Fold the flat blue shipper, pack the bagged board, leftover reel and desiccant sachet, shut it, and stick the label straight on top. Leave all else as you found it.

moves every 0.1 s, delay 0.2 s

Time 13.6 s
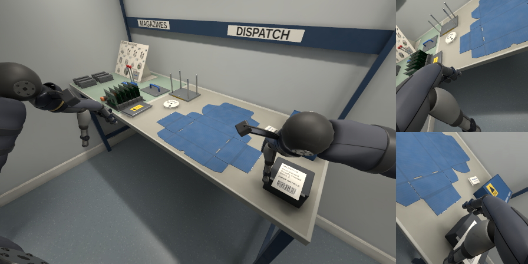C538 R547591325500600500532500595096t515488623i521606624m504606625r487607622l472604602e613547267 L419578348500600500468500405096t515512623i521394624m504394625r487393622l472396602e374585281 E518538

hold
R500499500 L500499500
R500496500e500496500 L500496500e500496500
R500491500e500491500 L500491500e500492500
R500487500e500487500 L500487500e500488500
R500484500e500484500 L500484499e500484500
R500481500e500481500 L500481500e500481500
R500477500e500479500 L500477500e499477500
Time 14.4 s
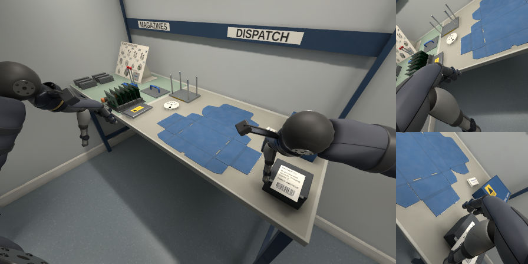C538 R547591325500600500532500595096t515488623i521606624m504606625r487607622l472604602e613547267 L419578348500600500468500405096t515512623i521394624m504394625r487393622l472396602e374585281 E518538

R500474499e500477500 L500474500e499474501
R500475499e500477500 L501475499e499475501
R500478500e500479500 L501478499e500479500
R501479500e500479500 L500479500e500479500
R501479500e500478500 L500478501e500479500
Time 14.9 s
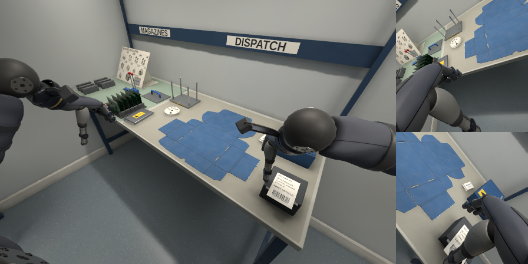C538 R547589325500600500532500595096t515488623i521606624m504606625r487607622l472604602e612545267 L419577348500600500468500405096t515512623i521394624m504394625r487393622l472396602e374582281 E518538

R500479500e500478500 L500478500e500479500
R500480500e500479500 L500480499e500480500
R500481500e500481500 L500481500e500481500
R500481500e500481500 L500481500e500481500
R500481500e500481500 L500481500e500481500
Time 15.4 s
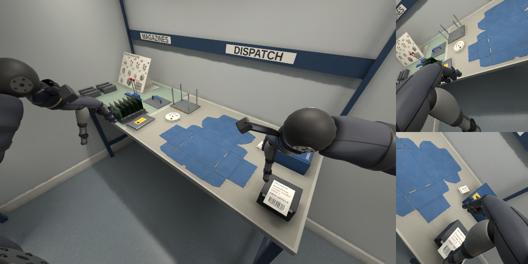C538 R547589325500600500532500595096t515488623i521606624m504606625r487607622l472604602e613545267 L419576348500600500468500405096t515512623i521394624m504394625r487393622l472396602e374582281 E518538

R500481499e500481500 L500481500e500481500
R500480499e500481500 L500480500e500481500
R500480500e500481500 L500480500e500481500
R500481500e500481500 L500481500e500481500
R500482500e500481500 L500482500e500482499
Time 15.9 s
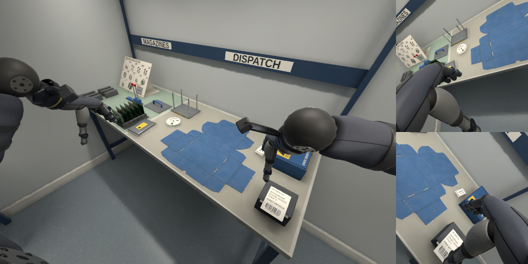C538 R547589325500600500532500595096t515488623i521606624m504606625r487607622l472604602e613546267 L419576348500600500468500405096t515512623i521394624m504394625r487393622l472396602e374583281 E518538

R500480500e500480500 L500480499e500480500
R500482500e500481500 L501482499e501482500
R500480500e500480500 L501480500e500481500
R500481500e500481500 L500480500e500480500
R500481500e500481500 L500481500e500481500
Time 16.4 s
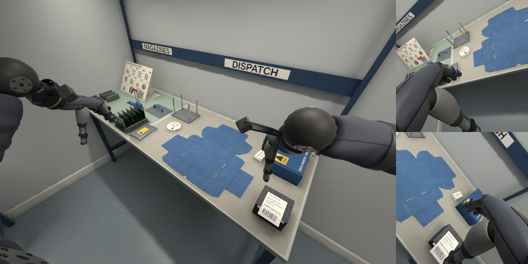C538 R547590325500600500532500595096t515488623i521606624m504606625r487607622l472604602e613546267 L419577348500600500468500405096t515512623i521394624m504394625r487393622l472396602e374583281 E518538

R500480499e500481500 L500481500e500481500
R500480499e500481500 L500481500e500481500
R501481500e500481500 L500480500e500481500
R501481500e500481500 L500481500e500481500
R500481500e500481500 L500481500e500481500
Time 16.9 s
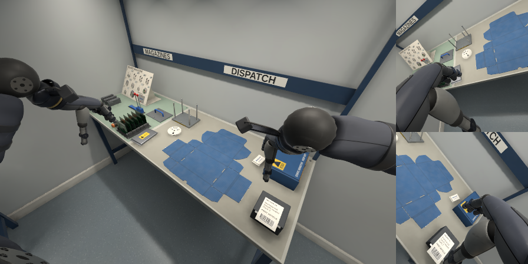C538 R547589325500600500532500595096t515488623i521606624m504606625r487607622l472604602e613546267 L419577348500600500468500405096t515512623i521394624m504394625r487393622l472396602e374583281 E518538

R500481500e500481500 L500481499e500481500
R500481500e500481500 L500481499e500481500
R500482500e500481500 L500482500e500482500
R500483500e500482500 L500482500e501482500
R500482500e500481500 L500482500e501482499
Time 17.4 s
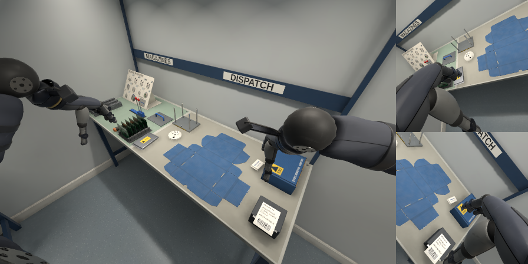C538 R547589325500600500532500595096t515488623i521606624m504606625r487607622l472604602e613545267 L419577348500600500468500405096t515512623i521394624m504394625r487393622l472396602e374582281 E518538

R500483499e500481500 L501484500e501484499
R500487499e500485500 L501487500e501487499
R500491500e500490500 L500491499e501491499
R500495500 L499495500
L500498500
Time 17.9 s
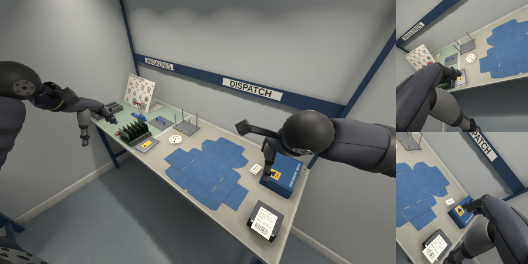C538 R547591325500600500532500595096t515488623i521606624m504606625r487607622l472604602e613547267 L419578348500600500468500405096t515512623i521394624m504394625r487393622l472396602e374585281 E518538

hold
hold
hold
B501500501
B503500506
B507500513
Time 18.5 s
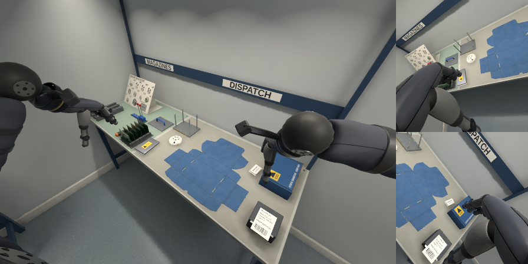C538 R547591325500600500532500595096t515488623i521606624m504606625r487607622l472604602e613547267 L419578348500600500468500405096t515512623i521394624m504394625r487393622l472396602e374585281 E518538

B511500520
L499500502 B515500527
B519501533
R499500502 L499500501 B522501539
B525501544
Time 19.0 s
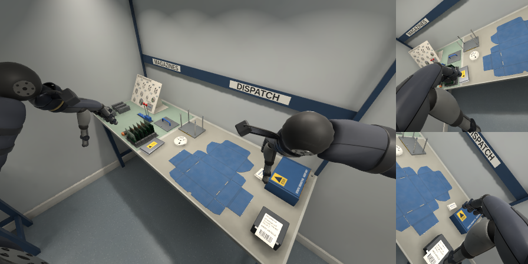C538 R547591325500600500532500595096t515488623i521606624m504606625r487607622l472604602e612547270 L419578348500600500468500405096t515512623i521394624m504394625r487393622l472396602e373585280 E518538

B529501550
L499500500 B532502556
B535502561
L499501501 B537502565
B540502568
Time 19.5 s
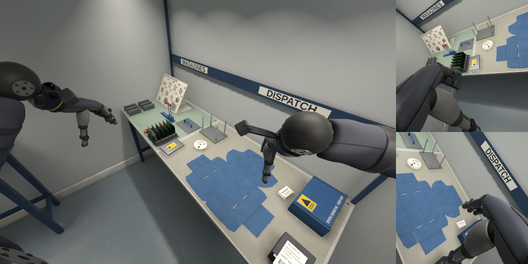C538 R546591325500600500532500595096t515488623i521606624m504606625r487607622l472604602e611547272 L419578347500600500468500405096t515512623i521394624m504394625r487393622l472396602e373585280 E518538

B542503573
L499500500 B544503577
B545504580
R498500501 B546504581
B547504582
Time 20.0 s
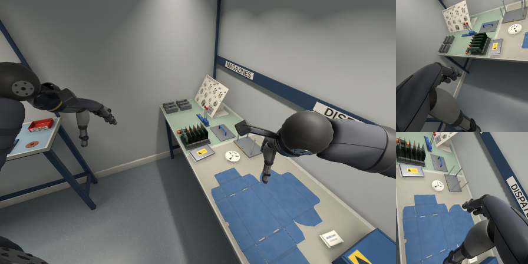C538 R546591325500600500532500595096t515488623i521606624m504606625r487607622l472604602e612547267 L419578347500600500468500405096t515512623i521394624m504394625r487393622l472396602e374585281 E518538

B548504583
B549504585
B549504585
B549504584
B549504584
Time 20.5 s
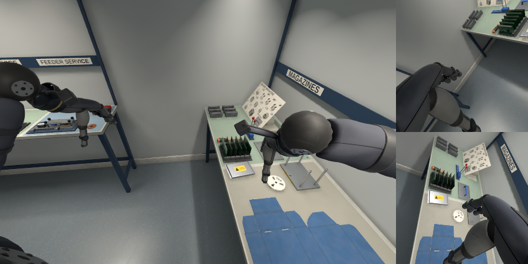C538 R546591326500600500532500595096t515488623i521606624m504606625r487607622l472604602e611547274 L419578347500600500468500405096t515512623i521394624m504394625r487393622l472396602e373585279 E518538

B548504583
B546504581
R499499499 B545504578
B543504575
B541504571
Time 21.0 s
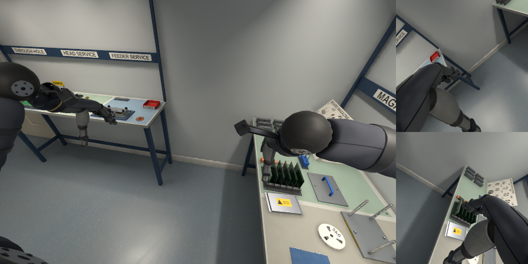C538 R546591325500600500532500595096t515488623i521606624m504606625r487607622l472604602e612547267 L419578347500600500468500405096t515512623i521394624m504394625r487393622l472396602e374585280 E518538

B539503567
B537503562
B534503559
B531503554
R500499498 B528502547
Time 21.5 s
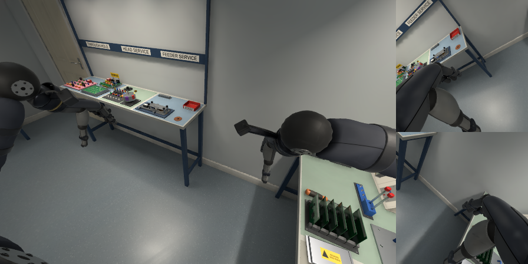C538 R546591325500600500532500595096t515488623i521606624m504606625r487607622l472604602e612547267 L419578347500600500468500405096t515512623i521394624m504394625r487393622l472396602e374585280 E518538

L500499499 B525502540
B522502535
B518502529
B514501522
B510501516
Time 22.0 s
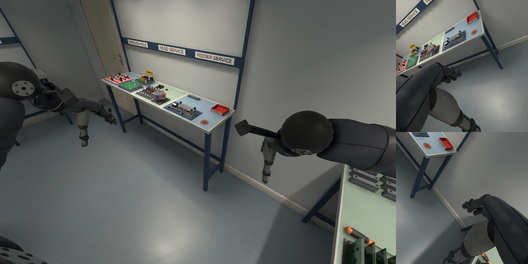C538 R547591325500600500532500595096t515488623i521606624m504606625r487607622l472604602e612547269 L419578347500600500468500405096t515512623i521394624m504394625r487393622l472396602e374585280 E518538

R501499498 L501499498 B507501511
B503501506
L501499499 B501501501
B500501496
B500501490
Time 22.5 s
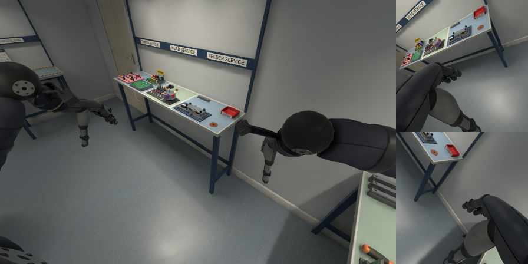C538 R547591325500600500532500595096t515488623i521606624m504606625r487607622l472604602e613547267 L419578347500600500468500405096t515512623i521394624m504394625r487393622l472396602e374585281 E518538

B499501483
B500501477
R502500499 L502500500 B500501472
B500501466
B500501460
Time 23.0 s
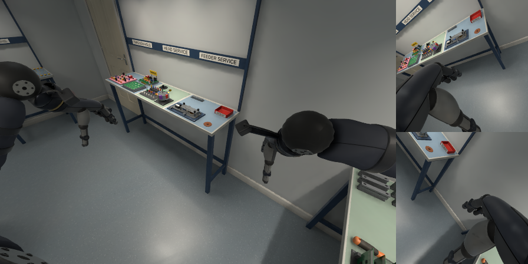C538 R547591325500600500532500595096t515488623i521606624m504606625r487607622l472604602e613547267 L419578348500600500468500405096t515512623i521394624m504394625r487393622l472396602e374585281 E518538

B500501455
B500501450
L501500500 B501501446
B501501442
B501501437
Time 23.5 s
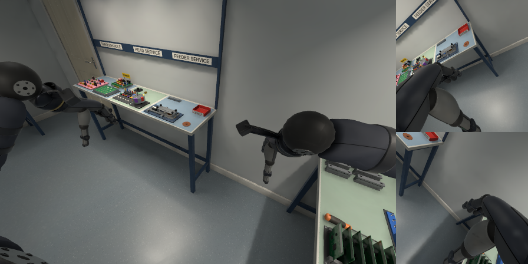C538 R547591325500600500532500595096t515488623i521606624m504606625r487607622l472604602e614547264 L419578348500600500468500405096t515512623i521394624m504394625r487393622l472396602e376585283 E518538

B500501433
R501500499 B501501430
L501499499 B501501427
B501501424
B501501421
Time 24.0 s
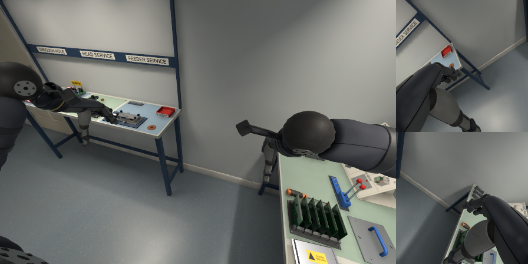C538 R547591325500600500532500595096t515488623i521606624m504606625r487607622l472604602e614547263 L420578348500600500468500405096t515512623i521394624m504394625r487393622l472396602e376584284 E518538

B501501419
R501500499 B501501417
B501502415
B501502414
B501502413
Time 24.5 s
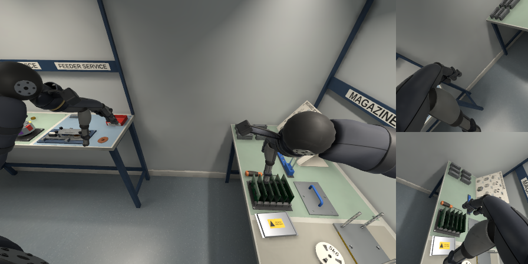C538 R547591325500600500532500595096t515488623i521606624m504606625r487607622l472604602e613547266 L420578348500600500468500405096t515512623i521394624m504394625r487393622l472396602e374584281 E518538

B501502413
L500500500 B501502412
B501502412
B501502413
B501502415
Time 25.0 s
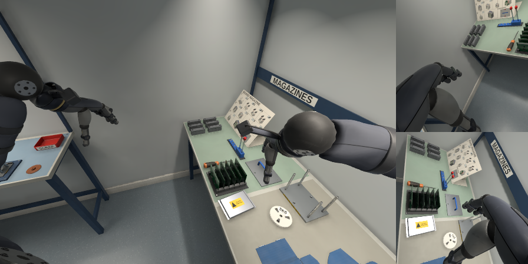C538 R547591325500600500532500595096t515488623i521606624m504606625r487607622l472604602e613547266 L420578348500600500468500405096t515512623i521394624m504394625r487393622l472396602e374584281 E518538

B501502416
B501502418
B501502420
B501502422
B501502425
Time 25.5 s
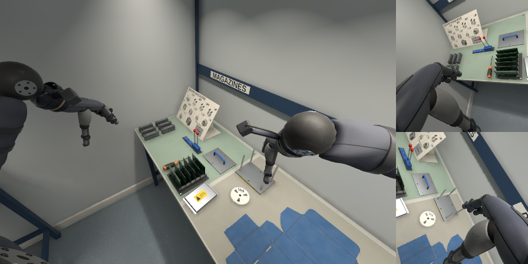C538 R547591325500600500532500595096t515488623i521606624m504606625r487607622l472604602e613547266 L420578348500600500468500405096t515512623i521394624m504394625r487393622l472396602e374584281 E518538

B501502429
B502502433
B502502436
B502503439
R499500500 B502503443
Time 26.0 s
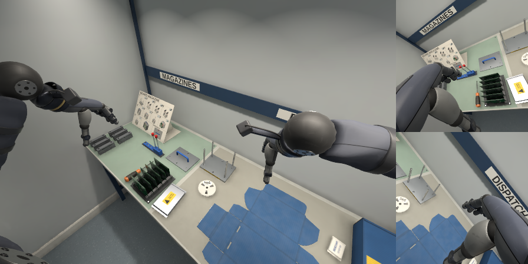C538 R547591325500600500532500595096t515488623i521606624m504606625r487607622l472604602e614547264 L420578348500600500468500405096t515512623i521394624m504394625r487393622l472396602e375584284 E518538

L500500499 B502503448
B502503452
L499500499 B502503457
B502503462
R499500501 B502503467
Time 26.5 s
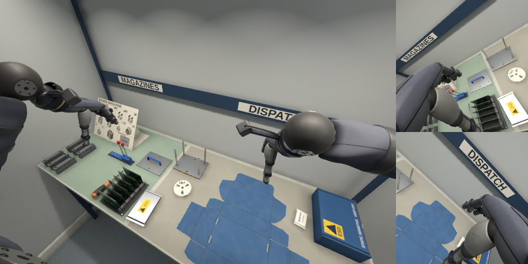C538 R547591325500600500532500595096t515488623i521606624m504606625r487607622l472604602e614547265 L420578348500600500468500405096t515512623i521394624m504394625r487393622l472396602e375584283 E518538

B501503473
L499500500 B501503479
B501503485
R499499499 L498499499 B501503491
B501503495
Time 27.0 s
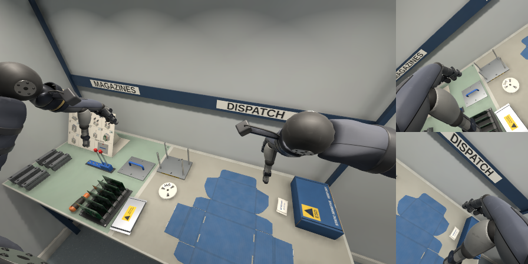C538 R547591325500600500532500595096t515488623i521606624m504606625r487607622l472604602e613547266 L419578348500600500468500405096t515512623i521394624m504394625r487393622l472396602e374585281 E518538

hold
hold
hold
R500500500 L501500499
hold
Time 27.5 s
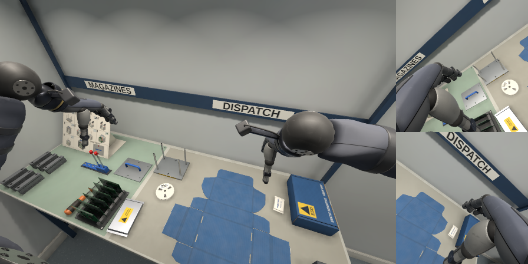C538 R547591325500600500532500595096t515488623i521606624m504606625r487607622l472604602e613547267 L419578348500600500468500405096t515512623i521394624m504394625r487393622l472396602e374585281 E518538

hold
hold
B500500500 E494507
E477528
E453557
E436578
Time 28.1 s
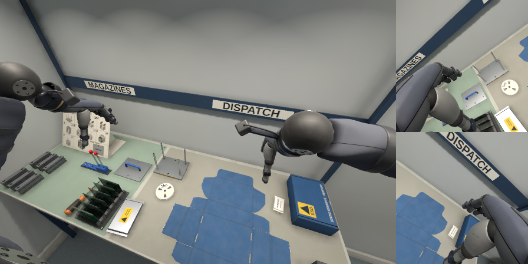C539 R546591326500600500530500595096t515488623i521606624m504606625r487607622l472604602e612547269 L418578347500600500470500405096t515512623i521394624m504394625r487393622l472396602e373585279 E517539

E435579
E453557
hold
hold
hold
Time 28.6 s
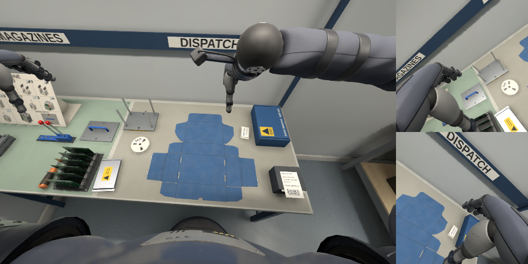C559 R515583340500600500502500600096t515488623i521606624m504606625r487607622l472604602e595539304 L387570324500600500498500400096t515512623i521394624m504394625r487393622l472396602e363577247 E501558

hold
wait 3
R499501499
R497503497498500502500
R494507494496500505500
R490510490493500508500e501507500
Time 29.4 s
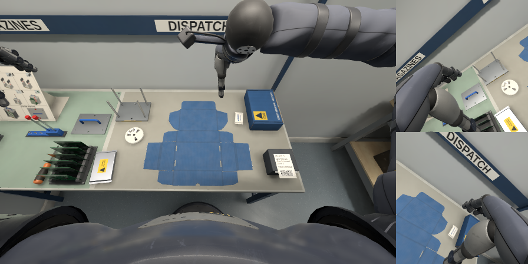C560 R513583341500600500500500600096t515488623i521606624m504606625r487607622l472604602e594538306 L385570322500600500500500400096t515512623i521394624m504394625r487393622l472396602e363576245 E500560

R486514485490500510500e501507500
R482516480487501513500e501509500
R479517475484502516500e503513499
R475516471482503518500e503515499
R473515467478504520500e503518498
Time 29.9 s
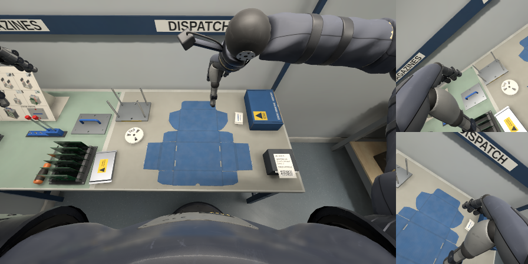C560 R506589334484598485500515599096t515488623i521606624m504606625r487607622l472604602e594542306 L385570322500600500500500400096t515512623i521394624m504394625r487393622l472396602e363576245 E500560

R470511464475506523500e506520497
R469505461471509524500e504521497
R469499460467511525500e506524495
R469492462463514526500e505524494
R470484467460517526500e505524493
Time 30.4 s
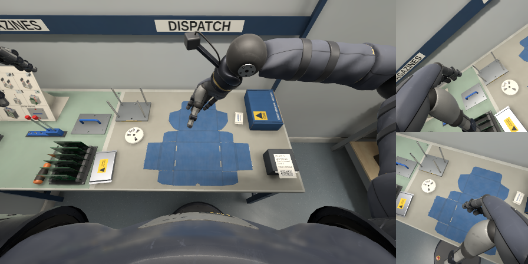C560 R487593312444565449495559581096t515488623i521606624m504606625r487607622l472604602e597554305 L385569322500600500500500400096t515512623i521394624m504394625r487393622l472396602e363575245 E500560

R473479473456519525500e507529491
R477474483452521525500e506530489
R482472495448523523500e507528488
R488474507445525522500e507528486
R493479518443526520500e506529485
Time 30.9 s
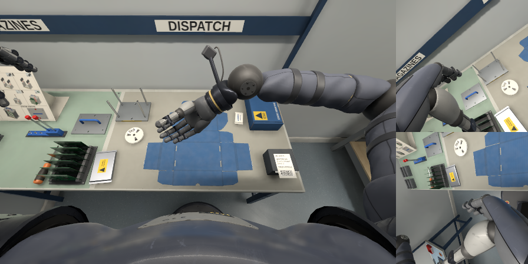C560 R473583298414495450478593528096t515488623i521606624m504606625r487607622l472604602e599566301 L385570322500600500500500400096t515512623i521394624m504394625r487393622l472396602e363576245 E500560

R495485526441526518500e501527488
R494491530440524517500e495524493
R492498530440522517500
R493508529440520515500
R495519526440520514500e484520500
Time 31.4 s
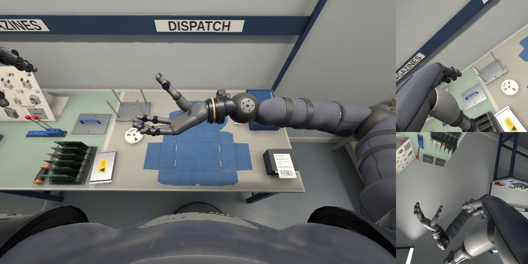C560 R468571313422450538437559449096t515488623i521606624m504606625r487607622l472604602e598581296 L385570322500600500500500400096t515512623i521394624m504394625r487393622l472396602e363576245 E500560

R498529522440520513500e483519500
R500538515441520512500e483519499
R502546507442521511500e483520497
R504552498444522509500e483519497
R505554490446522506500e483518496
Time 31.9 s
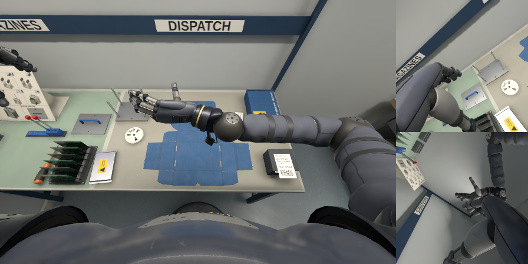C560 R467584326451504587413485452096t515488623i521606624m504606625r487607622l472604602e591589296 L385570322500600500500500400096t515512623i521394624m504394625r487393622l472396602e363576245 E500560

R507554481449522504500e483517496
R509552473452523502500e484516495
R511548467456523499500e484515495
R512542462460522497500e484514495
R514537460464521495500e485513495
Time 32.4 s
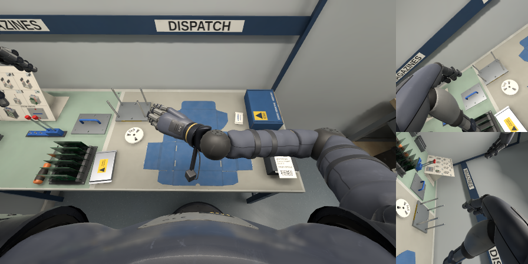C560 R472616318480578559411460522096t515488623i521606624m504606625r487607622l472604602e583599293 L385570322500600500500500400096t515512623i521394624m504394625r487393622l472396602e363576245 E500560

R515532459468520492500e485512495
R516526459472519491500e485511495
R516520461475517490500e487510495
R516516464479515490500e488509495
R515511467482513489500e489507495
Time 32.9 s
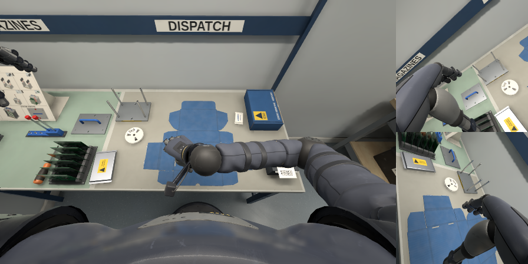C560 R480636295501600503428499570096t515488623i521606624m504606625r487607622l472604602e575606290 L385570322500600500500500400096t515512623i521394624m504394625r487393622l472396602e363576245 E500560

R514508471485512490500e490507495
R513505475488510491500e491506496
R512503479491507492500e493505497
R510502484493505493500e494503497
R507501488494504494500e495503498
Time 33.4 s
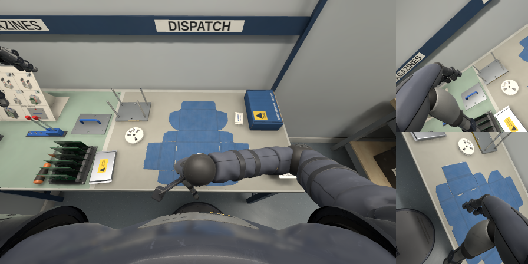C560 R489642275516593467451536580096t515488623i521606624m504606625r487607622l472604602e569611287 L385570322500600500500500400096t515512623i521394624m504394625r487393622l472396602e363576245 E500560

R505501492496503496500e496502499
R503500496
hold
R500500500500500499500
R500500500
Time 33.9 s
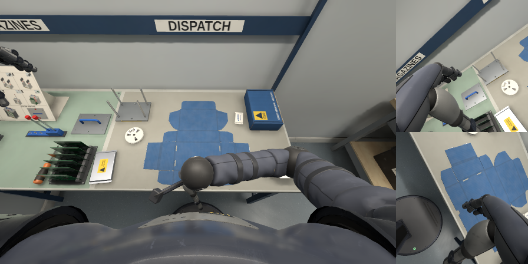C560 R492642270520589460459545579096t515488623i521606624m504606625r487607622l472604602e568612286 L385570322500600500500500400096t515512623i521394624m504394625r487393622l472396602e363576245 E500560

R500500500500500500500
Rt501501500i500501500
Rt524515503i501509496m500505499r500501500
Rt552545494i502520490m500517497r499510496l499503498
Rt559574475i505535476m500530490r498521491l496505496
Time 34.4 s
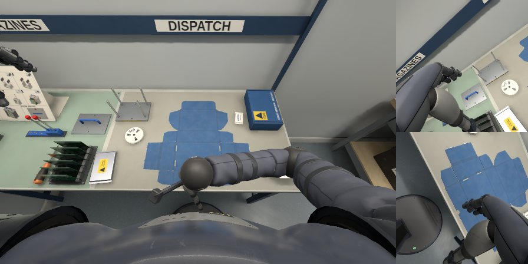C560 R492642270521589460459545579096t516489623i521606624m504606625r487607622l472604602e568612286 L385570322500600500500500400096t515512623i521394624m504394625r487393622l472396602e363576245 E500560

Rt531590456i505532474m500538481r496525486l491512490
Rt495575457i504519483m500529481r496526482l489518483
Rt479545474m501515488
Ri501503496m501506493r499511490l496509490
Rt491507497i500501498r499505495l498503496
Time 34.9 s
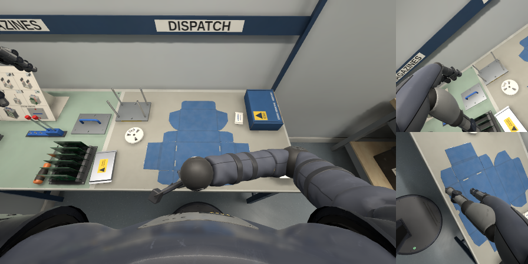C560 R492642270521589460459545579036t566596579i527642599m504651605r483640603l462619590e568612286 L385570322500600500500500400096t515512623i521394624m504394625r487393622l472396602e363576245 E500560

R503504498t494503499m500502498l499502497 L505505500500502500500t500498500i500501500r500502500l500501501
R512519493i500501499 L520519501500507500500t500493502i500504501m500502500
R520532487t498502499i500501499 L534532502500512500500t500498501i500503501m500503500r500503500l500502501
R525537485 L540537502500514500500
R525537485i500501498 L541538502500515500500t499500500i500501500m500503500r500503500l500502501
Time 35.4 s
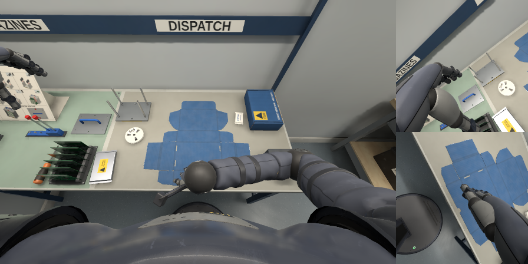C560 R497649267521589460459546579029t556603576i527641600m505654602r482645597l461621588e575613282 L393577323500600500490500400096t515508624i521397625m504395625r488395622l472397603e365581244 E500560

R524538485t500500499 L540538502500515500500t500499500
R523538485t499501500e528497482 L539538503500514500500t500497501i500502500m500501500r500503500
R523538485i500503496e526496483 L539538503500514499500t500491502i500505501m500502500l500501501
R521533487 L539538503500515499500t500497500i500503500m500504500r500503500l501500500
R513519492 L539538502501515500500t500491501i500505501m500503500l500502501
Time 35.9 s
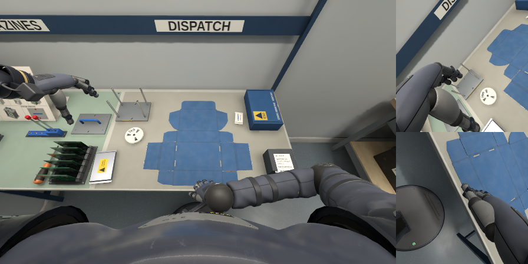C560 R508668260521589460459545579028t556604574i526640601m505654602r482645597l461621588e587613273 L412596324499600500467499406094t515507624i521399625m504398625r488399622l472399604e369589244 E500560

L539537502501514500500t500504499i500499500m500501500r500501500l500501500
L539538503500514499500t500498500i500502500m500502500r500502500l500503502
L538538504500514499500t500487501i500508501m500505500r500503500l500503502
L539538503500514500500t500499499i500502499m500504500r500503500e521523508
L540538502501514500500t500494500i500503500m500503500r500504500l500503501e523523508
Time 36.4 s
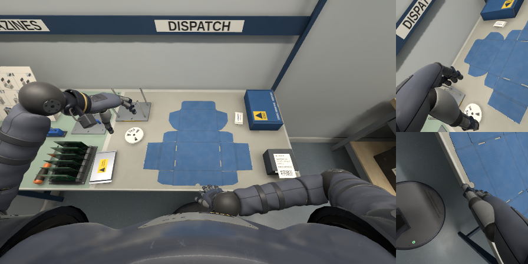C560 R512674257521589460459545579028t555604574i526641600m505653602r482645597l461621588e593612269 L435618325500600499440500420080t515499626i521406626m504403625r488402621l472402606e378601247 E500560

L540538502501515500500t500508498i500496499r500501500e523521509
L539538502500515500500t500499500i500501500m500502500r500503500l500501501
L539538503500514499500t501489500i500507500m500505500
L539538503500514499500t500498500i500504500m500504500r500504500l499500500
L539537502501514500500t500492500i500504500m500503500l500501500
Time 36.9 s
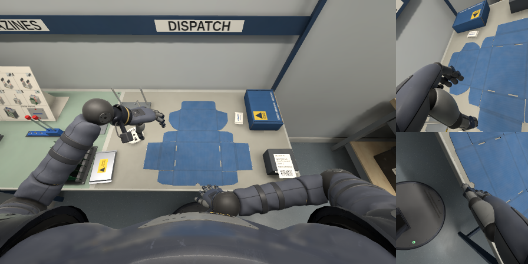C560 R512674258521589460459545579028t555604574i526641600m505653602r482645597l461621588e593612269 L456639327500600500421500439073t515496625i521408626m504407625r488407621l472407608e390612253 E500560

L539537502501514500500t500504499i500499500r500501500l500502501
L539538502500514500500t500498500i500501500m500501500r500502500
L539538503500515500500t500503499i500499499r500501500l500503501
L539537503500515499500t500496500i500501500m500501500r500503500
L539537503500514499500t500501500r500501500
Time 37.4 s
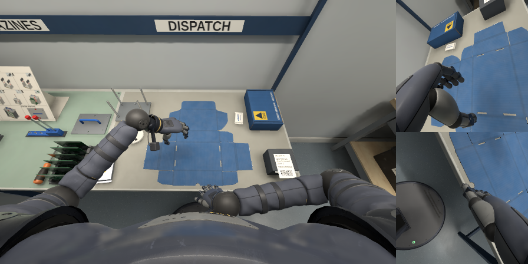C560 R512674258521589460459545579028t555604574i526641600m505653602r482645597l461621588e593612269 L477659328499600500407499462066t515492625i521412626m504410625r488410621l472409609e404619261 E500560

L539538502501514500500t500495500i500504500m500502500r500504500l500501500
L534533501501512500500t501485499i500509500m500505500
L519518501501507499500t500501500i500502500m500503500
hold
L499500500500500500500
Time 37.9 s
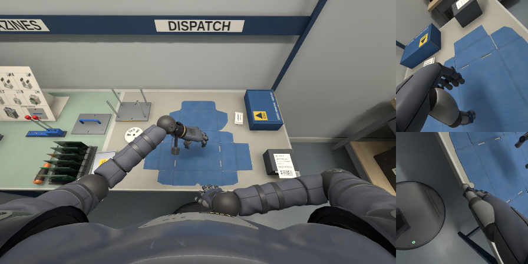C560 R512674257521589460459545579028t555604574i526641600m505653602r482645597l461621588e592612269 L494676329500600500401499483053t516483624i521417625m504414625r488414621l472412609e418621268 E500560

hold
hold
R498504501499502500500 L500512500500504500500
R496507501497504499500 L499524499500507500500
R495508501496505499500 L499528499500509500500
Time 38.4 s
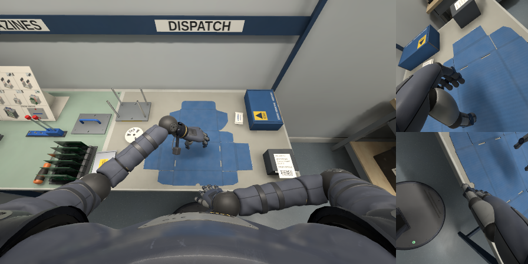C560 R512675258521589459460546579028t555604574i526641600m505653602r482645597l461621588e592613269 L494678329500600500401500486062t515492625i521415626m504414625r488414621l472412609e420621269 E500560

R495508501496505498500 L499527499500509500500
R494508501497504498500 L499521500500506500500
R495507500497504499500 L500515500
R498504500498503499500 L500511500
L500510499
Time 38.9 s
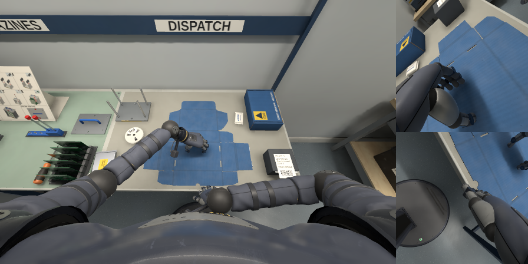C560 R509679258519585451468552579028t555604574i526641600m505653602r482645597l461621588e588615268 L494691329500600500400500498062t515492625i521415626m504414625r488414621l472412609e425621271 E500560

hold
hold
Li500498500
Lt500499500
R500500501 Li500497500
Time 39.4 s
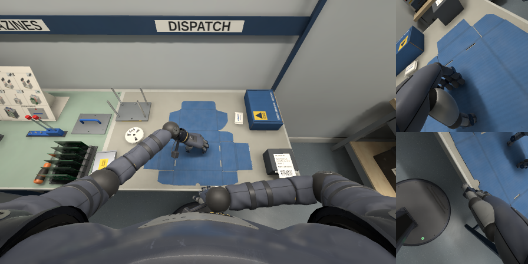C560 R509679258519585451469553579028t555604574i526641600m505653602r482645597l461621588e588615269 L494692329500600500400500498062t515493625i521416625m504415625r488414621l472412609e425621272 E500560

Lm499499501
hold
R500500502 Lt500498500i500497500
Li500496500
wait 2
R500505505496500499500 L498511499m499498501
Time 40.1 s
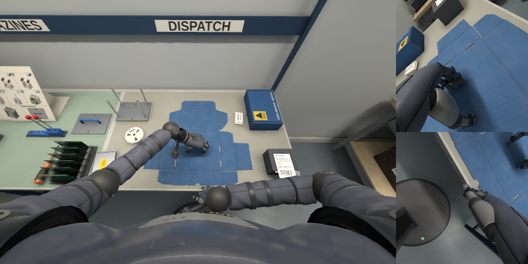C560 R509679258519585451469553579028t555604574i526641600m505653602r482645597l461621588e588615269 L495692329500600500400500498064t515493624i521413625m504415625r488414621l472412609e425621272 E500560

R499508509493500498500 L498516499
R499508510495500498500 Li499500500
R500506510 L497516499t500495500
R500504510501500500500 Li499500500m500497501
R501503510502500501500 Lt500494500i499500500m500497501
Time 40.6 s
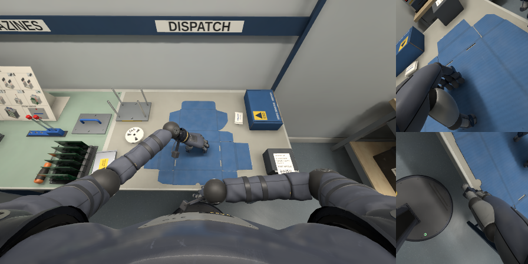C560 R509683261521581446470558575028t555604574i526641600m505653602r482645597l461621588e586615272 L495692330501600501400501498065t515494624i521413625m504415625r488414621l472412609e426621273 E500560

R502507505507500503500 Lm500497501
R503512500513500505500e510501489 Lt500493500i499501500
R504515497516501506500e511502484
R504516497516501507500m498504495 Lt500492500
R503516498517500507500 Lm500498502
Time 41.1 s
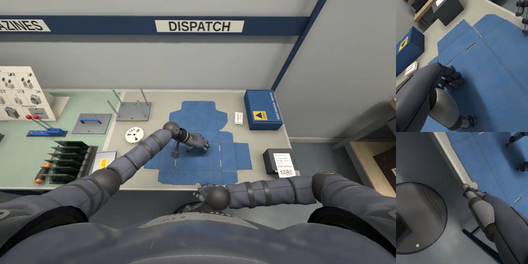C560 R509687262516591461467542584026t555604574i526641600m506650606r482645597l461621588e589616268 L495692331501600501400501498066t515495624i521413625m504414625r488414621l472412609e426621273 E500560

R503515499517500507500m497506494 Lt499491501i499502500
R502510501516500507500 Lt499490501
R502504503516501506500m497507492
R500499508516501506500m496509489 Lt499489501i499502501
R500497511515501506500m496507490e504500493
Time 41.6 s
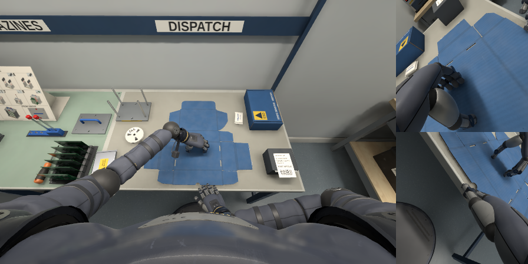C560 R510693261505599487463514592026t555604574i526641600m506649607r482645597l461621588e593617259 L495692331500600501400500498066t515494624i521414625m504414625r488414621l472412609e426621273 E500560

R501496511510500505500m501500499 Lm500498502
R501493513505500502500m502497503 Lt500492500i500503500m500501501
R500491515498500499500 Lt500486500i500507500m500503500
R500491514493500497500m501499502 Lt501476497i500512499m500506499
R500494509494500498500 Lt501470496i500515499m500507499
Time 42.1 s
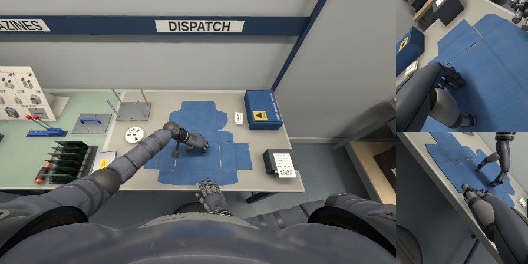C560 R510690267498600504463496593028t555604574i526641600m504654601r482645597l461621588e595617256 L495692331501600501400501498065t516495625i521414626m504415625r488414621l472412609e426621273 E500560

R500498504 Lt501472497i500514499
R500500502499500500500 Lt500482498i499510499m500501500
Lt500494500i499507500m500498501
Lt500502500i499504500m500496500
Lt500505501i500502500m500496500
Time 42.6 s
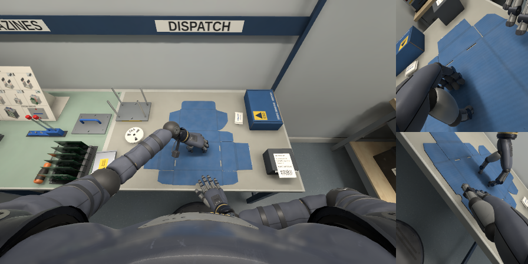C560 R510688268500600499463501593028t555604574i526641600m504654602r482645597l461621588e596616258 L495692331501600500400501498045t516478623i521417625m504421624r488414621l472412609e426621273 E500560

Lt500507501i500501500
R500501503 Lt500508502i500500501m500498501
Lt500509502i500499501
Lm500498501
Lt499510501i500498500
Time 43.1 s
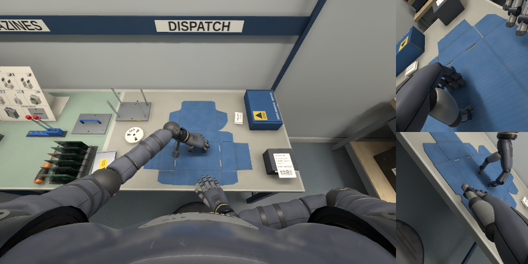C560 R510688268500600499463501593028t555604574i526641600m504654602r482645597l461621588e596616258 L495692330501600500400501498047t516480623i521418625m504417625r488414621l472412609e426621273 E500560

Li500497500
hold
R499497498496500499500 Lt499511501
R499491491491500496500
R499486486487500495500
R499485485485500494500
R498487487485500494500e493500511
R498489491485500494500
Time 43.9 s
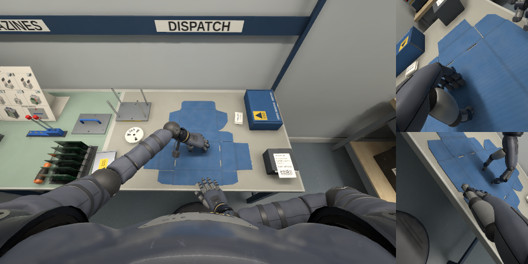C560 R510684263505599485464516592028t555604574i526641600m504654602r482645597l461621588e595616260 L495692331501600501400501498047t516480623i521418625m504417625r488414621l472412609e426621273 E500560

R498493497485500494500
R497497501485500494500
R498500504485500494500
R498501506485500494500
R498500506489500496500
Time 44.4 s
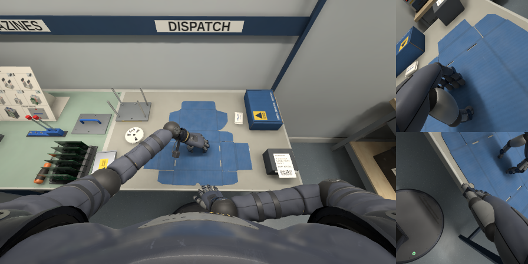C560 R509680258516590459467544584028t555604574i526641600m504654602r482645597l461621588e590616266 L495692331501600501400501498047t516480623i521418625m504417625r488414621l472412609e426621273 E500560

R498500504
hold
R500501502499500500500
hold
hold
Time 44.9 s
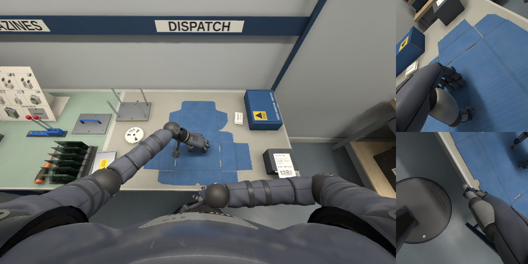C560 R509679259520583449470555578028t555604574i526641600m504654602r482645597l461621588e587616268 L495692330501600501400501498047t516480623i521418625m504417625r488414621l472412609e426621273 E500560

hold
R499504505498500499500 L494517497
R499508508497500499500 L494518497
R499509509497500499500
R500507509
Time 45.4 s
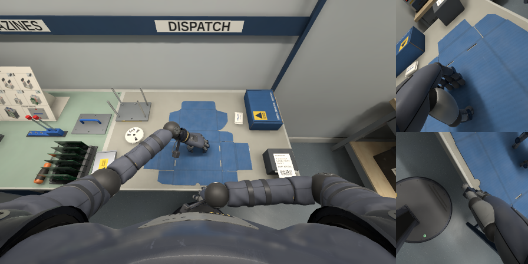C560 R508681260521582447470557576028t555604574i526641600m504654602r482645597l461621588e587616269 L495692331501600501400501498047t516480623i521418625m504417625r488414621l472412609e426621273 E500560

R500505511501500500500
R501504511503500501500m500500499
R502508506507500503500
R503513501512500505500m498503497e510500490
R504516498516500506500m498506494e511502485 L494518497499500501500
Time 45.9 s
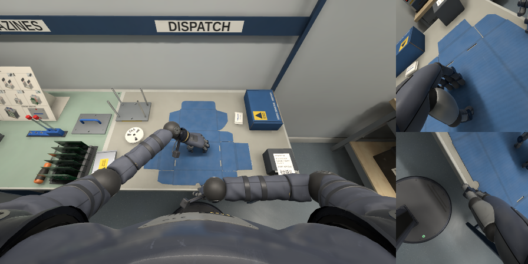C560 R508683263521582447470557577027t555604574i526641600m506650605r482645597l461621588e586616270 L496692331501600501400501498047t516480623i521418625m504417625r488414621l472412609e426621273 E500560

R503517497516501506500m497507493e510503481
R503517498516501506500m497505494
R502516500517501506500m496506493
R502511502516500506500m496507492
R502505504515500506500m496508491
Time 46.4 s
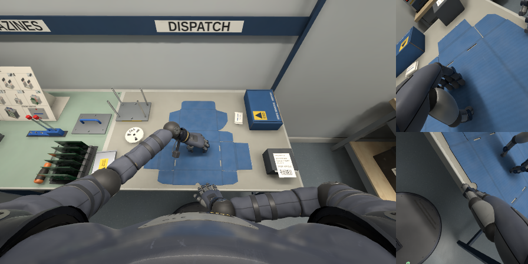C560 R509691262510596475464526590026t555604574i526641600m506648607r482645597l461621588e592618259 L495692331501600501400501498047t515480623i521419625m504417625r488414621l472412609e426621274 E500560

R501500508515501507500m495509490
R500498512515501506500
R500494515512501505500
R500491518507501503500m494513486e503497504
R500489520500502500500m494515483
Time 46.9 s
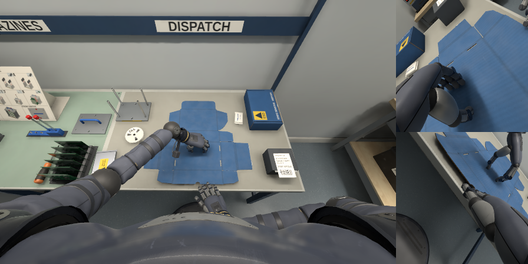C560 R509693263499600501462499592024t555604574i526641600m506645611r482645597l461621588e595618252 L495692331501600501400501498047t515480623i521419625m504417625r488414621l472412609e426621274 E500560

R500489521494502497500m493515483
R500493515m493512484r500501499
R500498511497501499500m493512484r500499501
Rm494511483r501497504
Rr501495506
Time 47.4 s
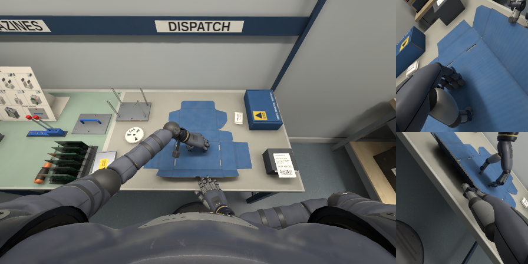C560 R509688268500600500462500593028t555604574i526641600m505652604r481649592l461621588e596616256 L495692331501600501400501497049t514481623i521418625m504417625r488414621l472412609e426621274 E500560

Rm495511483r502495506
Rm495510485r501494507
R501496513494501498500m496510484
R501483525487501495500m497509484r500494506
R501476535482500493500m497507487r500493506l499502497
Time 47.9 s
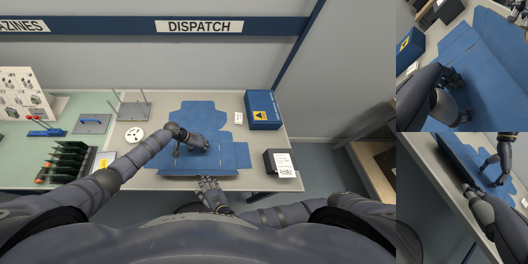C560 R509688268500600500463500593029t555604574i526641600m503656600r483648594l460621587e596616256 L495692331501600502400501497049t514481623i521418625m504417625r488414621l472412609e426621274 E500560

R500478537479500493500r499493507e495486542
R499483536478501493500m497507488r499493506e490486542
R498487535479501492500m498506491r500491509e486487538
R498492533481500493500m499506492r501490510e485489532
R497497532484500495500m499504496r500501500e485491526
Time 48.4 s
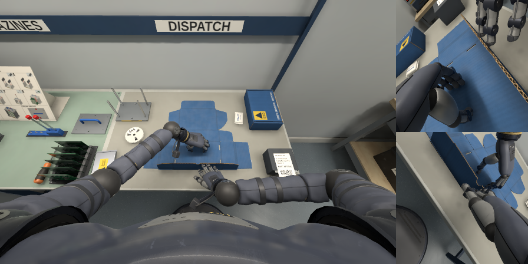C560 R510676282512595471465531588031t555604574i526641600m502658593r482645596l460621588e592610275 L496692331501600501400501497049t514481623i521418625m504417625r488414621l472412609e426621273 E500560

R498502527488501496500m500503497r500504498
R498506521491501497500r500504497
R499507515494500498500m501503496
R500507511496500498500m501503496
R502500499497499498500m502503497
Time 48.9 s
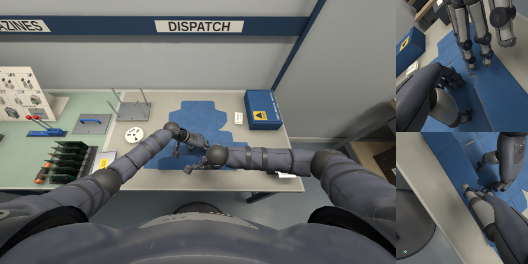C560 R509675293519586452468551579030t555604574i526641600m502657596r482644598l460621588e586607284 L495692332501600502400501497049t514481623i520418625m504417625r488414621l472412609e426621274 E500560

R506490481496497499500
R514488468496494499500m502502498
R524496463497491499500m502498503 L494518496
R535505469498489499500m501496506e530489485
R543508482498489500500m500495506e536481486
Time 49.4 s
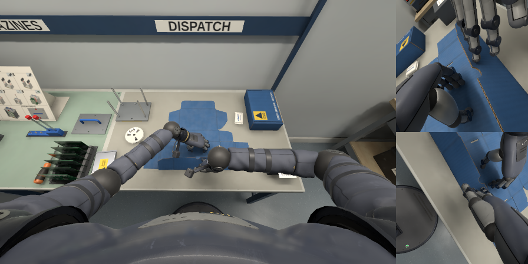C560 R512672285522585452465553577032t555604574i526641600m504660593r482644598l460621588e591607281 L496692331501600501400501497049t514481623i521418625m505417625r488414621l472412609e426621273 E500560

R548508492499489500500m499496505
R549509494499488499500m499497503
R548509492499487500500
R548509488499487500500m500499501
R537506490499490500500
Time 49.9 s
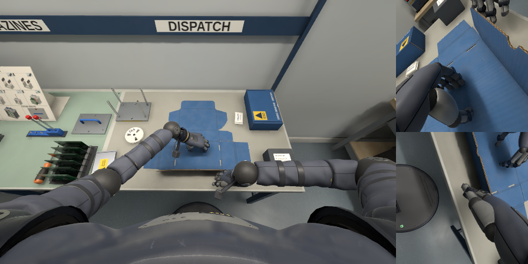C560 R537676274533584458448554566029t555604574i526641600m504654601r482644598l460621587e612595270 L495692331501600501400501498049t514482623i521418625m505417625r488414621l472412609e426621273 E500560

R517503496500495500500
R503501501
R499501502499500499500
hold
hold
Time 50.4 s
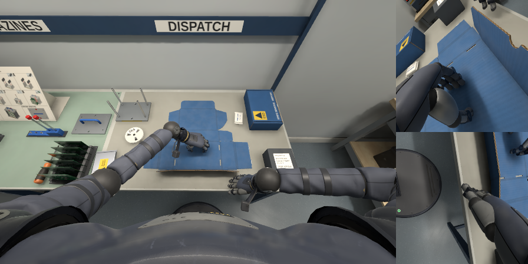C560 R550677270538584462440554560028t555604574i526641600m504653602r482644598l460621587e619589265 L496692331501600501400501498049t514482623i521418625m505417625r488414621l472412609e426621273 E500560

R500494507
R501487513
R509487527499500499500
R517490540497499498500e503483514
R517494547498493498500
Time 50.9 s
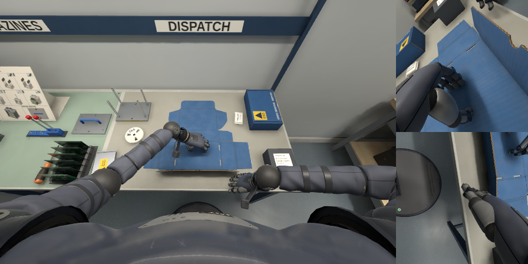C560 R550674274538584461441554559028t555604574i526641600m504653602r482644598l460621587e619586267 L495692331501600501400501498049t514482623i521418625m505417625r488414621l472412609e426621273 E500560

R510496547499487499500
R502498542500484500500r499500500
R497499539500483500500
R491499535500483500500r499501499
R487499531500483500500r500501499
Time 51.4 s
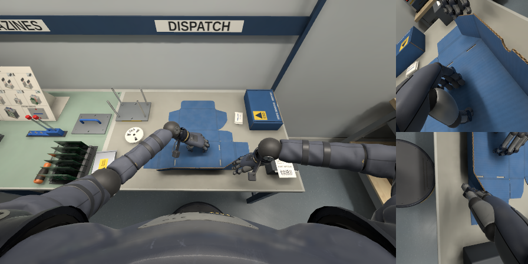C560 R556671294546582466433557548028t555604574i526641600m504653602r483644598l460621587e618582274 L495692331501600501400501498049t514482623i521418625m505417625r488414621l472412609e426621273 E500560

R483500526500483500500
R480500521500483500500m499502498
R480497512500483500500e484500518
R481494505500484500500
R482494498500484500500l500502497
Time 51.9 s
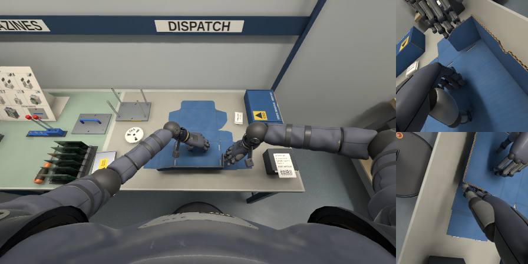C560 R550670309554582482422557525028t555604574i526641600m505652603r482645598l460621587e609584285 L495692331501600501400501498049t514482623i521419625m505417625r488414621l472412609e426621273 E500560

R482497494500485500500i501504494m500499501
R483501490500489500500i501504494
R485503488499493500500i501504493
R488505488i502504493
R491506492500499500500i502504493
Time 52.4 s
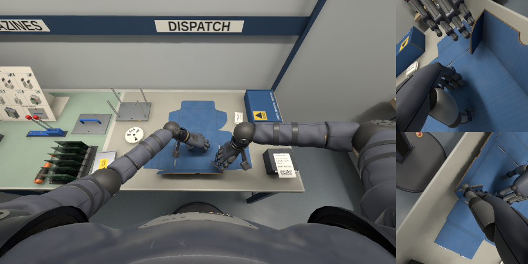C560 R540668307557582499418557502028t555604574i526641601m504653602r482645597l460621587e602585291 L496692331501600501400501498049t514482623i521418625m505417625r488414621l472412609e426621273 E500560

R495504496i502504493
Ri501503493
Ri501503493
hold
hold
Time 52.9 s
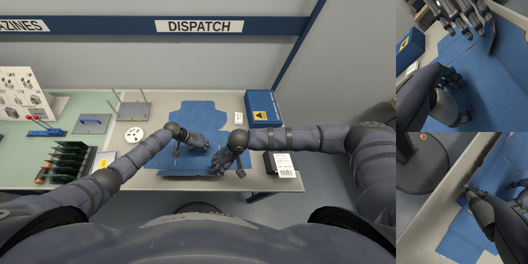C560 R537670303557582500418557501030t555604574i527644596m504653602r482645597l460621587e601587291 L496692331501600501400501498049t514482623i521418625m505417625r488414621l472412609e426621273 E500560

R516493509499502501500i500500501
R533487515499504501500i499499503
R544490514500505502500i499498504
R546499509500505502500i499498504
R543506516500506501500i500499502
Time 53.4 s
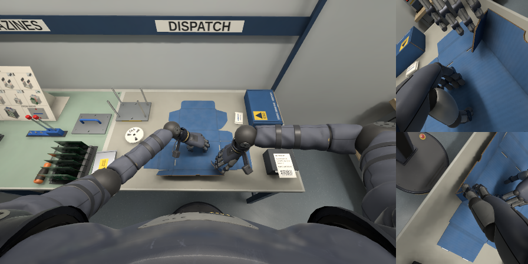C560 R546666306556583498417556503030t555604574i527646593m504653602r482645597l460621587e610581286 L496692331501600501400501498049t514481623i521418625m505417625r488414621l472412609e427621273 E500560

R537512527500508500500m501501499e510490493
R530514537500509500500i500499502
R524515542499510499500
R517515544499511499500
R512516545499511498500
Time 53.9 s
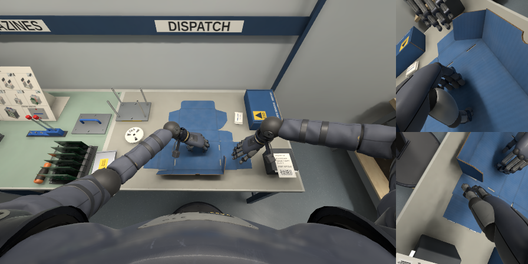C560 R564669316553584492417554514030t555604574i527645595m505653602r482645597l460621587e616576282 L495692331501600501400501498049t514482623i521418625m504417625r488414621l472412609e426621273 E500560

R505516547499511497500
R500516545499510496500
R498510529500506497500
R499504511
hold
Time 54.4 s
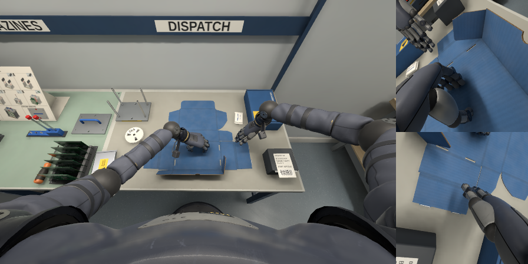C560 R570678339554581478424558530030t555604574i527644597m505653602r482645597l460621587e602583293 L496692331501600501400501498049t514482623i521418625m505417625r488414621l472412609e426621273 E500560

hold
hold
hold
R500502503
hold
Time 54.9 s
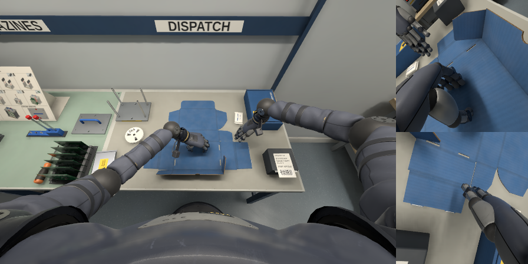C560 R570678340554581478425559530030t555604574i527644597m505653602r482645597l460621587e602583293 L495692331501600501400501498049t514482623i521418625m505417625r488414621l472412609e426621273 E500560

R500502503
hold
hold
R499508502
R497514503
R496514503
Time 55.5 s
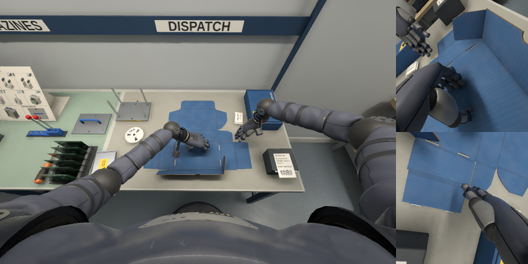C560 R570678341554581478425559530030t555604574i527644597m505653602r482645597l460621587e602583293 L496692331501600501400501498049t514482623i521418625m505417625r488414621l472412609e426621273 E500560

R495509503
R493506502500500501500
R492505502501500503500
R496509500503500508500
R502513499504500513500m500503496
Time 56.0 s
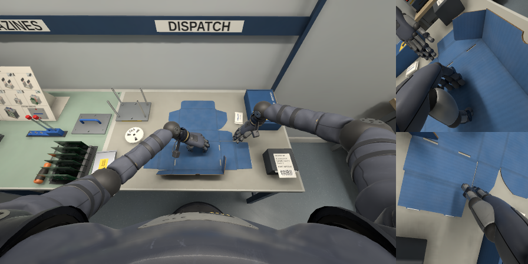C560 R567683341553582478424558531028t555604574i527644597m504651605r482645597l460621587e599586293 L495692331501600501400501498049t514482623i521418625m504417625r488414621l472412609e426621273 E500560

R504517498505500516500m501504495
R504518499506499517500m502505494e512508482
R504518499506499517500
R502516500506499516500m503507493
R500509501505500514500m503508492
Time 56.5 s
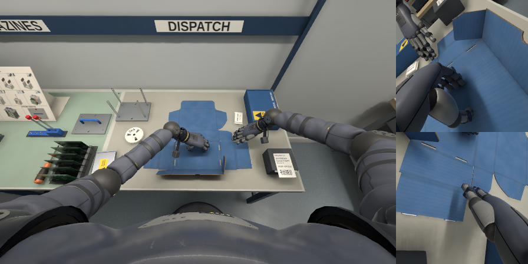C560 R568689340533593486414536535027t555604574i527644597m503648607r482645597l460622587e605589286 L495692331501600501400501498049t514482623i521419625m504417625r488414621l472412609e426621273 E500560

R497501502504500512500m503508491
R492492503504499510500m503509490
R487486503503499507500m503510489
R481483502500499502500m503511488
R477482502498499496500m503509489
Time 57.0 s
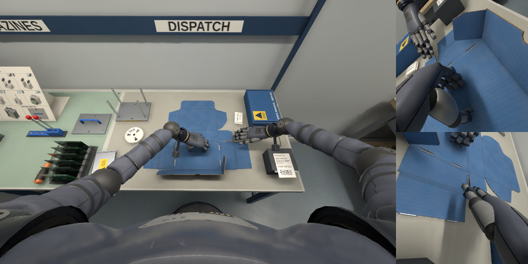C560 R568690340509600497408509538027t555604574i527644597m503648607r482645597l460622587e609593276 L495692331501600501400501498049t514482623i521419625m504417625r488414621l472412609e426621273 E500560

R470479503495499489500
R464477503492499484500i499496504
R461479504491499481500e479483538
R460484505492500480500i497494508m503504494
R461490505492500480500i496492510m504503495
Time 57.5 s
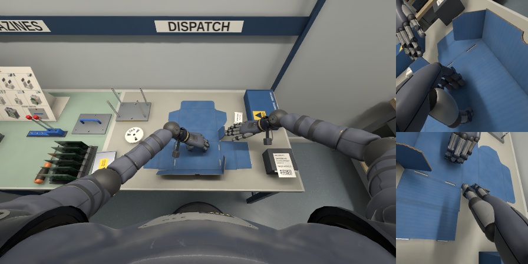C560 R556679340518598492409520537033t555604574i529649590m504656599r482645597l460622587e609587283 L495692331501600501400501497049t514482623i521419625m504417625r488414621l472412609e426621274 E500560

R463495505492500481500m502503495
R468501505494500484500i500499501
R473508504496499489500i501502498m500501497
R481515503497499493500
R487517502m499501498
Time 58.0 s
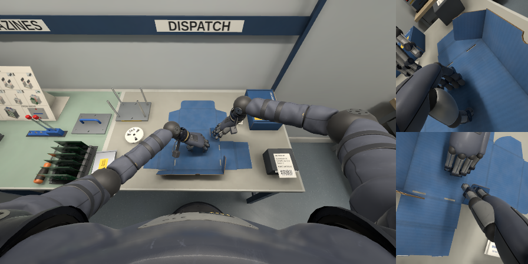C560 R537674341550584479422554532030t555604574i526642599m507657598r482645597l460622587e586586302 L496692331501600501400501498049t514482623i521419625m504417625r488414621l472412609e426621273 E500560

R494512502499500499500m499500498
Rm499500498
Rm499500498
Rm499503494
Rm499500497l500501498
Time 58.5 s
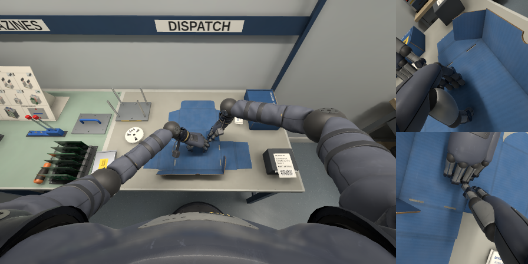C560 R533679341554581478425558530030t555604574i527643597m505654601r482645597l460622587e580588303 L496692331501600501400501498049t514482623i521419625m504417625r488414621l472412609e426621273 E500560

Rm500504492l500502497
R508493502500500501500m500502494
R523478502501500503500m500503494l499502497
R537472502502500504500e542478490
R546478501m500498505e541479487
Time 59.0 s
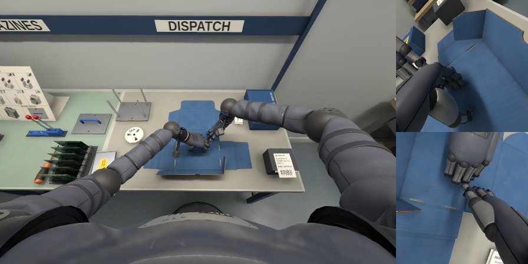C560 R534678341553582478424558530031t555604574i527643597m505657596r482645597l461622587e582588303 L496692331501600501400501497049t514482623i521418625m504417625r488414621l472412609e426621273 E500560

R549488500497499501500m500496507e533485485
R550494500494499500500m500496508e526490486
R550497499492498499500e520492488
R551500496490497498500e515495490
R551502496488496499500e510497492
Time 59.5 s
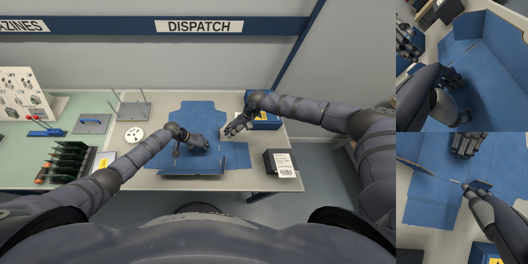C560 R560667340551583477422556528030t555604574i527643597m504655601r482645597l460621587e603578295 L496692331501600501400501498049t514482623i521419625m504417625r488414621l472412609e426621273 E500560

R551504496488496499500e506499495
R544513497490496498500
R534528498492497498500
R520529500495498498500
R508516502
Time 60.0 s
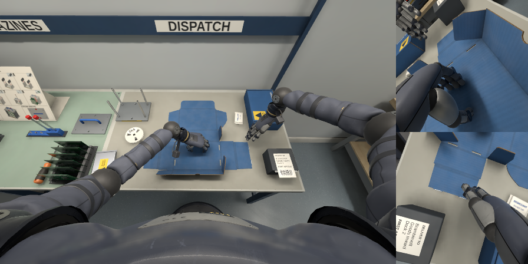C560 R586670336554576465422561511029t555604574i527643597m504654602r482645597l460621587e604580293 L495692331501600501400501498049t514482623i521419625m504417625r488414621l472412609e426621273 E500560

R501505503500500499500
hold
hold
R500508503
R500514503
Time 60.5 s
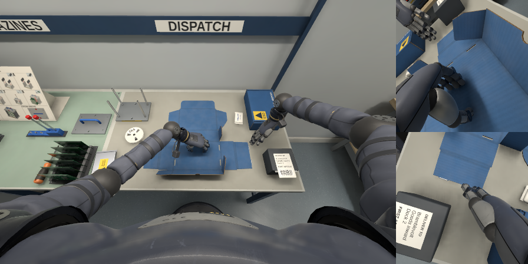C560 R590676336556575464422563509029t555604574i527643597m504654602r482645597l460621587e602582293 L496692331501600501400501498049t514482623i521419625m504417625r488414621l472412609e426621273 E500560

R497513502
R495508503
R493505502500500501500
R492505501501500503500m500499501
R496509499502501508500m500499500
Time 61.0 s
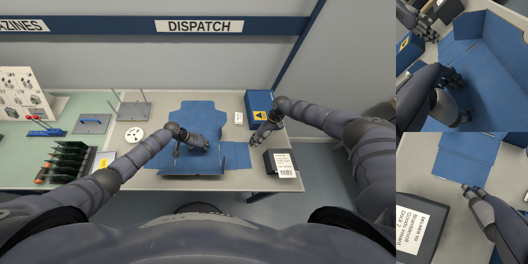C560 R589681336556575464422562509029t555604574i527643597m505653603r482645597l460621587e599585294 L495692331501600501400501498049t514482623i521419625m504417625r488414621l472412609e426621273 E500560

R501513497503503512500m500501498
R505516495504504515500m501504496
R506518495504504517500m501507493
R505518495504503517500m501507492
R502516496504503516500m501506493
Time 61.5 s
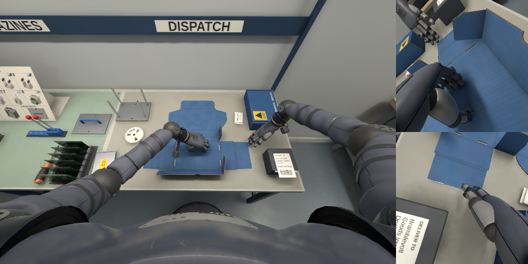C560 R589685335537587467412545517027t555604574i527643597m503648608r482645597l460621587e604589287 L495692331501600501400501498049t514482623i521419625m504417625r488414621l472412609e426621273 E500560

R500509497504503515500m502507492
R498501498504503513500m503509489
R495490500503502510500m503510488e511495491
R490481501501501506500m503511487
R484478503500499502500m504511488
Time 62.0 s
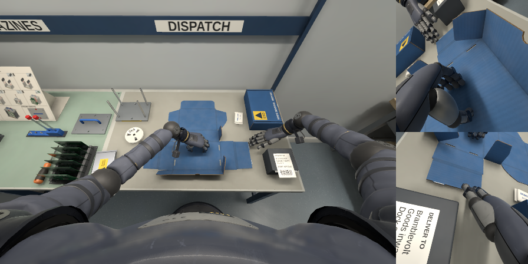C560 R590690332513595472405520526027t555604574i527643597m503649607r482645597l460621587e606593281 L495692331501600501400501498049t514482623i521419625m504417625r488414621l472412609e426621273 E500560

R481481503499498499500m503510488
R487489503m501503496
R496496503499500499500m498496506
Rm498494508
hold
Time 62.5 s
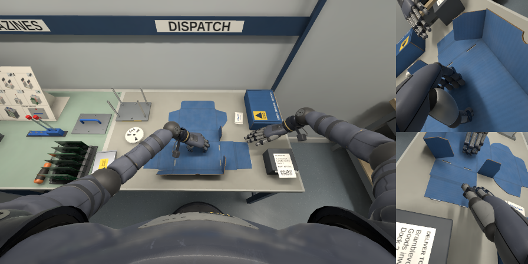C560 R584681332509596473405516526032t555604574i527643597m507659594r482645597l460621587e612587278 L496692331501600501400501498049t514482623i521419625m504417625r488414621l472412609e427621273 E500560

Rm499498502
R500501502m499499500
R503498503499499496500
R509493505496497490500
R512490507495496485500l500502497
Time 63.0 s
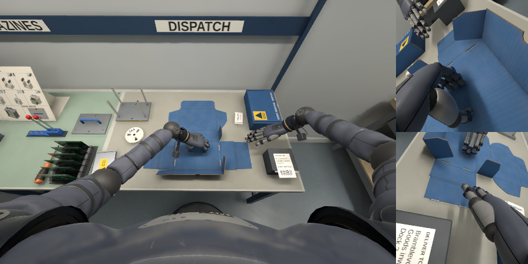C560 R584680332509596473405517526029t555604574i527643597m504654602r482645597l460622587e612587279 L495692331501600501400501498049t514482623i521419625m504417625r488414621l472412609e426621273 E500560

R510491508495496484500
R506494507494496484500
R501498508494496483500
R497502508495496483500
R495505508495496484500
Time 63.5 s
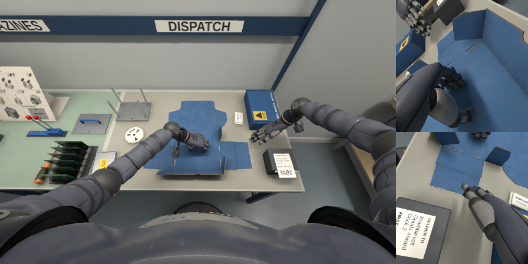C560 R590676334534588467411541518029t555604574i527643597m504653602r482645597l460621587e610583284 L495692331501600501400501498049t514482623i521419625m504417625r488414621l472412609e426621273 E500560

R496505507496497487500
R497503505
R499501502499499498500
Re500497502
hold
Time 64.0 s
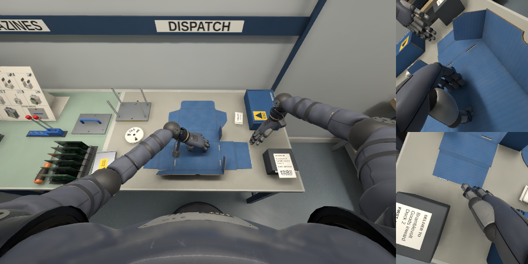C560 R590676336556574464423563509029t555604574i527643597m504653602r482645597l461621587e602583292 L496692331501600501400501498049t514482623i521419625m504417625r488414621l472412609e427621273 E500560

hold
hold
hold
R501508502
R501514502
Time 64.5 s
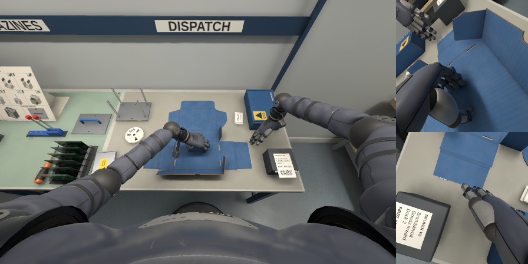C560 R589676336556574464423563509029t555604574i527643597m504653602r482645597l461621587e602582293 L496692331501600501400501498049t514482623i521419625m504417625r488414621l472412609e426621273 E500560

R498514502
R495509503
R492506502500500501500
R491505501501501503500m500499501
R495509499502502508500m500500501
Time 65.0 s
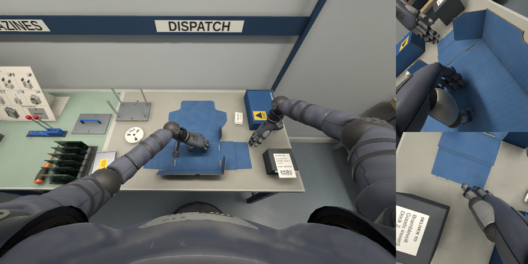C560 R588681336556575464422562509029t555604574i527643597m504652603r482645597l461621587e599585294 L496692331501600501400501498049t514482623i521419625m504417625r488414621l472412609e426621273 E500560

R501513497503503513500m501502499
R505516495504503515500m501505496
R505518495504503516500m502505495
R504518495504503517500m502506494
R502516496504503517500m502508492
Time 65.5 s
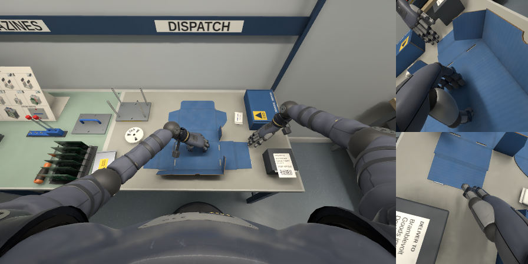C560 R588685335537587467412545517026t555604574i527643597m503647608r482645597l461621587e603588289 L495692331501600501400501498049t514482623i521419625m504417625r488414621l472412609e426621273 E500560

R501510496504503515500m503509491
R499501498504503513500
R495490500503501509500m504509490
R490481501501500506500m504509489e514489493
R484478502499499502500m504509489e513485497
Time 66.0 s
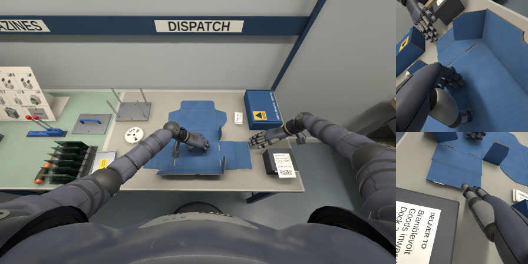C560 R589688332510596474405517527027t555604574i527643597m503649607r482645597l461621587e607593279 L495692331501600501400501498049t514482623i521419625m504417625r488414621l472412609e426621273 E500560

R481481503499499499500m504509488
R485489503499498498500m503508489
Rm500506491
Rm500505492
Rm499504493
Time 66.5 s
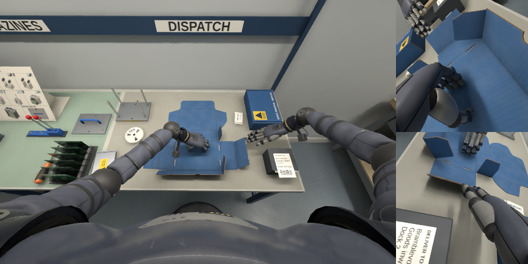C560 R585680332509596474405516526031t555604574i527643597m507656599r482645597l461622587e612588278 L495692331501600501400501498049t514482623i521419625m504417625r488414621l472412609e426621273 E500560

R497500502m499504494
R490497500500497496500m498503495
R483494497501495493500
R478493495502493491500m499502495
R478494493501493490500m501501497
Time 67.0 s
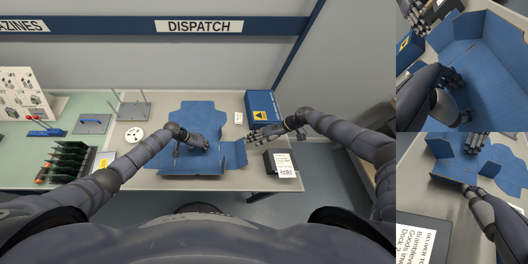C560 R583679332512596475405519524032t555604574i527643597m504658596r482645597l460622587e613587278 L495692331501600501400501498049t514482623i521419625m504417625r488414621l472412609e426621273 E500560

R477495493501493490500m504499500
R477495493501493490500m504497502
R477495493500492489500m506497503
R475494491500492489500m510497503
R466495488501491488500m513497503e490497516
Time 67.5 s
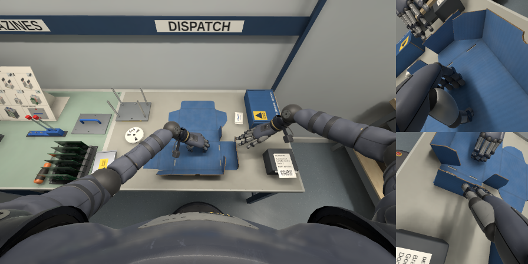C560 R571674329530594482407533517033t555604574i527643597m493660591r482645597l460622587e615582279 L495692331501600501400501498050t515482623i521419625m505417625r488414621l472412609e426621273 E500560

R459496489503491487500m510496505e484500521
R461496495502493489500m508496504
R472498498501496493500m503497505
R502499500m498498505
R532498502m496498504
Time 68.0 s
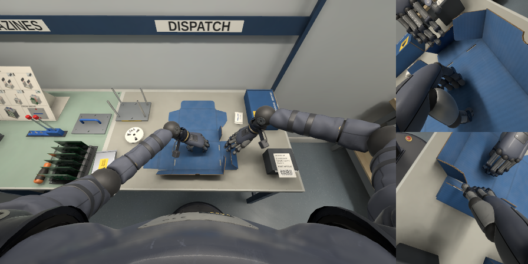C560 R555671324548587489413549508030t555604574i527643597m508655597r482644598l460622587e610582286 L496692331501600501400501498050t514482623i521419625m504417625r488414621l472412609e426621273 E500560

R548498502m497497504
R550499502500500502500m498499502
R548497502500500505500m499500501
R545494502500500507500
R536488501501500511500l500501498
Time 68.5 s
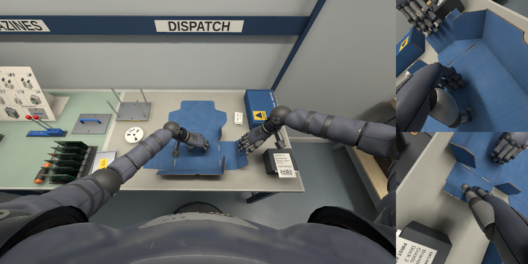C560 R575669324546588490412547508029t555604574i527643597m504653602r482645597l460622586e618577277 L495692331501600501400501498050t514482623i521419625m504417625r488414621l472412609e426621273 E500560

R525484499502500514500
R508481499503500516500m500501500l499502497
R491481498503499514500l499502497 L494516496
R472485500502498506500e502494499 L494505496
R458489500501498497500e495498513 L493490496499499501500
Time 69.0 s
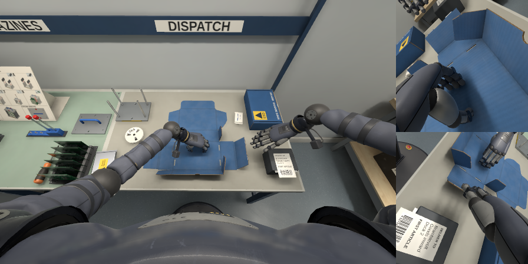C560 R584660323523597495403524509030t555604574i527643597m504654602r482645597l460621587e627570265 L495692331501600501400501498050t514482623i521419625m504417625r488414621l472412609e426621273 E500560

R451490501500498493500 L488471495499496500500
R450490499500498492500 L481456494500492500500t500503500i500499500m500499500
R451491498501498492500 L476454489500490500500e467497480
R452494498501498491500 L474458484500490500500
R452500501500499490500 L469468479500490500500
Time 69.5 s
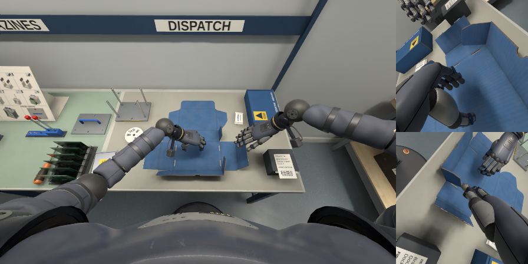C560 R563655321532595497405532506029t555604574i527643597m504654602r482645597l460621588e623571271 L489679327500600500401500490061t515491624i521415625m504415625r488414621l472412609e417621268 E500560

R451506503499499489500 L464479473499490500500
R450510504499499488500 L461487468499490500500
R451512504500499486500e447515540 L461490465499491501500
R453511503500499485500e442512537 L463493463498491503500
R459509503500499486500e443510530 L465495462497491505500
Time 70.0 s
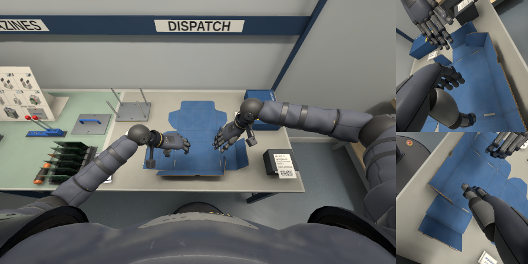C560 R535658323553585497415553503029t555604574i527643597m504654602r482645597l460621588e599581295 L469665312500600500405500470063t514492624i521415625m504414625r488414621l472412609e394616247 E500560

R475505502500499491500 L467497461495491508500
R492502500 L469499461494491511500
L471500460494491512500
R502501499 L471500459494491512500e484479473
L470500459493491511500e485478474
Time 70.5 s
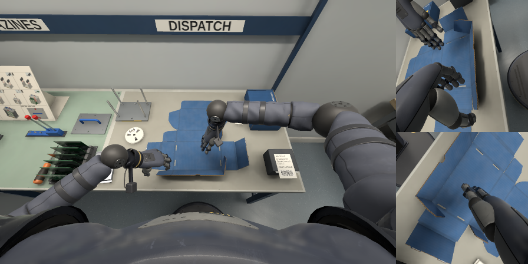C560 R524659324565576498424565502029t555604574i527643597m504654602r482645597l460621588e584583303 L451663291485598491412483455063t514492624i521415625m504414625r488414621l472412609e380605231 E500560

L468500460493491511500
L468501461493491512500
L471501463494492511500
L483500477496495507500
hold
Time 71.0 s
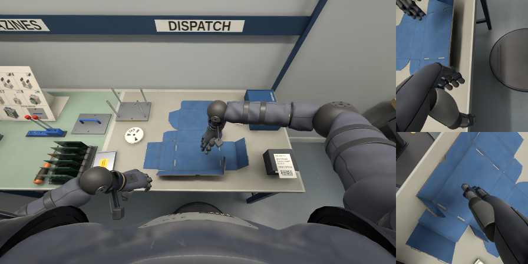C560 R524660324564577498423564502029t555604574i527643597m504654602r482645597l460621588e584583303 L434663269469592476427460445063t514492624i521415625m504414625r488414621l472412609e372591219 E500560

L500500500
hold
hold
hold
R500499499
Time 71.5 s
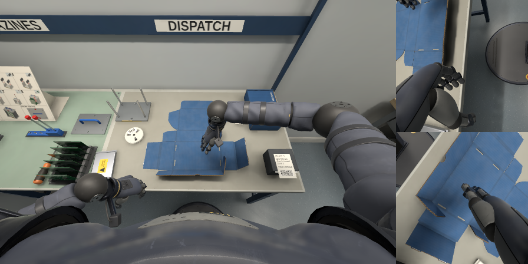C560 R524660324564577498423564502029t555604574i527643597m504654602r482645597l460621588e583583303 L432662267467591474429458444063t514492624i521415625m504414625r488414621l472412609e371589218 E500560

R500499497
hold
hold
hold
Lt503499500i500498500
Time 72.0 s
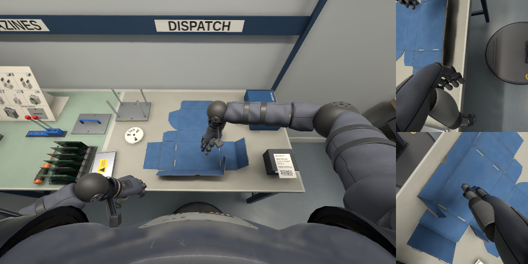C560 R524659323564577498423564502029t555604574i527643597m504654602r482645597l460621588e584583303 L432663267467591474428458444063t515492624i521415625m504414625r488414621l472412609e371589218 E500560

Lt524488500i501485498m500492501r500497500
Lt548463490i502469492m500476501r499485500l498495498
R500499500 Lt553440473i504453479m500454493r497463492l494485493
Lt530427457i505458475m500448481r496456485l490472483
Lt495435457m500462481r496463482l490473481
Lt483460473i502488489m500482487r498479486
Lt486481487m500491492r499490491
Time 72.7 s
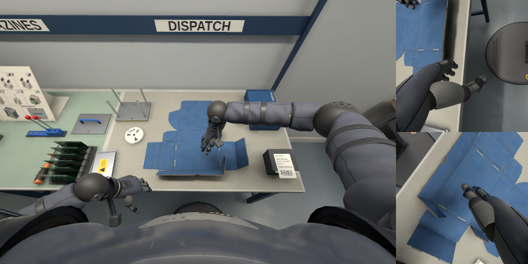C560 R524659323564577498423564502029t555604574i527643597m504654602r482645597l460621588e584583303 L432663267467591474428458444053t574437602i525369608m504370620r485380616l467397602e371590218 E500560

Lt495495497i500498498m500494493r499493493l499497496
R500502500 L500501500t497498500l500497497
R500508499e500508500 L500507500e500507499
R500515499e500516500 L500515500e500516499
R500520500e501521500 L500521500e500521500
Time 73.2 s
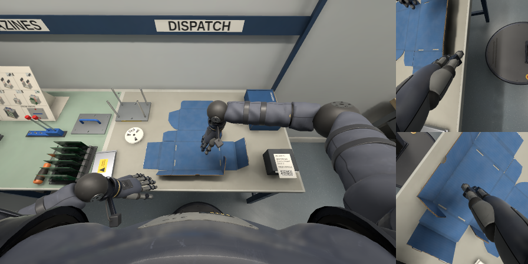C560 R524660323564577498423564502029t555604574i527643597m504654602r482645597l460621588e584584303 L432663267467591474428458444030t557397574i527357597m504347602r482356598l460377586e371590218 E500560

R500519501e501520500 L500520500e500520500
R500515500e500515500 L500514500e500515500
L500506500
hold
hold
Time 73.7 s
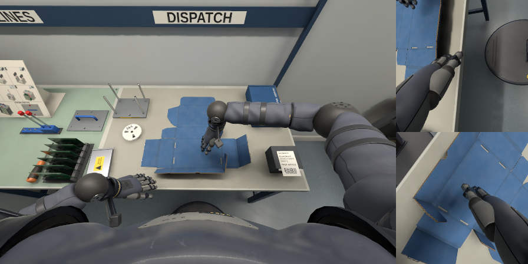C560 R524659323564577498423564502029t555604574i527643597m504654602r482645597l460621588e584583303 L432663267467591474428458444030t556396575i527357597m504347602r482356598l460377585e371590218 E500560

hold
hold
R500512500500501500500 L502502501499499501500
R500524500 L505503502498497503500
R501526500500501500500 L506503503498497503500
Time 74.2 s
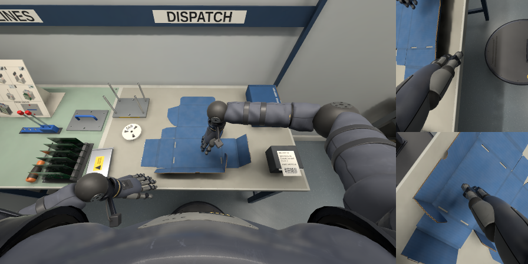C560 R524660323564577498423564502029t555604574i527643597m504654602r482645597l460621588e584584303 L432663267467591474429458444030t556396575i527357597m504347602r482356598l460377585e371590218 E500560

R502521500 L506503504498497503500
R506521500 L506503504497497503500
R509522499 L506503503497497503500
R508516499m500496504
Rm498496504
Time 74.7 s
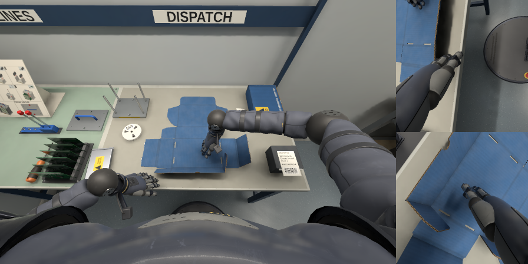C560 R525672324562578498422562504030t555604574i527643597m506654601r482645597l460621588e583589301 L435665269463587467435451442030t556396575i527357597m504347602r482356598l460377585e378600220 E500560

Rm498497503
Rm498498502
Rm497498502
Rm497497503
Rm497497503 L500500502
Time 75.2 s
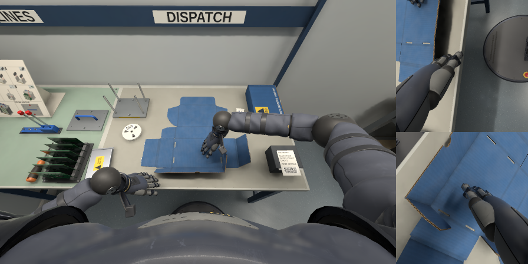C560 R526673324558581498419558504030t555604574i527643597m506655600r482645597l460621588e585590300 L435665269463587467435450442030t556396575i527357597m504347602r482356598l460377585e378601221 E500560

Rm497497504 L500500503
Rm497497503
Rm496497504
Rm496496505 L499500502
Rm496496504
Rm496495506 L506509502499499501500
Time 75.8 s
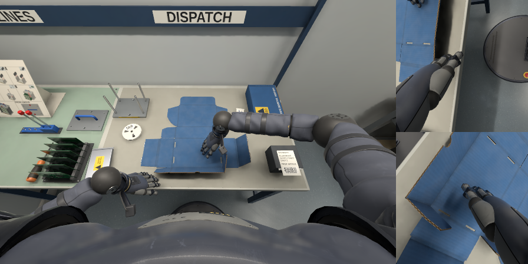C560 R526673324558581498419558504030t555604574i527643597m505655600r482645597l460621587e585590300 L435665269463587467435450442030t556396575i527357597m504347602r482356598l460377585e378601221 E500560

L517524501497496503500
L514519509495495504500
Rm496495506 L497496524496497504500
L485480536497503503500
Rm496494506 L485479540499511501500
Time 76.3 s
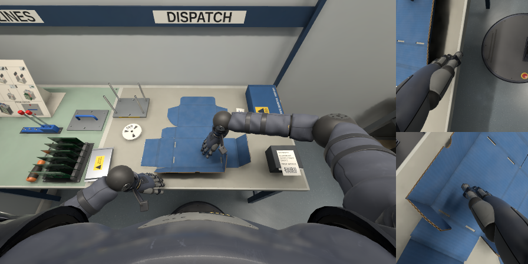C560 R526673324558581499419558504030t555604574i527643597m505655600r482645597l460621587e585590300 L440670271461583461441445442030t556396575i527357597m504347602r482356598l460377585e385609223 E500560

Rm496495505 L491482540500515500500
Rm496495505 L499485537500517500500
Rm496494506 L507487534500517500500
L511489530500517500500
L515492526500517500500r500498498
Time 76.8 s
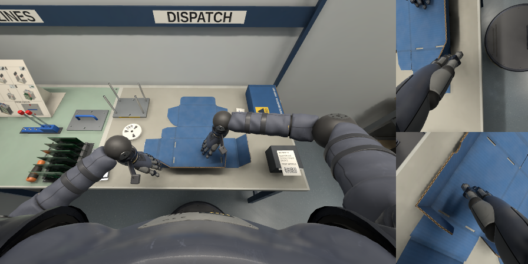C560 R526673324558581499419558504030t555604574i527643597m505654601r482645597l460621587e585590300 L435660291451582470430443457030t556396575i527357597m504347602r483357599l460377585e385610240 E500560

L518495522500517500500m501501501
L520498518500517499500
Rm496494507 L521500514500517499500m501499500
L520503511500516500500r500501501
L518504508500515500500m501497498
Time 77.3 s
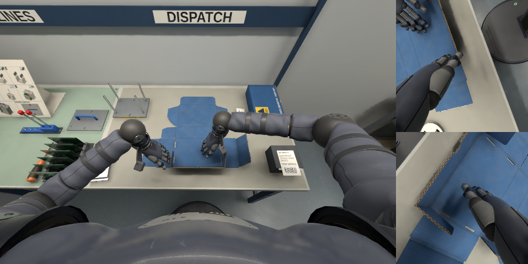C560 R526673324558581499419558504030t555604574i527643597m505654601r482645597l460621587e585590300 L444657303444582487420442481028t556396575i527357597m504351605r482355597l460377585e392613255 E500560

L516505504500513499500m501495495
L514506500499510499500m501496496
Rm495493507 L512506497499506500500m501496495
L509506494500502500500m501500500
L506505495m501501501
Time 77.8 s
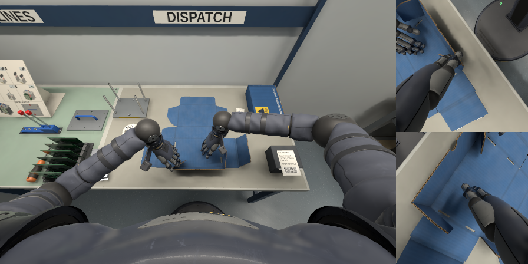C560 R526673324558581499419558504030t555604574i527643597m504654601r482645597l460621587e585590300 L453659305443582500418443500030t556396575i527357597m504346602r482356598l460377585e398615262 E500560

L503503498m501502501
Rm496493507 Lm501497495
hold
R504510500 Lm501494492
Rm496493507 Li499499499m501495493
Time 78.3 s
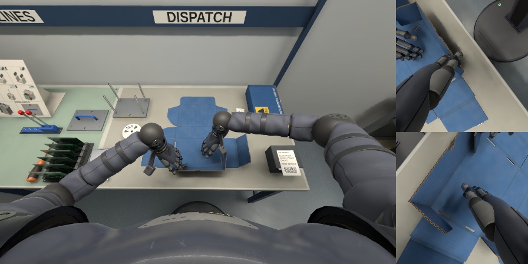C560 R526673324558581499419558504029t555604574i527643597m504654602r482645597l460622587e585590300 L455660303443582501418443500029t556396575i527357597m504348604r482356598l460377585e399616261 E500560

Lm501496493
L500502502m501496493
Lm501497493
L500502502m501500498
Lm501499496
Li498501500m501499497
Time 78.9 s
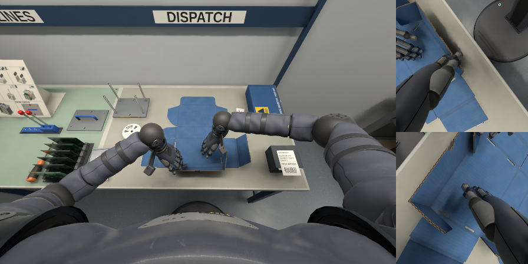C560 R526673324558582499418558504029t555604574i527643597m504653602r482645597l460622587e585590300 L455660303443582501418443500031t556396575i527356596m504345599r482356598l460377585e399616261 E500560

L497500504
L483493510500498500500m501499499
Rm496493508 L467487515500496500500i498501502
Rm496492508 L457491512499495499500i499501502m502501502e472485489
L454499509499495498500i501500501m500502504e471484483
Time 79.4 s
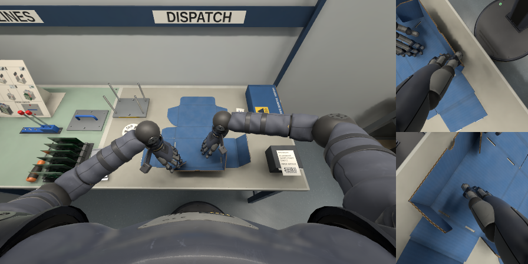C560 R525673324558582499418558504030t555604574i527643597m504654601r482645597l460622587e585590300 L450658305443582500418443498031t556396575i526357596m504344596r482356598l460377585e397615261 E500560

L457506516500494498500m499501502
L463510527500492499500m499501503
L471513536500491500500m500501502
L477515541500490500500
L483516544500489501500
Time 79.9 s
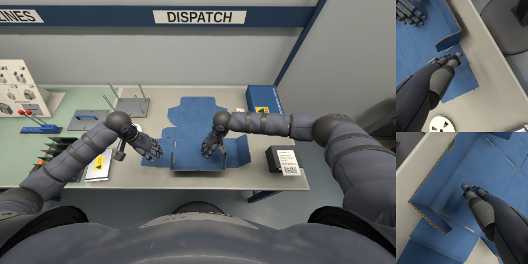C560 R526673324558582499419558504029t555604574i527643597m504653602r482645597l460622587e585590300 L429659314446584493417445489031t556396575i526357597m504345600r482356598l460377585e386607257 E500560

L488516546499489502500
L495516547499489503500
Rm496493508 L500515544499490504500
L502510528500494503500
L502504512
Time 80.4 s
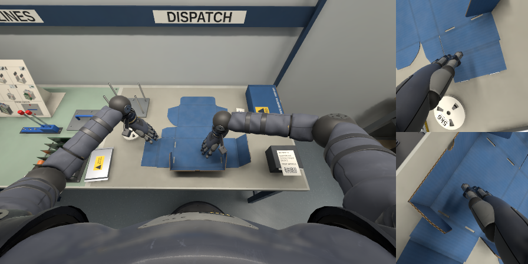C560 R526673324558582499418558504029t555604574i527643597m504653602r482645597l460622587e585590300 L422668338446581479424442472030t556396575i526357597m505346601r482356598l460377585e397608274 E500560

Rm495493507 L500501502
Rm495494507
hold
hold
Rm496493507 L501502502
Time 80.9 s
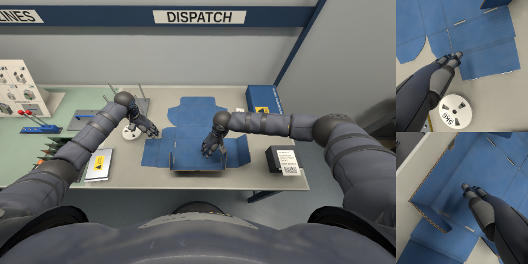C560 R526673324558581499419558504030t555604574i527643597m504654602r482645597l460622587e585590300 L422669341445581479425441470030t556396575i526357597m505346601r482356598l460377585e399608276 E500560

hold
Rm496492507 L500502502
Rm496494506
Rm496493506
Rl500502497
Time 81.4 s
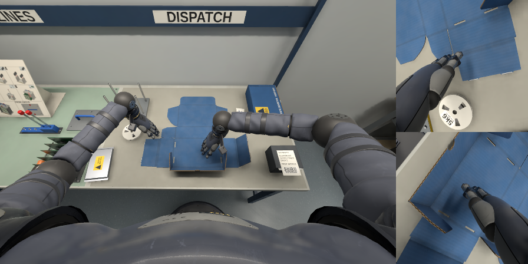C560 R526673324558582499419558504029t555604574i527643597m504653602r482645597l460622587e585590300 L422669341445581479425441470030t556396575i526357597m505346601r482356598l460377585e399609275 E500560

L500505502
Rm496492508 L501511503
Rm496493507 L502514504
L504511503
L506507502500500499500
L508504501500500498500
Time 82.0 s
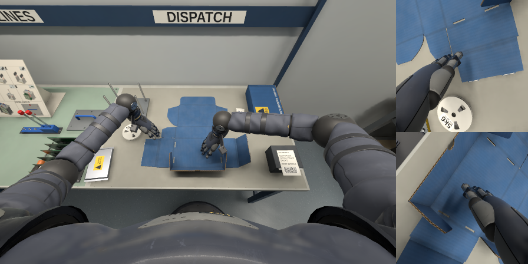C560 R526673324558582499419558504029t555604574i527643597m504653601r482645597l461622587e585590300 L423673341445581479425441470030t556396575i526357597m505346601r482356598l460377585e401609276 E500560

L505506500501500495500
L500511499504500490500
Rm496493508 L496516498505501486500
L495518498506501483500
L496518499506501482500m502495494
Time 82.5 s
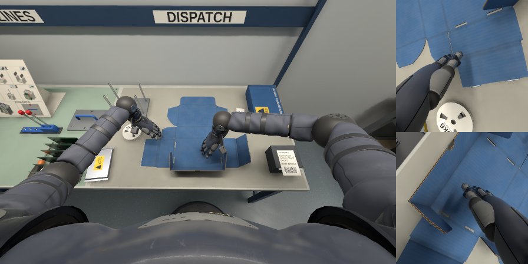C560 R526673324558582499419558504029t555604574i527643597m504653601r482645597l461622587e585590300 L425675341452586481421449468028t556396575i526357597m503351606r482356598l460377585e400611273 E500560

Rm496492508 L497518499506501483500m503494494
L498513500505500485500m503492492
L501505501505500487500m504492491
L505497502504501489500m504492490
L510490502503501491500m504490486
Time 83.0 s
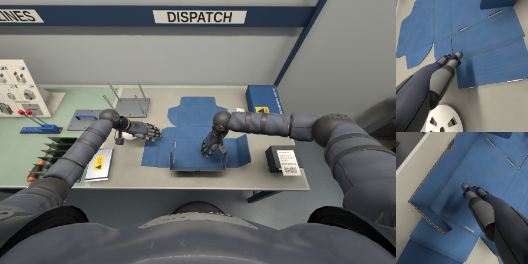C560 R526673324558582499419558504029t555604574i527643597m504653602r482645597l461622587e586590300 L423683340482598493409481463028t556396575i526357597m503350607r482356598l460377585e396613262 E500560

L514485502m504493491
Rm496493508 L519483502499501502500i500501500
L525481502496501508500i499501501m503494492
L531478502494501514500i499503503m502497495
Rm497494506 L537478503492501518500i499502503m502497495
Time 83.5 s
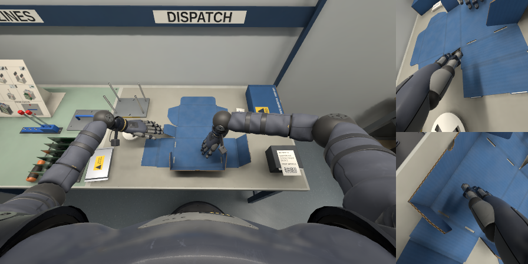C560 R526673324558581499419558504029t555604574i527643597m504653602r482645597l461622587e586590300 L429676341490599497408489463032t556396575i528354593m505346601r482356598l460377585e395613262 E500560

Rm497494506 L540481503491500520500i498503504m502497494
L540487504491500520500i497504505m502497495
L538493505492500520500i496505507
L534499505493500518500i495506507m502498497
L529505504495500513500i499502503
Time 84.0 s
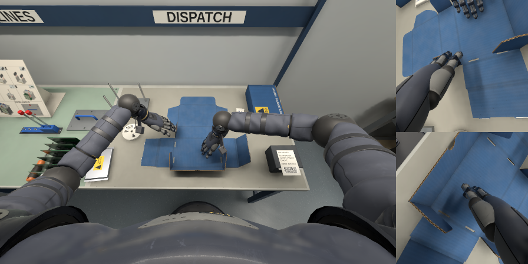C560 R526673324558582499419558504030t555604574i527643597m504654602r482645597l461622587e585590300 L447665340461591485415459467032t556396575i528354594m505344598r482356598l460377585e406612277 E500560

L522511503497500508500i501500500m500501501
Rm496494506 L516516502498500505500m500499500
L509514502m499499500
L503508502m499499500
Rm497493507 Lm499501502
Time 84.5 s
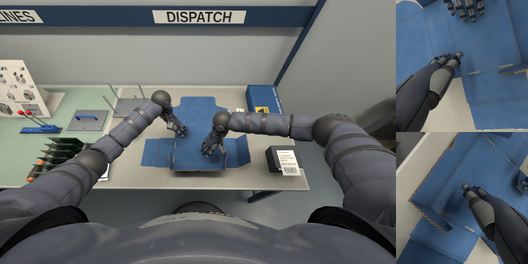C560 R526673324558582499419558504030t555604574i527643597m504654601r482645597l461622587e585590300 L459669341445581479425441470031t556396575i527357597m506344597r482356598l460377585e419612285 E500560

Lm499502502
Rm497492508 Lm499501501
Lm499501502
Lm499500501
Lm499502502
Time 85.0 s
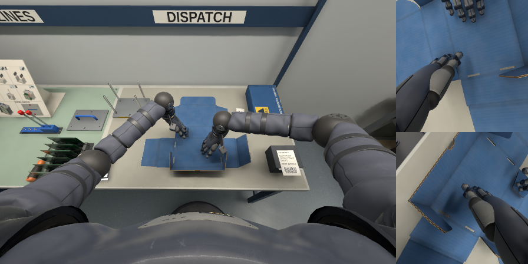C560 R526673324558582499419558504029t555604574i527643597m505654601r482645597l461622587e585590300 L459670341446581479425442470031t556396575i527357597m505344599r482356598l460377585e419612284 E500560

Lm499502503
L499502501
Rm496492508 Lm499502502
Lm500503503
L498499502m500505505
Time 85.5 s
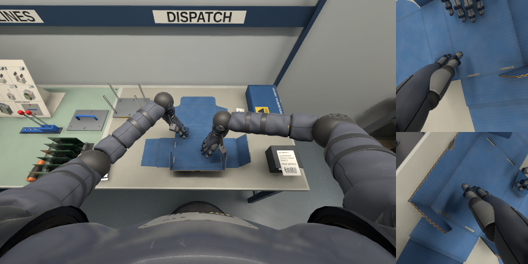C560 R526673324558582499418558504029t555604574i527643597m505654602r482645597l461622587e585590300 L459670341446581479424442470030t556396575i527357597m504345601r482356598l460377585e419612284 E500560

L486486502500500498500m500498497
L472474501501500496500
L460475501501500497500m501494492
L455483500m501496495
L454491496499502500500
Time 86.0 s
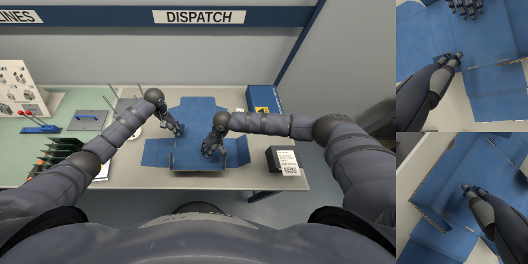C560 R525673324558582499418558504029t555604574i527643597m504654601r482645597l461622587e585590300 L451662341449583480422445469028t556396575i527357597m504350607r482356598l460377585e413611283 E500560

L454496491499505500500m500497496
Rm496492508 L455500485500508501500
L456502480500510501500
L457503478499511501500
L458504478499511502500
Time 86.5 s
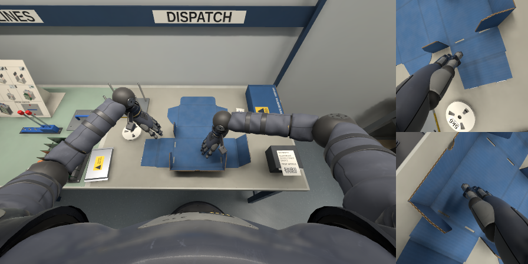C560 R525673324558582499418558504029t555604574i527643597m504653602r482645597l461622587e585590300 L427658335447583485420445476028t556396575i527357597m504350606r482356598l460377585e395607274 E500560

L458505479499511502500e473487472
L460509480499510501500
L467521485499507502500
L477531492499504502500
Rm497492509 L489524497499502502500
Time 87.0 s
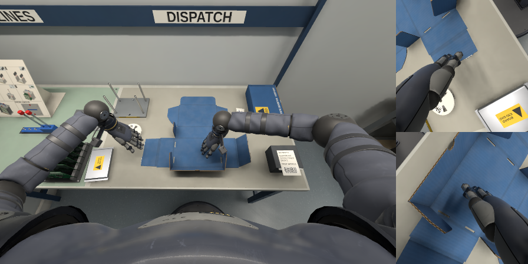C560 R526673324558582499418558504029t555604574i527643597m504653602r482645597l461622587e585590300 L403663323443582496419442493028t556396575i527357597m504350606r482356598l460377585e378599257 E500560

L497510501
hold
Rm496493507
Rm496494507
hold
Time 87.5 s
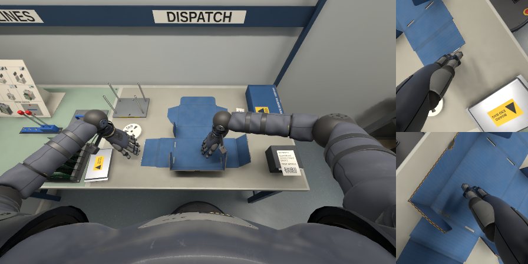C560 R526673324558582499418558504029t555604574i527643597m504654602r482645597l461622587e585590300 L400669322441581496419441495028t556396575i527357597m504350606r482356598l460377585e378600256 E500560

L501501502
Rm496492508
Rm496493507
Rm496492508
Rm497493507
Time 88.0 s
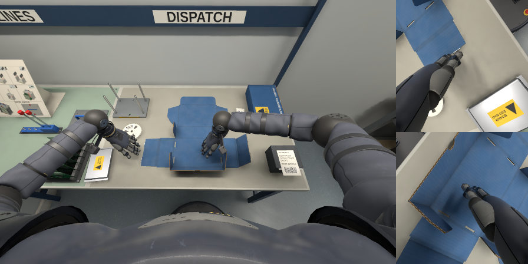C560 R526673324558581499419558504029t555604574i527643597m504653602r482645597l461622587e585590300 L401669322441581496419441495028t556396575i527357597m504350606r482356598l460377585e378600256 E500560

Rm497494506
L500504503
L499511503
Rm496493506 L500514503
L502511502
Rm496492507 L506507502500500499500
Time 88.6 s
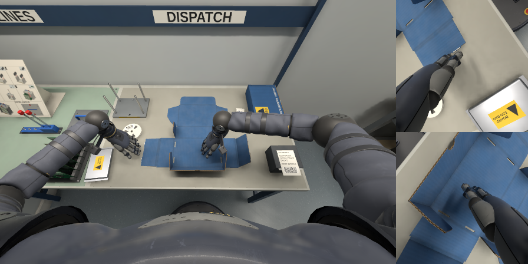C560 R526673324558582499419558504030t555604574i527643597m504654601r482645597l461622587e585590300 L401672322441581496419441495028t556396575i527357597m504350606r482356598l460377585e380601256 E500560

Rm496492508 L509505501500500498500
Rm497492508 L507507501500501495500m500495494
Rm497492508 L500512501500501489500m500494492
L494515501500500485500m500494491
Rm497492509 L493518500500500483500m500493490
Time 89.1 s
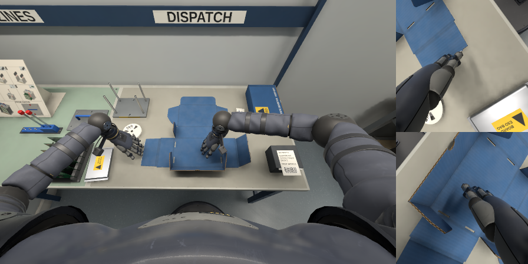C560 R526673324558582499419558504029t555604574i527643597m504653601r482645597l461622587e585590300 L403674323446584498416446495027t556396575i527357597m504352608r482356598l460377585e380602256 E500560

L494518500500500482500m500493489
Rm497492509 L496518501500500482500m500493489
Rm497493508 L499514501501500483500m500493489
Rm497493507 L500505502501500484500m501493490
L503495502501501487500m501491489
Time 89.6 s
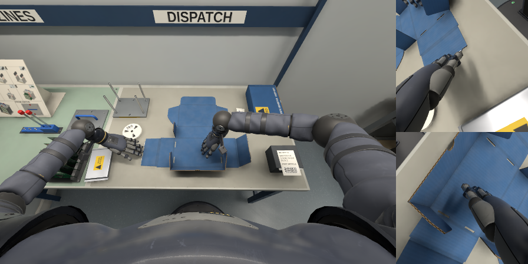C560 R526673324558582499418558504029t555604574i527643597m505653602r482645597l460622587e586590300 L401683322479598499402479494028t556396575i527357597m504351605r482356598l460377585e381603252 E500560

L507485502500501491500m501490488
L512480501m500488487
L516479501500500501500m501491491
Rm496494507l500501498 L516484501500500503500m500490488
Rl499502497 Lm500497497
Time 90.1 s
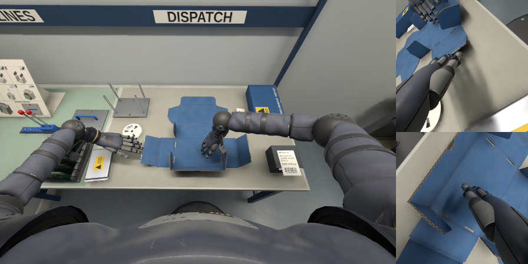C560 R526673324558582499419558504029t555604574i527643597m505653602r482645597l460622586e586590300 L404676322492600500401492494031t556396575i527357597m504344598r482356598l460377585e379602251 E500560

L502499502m500503506
Rl499502497 Lm500507510
Rm496492508
Rm496491508
L500500502499500502500
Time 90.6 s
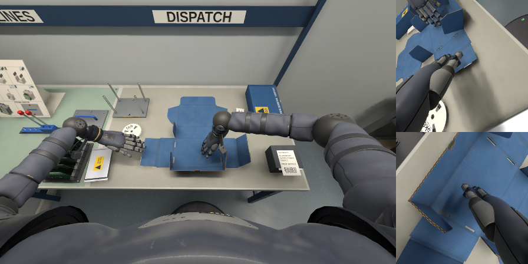C560 R526673324558581499419558504030t555604574i527643597m504654602r482645597l460622587e585590300 L406674322490599500401490494031t556396575i527357597m505345600r482356598l460377585e378601250 E500560

Rm496493507 L494495502499500508500
L488489502499500514500
L487488502499500517500
L491491501498500517500
L496496501498500517500
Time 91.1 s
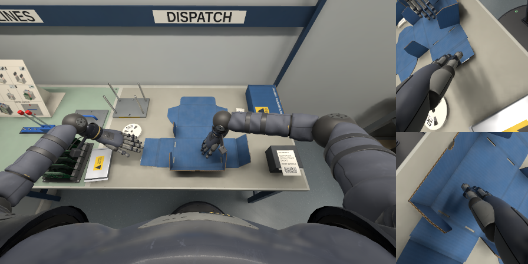C560 R526673324558582499419558504029t555604574i527643597m504654601r482645597l460621587e585590300 L401670322473596499404473494030t556396575i527357597m505347602r482356598l460377585e375598251 E500560

L501500503499500517500
L505503502499500517500
Rm497492508 L506504503499500516500
L504503502499500511500
hold
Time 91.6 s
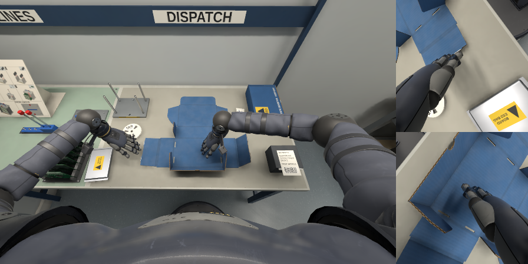C560 R526673324558582499419558504030t555604574i527643597m504654601r482645597l460621587e585590300 L401669322444583497417444495030t556396575i527357597m505347602r482356598l460377585e377599256 E500560

hold
hold
L499508502
L499514502
L501513502
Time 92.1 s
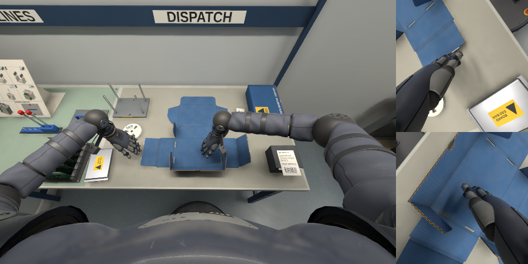C560 R526673324558582499419558504029t555604574i527643597m504653602r482645597l460621587e585590300 L401669322441581497419441495030t556396575i527357597m505347602r482356598l460377585e378599257 E500560

Rm496492508 L504509502
L508505502500500499500
L509504501500500497500
L504509501500500492500m499500500
L498514500500500486500m499498498
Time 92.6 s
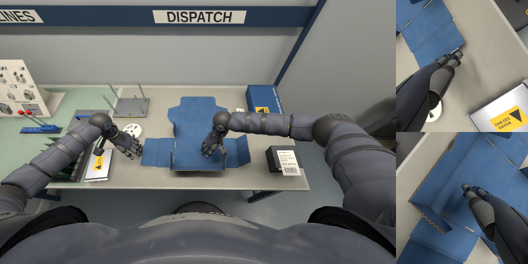C560 R526673324558582499419558504029t555604574i527643597m504653602r482645597l460621587e585590300 L403673322442581497419442495029t556396575i527357597m505348603r482356598l460377585e380601257 E500560

L495517500500501483500
L495518501500501482500m499496495
L496518501500500482500i502498498m500495494
L497516501501500482500m500494494
L497509501501500483500i502499498
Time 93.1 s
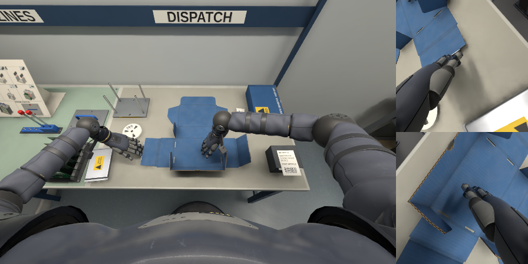C560 R526673324558582499418558504029t555604574i527643597m504653602r482645597l460621587e586590300 L402681322470595498405470494028t556396575i526357597m504351605r482356598l460377585e379602253 E500560

Rm497493508 L499501501501501486500m499495495
L502490502501501490500i501500500m500496495
L506482501500500494500i500500501
L510479501500500499500
L512482501499500502500i499501501
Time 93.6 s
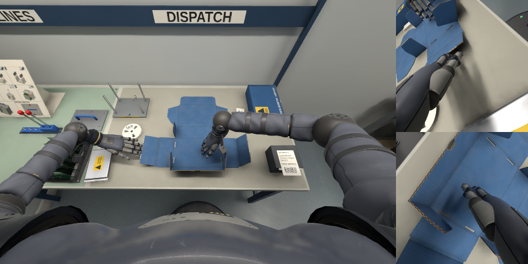C560 R526673324558582499418558504030t555604574i527643597m504654602r482645597l460621587e585590300 L402680322492600500401492494032t556396575i527356596m504344599r482356598l460377585e380603252 E500560

Rm497492508 L509489502499500502500
L504496502m500499499
L501500502500500500500m500500499
Rm497492507
Rm496493507 L502499502500500501500m500501500
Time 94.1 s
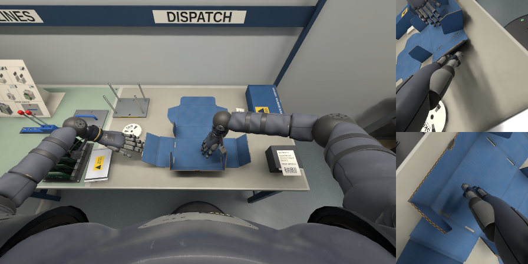C560 R526673324558582499419558504029t555604574i527643597m504653602r482645597l460621587e585590300 L406674322490599499401490494031t556396575i527357597m504344599r482356598l460377585e377600251 E500560

L517491501499500508500
L534483500499500515500m501499498
L544479500499500518500m500498497
L548481501498500518500m500498497
L549485503498499516500m500498497
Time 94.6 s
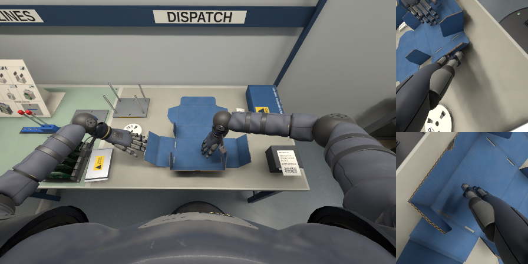C560 R526673324558582499419558504029t555604574i527643597m504653602r482645597l460621587e586590300 L417667321472596499404472494028t556396575i526358598m505349605r482356598l460377585e378600253 E500560

L547490503499499514500i501498498m500497496
L540495502499500510500
L528498502499500506500m500496495
L498499501499500503500i501498497m500497496
L469499502m500497497
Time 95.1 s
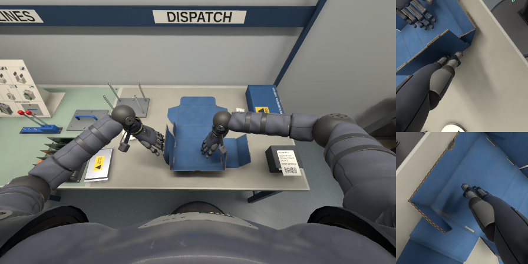C560 R526673324558582499418558504030t555604574i527643597m504654602r482645597l460621587e585590300 L438662321451587497413451494028t556396575i527357598m504350606r482356598l460377585e389607265 E500560

Rm496492508 L453499502500500499500m500497496
L451499501500500497500
L452497501500500495500i499500500
L454494502500500493500i499501501m500497496
L463488502500500489500i499501502
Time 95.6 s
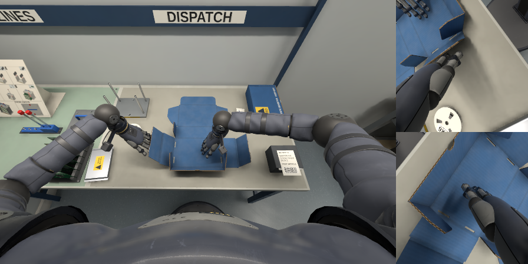C560 R526673324558582499419558504029t555604574i527643597m504653602r482645597l460621587e586590300 L417660321453588497412453494029t556396575i528356595m504349605r482356598l460377585e378598258 E500560

Rm497492508 L474483502500500486500
L491480502501500484500
L508481504502500485500
L527488510502501489500
L540495519503501494500
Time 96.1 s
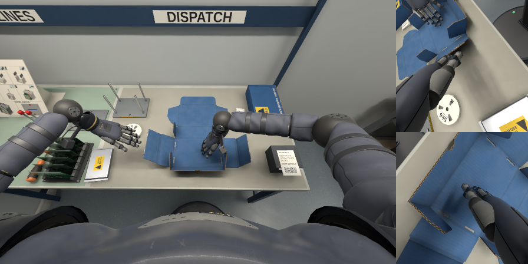C560 R526673324558582499419558504029t555604574i527643597m504653602r482645597l460621587e586590300 L407652321474597499404474493029t556396575i527356597m504349605r482356598l460377585e370590252 E500560

L547498524504501496500
L547498524505501496500
L546498523505502496500
L545499523505502496500
L545501524505501496500
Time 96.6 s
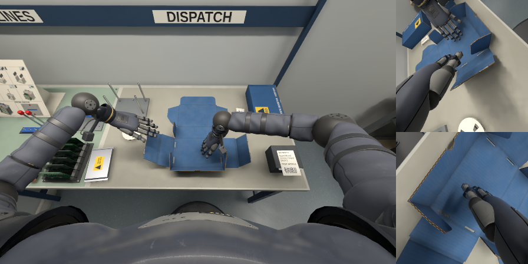C560 R525673324558582499418558504029t555604574i527643597m505653602r482645597l460621587e585590300 L429649331485599506401486494029t556396575i527356597m504349605r482356598l460377585e377597258 E500560

L544505525506502495500
L542512526508503495500
L538518528510503495500
L535523528511503495500
L531524527511503495500
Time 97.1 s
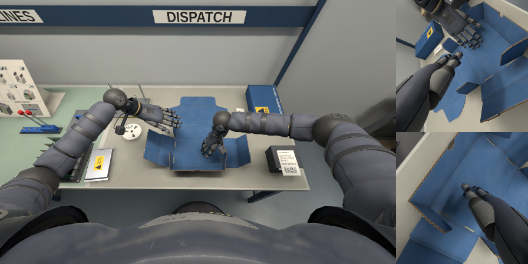C560 R525673324558582499418558504029t555604574i527643597m505653602r482645597l460621587e585590300 L453652344494598518400494497029t556396575i527356597m504349605r482356598l460377585e391606269 E500560

L520517517508502497500
Rm496492508
hold
hold
L499501502
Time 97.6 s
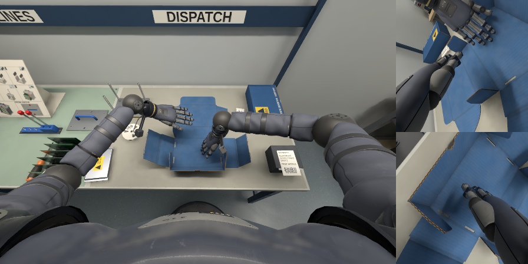C560 R525673324558582499418558504029t555604574i527643597m504653602r482645597l460621587e585590300 L464659352500595531400500500029t556396575i527356597m504349605r482356598l460377585e401612273 E500560

hold
Lt503502501i500502502m500498498
Lt518519511i496510510m499519514r500508508l500501501
Lt521547529i492523519m499570519r502547523l502521515
Rm497492509 Lt500576543i490527520m501601489r506591505l511563514
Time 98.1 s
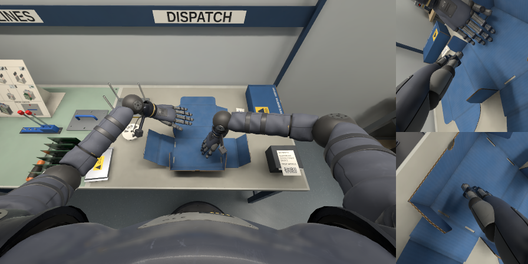C560 R525673324558582499418558504029t555604574i527643597m504653602r482645597l460621587e585590300 L464659352500595531400500500029t557397575i526358598m504349605r482356598l460377585e401612273 E500560

Lt458591540i493528517m503584458r507592466l517580484
Lt442573523i496518509m503541454r505557447l514560461
Lt458541506r502517460l510524461
Rm497491509 Lt481521497m500502493l505502482
Lt490508497m500500495l502500494
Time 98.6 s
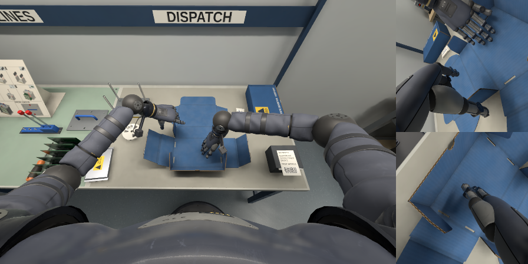C560 R526673324558582499419558504029t555604574i527643597m504654602r482645597l460621587e585590300 L464659352500595531400500500063t525504626i515396624m506457579r490460570l478461566e401612273 E500560

Lr500500499l501500497
Rm497491508
Rm497492508 Lt498501500l500500499
Rm497493507
Rm497492507
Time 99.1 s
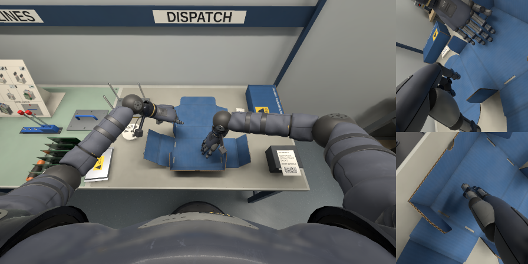C560 R525673324558582499418558504029t555604574i527643597m504653602r482645597l460622587e585590300 L464659352500595531400500500070t515512623i515398625m506456575r490460566l479461559e401612273 E500560

Lt500497501i500499500
R505512499 L500503503
R507514499 L501506503t500499500i500502500
R508515499498500490500m496493507 L501508504i500501500
Rm496494507 L501509504t500490502i500511502m500500498r500500499l500500499
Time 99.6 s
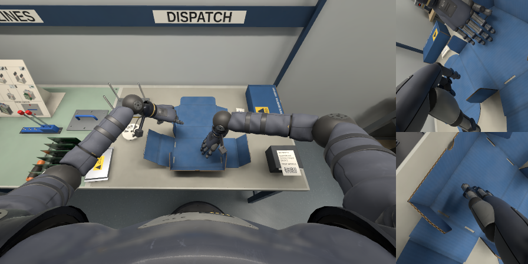C560 R526673324557582499418557504029t555604574i527643597m505653601r482645597l460622587e586590300 L464660353500595531400500500068t515510624i515398625m506456574r490460566l479461559e402612273 E500560

L501508505t500494501i500503500m500500499r500499500l501500500
L501508504t500487503i500512502m500500499r500499499l500500499
Rm496491510 L500508504t500497499i500500499m500500501r500500501l500500501
Rm496490511 L500509504t500493501i500507501m500500499r500500499l500499500
L501509505t500505499i500495499m500500501r500501500l501500500
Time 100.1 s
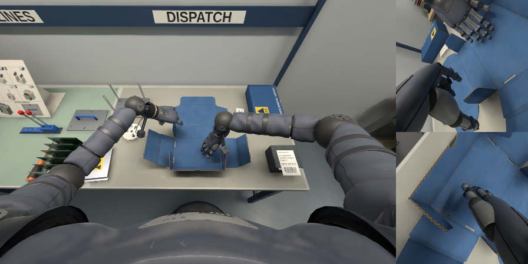C560 R526674324556583500418556503030t555604574i527643597m505655599r482645597l460622587e586590299 L464663354500595531400500500054t515501626i515408626m506456573r490459566l479461559e403613274 E500560

Rm496489512 L501508505t500498499i500502499l501500500
L500508504t500500499i500500499r500500501
Rm495489512 L500508504t500497499i500503499
Rm495490511 L501509504t500496500i500505500
Rm495491510 L501508504t500495500i500505500
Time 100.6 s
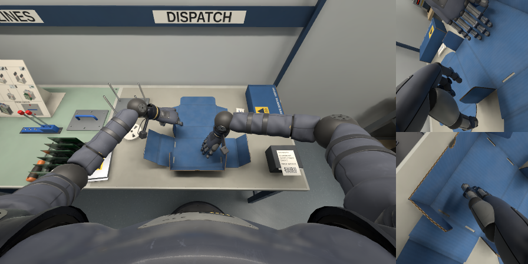C560 R526674324556583500417556503030t555604574i527643597m505654601r482645597l460622587e586590299 L465667355500595531400500500051t515498624i515410625m506456574r490460566l479461559e405613274 E500560

Rm496489511 L501508504t500495500i500506500
Rm496489511 L500508505t500496500i500505500
Rm496490510 L501508505t500496500i500505500
Rm496490509 L501508504t500496500
Rm496490510 L501506503t500496500
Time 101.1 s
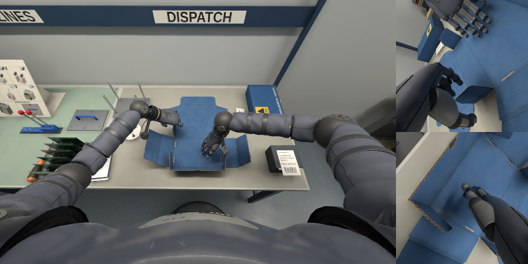C560 R526674324556583500417556503030t555604574i527643597m504654602r482645597l460622587e586590299 L466671356500595531400500500040t515492624i515418625m506456574r490460566l479461559e407614275 E500560

Rm496491509 L500504503t500496500
Rm496489510 Lt500496500i500506500r500500499
Lt500501500i500501500r500500499
Rl500501498 Lt500496500i500505500r500500499
Rm496488511l500502497 Lt500496500i500505500r500500501
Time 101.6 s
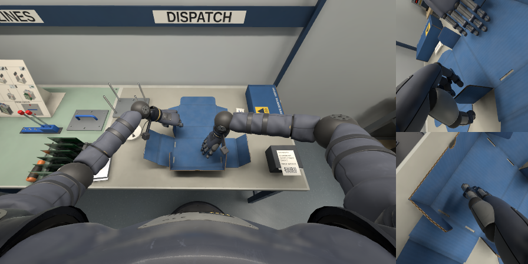C560 R526674324556583500417556503030t555604574i527643597m504654601r482645597l460622587e586590299 L466672357500595531400500500033t515487624i515422625m506456574r490460566l479461559e408614275 E500560

Rm496488511l500502498 Li500505500
Rm496487512 Lt500496500i500505500
Lt500496500i500505500
Rl499502498 Lt500496500
Lt500496500i500505500
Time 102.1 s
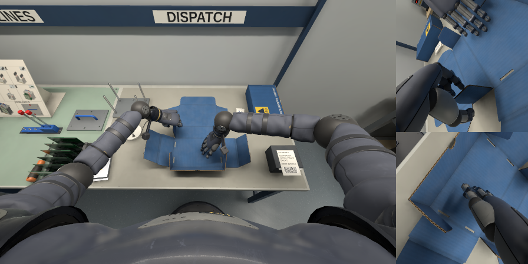C560 R526674324556583500417556503029t555604574i527643597m504653601r482645597l460623585e586590299 L466672357500595531400500500026t515483624i516428625m506456574r490460566l479461559e408614275 E500560

Lt500495500i500505500
Lt500495500i500505500
Rm496487512 Lt500495500i500505500
Lt500495500i500505500
Rm496487513 Lt500495500i500505500
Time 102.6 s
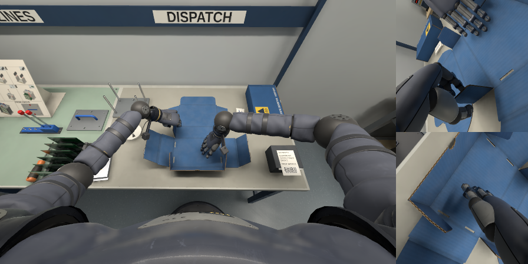C560 R526674324556583500417556503029t555604574i527643597m504653601r482645597l460623585e586590299 L466672357500595531400500500015t515476625i516435626m506456574r490460567l479461559e408614275 E500560

Lt499495500i500505500
Lt499495500i500505500
Lt500495500i501506500
Rm497488512 Lt500495500i501506500
Lt500495500i501506500
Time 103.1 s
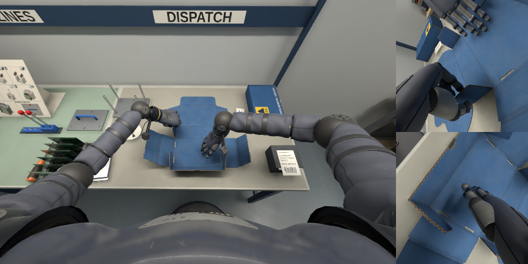C560 R526673324556583500417556503029t555604574i527643597m504653602r482645597l460623585e586590299 L466672357500595531400500500005t515469625i516442626m506456574r490460567l479461559e408614275 E500560

Lt500495500
Lt500495500
Lt500497499i500504499
Lt501485494i502515494m500500498r500500498l500500499
Lt503475488i505526487m500500497r500500497l500500497
Rm496487513 Lt504469485i507531483m500500497l501500497
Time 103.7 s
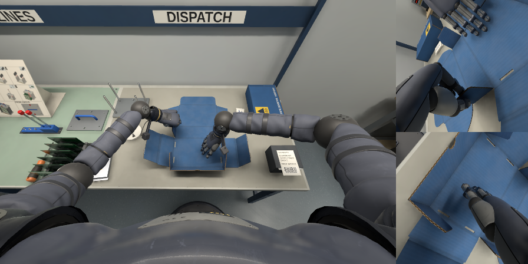C560 R526673324556583500417556503029t555604574i527643597m504654602r482645597l460623585e586590299 L466672357500595531400500500000t515463624i517450625m506456573r490460566l479461559e408614275 E500560

Lt504470486m500500497r500500497
Lm500500497r500500497l501499497
Lm500500497
Rm496487512 Lm500500497r500500497
Lm500500497r500500497l500500498
hold
Rm496488511 Lm500500497r500499497l500500498
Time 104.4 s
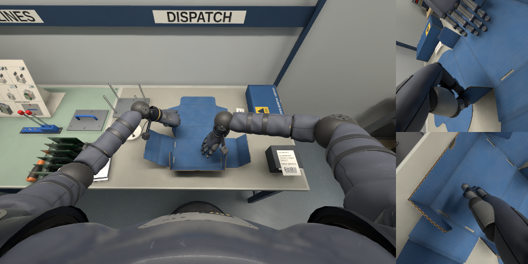C560 R526673324556583500417556503029t555604574i527643597m504654602r482645597l460624585e586590299 L466672357500595531400500500000t515462624i517450625m506456568r490460560l479460554e408614275 E500560

Rm496488512
L500499497500500500500
L500497490502500500500m500499498r499499499l500499499
Rm496488511 L500496486503500500500
Rm496487512 L500496484503500500500
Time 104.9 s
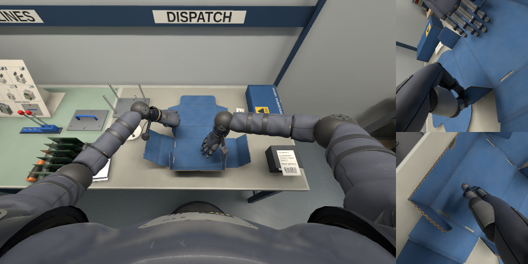C560 R526674324556583500417556503030t555604574i527643597m505654602r482645597l460624585e586590299 L466671355500595532400500500000t515462624i517450625m506456564r490459557l479460552e408614274 E500560

L500496483502500500500i506530483r500498499l500499499e492505482
Rm495487512 L501497483502500500500
Rm494487512 L502498482503501500500
L502500482503501500500
L501502482502500500500
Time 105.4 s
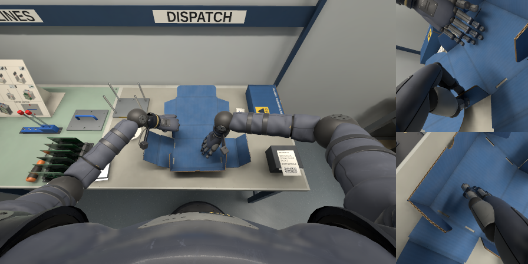C560 R526673324556583500417556503030t555604574i527643597m506654601r482645597l460624585e586590299 L466668347500592540400500500000t514462624i517450625m506455563r490457556l478458551e402616264 E500560

Rm493487513 L501504483502500500500
Rm493486513 L501507483502500500500
L501509483502501500500
Rm493486513 L501512483502501500500
L501514483502500500500
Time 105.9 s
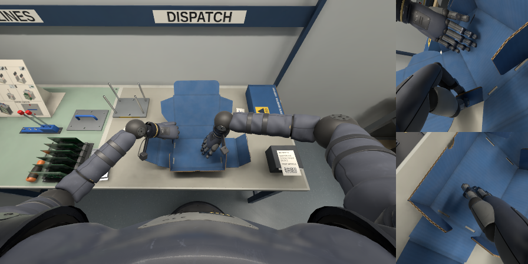C560 R526674324556583500417556503030t555604574i527643597m505654601r482645597l460624585e586590299 L466669340500589545400500499000t514461624i517450625m506455563r490457556l478458550e399617257 E500560

Rm493486513 L501516484502500500500
L500517487502500500500
L500514491
hold
Rm494485513
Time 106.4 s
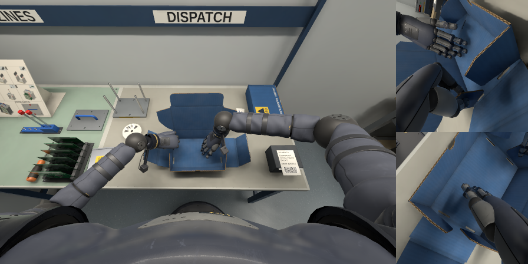C560 R526673324556583500417556503030t555604574i527643597m504654601r482645597l460624585e586590300 L466674332500586551400500499000t514461624i517450625m506455563r490457556l478458550e397618248 E500560

hold
hold
R507502500m494485514 Lt507471486
R507487500498502488500m494484515
R507478500499502495500
R504476498499500505500m502501499e518486498
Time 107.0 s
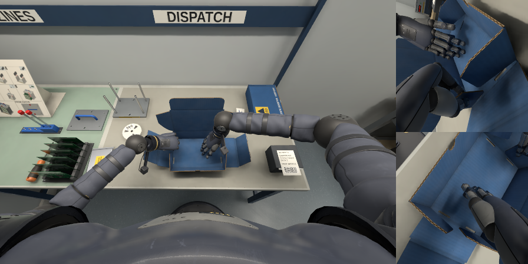C560 R526673324557582499418557502029t555604574i527643597m501653602r482645597l460624585e586590299 L467674332500586551400501499000t514461624i517450625m506455563r490457556l478458550e397618248 E500560

R505477496500500512500m505512490e527486491
R505478496500500515500m505513488
R504484496500500516500m504509491
R503492496499500516500
R502501495498500517500m501502498
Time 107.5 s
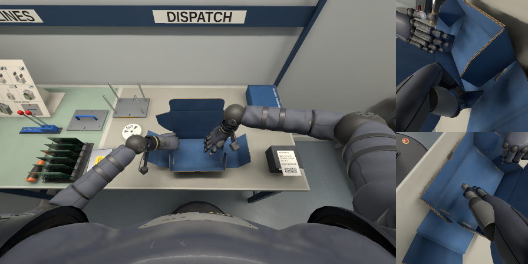C560 R528661321546589498411546503027t555604574i527643597m503649607r482645597l460624585e597584296 L466675331500586551400500500000t515461624i517450625m506455563r490457556l478458550e397618247 E500560

R502507494497501517500
R502512493496501517500
R502513493497501517500
R502513493497502516500
R502512493497502516500
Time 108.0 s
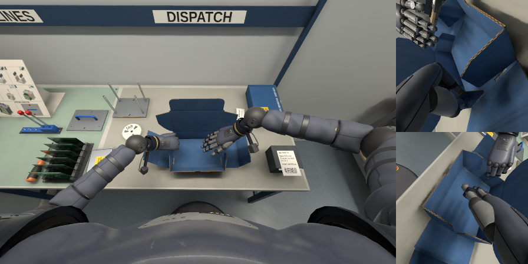C560 R528663318514599494401514502029t555604574i527643597m504653602r482645597l460624584e609585283 L466675331500586551400501500000t515461624i517450625m506455563r490457556l478458550e397618247 E500560

R501513493496501517500
R501514493497501517500
R502514493497501517500
R502513493497501517500
R499512496498502515500
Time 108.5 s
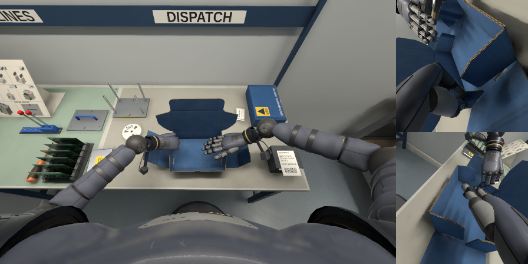C560 R528669313483598488402483505029t555604574i527643597m504653602r482645597l460624584e612593272 L466675331500586551400501500000t515461624i517450625m506455563r490457556l478458550e397618247 E500560

R496511499499502513500
R494511500500501512500
R494511501501502511500
R495507501501501508500e493510496
R498503501
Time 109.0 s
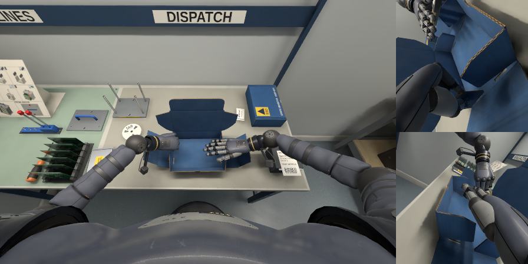C560 R526675312458590487409459508029t555604574i527643597m504653602r482645597l460624584e608603265 L466675331500586551400501500000t515461624i517450625m506455563r490457556l478458550e397618247 E500560

hold
hold
hold
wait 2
R500501501
hold
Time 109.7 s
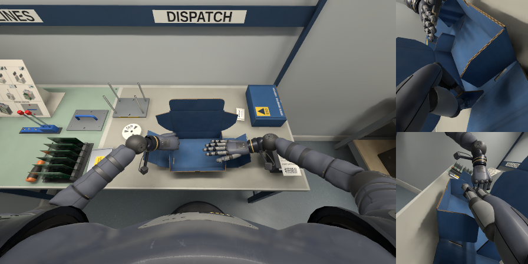C560 R525676312453588488412454508029t555604574i527643597m504653602r482645597l460624584e607603265 L466675331500586551400500500000t515461624i517450625m506455563r490457556l478458550e397618247 E500560

hold
R499508502499501500500
R498515504
R497515505
R497510508
R496508511
R496507512
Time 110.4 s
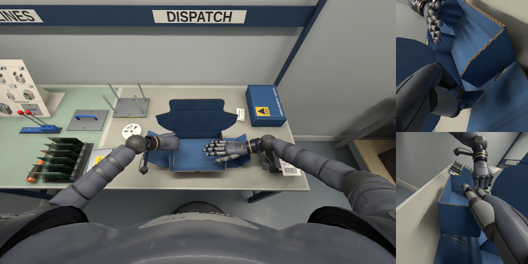C560 R524681313453587487412454510029t555604574i527643597m504653602r482645597l460624585e602607267 L466675331500586551400500500000t515461624i517450625m506455563r490457556l478458550e397618247 E500560

R496508511
R497509510 Lt505478491i504523489
R498510508 Lt502492497i501508497
R499511505t501499501 L500503500t500501500i500499500
R500512502t502499501 L500502500t500502500i500498500
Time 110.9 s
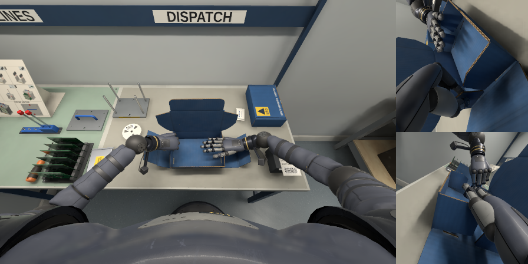C560 R522684320453587487412454510029t554605574i527643597m504653602r482645597l460624584e596609271 L467675331500586551400501500000t515461624i517450625m506455563r490457556l478458550e397618247 E500560

R500512499l501500500 L500501500t501500500i501500500
Rt503499501 L500500500t501501500i500499500
R501511496t503498501 L501499501t500504500i499495500m500500501
Rt501499501 L501498502t501510500i498487499m500501505r500501502l500501501
Rt498500501l499500499 L500495501t500504500i498493499m500501503r500502506l500502505
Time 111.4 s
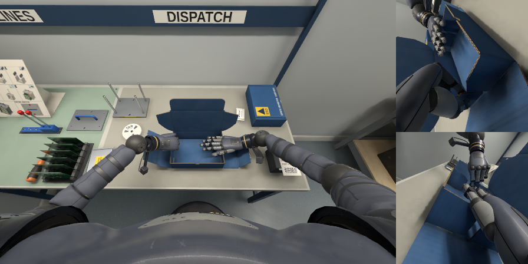C560 R522685322453588489412454509029t555604574i527643597m504653602r482645597l461623586e595610272 L466675331500587550400500500000t515464624i517447626m506455563r490457556l478458550e397618247 E500560

Rt500500501 L499478496t501510500i499489500m500501507r500501505l500502504
Rt503499500l499500498 L497462490498500500500t500504500i499495500m500500504r500501503l501501506
Rt505498500l499501497 L486460490492499498500t500509500i500490500m500500504r500500502
Rt507497500 L475468492486499497500t500502500i500496500m500500502r500500502l501500504e477482504
Rt504498500l499502496 L469476496483498496500t500505500i500493500m500500502r500500502l500500502
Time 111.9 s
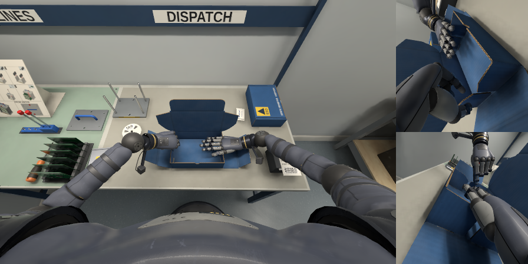C560 R522685322453588490412454508029t554605574i527643597m504653602r482645597l461621587e595610272 L465663328500588548400501500015t515475624i515434625m506456570r490459561l478461556e391614246 E500560

Rl499502495 L468483498482498496500m500500502r500500502
Rl499503494 L467486499482498496500t500505500i500495500m500500502r500500502l500500501
Rl499503494 L467486498482498496500i500496500m500500502
Rt502499501l499503494 L467486498482498496500t500504500i500496500
Rl500501498 L470488498484498496500r500501501
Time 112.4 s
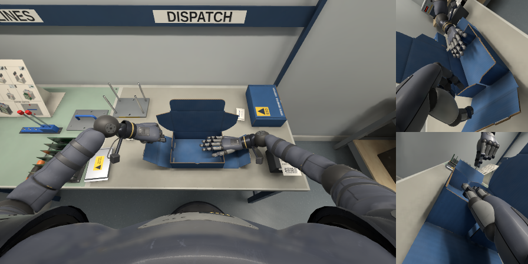C560 R522685322453588490412454509029t556604574i527643597m504653602r482645597l460623584e595610272 L451653324505597523400506496024t515480624i515426625m506457573r490459564l478461559e383606249 E500560

L481492500490498497500
Rl500499502 Lr500501501
Rt502498501l500499503
hold
Rt501499501l500498503
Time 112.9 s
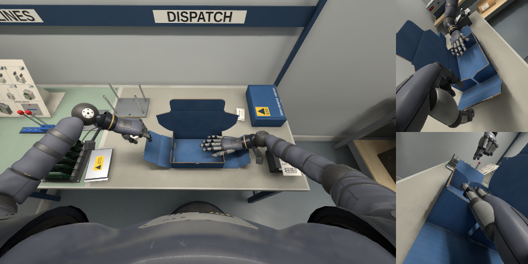C560 R522686322453588490412454509030t557604574i527643597m504653602r482645597l459625580e595610272 L439648322511599501401511490030t515484624i515422625m506456574r490460566l478461560e378600252 E500560

Rt501499501
Rl500498502
Rl500499502 L501500500
Rt502499500
Rt501499500l500499502
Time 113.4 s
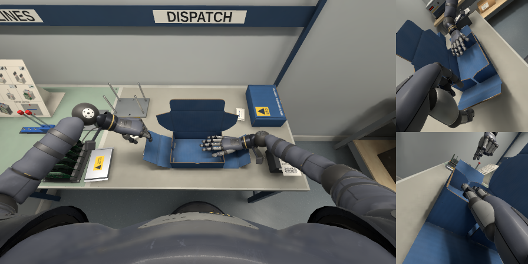C560 R522686322453588490412454509030t555604575i527643597m504653602r482645597l460624583e595610272 L439648322511599501401511490030t515484624i515422625m506456574r490460566l478461560e378600252 E500560

Rt501500500l500500501
Rt501500500l501499502
Rt501500500
Rt502499500
Rl500499501
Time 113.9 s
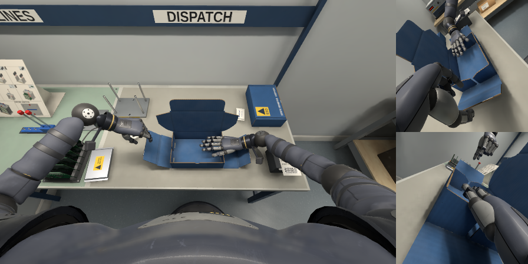C560 R522686322453588490412454508029t555604574i527643597m504653602r482645597l460624584e595610272 L439648322511599501401511490030t515484624i515422625m506456574r490460566l478461560e378600251 E500560

Rl499500500 L499501502
L487503502500501499500
Rt502499501 L474506502500501498500
Rl500499500 L467508501
Rl500499501 L467509502500500498500
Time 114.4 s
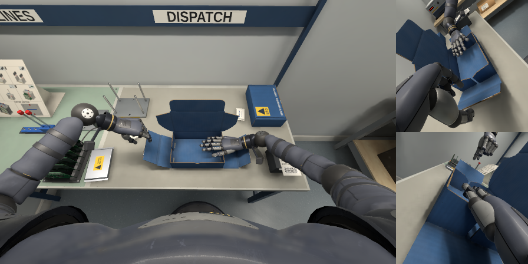C560 R522686322453588490412454509029t555604574i527643597m504653602r482645597l460623585e595610272 L437648322511599502401511491030t515484624i515422625m506456574r490460566l478461560e377600251 E500560

Rt501499501l500499500 L479518502500500496500
Rt502498501 L493529502500500495500
L501535501500500495500
Rt501499501l500499501 L502533501500500495500
Rt501499501 L507518501500500494500
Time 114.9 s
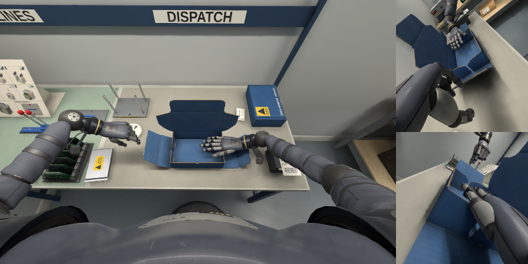C560 R522686322453588490412454509030t556604574i527643597m504653602r482645597l460622585e595610272 L425658323519598502402519491030t515484624i515422625m506456574r490460566l478461560e379602248 E500560

L513500501501500493500
L515490501501500493500
L516489501500500493500
Rt501500500 L516490501500500493500
L516491501501500493500
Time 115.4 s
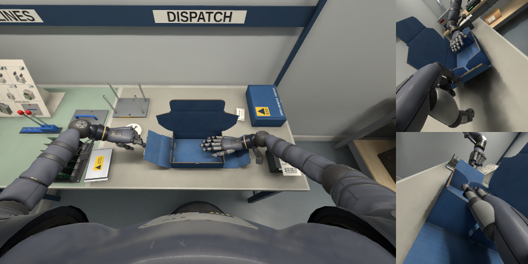C560 R522686322453588490412454509030t555604575i527643597m504653602r482645597l460622586e595610272 L429663322529596503405529492030t515484624i515422625m506456574r490460566l478461560e382606248 E500560

L517492501501500493500
L519494501500500494500
Rt501499501 L523499502500500496500
Rl499500501 L528504502
L531507501
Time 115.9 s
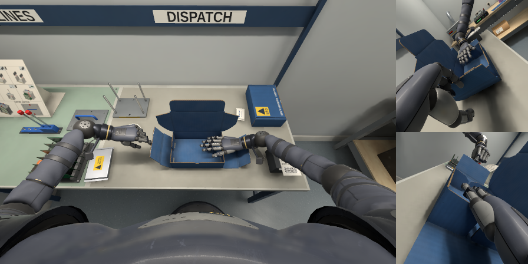C560 R522686322453588490412454509029t556604574i527643597m504653602r482645597l460621586e595610272 L440658322541591504409542492030t515484624i515422625m506456574r490460566l478461560e386609248 E500560

Rl499500500 L532507501
Rl500501499 L531505501i500500501
L530502502
L527503502
Rl500501500 L525506502
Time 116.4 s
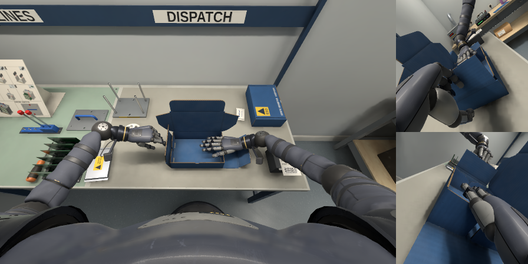C560 R522686322453588490412454509030t557604574i527643597m504653602r482645597l460622586e595610272 L454660322542591504410542492029t515484624i515423625m506456574r490460566l478461560e391613249 E500560

Rt500499501l500501499 L522509501500500501500i499497500
Rl500500501 L520511501499500502500i499494500
Rt499500501l500498503 L517516505499496507500i499493500
Rl500498502 L514519510498491512500i499494500
L510516509498493515500i500496500
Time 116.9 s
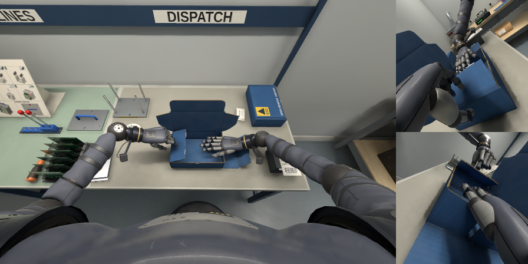C560 R522686322453588490412454509029t555604575i527643597m504653602r482645597l460624584e595610272 L467664323540592503409540491029t515484624i515424625m506456574r490460566l478461560e398617251 E500560

Rl500501499 L506512505498497516500
Rt501499500 L504511502497499516500
Rl499503496 L504510502497500516500t500496500i500504500
L504511502497500516500t501492499i501508499m500500498r500500498l501500498
Rt501499501l500498501 L503511501497500515500m500500497r500500497
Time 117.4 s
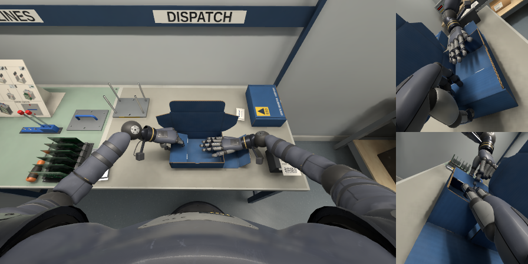C560 R522686322453588489412454509029t556604574i527643597m504653602r482645597l460623586e595610272 L470670325517599503403517483032t515484624i515419625m506456574r490460566l478461560e399617256 E500560

Rt500500501l499501498 L502508501498500510500t501491500i501505500m500500497l500500497
Rl499502496 Lt501491499m500500497r500500497
Rt501499501l499503495 Li500503500m500500497r500500497l500500498
Rt501499501l499502495 Lt501493499i500500501m500500497l501499498
Rl500502495 L501503500t501495500i500499500m500500497r500499498l501499498
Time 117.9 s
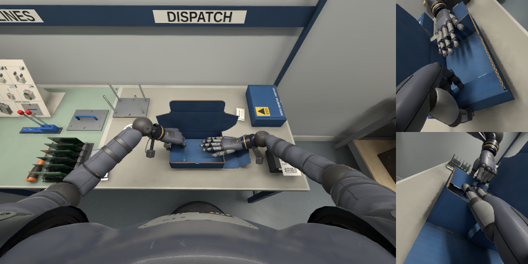C560 R522686322453588490412454509029t555604574i527643597m504653602r482645597l460622587e595610272 L471673326497600500402497482026t515482624i515426625m507456570r490460562l478461556e402617262 E500560

L500503500t500498500m500500499l500500499
Rl500500497 L499504500t500499500i500500499m500500501r500500501l500501501
Rl500501497 L497505500499500499500t501491499i501509499m500500506r500500505l500501505
L496506499499500498500t502477495i502522495m500500503r500500503l500500502
Rl500501500 L495506499500500498500t502472493i503526493m500500499r500499499l500499499
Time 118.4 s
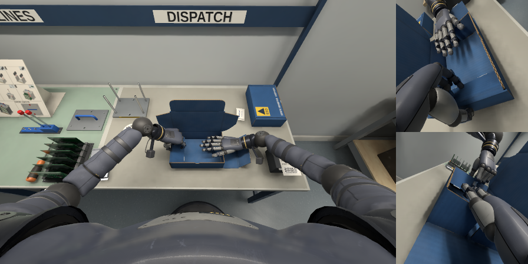C560 R522686322453588489412454509029t556604574i527643597m504653602r482645597l460624582e595610272 L470674326497600500402497482027t515482624i515426625m507456568r490460561l479461555e402617261 E500560

L496505499t503474492i503523493
Rl500499502 L498505500500501498500t503472491i502517495m500500497
Rl500499502 L497504500500501496500t504471490i502510497m500500497r499499498l500499498
Rl500499502 L497503500500500495500t504470489r499499498
Rl499499502 L496504500500500494500t505469489i502508497m500501498l500500498
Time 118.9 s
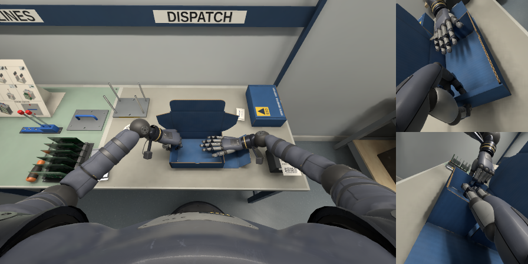C560 R522686322453588489412454509029t556604574i527643597m504653602r482645597l460625581e595610272 L469675325499600501402499483007t515473623i517447620m506455569r490459561l478460555e401617260 E500560

R500508498 L495504499500500494500t505469488i501510496m500501499r500500498
R495505498l500498502 L495504499500500494500i501511495l501500499
R493500498l500499501 L495504499499499494500t505470487i502513494m500502499
R496491498l500499501e507495501 L495504500499499496500t505471488m500502500r500499499l500499499
R499485499501500498500l500499501e514490500 Lt505475490i501509496m500501499r500499498
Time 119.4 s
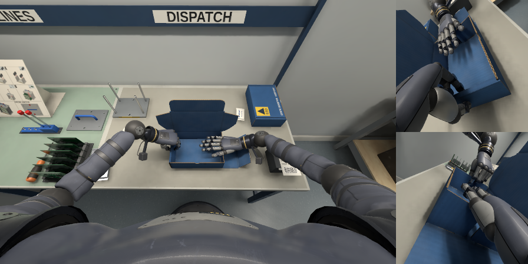C560 R521685321453588489412454509030t556604575i527643597m504653602r482645597l459624584e594610272 L467674325507600502402507483005t515469623i517447621m506451568r490458558l478459553e398617257 E500560

R501488500505500494500t499500499e517487498 Lt505478492i499503498l500499499
R502493500509501491500l501499501e517487498 Lt504482494i498499500l500500499
R503495501511501489500 Lt504485495i499497501r500499499
R503495500511500489500t502500500 L500504499t504486495i499496501
R503495501511500489500t499501500l500500501 Lt504484495i499498501
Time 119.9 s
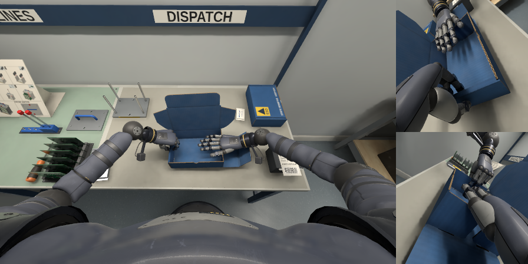C560 R521680321461592495408461507030t555604575i527643597m504653602r482645597l460622585e601605271 L466674325509600502402509483004t515468623i518448621m506450567r490457557l478458552e398616256 E500560

R501496501511501488500t500501500 Lt504483494i500503499
R499497501511501488500l500501500 Lt505477491i502511496m500502500
R492502500509501488500l500501499 Lt505476490i502512495
R480511499505501488500t501499500 Lt505472489i502515494
R469517499503501489500 Li502512496
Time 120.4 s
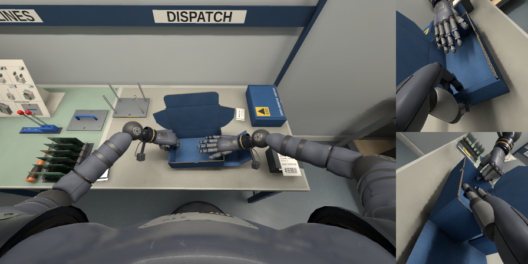C560 R522678322484597517401484502029t555604574i527643597m504653602r482645597l460622586e608595276 L466674325509600502402509483005t516468622i517446622m506450567r490457556l478458551e398616256 E500560

R463520500501502491500t501500500 Lt505475491i502509497
R462520499500502494500 Lt504480493i501506498m500502500
R475513499 Lt503486495i499502499
Rt499500500 Lt503490497i499498500
Lt502494498i499496501
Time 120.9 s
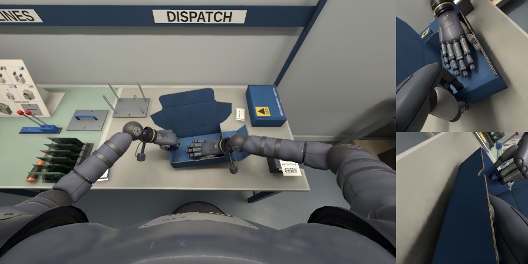C560 R507686321500598520400499504030t557604574i527643597m504653602r482645597l460623585e595602283 L467674325509600502402510483002t517466623i518447623m506450567r490457556l478458551e398616256 E500560

Lt501496500i499495502
Lt500497500m500503500r500501501
Lt500495499i500501500l501500501
hold
Lt500496499i500501500m500502500
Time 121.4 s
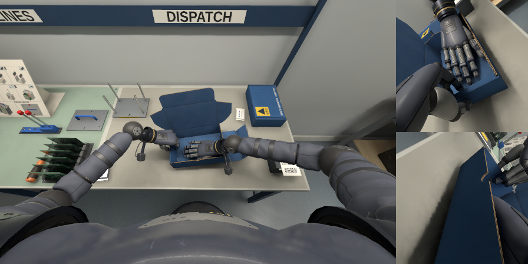C560 R505687321500598520400499504030t555604574i527644597m504654602r482645597l460623585e593603283 L467674325510600502402510482007t516468624i516440625m506451566r490457556l478458551e398616256 E500560

Lt500497499m500503500r500500501
Lt500494498i500502499
R497502503500498499500 L500503499500502498500t501489497i501507498
R490504508500494499500 L503502499500505497500t501484495i502511496m500501499r500500499
R484505509500493500500 L504501499500506495500m500501498l500500499
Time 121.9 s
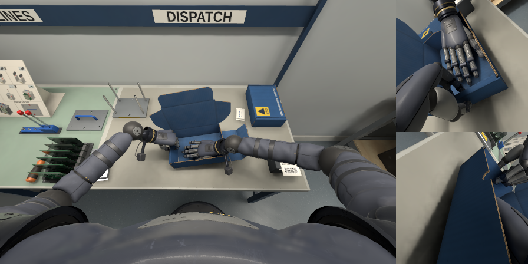C560 R505687321500598520400499504030t555604574i527644596m504654602r482645597l460623585e593603283 L467674325510599502402510482007t516469624i516440625m506453566r490458558l478459552e398617256 E500560

R483504506500496500500 L503500499500504492500t501482494
R484502501i499499501e487502507 L502499499501501490500t501482495r500499499
R486500499i500499501 L501499499501500491500t501483494m500501499
R488500499 L502499499500500493500t501483495
R488501498i500500499 L504499499t502483494
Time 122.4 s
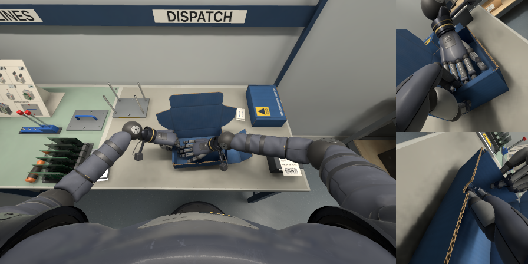C560 R498689324498598520400499496029t556604574i526643597m505653603r482645597l460623585e585603289 L469674324521598503403521489002t516466623i517446623m506454564r490457557l478459551e399617255 E500560

R489501498i500501499 L506501500500500497500t502483495i500504499m500501499
L506503500
Rm500507492 L505505499
Rm500509490 L505508499t501483495i501507497
R498503501m500511488 L504511499
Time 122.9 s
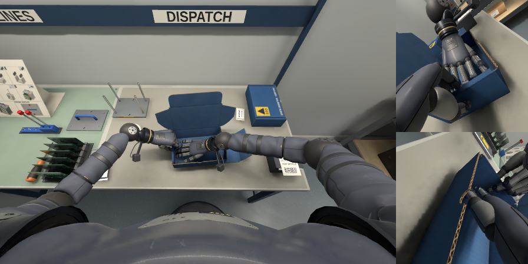C560 R495688324496598521400497497026t556604574i527644596m504646609r482645597l460623585e584603289 L468674325525597503404525489002t515468624i517448623m506455563r490457556l478459551e399618255 E500560

R505502501 L502512499
R515499502m501511488 L501514499
R527496504m502509489 L500516499
R529496505m501503496 L499518499
R517498503m500497503 L500519499
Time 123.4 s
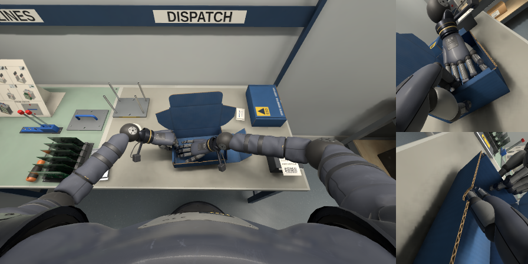C560 R498688324497598521400498496031t556604574i527644596m504655600r482645597l460623585e586603289 L469674325526597504404526489002t515468624i517448623m506454562r490457556l478459551e400618255 E500560

Rm500496506
Rm500496505 L499519499
hold
hold
hold
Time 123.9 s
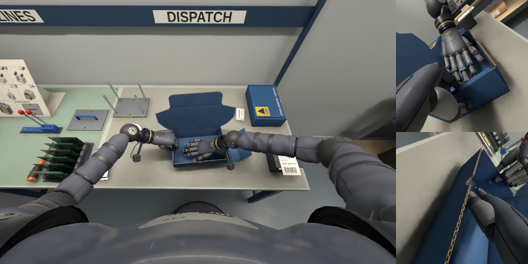C560 R505687325498598521400499496030t556604574i527644596m504654602r482645597l460623585e591600289 L468674326526597505404526489003t515468624i517448623m506453562r490457556l478459551e400618256 E500560

hold
R500502504
R500502505
R500502505
hold
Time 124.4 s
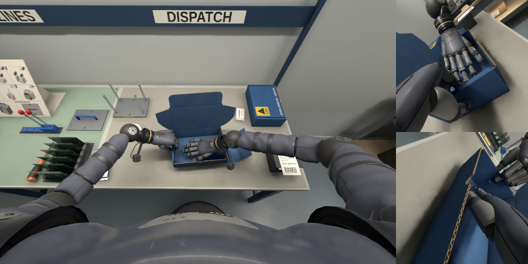C560 R505687325499598521400499496030t556604574i527644596m504653602r482645597l460623585e591600289 L468674326525597505404526489003t515468624i517448623m506453562r490457556l478459551e399618256 E500560

hold
R502500503499500499500 L499517499t501484495
R508493504496500494500 L498511499t501492498i501503499m500501501
R515486504493501488500 L498504499498499499500t500501500i500499500m500500501e496497498
R519482504492501486500 L498499499498499499500t500502500i500499500e495497498
R520481502491501485500 L498495499t500501500i500501500
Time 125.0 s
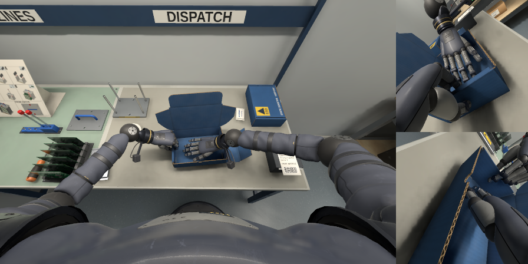C560 R507686325502598518400503496030t556604574i527644596m504653602r482645597l460623585e591598290 L468674326525597505404525489003t515468624i517447623m506453562r490457556l478459551e399618256 E500560

R519481501492501485500 L499488499t500501500i500500499
R517482500493500484500 L500482499t500501500i499498500m500501501r500501501l500500501
R517485500495500483500 L499477500t500510500i498486501m500502503r500502503
R516486501498501483500 L496474500t500505500i498488502m500501503r500502503
R514487501500501483500 L485474499t500510500i499484502m500502506r500503504l501502503
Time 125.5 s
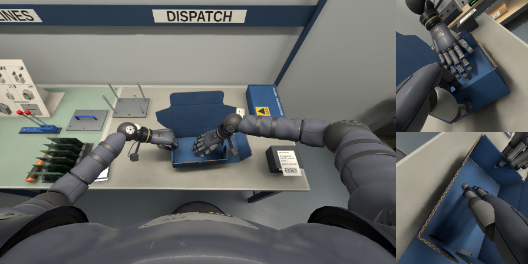C560 R519675325532595503405532495030t556604574i527644596m504653602r482645597l460623585e591588297 L468668324526597503404526488007t515471624i516445623m506454564r490457557l478459552e395615254 E500560

R513489500500500483500e489487513 L474477497500500499500t500505500i500490501m500500504r500501505l500501503
R513489499500500483500 L465483496500500497500m500500504r500500505l501502506
R512490500501500484500 L464490496500500495500i500497500m500501505
R508494500501500490500 L476496498500500496500r500500502l501501504
L492499499r500500502
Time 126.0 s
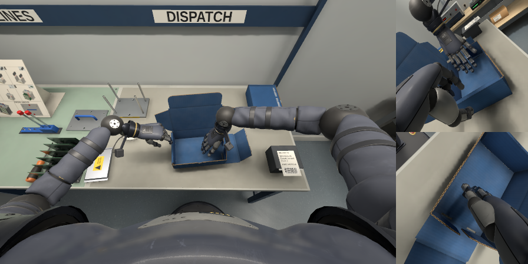C560 R528668325560580503420560496030t556604574i527644596m504653602r482645597l460623585e586583303 L456657323528596504405529488025t515481624i515426625m506455570r490460564l478461557e386609250 E500560

hold
hold
hold
hold
R499500499
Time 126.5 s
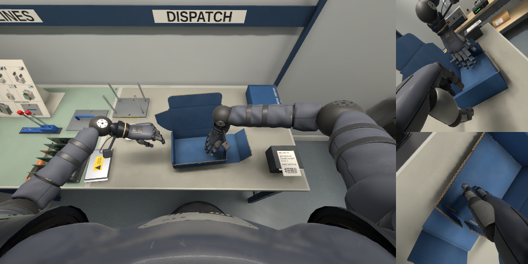C560 R529667325564577503423564496030t556604574i527644596m504653602r482645597l460623585e585582303 L452656323531595504406531488025t515481624i515425625m506457574r490460566l479461560e385608249 E500560

R500499497 L499500499
R500499497
L500500499
hold
hold
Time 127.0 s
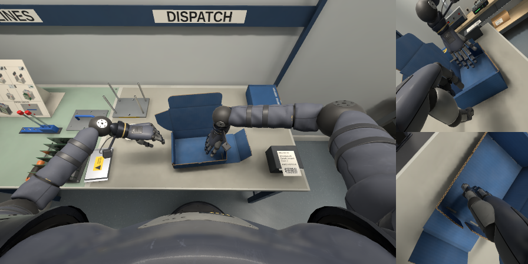C560 R529666324564577503423564496030t556604574i527644596m504653602r482645597l460623585e585582303 L452656322531595504406531488025t515481624i515425625m506457574r490460566l479461560e385608249 E500560

R500506500 L486502508501500494500
R500513500500499500500 L473503517502499489500
R504518500 L467504521502499486500
R507519501 L468504523502500487500
R507514501 L478503533501500492500
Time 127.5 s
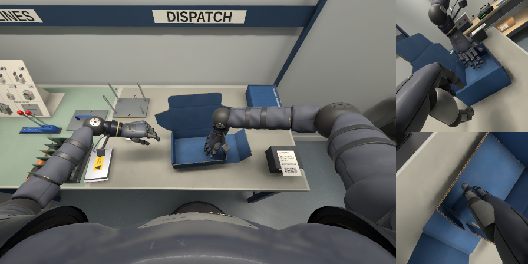C560 R530671325564577504423564495030t556604574i527644596m505654601r482645597l460623585e584584303 L443657328543590506411544488025t515481624i515425625m506457574r490460566l479461560e387610251 E500560

L490502545
Rm498498502 L498501550
L502501545
Rm496497503 L514501529
Rm495498503 L526501512
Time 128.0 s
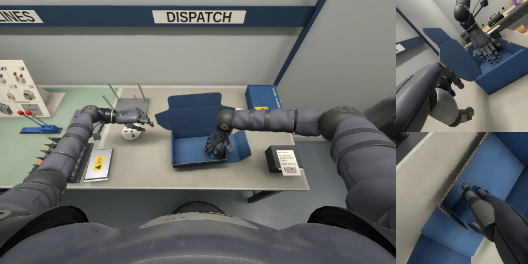C560 R531673326559580505420559496031t556604574i527644596m507655600r482645597l460623585e587585301 L437657347550586507414550488025t515481624i515425625m506457574r490460566l479461560e394609268 E500560

L524501494
Rm495498503 L515501482
Rm495497504 L508501476e487506473
L508501475500499500500e486504472
Rm494497504 L512500477499494505500i500499500
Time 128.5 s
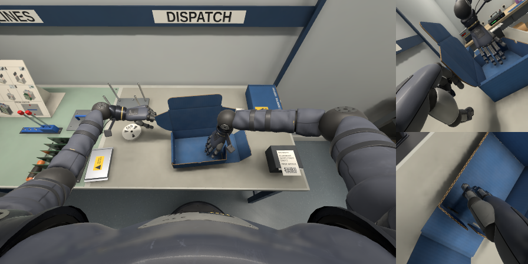C560 R531673326559581505419559495031t556604574i527644596m506655600r482645597l460623585e587585301 L447657347549587507414550488025t515481624i515425625m506457574r490460566l479461560e398611271 E500560

Rm494497504 L515498480498490510500
R502508499m494496504 L515497486497488510500
Rm494494506 L514497491497488508500
Rm494495505 L513498493497488508500i500496501
Rm494497502 L514499493497489507500i500494501
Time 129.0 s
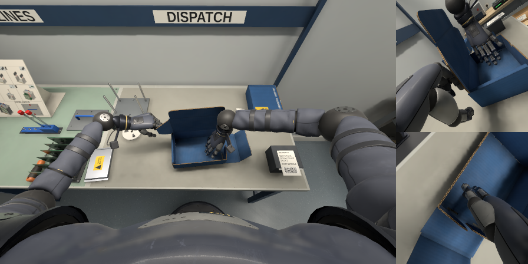C560 R531673325559581505419559495030t556604574i527644596m505653602r482645597l460623585e588585301 L453656337535593511411537472024t515481624i515429625m506457574r490460566l479461560e390611254 E500560

Rm494498501 L514499494497488506500
L514499496498487505500i500493501
Rm494498502 L513499498498486504500
Rm494497503 L513500499498486504500i501494500
L512500500498486503500
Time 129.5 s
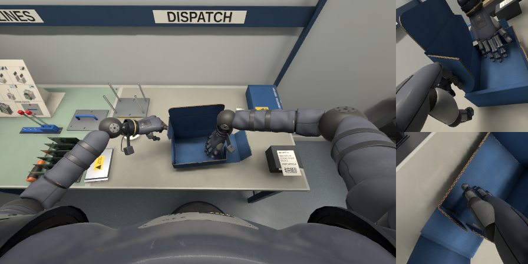C560 R531673325559581505419559495030t556604574i527644596m505654601r482645597l460623585e588585301 L459655333522597513418526450025t515481624i514425626m506457574r490460566l479461560e387611249 E500560

L511501500499488501500
Rm494496504 L507501502500492501500
L503501503i500498500
Li500499500
hold
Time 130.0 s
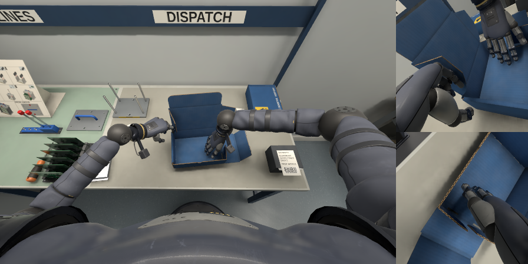C560 R530673325559581505419559495030t556604574i527644596m504654601r482645597l460623585e587585302 L463655332518597516427524436027t515481624i515423626m506457574r490460566l479461560e391615245 E500560

Rm494495505 L500502503500499500500
L504502502499495500500i500500499
Rm495495506 L508501501499490500500i500501500
L510501502500488500500
L510502504501488499500
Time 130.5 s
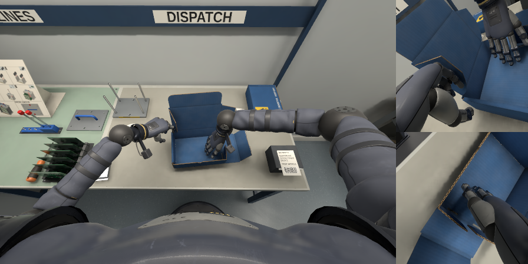C560 R531673325559581505419559495030t556604574i527644596m504653602r482645597l460623585e588585302 L464655332517597516430524432026t515481624i515424625m506457574r490460566l479461560e393616245 E500560

Rm495496504 L510502504502488499500
L510502504502488499500i500498500
L511502506502486499500
L512502509502485499500i500497500
L511502509501486499500
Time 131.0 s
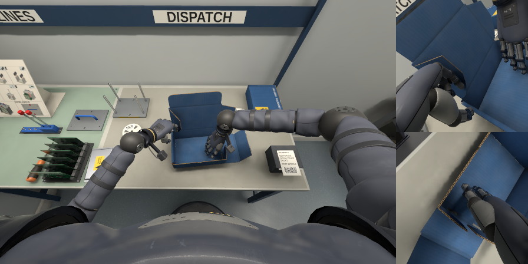C560 R531672325559581505419559495030t556604574i527644596m504653602r482645597l460623585e588585302 L469655334514596523450528418025t515481624i515426625m506457574r490460566l479461560e410625236 E500560

L508501508501489500500
Rm495496504 L504501507
hold
Rm495496505 L496501500499506501500i499497500
L492501495498513501500
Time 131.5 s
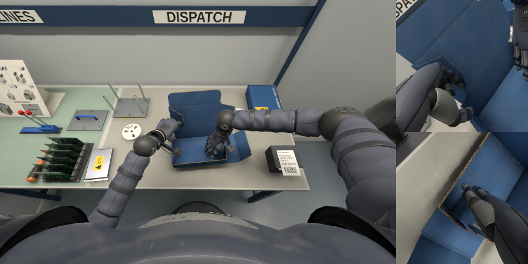C560 R530673325559581505419559495030t556604574i527644596m504654601r482645597l460623585e587585302 L472655337511596527463530412026t515481624i515425625m506457574r490460566l479461560e422629233 E500560

L490501493497516501500
Rm495497503 L489501492497517501500
Rm495496504 L489501492497517501500
L489501492498516501500
Rm495497503 L488501494499516500500i501500500
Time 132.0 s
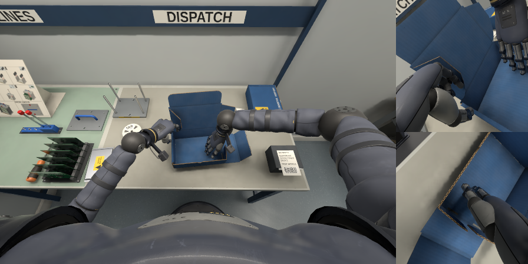C560 R531673325559581505420559495030t556604574i527644596m504654602r482645597l460623585e587585302 L469655332515597521442526423026t515481624i514423625m506457574r490460566l479461560e406624238 E500560

L487501494500517499500
L486502494500517498500e470476512
L485502495500516498500i500501500
L485501495500516498500
L487501495500516498500
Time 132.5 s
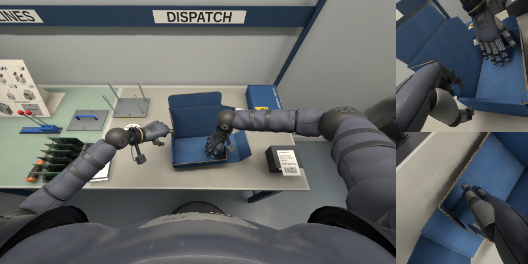C560 R531672325559581505419559495030t556604574i527644596m504654602r482645597l460623585e587585301 L462655328521597516422526443026t515481624i515424625m506457574r490460566l479461560e387611244 E500560

L492501498500510499500i500501500
hold
Rm495497503
hold
hold
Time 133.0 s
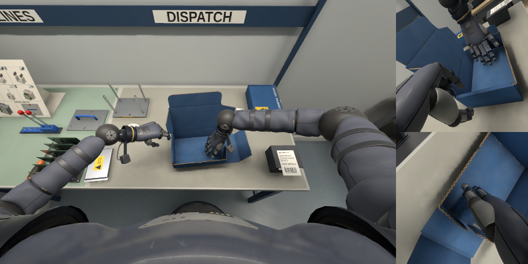C560 R531672325559581505419559495030t556604574i527644596m504654601r482645597l460623585e587585301 L458655325525596512414528458026t515481624i515425625m506457574r490460566l479461560e380605247 E500560

Rm496496503
L499501503
Rm496496504 L500501504
Rm496496504
Rm495497503
Rm495496504
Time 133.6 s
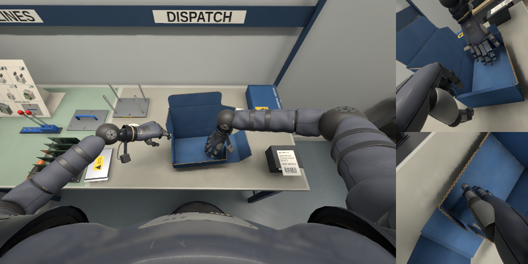C560 R531672325559581505419559495030t556604574i527644596m504654601r482645597l460623585e587585301 L458655326525596512414528458026t515481624i515425625m506457574r490460566l479461560e381605248 E500560

Rm495497504
R502501500m495497504 L503500496499499502500t500502500i500498500
R502488500 L510497485495495507500
R505471502500501496500m497495506 L516494476493492512500t500504500i500496500
R511456503500502503500m502499501e522474500 L518492473492491514500
R522456504499502508500m504502498 L517492476493493514500t500504500i500496500
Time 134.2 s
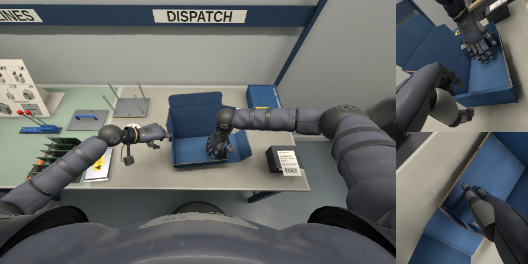C561 R532667324561579504421562495029t556604574i527644596m500651605r482645597l460623585e589582301 L462654319515599507414517452029t515483624i515423625m506457574r490460566l479461560e381605246 E500560

R534466508499502510500 L513493483493497515500
R543480512499502510500 L508495492493501515500t500503500i500497500
R548492515499501509500m501501499 L503497500493506515500
R550500516499501507500 L500498504493509514500t501502500i500498500
R550502515500501507500 L498498506494510514500
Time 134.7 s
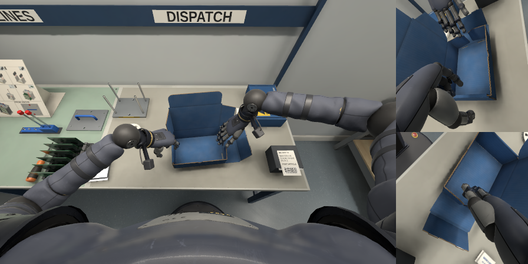C560 R547652329548587502413548497030t556604574i527644596m504653603r482645597l460623585e605572294 L466651312491600497416490447035t515487624i515419625m506457574r490460566l479461560e387610251 E500560

R551504513500501507500 L498498505494510514500t500502500i500498500
R551507511500501508500 L499497504494509514500i500499500
R550512509500500509500e513499482 L500498505494509513500t500502500i500498500
R549519507500500510500e509502485 L499499506494510513500i500499500
R540528505500500510500 L498499505494510514500t500502500i500498500
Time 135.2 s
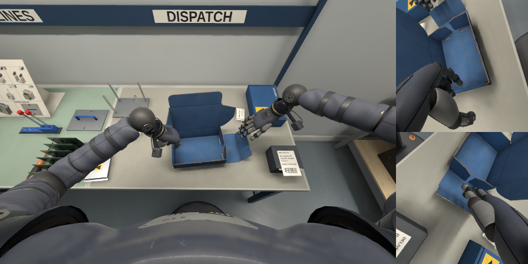C560 R576655336533594501406533498030t556604574i527644596m504653602r482645597l460623585e620569279 L464650314462592489414461467038t515490624i515416625m506457574r490460566l479461560e397610270 E500560

R525539503500500511500 L498498505494509514500
R511537501500499509500 L499498504495508511500
R503521500500499505500 L500499502497504506500
hold
hold
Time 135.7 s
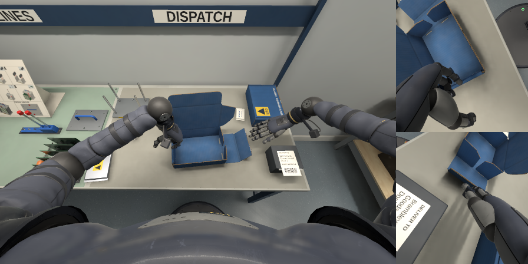C560 R587671337517599500401517497030t556604574i527644596m504653602r482645597l460623585e617578276 L462648316442581488421441484041t515491624i515415625m506457574r490460566l479461560e404608280 E500560

hold
hold
hold
R501500501 L500500499
hold
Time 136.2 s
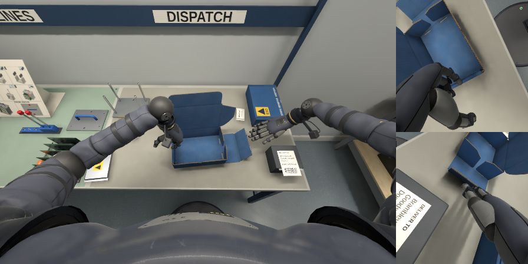C560 R587671338517599500402517497030t556604574i527644596m504653602r482645597l460623585e618578277 L463648316442581488421441484041t515491624i515415625m506457574r490460566l479461560e405608281 E500560

R500500500
L500500499
hold
hold
Lt512495501i500492499m500500505r500500501
Lt541472495i503476495m498492528r499501513l499499503
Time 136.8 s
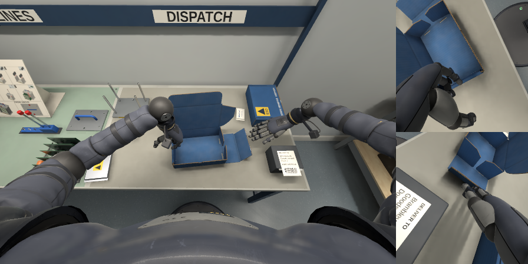C560 R588671338517599500402517497030t556604574i527644596m504653602r482645597l460623585e618578277 L463648316442581488421441483041t515491624i515415625m506457574r490460566l479461560e405608280 E500560

Lt555447480i506459486m497452551r496478546l497495526
Lt542429462i508453476m497407535r492427549l489463544
Lt502426452i509470481m499404504r493397516l485426529
Lt485451466i506486488m502437481r495415486l485426505
Lt482476484i503496496m502478485l487454486
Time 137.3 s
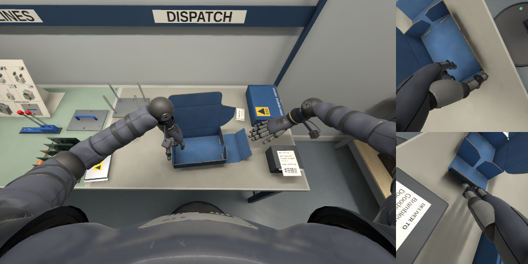C560 R588671338517599500402517497030t556604574i527644596m504653602r482645597l460623585e618578277 L463648316442581488421441484037t575420590i523363605m503374622r483396621l474428604e405608281 E500560

Lt491494498i501495494m501490490
L500502501t496499501m500494493l498493493
R496506499 L504515504500502501500m500495495l499495494
R492512498500500501500 L508530508499504503500t499499500
R490516498500501502500 L510539510499505505500
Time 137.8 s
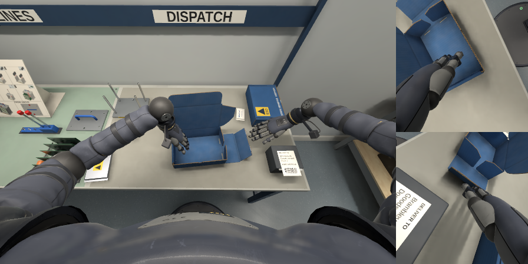C560 R587672338517599500402517497030t556604574i527644596m504653602r482645597l460623585e617578277 L463651317442581489421441484030t555397575i526357597m504347602r482356598l461379587e406608281 E500560

R490516499500501502500 L511539511500505505500
R489516499500500502500 L507532507t501500499
R489516498500500503500 L502524502t501500500l500500501
R489515498501500503500 L496521499t500500499
R489515498500500502500 L492520499t499500500
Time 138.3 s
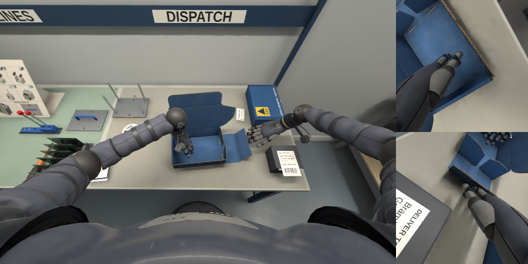C560 R582679337514599500401514498030t556604574i527644596m504653602r482645597l460623585e614583278 L467667321436576491424435490030t556396574i526357597m504346602r482356598l461378585e413611282 E500560

R488513499500500502500 L493514499t500500501
R488511500500500503500 Lt499499500m498501501
R489507501500500504500e496504502 Ll500500499
R490505501500500504500m500502498 Lt501500500m498503503
R491501501500500504500 Lm497503503
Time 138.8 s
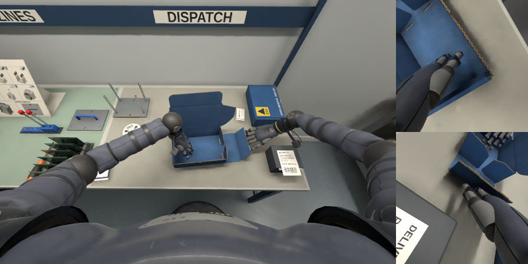C560 R576686337509600500400509498029t556604574i527644596m504651604r482645597l460623585e610589280 L466673322441580493421440488031t556396574i526357597m506345600r482356598l461378586e412612280 E500560

R490497500 L497508498497500507500
R489494500499499502500m501505494 Lm496503503
R488492501m501505493 Lt499500500l500500501
R488487501500500499500m501503496 Lm497503504
R488482500500500496500m501504494
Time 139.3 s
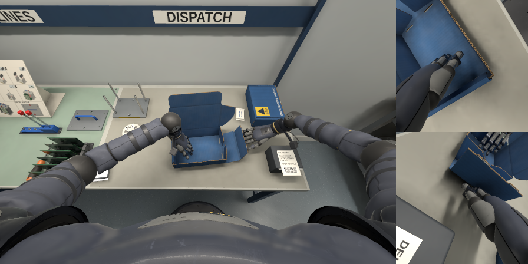C560 R571685336504600500400504498029t556604574i527643597m504651604r482645597l460623585e609589280 L465673322441581493420441489030t557397574i526357597m505346600r482356598l460377585e411612280 E500560

R484479500500500495500m500504495 Lm496503504
R482479500500500493500m500504495
R481479500500499492500m500504496 Ll500500499
R481481500500499492500m500504496e502483510 Lm497503504
R481485500500500494500m500502497 Lm496504505
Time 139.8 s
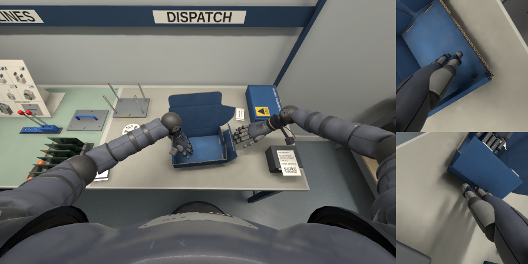C560 R565676335512599500401512498030t556604574i527644597m505653601r482645597l460623585e613583281 L465673322441581494420441489030t556396574i526357597m505346601r482356598l461378586e411612280 E500560

R482489500500500496500m500502497
R485493500500500498500 Lm496503503
R492496501m500503497 Lm496502503
R514498503499500500500
R538496505m500503497 Lm496503504
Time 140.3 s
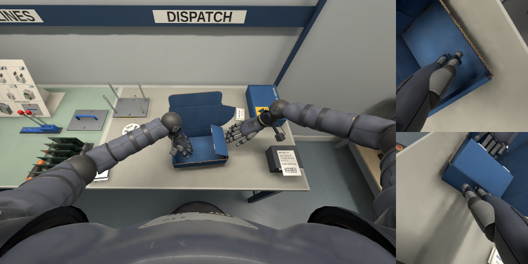C560 R556669335521598501402521498029t556604574i527644597m505653602r482645597l460623585e612578285 L466672322441581494420441489030t556396574i526357597m504345601r482356598l461378585e411612280 E500560

R548488505m500503497 Lm496503503l500500501
R544478505500500502500 L499507499m496504504
R529465504500500503500m500499501e516479488 Lm497505505
R513457503499500503500m500497503 Lm497504504
R503469503 Lm498503502
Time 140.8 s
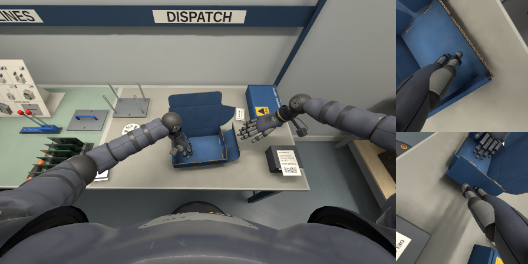C560 R574661336520598501402520498031t556604574i527644597m505657598r482645597l460623585e618574279 L466672322441580494420441490030t556396574i526357597m504347603r482356598l461377585e410612280 E500560

R500488502m500499501 Ll500500499
Lm498502501
Lm498502501
R500502501500500500500 Lm498502500
Lm498501499
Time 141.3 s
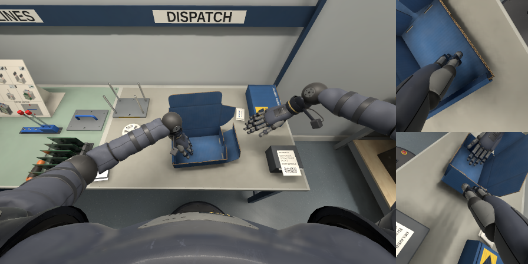C560 R576651336518598500402518498030t556604574i527644597m505654601r482645597l460623585e622568276 L466672322441581494420441490029t556396574i526357597m504348603r482356598l461378585e411612280 E500560

Rt502499501i499499502m500499501 Lm498501499
Rt517484510i496491509m499481516r500494507l500499501 Lm498502500l500500501
Rt522456528i492478519m499434523r502459523l501485512 Lm498503501
Rt504426543i491468523m500400494r505413509l510441516 Lm498503502
Rt462409542i493474516m502413457r507405466l517420489 Lm498503504
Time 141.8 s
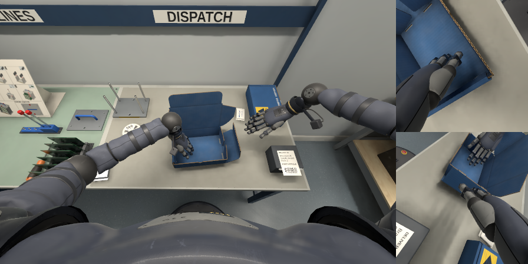C560 R577651336518598500402518498029t565597579i524639602m504643611r482641601l460622586e623568276 L466673322441580493420441489031t556396574i526357597m504345598r482356598l460377585e411612280 E500560

Rt444427526i496481510m506454451r506438446l516435463
Rt451456508m503490476l512472462 Lm497503506
Rt474477497m500498493l505498480
R500501502t489489497m500500497l502500494 Lm497504506l500500499
Rl501500496
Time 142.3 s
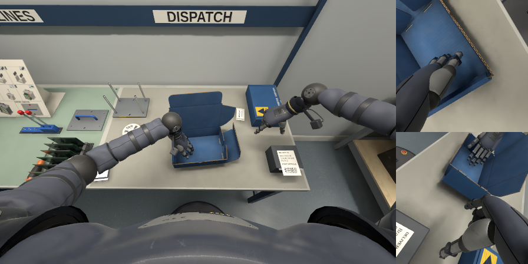C560 R577651336518598501402518498066t520494625i515606624m506544578r490540567l478539563e623568276 L466673322441580493420440489031t556396574i526357597m504345599r482356598l461377586e411612280 E500560

R498502502500501502500t498501500i500497501l500500498
R493504502500502506500t499503501l500500499 Lm497505506
R490505502500503509500t500504501i500494501
R489506502499503511500t500505502i500494502l501500499 Lm497505506
R489507502499503511500t500516503i500485503m500500498r500500498l500500498 Lm497505507
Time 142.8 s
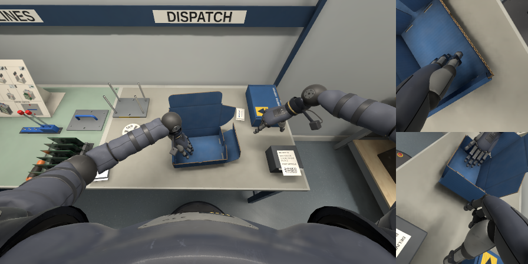C560 R574652337512599500401512500068t515490624i515603625m506544575r490540566l478539560e623569276 L466672322441581493420441489030t556396574i526357597m504346600r482356598l461377585e411612280 E500560

R488507502500503511500t500505500i500496500m500500499r501500500l500500499
R488507502500503511500t500507499m500499500r500500501 Lm497506507
R488506502500503511500i500503498m500500501r500500501l501500501 Lm497505506
R488506502500503510500t500505498i500498499
R488507502499503510500t500503500i500495500
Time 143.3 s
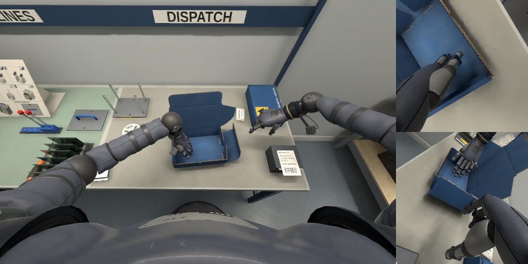C560 R567655337492600500400492505052t516502625i515594626m506543574r490540566l478539559e621574274 L466672322441581494420441489030t556396574i526357597m504346602r482356598l461377585e411612280 E500560

R488507502499503511500t500505500i500494500 Lm498506506
R488507502500503511500t500505500i500494500 Lm498505505
R488507502500503511500i500495500
R488507502500503511500t500504500i500495500 Lm498504504
R489508501500503511500t500504500i500495500 Lm498505505
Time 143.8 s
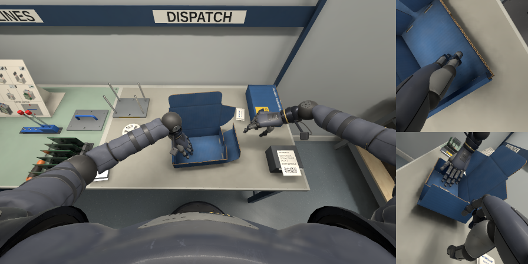C560 R559658337470596501405471511041t516509624i515586625m506544574r490540566l479539560e619582273 L466672322441581494420441489030t556396574i526357597m504346602r482356598l461377585e411612280 E500560

R489509501500503510500t499504500i499495500 Lm498506505
R490510501500502510500t499504500i499495500
R491512501501501511500t500503500i500496500e487522497 Lm498506506
R493514501501501511500t500503500i500495500e484526495 Lm498507507
R493515500501501511500t501515498i502484498m500500498r500500498l500500498e482527495
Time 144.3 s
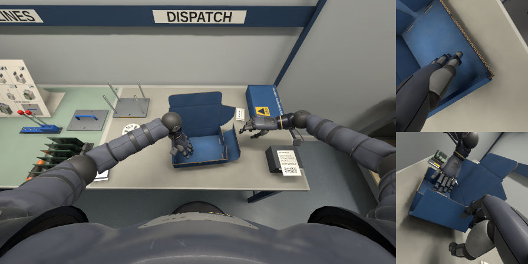C560 R553661337454589502412454515033t515513624i515580625m506544574r490540566l479539560e615589272 L466672322441581494420441489030t556396574i526357597m504346600r482356598l461377585e411612280 E500560

R491516500501501511500t500502500i500497500m500499500r500500499l499500500e479527497
R486518499501501511500t500498500i500504500m500500501r499500500l500500501e474528499
R481517499501500511500i499509501m500500501r500500501l500500501e471526500
R479513498501500509500e475521499 Lm497506507
R480508498501500506500t500499500i500503500e482516496
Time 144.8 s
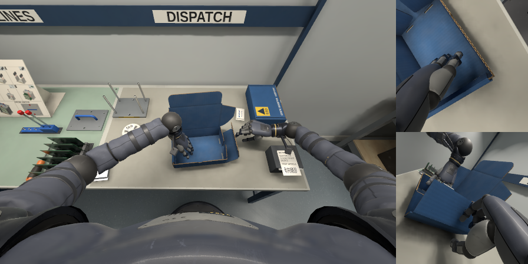C560 R547669336437577505424437515026t515518624i515575625m506543574r490540566l478539560e604603270 L466672322441581493420441489030t556396574i526357597m505347601r482356598l461377585e411612280 E500560

R482503499501500503500e488512494
R483498499500500501500i500499500e495508492 Lm498506507
R484494498500499500500i500497500
R484491496501498499500 Lm498507508
R483490495502497497500i501497500 Lm498506507
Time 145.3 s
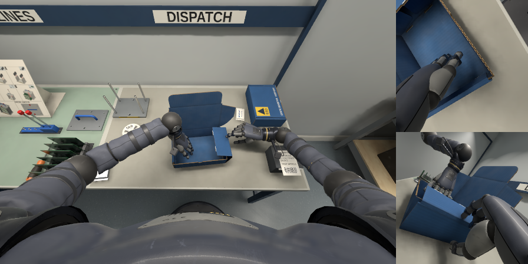C560 R537670335430571507431429514031t515516624i515581625m506543574r490540566l479539560e596611268 L466672322441581494420441489030t556396574i526357597m504346601r482356598l461377585e411612280 E500560

R482492495501497495500i501498500
R482494495501497495500
R482496495501497496500
R484497496501498498500
R487499498501499496500
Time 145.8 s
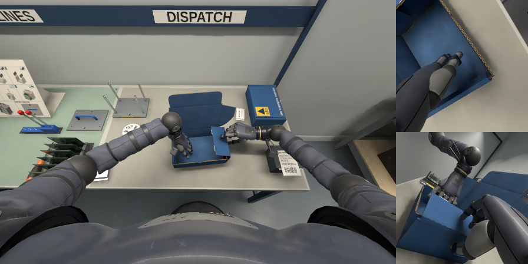C560 R528665332434575505426434508030t515516624i515577625m506543574r490540566l479539560e599611265 L466672322441581494420441489030t556396574i526357597m504346602r482356598l461377585e411612280 E500560

R491502499500499491500e508492505 Lm497506506
R494504501499499486500
R495506502498500484500t502502500i499500500
R495506502498500483500t502503500 Lm498506507
R494506502499500483500t502503501
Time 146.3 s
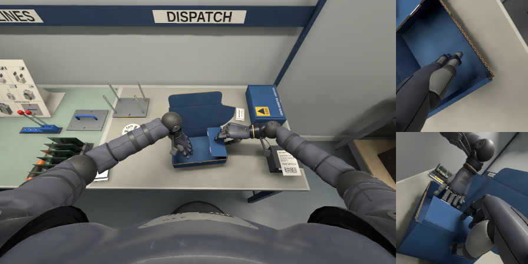C560 R523666330449586504414449507031t514514624i515577625m506543574r490540566l479539560e602606268 L466672322441581494420441489030t556396574i526357597m504346602r482356598l461377585e411612280 E500560

R495506502499500484500i500501501
R495507502499500486500 Lm498505505
R495507502499500486500t502503500 Lm498506506
R495507501499500486500 Lm498505505
R496507501498500486500 Lm498506506
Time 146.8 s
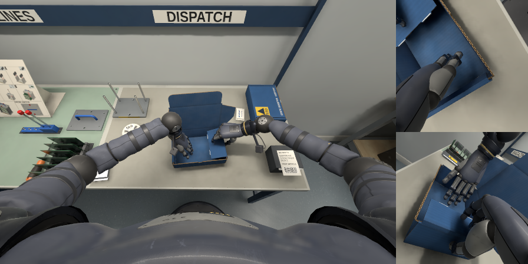C560 R522669331473596502404473507031t515515625i515578626m506543574r490540566l479539560e604601274 L466672322441581494420441489030t556396574i526357597m504346602r482356598l461377585e411612280 E500560

R496507501498500486500t501504499e493490519 Lm498507506
R496508501499500487500i500500499 Lm498507507
R497509501499500489500
R497508501499500492500
R498505502499500495500t501505500 Lm498507508
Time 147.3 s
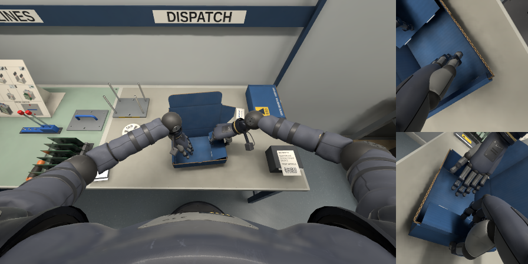C560 R522672331500600501400500508031t515515624i515578625m506543574r490540566l479539560e601595284 L466672322441581494420441489030t556396574i526357597m504346601r482356598l461377585e411612280 E500560

hold
hold
R501503501500500501500t500504500i500499500
R502504501500500502500t501517497i502484498m500500498r500500499l500500499
R503505501499500502500t502533492i504468492m500500497r500500497l501500497
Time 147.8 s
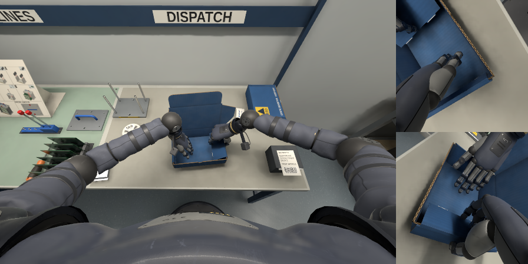C560 R522673331504600500400504508030t516515624i515578625m506543574r490540566l479539560e600595285 L466672322441581494420441489030t556396574i526357597m504346602r482356598l461377585e411612280 E500560

R504505501499500502500t504545483i506457483m500500497
R502505501t504543483i504469486m500500497r500500497
R500505501500499503500t505544480i503478489m500500497r500500497l501501497
R499504501500499504500t505539483i503479490m500500497
R500504500499500504500t505540482m500500497r500500497 Lm498507506
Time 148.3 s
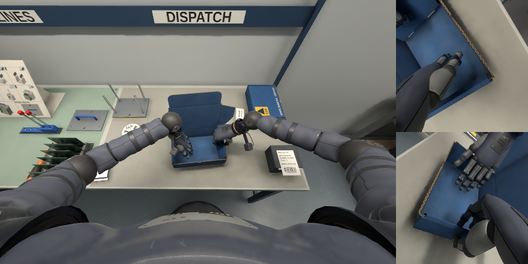C560 R524674331501600501400501507007t516528622i519556621m506544570r490540562l479539556e601596283 L466672322441581494420441489030t556396574i526357597m504347603r482356598l461377585e410612280 E500560

R501504501499500505500t505538482i503477488m500500497r500500497l500500498 Lm498507506
R503504502500500506500t506539482i504479489m500500497l500500498 L496506499
R504504501500500506500t506535484i504480490m500500497r500501497l500500498 L496496499
R504504501500501506500t506534485m500500497l500501498 L497488500498500506500m499507507
Rt506533486i503481491m500500498 L503493501502500499500m500505506
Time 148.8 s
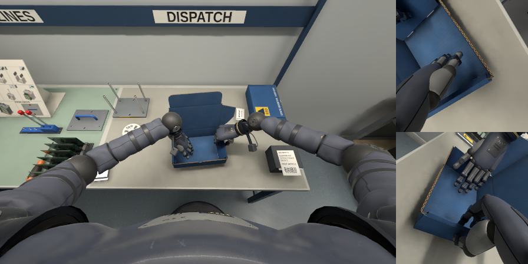C560 R525674331494600501400494507007t515529623i517556622m506547568r491540559l479540553e603596281 L466672321441580493420440489030t556396574i526357597m503346601r482356598l461377585e411612280 E500560

R502504501t506531487r499501499 L509504501505501490500m501501502
Rt506532486i503482491m500499499l500501499 L512511501506501486500m502496497
Rt504530487r499501499 L511513501507501485500m502494494
Rt504530487m500498499r500502499 L512513501507502484500
L511513501507502484500
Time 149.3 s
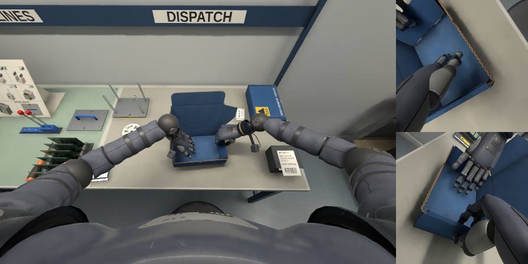C560 R526674330491600501401491507007t516531623i518558623m506548565r490542556l478542551e604597279 L470674321454589501412455486028t556396574i526357597m504350605r482355598l461377585e407613275 E500560

L512513501507501484500
Rt505528488m500498499 L511514501507501483500
L511514501507502483500
L512515501507502484500
L522517503506501487500
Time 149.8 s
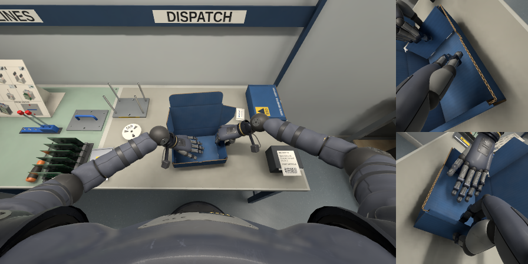C560 R526674330491600501401491507006t516532622i518559623m506547564r490543556l478542551e604597279 L478681322483598514402485485030t556396574i526357597m504347603r482355598l461377585e402616265 E500560

Rt506529487i503478490m500499499 L529519504505500491500
L522513502503501495500
hold
Rt505526488i504479490 Lt501500500
Rt505525490i504480491 Lt499499500
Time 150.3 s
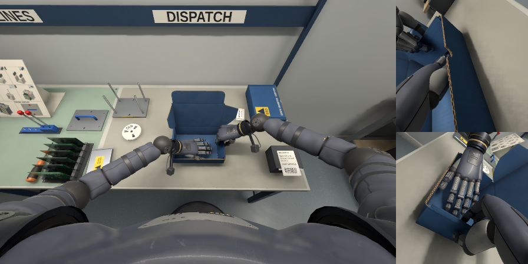C560 R525674330490600501401490507004t517533622i516559623m506546562r490543556l478542551e603597278 L487688323498598521401500486029t555396574i526357597m504347602r482355598l461377585e407619263 E500560

Rt505524490i504481491 L500500500
Rt503524490i501478490 Lt500500499
R499503499499499502500t502521492i500482492 L505501505500503500500t501501500
R497502499499497503500t502517494i499485494 L513503514500509500500t501500500
R497501499500497506500t502515495i499488495 L518504516500510500500
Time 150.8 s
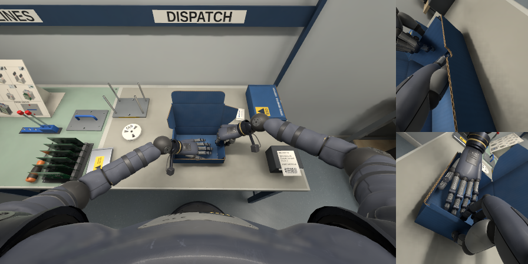C560 R526674331489599501401489507004t519533622i519559624m506546562r490543556l478542551e604597278 L488688324498598521401501488029t555396574i526357597m504347602r482355598l461377585e407619264 E500560

R498500500500498508500t502513496i501490496 L518503510
R499499500500500509500t501512496i500491496 L517502502
R497498499500500509500t501511497i500494498 L516501498500501500500m499497496
R495499499500500507500i500497499 L516502498m500496495
R493500500t502513496i500501500 L516502499i501499499m500495495
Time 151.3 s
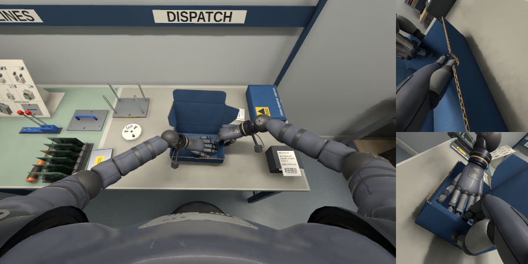C560 R525673331479598501402479505005t518531623i516556622m506546562r490543556l478542551e603600276 L495689328501598521400502497026t556396574i526357597m504352608r482355598l461377585e414619270 E500560

R492502500t499514496i501498499 L514502499m501492493
R493505499t499515496 L511503499i501497497m501490491
R493508499 Li501495496m501488488
R494510500t500516496i500499500 Li501495495m501486485
R495511500e494505502 L505503499i502494494m502485484
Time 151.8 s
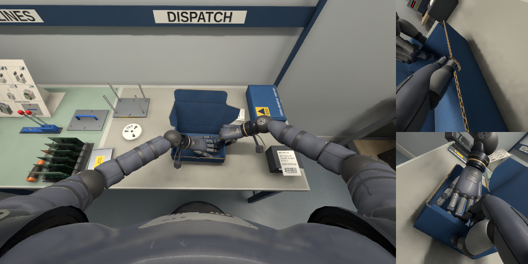C560 R525674331477597502403476505009t516526624i518553621m506546562r490543556l478542551e603601275 L499688329503598522400504497023t556396574i526360601m503357612r482355598l461377585e416619272 E500560

R497511500i500501500m500499501 L497501499i502496496m502485484
R498513500 L486499500i502496496m503485482
R499515500 L475495500i500500499m504486481
R499516500 L475494501i499501501m504489484
R499518500 L484499502m501497495
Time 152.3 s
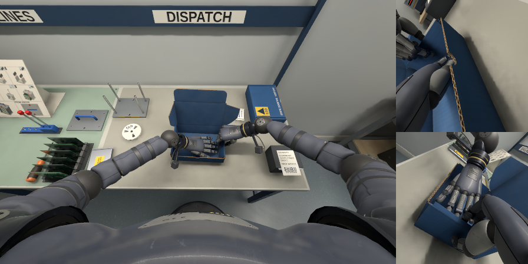C560 R525674331476597502403476504009t516526623i518554621m506546561r490543556l478542551e603601276 L493688328501598521400501497031t556396574i528355595m504345600r482355598l461377585e413619271 E500560

L495501503i499500500m499504505
Li500501500m498506508
hold
Lm499500500
Li500496495m500501500
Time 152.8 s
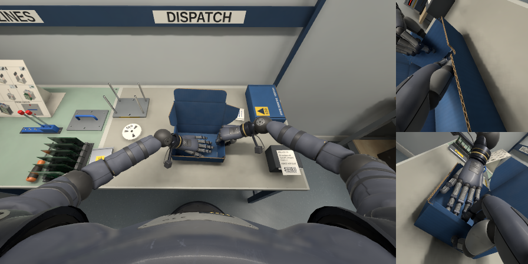C560 R525674332476597503403476504010t516526623i518555621m506546560r490543556l478542551e602601277 L488687328500598521400501498027t556396574i526361602m505348604r482355598l461377585e408617271 E500560

hold
hold
Lm500496495
hold
L499503505
hold
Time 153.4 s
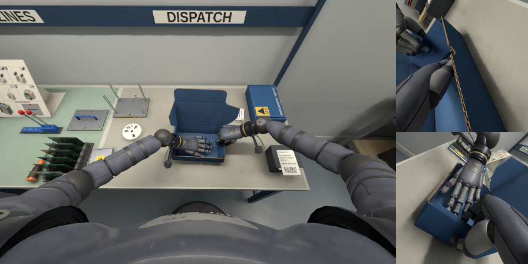C560 R525674332476597503403476504010t516526623i518555621m506546560r490543556l478542551e603601277 L488687329500598521400501498026t556396574i526359601m504351607r482355598l461377585e408617271 E500560

L500502505
Rt500515497 L500502504
hold
hold
R501508501498502503500t501519495i500495499 L505503507499502500500
R502499501498504503500t502530490i502486494m500499503l500500501 L510504510499504500500
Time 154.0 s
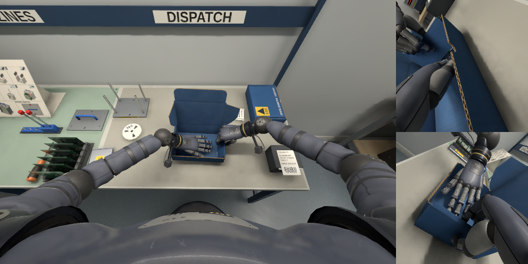C560 R525674332476597503403476504010t516525624i518555621m506546560r490543556l478542551e603601277 L488687329500598521400501498026t556396574i526359601m504350606r482355598l461377585e408617271 E500560

R501496502498503502500t502531489i502483492 L512504508500503500500
R500494502t503532488i503479490 L512504502
R499493500t503532487i504479490 L513504498i501497496m500497495
R498494499t503533487 L512504497i501497495m501497495
R497496500 L512504498i501497495m501497495
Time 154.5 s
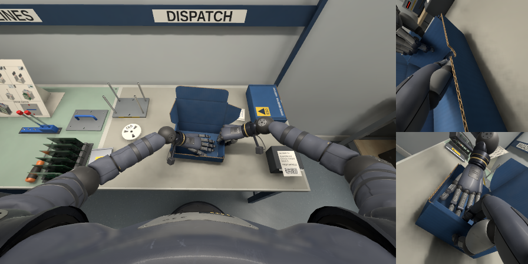C561 R526673330476597502403476508006t516529624i517555622m506546562r490543556l478542551e604600273 L493688330502598521400501501027t556396574i526359600m504349606r482355598l461377585e413617272 E500560

L512504499i502497495m501497495
R496498501t503533486 L512504499m501496494
R494497499500500502500 L513504498i501498495m502495492
R492497499 L512503497i500500499
Ri503484491 L511503497i499500499m502494489
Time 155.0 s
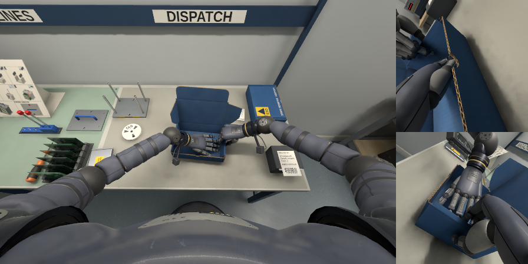C560 R527673331476597502403476509005t516529624i518552622m506545563r490543556l478542551e605600274 L498689331503598521400503501027t556396574i527358599m504351607r482355598l461377585e416618273 E500560

Lm502494490
Ri503486492 Lm502493491
Rt504534485 Li500500501m502490489
Lm502491491
R494497500500500502500t503531487i502488493 L505501499500502502500m502489489
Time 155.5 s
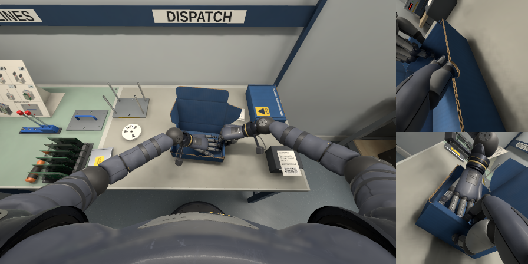C560 R526673331476597502403476509003t516529624i518549621m506545563r490543556l478542551e604600274 L500689330503598521400503501026t556396574i527357597m504353604r482355598l461377585e418619273 E500560

R495500502500503502500t503529489i502490495 L505501503500504502500m502490492
R496502503500505502500t503527490i501491496 L504501506499506502500i500501501m502488489
R496504502500504502500t502526491i499492496 L504501504499505502500i500500499m502490491
R496506500t502525491i500493496 L505501501i500500499m502490490
R497509499i501494497
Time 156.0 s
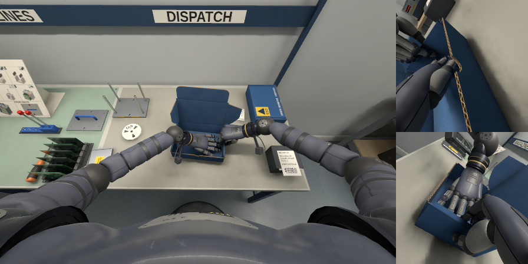C560 R526674332476597503404475514003t516530624i518549621m506546563r490543556l478542551e605601273 L500689332503598521400502506027t556396574i527357598m504351605r482355598l461377585e420617276 E500560

R499512499t503524492i501495498 L505501499500501501500m503491491
R500514499t501523492i501494497 L503501500
R501516499 L500501500m503490490
R502518499 L495501501m503490487
R502519499 L489499502m504490487
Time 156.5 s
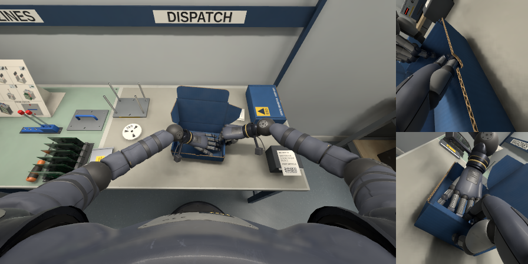C560 R527674333475597505404475514003t516530624i518549621m506547562r490543556l478542551e605601273 L500689333503598521400502506028t556396574i527357597m503350605r482355598l461377585e420617277 E500560

L480496504
Rt501522493 L473496506m500498498
L481498505m498504505
L492500503m497505507
Lm498505507
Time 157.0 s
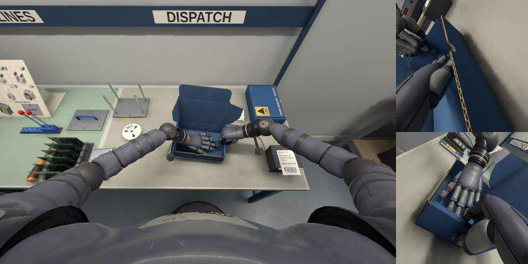C560 R527675333475597505404475514003t516530623i517550621m506547562r490543556l478542551e604601274 L491687334502598521400501507033t556396574i527357597m507339593r482355598l461377585e413616277 E500560

hold
hold
hold
R502510500498501501500t501517495i501495498m500499501 L496493504497500504500m500500499
R503502500498502501500t500507498i500498499m500500501e504497498 L493484505494500509500
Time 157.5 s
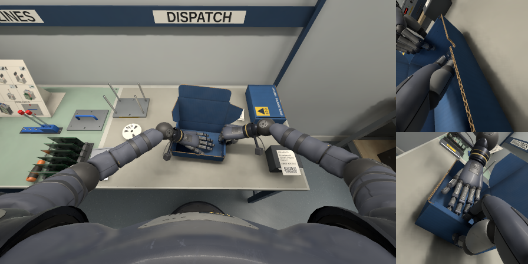C560 R527675333475597505404475514003t516530623i517550621m506547562r490543556l478542551e604601274 L489687334502598521400501507030t556396574i527357597m504346602r482355598l461377585e412615276 E500560

R501498501t500499500i500500499 L491480505493500511500m500501500
R501494501500501501500i500499499 L491480502493499512500m500500501
R500487499t501498500i500501500 L490478501493499511500m500500501
R500481498i500499500 L492476500493499510500
R501477499t501497500i500505501m500499501r500499501l500499501 L498475497493497504500m500499499
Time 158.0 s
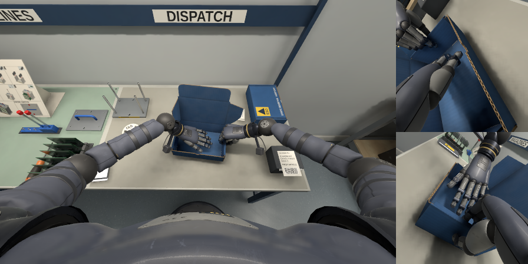C560 R528673332475597504405475516007t515528624i517553622m506547563r490543556l478542551e607599272 L485678333485598511401485507030t556396574i527357597m504346602r482355598l461377585e411610282 E500560

R503474500t500497500i499509501m500500502r500499502l500500502 L505475495494495497500m500498497
R514474499500500501500t499491500i499520502m500498504r500498506l501498505 L509479494497494491500m500498497
R527477496500500502500t499492500i499521501m500498507r500499504l501499503 L511484493499494489500
R536483494500500503500t499494500i499514501m500498505l500499502 L512486492499494489500
R536489494500500505500t500499500i500503500m500500505r500498503l501499503e517488482 L512487493500494489500m500499498
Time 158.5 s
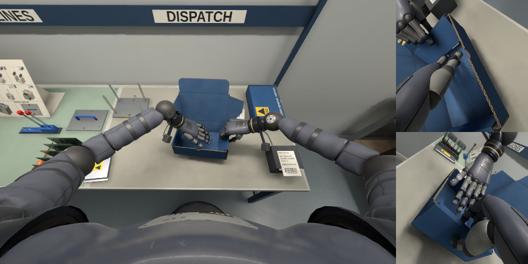C560 R532660331474597505405474516022t516520624i516569624m506546566r490541560l478540555e614592269 L486666331488599501401488502029t556396574i527357597m504347603r482355598l461377585e409608282 E500560

R524495497t500502500m500499504r500498504 L507493497500496493500
R509499500i500497500m500499504l501499503 L502499499m500499498
Ri500498501r500500502l500500502 Lm500497497
hold
Rr500501501 L500500500
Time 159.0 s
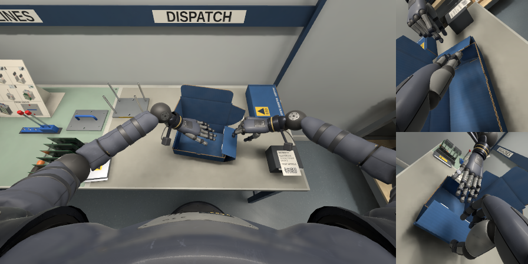C560 R543656330470595505406469516026t515518624i515576625m506543574r490539565l479539558e619588264 L490662329500600500400500495028t556396574i527357597m504349606r482355598l461377585e407610279 E500560

R500500499501500500500
L501499499m500498497
L501499498
L500499497
Lm500499498
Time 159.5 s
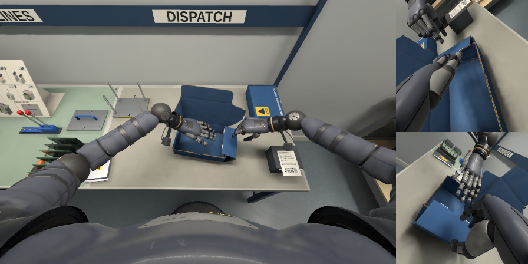C560 R543656330470595505406469516026t515518624i515575626m506543574r490540566l479539559e619588264 L490661329500600500400500495029t556396574i527357597m504347603r482355598l461377585e407610280 E500560

R500500500 L500500499m500498497
hold
hold
Lt504502501i500500501
Lt523521509i498503503m500497496r501500500
Lt529554526i496508508m500508503r502504503l501500501
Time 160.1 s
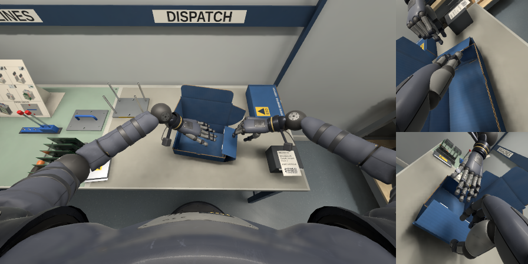C560 R543656330470595505406469516026t515518624i515575626m506543574r490540566l479539559e619588264 L491661328500600500400500495028t556396574i527357597m504349605r482355598l461377585e406610279 E500560

Lt510586538i495512509m500519507r504506504l504499500
Lt467603533i496510507m500518503r504511505l508500501
Lt435592511i498506503m500508497r503507502l508499500
Lt442556497m499502496l505499499
Lt468529488m499502498r501503501l502498498
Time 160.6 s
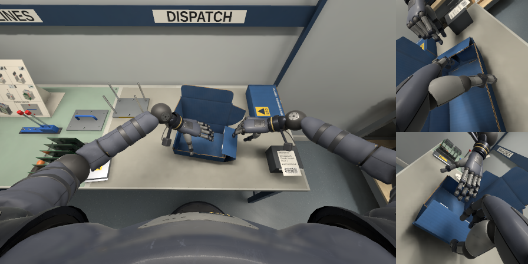C560 R543656330470595505406469516026t515518624i515575626m506543574r490540566l479539559e619588264 L491661328500600500400500495096t563493617i521369607m504367611r486365603l466377585e407610279 E500560

Lt488511492m500503500
Lt500506495l501499499
Lt496501497
Lt498500499
Lt515491506i501498499m500498500
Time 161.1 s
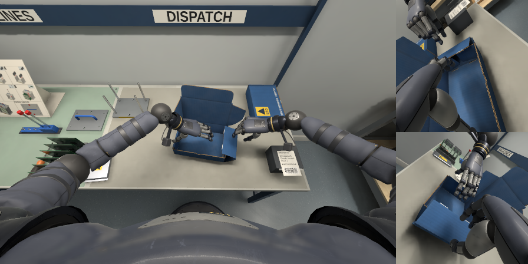C560 R543656330470595505406469516026t515518624i515575626m506543574r490540566l479539559e619588264 L491661329500600500400500495096t517536607i521370607m504370608r487369604l469375583e407610279 E500560

Lt548461510i502495497m500494501r499497499
Lt565427497i504492495m500484498r498492497l497501501
Lt550400475i504491493m500480493r496491497l493501501
Lt505398460i503493495m500488496r496492496l492501500
Lt479428468i502496496r497496498l494501501
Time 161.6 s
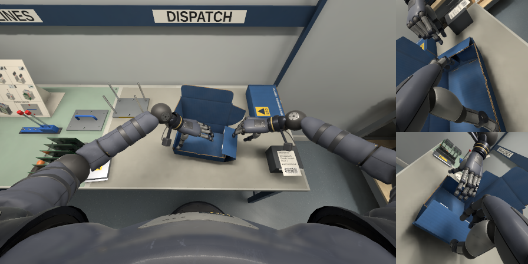C560 R543656330470595505406469516026t515518624i515575626m506543574r490540566l479539559e619589264 L491661329500600500400500495096t560504616i523365604m504362608r487365603l469375584e407610279 E500560

Lt473461482i501497497m500500501r499498498
Lt483486493m500499499r499497498
Ri500501500 L499500501500501501500t490494499m500498499
R501501499500500503500 L495501503500502506500m500498498
R502503498500500506500t500499501 L490503506501503512500r500500499
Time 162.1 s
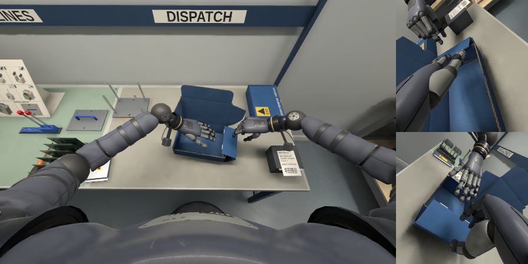C560 R543656330470595505406469516026t515518624i515575626m506543574r490540566l479539559e619589264 L491661329500600500400500495030t559398574i527357597m504349603r482355598l460377585e407610279 E500560

R503504498501500507500 L487503508501504515500r500501500
R503503498502501507500t500498500i500501500 L487503508501504516500
R502504498501501506500 L487503507501504516500r500501500
R502504498501500506500i500501500 L487503507501504516500r500501500
R502504498501500507500 L486504508501504516500r500497496
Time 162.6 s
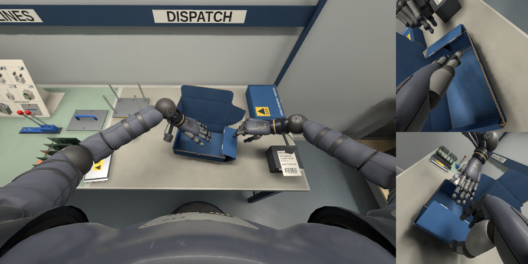C560 R544657329461592507410460516027t515517625i515576626m506543574r490540566l479539559e618591261 L485663332479598502402479501030t556396575i527357597m504347602r482358601l460377585e409607285 E500560

R502505498501501507500i500501500 L486504508501504515500
R501507499501501506500 L487504507500504515500
R501508499502501506500 L487504507500504516500
R500509499502501507500 L487504507501505516500
R499511499501501507500 L487505507501504514500
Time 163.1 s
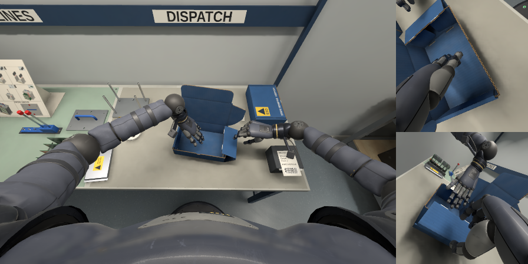C560 R545660328450586509416449516029t515516624i515577626m506543574r490540566l479539559e615597257 L476664336450586506414450508030t556396575i527357597m504347602r483359602l460377585e416602294 E500560

R499512501501501506500 L492510504501502509500
R498513500501501506500 L496515501
R498513501501501506500 L495519501
R497513500501501506500 L492520501
R488511502501501504500 L494514500m500501501
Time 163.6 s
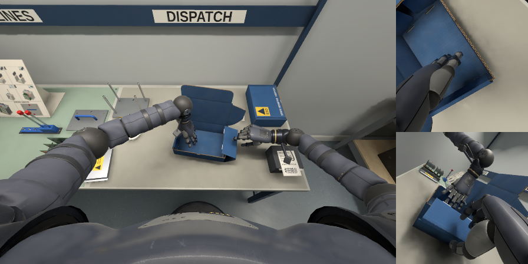C560 R544665328439579512423438516029t515516624i515577626m506543574r490540566l479539559e609605257 L470669339436576509424436511030t556396575i527357597m504347602r483358602l460377585e420602295 E500560

R479508504 Lm498501502
R476498507 L498510499m498501502
R478489507
R478488506 Lm498502503
R477491505500500499500 Lm497502503
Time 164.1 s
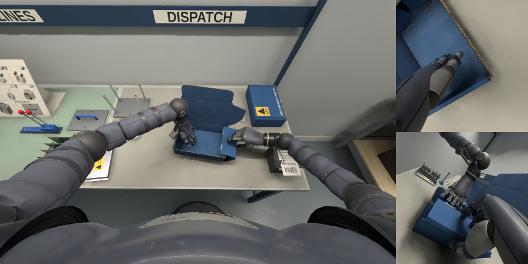C560 R537668330436576514426435516029t515516624i515577626m506543574r490540566l479539559e605609259 L469672340441580510421440510030t556396575i527357597m506345600r483358602l460377585e419603295 E500560

R483497504499499494500
R491502503497498488500 Lm497503503
R495504503497497484500t500503500 Lm497505505
R495505502497497484500t500503500
R495506502497497484500t500503500 Lm497502502
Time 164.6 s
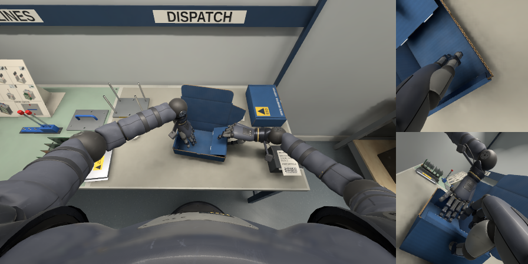C560 R527666332446583511418445516031t515514624i515577626m506543574r490540566l479539559e606606264 L469672340441580510421440511030t556396575i527357597m505346602r483358602l460377585e418603295 E500560

R495507502497497484500t500503500 L498509499499500507500
R495506502497497485500t500503500 Lm496501501
R496506502497498486500
R497507502498499486500t500504500
R496507502498499486500
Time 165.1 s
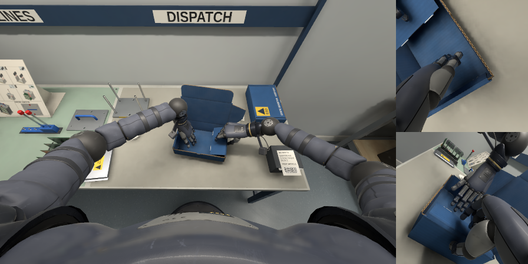C560 R526668332469595505406469514030t515515624i515577626m506543574r490540566l479539559e607599272 L469672340441580510420440511030t556396575i527357597m505346602r483358602l460377585e418603295 E500560

R496507501498498486500 Lm497502502
R496507501498498487500e492490519
R497508501498499488500t500504500 Lm497503502
R498508502498500490500t501505500
hold
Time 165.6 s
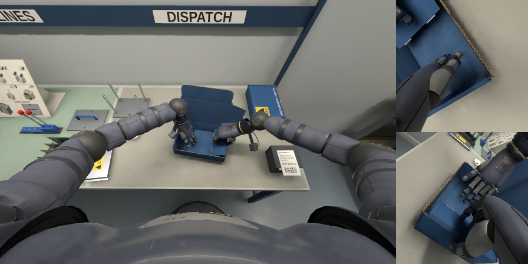C560 R525672332494600501401494512030t515515624i515577626m506543574r490540566l479539559e605594282 L469672340441580510421440511030t556396575i527357597m504346601r483358602l460377585e418603295 E500560

Ri499500500 L498508499m497501502
R500503501 Lm497500501
Ri499500499 Lm497501502
Ri500500499 Lm497504504
Rt500510499i501492499m500500499
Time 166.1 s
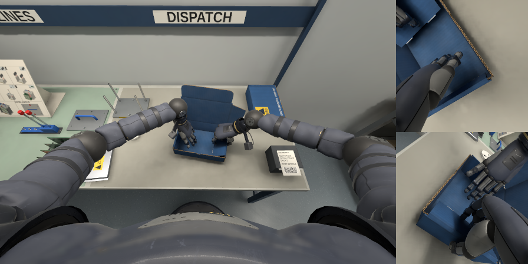C560 R525673332504600500401504512030t515515625i515578626m506543574r490540566l479539559e602593285 L469672340441580510421440511030t556396575i527357597m504346601r483358602l460377585e418603295 E500560

R501503501t501520496i502481497m500500497r500500497l500500498 Lm497504505
R503504501500500501500t502533491i504469492l501500497 Lm497503504
R503505501500500502500t504544484i505465486m500500497r500500497 Lm497503504
R501505500500499503500t504540484i504477490m500500497r500500497l501501497 Lm497504504
R498504500t503534487i501489496m500500497r500500497
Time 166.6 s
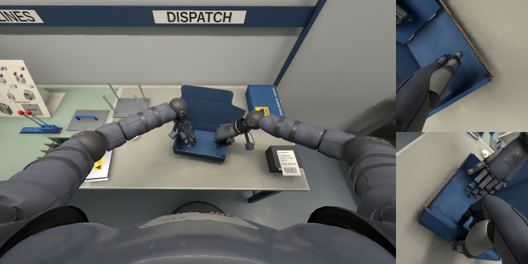C560 R527674332503600500401503512006t516527623i518552619m506543571r490540563l479539557e603593284 L469672340441580510421440511030t556396575i527357597m504347602r483358602l460377585e418603295 E500560

R497504501499500503500t503525492i500498501m500500497l500500498
R498504501500500505500t502520494i500502502m500500497r500500497l500500498 Lm497502503
R500504500500500506500t502519494i500502501m500500497l500500498
R501505500500500506500t502513496i499506502m500500497r500501497l500501498 Lm497502503
R501505501500500506500t503521492i500499499m500500497l500501498 L498504500m498503504
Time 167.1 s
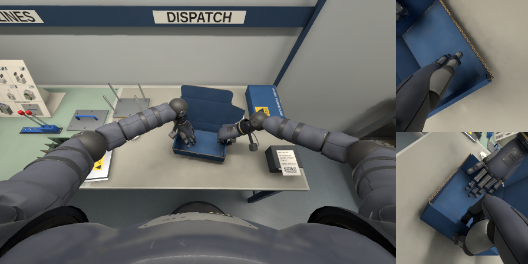C560 R529674332498600501401498512002t516531623i518552621m506545567r491540559l479540553e605594282 L469672340441580510421440511030t556396575i527357597m504347603r483358602l460377585e418603295 E500560

R502504501500500506500t503524491i501492497 L498493500m498505505
R501504500500500505500t503527488i502485493m500500498r499501499l500501499 L501489500500500503500m499503502
Rt503524489i503483492l500501499 L506497500502501494500m501499498
Rt503527488i504479491r499501499 L510507498502501486500m502496495
Rt503525490i504481492r500502499 L511512497502501484500
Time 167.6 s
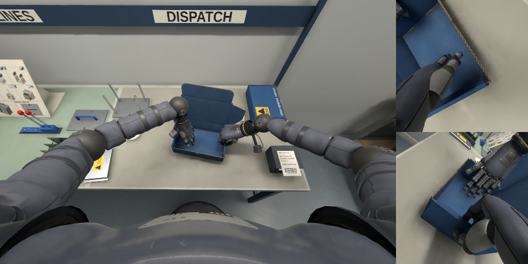C560 R529674331490600502401490512000t517537621i517555622m506546563r490541557l478541551e606595278 L469669339440580510421440512028t556396575i527357597m502351606r483358602l460377585e418602294 E500560

Rt502522491i503483493 L511513497502502483500m502498498
Rt502517494i502487495 L511513498503502483500
Rt501510497i501493498m500499499 L511513499503502482500
Rt501505499i500498500 L511514498502502482500
Rt501502500i500501500 L511514498502502482500
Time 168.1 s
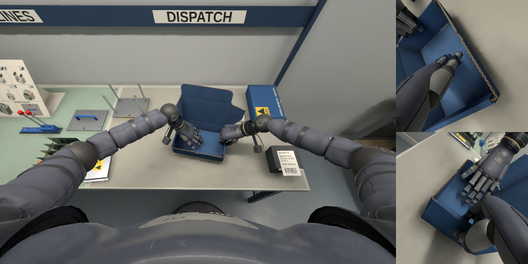C560 R529674331490599502401490512000t517537622i516555623m506546563r490543556l478542551e606595278 L477676338468593515407466512030t556396575i527357597m504346601r483358602l460377585e412606288 E500560

Rt501500500i499502500 L511514498502502482500
Rt500499501i499503501m500500502r500500501l500500501 L515516497502501484500
Ri500501500m500499503r500499502l501499502 L524519496502501488500
Rt500505499i500495499 L526517496502501492500
Rt500507498i501492498m500500502l501500500 L516509497501500496500
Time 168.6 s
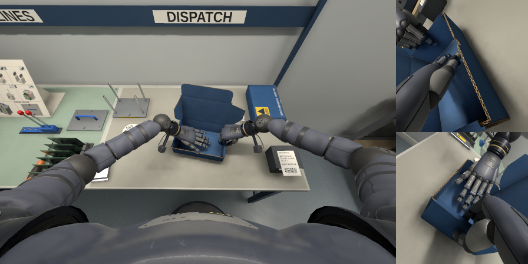C560 R529674331490599502401490512003t517534623i516560625m507545562r490543557l478542552e606595278 L487685337500598520401497514030t556396575i527357597m504346601r483358602l460377585e413613279 E500560

Rt500507498i501491498m500501501r500501499l500501499
Ri501494498m500501500
Rt500504499i500498499
R501503499t500502500i500501501m500499502
Rt500501500m500499503r500499501l500499501
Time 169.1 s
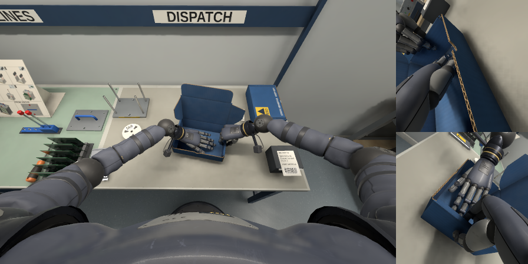C560 R529674331490599502401490512001t517535623i516556624m507546562r490543557l478542552e606595278 L491687336504598521401501514030t556396575i527357597m504346601r483358602l460377585e415615278 E500560

Rt499500500i500501500m500499504r500499503l501499502
Rt500499500m500499505r500498504l501498503 L500501501
Rt499499500m500499506l501499503
Rt499499500i499500500m499499506r500499503l500499503
Ri500499500m499500506
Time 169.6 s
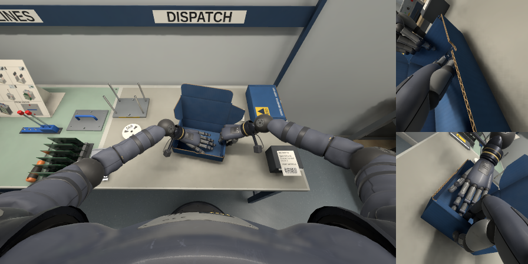C560 R529674331490599502401490512003t517534624i516561625m507544564r490541560l479540554e606595278 L491688336504598520401501514030t556396575i527357597m504346601r483358602l460377585e415615278 E500560

Rt499502500i500496500
Rm500501504
Rt499501500i500496499
hold
Ri500499499
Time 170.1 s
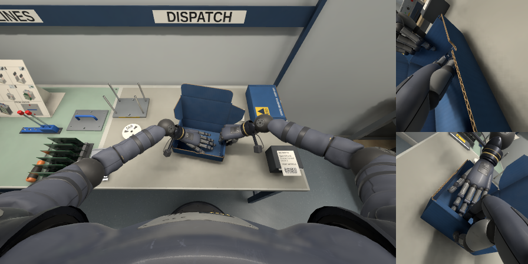C560 R529674331490599502401489512002t515534624i515560626m506543566r490541562l478540556e606595278 L491688336504598521401501514030t556396575i527357597m504346601r483358602l460377585e415615278 E500560

R500504500499501500500t501504499i501495499m500500505r500500501 L503501500500501500500
R499503502499504502500t501511496i502488496m500500503r499500500 L511502501500502500500
R499502504499505505500t502518493i503481492m500501501r500501498l500501498 L518502501500503500500
R499501503500503507500t502521492i503481492m500501498r500500497l501501498 L519501500e512500507
R500500501501501508500t503521492i503485494r500500497l501501498 L516501498e509500505
R500499500501500509500t502521492m500500497r500500497l501501498 L514501498
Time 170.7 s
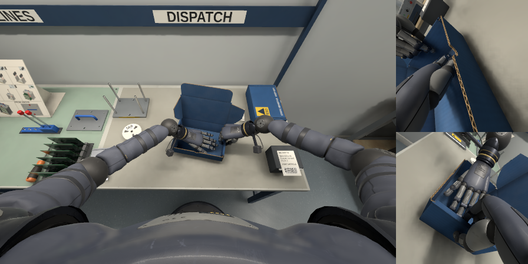C560 R528674332485599503403485517000t516535623i516555624m507544567r490541561l478540555e606597276 L496688336504598520402501517030t556396575i527357597m504346601r483358602l460377585e420615280 E500560

R499499500501500507500l500500498 L512501497
R496499500m500501498r500501497l500500498 L512501496
R494500500500500502500t502520492l500500498 L510502496
R494503500 L508504497m500495495
R494506500i501488495m500500499r499501499l500501499 Lm500493493
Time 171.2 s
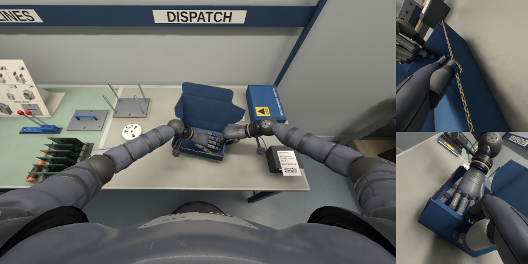C560 R529673333476597505404476517000t516535624i518554624m507545564r490542557l479541552e607599273 L501688335505598521402502517027t556396575i527357597m504353608r483358602l460377585e422615281 E500560

R494509500 Lm500490490
R494512500t501521492i502485493 Lm501489488
R494514500 Lm502488487
R494517499 Lm502487485
R494520498 Lm503487484
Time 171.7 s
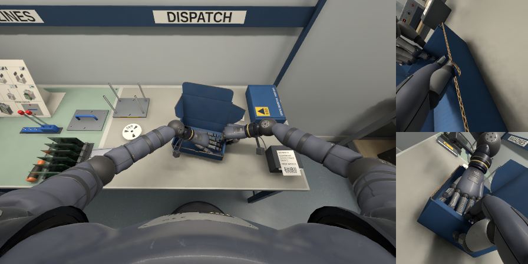C560 R529674334476597505405475517000t517534623i518553624m507545562r490543556l478542551e606600274 L502689336506598521401503517026t556396575i527357597m503354610r483358602l460377585e423616281 E500560

R495521498 L506503500m503486483
R497521498 L503502501m504486481
L499501502
R499521497 L494500503
L488497505m505489484
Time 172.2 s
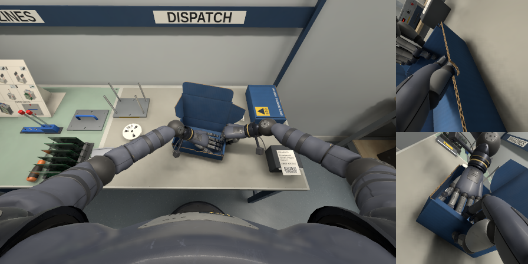C560 R529675335475597506405475517001t518533623i522552623m507546561r490543556l478542551e605601274 L501689336505598521401502516028t556396575i527357597m502350606r483358602l460377585e422616282 E500560

L479495507
L476496508m500499498
L485499506m498505506
Lm497506507
hold
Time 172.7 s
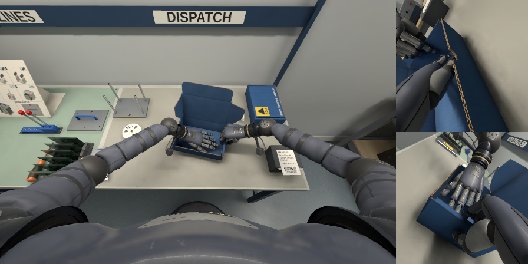C560 R528675334475597506405474517001t518533623i522552624m507547561r490543556l478542551e605601274 L493687337504598521402501517033t556396575i527357597m507341594r483358602l460377585e417614281 E500560

Lm499501500
Lm500501500
hold
L499503504m500496495
L499503505
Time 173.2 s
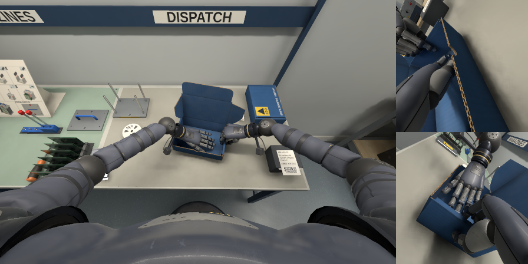C560 R528675334475597506405474517001t518533623i522552624m507547561r490543556l478542551e605601274 L491687338504598521402501517028t556396575i527357597m504350607r483358601l460377585e416614281 E500560

hold
L500502504
hold
hold
R500516498498502501500t500514496i498490495m500499501e497504499 Lm500501500
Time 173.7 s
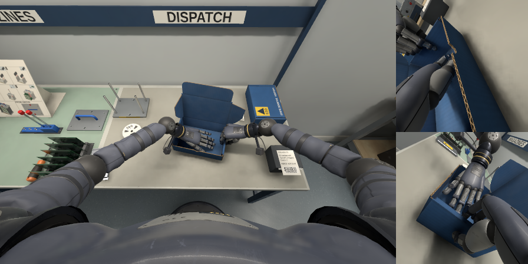C560 R528675334475597506405474517001t518533623i522552624m507547561r490543556l478542551e605601274 L491687338504598521402501517028t556396575i527357597m505350606r483358601l460377585e416614282 E500560

R501511499498504501500t500503499i499498499m500500501e500501498
R501507500t500499500i500501500e501501497 Lm500496495
R501503500i501500500 Lm500494493
R502498500t500498500i501501500
R502494500t501500500
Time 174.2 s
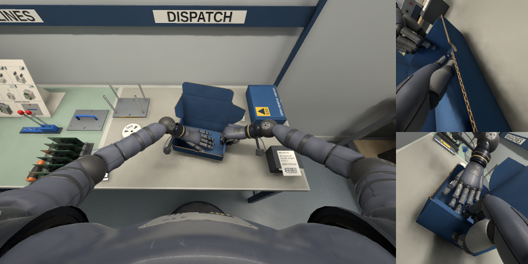C560 R529674333475597506406474521004t517532623i522555624m507547562r490543556l478542551e607599272 L491687338504598521402501517028t556396575i527357597m505350607r483358601l460377585e416614280 E500560

R501488499t499492501i499511501m500498504r500500503l501498502 Lm500501500
R500485499500500500500t498489500i496517500m500499506r500499504l501497503
R500490500t497488500i493519500m500498508r500498507l501498505 Lm500497496
R500497500t497490500i494512500m500500506l500499503 Lm500495495
Rt498497500i496502500m500499505r500500504l500500502
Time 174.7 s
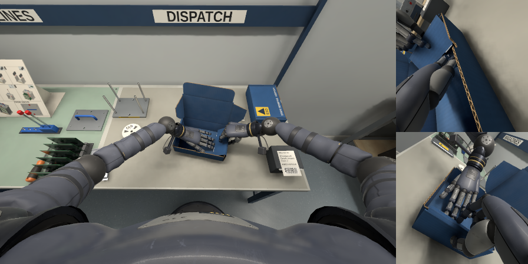C560 R529669333475597506406474521020t517522624i520568625m507545567r490542559l479539553e609597272 L491687338504598521402501517027t556396575i527357597m505353609r483358601l460377585e416614280 E500560

Rt500506500i499499500m500499504r500500504l500500504 Lm500497496
Rt501513499i500493500m500499501r500500501l501500502 Lm500497496
Rt501512499m500500499r500500499 Lm500498498
Rt501509499i501493499m500500497l501501498 Lm500499499
R499501500t500507499i501492499r500500498
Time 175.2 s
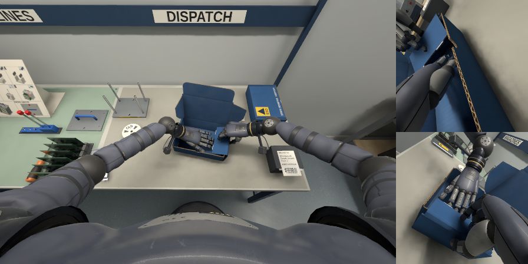C560 R529669333475597506406474521022t515522624i515575625m507544573r490541565l479539558e609596272 L491687338504598520402501517030t556396575i527357597m505346601r483358601l460377585e416614280 E500560

Rm500500498r500500498 Lm500501500
Rt500507499l500500499
R500501499m500500499r500500498
Ri500495499m500500498l500500499
R499501500m500500497r500501498l500501498 L494499503
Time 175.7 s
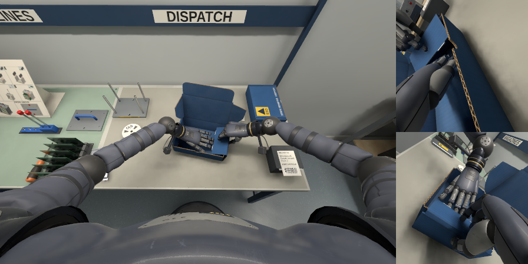C560 R529669333475597506406474521021t515523624i515573625m507544570r490541562l479540556e609596272 L491687338504598520402501517030t556396575i527357597m505347602r483358601l460377585e416614280 E500560

R497502500500499500500t500505499i500497499r500501498 L483497508500502500500
R496503500500498500500t500507499i501494499 L477496510
R497505500 L479496508
R498507500499500498500i501493499m500500501r500500501l501499501 L486497504
R498509500499500495500m500500502
R498508500499500494500i501493499
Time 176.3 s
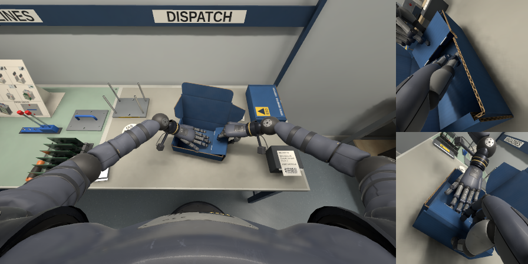C560 R528670333474597505405474519020t515524624i515573625m507544567r490542560l478541554e608597272 L484686341505598520402501519030t556396575i527357597m505347601r483358601l460377585e413612281 E500560

R499507500499500493500t500505499r500500501l500500501 L502502500
R501505500499500494500t500506499i501494499 L507504499
R502503500t501506499i501494499 L516506496
R504503499500500501500t501507499i501493499r500500499 L523506494
R505503499500500505500t501508498i501492498m499500500l501500499 L528505494
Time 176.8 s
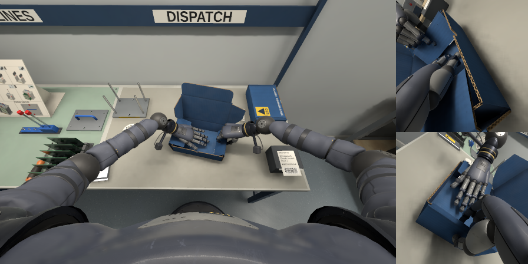C560 R528673333484599503403484520012t515528623i516568624m507544568r490541561l478540555e607596276 L484686341505598520402501519030t556396575i527357597m505347601r483358601l460377585e413612281 E500560

R504502499501500506500t501510498i501491498m500500499 L527505494
R503502499501500507500t501511497i501490497r500500498 L524504494
R500502500501500506500t501512497i501491498m500500499l500501499 L520502495
R498501500t501513497i501492498m500500499r500501498l500501499 L517501496
R496501500t501515496l500501499 L516502496m499495496
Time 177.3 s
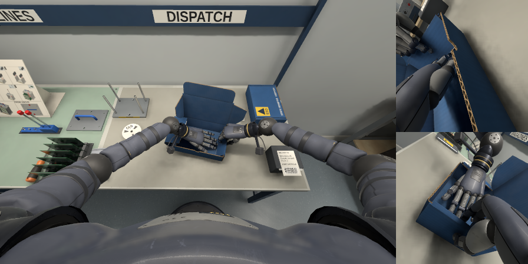C560 R529673332477597505405476519007t515531623i516561623m507545567r490541560l479540555e607598272 L497689338504598520402500519028t556396575i527357597m505350605r483358601l460377585e422615282 E500560

R495502501t502518495i501494499m500500499l500500499 L516503496m499492493
R494504501t503520494i501495499m500500499r500500499l500500499 L515504496
R494506501i501492497m500500499r500500498l500500499 Lm499492492
R493509501t503521493i501492496m500500498l500501499 L511505498499501503500i501496495m499490489
R494511500t503522493i501491496r499501498l500501499 L508505499i501495495m499488487
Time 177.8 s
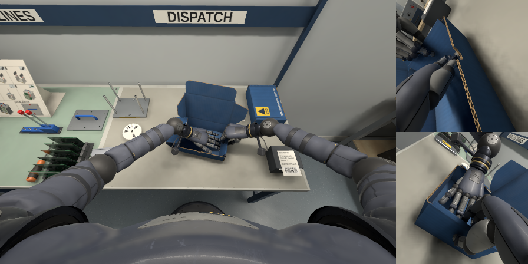C560 R530673333477597506405476520007t515529624i517557623m506544565r490542558l478541553e608598273 L501688338507598521402503519023t556396575i526360601m505356612r483358601l460377585e424615282 E500560

R495512500 L507505499i501494493m500487486
Rm500500499l500500499 Li502493492m500486485r500501500
Li502495494m500486484r500497496
Li502494493m500485483
Li502494493m500484481
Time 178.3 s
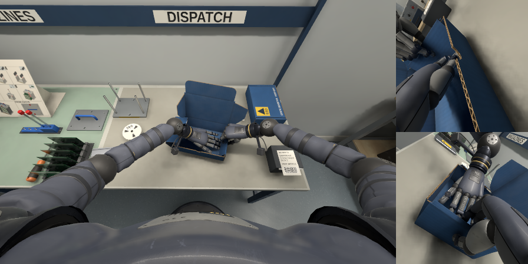C560 R530674334476597506405476520006t515529624i517556622m507545563r489543556l478542552e607599273 L501689338507598521402503519024t556396575i526359599m504355610r483359602l460377585e424615282 E500560

R496508500t503528490i502486494 L509502499i502494493m500483479
R500504499499500502500t503530489i502485494 L508501500500502502500i503495493m500483479
R501500500i503484493e502498499 L508501501i502496494m500483478
R500497500 L509500499i502498497m500484478
R497496500 L511499497i501498497m500486479
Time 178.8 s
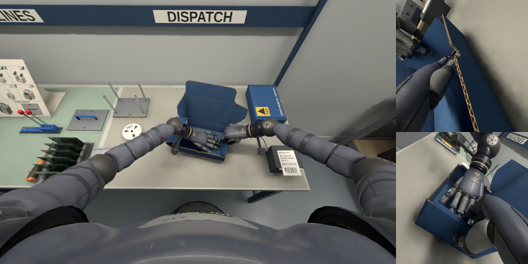C560 R531673333476597505405476520006t515530623i516557622m507545563r489543556l478542551e608598272 L500689338506598520402502519028t556396575i526356596m504351606r483358601l460377585e424615282 E500560

R494496500t503530488 L513498497i500501500
R491496501 L514499496i499503503m499487480
L515499496i499503503m499487479
L514500496i499503503m499486479
R490499501 L513500496500501501500i500499497m499486479
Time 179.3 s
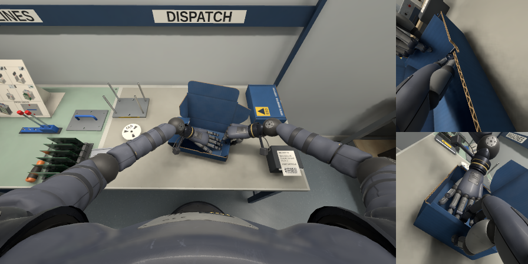C560 R532673332477597505405476520008t515527624i519554622m507545563r489543556l478542551e609597272 L501689338505598520402501520029t556396575i528356597m505348604r483358601l460377585e425615282 E500560

R490501501t503535487i500489494 Li500498496
R490504501 L510501497i500497495m499483476
R490507501 L507501498i500497495
R491511501i502490495 L505501499i500498494m500482474e502497505
R491512501 L505500500i501498494m501483473e502497505
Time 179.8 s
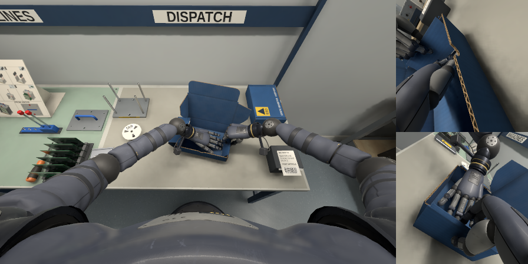C560 R532673333477597505405476520008t515525624i517552621m507545563r489543556l478542551e609597272 L503689337506598520402502520027t556396575i526358599m504351606r483358601l460377585e426615282 E500560

R491512501500500502500 Li501499496
Li501501502m502483473
Lm503484473
Lr500501500
R494510501 L506498501i500503504m503484473r499497496
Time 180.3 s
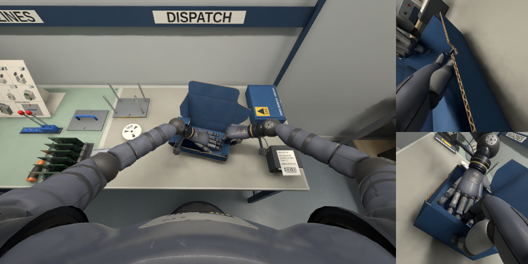C560 R532674333477597505405476521008t515526624i517553621m507545563r489543556l478542551e608598273 L501690338505598520402501519030t556396575i527356594m503347602r483358601l460377585e425615284 E500560

R498506500 L501496503500503500500i500501502m503485474
R501503499500500502500 L497494504
R502500499 L495492504i499502503m504486475
R502498499t504529489i503483493 Lm503486475r500497496
R502498499t504529489i504478491 L504493498r500497496
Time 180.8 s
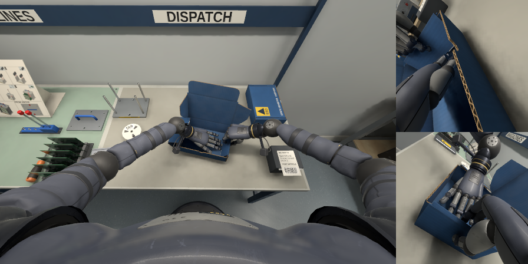C560 R533673332476597505405476521007t514529624i517557622m507545563r489543556l478542551e609597271 L500690338503598520402499520032t556396575i528354594m504344599r482358602l460377585e425614283 E500560

Rt504525491i504477490 L507500496m499501501
L512501496i501500500m498504509r500501500
R498499502 L514501496i500500499m498507512r500497496
Rt505529488i504482491 L514502496m498507511
R494496501 L513502496m499506509
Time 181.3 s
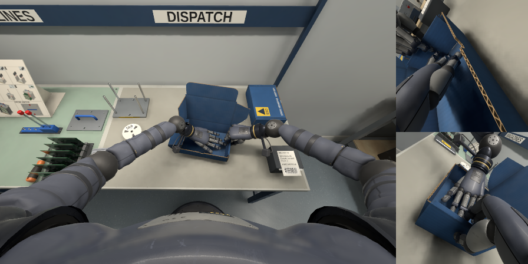C560 R534673331476597505405476521002t514532624i517554622m507545562r489543556l478542551e610597270 L503688338505598520402501521035t556396575i527357598m506335585r483360603l460377585e425614283 E500560

R493497500t505531487i503485492 L512502496m499504507
L510502497m499503504
Lm499501502
Lm499500500r500501500
R493497501 Lm500497498r499497496
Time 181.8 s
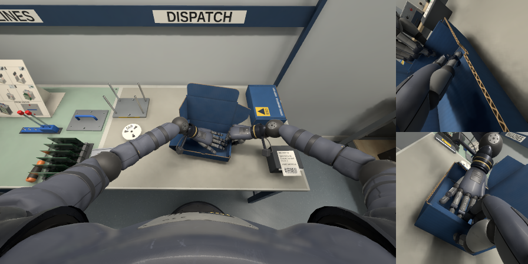C560 R535673332477597505405476521001t514532624i518552622m507545562r489543556l478542551e610597270 L506688337507598520402503521028t556396575i526357597m504349605r483358601l460377585e427615283 E500560

Rt505529488
R494498501500498502500t504524491i501489495 L504501497500498502500m501493493
R495501501500495502500t504520493i500493496 L506502494500495501500m501491490
R495504501501494502500t504518494i500495497 L506503494500495501500m501491490r500497496
R495506501t503516495i500496498 Lm501489487
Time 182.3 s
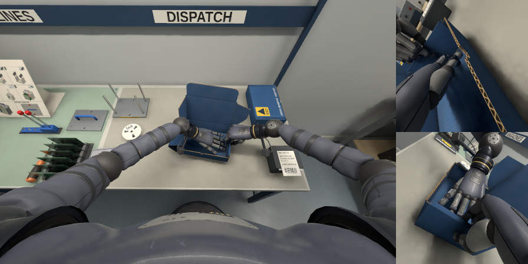C560 R534674332476597504405476520001t514533624i518553622m507545562r489543556l478542551e609598271 L507688336506598520402502519026t556396575i526357597m504353610r482358601l460377585e427615282 E500560

R495508501500499501500t503514496i501497499 L505503498m501490488
R496510500t501514496i500499500 L504503499m501488485
R497512500t501513496 L501502500m502489486
R498514500t501512497i499500500 L498500501
R499515499 L493500502m503490486
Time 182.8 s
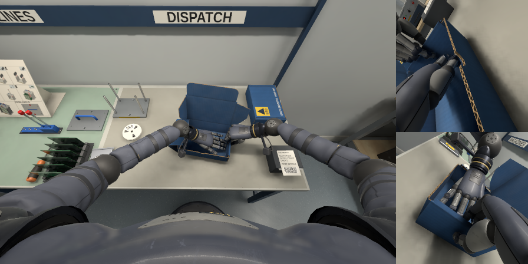C560 R534674333475597505404475516002t515533624i517554622m507545562r489543556l478542551e608599272 L506689336505598521401502515027t556396575i526357597m503352609r483358601l460377585e426616282 E500560

R500516499 L487499504m504491487
Rt501511497 L487499505m503493489
R500516499i500499500 Lm500499498
L498501503m498502502
Lm498502503
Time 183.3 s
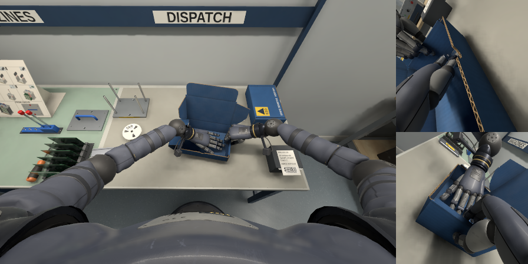C560 R534674333475597506405474515003t515533624i516556623m506546561r489543556l478542551e608599272 L502688337505598520401501516031t556396575i526357597m506344598r483358601l460377585e423615282 E500560

hold
Lm500500499
Rt500509498i500499499m500499501 Lm500500499
R499512500t500503500i500499500m500500501 L502502503
R498508500t500499500i500501500 L505502503
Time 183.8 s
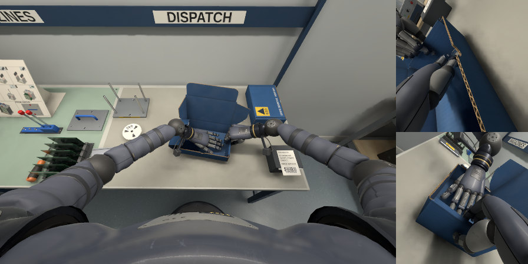C560 R534674333475597506404474515004t515533624i516557623m506546561r489543556l478542551e608599272 L501688337504598521401501516029t556396575i526357597m504347603r483358601l460377585e423615282 E500560

R498503500 L506501502
R499499500m500500501 L504500501
R499496500e503496502 L504500499
R499494500t500501499i500501500m500500502r500500501l500500501 L505500499
Ri500500501 L506500499m500500501
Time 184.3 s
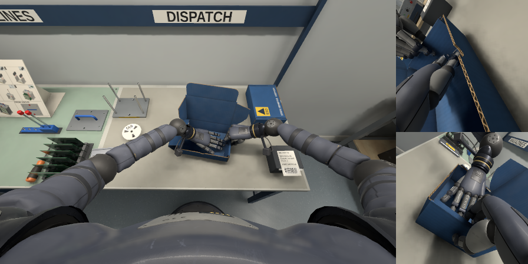C560 R534674332475597504404475515008t515530624i516558623m507547561r489543556l478542551e608599270 L503688336504598520401501516029t556396575i526357597m505347602r483358601l460377585e424615281 E500560

R500498500 L506500499
Ri500499500 L505500498
Rt501503500 L504500499m499499499
L504500499m499498497
R500501500t501504500 L503500499m500498497
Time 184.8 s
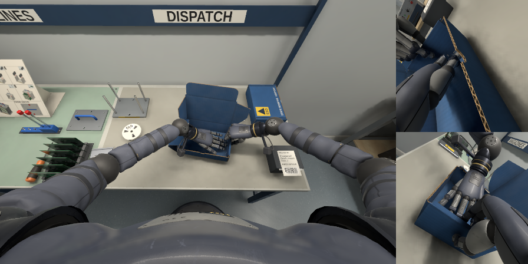C560 R534672332475597504405474515009t515529624i516558624m507547563r490543557l477542552e609597271 L506688335504598520401501516029t556396575i526357597m504348604r483358601l460377585e426615282 E500560

Lm500498497
Rt501505499
Rt500505499
Lm500496494
Rt500505499 Lm500495493
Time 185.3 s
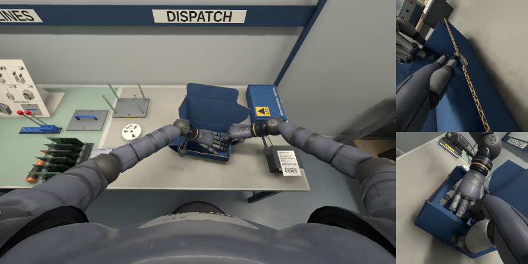C560 R534672332475597504405474515008t515529624i516558624m507547563r490543557l477542552e609597271 L507688335504598520401501516028t556396575i526357597m504350606r483358601l460377585e426615282 E500560

R499503500 Lm500495493
R499505500t500506499 Lm500495492
R499507499 Lm500495491
R498509499 Lm500494490
R498510499t500505499m500499500 Lm500494490
R499513499t500505498m500499501 Lm500495492
R499515499t500506498 Lm501494491
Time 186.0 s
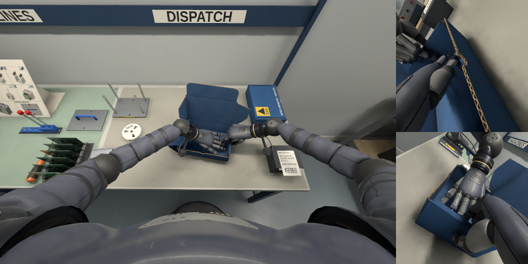C560 R534674333475597505405474515008t515530624i516558624m507547562r490543557l477542552e608598271 L506688335504598520401501516028t556396575i526357597m504349603r483358601l460377585e426616282 E500560

R500516499 Lm501494491
R500516499m500499502 Lm501494493
Rt500508498i499503501m500499503
hold
Rt500509498i499504501 L503500502m501495495
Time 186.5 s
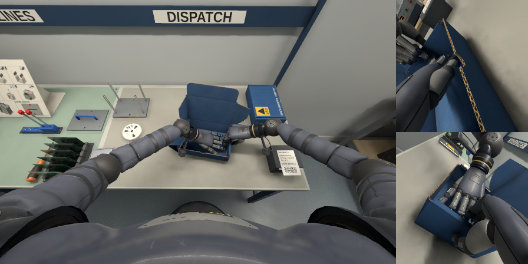C560 R534674333475597506405474515008t515528624i517556623m507547561r490543557l477542552e608599272 L506688336504598520401500515029t556396575i526357597m504348600r483358601l460377585e427616283 E500560

Rm499498504
R501517499t500510498i499504501 L501500502
L499500502m501495495
R501519499m500499505 L499500503500500500500
R501521498t499511498i499503501 L499500503m501496496
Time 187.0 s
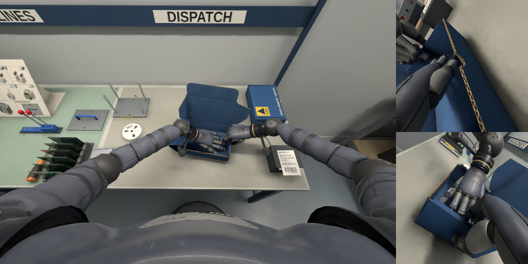C560 R534674334475597506405474515008t515529624i516558623m506546561r490543557l477542552e608599272 L506688336504598520401501515029t556396575i526357597m504347600r483358601l460377585e426616283 E500560

R502523498m500498505
R502524498 L500501503m499496497
Rm500498505
Rt500512498i500500501 Lm499497497
Rt499512498i500498500 Lm499498498
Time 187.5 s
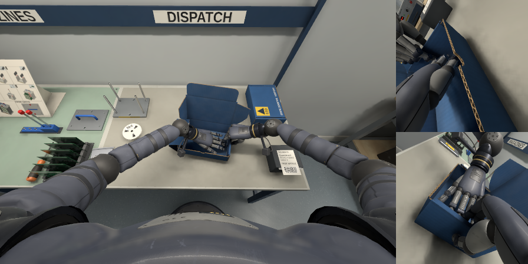C560 R534675334475596507405474515009t516529624i516560624m506546562r490543557l477542552e608599273 L506688336504598521401500515031t556396575i526357597m505345599r483358601l460377585e426616283 E500560

Ri500497499 Lm498499499
hold
Rt499513497m500498506 Lm498500500
hold
R502519498 Lm499500500
R501513498 Lm499501500
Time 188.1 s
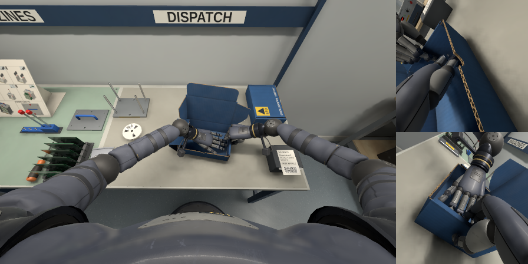C560 R534675334475597507405474515008t515529624i516558624m506546562r490543557l477542552e608599273 L506687336504598521401501516030t556396575i526357597m505345601r483358601l460377585e426616283 E500560

R500508498t499512496 L499502504r500501500
R500502499 L498501503m499499499r500497496
R500498499m500498503 L497501502m500499499
R500496499m500498502 L496501501m501500500
R500496499t501508497m500498502 Lm501501501
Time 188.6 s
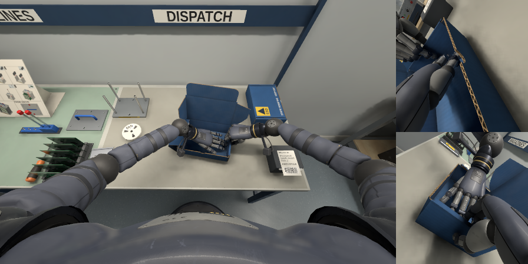C560 R534674332475597505404475515005t515532624i516558624m506545565r490543557l477542552e608598271 L505687336504598521401501516030t556396575i526357597m503346601r483360603l460377585e425615282 E500560

Ri500499500m500498501
Rt501503499m500499500
Rt501501500m500500498
Rt501499501i500497499m500500497
Rt501498501m500501497
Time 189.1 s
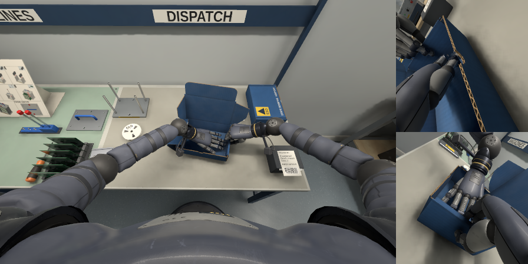C560 R535672332475597504405474515000t514538622i516560624m507543568r490543557l477542552e609598270 L504688336504598520401501515030t556396575i526357597m504347602r483358601l460377585e424615282 E500560

Rt501498500i500497498m500501498 L500500499
Rt501498500i501497498 L501499497
Rt501498500m500501499 L501499497
hold
Ri500499500m500501499 Lm501499498
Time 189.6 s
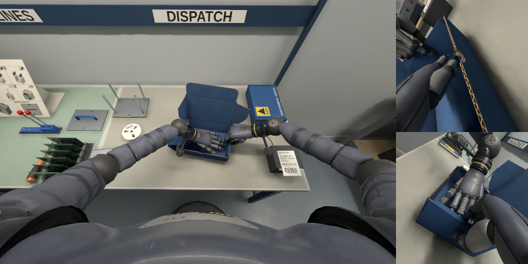C560 R535672332475597504405474515003t516532623i516557623m507544564r490543557l477542552e609598270 L504687335504598521401501515029t556396575i526357597m504347603r483358601l460377585e424615281 E500560

Rt500500501
Rm500501500
R499500500i500500501m500501500 L501500499m501500499
R498500499500501500500 L503500498500501500500
R497500499i500501500 L505500498m500501501
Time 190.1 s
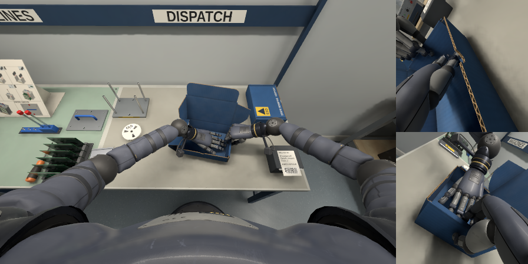C560 R535672332475597504405474515005t516531624i517557623m507545563r490543557l477542552e609598270 L504687335504598520401501515029t556396575i526357597m505347602r483358601l460377585e424615281 E500560

Rt499501499 L506500498500501500500m500499500
R499501500 L505500499
Ri498506502m500499505r500498505l501498504 L504501499m500499499
R499504500t500501500i499503502m500498511r501497509l502497508e499499502 Lm501497497
R500507500t500501500i499502502l501498507
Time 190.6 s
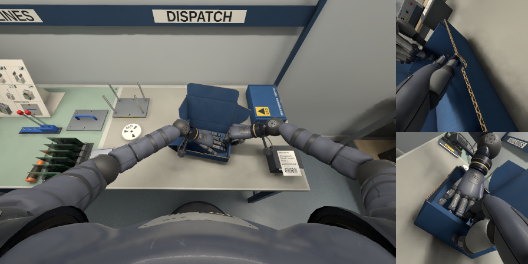C560 R534672332475597504405474516008t515529624i517558623m507546564r490543557l477542552e609598270 L506687334504598520401501516028t556396575i526357597m504349604r483358601l460377585e425616281 E500560

R500509500i500498501
R500512500t500501500i500496500 Lm501495494
R500513500i501495500 Lm501494493
Ri501495500 L501500501
Ri501495500m499500506 Lm502494493
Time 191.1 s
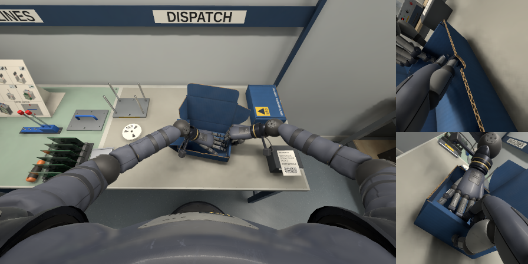C560 R534674332474596505405474516009t515527624i516559625m507544569r491540566l478539560e609598271 L507688335504598521401501516028t556396575i526357597m503350605r483358601l460377585e426616282 E500560

R501512499i500495500 Lm502493492
Ri500496500
Rt500507499i500496498m500500506r500501499l500500499 Lm502493492r500501500
Rt501513497i502491496m500500503r500500498l501500497 Lr500497496
Rt502519495i503487493m500500501r500500497 Lm502492490
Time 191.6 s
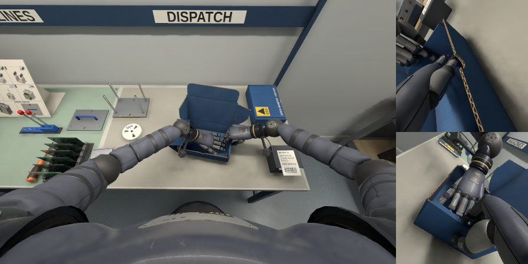C560 R534674332474597506405474516007t515527625i516553626m506544568r491540566l478539560e609598271 L506688335504598521401500516029t556396575i526357597m504348604r483358601l460377585e426616282 E500560

Rm500500498r500500497 Lm502493490r499495494
Rm500500499r500500497l501500497 L497496501499501500500
Rm500500499r499500497 L481487503498500501500
Rt501518495m500499499 L467475504496498504500
Rr500500497l500500498 L468462501492495508500m499502503r500501500e470482510
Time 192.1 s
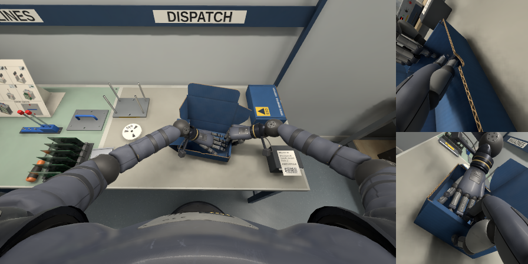C560 R534674332475597506405475516004t516528624i519548623m506546565r491540562l479539556e609598271 L506687335504598520401500516030t556396575i526357597m505345600r483358601l460377585e425616282 E500560

Rl500500498 L479453496489492511500m498505507r500497496
L486453490489490512500
Rm500498499r500501498l500501498 L490461482490488511500m499503504
L495476472493485507500
L499490463497483504500m500501501
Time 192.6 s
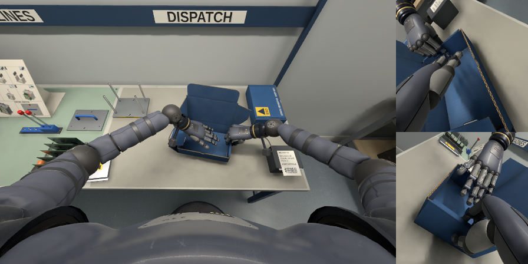C560 R534674332475597505405475516004t516529624i519549623m506547564r491540559l479539553e609598271 L492667332488599506401488507030t556396575i526357597m504345600r483359602l460377585e413608286 E500560

Rr499501499l500501499 L501496458498481503500r500501500
L502497458499481503500r500497496
L502497458499481503500
Rr500502499l500501500 L502497459499481503500
L502497460498481503500
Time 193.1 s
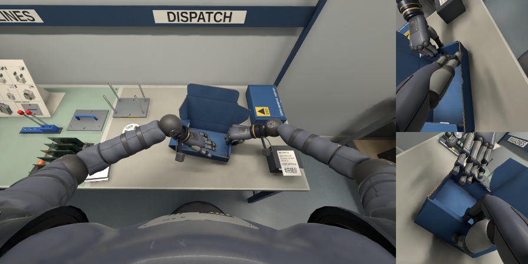C560 R534674332475597505405475516003t516529624i519549624m506546563r490541557l478541551e608598271 L491660310479598494406478474030t556396575i526357597m504347602r483359603l460377585e405612275 E500560

L504500463498481502500
L508506471499481501500
L512512480500481501500r500501500
L515516486499481501500r499497496
L516518489499481501500
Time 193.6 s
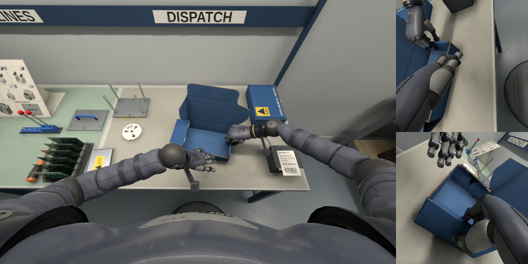C560 R534674332475597505405475516003t516529624i519549624m506546563r490543556l478542551e608598272 L493660290480597485422475443030t556396575i526357597m504347602r483358601l460377585e408620262 E500560

L516519489500481500500
L513517490500484500500
L507509495500491500500r500497496
L502503500
L500501502
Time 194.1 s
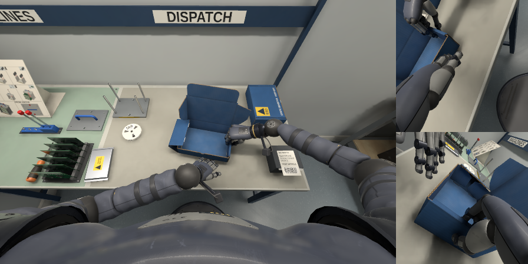C560 R534674332475597505405475516003t516529624i519549624m506546563r490543556l478542551e608598272 L501669284485597479445474421030t556396575i526357597m504347602r482358601l460377585e417626252 E500560

hold
hold
hold
L500500503
hold
hold
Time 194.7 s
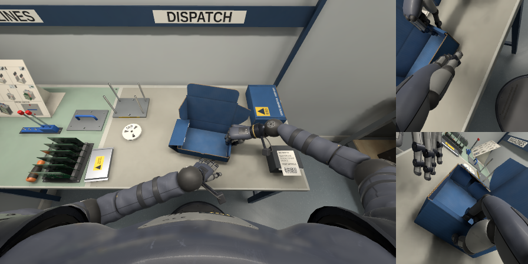C560 R534674332475597505405475516003t516529624i519549624m506546563r490543556l478542551e608598271 L501669284485597479445474420030t556396575i526357597m504347602r483358601l460377585e418626252 E500560

hold
L501502508
L502503514
L502502515
L502501512
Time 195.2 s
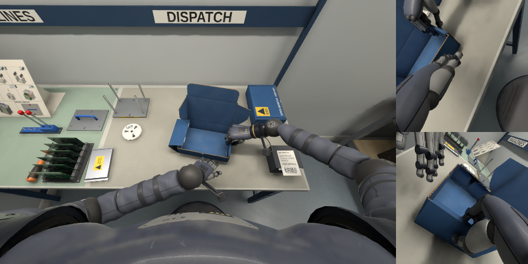C560 R534674333475597505405475516003t516529624i519549624m506546563r490543556l478542551e608598272 L501669286485597479445474420030t556396575i526357597m504347602r483358601l460377585e418626253 E500560

R500510498 L502500511
R500512497 L502500510
R500515497
R500518497
R501521497 Lm499498497r499496495
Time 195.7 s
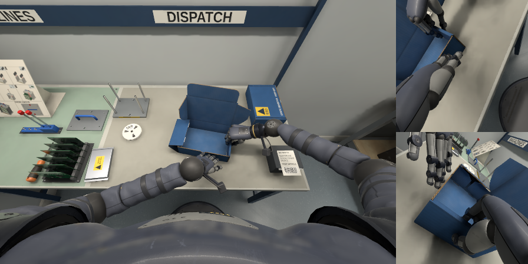C560 R534675333475597505405474516003t516529624i519549623m506546562r490543556l478542551e608599272 L502670291485597479445474421029t556396575i526357597m505348604r483358602l460377585e420626257 E500560

R501523497 Lm499497497
R501523497 Lr500497496
hold
Lm499498497r500501500
Lm499497497
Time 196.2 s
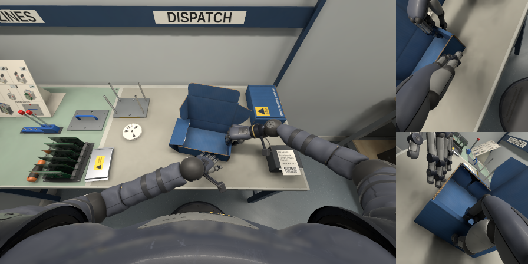C560 R534675334475597506405475516004t516529624i519549623m506546561r490543556l478542551e608599272 L502670292485597479445474421029t556396575i526357597m505347603r483358601l460377585e420626257 E500560

Lr499497496
Lm499498497
R501522497498500501500t501513497i500492497m500499501 Lm499497496
R502518496498501501500t500504499i500497499m500500501 L500501503500501500500r500496495
R502513495498502501500t500499500i500501500 L498501501500502500500m499498497
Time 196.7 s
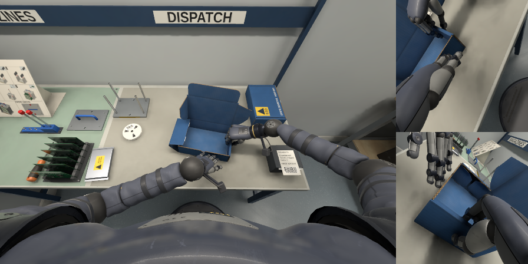C560 R534675334475597506405475516004t516529624i519549623m506546561r490543556l478542551e608599272 L502670292485597479445474421029t556396575i526357597m505347602r482359602l460377585e420626257 E500560

R500508496t500498500i500502500 L498501499
R500503496t500501500i500500499 L499500496
R500498496t501500500i500501500 L499499492m499499499
R500495497t500498500i500506501m500499502r500500501l500500501 L498499490m500501502
R500492499t500493500i499518502m500499505r500500503l501498503 L498499491e496499499
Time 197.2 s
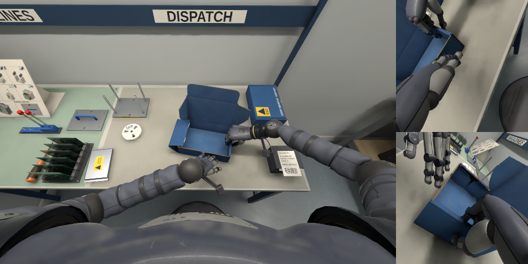C560 R534674331475597505405475518007t516526624i519550623m506547562r490543556l478542551e609598269 L501669289485597479444474422030t556396575i526357597m504345599r483358602l460377585e419626255 E500560

R500493500t499494500i497518501m500499506r500499504l500499503 L498499493
Rt499498500i497512501m500498508r500498507l501498505
R500499501t499503500i497504500m500498507 L499500499
Rm500499505r500500503l500500503 L500500500
R500500500t500503500r500500502l500500502
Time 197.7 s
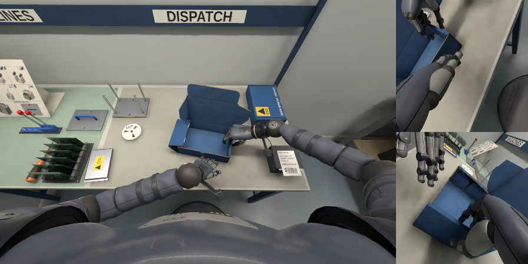C560 R534672331475597505405474518020t515522624i516569625m506544571r490541563l479540556e610597269 L500669285485597479444474422030t556396575i526357597m504346602r483358602l460377585e417626253 E500560

Rm500500502r500500502l500500502
Rl501499502
Rr500499501 L500501499
hold
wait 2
Lt503502501i500501502m500502502
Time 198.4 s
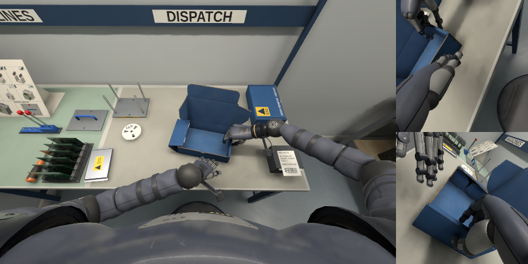C560 R534672331475597505405474518017t515525624i516569625m506543574r490540566l479539559e610597269 L501669285485597479444474422030t556396575i526357597m504346602r483358602l460377585e417626253 E500560

Lt518519511i496509510m500522517r500505504l500501501
Lt521548530i492522520m500569522r502547519l502521515
Lt501576544i490532523m501600491r505589500l511563514
Lt458591540i493528517m502583460r507591462l517580485
Lt441573523i497518509m500543452r506554445l514560460
Lt457543506i498508503m500510477l510524460
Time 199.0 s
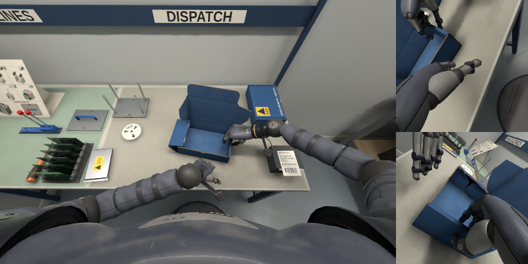C560 R534672331475597505405474518017t515525624i516569625m506543574r490540566l479539559e610597269 L501669285485597479444474422027t576437601i519376615m505413623r484406622l464401601e417626253 E500560

Lt481520497m501503491l505502481
Lt491508497m501501496r500500496l502500495
R500496500 L494497503501503498500t494501500i500502501l501500498
R500490500 L483491510504508495500
R500481500 L474487516506512493500t498496501i500505501
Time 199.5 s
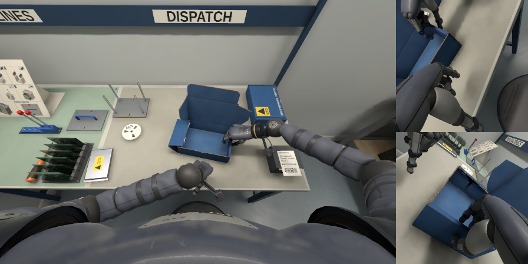C560 R534672331475597505405474518017t515525624i516569625m506543574r490540566l479539559e610597269 L500669285485597479444474422071t520511624i515395624m506456576r490460567l479461561e417626253 E500560

R499474500e511483503 L471487518507513492500i500504501
R500468499499500498500 L472487518506513492500t499494501i499505501
R503464497498501494500 L473487518506513492500t500489502i500509502m500500499r500500499
R503470495497501489500 L474487518506513491500t500496500i500504500m500499500r499500500
R502482495496501485500 L473488518507513491500t500497501i500503501m500499500
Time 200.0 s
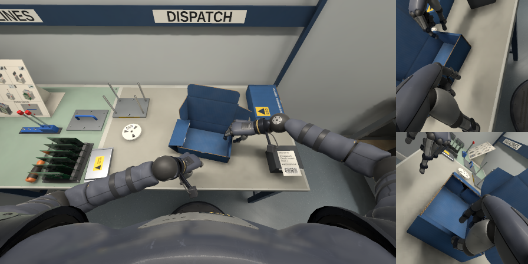C560 R534661331476597505405475519017t515525624i516569625m506543574r490540566l479539559e615590270 L489663293494599491427489433064t515507624i515400625m506457574r490460566l479461559e398616256 E500560

R500491495495502483500 L473489519507513492500t500487501i500513501m500500498r500500499l500499499
R499494496495502482500 L474490521506512492500t500499499i500501499m500501500r500500501l501500500
R500495496495502482500 L477492523505512491500t500496499i500504499
R501495495496503483500 L480494526506513491500t500496500i500503500m500501500r500500499l501500500
R501496495496503483500 L484496528506512491500t500501499i500500499m500500501r500499500l500500501
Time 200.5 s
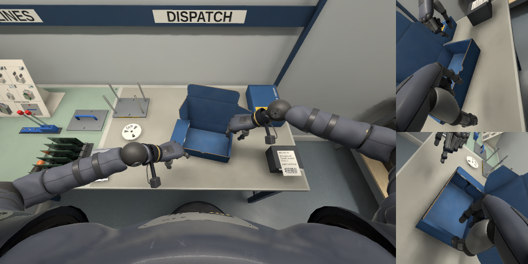C560 R536651328506600497403506522017t515525624i516569625m506543574r490540566l479539559e616579279 L474656305510599504412510454046t515495626i515412626m506457573r490460566l479461559e376595259 E500560

R500496496496502484500 L487498529505511492500t500498499i500501499r501500500
R500496496496501485500 L488500529504510492500t500501499r500500501e502496509
R500496496496502485500 L489500532505511491500t500497500i500504500e508511502
R500496495496502483500 L490501533505512490500t500495500i500506500
R500496495495502482500 L490500536506512490500l500500499
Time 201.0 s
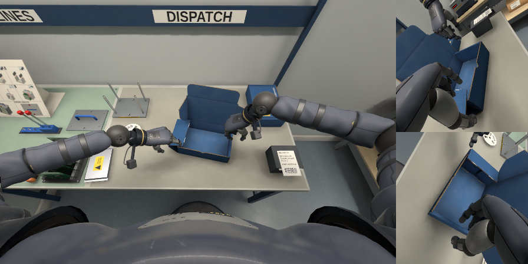C560 R538649325532594490409533524017t515525624i516569625m506543574r490540566l479539559e611578286 L467655319524597509407526473044t515494624i515412625m506457575r490460566l479461560e374587265 E500560

R500496496496502483500 L490501536506512490500t500496500i500505500
R500498498498501490500 L490501537506513490500t500496500i500505500
R500499499499500496500 L490501534506512490500
L495500521504507494500t500497500
Lt500497500i500504500m500500499
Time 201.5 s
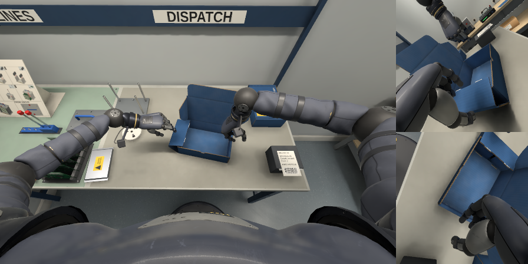C560 R539647323556581483423558524017t515525624i516569625m506543574r490540566l479539559e602578295 L462655338544589511411545497035t515488624i515420625m506457575r490460566l479461559e384598270 E500560

L499500500t501488498i501513498m500500497r500500498l500499498
Lt500497500i500503500m500500499r500500499l501500500
Lt500501500i500496500m500500501r500500501
Lr500500501l500500501
L501500500
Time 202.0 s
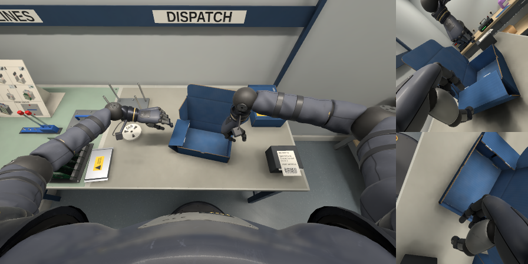C560 R539647323557581483423559524017t515525624i516569625m506543574r490540566l479539559e601578296 L461655344550586511413549504021t516479623i516431624m506457573r490460565l478461558e389600275 E500560

hold
hold
hold
Rt504502500i499504501m500500501
Rt528515497i500521500m499501515r500499504l500500501
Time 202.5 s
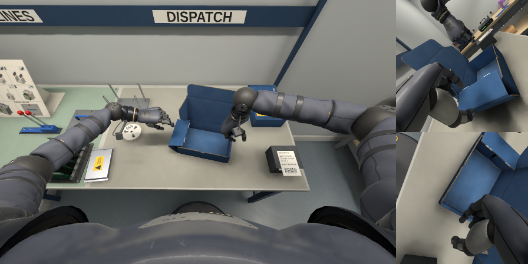C560 R539647323557581483423559524017t515525624i516569625m506543574r490540566l479539559e601578296 L461655344549586511413549504029t515484624i515423625m506457574r490460566l478461559e389600274 E500560

Rt548535485i500549491m497530546r498509534l500500514
Rt547553469i508560479m496583544r493550554l492521540
Rt522560457i508546478m498602515r492594534l482563538
Rt494550461i509529479m501578486r494596499l481577515
Rt487528477i506513488m502533482r498561477l485562489
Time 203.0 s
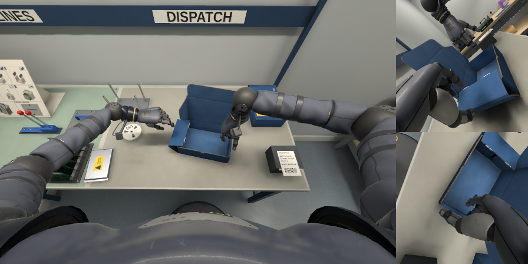C560 R539647323557581483423559524033t571574597i521629610m502615626r484583621l473558599e601578295 L461655344549586511413549504029t515484624i515423625m506457574r490460566l478461559e389600274 E500560

Rt489512491i504507493m501510491l497530483
Rt494503499m500506494l500510491
R498510502500500499500m500505495l501504495e495501504 L500503499500500498500
R494527505499498497500 L500508498500500495500
R490540508499497496500 L500512498500500493500
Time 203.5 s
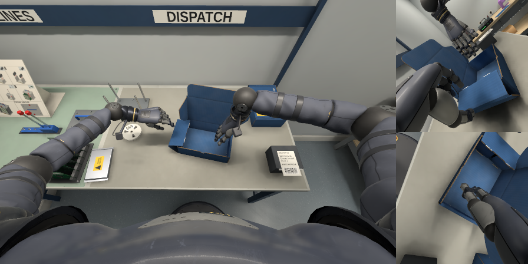C560 R538648323557580483423560524029t556603575i527643597m504652603r482644598l460621587e600578296 L461655344550586511414550504029t515484624i515423625m506457574r490460566l478461559e389600274 E500560

R489545509499497496500t500501500l500501500 L500513499500500493500e510508500
R492539506499497497500 L502514498500500492500e512509502
R497528503 L502515498501501492500
R502521499 L503518497501501493500
R507520498 L503519498500501493500
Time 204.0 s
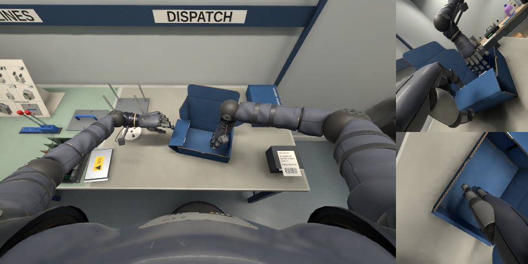C560 R535668327563576484426565519029t555604575i527643597m504653602r482644598l460623585e589586299 L462662342562578511421562505029t515484624i515422625m506457574r490460566l478461559e395606274 E500560

R507517498l500500499 L508518497500501494500
R506513498 L517513497
Rm498500500l500500499 L523505497500501500500
L522494498499503501500
L521488497500504501500
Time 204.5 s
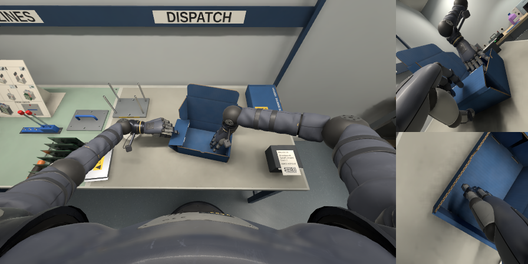C560 R536672328559580486423560521030t555604575i527643597m506654601r482644598l460623585e590588298 L467669342568573511427568506029t515484624i515422625m506457574r490460566l478461559e404611277 E500560

Rm497499501l500500501 L522489496500504501500
L520494497500504504500e498496504
Rm496499501 L513500500500503510500e493492506
L507504501501501514500t501496500e490490506
L506505501501501516500
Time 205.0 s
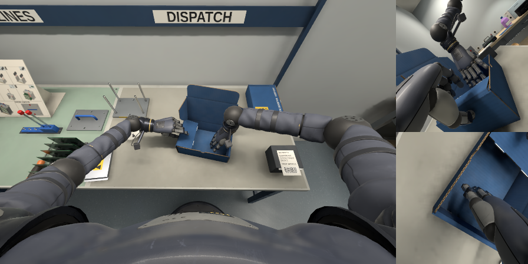C560 R536672327558581486422559521029t555604575i527643597m506653602r482644598l460623585e591588297 L478665339562578506422561512033t515488624i515422625m506457574r490460566l478461559e403609278 E500560

L506506501501501517500t501494500
Rm496500501 L506507501501501517500
L506507501501501516500t501494500
L505507500501501515500
Rm496497503 L504508500502501514500
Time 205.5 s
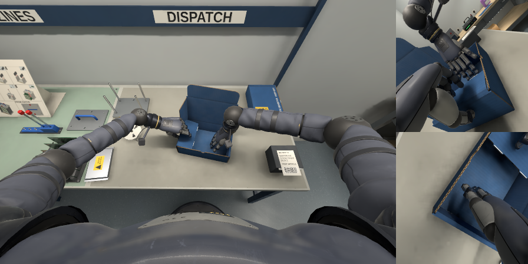C560 R536672327558580486422559520029t555604575i527643597m505653602r482644598l460623585e592589297 L480668339539592508408537514031t515486624i515422625m506457574r490460566l478461559e399604281 E500560

Rm496496504 L504508500502502514500t501496500i500501500
Rm496497503 L504508501501502514500t500494500i500506500m500500499r500500499l501500499
Rm496499500 L504508501501501514500t501490499i501510499m500500497r500500497l501500497e506488516
Rm496500499 L503508501502501513500t501491499
L503508501502500511500t501494499i500502500m500500497r500500497
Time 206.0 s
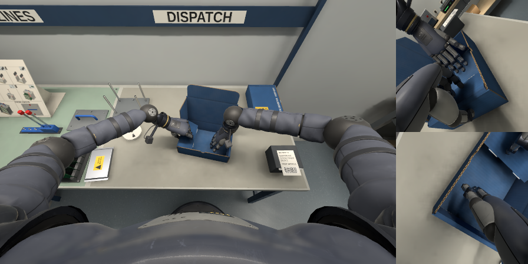C560 R536672327558581486422559520029t555604575i527643597m505653603r482644598l460623585e591589297 L481671338514599510402512518028t515484624i515425625m506457574r490460566l479461559e400599288 E500560

L503508501501499508500t500497500i499497501m500500497r500500497l500500498
Rm496499501 Lt500498500i499495501m500500497l500500498
Lt501498500i500496500m500500497r500499498l500499498
Lt501498500i500497500m500500499l500499500
Rm496498502 Lt501499500m500500501r500499501l500500501
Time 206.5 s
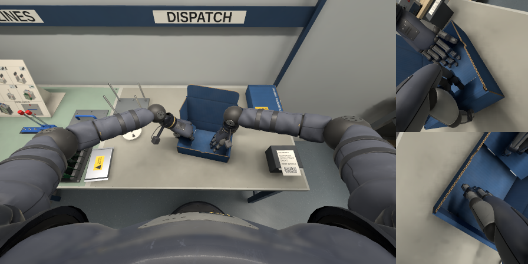C560 R536673327558580486422559520029t555604575i527643597m504654601r482644598l460623585e591589297 L481674338499599513402497517029t514485624i515426625m506457569r490460561l479460555e402595293 E500560

Lt501497500m500500502r500500502l500501502
Rm496498503 L499503502499501500500t501492499i501505499
Rm496499502 L497504502499502499500t501484498i501513498m500499500r500500499l501500500
Rm496498503 L496504502t502470493i503526493m500499498l501499498
Rm496498502 L496504501500501498500t504458484i505536485m500500497r500500497
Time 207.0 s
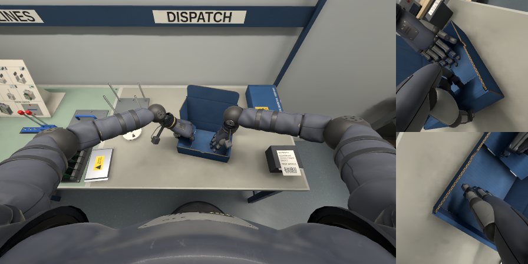C560 R536672327558581486422559520029t555604575i527643597m504654602r482644598l460623585e591589297 L480674338500599513402497519025t515482624i516428625m506457570r490459562l478461556e402596293 E500560

Rm496499501 L498505501499502498500t504460484i504528487m500500497r500500497l500499498
L501505500499502498500t506461483i503518493m500500497l500500498
L502503500499502497500t505469488i501506499m500500497r500499498l500499498
L500503500498501495500t505466485i500507498m500500497r500499498l500499498
L500504501498501494500t505470487i501507497m500500497
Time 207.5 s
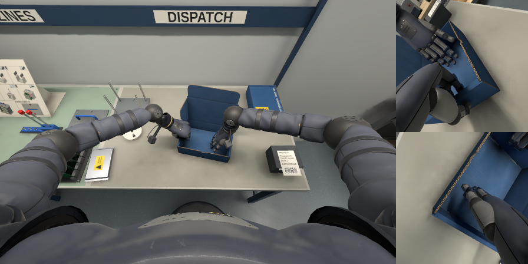C560 R536672327558580486422559520029t555604575i527643597m504653602r482644598l460623585e592589297 L478675339502599513402500521001t515469622i518451619m506455565r490459558l479459553e402596292 E500560

R502507500 L500504501498501495500t505473489i500505498r499499498l500499499
R503498500m496499500 L499504501498501495500t505477491i501505498
R503488500 L499504501498501495500t505480493i501505499r499499499l500500499
R498490503501499500500 L499504501i501506498
R491501503504496508500m502501500 L499503500500500499500t505477492i502512497
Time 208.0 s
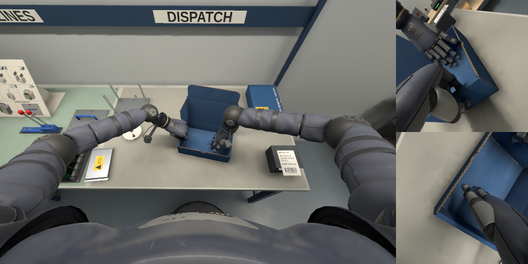C560 R537671326560579485424561520029t555604575i527643597m501653602r482644598l460623585e592588297 L477674339511599510403509522000t515465622i517447621m506455562r490458556l478458551e401598289 E500560

R490509502506495513500m504501500 Lt504480493i502512496
R489512504507494514500 Lt503483495i501511497r500499500
R490512505508494515500m502500500 Lt503487496i500508497
R490513504507494515500 Lt503492498i500502500
R490513503507494515500e510505489 L500504500t503496499i500499501
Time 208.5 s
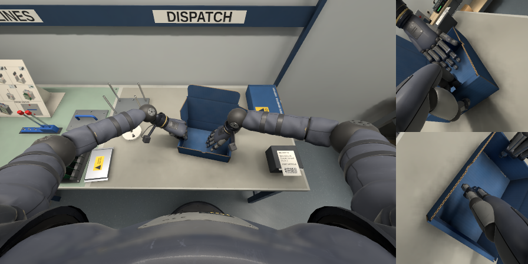C560 R531674328545589497412545518029t555604575i527643597m504653602r482644598l460623585e595589294 L477674339513599510403510522000t515464622i517445623m506455562r490457556l478458551e401598288 E500560

R489513504508494516500 Lt502498500i499497501
R490513504508494516500 Lt501500500m500500502r500500501l501500501
R490513504507495515500 Lt500501500i499498500m500501503r500501502l501501502
R482516506506496513500 Lt500502500i500499500m500501505r500502503l501501503
R473518508505496510500 Lm500501505r500502503l501501503
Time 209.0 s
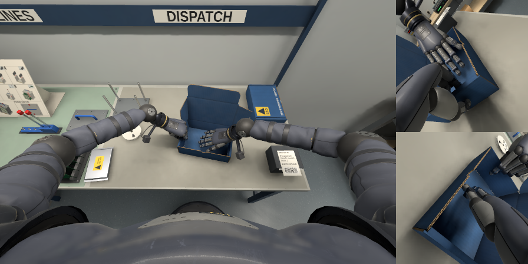C560 R525680331517597514402516512029t555604575i527643597m504654602r482644598l460623585e600592287 L477674339513599510403510522003t516466623i516440625m506455562r490457557l478458551e401598288 E500560

R477514506503498506500 Lt501497500i501505499m500500505r500501503
R489506503501499502500 Lt501491498i501510497m500500503r500500501l500500501
Lt501486496i502515495m500499501r500499499l500500499
Lt501488496i502512496m500499500r500499497l500499498
Lt500492498i501508498m500499499
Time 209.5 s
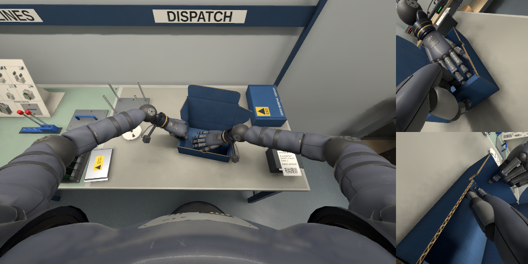C560 R515686334504598520400503508029t555604575i527643597m504654602r482644598l460623585e594598287 L477674339513599510403511522002t516465623i516442624m507456565r490458560l478460554e401598288 E500560

Lt500494499i500504499m500500499r500499497l500499498
Lt500496499i500503499
Lt500496499i500502499
R495501502 L500502500499501498500t500498500i500501500r500500501
R487501505 L500499501498503496500t500501500i500500501l500500501
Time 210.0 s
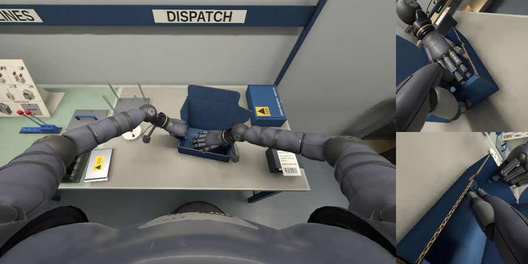C560 R515686334505598520400503508029t555604575i527643597m504654602r482644598l460623585e594598287 L477674339513599510403510522002t516466624i516442624m507455563r490457557l478458552e401598288 E500560

R483500506 L501497501498504494500t500502500i500499500
R484499504 L500496501498503492500t500502499i500499499
R488500502 L499496500498501492500
R490500501m500501499 L500497500499500493500
R492500501m500501498 L500499499499500496500t500498500
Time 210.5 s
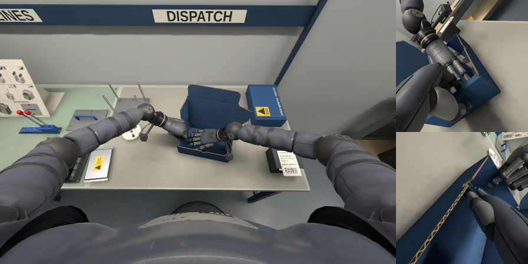C560 R508686335505598520400503508029t555604575i527643597m504653603r482644598l460623585e589599289 L477672338524597506406522526008t515471624i516440624m507455563r490457558l478458552e402600287 E500560

R492500501m500500499 L500500500
R494500502 Lt500497500
R496500501m500502497 L501501500t500496499m500499501
Rm500502498 L501501500
Rm500502498 Lt500496499i499497501m500500503r500501502l501501502
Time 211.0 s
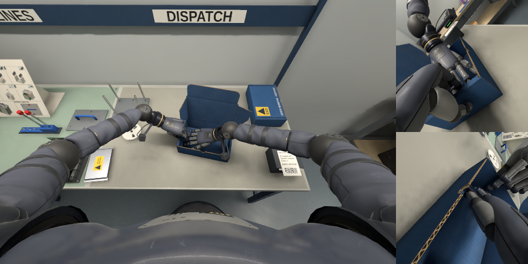C560 R505686336505598520400503508028t555604575i527643597m505651604r482644598l460623585e586600290 L477672339527596505407525526010t515472624i516440624m507455563r490457558l478458552e402601286 E500560

L501503499t500499500i500501501m499502511r500502508l501503507
Rm500503497 L501506499r500502508
Rm500504496 L501508500i501504500
L501511500t500499500i500505500
Rm500506494 L500512499i500504500e506502502
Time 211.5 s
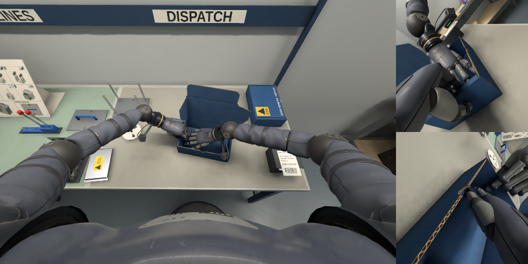C560 R505686337505598520400503508028t555604575i527643597m504650605r482644598l460623585e586600290 L477673339528596505407526526009t515472624i516440625m506457570r490460566l479461559e403602287 E500560

Rm500507492 L500512499i500504500e504501502
Rm500506493 Li501505500
Rm500508489
R498499501m500507491 Li500504500
Rm500506492 Lt500493498i500504498m500500505r500500499
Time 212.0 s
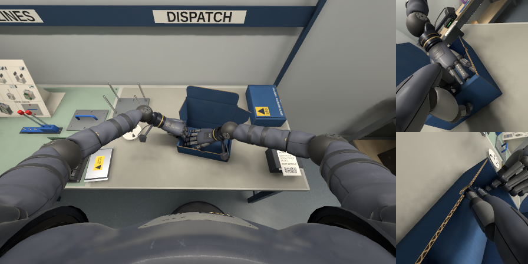C560 R505687337505598520400504508028t555604575i527643597m504652604r482644598l460623585e586601291 L478674340528596506407526526007t515473625i517447626m506457568r490460566l479461559e403602287 E500560

Rm500506491 Lt501487497i501509496m500500503r500500497l501499498
Lt502481495i503513493m500499500
Rm500506491 Lm500499498r500500497l501499497
R497500502m500505493 L498513500499501501500m500499498r500500497
R496499503 L498514501t501481495m500500498l500500498
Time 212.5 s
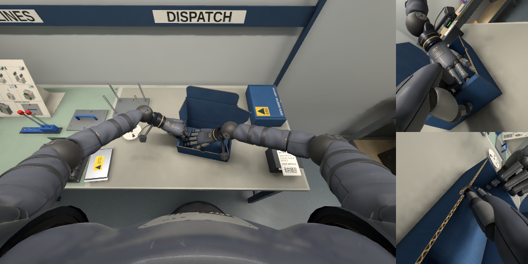C560 R505686337505598520400504508029t555604575i527643597m504653602r482644598l460623585e586601291 L477674340528596506407525526004t515472624i519452623m506454566r490460563l479460557e403602287 E500560

R496499503m500506493 L497516501t501482495r500500497l500500498
R496500503 L497518501l500500498
Rm499506492 L497520501m501502500r500500497l500499498
Rm499506493 L497521500
R501500502m499506493 Lm500502500r500499498l500499498
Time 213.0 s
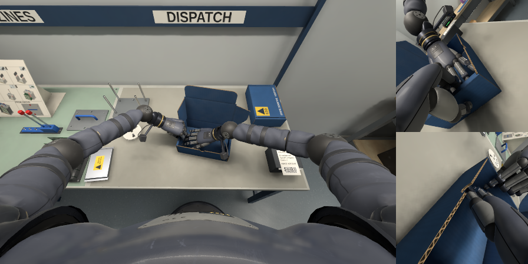C560 R505686338505598521400503508028t555604575i527643597m505652603r482644598l460623585e585601292 L477675341528596507407525527004t516471624i520451623m506453563r490460559l479460554e404602289 E500560

R507499501m499507492
R517499499m499505494
R527499497m500501500 Lr499499499l500499499
R523500498m501496505
Rm501495507
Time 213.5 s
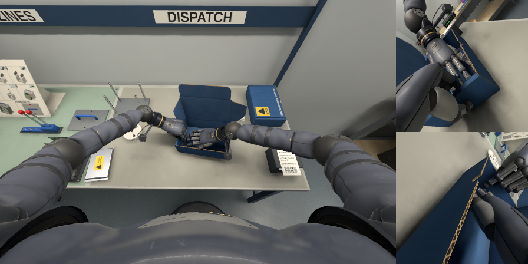C560 R512685336505598521400503508032t555604575i527643597m504659595r482644598l460623585e592599289 L477675341527596507407525527003t516471624i520452623m506454560r490459557l478459552e405602289 E500560

Lr500499499
hold
R500501503
hold
hold
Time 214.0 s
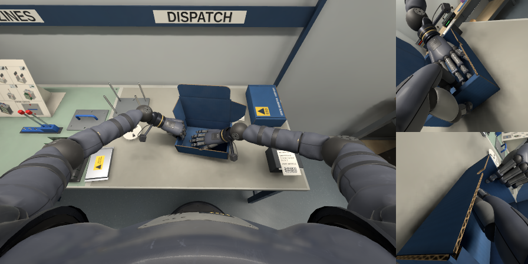C560 R514685335505598521400503508029t555604575i527643597m505654602r482644598l460623585e594598289 L477676341527596507407525527003t516471624i520452623m506454560r490457556l478458551e405602289 E500560

hold
L500518499
L498514499
L497510500
L498506500
L498502499
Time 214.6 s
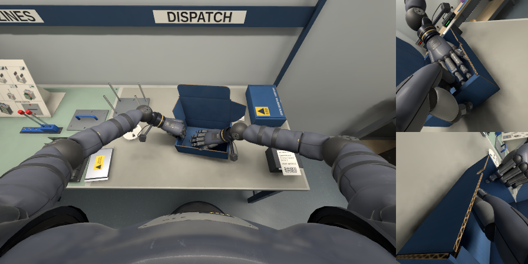C560 R514685335505598520400503508029t555604575i527643597m505654602r482644598l460623585e593598288 L476675341527596507407524527003t516471624i520451623m506454560r490457556l478458551e404602288 E500560

L499499500
L499496500t500488497i499509496
L500494500t500496499i499503499m500500499
L501494499t500501500i501500500m500500499
L501495499t501502500i502499500
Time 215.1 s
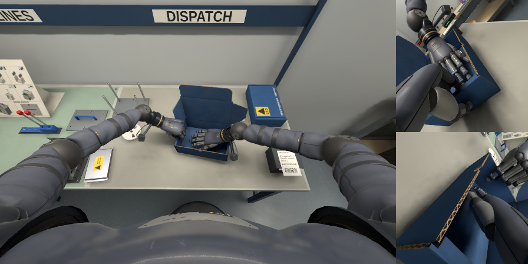C560 R514685335505598520400503508029t555604575i527643597m505654602r482644598l460623585e593598287 L476674339527596506407525527003t516470624i519450624m506454562r490457556l478458551e403601287 E500560

L501496499t501499500i501501500
L501497500t500500499i500500499
Lt500505500i500490500m500501503r500501502l500501501
Lt499510500i499481500m500502507r500500504l501502503
Lt499509500i496481501m500501507r500501503l501502506
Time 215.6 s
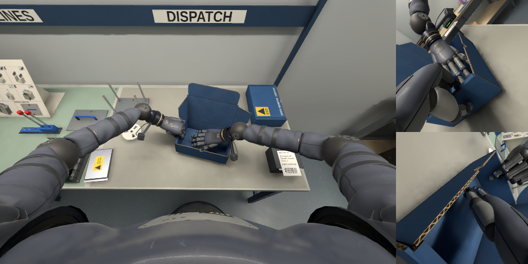C560 R514685335505598520400503508029t555604575i527643597m505654602r482644598l460623585e593598287 L476672339527596505407525527006t516472624i520449625m506454561r490457556l478458551e402601287 E500560

Lt499502500i496490501m500500506r500501506l500501504
Lt500496500m500500506
R501498499 L499499499t500497500i499498500r500501505l500500502
R509486495499502499500 L499492499t500499500m500500502r500501503
R517472492497504497500e522483497 L499485498t500503500i499496500m500500502r500500502
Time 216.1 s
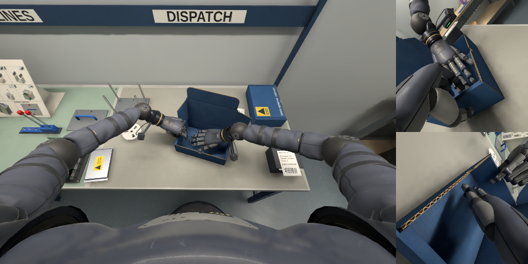C560 R514685335505598520400503508029t555604575i527643597m505654602r482644598l460623585e593598287 L476672340527596505407525527022t515479624i516430625m506456570r490459563l478460556e402601287 E500560

R519470488494507495500e522481497 L499478497r500500501l501500501
R518475485492509494500 L500474496t500505500i500495500
R517479484491510493500 L503475495499499502500t500506500i500495500l500500501
R517479486491510493500 L507479494498497505500t500504500e490485505
R518479486491510493500 L511487494498496507500t500506500i500495500l500501501
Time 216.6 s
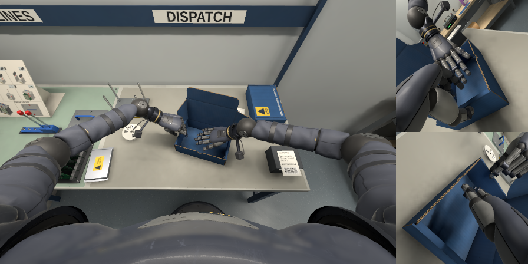C560 R523673328514599510402512518029t555604575i527643597m505654602r482644598l460623585e604590285 L476662338527596505407525527026t515481624i515424625m506456574r490460566l479460558e396596287 E500560

R521479484491511495500 L514494494498496509500t500504500
R527479482494510499500 L517499493497496510500t500505500i500495500
R533479482498508503500 L517500494497495510500
R537482482501507508500 L517501494497495511500t500505500i500495500
R536484484503506510500 L515501494498495510500
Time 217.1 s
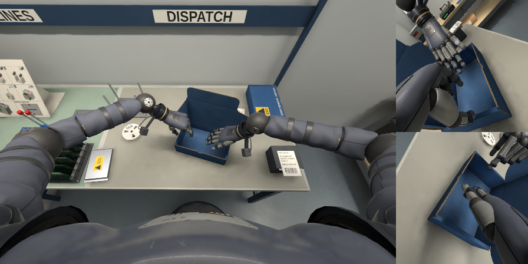C560 R535661319521598494408522534029t555604575i527643597m505654602r482644598l460623585e616582277 L482657335512599502402511519037t515489624i515418625m506456574r490460566l478461560e397591292 E500560

R524490490502503507500 L510500496499497506500
hold
hold
hold
hold
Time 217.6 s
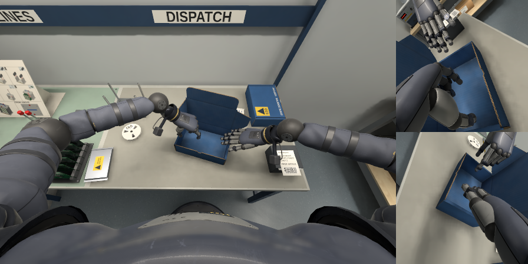C560 R546656314509599496409510540029t555604575i527643597m505654602r482644598l460623585e624575266 L487657333500600500401500513043t515493624i515414625m506456574r490460566l478461560e400589296 E500560

hold
R501500499 L501499498
R501500499 L501499498
hold
hold
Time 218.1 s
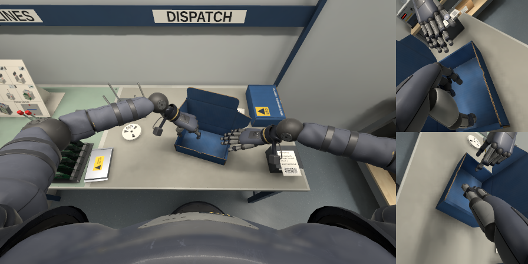C560 R546656314510599496409511540029t555604575i527643597m505654602r482644598l460623585e624575266 L487657333500600500401500513043t515493624i515414625m506456574r490460566l478461560e400589296 E500560

hold
L501500500
Rt504498501i499499502m500499501
Rt519481511i496491510m499477517r500492508l500499501
Rt522452530i492477520m499429522r502453523l503479515
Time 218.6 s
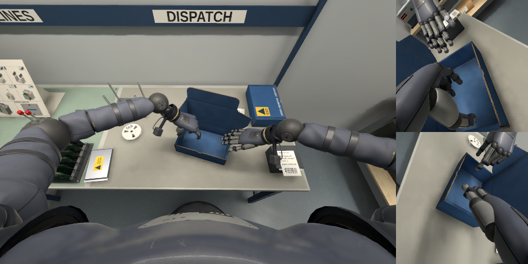C560 R547656314510599496409511540029t555604575i527643597m505654602r482644598l460623585e625575266 L487657332500600500401500513043t515493624i515414625m506456574r490460566l478461560e401589296 E500560

Rt500424544i490472521m501399490r506410505l511437514
Rt457409541i492471517m502416459r507409466l517421485
Rt445427523m503458455r506442449l514440460
Rt457455505r502482463l511476463
Rt481479497i500497501m500498493l505497484
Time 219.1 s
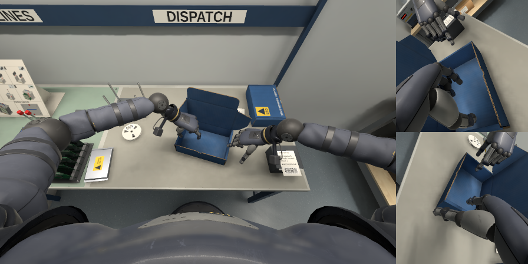C560 R547656314510599496409511540045t551519624i516611621m506547591r489547592l470548590e625575266 L487657332500600500401500513043t515493624i515414625m506456574r490460566l478461560e401589296 E500560

Rt489492497m501500495r500500494l502500494
R501500500501500502500t493502501i500498501l501501496 L501501500t500502500i500499500
R505501502502499505500t495510502i500492502m500500496r500500497 L503502499
R508501503502499507500t498507502i500497501m500500499r500500499 L504503499t500503500i500497500
R509500503503499508500t500501500 L505504499
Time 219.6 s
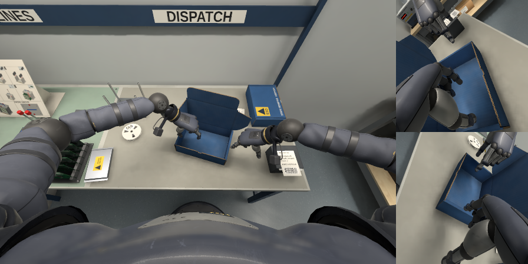C560 R547656314509600496409509540069t517489623i515603625m506543576r490540567l479539561e625575265 L487657332500600500401500513044t515493624i515413625m506456574r490460566l478461560e401589295 E500560

R509500503503499508500t500501500i500498500 L505504499t500502500i500497500
R508501504503499508500t500514502i500485503m500500498r500501498l500500498 L505503499
R508501504503499507500t500504500i500497500m500501500r500501500l500499500 L505503499t500503500i500498500
R508501504503499507500t500502499i500500499r500500501 L505504499500501500500t500502500i500498500
R509501504503499508500i500501498m500500501l500500501 L504504499t500503500i500497500
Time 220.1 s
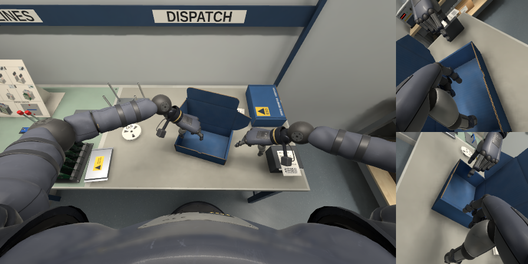C560 R550656316495600501408495538057t515498625i515595627m506543574r490540566l479539559e627573261 L490659332500600500401500513048t515496624i515410625m506456574r490460566l478461560e403590296 E500560

R509501504503499508500t500500499i500500498 L504504499
R508500504503499508500t500504500i500498498 L504512499
R508500504503499508500t500505500i500501499e501504493 L502526499e509509499
R508501504504499508500t500505500i500497500e500504494 L500535499
R508501504504499508500t500505500i500496500e499507493 L500535500
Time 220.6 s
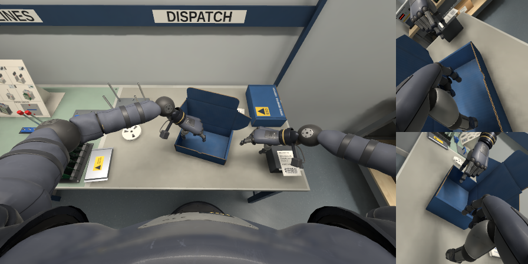C560 R555656319479598507409478536050t515502624i515590626m506544574r490540566l478539560e629574255 L492664331500600500401500514053t515499624i515407625m506456574r490460566l478461560e407593296 E500560

R508501504503499508500t500505500i500491500 L500530500
R508501504503499507500t500505500i500497500 L500525500
R508501504503499507500t500504500i500496500 L500519500
R508501504503499508500t500504500i500496500 L500515500
R506501506503499508500t500504500i500491500 L500512500
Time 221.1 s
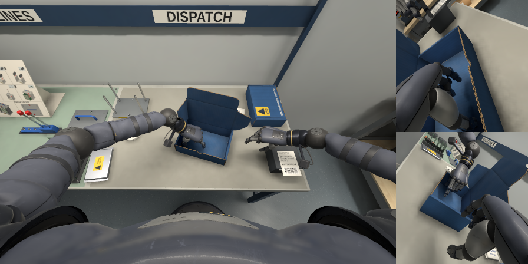C560 R559657321467594512412465533040t515509624i515584626m506544574r490540566l478539560e628577252 L492679331500600500401500514053t515499624i515407625m506456574r490460566l478461560e412599294 E500560

R504501510504499509500i500496500e492520496 L499511500
R506502522503500507500t500503500i500495500e487526501 L498513499
R511502538t500503500e482529512 L498514499499500501500
R512501548t500504500e479525523 Lt499498500i499498500
R510501547t500502500i500496499e480517530 Lt500497501
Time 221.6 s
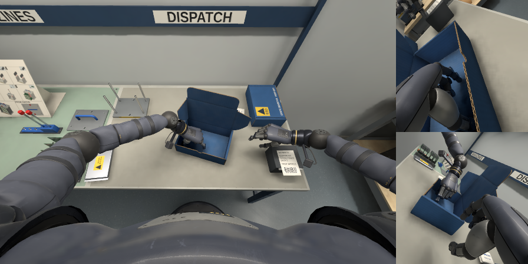C560 R562657327453587517418450529031t515514624i515577626m506544574r490540566l478539560e624586252 L493683333501600501401501514055t515501624i516408625m506456574r490460566l478461560e414601295 E500560

R499501538t501510499i501489498m500500498r500500498l501500498 Lt499496501i499497500
R482501526t500502500i500501500m499500500r500500499l501500500
R474501510m500500501 Lt499495501i499496500
R479501493i499506501m500500501r500500501l500500501 L497514499
R485501482 L497514499i498496500
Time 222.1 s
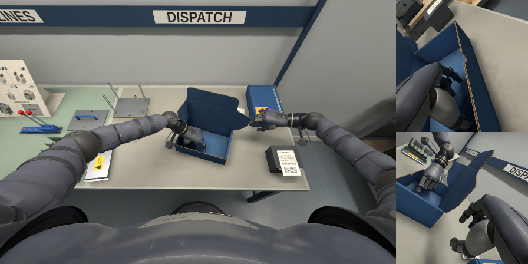C560 R560657347453587517419450529021t516521624i516571625m506543573r490540565l479539559e614596265 L493683333501600500401501514055t516502624i516409626m506456574r490460566l478461560e414601294 E500560

R487501478 Lt498495500i498496499
R487500481499501498500 Lt499495501i499501500
R488499488497504494500 Lt500489501i500509500m500500498r500500498l501499498
R488498493496506492500e513482499 Lt500481501i500516501m500500497r500500497
R488498494496506491500 Lt500483501i500513501m500500497l501499497
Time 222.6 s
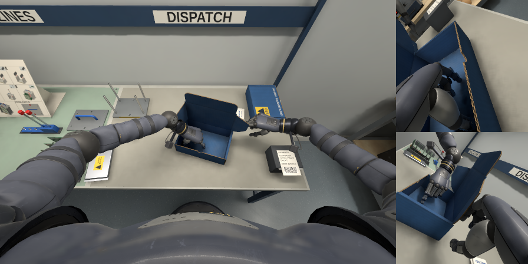C560 R552657338456588517418453531025t515519624i515574625m506543574r490540566l479539560e619593258 L493683333501600500401501514054t515501624i515408626m506456574r490460566l478461560e414601295 E500560

R490498495496505493500i501503500 Lt500485501i500511501m500500497r500500497
Lt500489500i500508500m500500497r500500497l500500498
R497500502i501504500 Lt500491500i500507500m500500497l500500498
Ri500504500 Lt500494500i500505500m500500497r500500497l500500498
Ri500505500 Lt499497500i499503500m500500497l500499498
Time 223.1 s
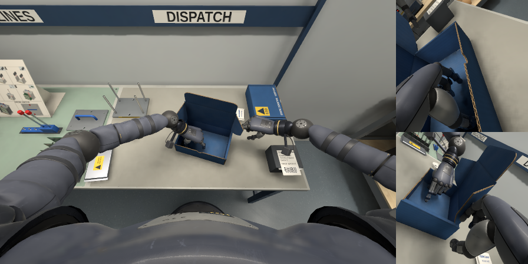C560 R549656335467593516416464541024t515519624i515573625m506543574r490540566l479539560e622587259 L493682333501600500401501514049t516497625i516411626m506456570r490460562l479460556e414601295 E500560

R496500501499502497500 Lt499499500i499500500r500499498
R492499499496506493500i500505500 Lt499500500m501500500r500499500
R489498499495509491500i500505500 Li499499500m500500502r500499501l500501501
R489498500495509492500 Lt499501500m500500503r500500503l500501502
R491498500495508493500 Li500498500m500500503l500501503
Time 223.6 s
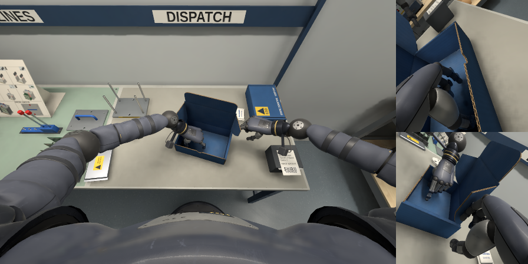C560 R547655333476596514417472548025t515519624i515575625m506543574r490540566l479539560e624581263 L493682333501600500401501514048t516496624i516410626m507456567r490459560l479459554e414601295 E500560

R491498500496509494500 Lm500501503r500500503
R489499500496512494500i500502501 Lt499502500l501500502
R488499501495514494500 Li499498500m500500502
R488499502495514494500i500500501 Lr500500501
R489499503496514495500 Ll500500501
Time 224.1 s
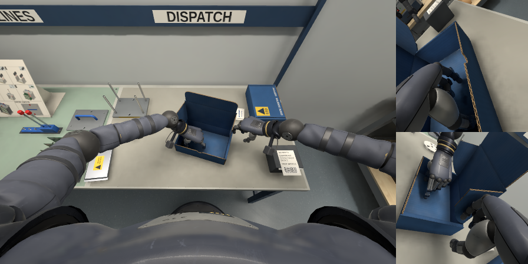C560 R543654331487599510424484563027t515519624i515578626m506543574r490540566l479539560e624578266 L493682333501600500401501514048t516496624i516410626m506457571r490459563l479460557e414601295 E500560

R488501504498514497500i500499500 Lm500500501
R489501504500514499500
R489501504500514499500i500500499 Lr500501501
R489502505501514500500i501500499
R489502507504513501500
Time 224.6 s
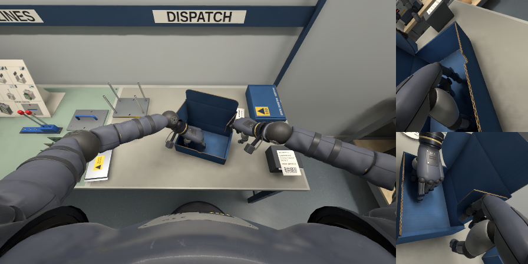C560 R538653331494599508442490581026t515519624i515576626m506543574r490540566l479539560e620588264 L493682333501600500401501514048t516496624i516410626m507456572r490459564l479460558e414601295 E500560

R491503508505512502500
R491503508506511503500i500501500
R490504508507512503500
R489504511507515502500
R490504512506516501500
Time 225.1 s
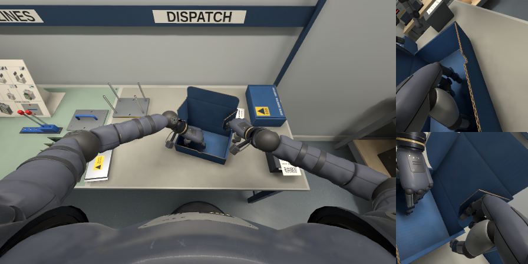C560 R533654333492598518462481590025t515519624i515575625m506543574r490540566l479539560e614599260 L493682333501600500401501514048t516496624i516410626m507456572r490460565l479460558e414601295 E500560

R492503512505513501500
R495503511504509500500
R497503509
R500502504499499499500
R504500497495492498500i500502501
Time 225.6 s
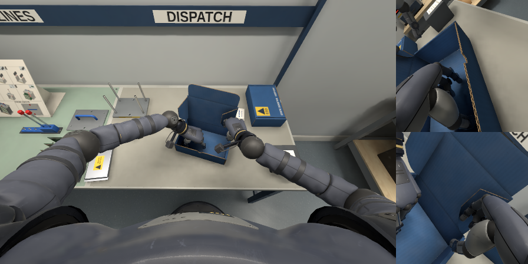C560 R529655338495596529483471594025t515519624i515574625m506543574r490540566l479539560e603611256 L493682333501600500401501514048t515496624i516410626m507456572r490460565l479460558e414601295 E500560

R507499493493486498500
R508499492492484497500
R508500491492484497500
R508500491493484498500
R509500491494484499500
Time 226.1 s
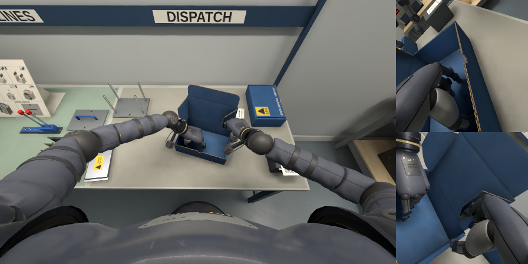C560 R532654333494598517461482590026t515519624i515576626m506543574r490540566l479539560e612601260 L493682333501600500401501514048t515496624i516410626m507456572r490460565l479460558e414601295 E500560

R511500492497483499500i499501499
R512501492499483500500
R512502492500483501500
R513502493500483502500
R513502493501483501500i500499500
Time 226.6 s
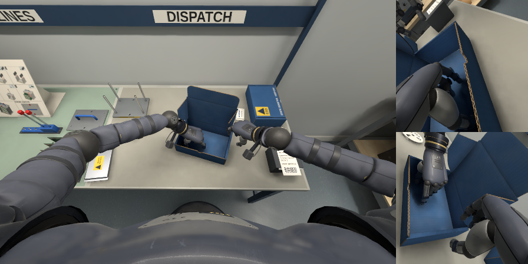C560 R537654327491599511435486575026t515519624i514576625m506543574r490540566l479539560e621588261 L493682333501600500401501514048t515496624i516410626m507456572r490460565l479460558e414601295 E500560

R511501495501486501500
R506501499i501499500
hold
R499502502
hold
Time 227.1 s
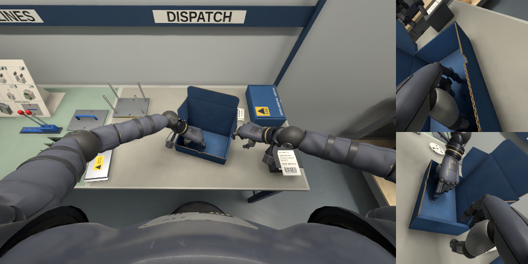C560 R542654324487599510422484561026t515519624i515576625m506543574r490540566l479539560e625578262 L493682333501600500401501514048t516496624i516410626m507456572r490460565l479460558e414601295 E500560

R500500501
R511490495499501500500
R524477487499504500500
R524463494499509499500
R515454508498513499500
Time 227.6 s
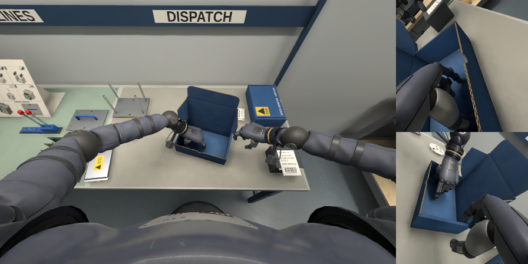C560 R545651322488599510423484562026t515519624i515576625m506543574r490540566l479539560e627577260 L493682332501600500401501514048t516496624i516410626m507456572r490460565l479460558e415601294 E500560

R505453520497516499500
R499457524497518498500e499493509
R495463524497519498500
R493467524497519498500
R491470523496519498500
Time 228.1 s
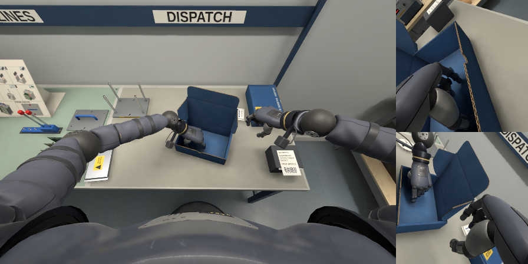C560 R550628327493599509443488581026t515519624i515576625m506543574r490540566l479539560e631567255 L493683333501600500401501514048t516496624i516410626m507456572r490460565l479460558e415601295 E500560

R490469523496519498500
R490470523496519498500
R491471523496519498500
R494481516497513499500
R497493508499505499500
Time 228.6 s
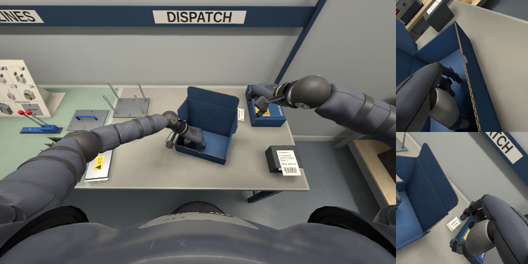C560 R545609339498600504478496597026t515519624i515576625m506543574r490540566l479539560e622572274 L493683333501600500401501514048t515496624i516410626m507456572r490460565l479460558e415601295 E500560

hold
hold
hold
R500502503
R500502504
R500503505
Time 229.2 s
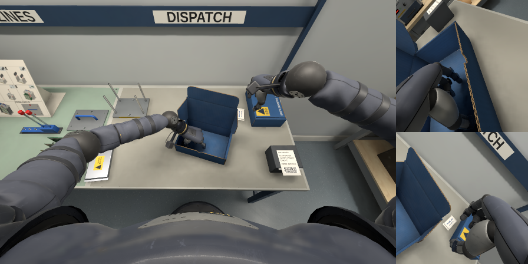C560 R545607340499600503482497598026t515519624i515576625m506543574r490540566l479539560e620572277 L493683333501600500401501514048t516496624i516410626m507456572r490460565l479460558e415601295 E500560

R499503506
R499503506
hold
hold
hold
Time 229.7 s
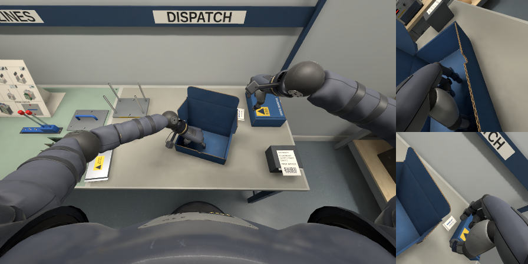C560 R544607341499600503482497598026t515519624i515576625m506543574r490540566l479539560e620573278 L493683333501600500401501514048t516496624i516410626m507456572r490460565l479460558e415601295 E500560

Rt500498500i500503500m500500501
Rt499486501i500517499m499505512r500500504l500500501
Rt499467497i502533494m498525533r498509529l501500515
Rt499455488i505542487m498565538r495544548l497520540
Rt500459482i505535485m499578522r495579537l492562539
Rt500474484i504524487m500559503r495577512l489583510
Rm500527494r501552491l494564489
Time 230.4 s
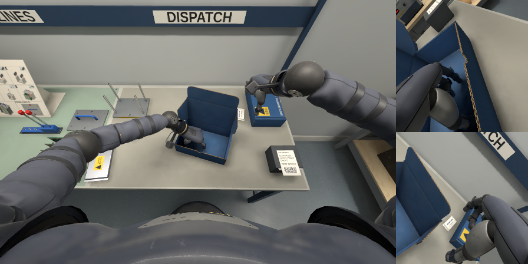C560 R544607341499600503482497598082t514490623i517606620m504566607r488548595l479539577e620573278 L493683333501600500401501514048t516496624i516410626m507456572r490460565l479460558e415601295 E500560

Rt501497496m500511495r503521491l498531480
Rr503509495l500510489
R496501505499502500500t500502502i500497502m500502500r502499502l501501499
R490500509499507500500t500510507i500492504m500496502
R485500512499510500500t500504504i500494505m500496504r500495504l502496505
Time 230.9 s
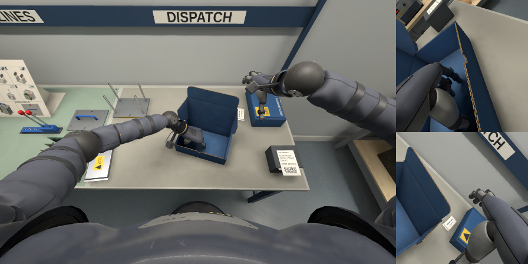C560 R544607341499600503482497598096t515464606i521630607m504629609r487629606l469623587e620573278 L493683333501600500401501514048t516496624i516410626m507456572r490460565l479460558e415601295 E500560

R484500513499511500500t500504504m500496504r500495504
R484500513499511500500t500507506i500493507m500492508r500495504l501495505e479504523
R484500513499511500500t500507505i500497501m500498501r500496503l500498502
R484500513499511500500t500498499i500497502m500497502r500497502l500498502
R484500513499511500500t500502501i500495504m500495504r500495504l500496504
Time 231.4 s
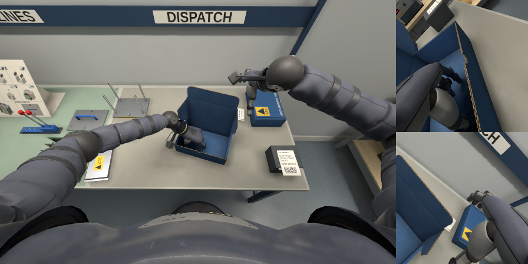C560 R538607345499600502499498600096t515471613i521623613m504624614r487623611l471618591e611576288 L493683333501600500401501514048t515496624i516410626m507456572r490460565l479460558e415601295 E500560

R484501513499511499500t500506504i500491507m500489508r500488508l501490508
R484500512499511499500t500509505i500489507m500488507
R484500512499511500500t500508504i500491505m500488505r500488506l500490507
R485500513499511500500t500507504i500493504m500495503r500494503l500496503
R488503511499508500500t500506503i500494503m500496502r500495501l500496503
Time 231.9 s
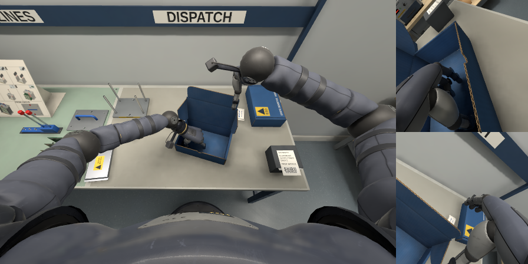C560 R529606351500600500519500598096t515479619i521612621m504612622r488612619l472609599e598578299 L493683333501600500401501514048t516496624i516410626m507456572r490460565l479460558e415601295 E500560

R494506507500504500500t500506503i500494502m500497501r500495500l500497502
R499509503t500512502i500495501m500490500r500495500l500493504
R501509502t500510502i500494501m500495500r500495500l500497502
R501509503t500508501i500494500m500490500r500495500l500497502
R500510503t500506500i500495500m500495500r500495500l501496502
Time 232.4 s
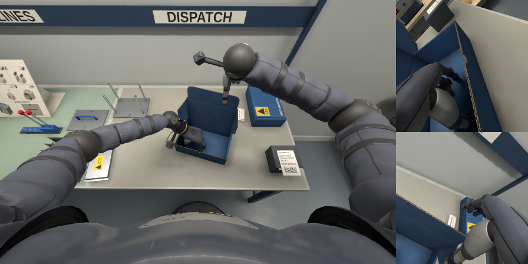C560 R524608354500600500531500595093t515493624i521601625m504601625r488601622l472600605e591580303 L493683333501600500401501514048t516496624i516410626m507456572r490460565l479460558e415601295 E500560

R500510503i500491500m500495500r500495500
R500510503t500504500i500496500m500495500r500495500
R500510503t500505500i500491500m500495500r500489500l500491503
R500510503t500505500i500496500m500495500r500495500l500496502
R500509503t500511500i500491500m500490500r500490500l500490502
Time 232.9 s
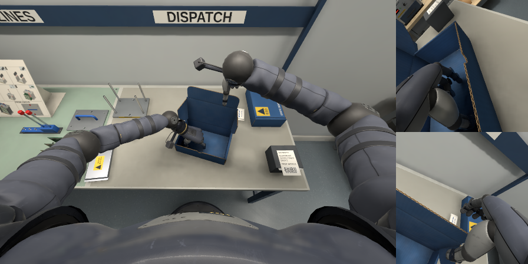C560 R525612354500600500531500595076t515501624i521591626m504593625r488594621l473596607e591581302 L493683333501600500401501514048t516496624i516410626m507456572r490460565l479460558e415601295 E500560

R500509503t500512500i500496500m500496500r500496500l500496500e501499500
R499509503t500502500i500498500r500497500
R500509503t500503500i500495500m500495500r500495500l500496500
R500508502t500503500m500495500l500494500
Rt500504500r500495500
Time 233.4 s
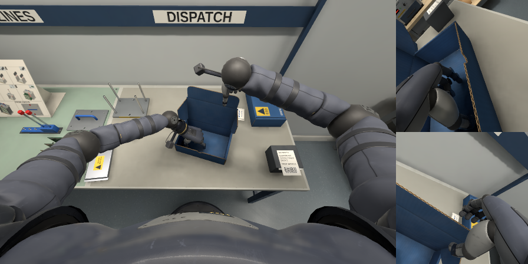C560 R525616354500600500531500595056t515513624i521583626m504585625r488584622l473585609e591582301 L493683333501600500401501514048t516496624i516410626m507456572r490460565l479460558e414601295 E500560

Rt500501500i500499500r500497500
Rt501513498i500492499m500496499r500494500l500496500
Rt500502500i500496500m500497500r500497500
Rt500504500i500496500m500495500r500496500
Rm500496500
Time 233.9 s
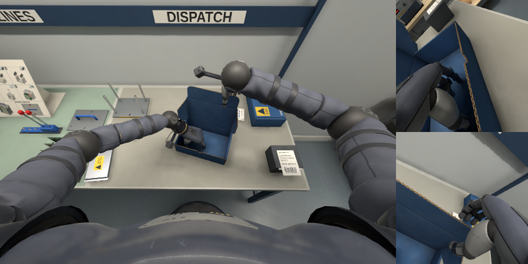C560 R525618354500600500531500595042t516520624i521575625m504578625r488576622l472578609e591583301 L493683333501600500401501514048t516496624i516410626m507456572r490460565l479460558e414601295 E500560

Rt501514498i500492499r500499500
Rt500501500i501500500
Rt500509499i500494499m500497500r500496500l500496500
Rt499497501i500500501r500497500
Rt500506499i500496499m500499500r500497500
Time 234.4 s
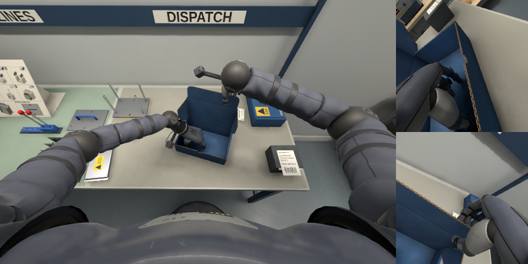C560 R525617354500600500531500595029t516527623i521569625m504574625r488574622l472576609e591583301 L493683333501600500401501514048t516496624i516410626m507456572r490460565l479460558e414601295 E500560

Rt501516496i500491498m500496499
Rt500501500i500497500m500497500r500496500l500496500
Rm500496501r500496500
Rm500497501
Rt500499501m500501500
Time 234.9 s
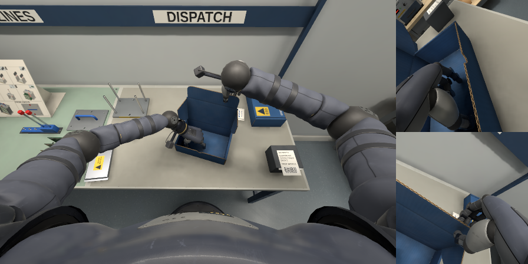C560 R525617354500600500531500595014t516537622i521563624m504569624r488570622l472572609e591583301 L493683333501600500401501514048t516496624i516410626m507456572r490460565l479460558e414601295 E500560

Rt501509498i500496499m500500499r500496500l500496500
Rt500502500i500498500m500497500l500496500
Rt501513496i500492498m500494499
Rt499497502i500499501m500498501
Rt500501500i500498500m500499500
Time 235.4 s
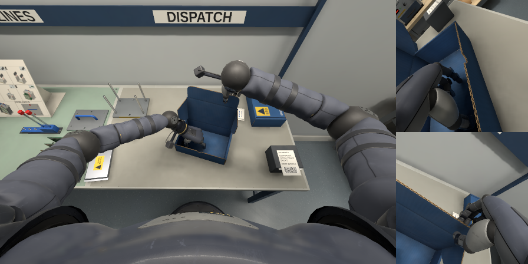C560 R525617354500600500531500595016t516534623i521563625m504568625r488564622l472566609e591583301 L493683333501600500401501514048t516496624i516410626m507456572r490460565l479460558e414601295 E500560

Rt501513495i500492497m500496498
Rt500501501i500497500m500495500r500496500l500496500
Rt499498502
Rt499490503i500505502
Rt500506498i500497499m500499499
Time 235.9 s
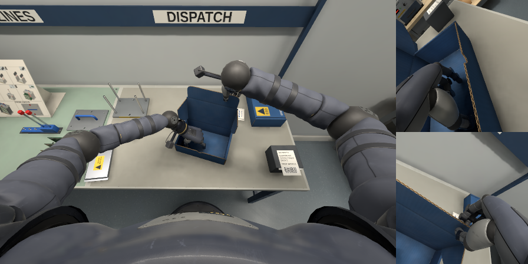C560 R525617354500600500531500595002t516542621i521557624m505561624r488562622l472564609e591583301 L493683333501600500401501514048t516496624i516410626m507456572r490460565l479460558e414601295 E500560

Rt502521492i499489496m500495498r500495500l500495500
Rt500504500i500495500m499496500
Rt500493502i500503501r500495500l501495500
Rt501504499i500497499m500501500r500498499l501499500
Rt503523489i499489494m501497497r500496498
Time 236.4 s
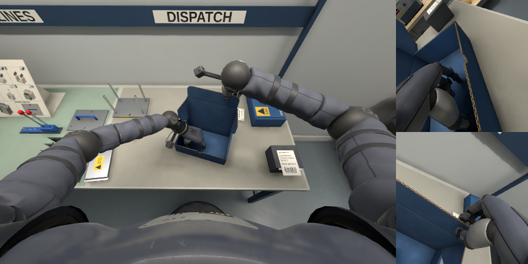C560 R525617354500600500531500595000t515541623i521556625m504557625r488556622l472557609e591583301 L493683333501600500401501514048t516496624i516410626m507456572r490460565l479460558e415601295 E500560

Rt506540477i499478490m501491495r500494497l500499500
Rt506538477i499479490m500490496r501494497l500498500
Rt506536478r501493497l500497499
Rl501497499
Ri499479489l501497499
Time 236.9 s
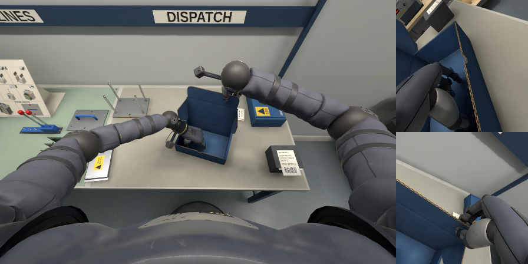C560 R525618354500600500530500595000t515543622i520555624m504555624r487555621l472556609e591583301 L493683333501600500401501514048t516496624i516410626m507456572r490460565l479460558e415601295 E500560

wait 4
R500501502
hold
hold
hold
R500501501506500498500
R499501498513499496500
R498502496516498495500
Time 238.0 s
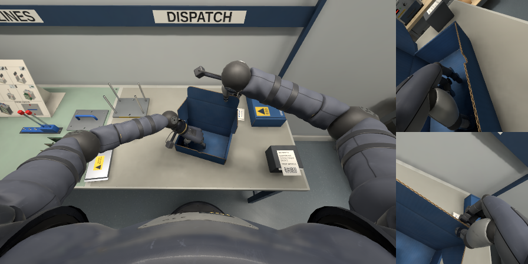C560 R525618353501600503530497595000t515543623i520554624m503555624r487555621l472555609e592583300 L493683333501600500401501514048t516496624i516410626m507456572r490460565l479460558e415601295 E500560

R498502497516498495500
R499502497515498496500
R499503497515498496500
R499503497516499496500
R499503497516499495500e500505497
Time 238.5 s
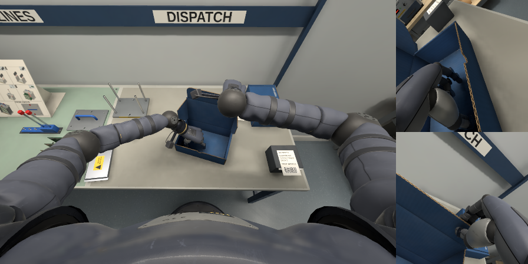C560 R524618351507594532523467592000t516543622i520555624m503555624r487554621l472556609e594586297 L493683333501600500401501514048t516496624i516410626m507456572r490460565l479460558e415601295 E500560

R498504497516498496500t505535478m501491495
R498505496515498497500
R498506495515499497500
R498507496516499497500
R498508496516498497500t504534479i499477488l501495498e498507497
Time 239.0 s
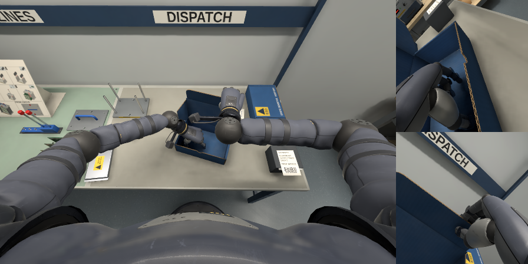C560 R523618349512581558516441579000t516544622i520556625m503555624r487554621l472557610e594590295 L493683333501600500401501514048t515496624i516410626m507456572r490460565l479460558e415601295 E500560

R499509496515498497500
R498510497514499498500
R498512497512500499500e494517491
R498514496511500499500e494521486
R498516497512500498500e494523483
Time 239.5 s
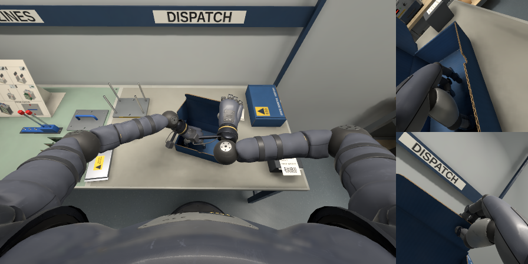C560 R522620346513563576510423563000t516544622i522556625m503555624r487554621l473557609e593593293 L493683333501600500401501514048t515496624i515410626m507456572r490460565l479460558e415601295 E500560

R498520497512501498500t503532480i497475487r501495498l500496499e492524482
R498524498511501499500e491524481
R499525500507500499500e493520484
R500523502t502525486i498481491m501492496r501496498l500499500e496514488
R500518503t501509496i499493498m501497499r500499500l500501500e497508492
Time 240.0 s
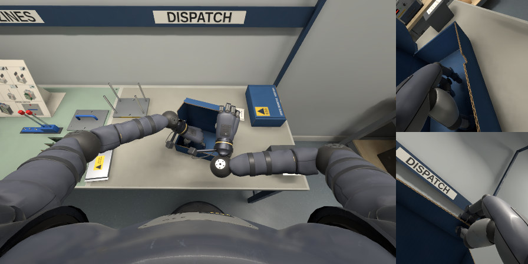C560 R521626342515543589507410543000t516544622i521556625m503555624r488555621l473554608e590605284 L493683333501600500401501514048t515496624i515410626m507456572r490460565l479460558e415601295 E500560

R500513502497500501500t500500499i499501500m500501500r500501500l500503500
R499511502t500500499i498503500m500502500r500503501l500504500
R500510502496500501500t500499499i500504500m499503500r500504500l500505500
hold
Rt500499500
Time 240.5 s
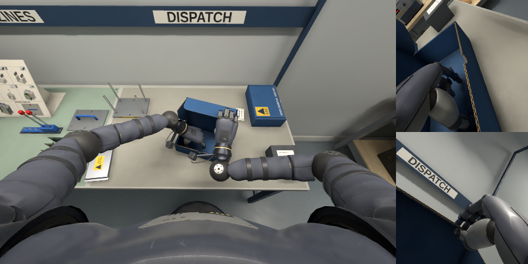C560 R521630341515544589507410543003t516541622i522559625m503559624r488557621l473557608e589608282 L493683333501600500401501514048t515496624i515410626m507456572r490460565l479460558e415601295 E500560

R500505504
hold
Rt500494501i500503500m501502500r500505500l499507500
R500506503t499492501i499504499m501504500r500506500
R500507501t499490502i499506500m501506501r500508500l499508501
R500507501497500500500t499491502i499506500m502507501r500508500l500505501
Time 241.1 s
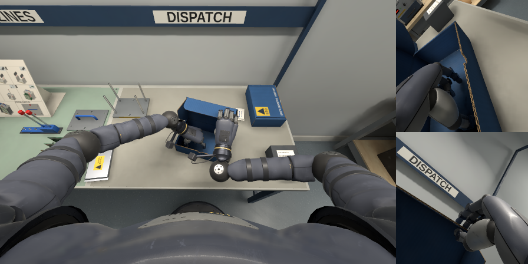C560 R521630341515545588508411544014t516536623i522565625m503564624r488563621l473565609e589608281 L493683333501600500401501514048t515496624i515410626m507456572r490460565l479460558e415601295 E500560

R500507501t500492501i499506499m502507500r500509500l500506500
R500508501497501500500t500493500i499506499m502507500r500505500l500505500
R500509501497501500500t500494500i499504499m501505500l500504500
R500509502496500500500t500494500i499504500m500505500r500501500l500505500
R500510502496500501500t500493500i500505500m500506500r500503500l500506500
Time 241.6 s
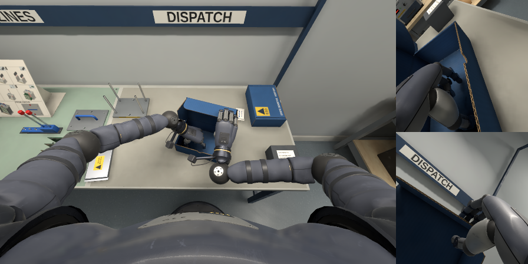C560 R520632339515547587508412546036t515525624i521576625m505575625r488574621l472572609e589609280 L493683333501600500401501514048t515496624i515410626m507456572r490460565l479460558e415601295 E500560

R500510502496500501500i500504500r500503500
R500510502496500500500t500493500i500506500m499506500r500505500l500506500
R500510502496500500500
R500510502496501501500t500494500i501505500m499505499r500505500l500506500
R500510502495501501500
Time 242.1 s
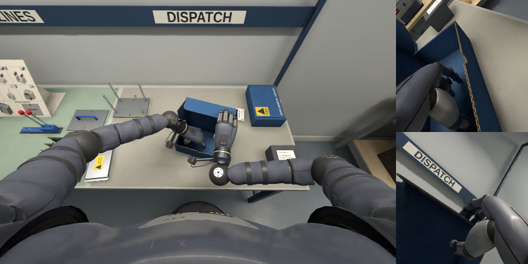C560 R520635338514550585508414550054t515516624i520585625m505585625r487582621l473580609e589609279 L493683333501600500401501514048t515496624i515410626m507456572r490460565l479460558e415601295 E500560

R501510503495500500500i501501500m500501500
R501511504494500500500i500498500m500498500
R501513505493500501500i500496501m499496501r500497500
R501514507494500501500i500495501m499495501
R502513508i500495501m500493501r501496500e500499503
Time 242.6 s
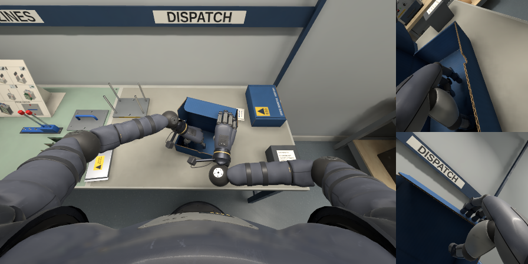C560 R520638338514555582509417555064t515511624i521589624m504591625r487587621l473585609e589610278 L493683333501600500401501514048t515496624i515410626m507456572r490460565l479460558e415601295 E500560

Ri500495500m500491500r501496501
R501505504i500496500m500490500
R500495500496500501500m500489499r500497500
R499485498494500501500i500499500m500489499
R500479500493501501500r499500500
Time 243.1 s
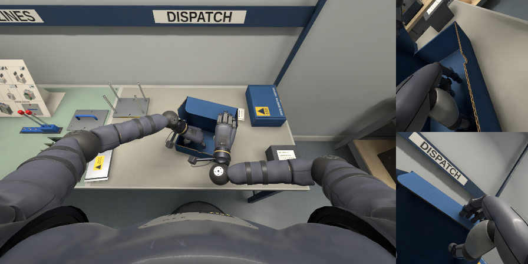C560 R520639338513558580510419558059t515511624i521583625m504587625r488583622l473585609e589609279 L493682333501600500401501514048t515496624i515410626m507456572r490460565l479460558e415601295 E500560

R501479503493501501500m500493500r500502500
R501481504494501501500m500496500r500502500e504492507
R500483504495501501500m500499500
R500490503m500502500
Rm500505500
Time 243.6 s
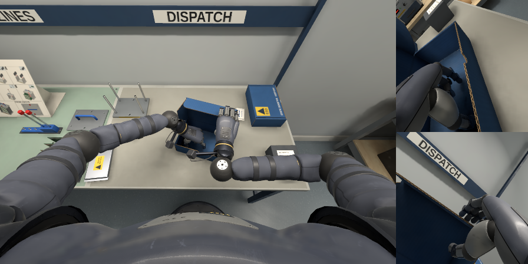C560 R520629337513566574512425565054t515511624i521582625m504578625r488583622l473585609e591607280 L493682333501600500401501514048t515496624i515410626m507456572r490460565l479460558e414601295 E500560

Rm500504500
hold
R501501501 L496512499
R510502487499500500500 L496495499
R522503471498500500500t500498500i500502500m500502500r500502500l500502500e523502473 L496473499
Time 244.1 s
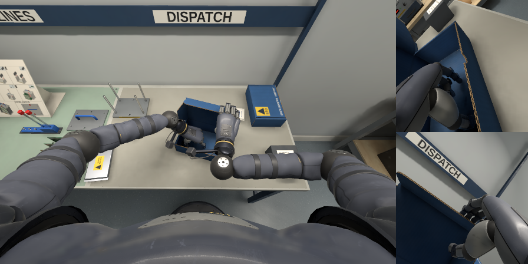C560 R520627337513567573512426566056t515511624i521582625m504583625r488583622l473585609e592606281 L493682333501600500401501514048t515496624i515410626m507456572r490460565l479460558e414601295 E500560

R529503470493499501500e531497469 L499453501t500503500i500498500m500500502r500500501l500500501
R531503479487499502500t500497500i500503500m500503500r500503500l500503500e533486478 L498447499500499500500
R529504491484499502500t500497500i500502500e530479488 L487453497500495500500
R525505500483499502500t500497500i500503500m500503500r500503500l500502500e527476493 L473462499500490500500
R522505505482499503500t500497500i500502500e525474495 L459476499500486500500
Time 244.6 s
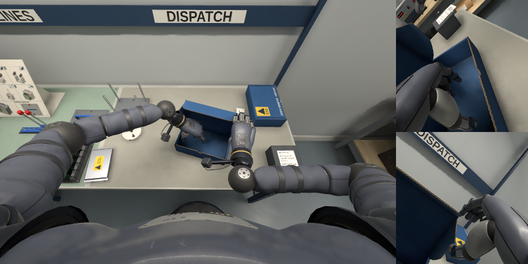C560 R533629325511577563513436575062t515509624i521586625m504585625r488586622l472588609e603603271 L491664332500600500401500513053t515499624i515407626m507456574r490460566l479460559e406594296 E500560

R521504504482499503500t500497500i500502500m500503500r500503500l500502499e524473495 L452486497499484500500
R522504502482499503500t500497500i500502500l500502499e522472495 L449491496499483500500
R524505501482499503500t501497500i500502500m500503500r500503500l500503499 L449492496500482500500
R526510495482498503500t501495500i500505500m500505500r500505500l499507498 L450494495500483500500
R528515488483497502500t500497500i500502500m500503500r500503500l499505498 L450495495500485500500e469480468
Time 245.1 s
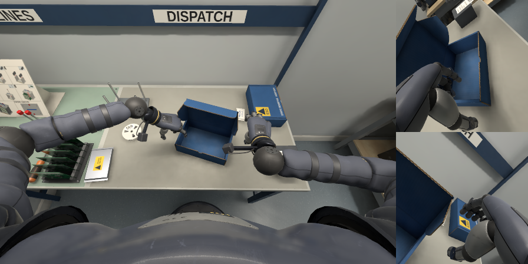C560 R545632325505593535514464592069t514505624i521589625m504589625r488589622l473589609e617589267 L468653330500600500401500485053t515500624i515407626m507456574r490460566l479460559e385584286 E500560

R529520478485496501500t500490500i500509500m500510500r500509500l500508497 L449499493500490500500e473480469
R529524470487496501500t500497500i500502500m500502500r500502500l500503499 L449504490500495500500e478483470
R528527466488496501500t500491500i500509500m500509501r500509500l500507497 L451509487500500500500
R526526467489496501500t500491498i500507499m500509500r500508500l499508496 L452511485500504500500
R517517478493497501500i500508498l499508496 L452513485499506500500
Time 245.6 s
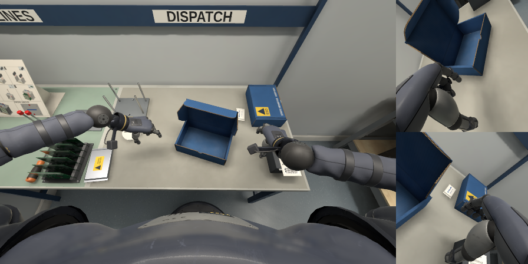C560 R560642314501600508508492599085t515497624i521596626m504597625r488597622l473595607e629574256 L441653326500600500406500466053t515500624i515407626m507456574r490460566l479460559e369574268 E500560

Rt500496499r500505500 L451513486499506500500
L451513486500505500500
L452513485500505500500
L452513485500506500500
L452513485500506500500
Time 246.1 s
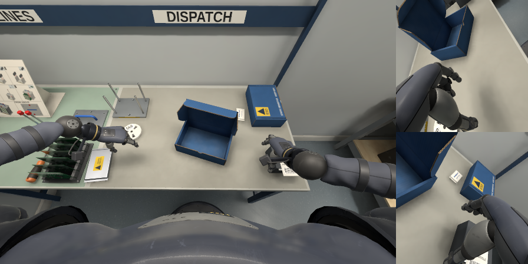C560 R566648306500600500505500600096t515487623i521601626m504606625r487607622l472604602e632567248 L415659318501600500403501475053t515500624i515407626m507456574r490460566l479460559e363569256 E500560

R501501500 L452513485500506500500
L452513485500506500500
L452513485500506500500
L454512485500505500500e500502501
L471508490500504500500
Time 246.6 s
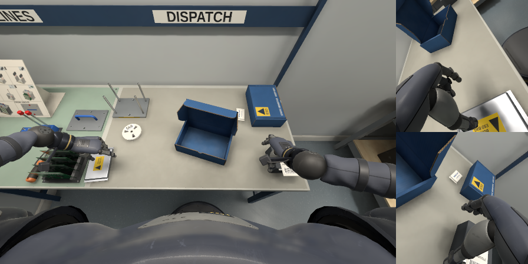C560 R566648306500600500505500600096t515488623i521601626m504606625r487607622l472604602e632568249 L389666310501600500401501485053t515500624i515407626m507456574r490460566l479460559e361568250 E500560

L489503497
hold
hold
hold
hold
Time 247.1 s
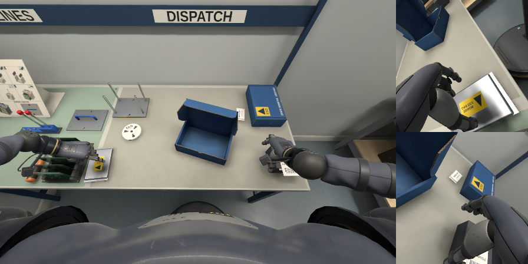C560 R566648306500600500505500600096t515488623i521601626m504606625r487607622l472604602e632567248 L379668307501600500401501490053t515500624i515407626m507456574r490460566l479460559e361569250 E500560

R499499499
R499499498 L499500501
R500499498
R500500498 L500500501
hold
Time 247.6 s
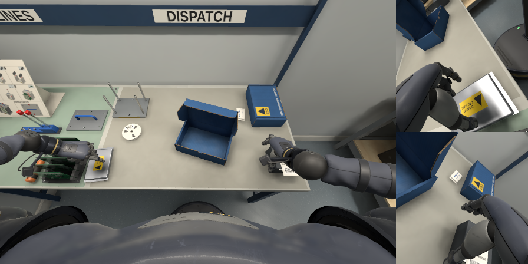C560 R566647305500600500505500600096t515488623i521601626m504606625r487607622l472604602e632567248 L379668307501600500401501490053t515500624i515407626m507456574r490460566l479460559e362569251 E500560

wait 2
Lt500503500i500496499m500500503r500500501
Lt500514498i502484495m499494517r499499510l500500502
Lt499525492i504472487m497464538r497483537l500498523
Lt500530485i505472485m497431535r494445547l496470545
Lt499523485i504481488m498420515r496416529l490429533
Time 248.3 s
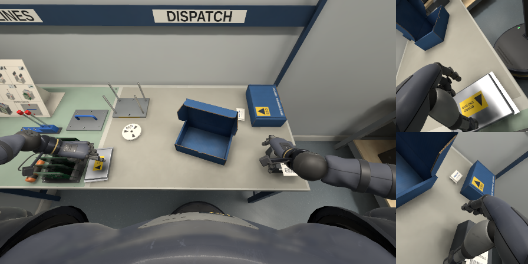C560 R565647305500600500505500600096t515488623i521601626m504606625r487607622l472604602e632567248 L379668307501600500401501490067t515508624i516397623m506454585r490460572l479461560e362569251 E500560

Lt498513489i503489492m501444496r499431506l490420505
Lt501506494r503464493l494443482
Lt501502497r502484492l499476482
L500501500t502498502i500502502m500501502r501496500l503500500
L500507502t501489508i500511509m500511509r500501503
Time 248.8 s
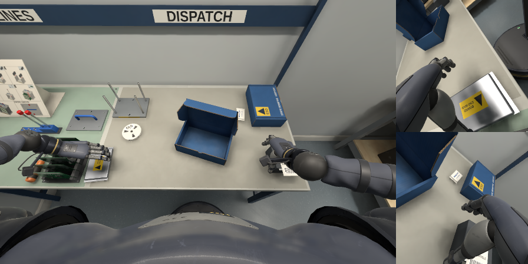C560 R565647305500600500505500600096t515488623i521601626m504606625r487607622l472604602e632567248 L379668307501600500401501490096t513536607i521371608m504372609r487378609l469383592e362569251 E500560

L500515505501500500500t500494506i500501500m500500501r500503503l501502502
L499521504t500500501i500501501m500501501l501502502
L499523502t500499501i500504504m500504504r500505504l500502502
L500522500i500504503m500505504
L500519500t500496502i500506504m500506504l500501501
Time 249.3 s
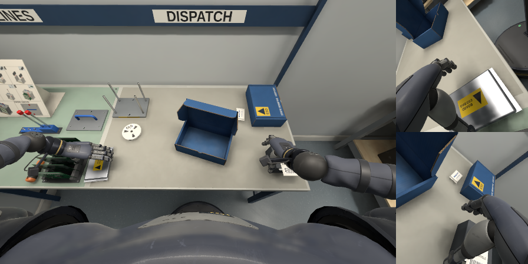C560 R565647305500600500505500600096t515488623i521601626m504606625r487607622l472604602e632567248 L379675308502600500401502490096t515531612i521374610m504374612r488375610l471382592e364575254 E500560

L500515500t500497502i500503502m500503502r500502501
L500511500
L500506500m500501501
Lt500498501
L500500500i500503501m500502500
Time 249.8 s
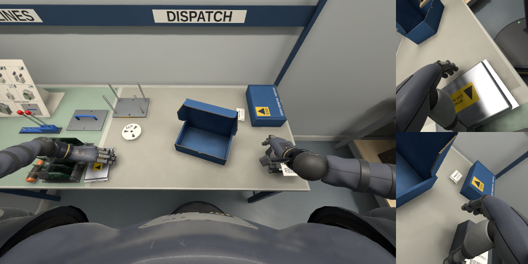C560 R565647305500600500505500600096t515488623i521601626m504606625r487607622l472604602e632567248 L379684309502600500401502490096t515526615i521381616m504381618r488381614l471384593e367581256 E500560

Lt500501500i500503502m500502501r500501501l500502502
Lt500497502i500504502m500504502r500504503l500504503
Lt500496502i500501500m500499500
Lt500499501i500501501m500501501r500502501
Lt500498501m500501501r500501500
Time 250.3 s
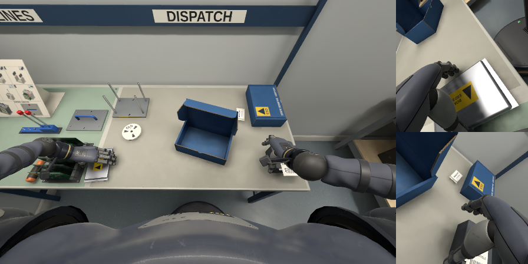C560 R565647305500600500505500600096t515488623i521601626m504606625r487607622l472604602e632567248 L379684309501600500401501490096t515523617i521385618m504384619r488384616l472388596e367581256 E500560

Lt500498501m500502501
Lt500491503i500505502m500504501
Lt499500500i500501500m500500501
Lt500498502i500502501m500501501r500504503l500503503
Lt500499501m500499500
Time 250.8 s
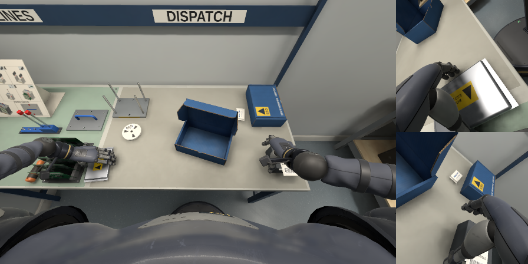C560 R565647305500600500505500600096t515488623i521601626m504606625r487607622l472604602e632567248 L379684309501600500401501490096t515519618i521388620m504386620r488385616l471388596e367581256 E500560

Lt500493503i500504502m500502500
Lt500486504i500508503m500505501
Lt500486504
Li500505502m500503501
Lt500493502i500503501r500504502l500504503
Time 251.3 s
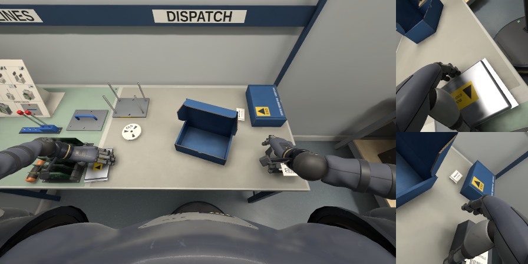C560 R565647305500600500505500600096t515488623i521601626m504606625r487607622l472604602e632567248 L378683309501600500401501490096t515512621i521394622m504389621r488389619l471391599e367581256 E500560

Li500504502m500501501
Li500505502r500504502
Lt500493501i500506502m500502501r500503501l501502501
Lt500492502m500502501l501502501
Li500507502m500502501r500503500
Lr500502501
Lt500491502r500503501
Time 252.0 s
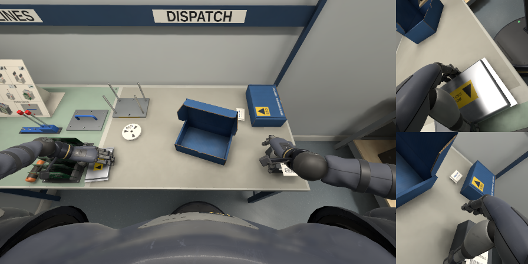C560 R565647305500600500505500600096t515488623i521601626m504606625r487607622l472604602e632567248 L379683309501600500401501490096t515511622i521394623m504393623r488394621l472396603e367581256 E500560

hold
Lr500502501
hold
hold
Lt501491502r500501500
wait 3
Lm500501500r500502501
Lt500491502
hold
hold
L500495500
L500488500
L499476500i499507502
L500468500
L500476500m500501501l500501501
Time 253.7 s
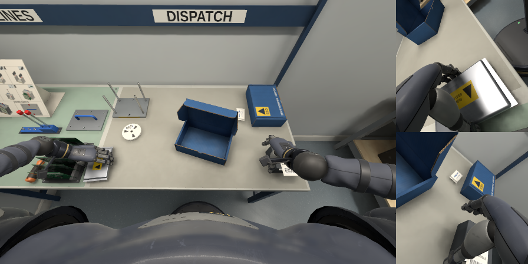C560 R566647305500600500505500600096t515488623i521601626m504606625r487607622l472604602e632567248 L379680308501600500401501490096t515511622i521394623m504393623r488394622l472397603e366579255 E500560

L501491499r500501500
hold
hold
L501478501
L506458501500499500500
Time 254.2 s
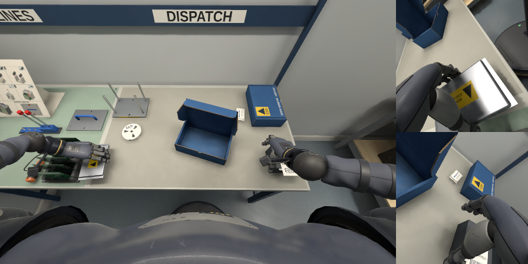C560 R565647305500600500505500600096t515488623i521601626m504606625r487607622l472604602e632567248 L379672308501600500401501490096t515511622i521394623m504393624r488394622l472398603e363573252 E500560

L520459502500494500500
L538475503500490500500
L548489505500487500500
L551497507500486499500
L552500507500486499500e501501505
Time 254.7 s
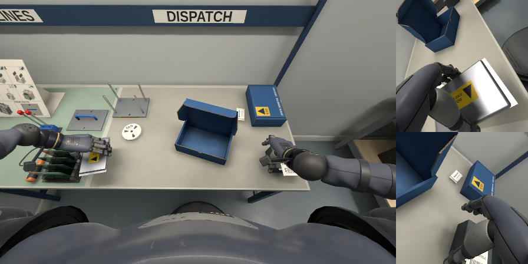C560 R565647305500600500505500600096t515488623i521601626m504606625r487607622l472604602e632567249 L390658310501600501402501480096t515511622i520394623m504393624r488394622l472398603e359563247 E500560

L552501506500486500500e502503509
L552500506500486500500
L551500505500486499500
L548499506500487499500
L544500505500488500500
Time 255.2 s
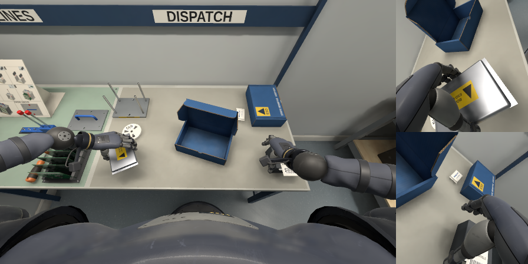C560 R565648305500600500505500600096t515488623i521601626m504606625r487607622l472604602e632567248 L417658313501600500411501455096t515511622i520394623m504393624r488394622l472398603e360564249 E500560

L544500505500488500500
L547501505500487500500e513533510
L549500506500486500500
L550500507501485500500
L551500508501485500500
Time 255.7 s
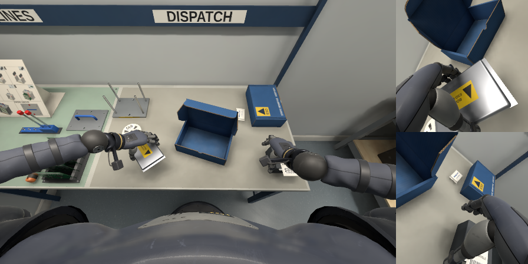C560 R565648305500600500505500600096t515488623i521601626m504606625r487607622l472604602e632567248 L442659316501600500423501436096t515511622i520394623m504393624r488394622l472398603e365574256 E500560

L552500507501485500500
L552500507501485500500
L553500507500485500500
L553500506500486500500
L553500506500486500500e554535515
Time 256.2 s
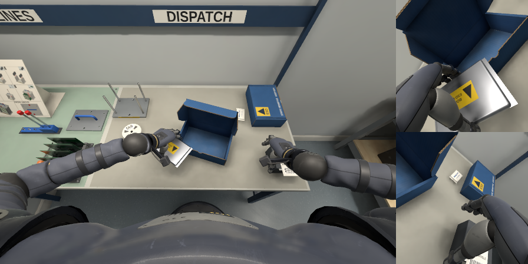C560 R565648305500600500505500600096t515488623i521601626m504606625r487607622l472604602e632567248 L470659319501600501443501418096t515511622i520394623m504393624r488394622l472398603e381599263 E500560

L552500506501486500500e557530514
L552500507501486500500e560526512
L544500505500488500500e553519508
L525499502t499491502i500507503e530508504
Le509502501
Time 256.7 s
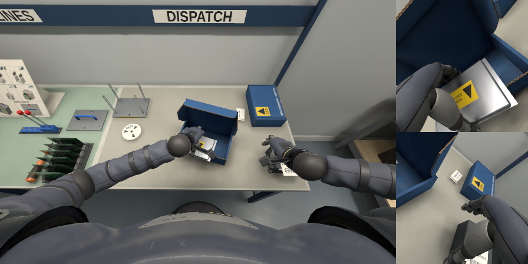C560 R565648305500600500505500600096t515488623i521601626m504606625r487607622l472604602e632567248 L500659323501600501469501405096t515511622i520394623m504393624r488394622l472398603e416619271 E500560

L498500499501500500500
hold
hold
L505501513
L509503525
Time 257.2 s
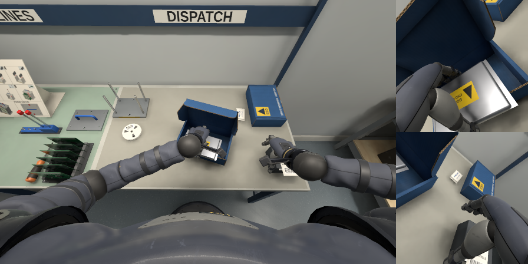C560 R566647305500600500505500600096t515488623i521601626m504606625r487607622l472604602e632567248 L502659323501600502470502405096t514511622i521393624m504394624r488394622l472398603e418620271 E500560

L509508528500501500500
L506516522
L503523513t501490503i500508503m500502501e507499504
L501528504
L500530500
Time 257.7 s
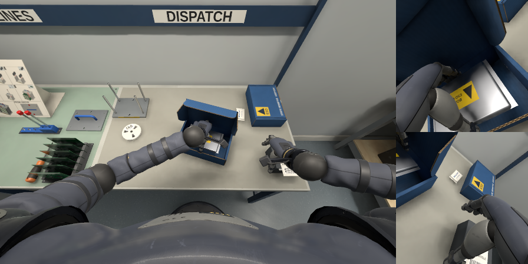C560 R565648305500600500505500600096t515488623i521601626m504606625r487607622l472604602e632567248 L505664334500600501469501405096t514511622i521393624m504394624r488394622l472398603e423619275 E500560

R500500500 L500531499t501488503i499510503m500502500l500502501
L500526499
L500520500500500500500
L500514500
L500510499
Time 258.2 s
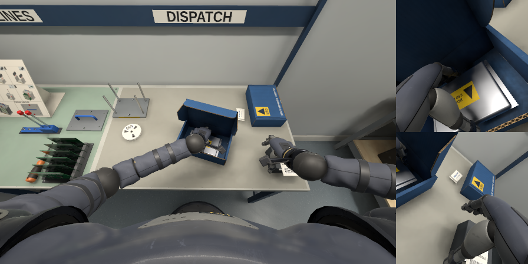C560 R565648305500600500505500600096t515488623i521601626m504606625r487607622l472604602e632567248 L505680335500600501469501405096t515512623i521393624m504394625r488394622l472400604e426621272 E500560

L500505499
hold
hold
hold
hold
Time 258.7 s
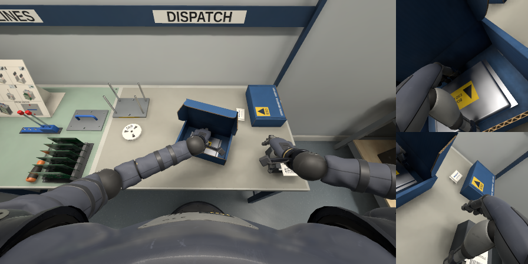C560 R565648305500600500505500600096t515488623i521601626m504606625r487607622l472604602e632567249 L505683335501600502469502405096t515512623i520393624m504394625r488394622l472400604e427621272 E500560

hold
Lt500494502i500505502
Lt500501500i500501500m500501500r500501500
Lt500501500i500498499m500498500r500498499l500498499
L499503499t500501499i500497498m500497499r500496498l500497498
Lt500502500i500496498m500495499r500495498l500496497
Lt501506497i500493495m500492496r500492496l500493496
Lt501508495i500494496m500494497r500496498l500493495
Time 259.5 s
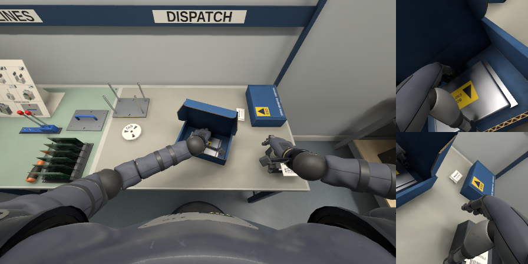C560 R565648305500600500505500600096t515488623i521601626m504606625r487607622l472604602e632567248 L505683335501600502469502405096t514515622i520391623m504393624r488392621l472398604e427621272 E500560

Lt501506496i500498499m500498499r500499499l500496498
Lt500503497i501502502
Lt500502498i501500500l500499500
Lt500495502i500503501m500502501
Lt500489504i500505501m500504501
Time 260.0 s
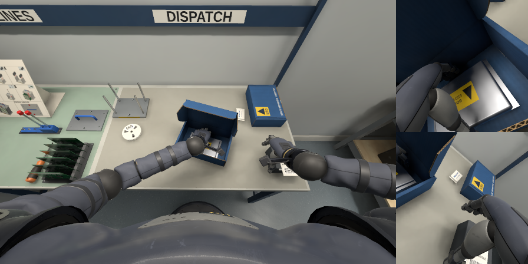C560 R565648305500600500505500600096t515488623i521601626m504606625r487607622l472604602e632567248 L505683334500600501469502405096t515520618i521386620m504387622r488387618l472391599e427622272 E500560

Lt500487504i500506502m500505501
Lt500490503
Lt500493502i500503502m500503501r500505503l500504503
hold
L500495501t500498501i500502501r500505503
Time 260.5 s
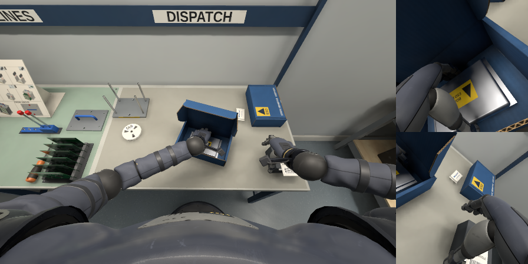C560 R565648305500600500505500600096t515488623i521601626m504606625r487607622l472604602e632567248 L505683334500600501469501405096t515510621i521392621m504392623r488388618l472391599e427622272 E500560

L500485500t500500501r500504501l500502501
L500472500t500502500i500501500m500501501e493495508
L500460500t500502500i500499500r500502500
L500464500t500502499r499500500l499499500
L500482500t500502499i500498500m500498499r500498499l499497498
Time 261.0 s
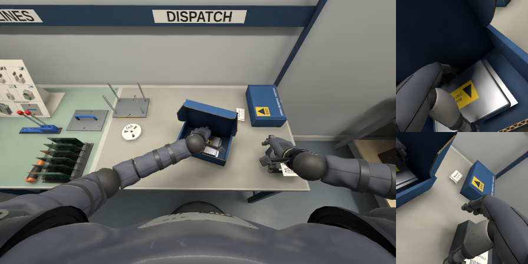C560 R565648305500600500505500600096t515488623i521601626m504606625r487607622l472604602e632567248 L505677334500600501469502405096t515512622i521393622m504393624r488394621l473398604e425621273 E500560

Lt500505498i500497499m500495498r500493497l500494496
Li500498499
Ll500494496
L495492495500501500500t500498500i500503501m500501500r500501501l499499499
L485477486500504500500t500493502i500505502m500503501
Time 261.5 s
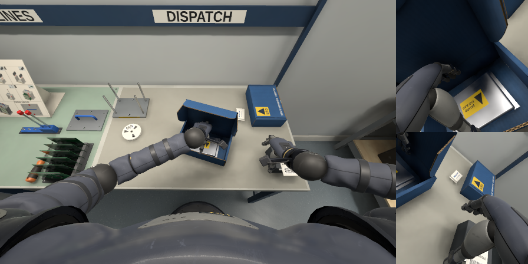C560 R565648305500600500505500600096t515488623i521601626m504606625r487607622l472604602e632567248 L505668335500600502469502405096t515517620i521389621m504388623r488388619l473393600e424619275 E500560

L472473482500508500500t500496503i500504503m500505503r500505503l500505503
L460481483499512500500t500494503i500503502r500506502l500504503
L452489485499514500500t500493503i500509503m500511502r500513501l500508505e443477492
L450492486499516500500t500490502i500511502m500512501r500512500e441470491
L450492487499516501500i500509501m500512500r500512500l500505503e444466488
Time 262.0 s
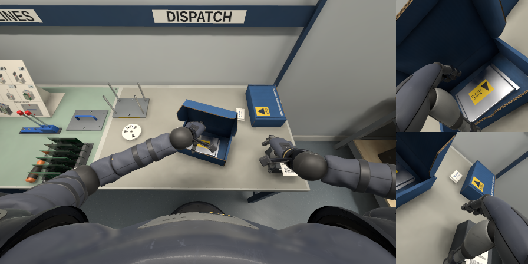C560 R565648305500600500505500600096t515488623i521601626m504606625r487607622l472604602e632567248 L492658328500600501456501410096t515511623i521393624m504393625r488394621l472396602e403613272 E500560

L451492488499515501500t500495500i500511500m500511500r500506500e448463486
L451491490499513500500t500490500i500511500m500511500r500506500l501502501e453460485
L450491495499509500500t500490500i500504500m500505500r500505500l501507503e458459484
L449491501500506500500t500496500i500504500m500504500r500506500l501509503
L449491505t500497500l500508503
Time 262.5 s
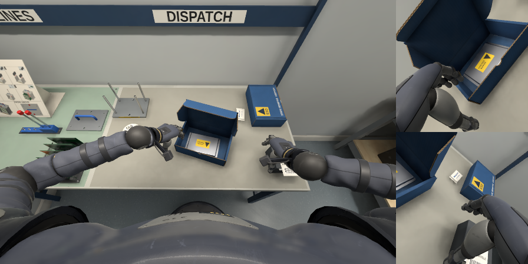C560 R565648305500600500505500600096t515488623i521601626m504606625r487607622l472604602e632567248 L465654321500600500434500425071t515498625i521412626m504412626r488409621l472403606e377593264 E500560

L450492508i500502500r500501500l500503501
L451493511499498500500m500500499
L453499516500495500500t500505500i500493500m500493500r500493500l500495498
L457508523500492500500m500493500r500494500l500495498
L462516529500489500500t500508500i500492500m500491500r500492500l500493497
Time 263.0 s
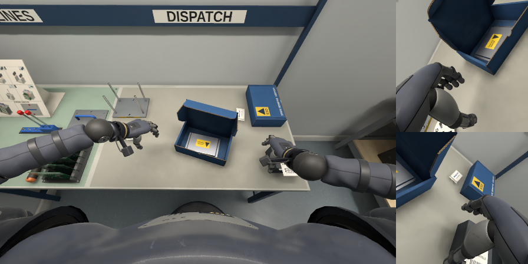C560 R565648305500600500505500600096t515488623i521601626m504606625r487607622l472604602e632567248 L439650325500600500433500426065t515493625i521414626m504414625r488413621l473411609e365576256 E500560

L466521533500487500500t500510500i500491500m500490500r500491500l500493497
L469524534500486500500r500492500l500494497
L471524534501486500500t500512497i500488497m500487499r500489499l500491495
L471524534501485500500t500507498i500494498m500493499r500493500l499494497
L470525533501485500500t500514494i500487494m500487495r500487495l499488492
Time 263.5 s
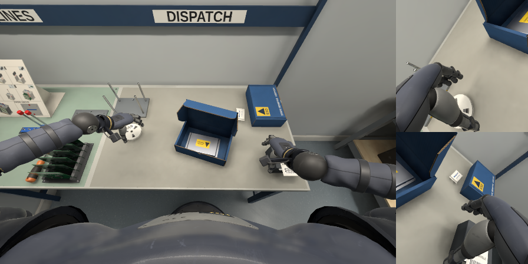C560 R565648305500600500505500600096t515488623i521601626m504606625r487607622l472604602e632567248 L419659341501600500451500413092t515507625i521399626m504399626r488399622l472400605e368580260 E500560

L477519526501489500500t500512494i500489494m500490494r500489494l500491494
L489509513i500491495r500491495l501495496
Ll500496497
L500500499500499501500l500497498
hold
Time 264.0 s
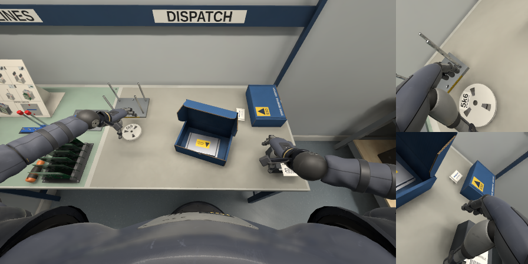C560 R566648305500600500505500600096t515488623i521601626m504606625r487607622l472604602e632567248 L409668354501600501467501406096t515523618i521384618m504384619r488384616l472388597e372586264 E500560

L501500500500500500500
L500510500
L499528499
L498535498
L499528499e509510507
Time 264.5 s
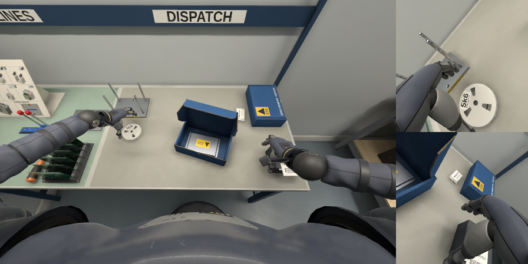C560 R565648305500600500505500600096t515488623i521601626m504606625r487607622l472604602e632567248 L408671354500600501467501405096t515523617i521384618m504384619r487383616l472387596e374588265 E500560

L499518500
L500512500
L500508500
hold
hold
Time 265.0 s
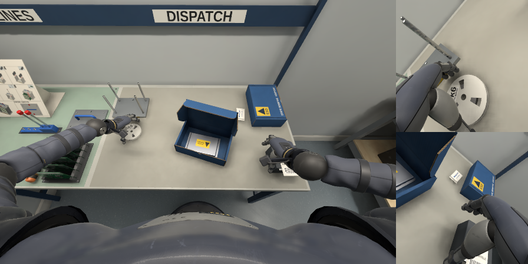C560 R565647305500600500505500600096t515488623i521601626m504606625r487607622l472604602e632567248 L408683354501600501467501405096t515523617i521384618m504384619r487383616l472387596e377592267 E500560

Lt500495502i500504502m500503502r500504502l499503502
Lt500496501i500503501m500500501
Lt500492503i500505502m500501500r500503502
Lt500501500i499500500m500499500
Lt500497501i500502501m500502500
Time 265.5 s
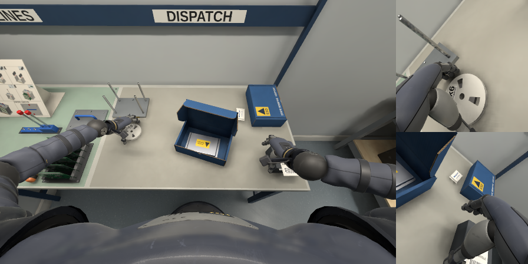C560 R565647305500600500505500600096t515488623i521601626m504606625r487607622l472604602e632567248 L408684354500600501467501405096t515520618i521387619m504385620r488386617l472392600e378592267 E500560

Lt500493502i500504501m500503501
Lt500500501i500501501m500503502
Lt500499500m500499500
Lt500495502i500501501m500501501
Lt500502499i500499500m500500501l500498499
Lt500500501i500503502m500504502r500504502l500501500
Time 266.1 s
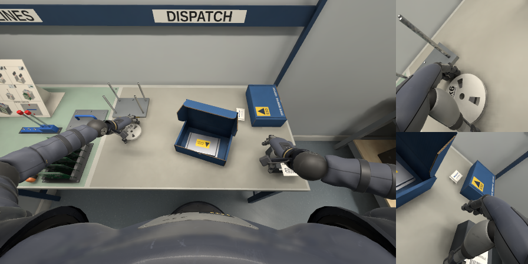C560 R565647305500600500505500600096t515488623i521601626m504606625r487607622l472604602e632567248 L408684354500600501467501405096t515516621i521389621m504387621r488387618l472393600e378592267 E500560

Lt500502500i500501501m500502501
Lt500497501m500501500r500504502
Lt500499501i500502501m500502502
Lt500497500i500503501m500501500
Lt500492502i500506502m500502501
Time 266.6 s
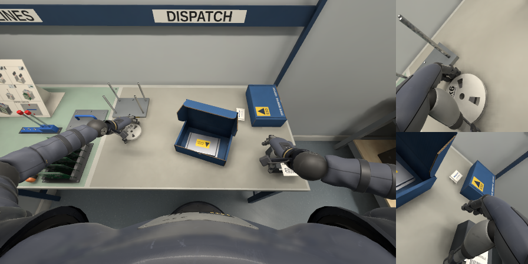C560 R565647305500600500505500600096t515488623i521601626m504606625r487607622l472604602e632567248 L408684354500600501467501405096t515514622i521391622m504389622r488390620l472394600e378592267 E500560

Lt500486503i500509503m500504501r500504501l500503503
Lt500488503m500504501
Lt500489503i500506502m500505501r500506501l500505503
Lt500490503i500507502m500503501r500505501
Lt500489503i500508503m500504502l500503502
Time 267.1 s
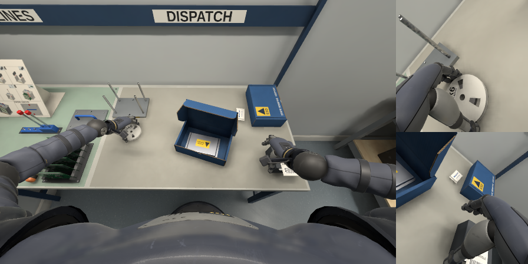C560 R565647305500600500505500600096t515488623i521601626m504606625r487607622l472604602e632567248 L408683354500600501468501405096t515508623i521397625m504393624r488394621l472396602e378592268 E500560

Lt501486502i500511502m500507501r500507500l500504503
Li499513502r500507500l500505503
Lt501484502
Lt500483503r500502500
hold
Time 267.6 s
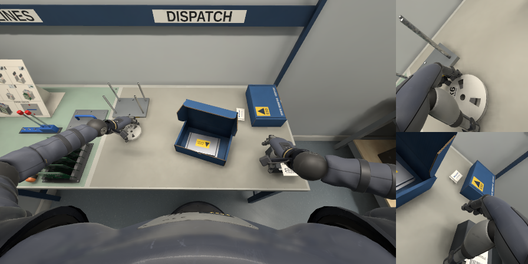C560 R565647305500600500505500600096t515488623i521601626m504606625r487607622l472604602e632567248 L408683354500600501468501405095t515508624i521398625m504397625r488402621l472402606e378592268 E500560

hold
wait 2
L500496499
L500489499
L500476500
L499468500
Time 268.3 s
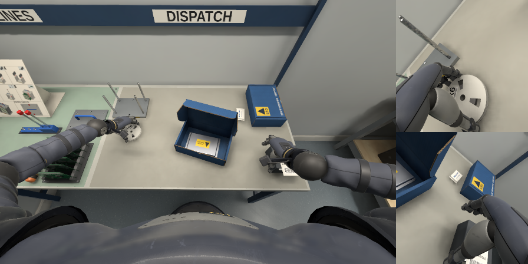C560 R565647305500600500505500600096t515488623i521601626m504606625r487607622l472604602e632567248 L408683354500600501467501405095t515508624i521399625m504398625r488403621l472404607e377592267 E500560

L500477500
hold
L500500500
hold
L500496500
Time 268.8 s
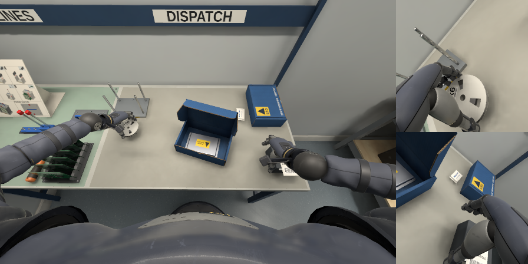C560 R565647305500600500505500600096t515488623i521601626m504606625r487607622l472604602e632567248 L408672354500600501467501405095t515508624i521399625m504398625r488403621l472404607e373587265 E500560

L501478499
L504461498500501500500
L518463493500503500500
L533475488500505500500
L543488483500506500500t500484503r500503501
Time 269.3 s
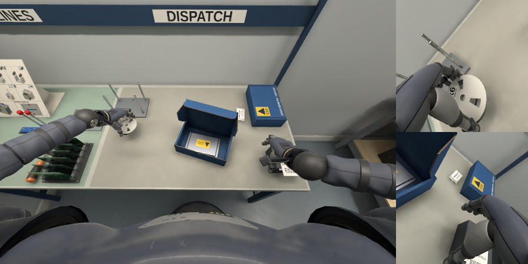C560 R566647305500600500505500600096t515488623i521601626m504606625r487607622l472604602e632567248 L409664353500600501467501406095t515508624i521399625m504398625r488403621l472404607e371583263 E500560

L546495483500507500500
L548500482500508500500
L548501482500507500500i499510502r501501500
L548500482500507500500
L548500483500507499500e513514509
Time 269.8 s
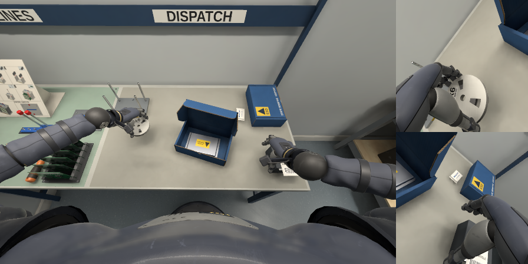C560 R565647305500600500505500600096t515488623i521601626m504606625r487607622l472604602e632567248 L433657344500600502455502411095t515509624i521399625m504398625r487403622l472404607e373587263 E500560

L549501484499508499500
L549501486499508500500
L549502486500507500500
L549502487500507500500
L549502487500507500500
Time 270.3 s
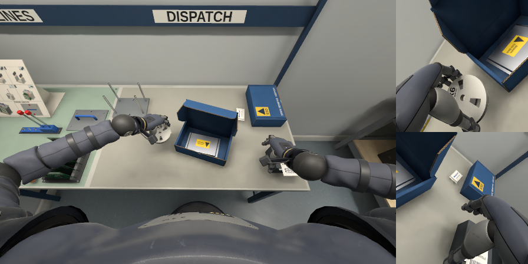C560 R565648305500600500505500600096t515488623i521601626m504606625r487607622l472604602e632567248 L459658336501600501444501417095t515508624i521399625m504398625r488403622l472404607e382596269 E500560

L549501488500507500500
L549502487500507500500
L545502488500507500500e529514514
L528501493e518507509
L510500498
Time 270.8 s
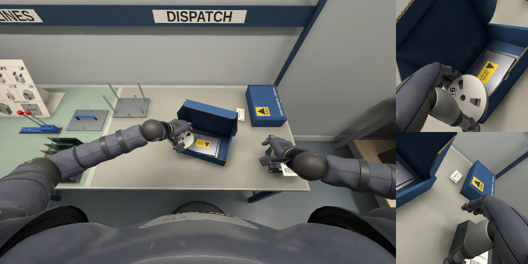C560 R565648305500600500505500600096t515488623i521601626m504606625r487607622l472604602e632567248 L485659329501600501433501425095t515508624i521399625m504398625r488403622l472404607e397606276 E500560

hold
hold
hold
hold
L505501514500501500500
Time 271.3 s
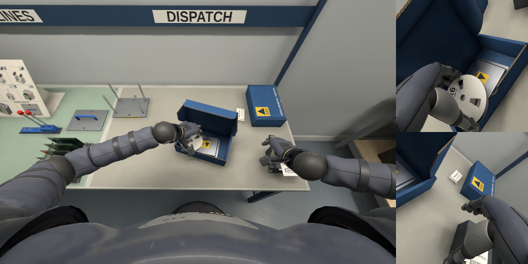C560 R566648305500600500505500600096t515488623i521601626m504606625r487607622l472604602e632567248 L490659328501600501432501427095t515508624i521399625m504398625r488403622l472404607e399607277 E500560

L509504526
L509513527
L506522520
L503529509
L501532502
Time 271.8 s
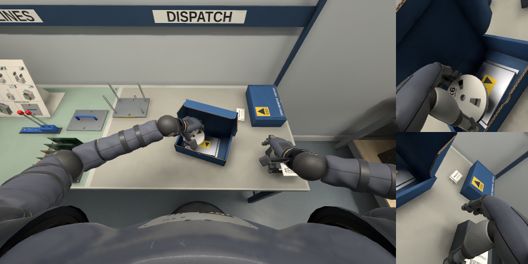C560 R565648305500600500505500600096t515488623i521601626m504606625r487607622l472604602e632567248 L493663337501600501431501427095t515508624i521399625m504398625r488403622l472404607e405607282 E500560

L499529499
L499521500
L500514500
L500510500
L500505500t500485503r500502501
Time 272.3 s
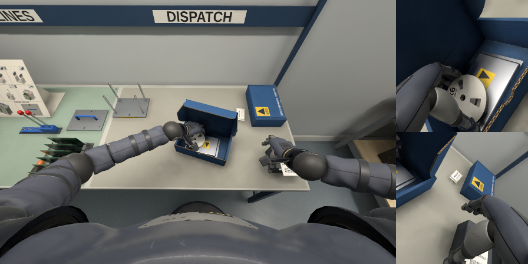C560 R565648305500600500505500600096t515488623i521601626m504606625r487607622l472604602e632567248 L493677338501600501431501427095t515508624i521399625m504398625r488403622l472404607e409611280 E500560

hold
hold
Lm501503501r500501500
hold
hold
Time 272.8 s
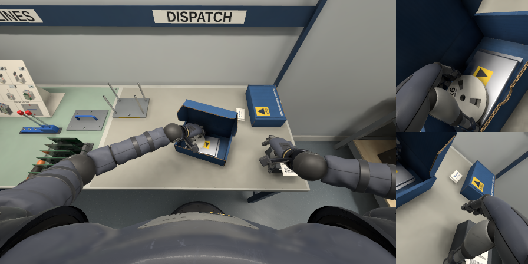C560 R565648305500600500505500600096t515488623i521601626m504606625r487607622l472604602e632567249 L493679338501600501431501427096t515509624i521399625m504398625r488403622l472404607e410611280 E500560

Lt500489502i499507501m500502500
Lt500496501i500503501m500501500r500501500
Lt500501500i500499500m500499500r500499500l500499500
Lt500502499i500498500m500498500r500498500l500498499
Li500498500m500498500r500497500
hold
Lr500499500
hold
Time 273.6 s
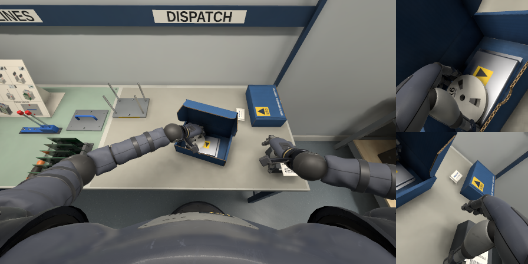C560 R565648305500600500505500600096t515488623i521601626m504606625r487607622l472604602e632567248 L493679338501600501431501427096t515511623i521396625m504396625r487401622l472404607e410612279 E500560

Li500501500
Lt500501500
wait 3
Lt500500499
hold
Lt500500499
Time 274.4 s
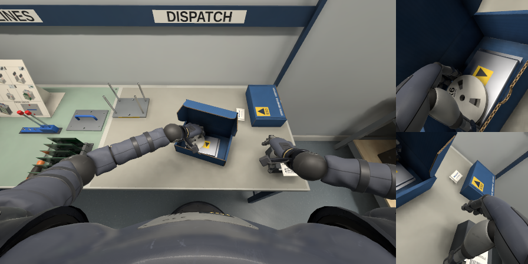C560 R565648305500600500505500600096t515488623i521601626m504606625r487607622l472604602e632567248 L493679338501600501431501427096t515512623i521396625m504396625r487400622l472404606e410612279 E500560

Lt500500501m500501500r500495500l500493497
Lt500496501i500504501m500502500
Lt500490502i500507502m500504500
Lt500487503i500508503m500504501
Lt500492502r500506500l500504502
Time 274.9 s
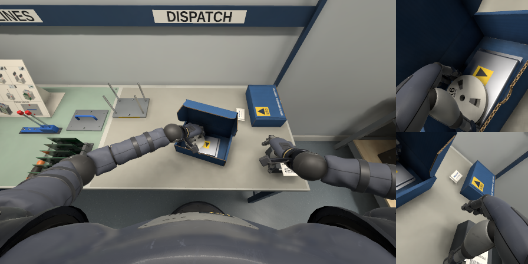C560 R565648305500600500505500600096t515488623i521601626m504606625r487607622l472604602e632567248 L493679338501600501431501427096t515510623i521398625m504397625r487396622l472397603e410612279 E500560

Lt500499500i500502500m500501500r500502500l500502501
Lt500502499i500499499m500498499r500498500l500499500
Lt500503499i500497499m500497499r500494499l500496497
Lt500504499i500496499m500495499r500494498l500495497
Lt500505499i500495499m500495499r500495498l500495497
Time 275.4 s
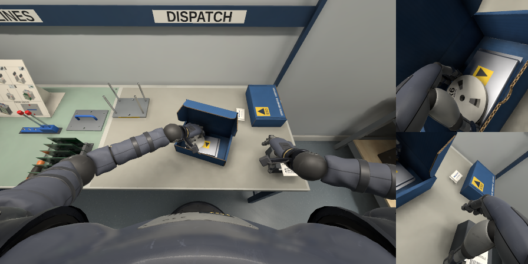C560 R565648305500600500505500600096t515488623i521601626m504606625r487607622l472604602e632567248 L493679338501600501431501427096t515511623i521397625m504396625r487395622l472398603e410612279 E500560

Lt500508497i500494497m500494498r500493496l500492495
Lt500504498i500497498m500497499r500496498l500495497
L500500500t500501499r500499500l500499499
Lt500498500
L500498500t502499501l500502501
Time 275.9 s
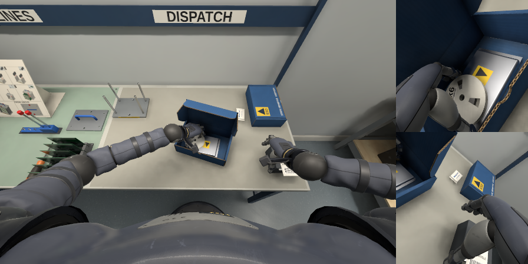C560 R565648305500600500505500600096t515488623i521601626m504606625r487607622l472604602e632567248 L493679338501600501431501427096t515518620i521394624m504390623r487388619l472390598e410612279 E500560

L500489500t500499501
L500478500
L500466500t499499500e489489508
L500461500
L499473500
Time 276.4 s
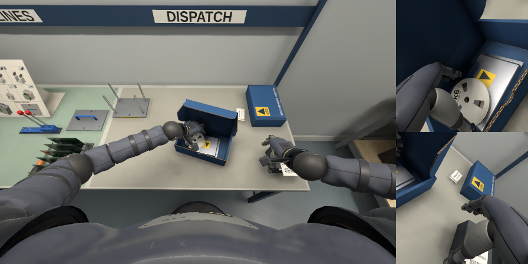C560 R565648305500600500505500600096t515488623i521601626m504606625r487607622l472604602e632567248 L493673338501600501431501427096t515516621i521395624m504390623r487389620l472392599e408610280 E500560

hold
hold
hold
R508502506500492500500t500502501i500502500m500498501r500498500l500499501 L487491487t500495502i500501500m500505502r500505502l500504503
R517505513500484500500t500509503i500498501m500496501r500496500l500498501 L473483474t500492503i500505501m500509502r500510502l500507505
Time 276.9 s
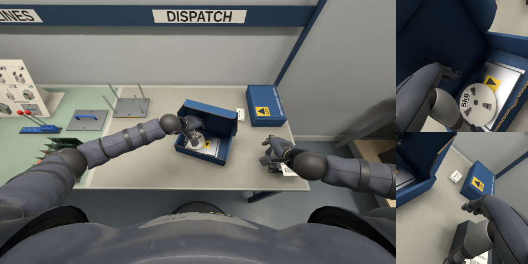C560 R565647305500600500505500600096t515488623i521601626m504606625r487607622l472604602e632567248 L493663338501600501431501427096t515516621i521395624m504390623r487389620l472392599e405607282 E500560

R521505515500481500500t500504501i500501500m500498500l500498501 L461483470t500489503i500505501m500512502r500513501l500509506
R520505514500481500500t500515503i500492502m500494500r500496499l500497501 L456487472t500491502i500506500m500512501r500512500l500508504
R520505515500481500500t500500499i500499500m500498500r500498500l500501499 L454490476499500501500i500505499m500512500r500512500l500507504
R521506516500481500500t500507501i500498500r500496500l500497502 L454491480t500496500m500511499l500507503
R520506516500482500500t501518501i500495501m500496500 L455491488t500489500i500507499m500504500r500506500l500502501
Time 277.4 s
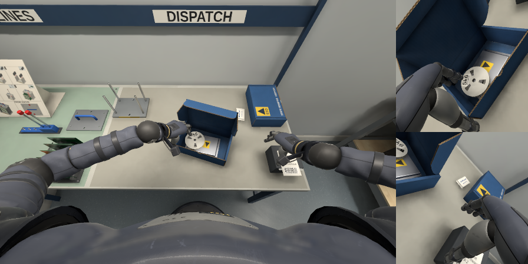C560 R574650312500600499476501597086t515498626i521597627m504601625r488602622l472601604e634561245 L476656326501600501431501427085t515505624i521405627m504404626r487404621l472402606e390602273 E500560

R519505514501483500500t500499499i500504498r500496500l500500501 L455491495t500489500i500502499m500505500r500505500l500507502
R517504513501484501500t500495499i500506498r500497500l500498501 L458492499t500496500i500503500
R515503511500486500500i500508497l500498501e499496509 L462492503t500496500i500503500e479469489
R514503511500487500500t500497499i500504498m500498500r500497500l500497502 L465493506t500497500m500501500
R514504511500486500500t500503500i500503499m500499500r500499500 L465493507t500501500i501500500
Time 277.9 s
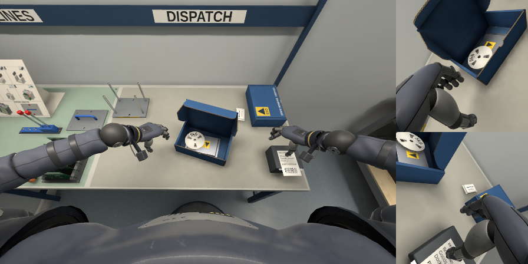C560 R585653320500600500445500584082t515499625i521594627m504596626r488597622l472598606e634558247 L451651322500600501431501427067t515494625i521412626m504414625r487414621l472412609e370583260 E500560

R514505510500486500500t501517501i500499500m500496500r500499500 L464493507t500498500i500501500m500501500
R515504511501485500500t500502500i501506498r500497500l500498501 L465493506t500493500i500504500m500502500
R517505513500483500500i501500498 L477496503t500497500i500501500m500501500
R519505515500481500500t499496499m500497500r500496500 L492498501t500501500m500499500
R520505516501481501500t500499499i500498498m500497500r500497500l500497501 Li500499500m500499500
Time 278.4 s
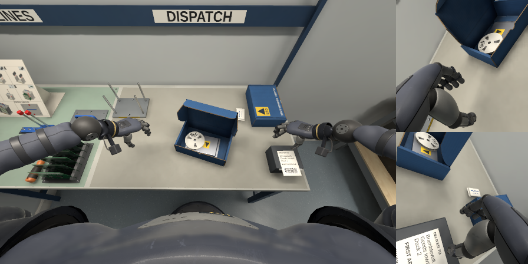C560 R594655326500600500425500566074t515505625i521594628m504593626r488593622l472595607e633560252 L434648325500600501431501427058t515488625i521416626m504416625r487414621l472412609e363572255 E500560

R519505515501482501500t500504500i500505499m500498500r500498500l500498501
R511503509500488500500t501520499i499496501m500493499
R503501503t500502500i500500499m500499500
Rt500511500i500491500m500496500
Rt499489500i500499499m500503500
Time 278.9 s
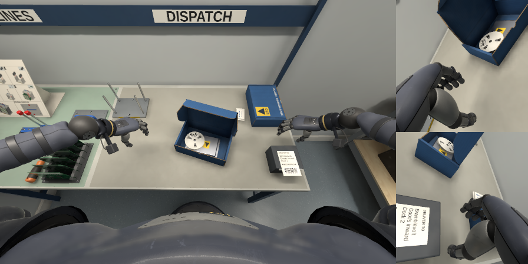C560 R600657332499600500411499546058t516515625i521591626m504586625r488591622l472592608e630566258 L433648325500600500431500427062t515492625i521414626m504415625r487414621l472412609e363571255 E500560

Rt500491500
hold
R501500500
R501500500
hold
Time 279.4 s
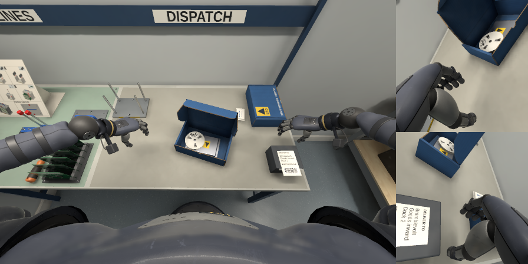C560 R600657332499600500411499546070t515505625i521590625m504589625r488591622l472592608e630566259 L433648325500600500431500427062t515492625i521414626m504415625r487414621l472412609e363572255 E500560

hold
hold
B502500504
B508500517
B517501535
R498500503 L498501502 B525501552
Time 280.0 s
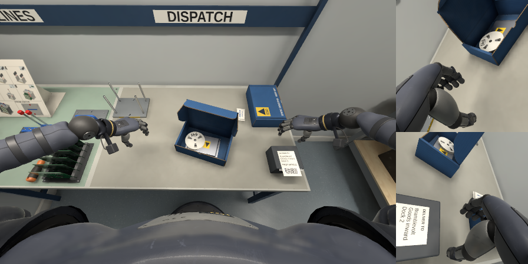C560 R601657332499600500411499546071t515504625i521590625m504589625r488590622l472592608e630566260 L433647325500600501431500427062t515492625i521414626m504415625r487414621l472412609e363572256 E500560

R497500505 B531502560
L498502502 B533502563
R499500501 L499501500 B531502561
B526501553
B520501539
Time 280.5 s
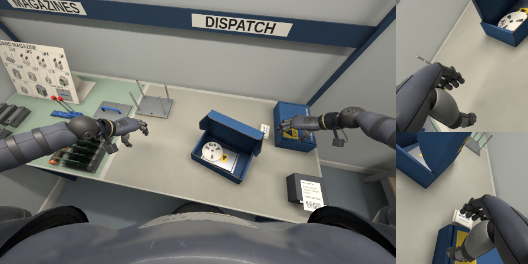C561 R600657332499600500411499546071t515504625i521590625m504589625r488590622l472592608e630566258 L433648324500600500431500427062t515492625i521414626m504415625r487414621l472412609e363571254 E500560

R501499497 B511500522
L502499499
R502500497
R502499497
hold
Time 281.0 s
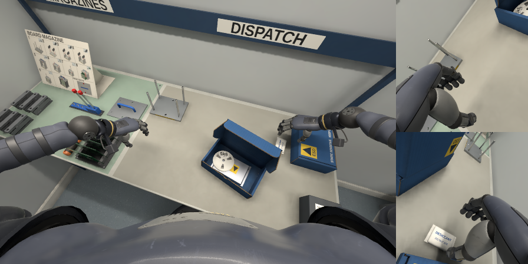C560 R601657332499600500411499546071t515504625i521590625m504589625r488590622l472592608e630566259 L434648325500600500431500427062t515492625i521414626m504415625r487414621l472412609e363572255 E500560

hold
hold
hold
hold
hold
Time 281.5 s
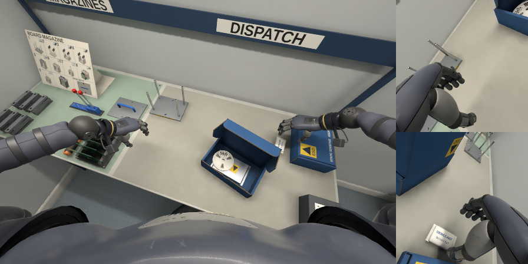C560 R601657332499600500411499546071t515504625i521590625m504589625r488590622l472592608e630566258 L434648324500600500431500427062t515492625i521414626m504415625r487414621l472412609e364572255 E500560

hold
R499520501t500501500i500499500m500499500r500499500l500499500
R499539502t500506500i500497500m500498500r500498500l500498501
R499548502t500499500i500499500m500499500
R500545502501500500500t500504500i500497500m500498500
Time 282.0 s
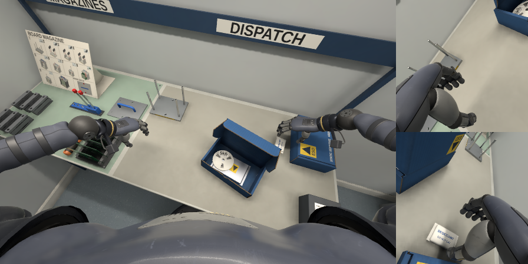C560 R601663332499600500411499546070t515504625i521589625m504589625r488590622l473591608e629568260 L434648325500600501431500427062t515492625i521414626m504415625r487414621l472412609e364572255 E500560

R499536500t500499500i500499500m500499500
R499523500
R500514500i500501500
R500510500
hold
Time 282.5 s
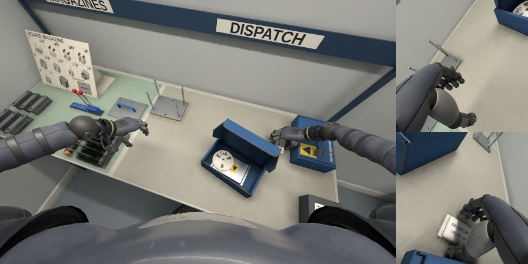C560 R600681333499600501411499546066t515506625i521587625m504587625r488589622l473590609e622581266 L433648325500600500431500427062t515492625i521414626m504415625r487414621l472412609e363572255 E500560

R500502500
hold
Rt500503500i500496500m500497500r500496500l500496500
Rt500504500
hold
Rt500502500
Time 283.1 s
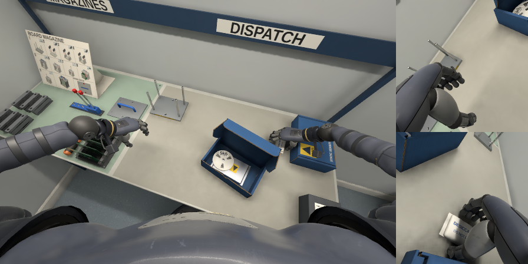C560 R601683333500600501411499546065t515506625i521586625m504586625r488587622l473587609e621583266 L434648325500600501431500427062t515492625i521414626m504415625r487414621l472412609e364572255 E500560

Rt500507500i500497500m500498500
Rt500509500i500496500
Rt500510500m500497500r500496500l500497500
Rt500510500i500496500m500497500
Ri500497500m500496500r500493500l500494500
Rt500509499i500496500m500496500
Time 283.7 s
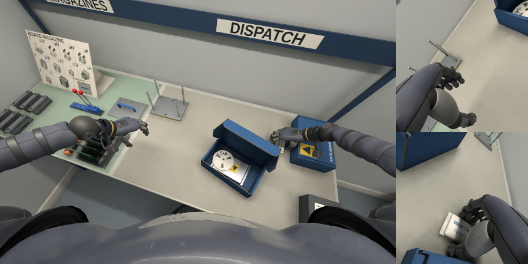C560 R601683333500600501411500546055t515511625i521580625m504582625r488582622l473584609e621583266 L434648325500600501431500427062t515492625i521414626m504415625r487414621l472412609e363572255 E500560

Rt500509499i500496500m500496500
Rt500509499i500496500m500496500
Rt500508499i500495499m500496499r500494500l500494500
Ri500495499r500493500l500493500
Rr500496500
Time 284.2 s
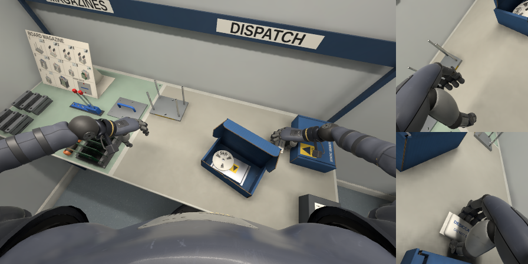C560 R601683333499600501411499546045t515517624i521576625m504577625r488577622l473579609e621583266 L434648325500600500431500427062t515492625i521414626m504415625r487414621l472412609e363572255 E500560

Rt500508499m500498500r500499499
Rr500499499
Rl500499500
Rt500509499i500496500m500498500r500499500
hold
Rl500499500
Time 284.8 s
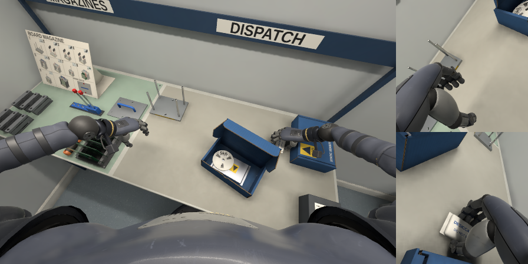C560 R601683333500600501411499546043t515517624i521575625m504575625r488575621l473573609e621583266 L434648325500600501431500427062t515492625i521414626m504415625r487414621l472412609e363572255 E500560

Rm500497500
Ri500496499
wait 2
R499496499e503494501
R499488499
R500476501
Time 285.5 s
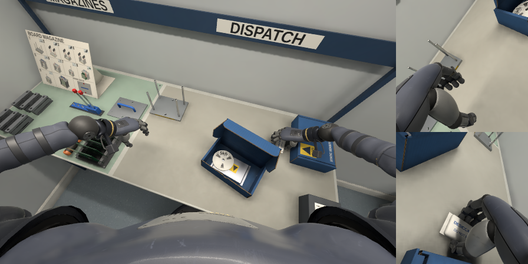C560 R600683333499600501411499546042t515517624i521574625m504574625r488575622l473572609e621582266 L434648325500600500431500427062t515492625i521414626m504415625r487414621l472412609e363572255 E500560

R501468500
R500477499
R500491499
hold
hold
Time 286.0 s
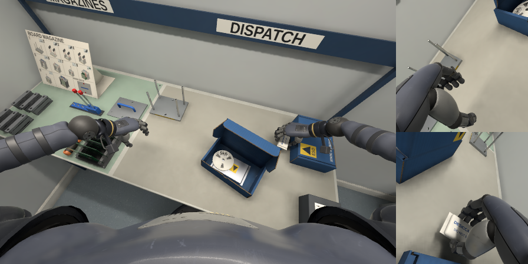C560 R600672333499600501411499546042t515517624i521574625m504574625r488575622l473572609e626575264 L434648325500600501431500427062t515492625i521414626m504415625r487414621l472412609e363572255 E500560

R495482504 L486497496501503499500
R488466509 L472494491501507498500t500501500i500499500m500499500r500499500
R477466516 L465493489502508498500
R467476523e495493517 L465493489502508497500
R462482529e491496524 L466494490502508497500
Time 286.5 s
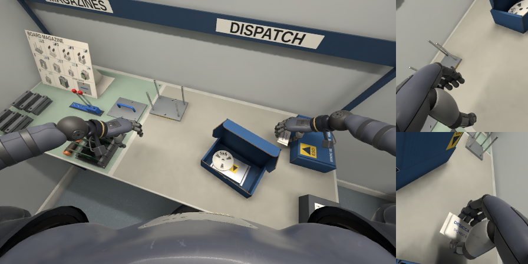C560 R597663336499600501411499546042t515517624i521574625m504574625r488575622l473572609e627571263 L426646322501600501427502432063t515492625i521414626m504414625r487413621l472412609e361567252 E500560

R465485528 L469494493501507498500
R478492516 L481496496501505499500
R493497505
hold
R501499499
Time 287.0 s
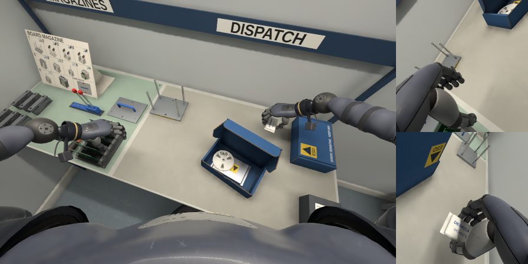C560 R582656347499600500411499546042t515517624i521574625m504574625r488575622l473572609e624569272 L412643318505600504420507441064t515493625i521414626m504414625r487413621l472412609e359556243 E500560

R500500500
L500500500
hold
R499500500
hold
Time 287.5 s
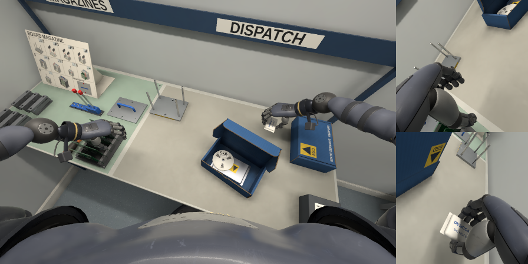C560 R582656347499600501411499546042t515517624i521574625m504574625r488575622l473572609e624569272 L412643318505600504420507441064t515493625i521414626m504414625r487413621l472412609e358556243 E500560

hold
hold
B500500499
B498500493
B495500481
R501499499 B491500466
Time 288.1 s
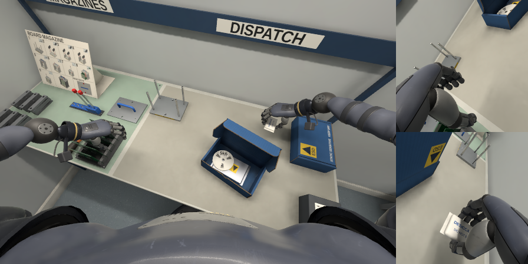C560 R582656347499600501411499546042t515517624i521574625m504574625r488575622l473572609e623569272 L412643318505600504420507441064t515493625i521414626m504414625r487413621l472412609e358556243 E500560

R502499498 L502499499 B487501453
L502499499500500500500 B483501442
R502500498 B481501434
B480501427
R500499499 L500500500 B479502423
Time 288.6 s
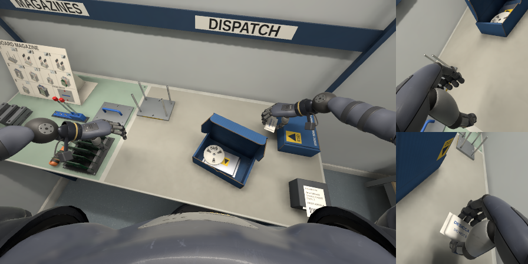C560 R582656347499600501411499546042t515517624i521574625m504574625r488575622l473572609e624569272 L413643318506600504420507441064t515493625i521414626m504414625r487413621l472412609e358557243 E500560

B478502421
B478502423
B479502428
B481501435
B484501445
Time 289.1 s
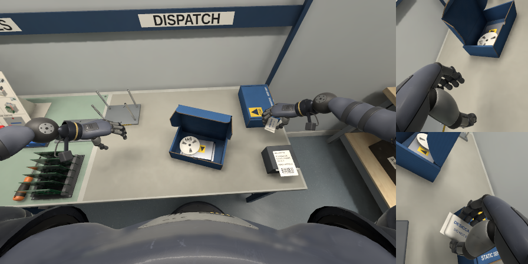C560 R582656347499600501411499546042t515517624i521574625m504574625r488575622l473572609e625569267 L413643319505600504420507441064t515493625i521414626m504414625r487413621l472412609e359557246 E500560

B487501455
B491501467
R499500502 L499500500 B495501482
hold
R498500502 L498501500
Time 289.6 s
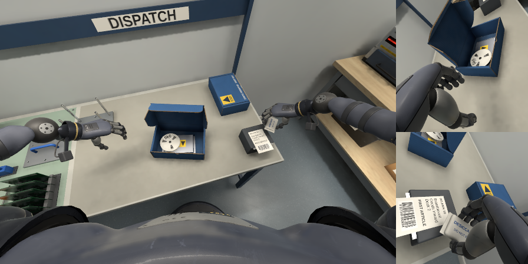C560 R582655347499600501411499546042t515517624i521574625m504574625r488575622l473572609e624569272 L413643319505600504420507441064t515493625i521414626m504414625r487413621l472412609e358557244 E500560

hold
R499500500
hold
hold
Rt500509499i500496500m500497499l500499500
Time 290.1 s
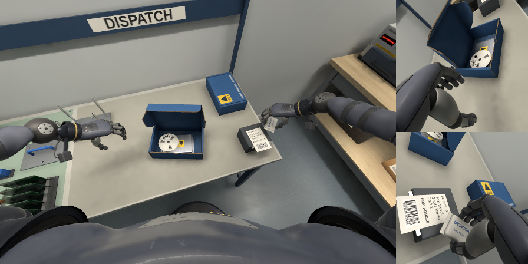C560 R582656347499600501411499546042t515517624i521574625m504574625r488575622l473572609e624570272 L412643318506600504420507441064t515493625i521414626m504414625r487413621l472412609e359557243 E500560

hold
hold
R479500492500503500500 B500500500
R459500483500506500500
R449500479500507500500
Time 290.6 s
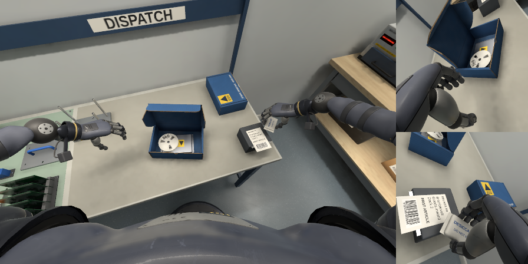C560 R582656347499600501411499546042t515518624i521574625m504574625r488575622l473571609e624570272 L412643318506600504420507441064t515493625i521414626m504414625r487413621l472412609e358556243 E500560

R450500480500507500500e497491510
R451500482500507500500e495492513
R453500482500507501500
R453501481500506501500
R453501481500507500500
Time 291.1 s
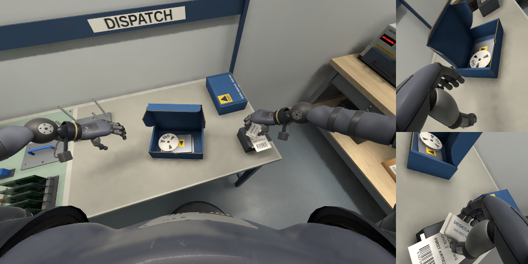C560 R555656337500600501418499557042t515518624i521574625m504574625r488575622l473571609e622566276 L412643318506600504420507441064t515493625i521414626m504414625r487413621l472412609e359557244 E500560

R453500481500508500500
R452500482500508500500
R450501485500510500500
R448501488501512500500
R448502492501515501500e464538513
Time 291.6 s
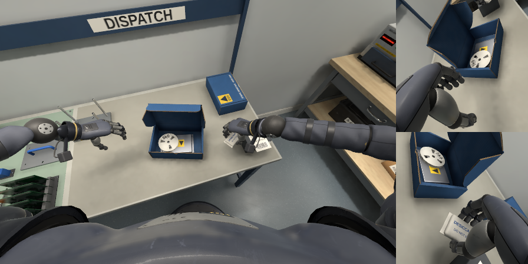C560 R532656328499600501425499566042t515518624i521574625m504574625r488575622l473571609e617577279 L412643318505600504420507441064t515493625i521414626m504414625r487413621l472412609e358556244 E500560

R448502496500517501500
R448503498500518500500
R449504498500518500500
R449503498500518500500e442530510
R449503498500518499500e439525508
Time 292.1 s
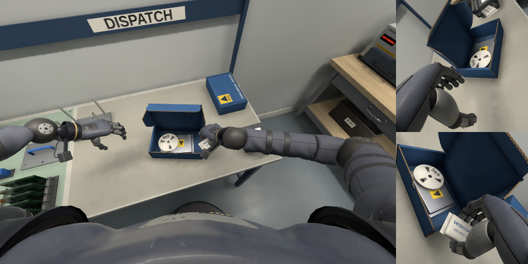C560 R501658324499600501449499586042t515518624i521574625m504574625r488575622l473571609e591601286 L412643318505600504420507441064t515493625i521414626m504414625r487413621l472412609e358556243 E500560

R464502498501513499500e454517504
R485500499501506500500
R499500499
hold
hold
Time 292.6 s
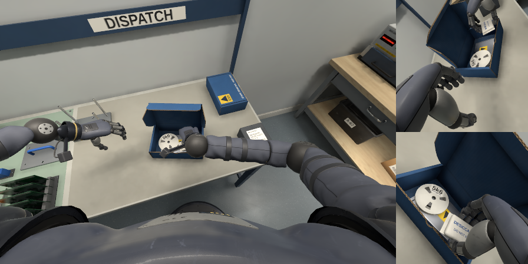C560 R484659323500600501469499595042t515518624i521574625m504574625r488575622l473571609e573609288 L413643318506600504420507441064t515493625i521414626m504414625r487413621l472412609e359557243 E500560

hold
hold
hold
hold
R501501515
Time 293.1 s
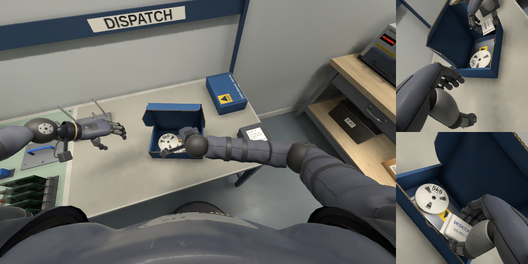C560 R484659323499600501469498595042t515518624i521574625m504574625r488575622l473571609e573609288 L412643318506600504420507441064t515493625i521414626m504414625r487413621l472412609e359556243 E500560

R501504529
R500512530
R500521523500499500500
R500528512e494503499
R501532503e494506495
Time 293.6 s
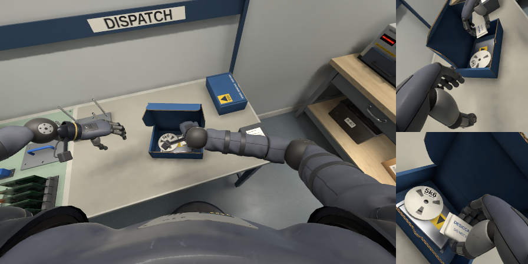C560 R484662333500600501469499595042t515518624i521574625m504574625r488575622l473571609e571608290 L412643318506600504420507441064t515493625i521414626m504414625r487413621l472412609e358556243 E500560

R501528500e494507493
R500522499e495506494
R500515500
R500510500
R500505500
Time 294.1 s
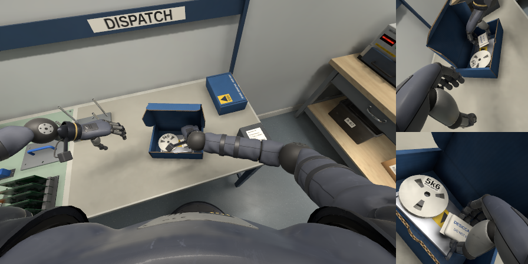C560 R484676335500600501468499595042t515518624i521574625m504574625r488575622l473571609e568610288 L412643318505600504420507441064t515493625i521414626m504414625r487413621l472412609e358557244 E500560

hold
hold
hold
hold
hold
Rt500506499i500497499
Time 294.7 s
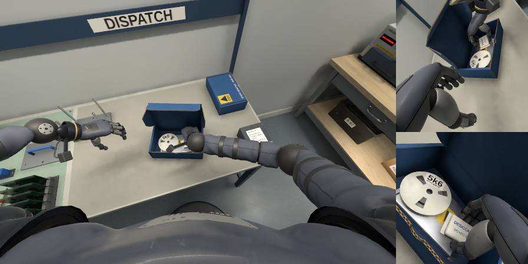C560 R484678335499600501468499595042t515518624i521574625m504574625r488575622l473571609e567611287 L412643318506600504420507441064t515493625i521414626m504414625r487413621l472412609e358557244 E500560

Rt500502500i500499500m500499500r500499500
Rt500499500i500501500m500501500r500501500l500501500
Rt500498500i500502500m500502500r500502500l500503500
Rt500497500i500503500m500503500r500503500
Ri500502500
Rt500495500i500503500m500503500r500504500l500504500
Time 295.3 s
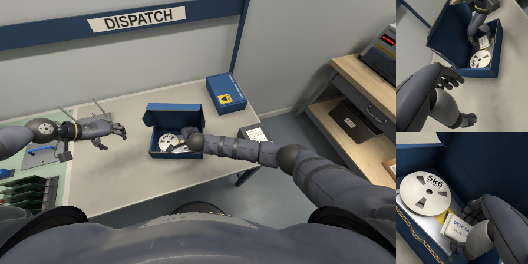C560 R484678335499600501468499595045t515517624i521576625m504576625r488577622l473572609e567611287 L412643318506600504420507441064t515493625i521414626m504414625r487413621l472412609e358557244 E500560

Rt500490500i500507500m500507500r500508500l500513500
Rt501489500r500507500
Rt501490500
Rt501493500l500503500
hold
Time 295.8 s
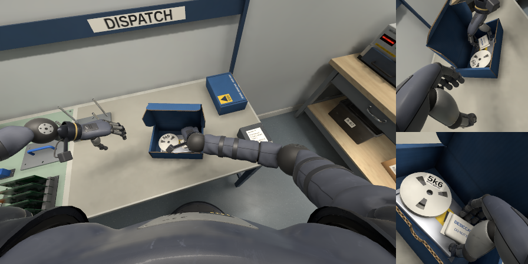C560 R484678335499600501468499595060t515508624i521584625m504584625r487585622l473585609e567611287 L412643318506600504420507441064t515493625i521414626m504414625r487413621l472412609e358557244 E500560

R501500499t500498501
R501491499t500500501
R501479500t500503501
R501465501t500506500i500498500m500499500
R500460500t500511500i500496500m500498500e507488511
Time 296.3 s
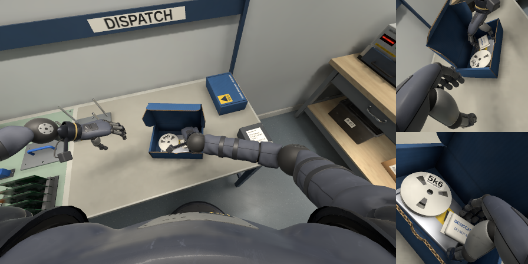C560 R484677335500600501468499595066t515504625i521584625m504584625r487585622l473587609e568611287 L412643318506600504420507441064t515493625i521414626m504414625r487413621l472412609e358557243 E500560

R500472500t500503500i501500500m501500500e504490509
Rm500501500
Ri500503500
hold
R501498497t500497500i500503500m500502500r500502500l500502500 L501500500500501500500
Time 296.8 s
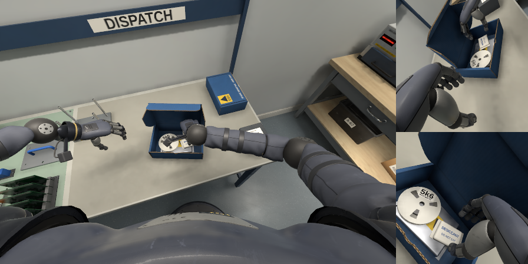C560 R484663335500600502468498595058t515511625i521583625m504584625r487585622l473587609e571607291 L412643318506600504420507441064t515493625i521414626m504414625r487413621l472412609e358557244 E500560

R508489483498497499500i500502500 L504498503499505499500
R516480468497493499500 L507496507499509498500
R524477463496489499500 L509495509498511498500
R530479467495486498500e540483497 L510494510498511498500
R529483479496483500500e540478499 L510495509498511498500
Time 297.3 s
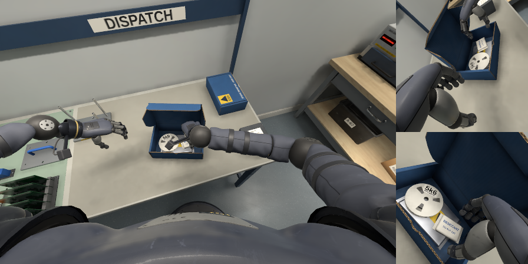C560 R489657326500600499462501592064t515507625i521586625m504586625r487587622l473589609e580605289 L414642320508600502415508448064t515493625i521414626m504414625r487413621l472412609e360560247 E500560

R525486491498482502500e537476498 L509496509498511498500
R521488500499482503500 L508496509498511498500
R518488505500482504500 L509495510498511498500
R517489507500482505500 L509495510498511497500
R518489507500482505500 L509495511498511496500
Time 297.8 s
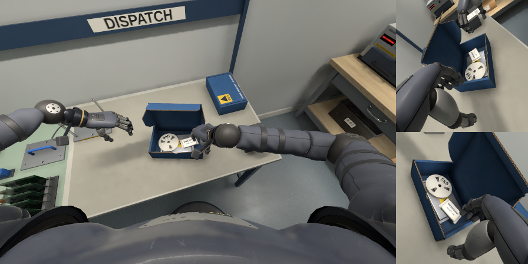C560 R502649319500600495435503576064t515507625i521586625m504586625r487587622l473589609e599592288 L419640325511599496406509467064t515493625i521414626m504414625r487413621l472412609e362567255 E500560

R518489507500482505500 L509494513498509495500
R517489507500482505500 L509493515497506493500
R517489507501482504500 L508493516496503490500
R517489507501482504500 L506494516496500489500
R517489508500482505500 L505495515496498490500
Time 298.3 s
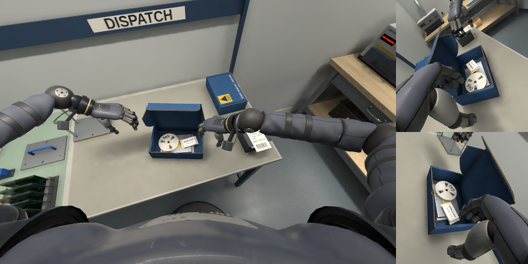C560 R510644322493600495415497553064t515507625i521586625m504586625r487587622l473589609e608581287 L424637331519598490403517481064t515493625i521414626m504414625r487413621l472412609e366573263 E500560

R516489510499484507500 L504494515495497490500
R510488515498488511500 L505494515495497490500
R504488520497493515500t500498500 L505495515496497489500
R498489523495498517500t500503500i500498500m500499500e495515498 L505495515496498489500
R495490524494502517500t500500499i500499500m500500499e492517500 L505495515496498490500r500501500
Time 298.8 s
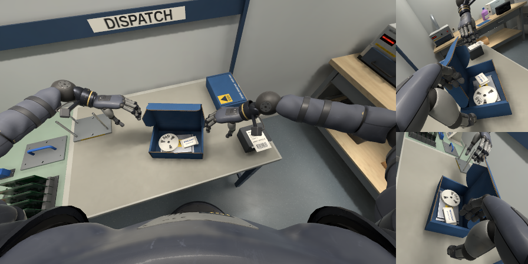C560 R517638328483598492405485527064t515507625i521586625m504586625r487587622l473589609e613573286 L428633339538591483409533476064t515493625i521414626m504414625r487413621l472412609e372579270 E500560

R493490524494504517500t500505500i500497500m500498500e490520500 L505495515496497490500i500501500
R493491523494504517500t500499500i500501500m500500501r500499500l500499500e487522500 L504495515496497490500
R493491523494504517500i500501500m500500501e485522501 L505494515496498490500
R493492524494504518500t500498500m500501500e482522503 L505494515496498489500
R494492524494504518500e480522503 L505495515495497489500
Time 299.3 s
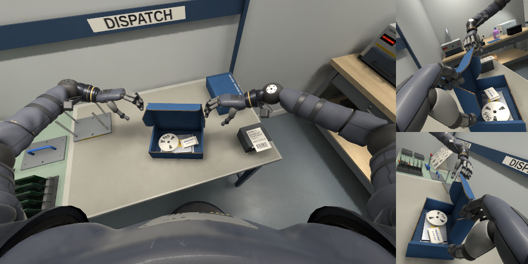C560 R514632340453587483414460532060t515510625i521584625m504585625r487587622l473589609e609583286 L431630347556580479418548469064t515493625i521414626m504414625r487414621l472412609e379584277 E500560

R494492522495504516500e479522502 L505495513495497490500
R496495513497503510500 L503497508e512507508
hold
L501500499500500500500
hold
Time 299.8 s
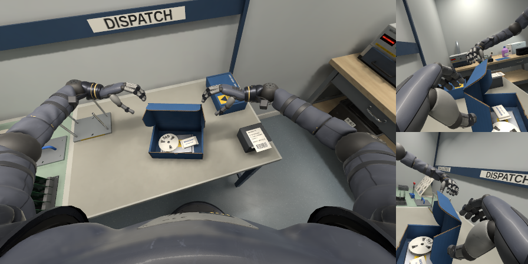C560 R510627351429568480431441542063t515508625i521586625m504586625r487586622l473588609e599593286 L434627353569568476429559462064t515493625i521414626m504414625r487414621l472412609e387589284 E500560

L500500500
hold
R491502501 L508502500
R475505501e482512505 L524505499
R466508500500499500500 L533508498
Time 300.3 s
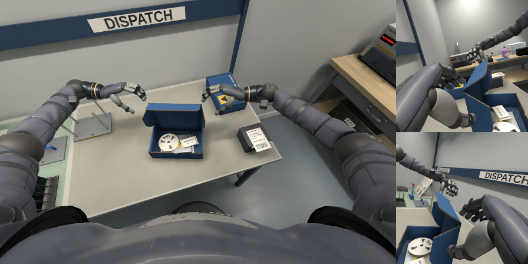C560 R510627351429568480431441542063t515508625i521586625m504586625r487586622l473588609e598594287 L434627354569568476429559462064t515493625i521414626m504414625r487414621l472412609e388589284 E500560

R469510499 L530509498
R478510498 L522509496
R486510494 L515510493t500499500
R492508489 L508508489
R496506484t499501500 L503506484
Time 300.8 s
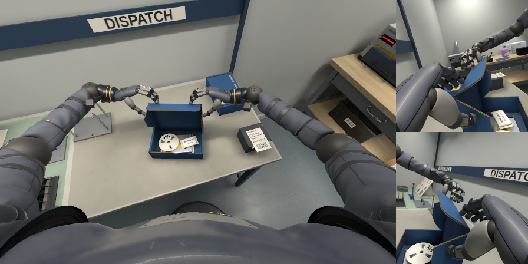C560 R496632351430568479431441541064t515507625i521586625m504586625r487586622l473588609e589599289 L448632352569568476429559462064t515493625i521414626m504414625r487414621l472412609e390594283 E500560

R499505482502500500500t500503500i500498500m500499500r500494500l499494500 L500505482502500500500t500497500i500502500m500501500r500505500l500505500
R499505481505500500500t501507500i500495500m500498500 L500506481505500500500t501493500i500504500m500502500e486501482
R499506482508500499500 L500507481509500500500e486501480
R499508482511500499500t502507500i499495500m500498500l500499500 L500508481512500500500t501493500i499505500m500502500r500503500l500502500e488503479
R499509482514500500500t501505500m500498500r500499500l500499500 L500509482513500500500i499505500m500502500e490504479
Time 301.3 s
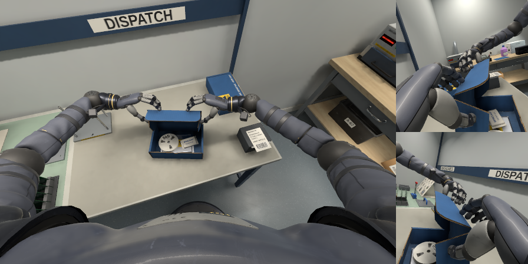C560 R494634344429568482431439539063t515508625i521586625m504585625r487582622l472583609e592602284 L449634345570569478429561464063t514492624i521414625m504415625r488417621l472416609e385595276 E500560

R500510482515500500500i499495500r500498500l500498500 L500510482514500500500t501498500e491504480
R500511484514500499500t501501500 L499512483514500500500t501500500i499503500
R500512485514500499500t501500500i500496500 L499513484515500500500t501501500m500499500
R500513485515500499500t501499500i500497500e504509482 L499513485515500500500t501502500i500502500
R500514486515500499500t500499500 L500514486514500500500e500511480
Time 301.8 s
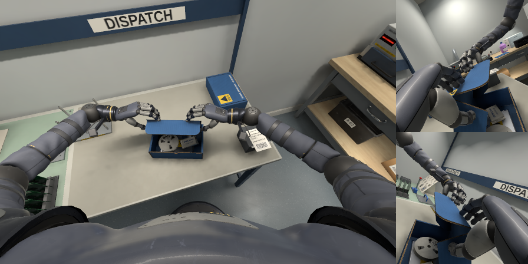C560 R494638335430571499431432524057t515512625i521585625m504583625r488579622l472581609e596606275 L449638336570571496430568480058t515488625i521415625m504417625r488420622l472418609e380596266 E500560

R500511490511500500500m500501500 L500511490511500500500e503511484
R500506496i499498500 L500506495t500501500i499502500
hold
L500502501500500500500
hold
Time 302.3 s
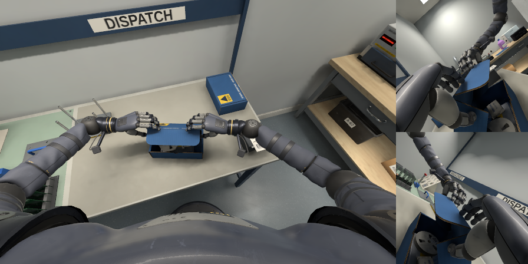C560 R494643329430570514430429509059t515510625i521585625m504583625r488579622l472580609e597611268 L449643331570570511430571494060t516490625i521414625m504416625r488420622l472418609e380600257 E500560

Rt500499500
Re498503496 Li500502500
R500501501i500498500e492510490
Re487516485
Re483518483
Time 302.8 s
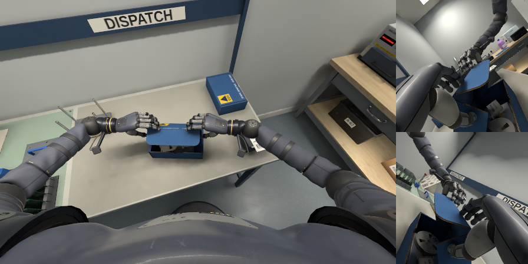C560 R494643329430570514430429509060t515509625i521585625m504584625r488579622l472580609e596611267 L449643331570570511430571495061t515491624i521414625m504416625r488420622l472418609e380601257 E500560

Re481517483
Re479517483
Re476517483
Re478514486
hold
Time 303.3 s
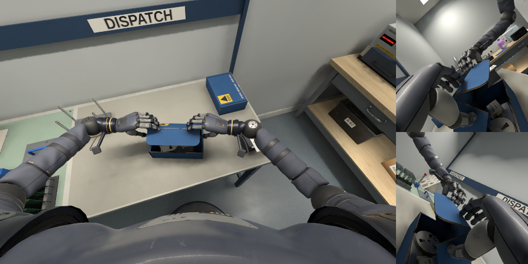C560 R494643329430570514430429509061t515508625i521586625m504584625r488579622l472580609e587620258 L449643331570570511430571494061t515491624i521414625m504416625r488420622l472418609e380600257 E500560

hold
hold
R505499497504500500500i500499500
R509498494506501499500i500499500
R506495494501505495500t500498500i500502500m500502500r500502500l500502500
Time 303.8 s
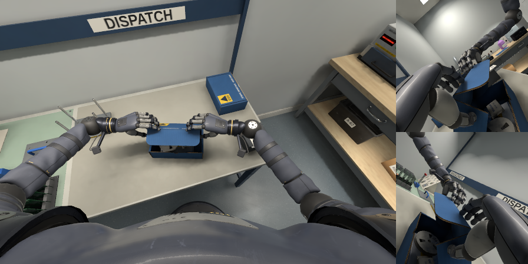C560 R494643329430570514430429509061t515508625i521585625m504584625r488579622l472580609e582623255 L449643331570570511430571494062t516491624i521414625m504416625r488420622l472418609e380600257 E500560

R499492498496510491500t500499500i500501500m500501500r500501500l500501500
R495490500493513490500t500498500i500503500m500502500r500502500l500502500
R494490501493513490500m500503500r500509500l500509500
R495490500493512490500
R495490500493513490500r500506500l501502500
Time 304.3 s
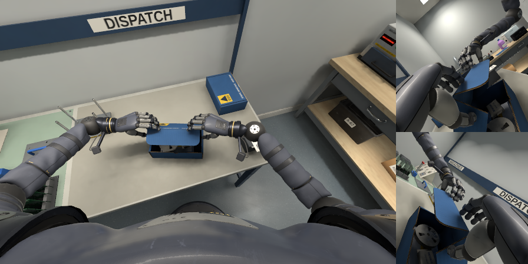C560 R496641328441578521424437519063t515507625i521586625m504585625r488580622l472582609e589621252 L449643331570570511430571494062t516491624i521413625m504416625r488420622l472418609e379600257 E500560

R495490501493513490500l501500500
R495490502493513490500t500501500i500499500m500499500
R495491502493513489500l499504499
R495492501493514489500t499500500m500499500r500499500l499501500
R494493502493514491500t500505500i500496500m500499500
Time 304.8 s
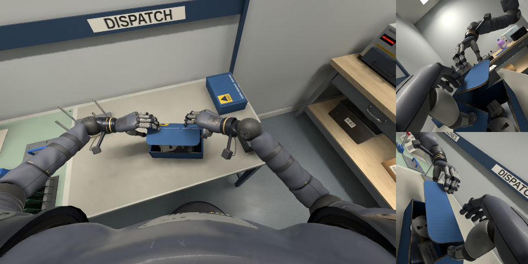C560 R494635328464591521422458546066t515506625i521588625m504587625r487588622l473589609e583623254 L449643331570570511430571494062t516491624i521413625m504416625r488420622l472418609e380600257 E500560

R491495502493515493500t500502500i500498500m500498500r500498500l500498500
R488498501494516494500t501507500i500496501
R487500500494516495500t500501500i500499500m500498500r500498500e468506501
R486500500494516496500t500504500i500497500l500499500e475502506
R486500500495516497500t500499500i500500499r500498500e479499511
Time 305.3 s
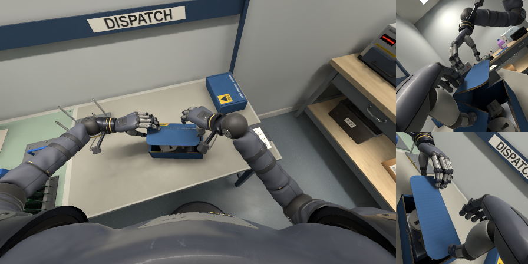C560 R490633328481597517432474568060t515510625i521585625m504585625r487586622l473587609e569627255 L449643331570570511430571494062t516491624i521413625m504416625r488420622l472418609e380600257 E500560

R486501500495517497500m500499500e480498513
R486501500494517497500t500499500i500499500r500498500l500498500e479497515
R485500501494516497500i500499501m500498500e478495517
R486500501494516497500m500499500r500498500l500498500e477495517
R486501500494517497500t500506500i500497500m500498500e474495513
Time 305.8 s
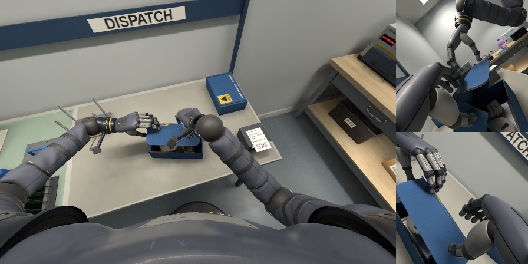C560 R482633328492599510457488590057t515511625i521583625m504584625r488584622l473585609e554626263 L449643331570570511430571494062t515491624i521413625m504416625r488420622l472418609e380600257 E500560

R486501500494517497500t500502500i500498500m500497500r500498500l500498500e473493513
R486500500494516496500t500508499i500496499e475491516
R487501501494515496500t500499500i499500500e479489518
R491504501493512498500i500501500e487490517
R496507501493508499500e495492514
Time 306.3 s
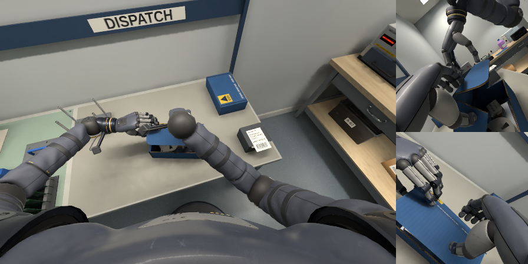C560 R476634328499600501484499599050t515515625i521580625m504581626r488582622l473583609e543623269 L449643331570570511430571494062t515491624i521413625m504416625r488420622l472418609e380600257 E500560

R500506501495504500500e499495508
hold
hold
R500500500
R500501500499500500500i500499500r500499500 L499501500i500502500
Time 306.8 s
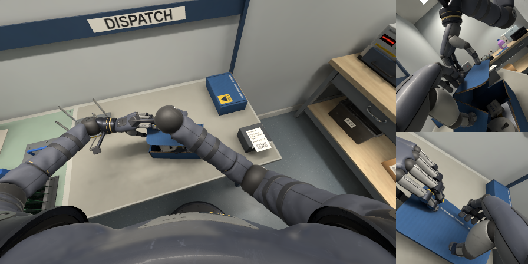C560 R473636328500600492497508600051t515514625i521580625m504580626r488581622l473582609e540620274 L449643331570570511430571494062t515491624i521413625m504416625r488420622l472418609e380601257 E500560

R499504501496502500500e499497507 L489501498503500500500i500501500
R499507502494504500500e500494512 L478502496505500501500t500501500i500499500m500499500r500499500l500499500
R499507500498503500500e504495509 L470503496501503505500t500503500i500498500m500497500r500497500l500497500
R499505498503501500500t500501500m500499500r500499500l499499500e508498504 L467505496496506510500t500504500i500497500m500497500r500496500l500496500
R500504497505500500500e509500503 L468510496494506512500t500504500m500498500r500496500l500496500
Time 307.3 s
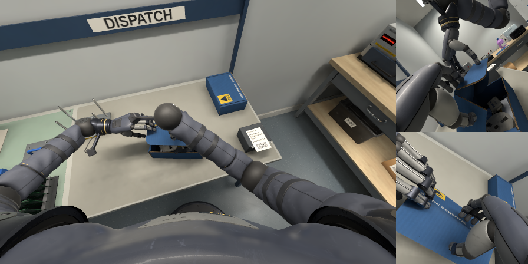C560 R473638328500599487501513599051t515514625i521580625m504580626r488581622l473582609e540618277 L441644329569572512428569498065t515492625i521410625m504414625r488419621l472417609e377598255 E500560

R500503497505500500500e509500503 L473518497494506511500i500499500l500498500
R500503497506500500500e509499503 L485530498496504507500
R500504496506500500500r500498500l500498500 L498540500i500502500m500499500r500494500l501497500
R501505496506500500500i500499500m500499500r500499500l501500500e508501499 L505545500
R500505496505500500500 L506543500500500501500
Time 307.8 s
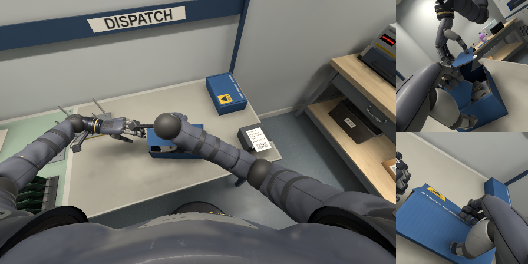C560 R473640327500600497501503600050t515515625i521580625m504579626r488579622l472581609e545618278 L430657328558581501419558499071t515496625i521408625m504411625r487414622l472412609e380598261 E500560

R500504497505500500500t500501500l500501500 L504532500l500498499
R500505497506500500500t500503500i500497500r500498500l500498500 L501521500
R501505499511500500500t500508499i500496500m500498499r500495500l500494500 L500513500
R501505501516500500500 L500512499
R500506501516500500500t500508499i500496500m500497500r500495500l500495500 Li500501501m500505501
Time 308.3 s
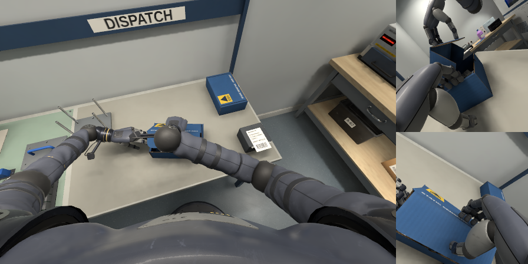C560 R473642326500599511501489599047t515516625i521578625m504578625r488577622l473579609e548620277 L431672328558581501419558499073t515496625i521409625m504406625r487410622l473411609e389605267 E500560

R500507500515500500500m500497500 Li500503501m500507501
R500508500514500500500t501506499i500496499m500497500r500498499l500498500 Lm500509501
R500509499513500500500m500497500r500498499l500498500 Li500505501m500510501
R501510499512500500500t501506500i500497500l500498500e506502498 Lm500511501
R501510499512499500500i500497500 Li500506501m501512501
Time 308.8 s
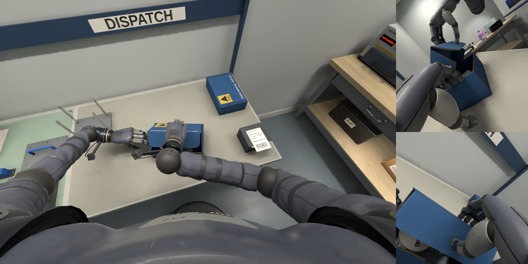C560 R473645326500593537501463593039t515521624i521574625m504575625r488573621l473574609e552622274 L430672328560580502420560500075t515496624i521408625m504405625r487410622l473411609e390606268 E500560

R501509500512500500500t501506500m500498500l500498500 Lm501512501
R500511500511500500500t500507499i500496500m500497500l500498500 Lm501513501
R500516498512500500500l500497500 Li499506500m500513501
R501521496513500500500t500505499i500497500m500498500l500499500 L502510499m500514501
R501522496511500500500t501501500i500500499m500501500 Lm500514500
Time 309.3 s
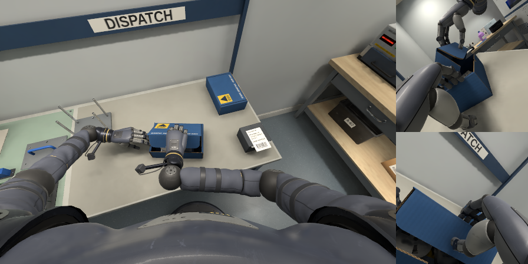C560 R473649325500582557500443582035t515522624i521572625m504572625r488572621l473571609e554623272 L431672329560580502420560500073t515496624i521410626m504407625r487410622l473411609e389606268 E500560

R501521498508500500500t500499500i500501500l500502500 Lm501514500
R500520499505500499500t500498500i500503500m500503500r500502500l500503500 Lm501515500
R500518500t500499500m500502500l500503500
R500512502501501500500i500501500 Lm501516500
hold
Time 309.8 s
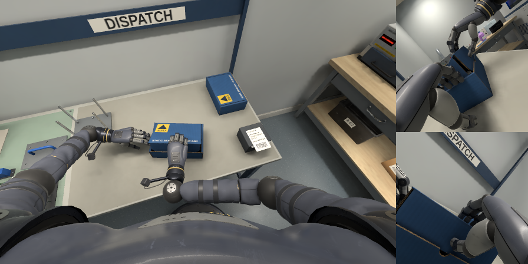C560 R473658322500574568500432574040t515520624i521575625m504575625r488573621l473573609e552625267 L431671329560580502420560500072t515496624i521410625m504407625r487410622l473411609e389606268 E500560

R501502503 Lm501517500
Rm500499500e501498504
Lm501518500
hold
R500501503499500500500t500501500 Lm501518499
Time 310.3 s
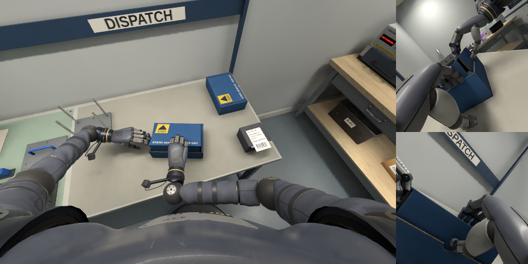C560 R473659322500573568500432573040t515520624i521575625m504575625r488573621l473573609e552625268 L431671329560580502420560500072t515496624i521411625m504408625r487410622l473411609e389606268 E500560

R500501503493500500500 Lm501519499
R500502502486500500500
R500502501482500499500t500502500m500499500 Li500503500
R500502500482500499500t500501500 Lm500519499
R500502500482500500500 Lm500520499
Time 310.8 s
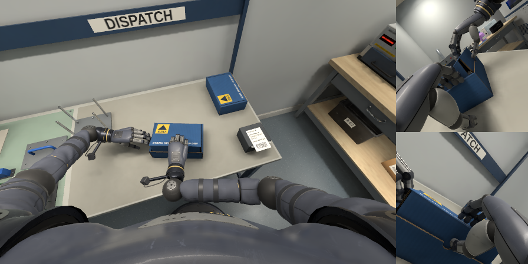C560 R473660321500582558500442582040t515520624i521575625m504575625r488573621l473573609e553625268 L431671329560580502420561500071t515496624i521411625m504408625r487410622l473411609e389606268 E500560

R500503500482500500500e500498504
R500503500482500500500m500497499
R499503501482500500500 Li500502501m500521499
R499503501482500500500i500499500m500496499 L500511499m500521498
R499503501482500500500
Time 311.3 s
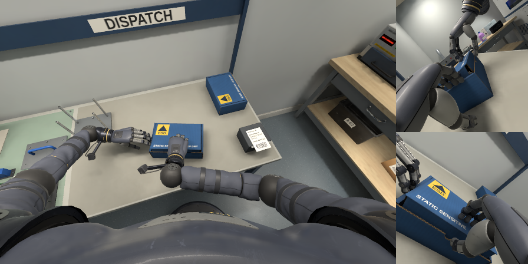C560 R473661319500597525500475597039t515521624i521575625m504576625r488573621l473573609e553624269 L431671328561580502420561500071t515496624i521411625m504409625r487410622l473411609e389606268 E500560

R499504501482500500500i500499500m500496500
R500505502483500500500e494497508 Li500501500m501522498
R500505502486500500500m500499500e495497508
R500506502489500500500i500498500m500502500
hold
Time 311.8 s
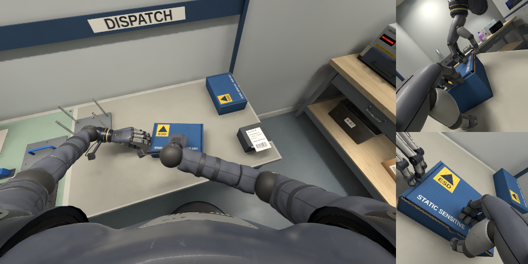C560 R473663318500600495500505600038t515521624i521575625m504572625r488573621l473573609e550623272 L431671329561580502420561500071t515496624i521411626m504409625r487410622l473411609e389606268 E500560

R500503501498500500500i500497500
Li499500499m500523497
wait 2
R499502502i500498499 Lm500523497
R499500502 L499510499i500499500
R499490502 L499501499
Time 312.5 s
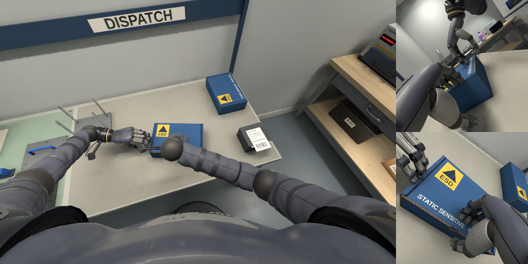C560 R473664318500599490500510599038t515521624i521573625m504574625r488573621l473573609e549622273 L431671329561580502420561500071t515496624i520412625m504409625r487410622l473411609e389606268 E500560

R500478501t500498500i500502500r500501500l500503500 L498490499m500523498
R501468499501500500500i500503501m500501500l500504500 L492476498498499505500i501499501e476482486
R505463495503498500500 L487464498499497504500m500493502e469475482
R518470489504493500500r500501500 L486467492499493507500m500482502e467473475
R531483484504489500500l499500500 L490476487498491509500m500481502
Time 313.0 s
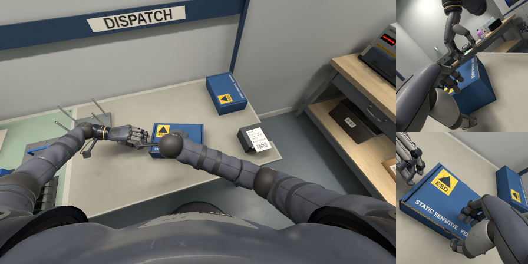C560 R473653317500600491500509600040t515519624i521574625m504574625r488574621l473576609e549622273 L429664327557582501418557498060t515496624i521410625m504432623r487410622l473411609e384602263 E500560

R539492482504487500500 L493481486498489511500m500489500
R541498483503486500500e555495492 L494485487498489511500m500495500
R540500483503485500500e557491490 L493486488498489510500
R536500484502486501500e553488488 L492486488498489510500
R522500489501492501500 L492487487498489511500
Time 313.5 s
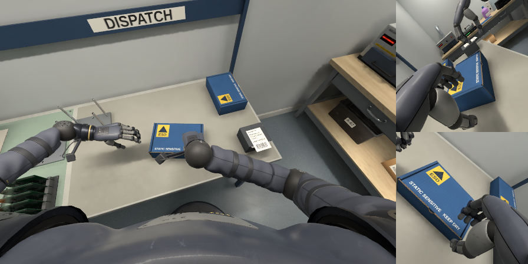C560 R490646309501600498478502598041t515519624i521574625m504575625r488575621l472577609e569621272 L423653321540591507411541481071t515496625i521410626m504411625r487410622l473410609e368587249 E500560

R508500496 L493488487498490510500
L496492493499494506500
hold
hold
L500501500
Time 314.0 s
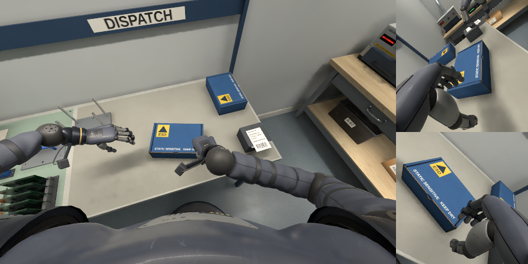C560 R498646306500600500468500595041t515519624i521574625m504575625r488575621l472577609e584618268 L420647316524597509410526466071t515496625i521410626m504411625r487410622l473410609e361569243 E500560

R504500500t500499500i500501500m500501500r500501500l500501500
R521500503503500500500
R540501506505500501500i500502500m500501500r500502500l500502500
R550502507506500502500t500499500e554474480
R551502508506500503500t500498500i500502500m500501500l500502500e554469478
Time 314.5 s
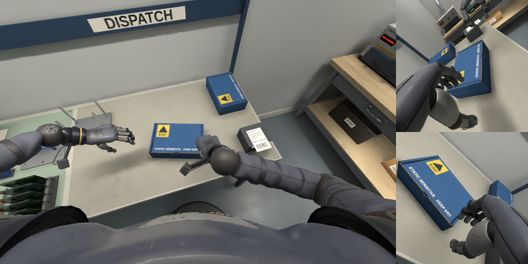C560 R504646307500600503468497595042t515518624i521575625m504576625r488576621l472578609e588617267 L420648316524597509410526466071t515496625i521410626m504411625r487410622l473410609e361569242 E500560

R550502508507501503500i500501500e550466476
R549502508507501502500t500498500i500501500m500502500r500502500l500502500
R549502508506500502500i500501500l500501500
R549502508506501502500t500498500i500502500m500502500l500501500
R550502508506501502500
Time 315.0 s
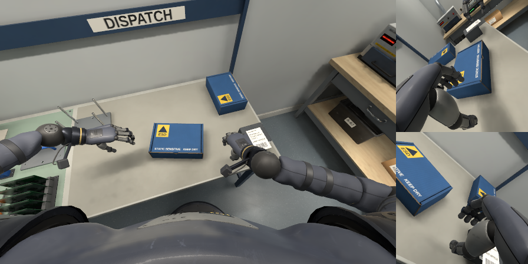C560 R530647311495599515469485594046t515516624i521577625m504577625r488578621l472580609e614600255 L419647316524597509410526466071t515496625i521410626m504411625r487410622l473410609e361569242 E500560

R550502508507500502500m500502500r500501500l500502500
R550502508507500502500t500499500i500501500
R549502507506501502500t500498500i500502500r500502500
R548502508506501502500m500501500
R545502508506501502500t500499500i500501500
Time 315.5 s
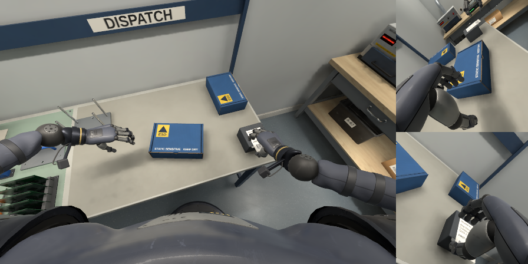C560 R557648316492596526471473592050t515515624i521579625m504580625r487579621l472582610e630577242 L419647316524597509410526466071t515496625i521410626m504411625r487410622l473410609e360569242 E500560

R529502505
hold
R501500500
hold
hold
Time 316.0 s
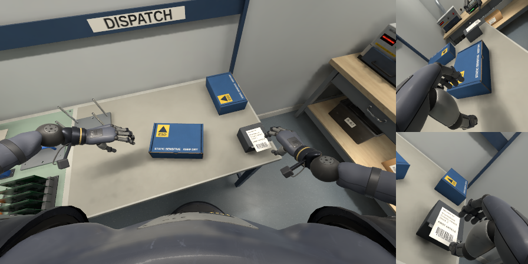C560 R572649319490594532473466590052t515513624i521580625m504580625r487581621l472582610e633566238 L419647316524597509410526466071t515496625i521410626m504411625r487410622l473410609e360569242 E500560

R498517505e496517502
R498534510e491533503
R498542510e487540502
R498540507e487536500
R496525510e490525502
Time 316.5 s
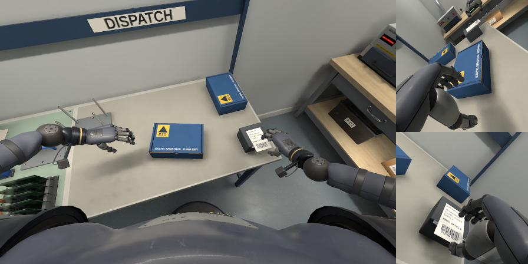C560 R572660322490594532473466590052t515513624i521580625m504580625r487581621l472582610e630577238 L419648316524597509410526466071t515496625i521410626m504411625r487410622l473410609e361569242 E500560

R495508514t500502500i500497500m500497500r500498500l500498500e493514508
R496499514t500505500i500498500m500499500e497505509
R497498510t500504500i500497500m500497500r500497500e498503507
R499498505m500499500r500496500l500497500e500500503
R501497500t501506499i500496500m500498500r500494500l500494500e501498501
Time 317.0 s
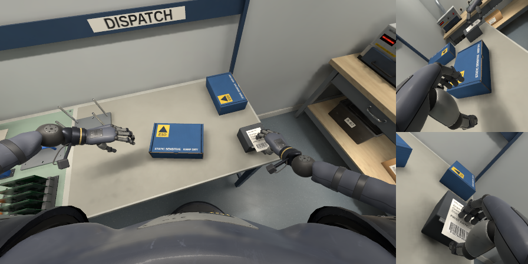C560 R570666328490594532473466590047t515517624i521578625m504579625r488579621l472581609e627585241 L420648316524597509410526466071t515496625i521410626m504411625r487410622l473410609e361569242 E500560

R501496498t500504500i500495500m500496500l500496500e502496499
R500496498t500504500i500495500m500496500r500496500l500496500e501497499
R500497499t500503500i500495500m500496500r500497500l500497500e501497500
R501497499t500503500i500495500m500496500r500496500l500496500
R501497499t500503500i500495500m500496500r500496500l500496500
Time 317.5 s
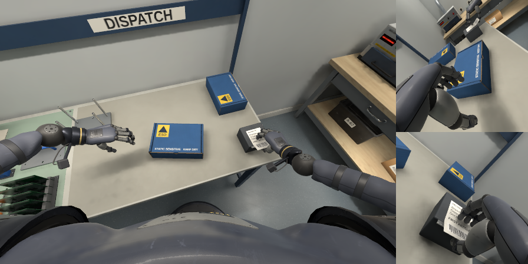C560 R570665327490594532473466590036t515522624i521572625m504574625r488572621l473574609e627583242 L419648316524597509410526466071t515496625i521410626m504411625r487410622l473410609e361570242 E500560

R500497499t500503500i500495500m500492500r500496500l500496500
R500498498t500503500i500495500m500496500r500496500l500495500
R500498498t500507500i500495500m500496500r500496500l500495500
R501499498t500503500i500495500m500496500r500496500l500495500
R501499498t500507500i500495500r500496500l500494500
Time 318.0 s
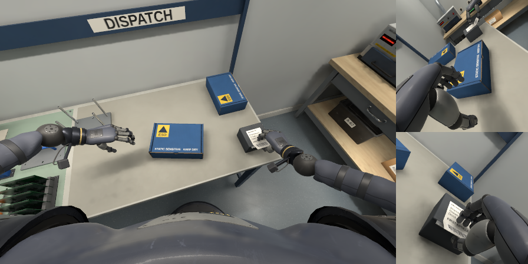C560 R570664327490594532473466590023t515527624i521564625m504567625r488566621l473568610e628582241 L419648316524597509410526466071t515496625i521410626m504411625r487410622l473410609e361570242 E500560

R501499497t500503500i500495500m500496500r500496500l500494500
R501499497t499503500i500495500m500496500r500496500l500494500
R501500497t499504500i500495500m500496500r500496500l500494500
R501500498i500494500m500495500r500496500l500494500
Rt500504500i500494500m500495500r500496500l500494500
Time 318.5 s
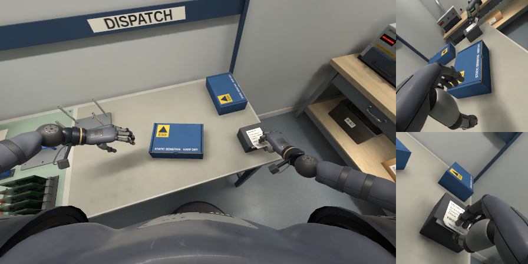C560 R571663325490594532473466590011t515533624i521557626m504560625r488560621l472559610e628581240 L419648316524597509410526466071t515496625i521410626m504411625r487410622l473410609e361570242 E500560

R500500499t500504500m500495500r500496500
Rt500501500i500499499m500495500r500496500
Rt500499500m500495500r500496500
R500500500t501504499i499495498m500500499r500492500l500496500
R500497500500500500500t501510497i499492498m500500499
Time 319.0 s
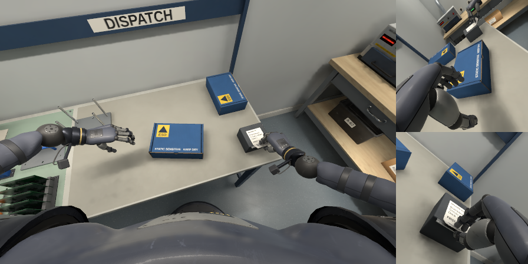C560 R571663325490594532473466590004t515535625i521554626m504554626r488554621l472553610e629581240 L419648316524597509410526466071t515496625i521410626m504411625r487410622l473410609e361570242 E500560

R499493501t502515495i499491497m500499498
R499489503i499491497m500498499
R498486505t501510497i499491497r501497498
R498482507r500498499
R497479510i500490496
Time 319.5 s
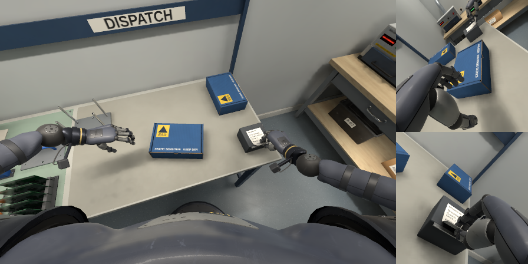C560 R570660326490594532473466590000t515540623i521552626m504553624r487548621l472549610e629579241 L419648316524597509410526466071t515496625i521410626m504411625r487410622l473410609e361570242 E500560

R496476512m500498499r500501500
R496473513m500497499r501500500
R496472514i499492497m501496498
R496472513r500501500
R497471510
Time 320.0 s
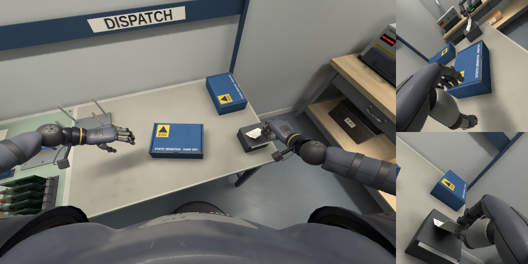C560 R569647332490594532473466590000t515541623i522550625m504554625r488547621l472549610e631574244 L419648316524597509410526466071t515496625i521410626m504411625r487410622l473410609e361570242 E500560

R498472506
R499482503
hold
hold
hold
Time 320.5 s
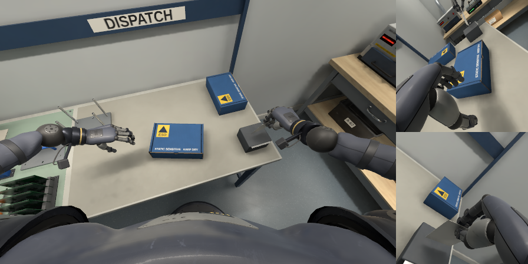C560 R567635336490594532473466590000t515541623i522550626m505554624r488548621l472549610e632568246 L419648316524597509410526466071t515496625i521410626m504411625r487410622l473410609e361570242 E500560

R480501492503502500500 L504503508501505495500
R460501484505504501500 L508506515502510490500
R450501480506505501500e487536508 L510508518502512488500
R451501481506505501500 L510508518502512489500
R452501480506504501500 L511507518502511489500
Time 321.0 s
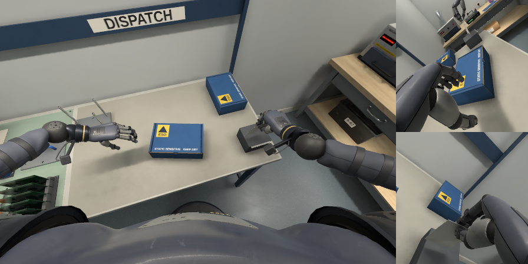C560 R557635332491592537476462589000t515541623i522550626m505554624r488548621l472549610e630573247 L422649320534594508410535475071t515496625i521410626m504411625r487410622l473410609e363577245 E500560

R453502480505504501500 L513508517502511488500
R452502483505505501500 L517512517502511489500
R450502486506505501500e457552507 L521519515502510490500
R450502496506505500500 L526527510501507494500
R450502506506505500500t502508497i499493497m500495497 L527531504500503498500
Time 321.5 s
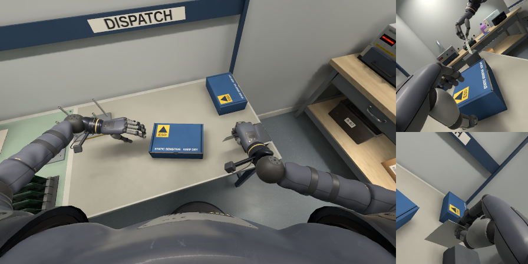C560 R531636323493588547485452587000t515541623i522550626m505554624r488548621l472549610e617598250 L430654329554584502416554495071t515496625i521410626m504411625r487410622l473410609e376595258 E500560

R451503513506504501500 L518521500
R452503516506504501500e446528516
R453502518506505501500e446521518 L500500499
R452502519505505501500e446517516
R452503519505504501500e446512514
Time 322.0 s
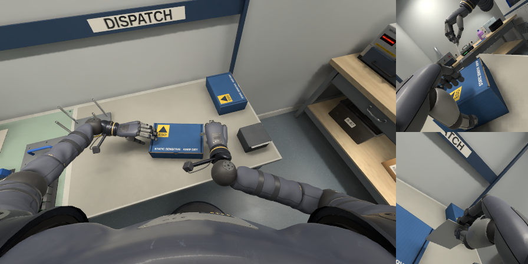C560 R505637328497582557493443582000t515540623i522551625m505553624r488548621l472549610e589620257 L439664331557582500418557499071t515496625i521410626m504411625r487410622l473410609e386604265 E500560

R453503520506504501500e447508514
R454503519506504501500e447503513
R457503517505504501500e450500511
R472501511503503501500e468498507
hold
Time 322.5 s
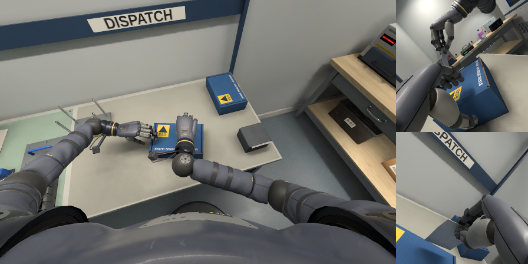C560 R480638338501576565501435576000t515540623i522551625m505553624r488548621l472549610e560625264 L439664331557582500418557499071t515496625i521410626m504411625r487410622l473410609e386604265 E500560

hold
hold
hold
hold
L500511500
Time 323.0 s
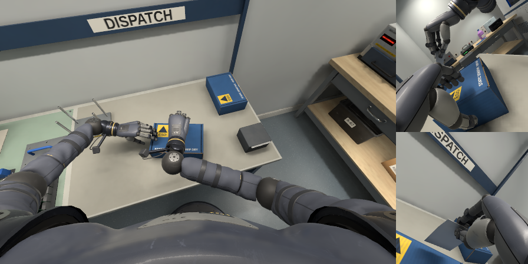C560 R475638340502575567502433574000t515540623i522551625m505553624r488548621l472549610e551625266 L439664331557582500418557499071t515496625i521410626m504411625r487410622l473410609e386604265 E500560

R500502500 L501521500
R501509500500501501500 L501521499e511506508
R501516500500503503500 L501515500e508503507
R501517499 L500512500e507503505
R500513497 L500511499500500500500e506504504
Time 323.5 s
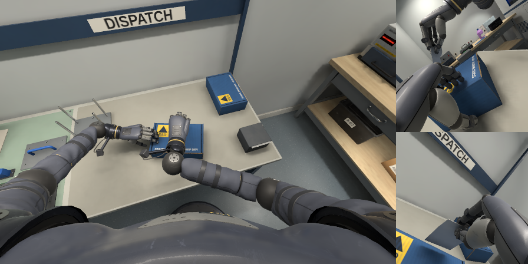C560 R475642340502575566505434575000t515540623i522551625m505553624r488548621l472549610e551625265 L439671331557582500418557499071t515496625i521410626m504409625r487410622l473410609e391606268 E500560

R500513491 L500510499
R500516486 Li499503500m500505501
R500519484 Li499505500m500507501
R500520485 Li499506500m500508502r500501500
R500521487 Li499506500m500509502
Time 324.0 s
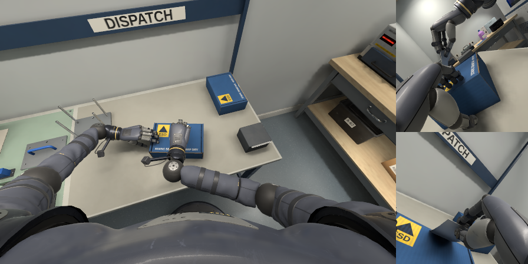C560 R475650335502574567506433574000t515540623i522551625m505553624r488548621l472549610e551627262 L439672331560580501420560500075t515496624i521407625m504405624r487409621l473410609e392607269 E500560

R499521490 Li500507500m500509502
R499522492 L502508499m500510501
R500520494 Li500506500m500510501
R500513496 Li500506501m500511501
hold
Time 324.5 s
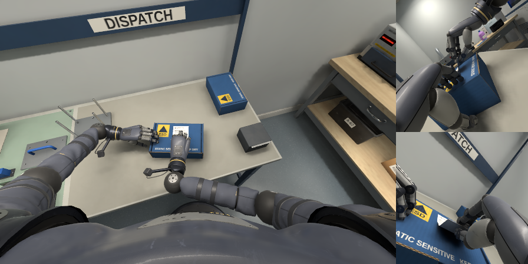C560 R475660330502574567506433574000t515540623i522551625m505553624r488548621l472549610e550628258 L439672331560580502420560500073t515496624i521409625m504407625r487410621l473410609e392607269 E500560

Lm500512501
R501501502500500500500
Li499506500m501513501
Rt500506498i499494498m500498499
R500500503t500502500i500498500m500499500
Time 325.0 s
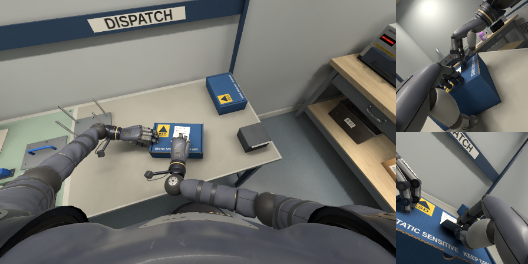C560 R475662329502574567506433574000t516540623i522551626m505552623r488549621l472549610e550628257 L439672332560580502420560500072t515496624i521410625m504408625r487410621l473410609e392607270 E500560

R500498505t500499500i500501500m500501500r500501500l500501500 Li500506500m500513500
R500497506500499499500t500498500i500502500m500502500r500503500l500503500 Lm500514500
R500497506t500501500i500500499m500500499r500499500l500501500
R500497505500499499500t500500499i500501500m500501500r500501500l500501500e502498506 Li500505501
R500497505t500497500i500504500m500504500r500503500l500503500 Lm500514500
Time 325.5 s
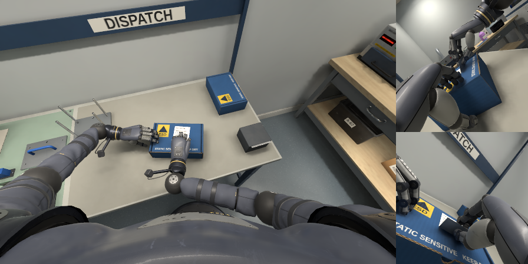C560 R475661330502574567505433574000t516538624i522552626m505553623r488551621l473551610e550628258 L439672332560580502420560500071t515496624i521411625m504409625r487410621l473410609e392607269 E500560

R500497506500499499500t500485500i500521501m500515501r500515500l500521500
R500497506t500491501i500509500m500506502r500509500l500509500 Li500504500
R500497506499499500500t499483500i499512499m500511501r500515500l500514500 Lm500515500
R499498504499499499500t499480499i499509499m500512501r500514500l500512499
R499499496499499499500t499480499r500514500l500513500 Lm500515499
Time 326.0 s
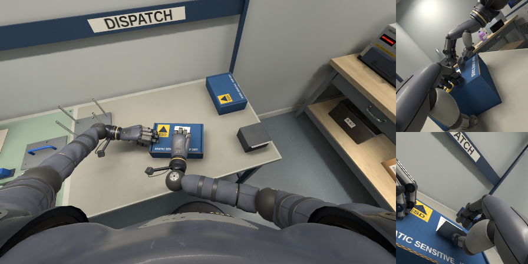C560 R475659333502574567503433574022t516527624i522565626m505563625r488562621l472564610e551627260 L439672332560580502420560500071t515496624i521411625m504409625r487410621l473409609e392607270 E500560

R499501487498500500500t499484499l500509499 Lm500516499
R499501480496500500500t499493499
R500500479494500500500t499498500
R500501488495500500500t500502501 Li499503500
Rt500509501 Lm500517499
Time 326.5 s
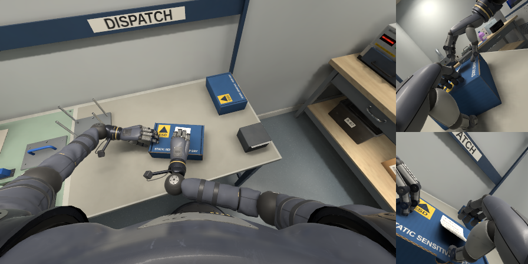C560 R475659327502577564502436577053t515507623i521575625m504575625r487576621l472577609e552628258 L440672331560580501420560500071t515496624i521411625m504409625r487410621l473409609e392607270 E500560

Rt500510501
Rt500509501
hold
Li500502501m500518499
hold
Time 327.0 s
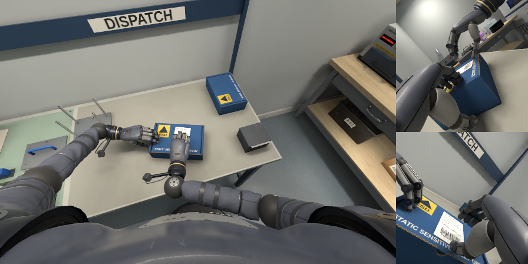C560 R475659324502579561502439579042t515518625i521575625m504575625r487576621l472578609e552629256 L440672331560580501420560500071t515496624i521411625m504409625r487410621l473409609e392607270 E500560

R499501503
hold
Li500502500m500519498
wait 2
R499495500493502500500 Lm500520498
R499489500487503501500e495500501
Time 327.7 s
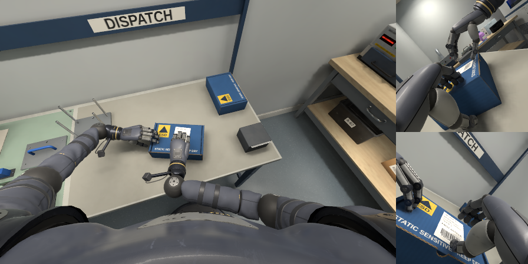C560 R475659325502579561502438579042t515518625i521575625m504575625r487576621l472578609e552629256 L440672331560580501420560500071t515496624i521411626m504409625r487410621l473409609e392607270 E500560

R499489503484503501500 Li500501500
R500494508483502500500
R500499513483501501500
R500502517484500501500 Lm500520498
R500504518484500501500e492494516
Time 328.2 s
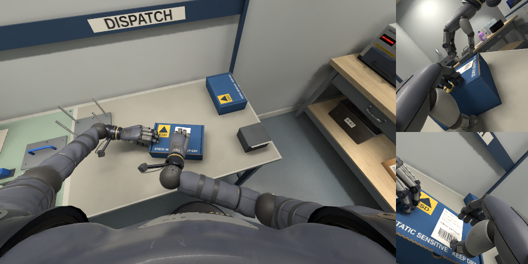C560 R475656325503590543506457590042t515518625i521575625m504575625r487576621l472578609e549628257 L440672332560580501420560500071t515496624i521411626m504409625r487410621l473409609e392607270 E500560

R500504518483500501500e494492523 Lm499521498
R501504519483500501500e497489529
R501506518484500501500e499488529
R500512511490500501500e502491521 Li500501500m500521497
R500519505e503497508 Li500500499
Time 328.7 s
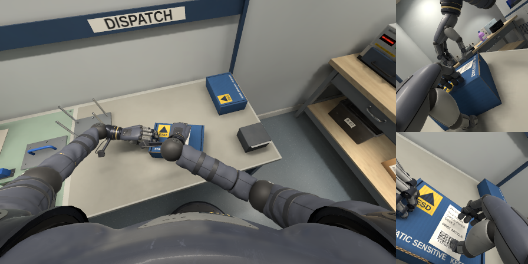C560 R475658333501599511506489599042t515518625i521575625m504575625r487576621l472578609e546624270 L440672331560580501420560500071t515496624i521411625m504409625r487410621l473409609e392607270 E500560

R500519501e502500500 Li500500499m500522497
R500512501 Li500499500
R499499502 Li500500501
R500491505 Li500500501
R500490516
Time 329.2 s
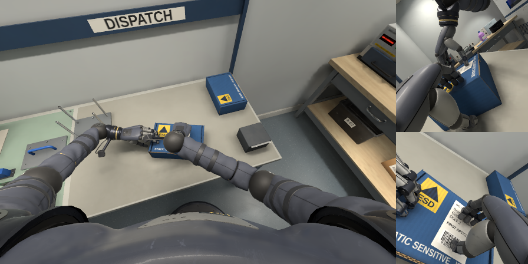C560 R475664335500600505506495600042t514518625i521575625m504575625r487576621l472578609e546623272 L440672332560580502420560500071t515496624i521410625m504410625r487410621l473409609e392607270 E500560

R501497524e500491518
R500508519e503490518
R500513510e502495510 Lm500522498
R500501503
R500486500
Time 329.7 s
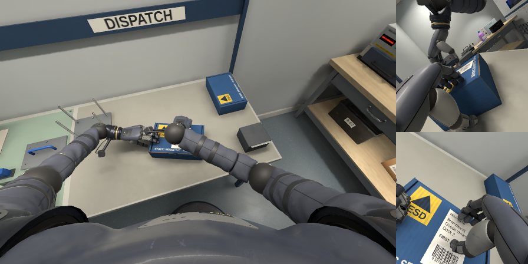C560 R476662341500600505507495600042t514518625i521575625m504575625r487576621l472578609e546620277 L440672331560580501420560500071t515496624i521410625m504410625r487410621l473409609e392607270 E500560

R499487501
hold
hold
hold
R503481497498496499500t501497500i500504500m500503500r500503500l500503500 L498496500498502504500
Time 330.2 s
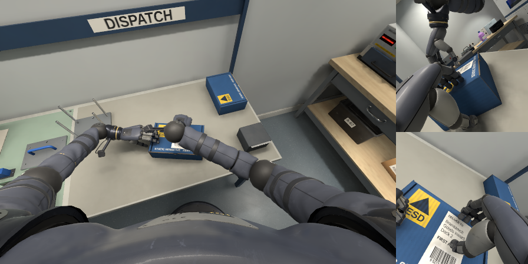C560 R476660341500600505507495600042t514518625i521575625m504575625r487576621l472578609e547619279 L440672331560580501420560500071t515496624i521410625m504410625r487410621l473409609e392607270 E500560

R509464491496493500500t501496500m500504500r500504500l500504500 L496481500498503504500t500501500i501500500r500499500
R519463484496491500500t500492500i500508500m500508500r500508500l501506500e526497504 L487467499498501505500i500499500
R528474476497490500500t500497500i500503500m500503500r500503500l500503500e536499499 L478458495499497505500t500502500i500498500m500493501r500498500l500497499
R535485472499489500500t500491500i500509500m500508500r500508500l501506500 L475463487499492508500t500503500i500497500m500481503r500497500l500496498
R538494470499490500500t500497500i500503500m500503500r500503500l500502500 L479474479498488510500t499500500i500500499m500481502r500501500l500499499
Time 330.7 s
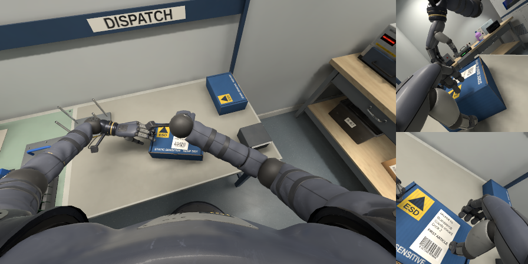C560 R483646334500600501494499600054t515512625i521582625m504582625r487582621l473583609e558618278 L435660330555583499417555500062t515497625i521410626m504430623r487409621l473409609e383600263 E500560

R539498470499490500500t500490500i500510500m500510500r500510500l500507499 L482481477497486512500t500504500i500496500m500483500r500496500l500496498
R539499470499490499500t500496500i500503500m500503500r500503500l500503500 L482484478497486512500t500502500i500497500m500491500r500498500l499496498
R539500471500490499500t500489500i500510500m500510500r500510500l500508498 L482485478497486512500t500506500i500493500m500491500r500493500l499493497
R539500471500490500500t500495500i500504500m500504500r500504500l500503499e552487477 L483485478498486512500i500497500m500496500r500496500l499493497
R539499470499490500500t500489499i500510500m500511500r500510500l499510496e553481477 L483485478498486512500t500506500i500494500m500494500r500494500l499491496
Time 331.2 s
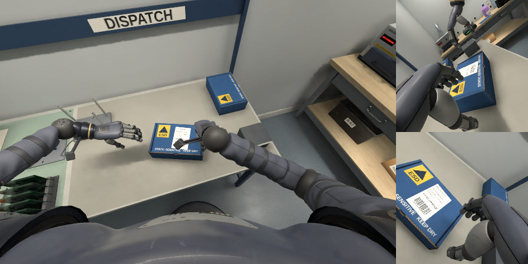C560 R504644318500600500475500597072t515503625i521591626m504590625r487591621l473591608e583618268 L423649319535593506410536476082t515501625i521405625m504405626r487405622l473408608e365580245 E500560

R536499472499491500500i500507500r500507500e548478477 L485486479498487511500l499493497
R523500483r500506500 L491491487498492507500
R508501495500498500500t500498500
L498501501500500500500
hold
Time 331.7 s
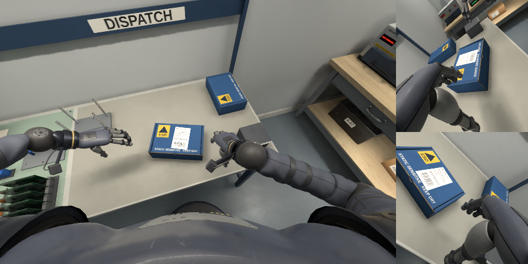C560 R518644308500600500464500593093t515493624i521601626m504601625r487601622l472600604e602610260 L416644311519598508411521459093t515507624i521399625m504399626r487399622l472400605e358559240 E500560

hold
hold
hold
R501500499 L501500500
R501499499
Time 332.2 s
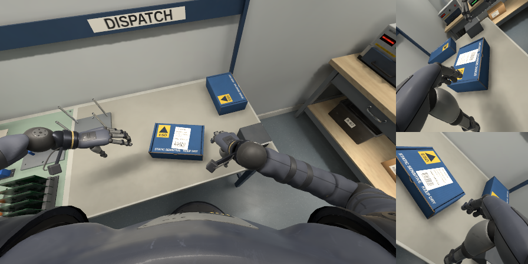C560 R518644308500600500463500593094t515492624i521601626m504601625r487601622l472601604e602610259 L416644311519598509411521460093t515507624i521399625m504399626r487399622l472399604e358559240 E500560

R501499499 L500500500
R501500499
hold
hold
hold
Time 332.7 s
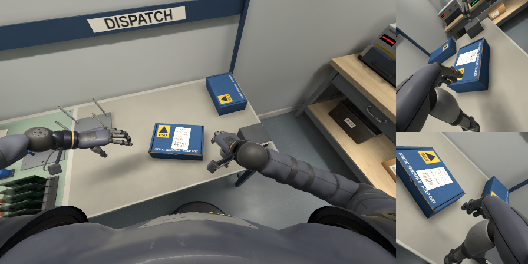C560 R518644307500600500463500593094t515492624i521601626m504601625r487601622l472601604e603610259 L416644311519598509411521460093t515507624i521399625m504399626r487399622l472399604e358559240 E500560

hold
hold
hold
hold
hold
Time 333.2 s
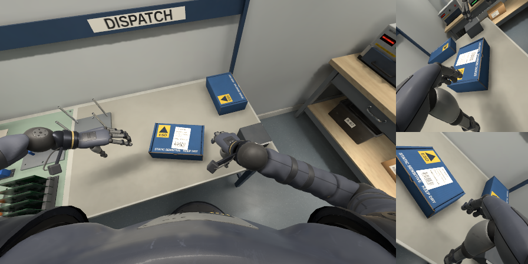C560 R518644307500600500463500593094t515492624i521601626m504601625r487601622l472601604e603610258 L416644311519598509411521460093t515507624i521399625m504399626r487399622l472399604e358559240 E500560

hold
hold
hold
hold
hold
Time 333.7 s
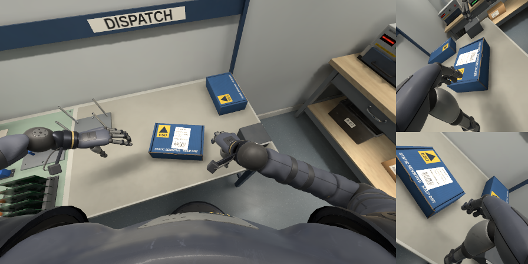C560 R518644307500600500463500593094t515492624i521601626m504601625r487601622l472601604e603610259 L416644311519598509411521460093t515507625i521399625m504399626r487399622l472399604e358559240 E500560

done
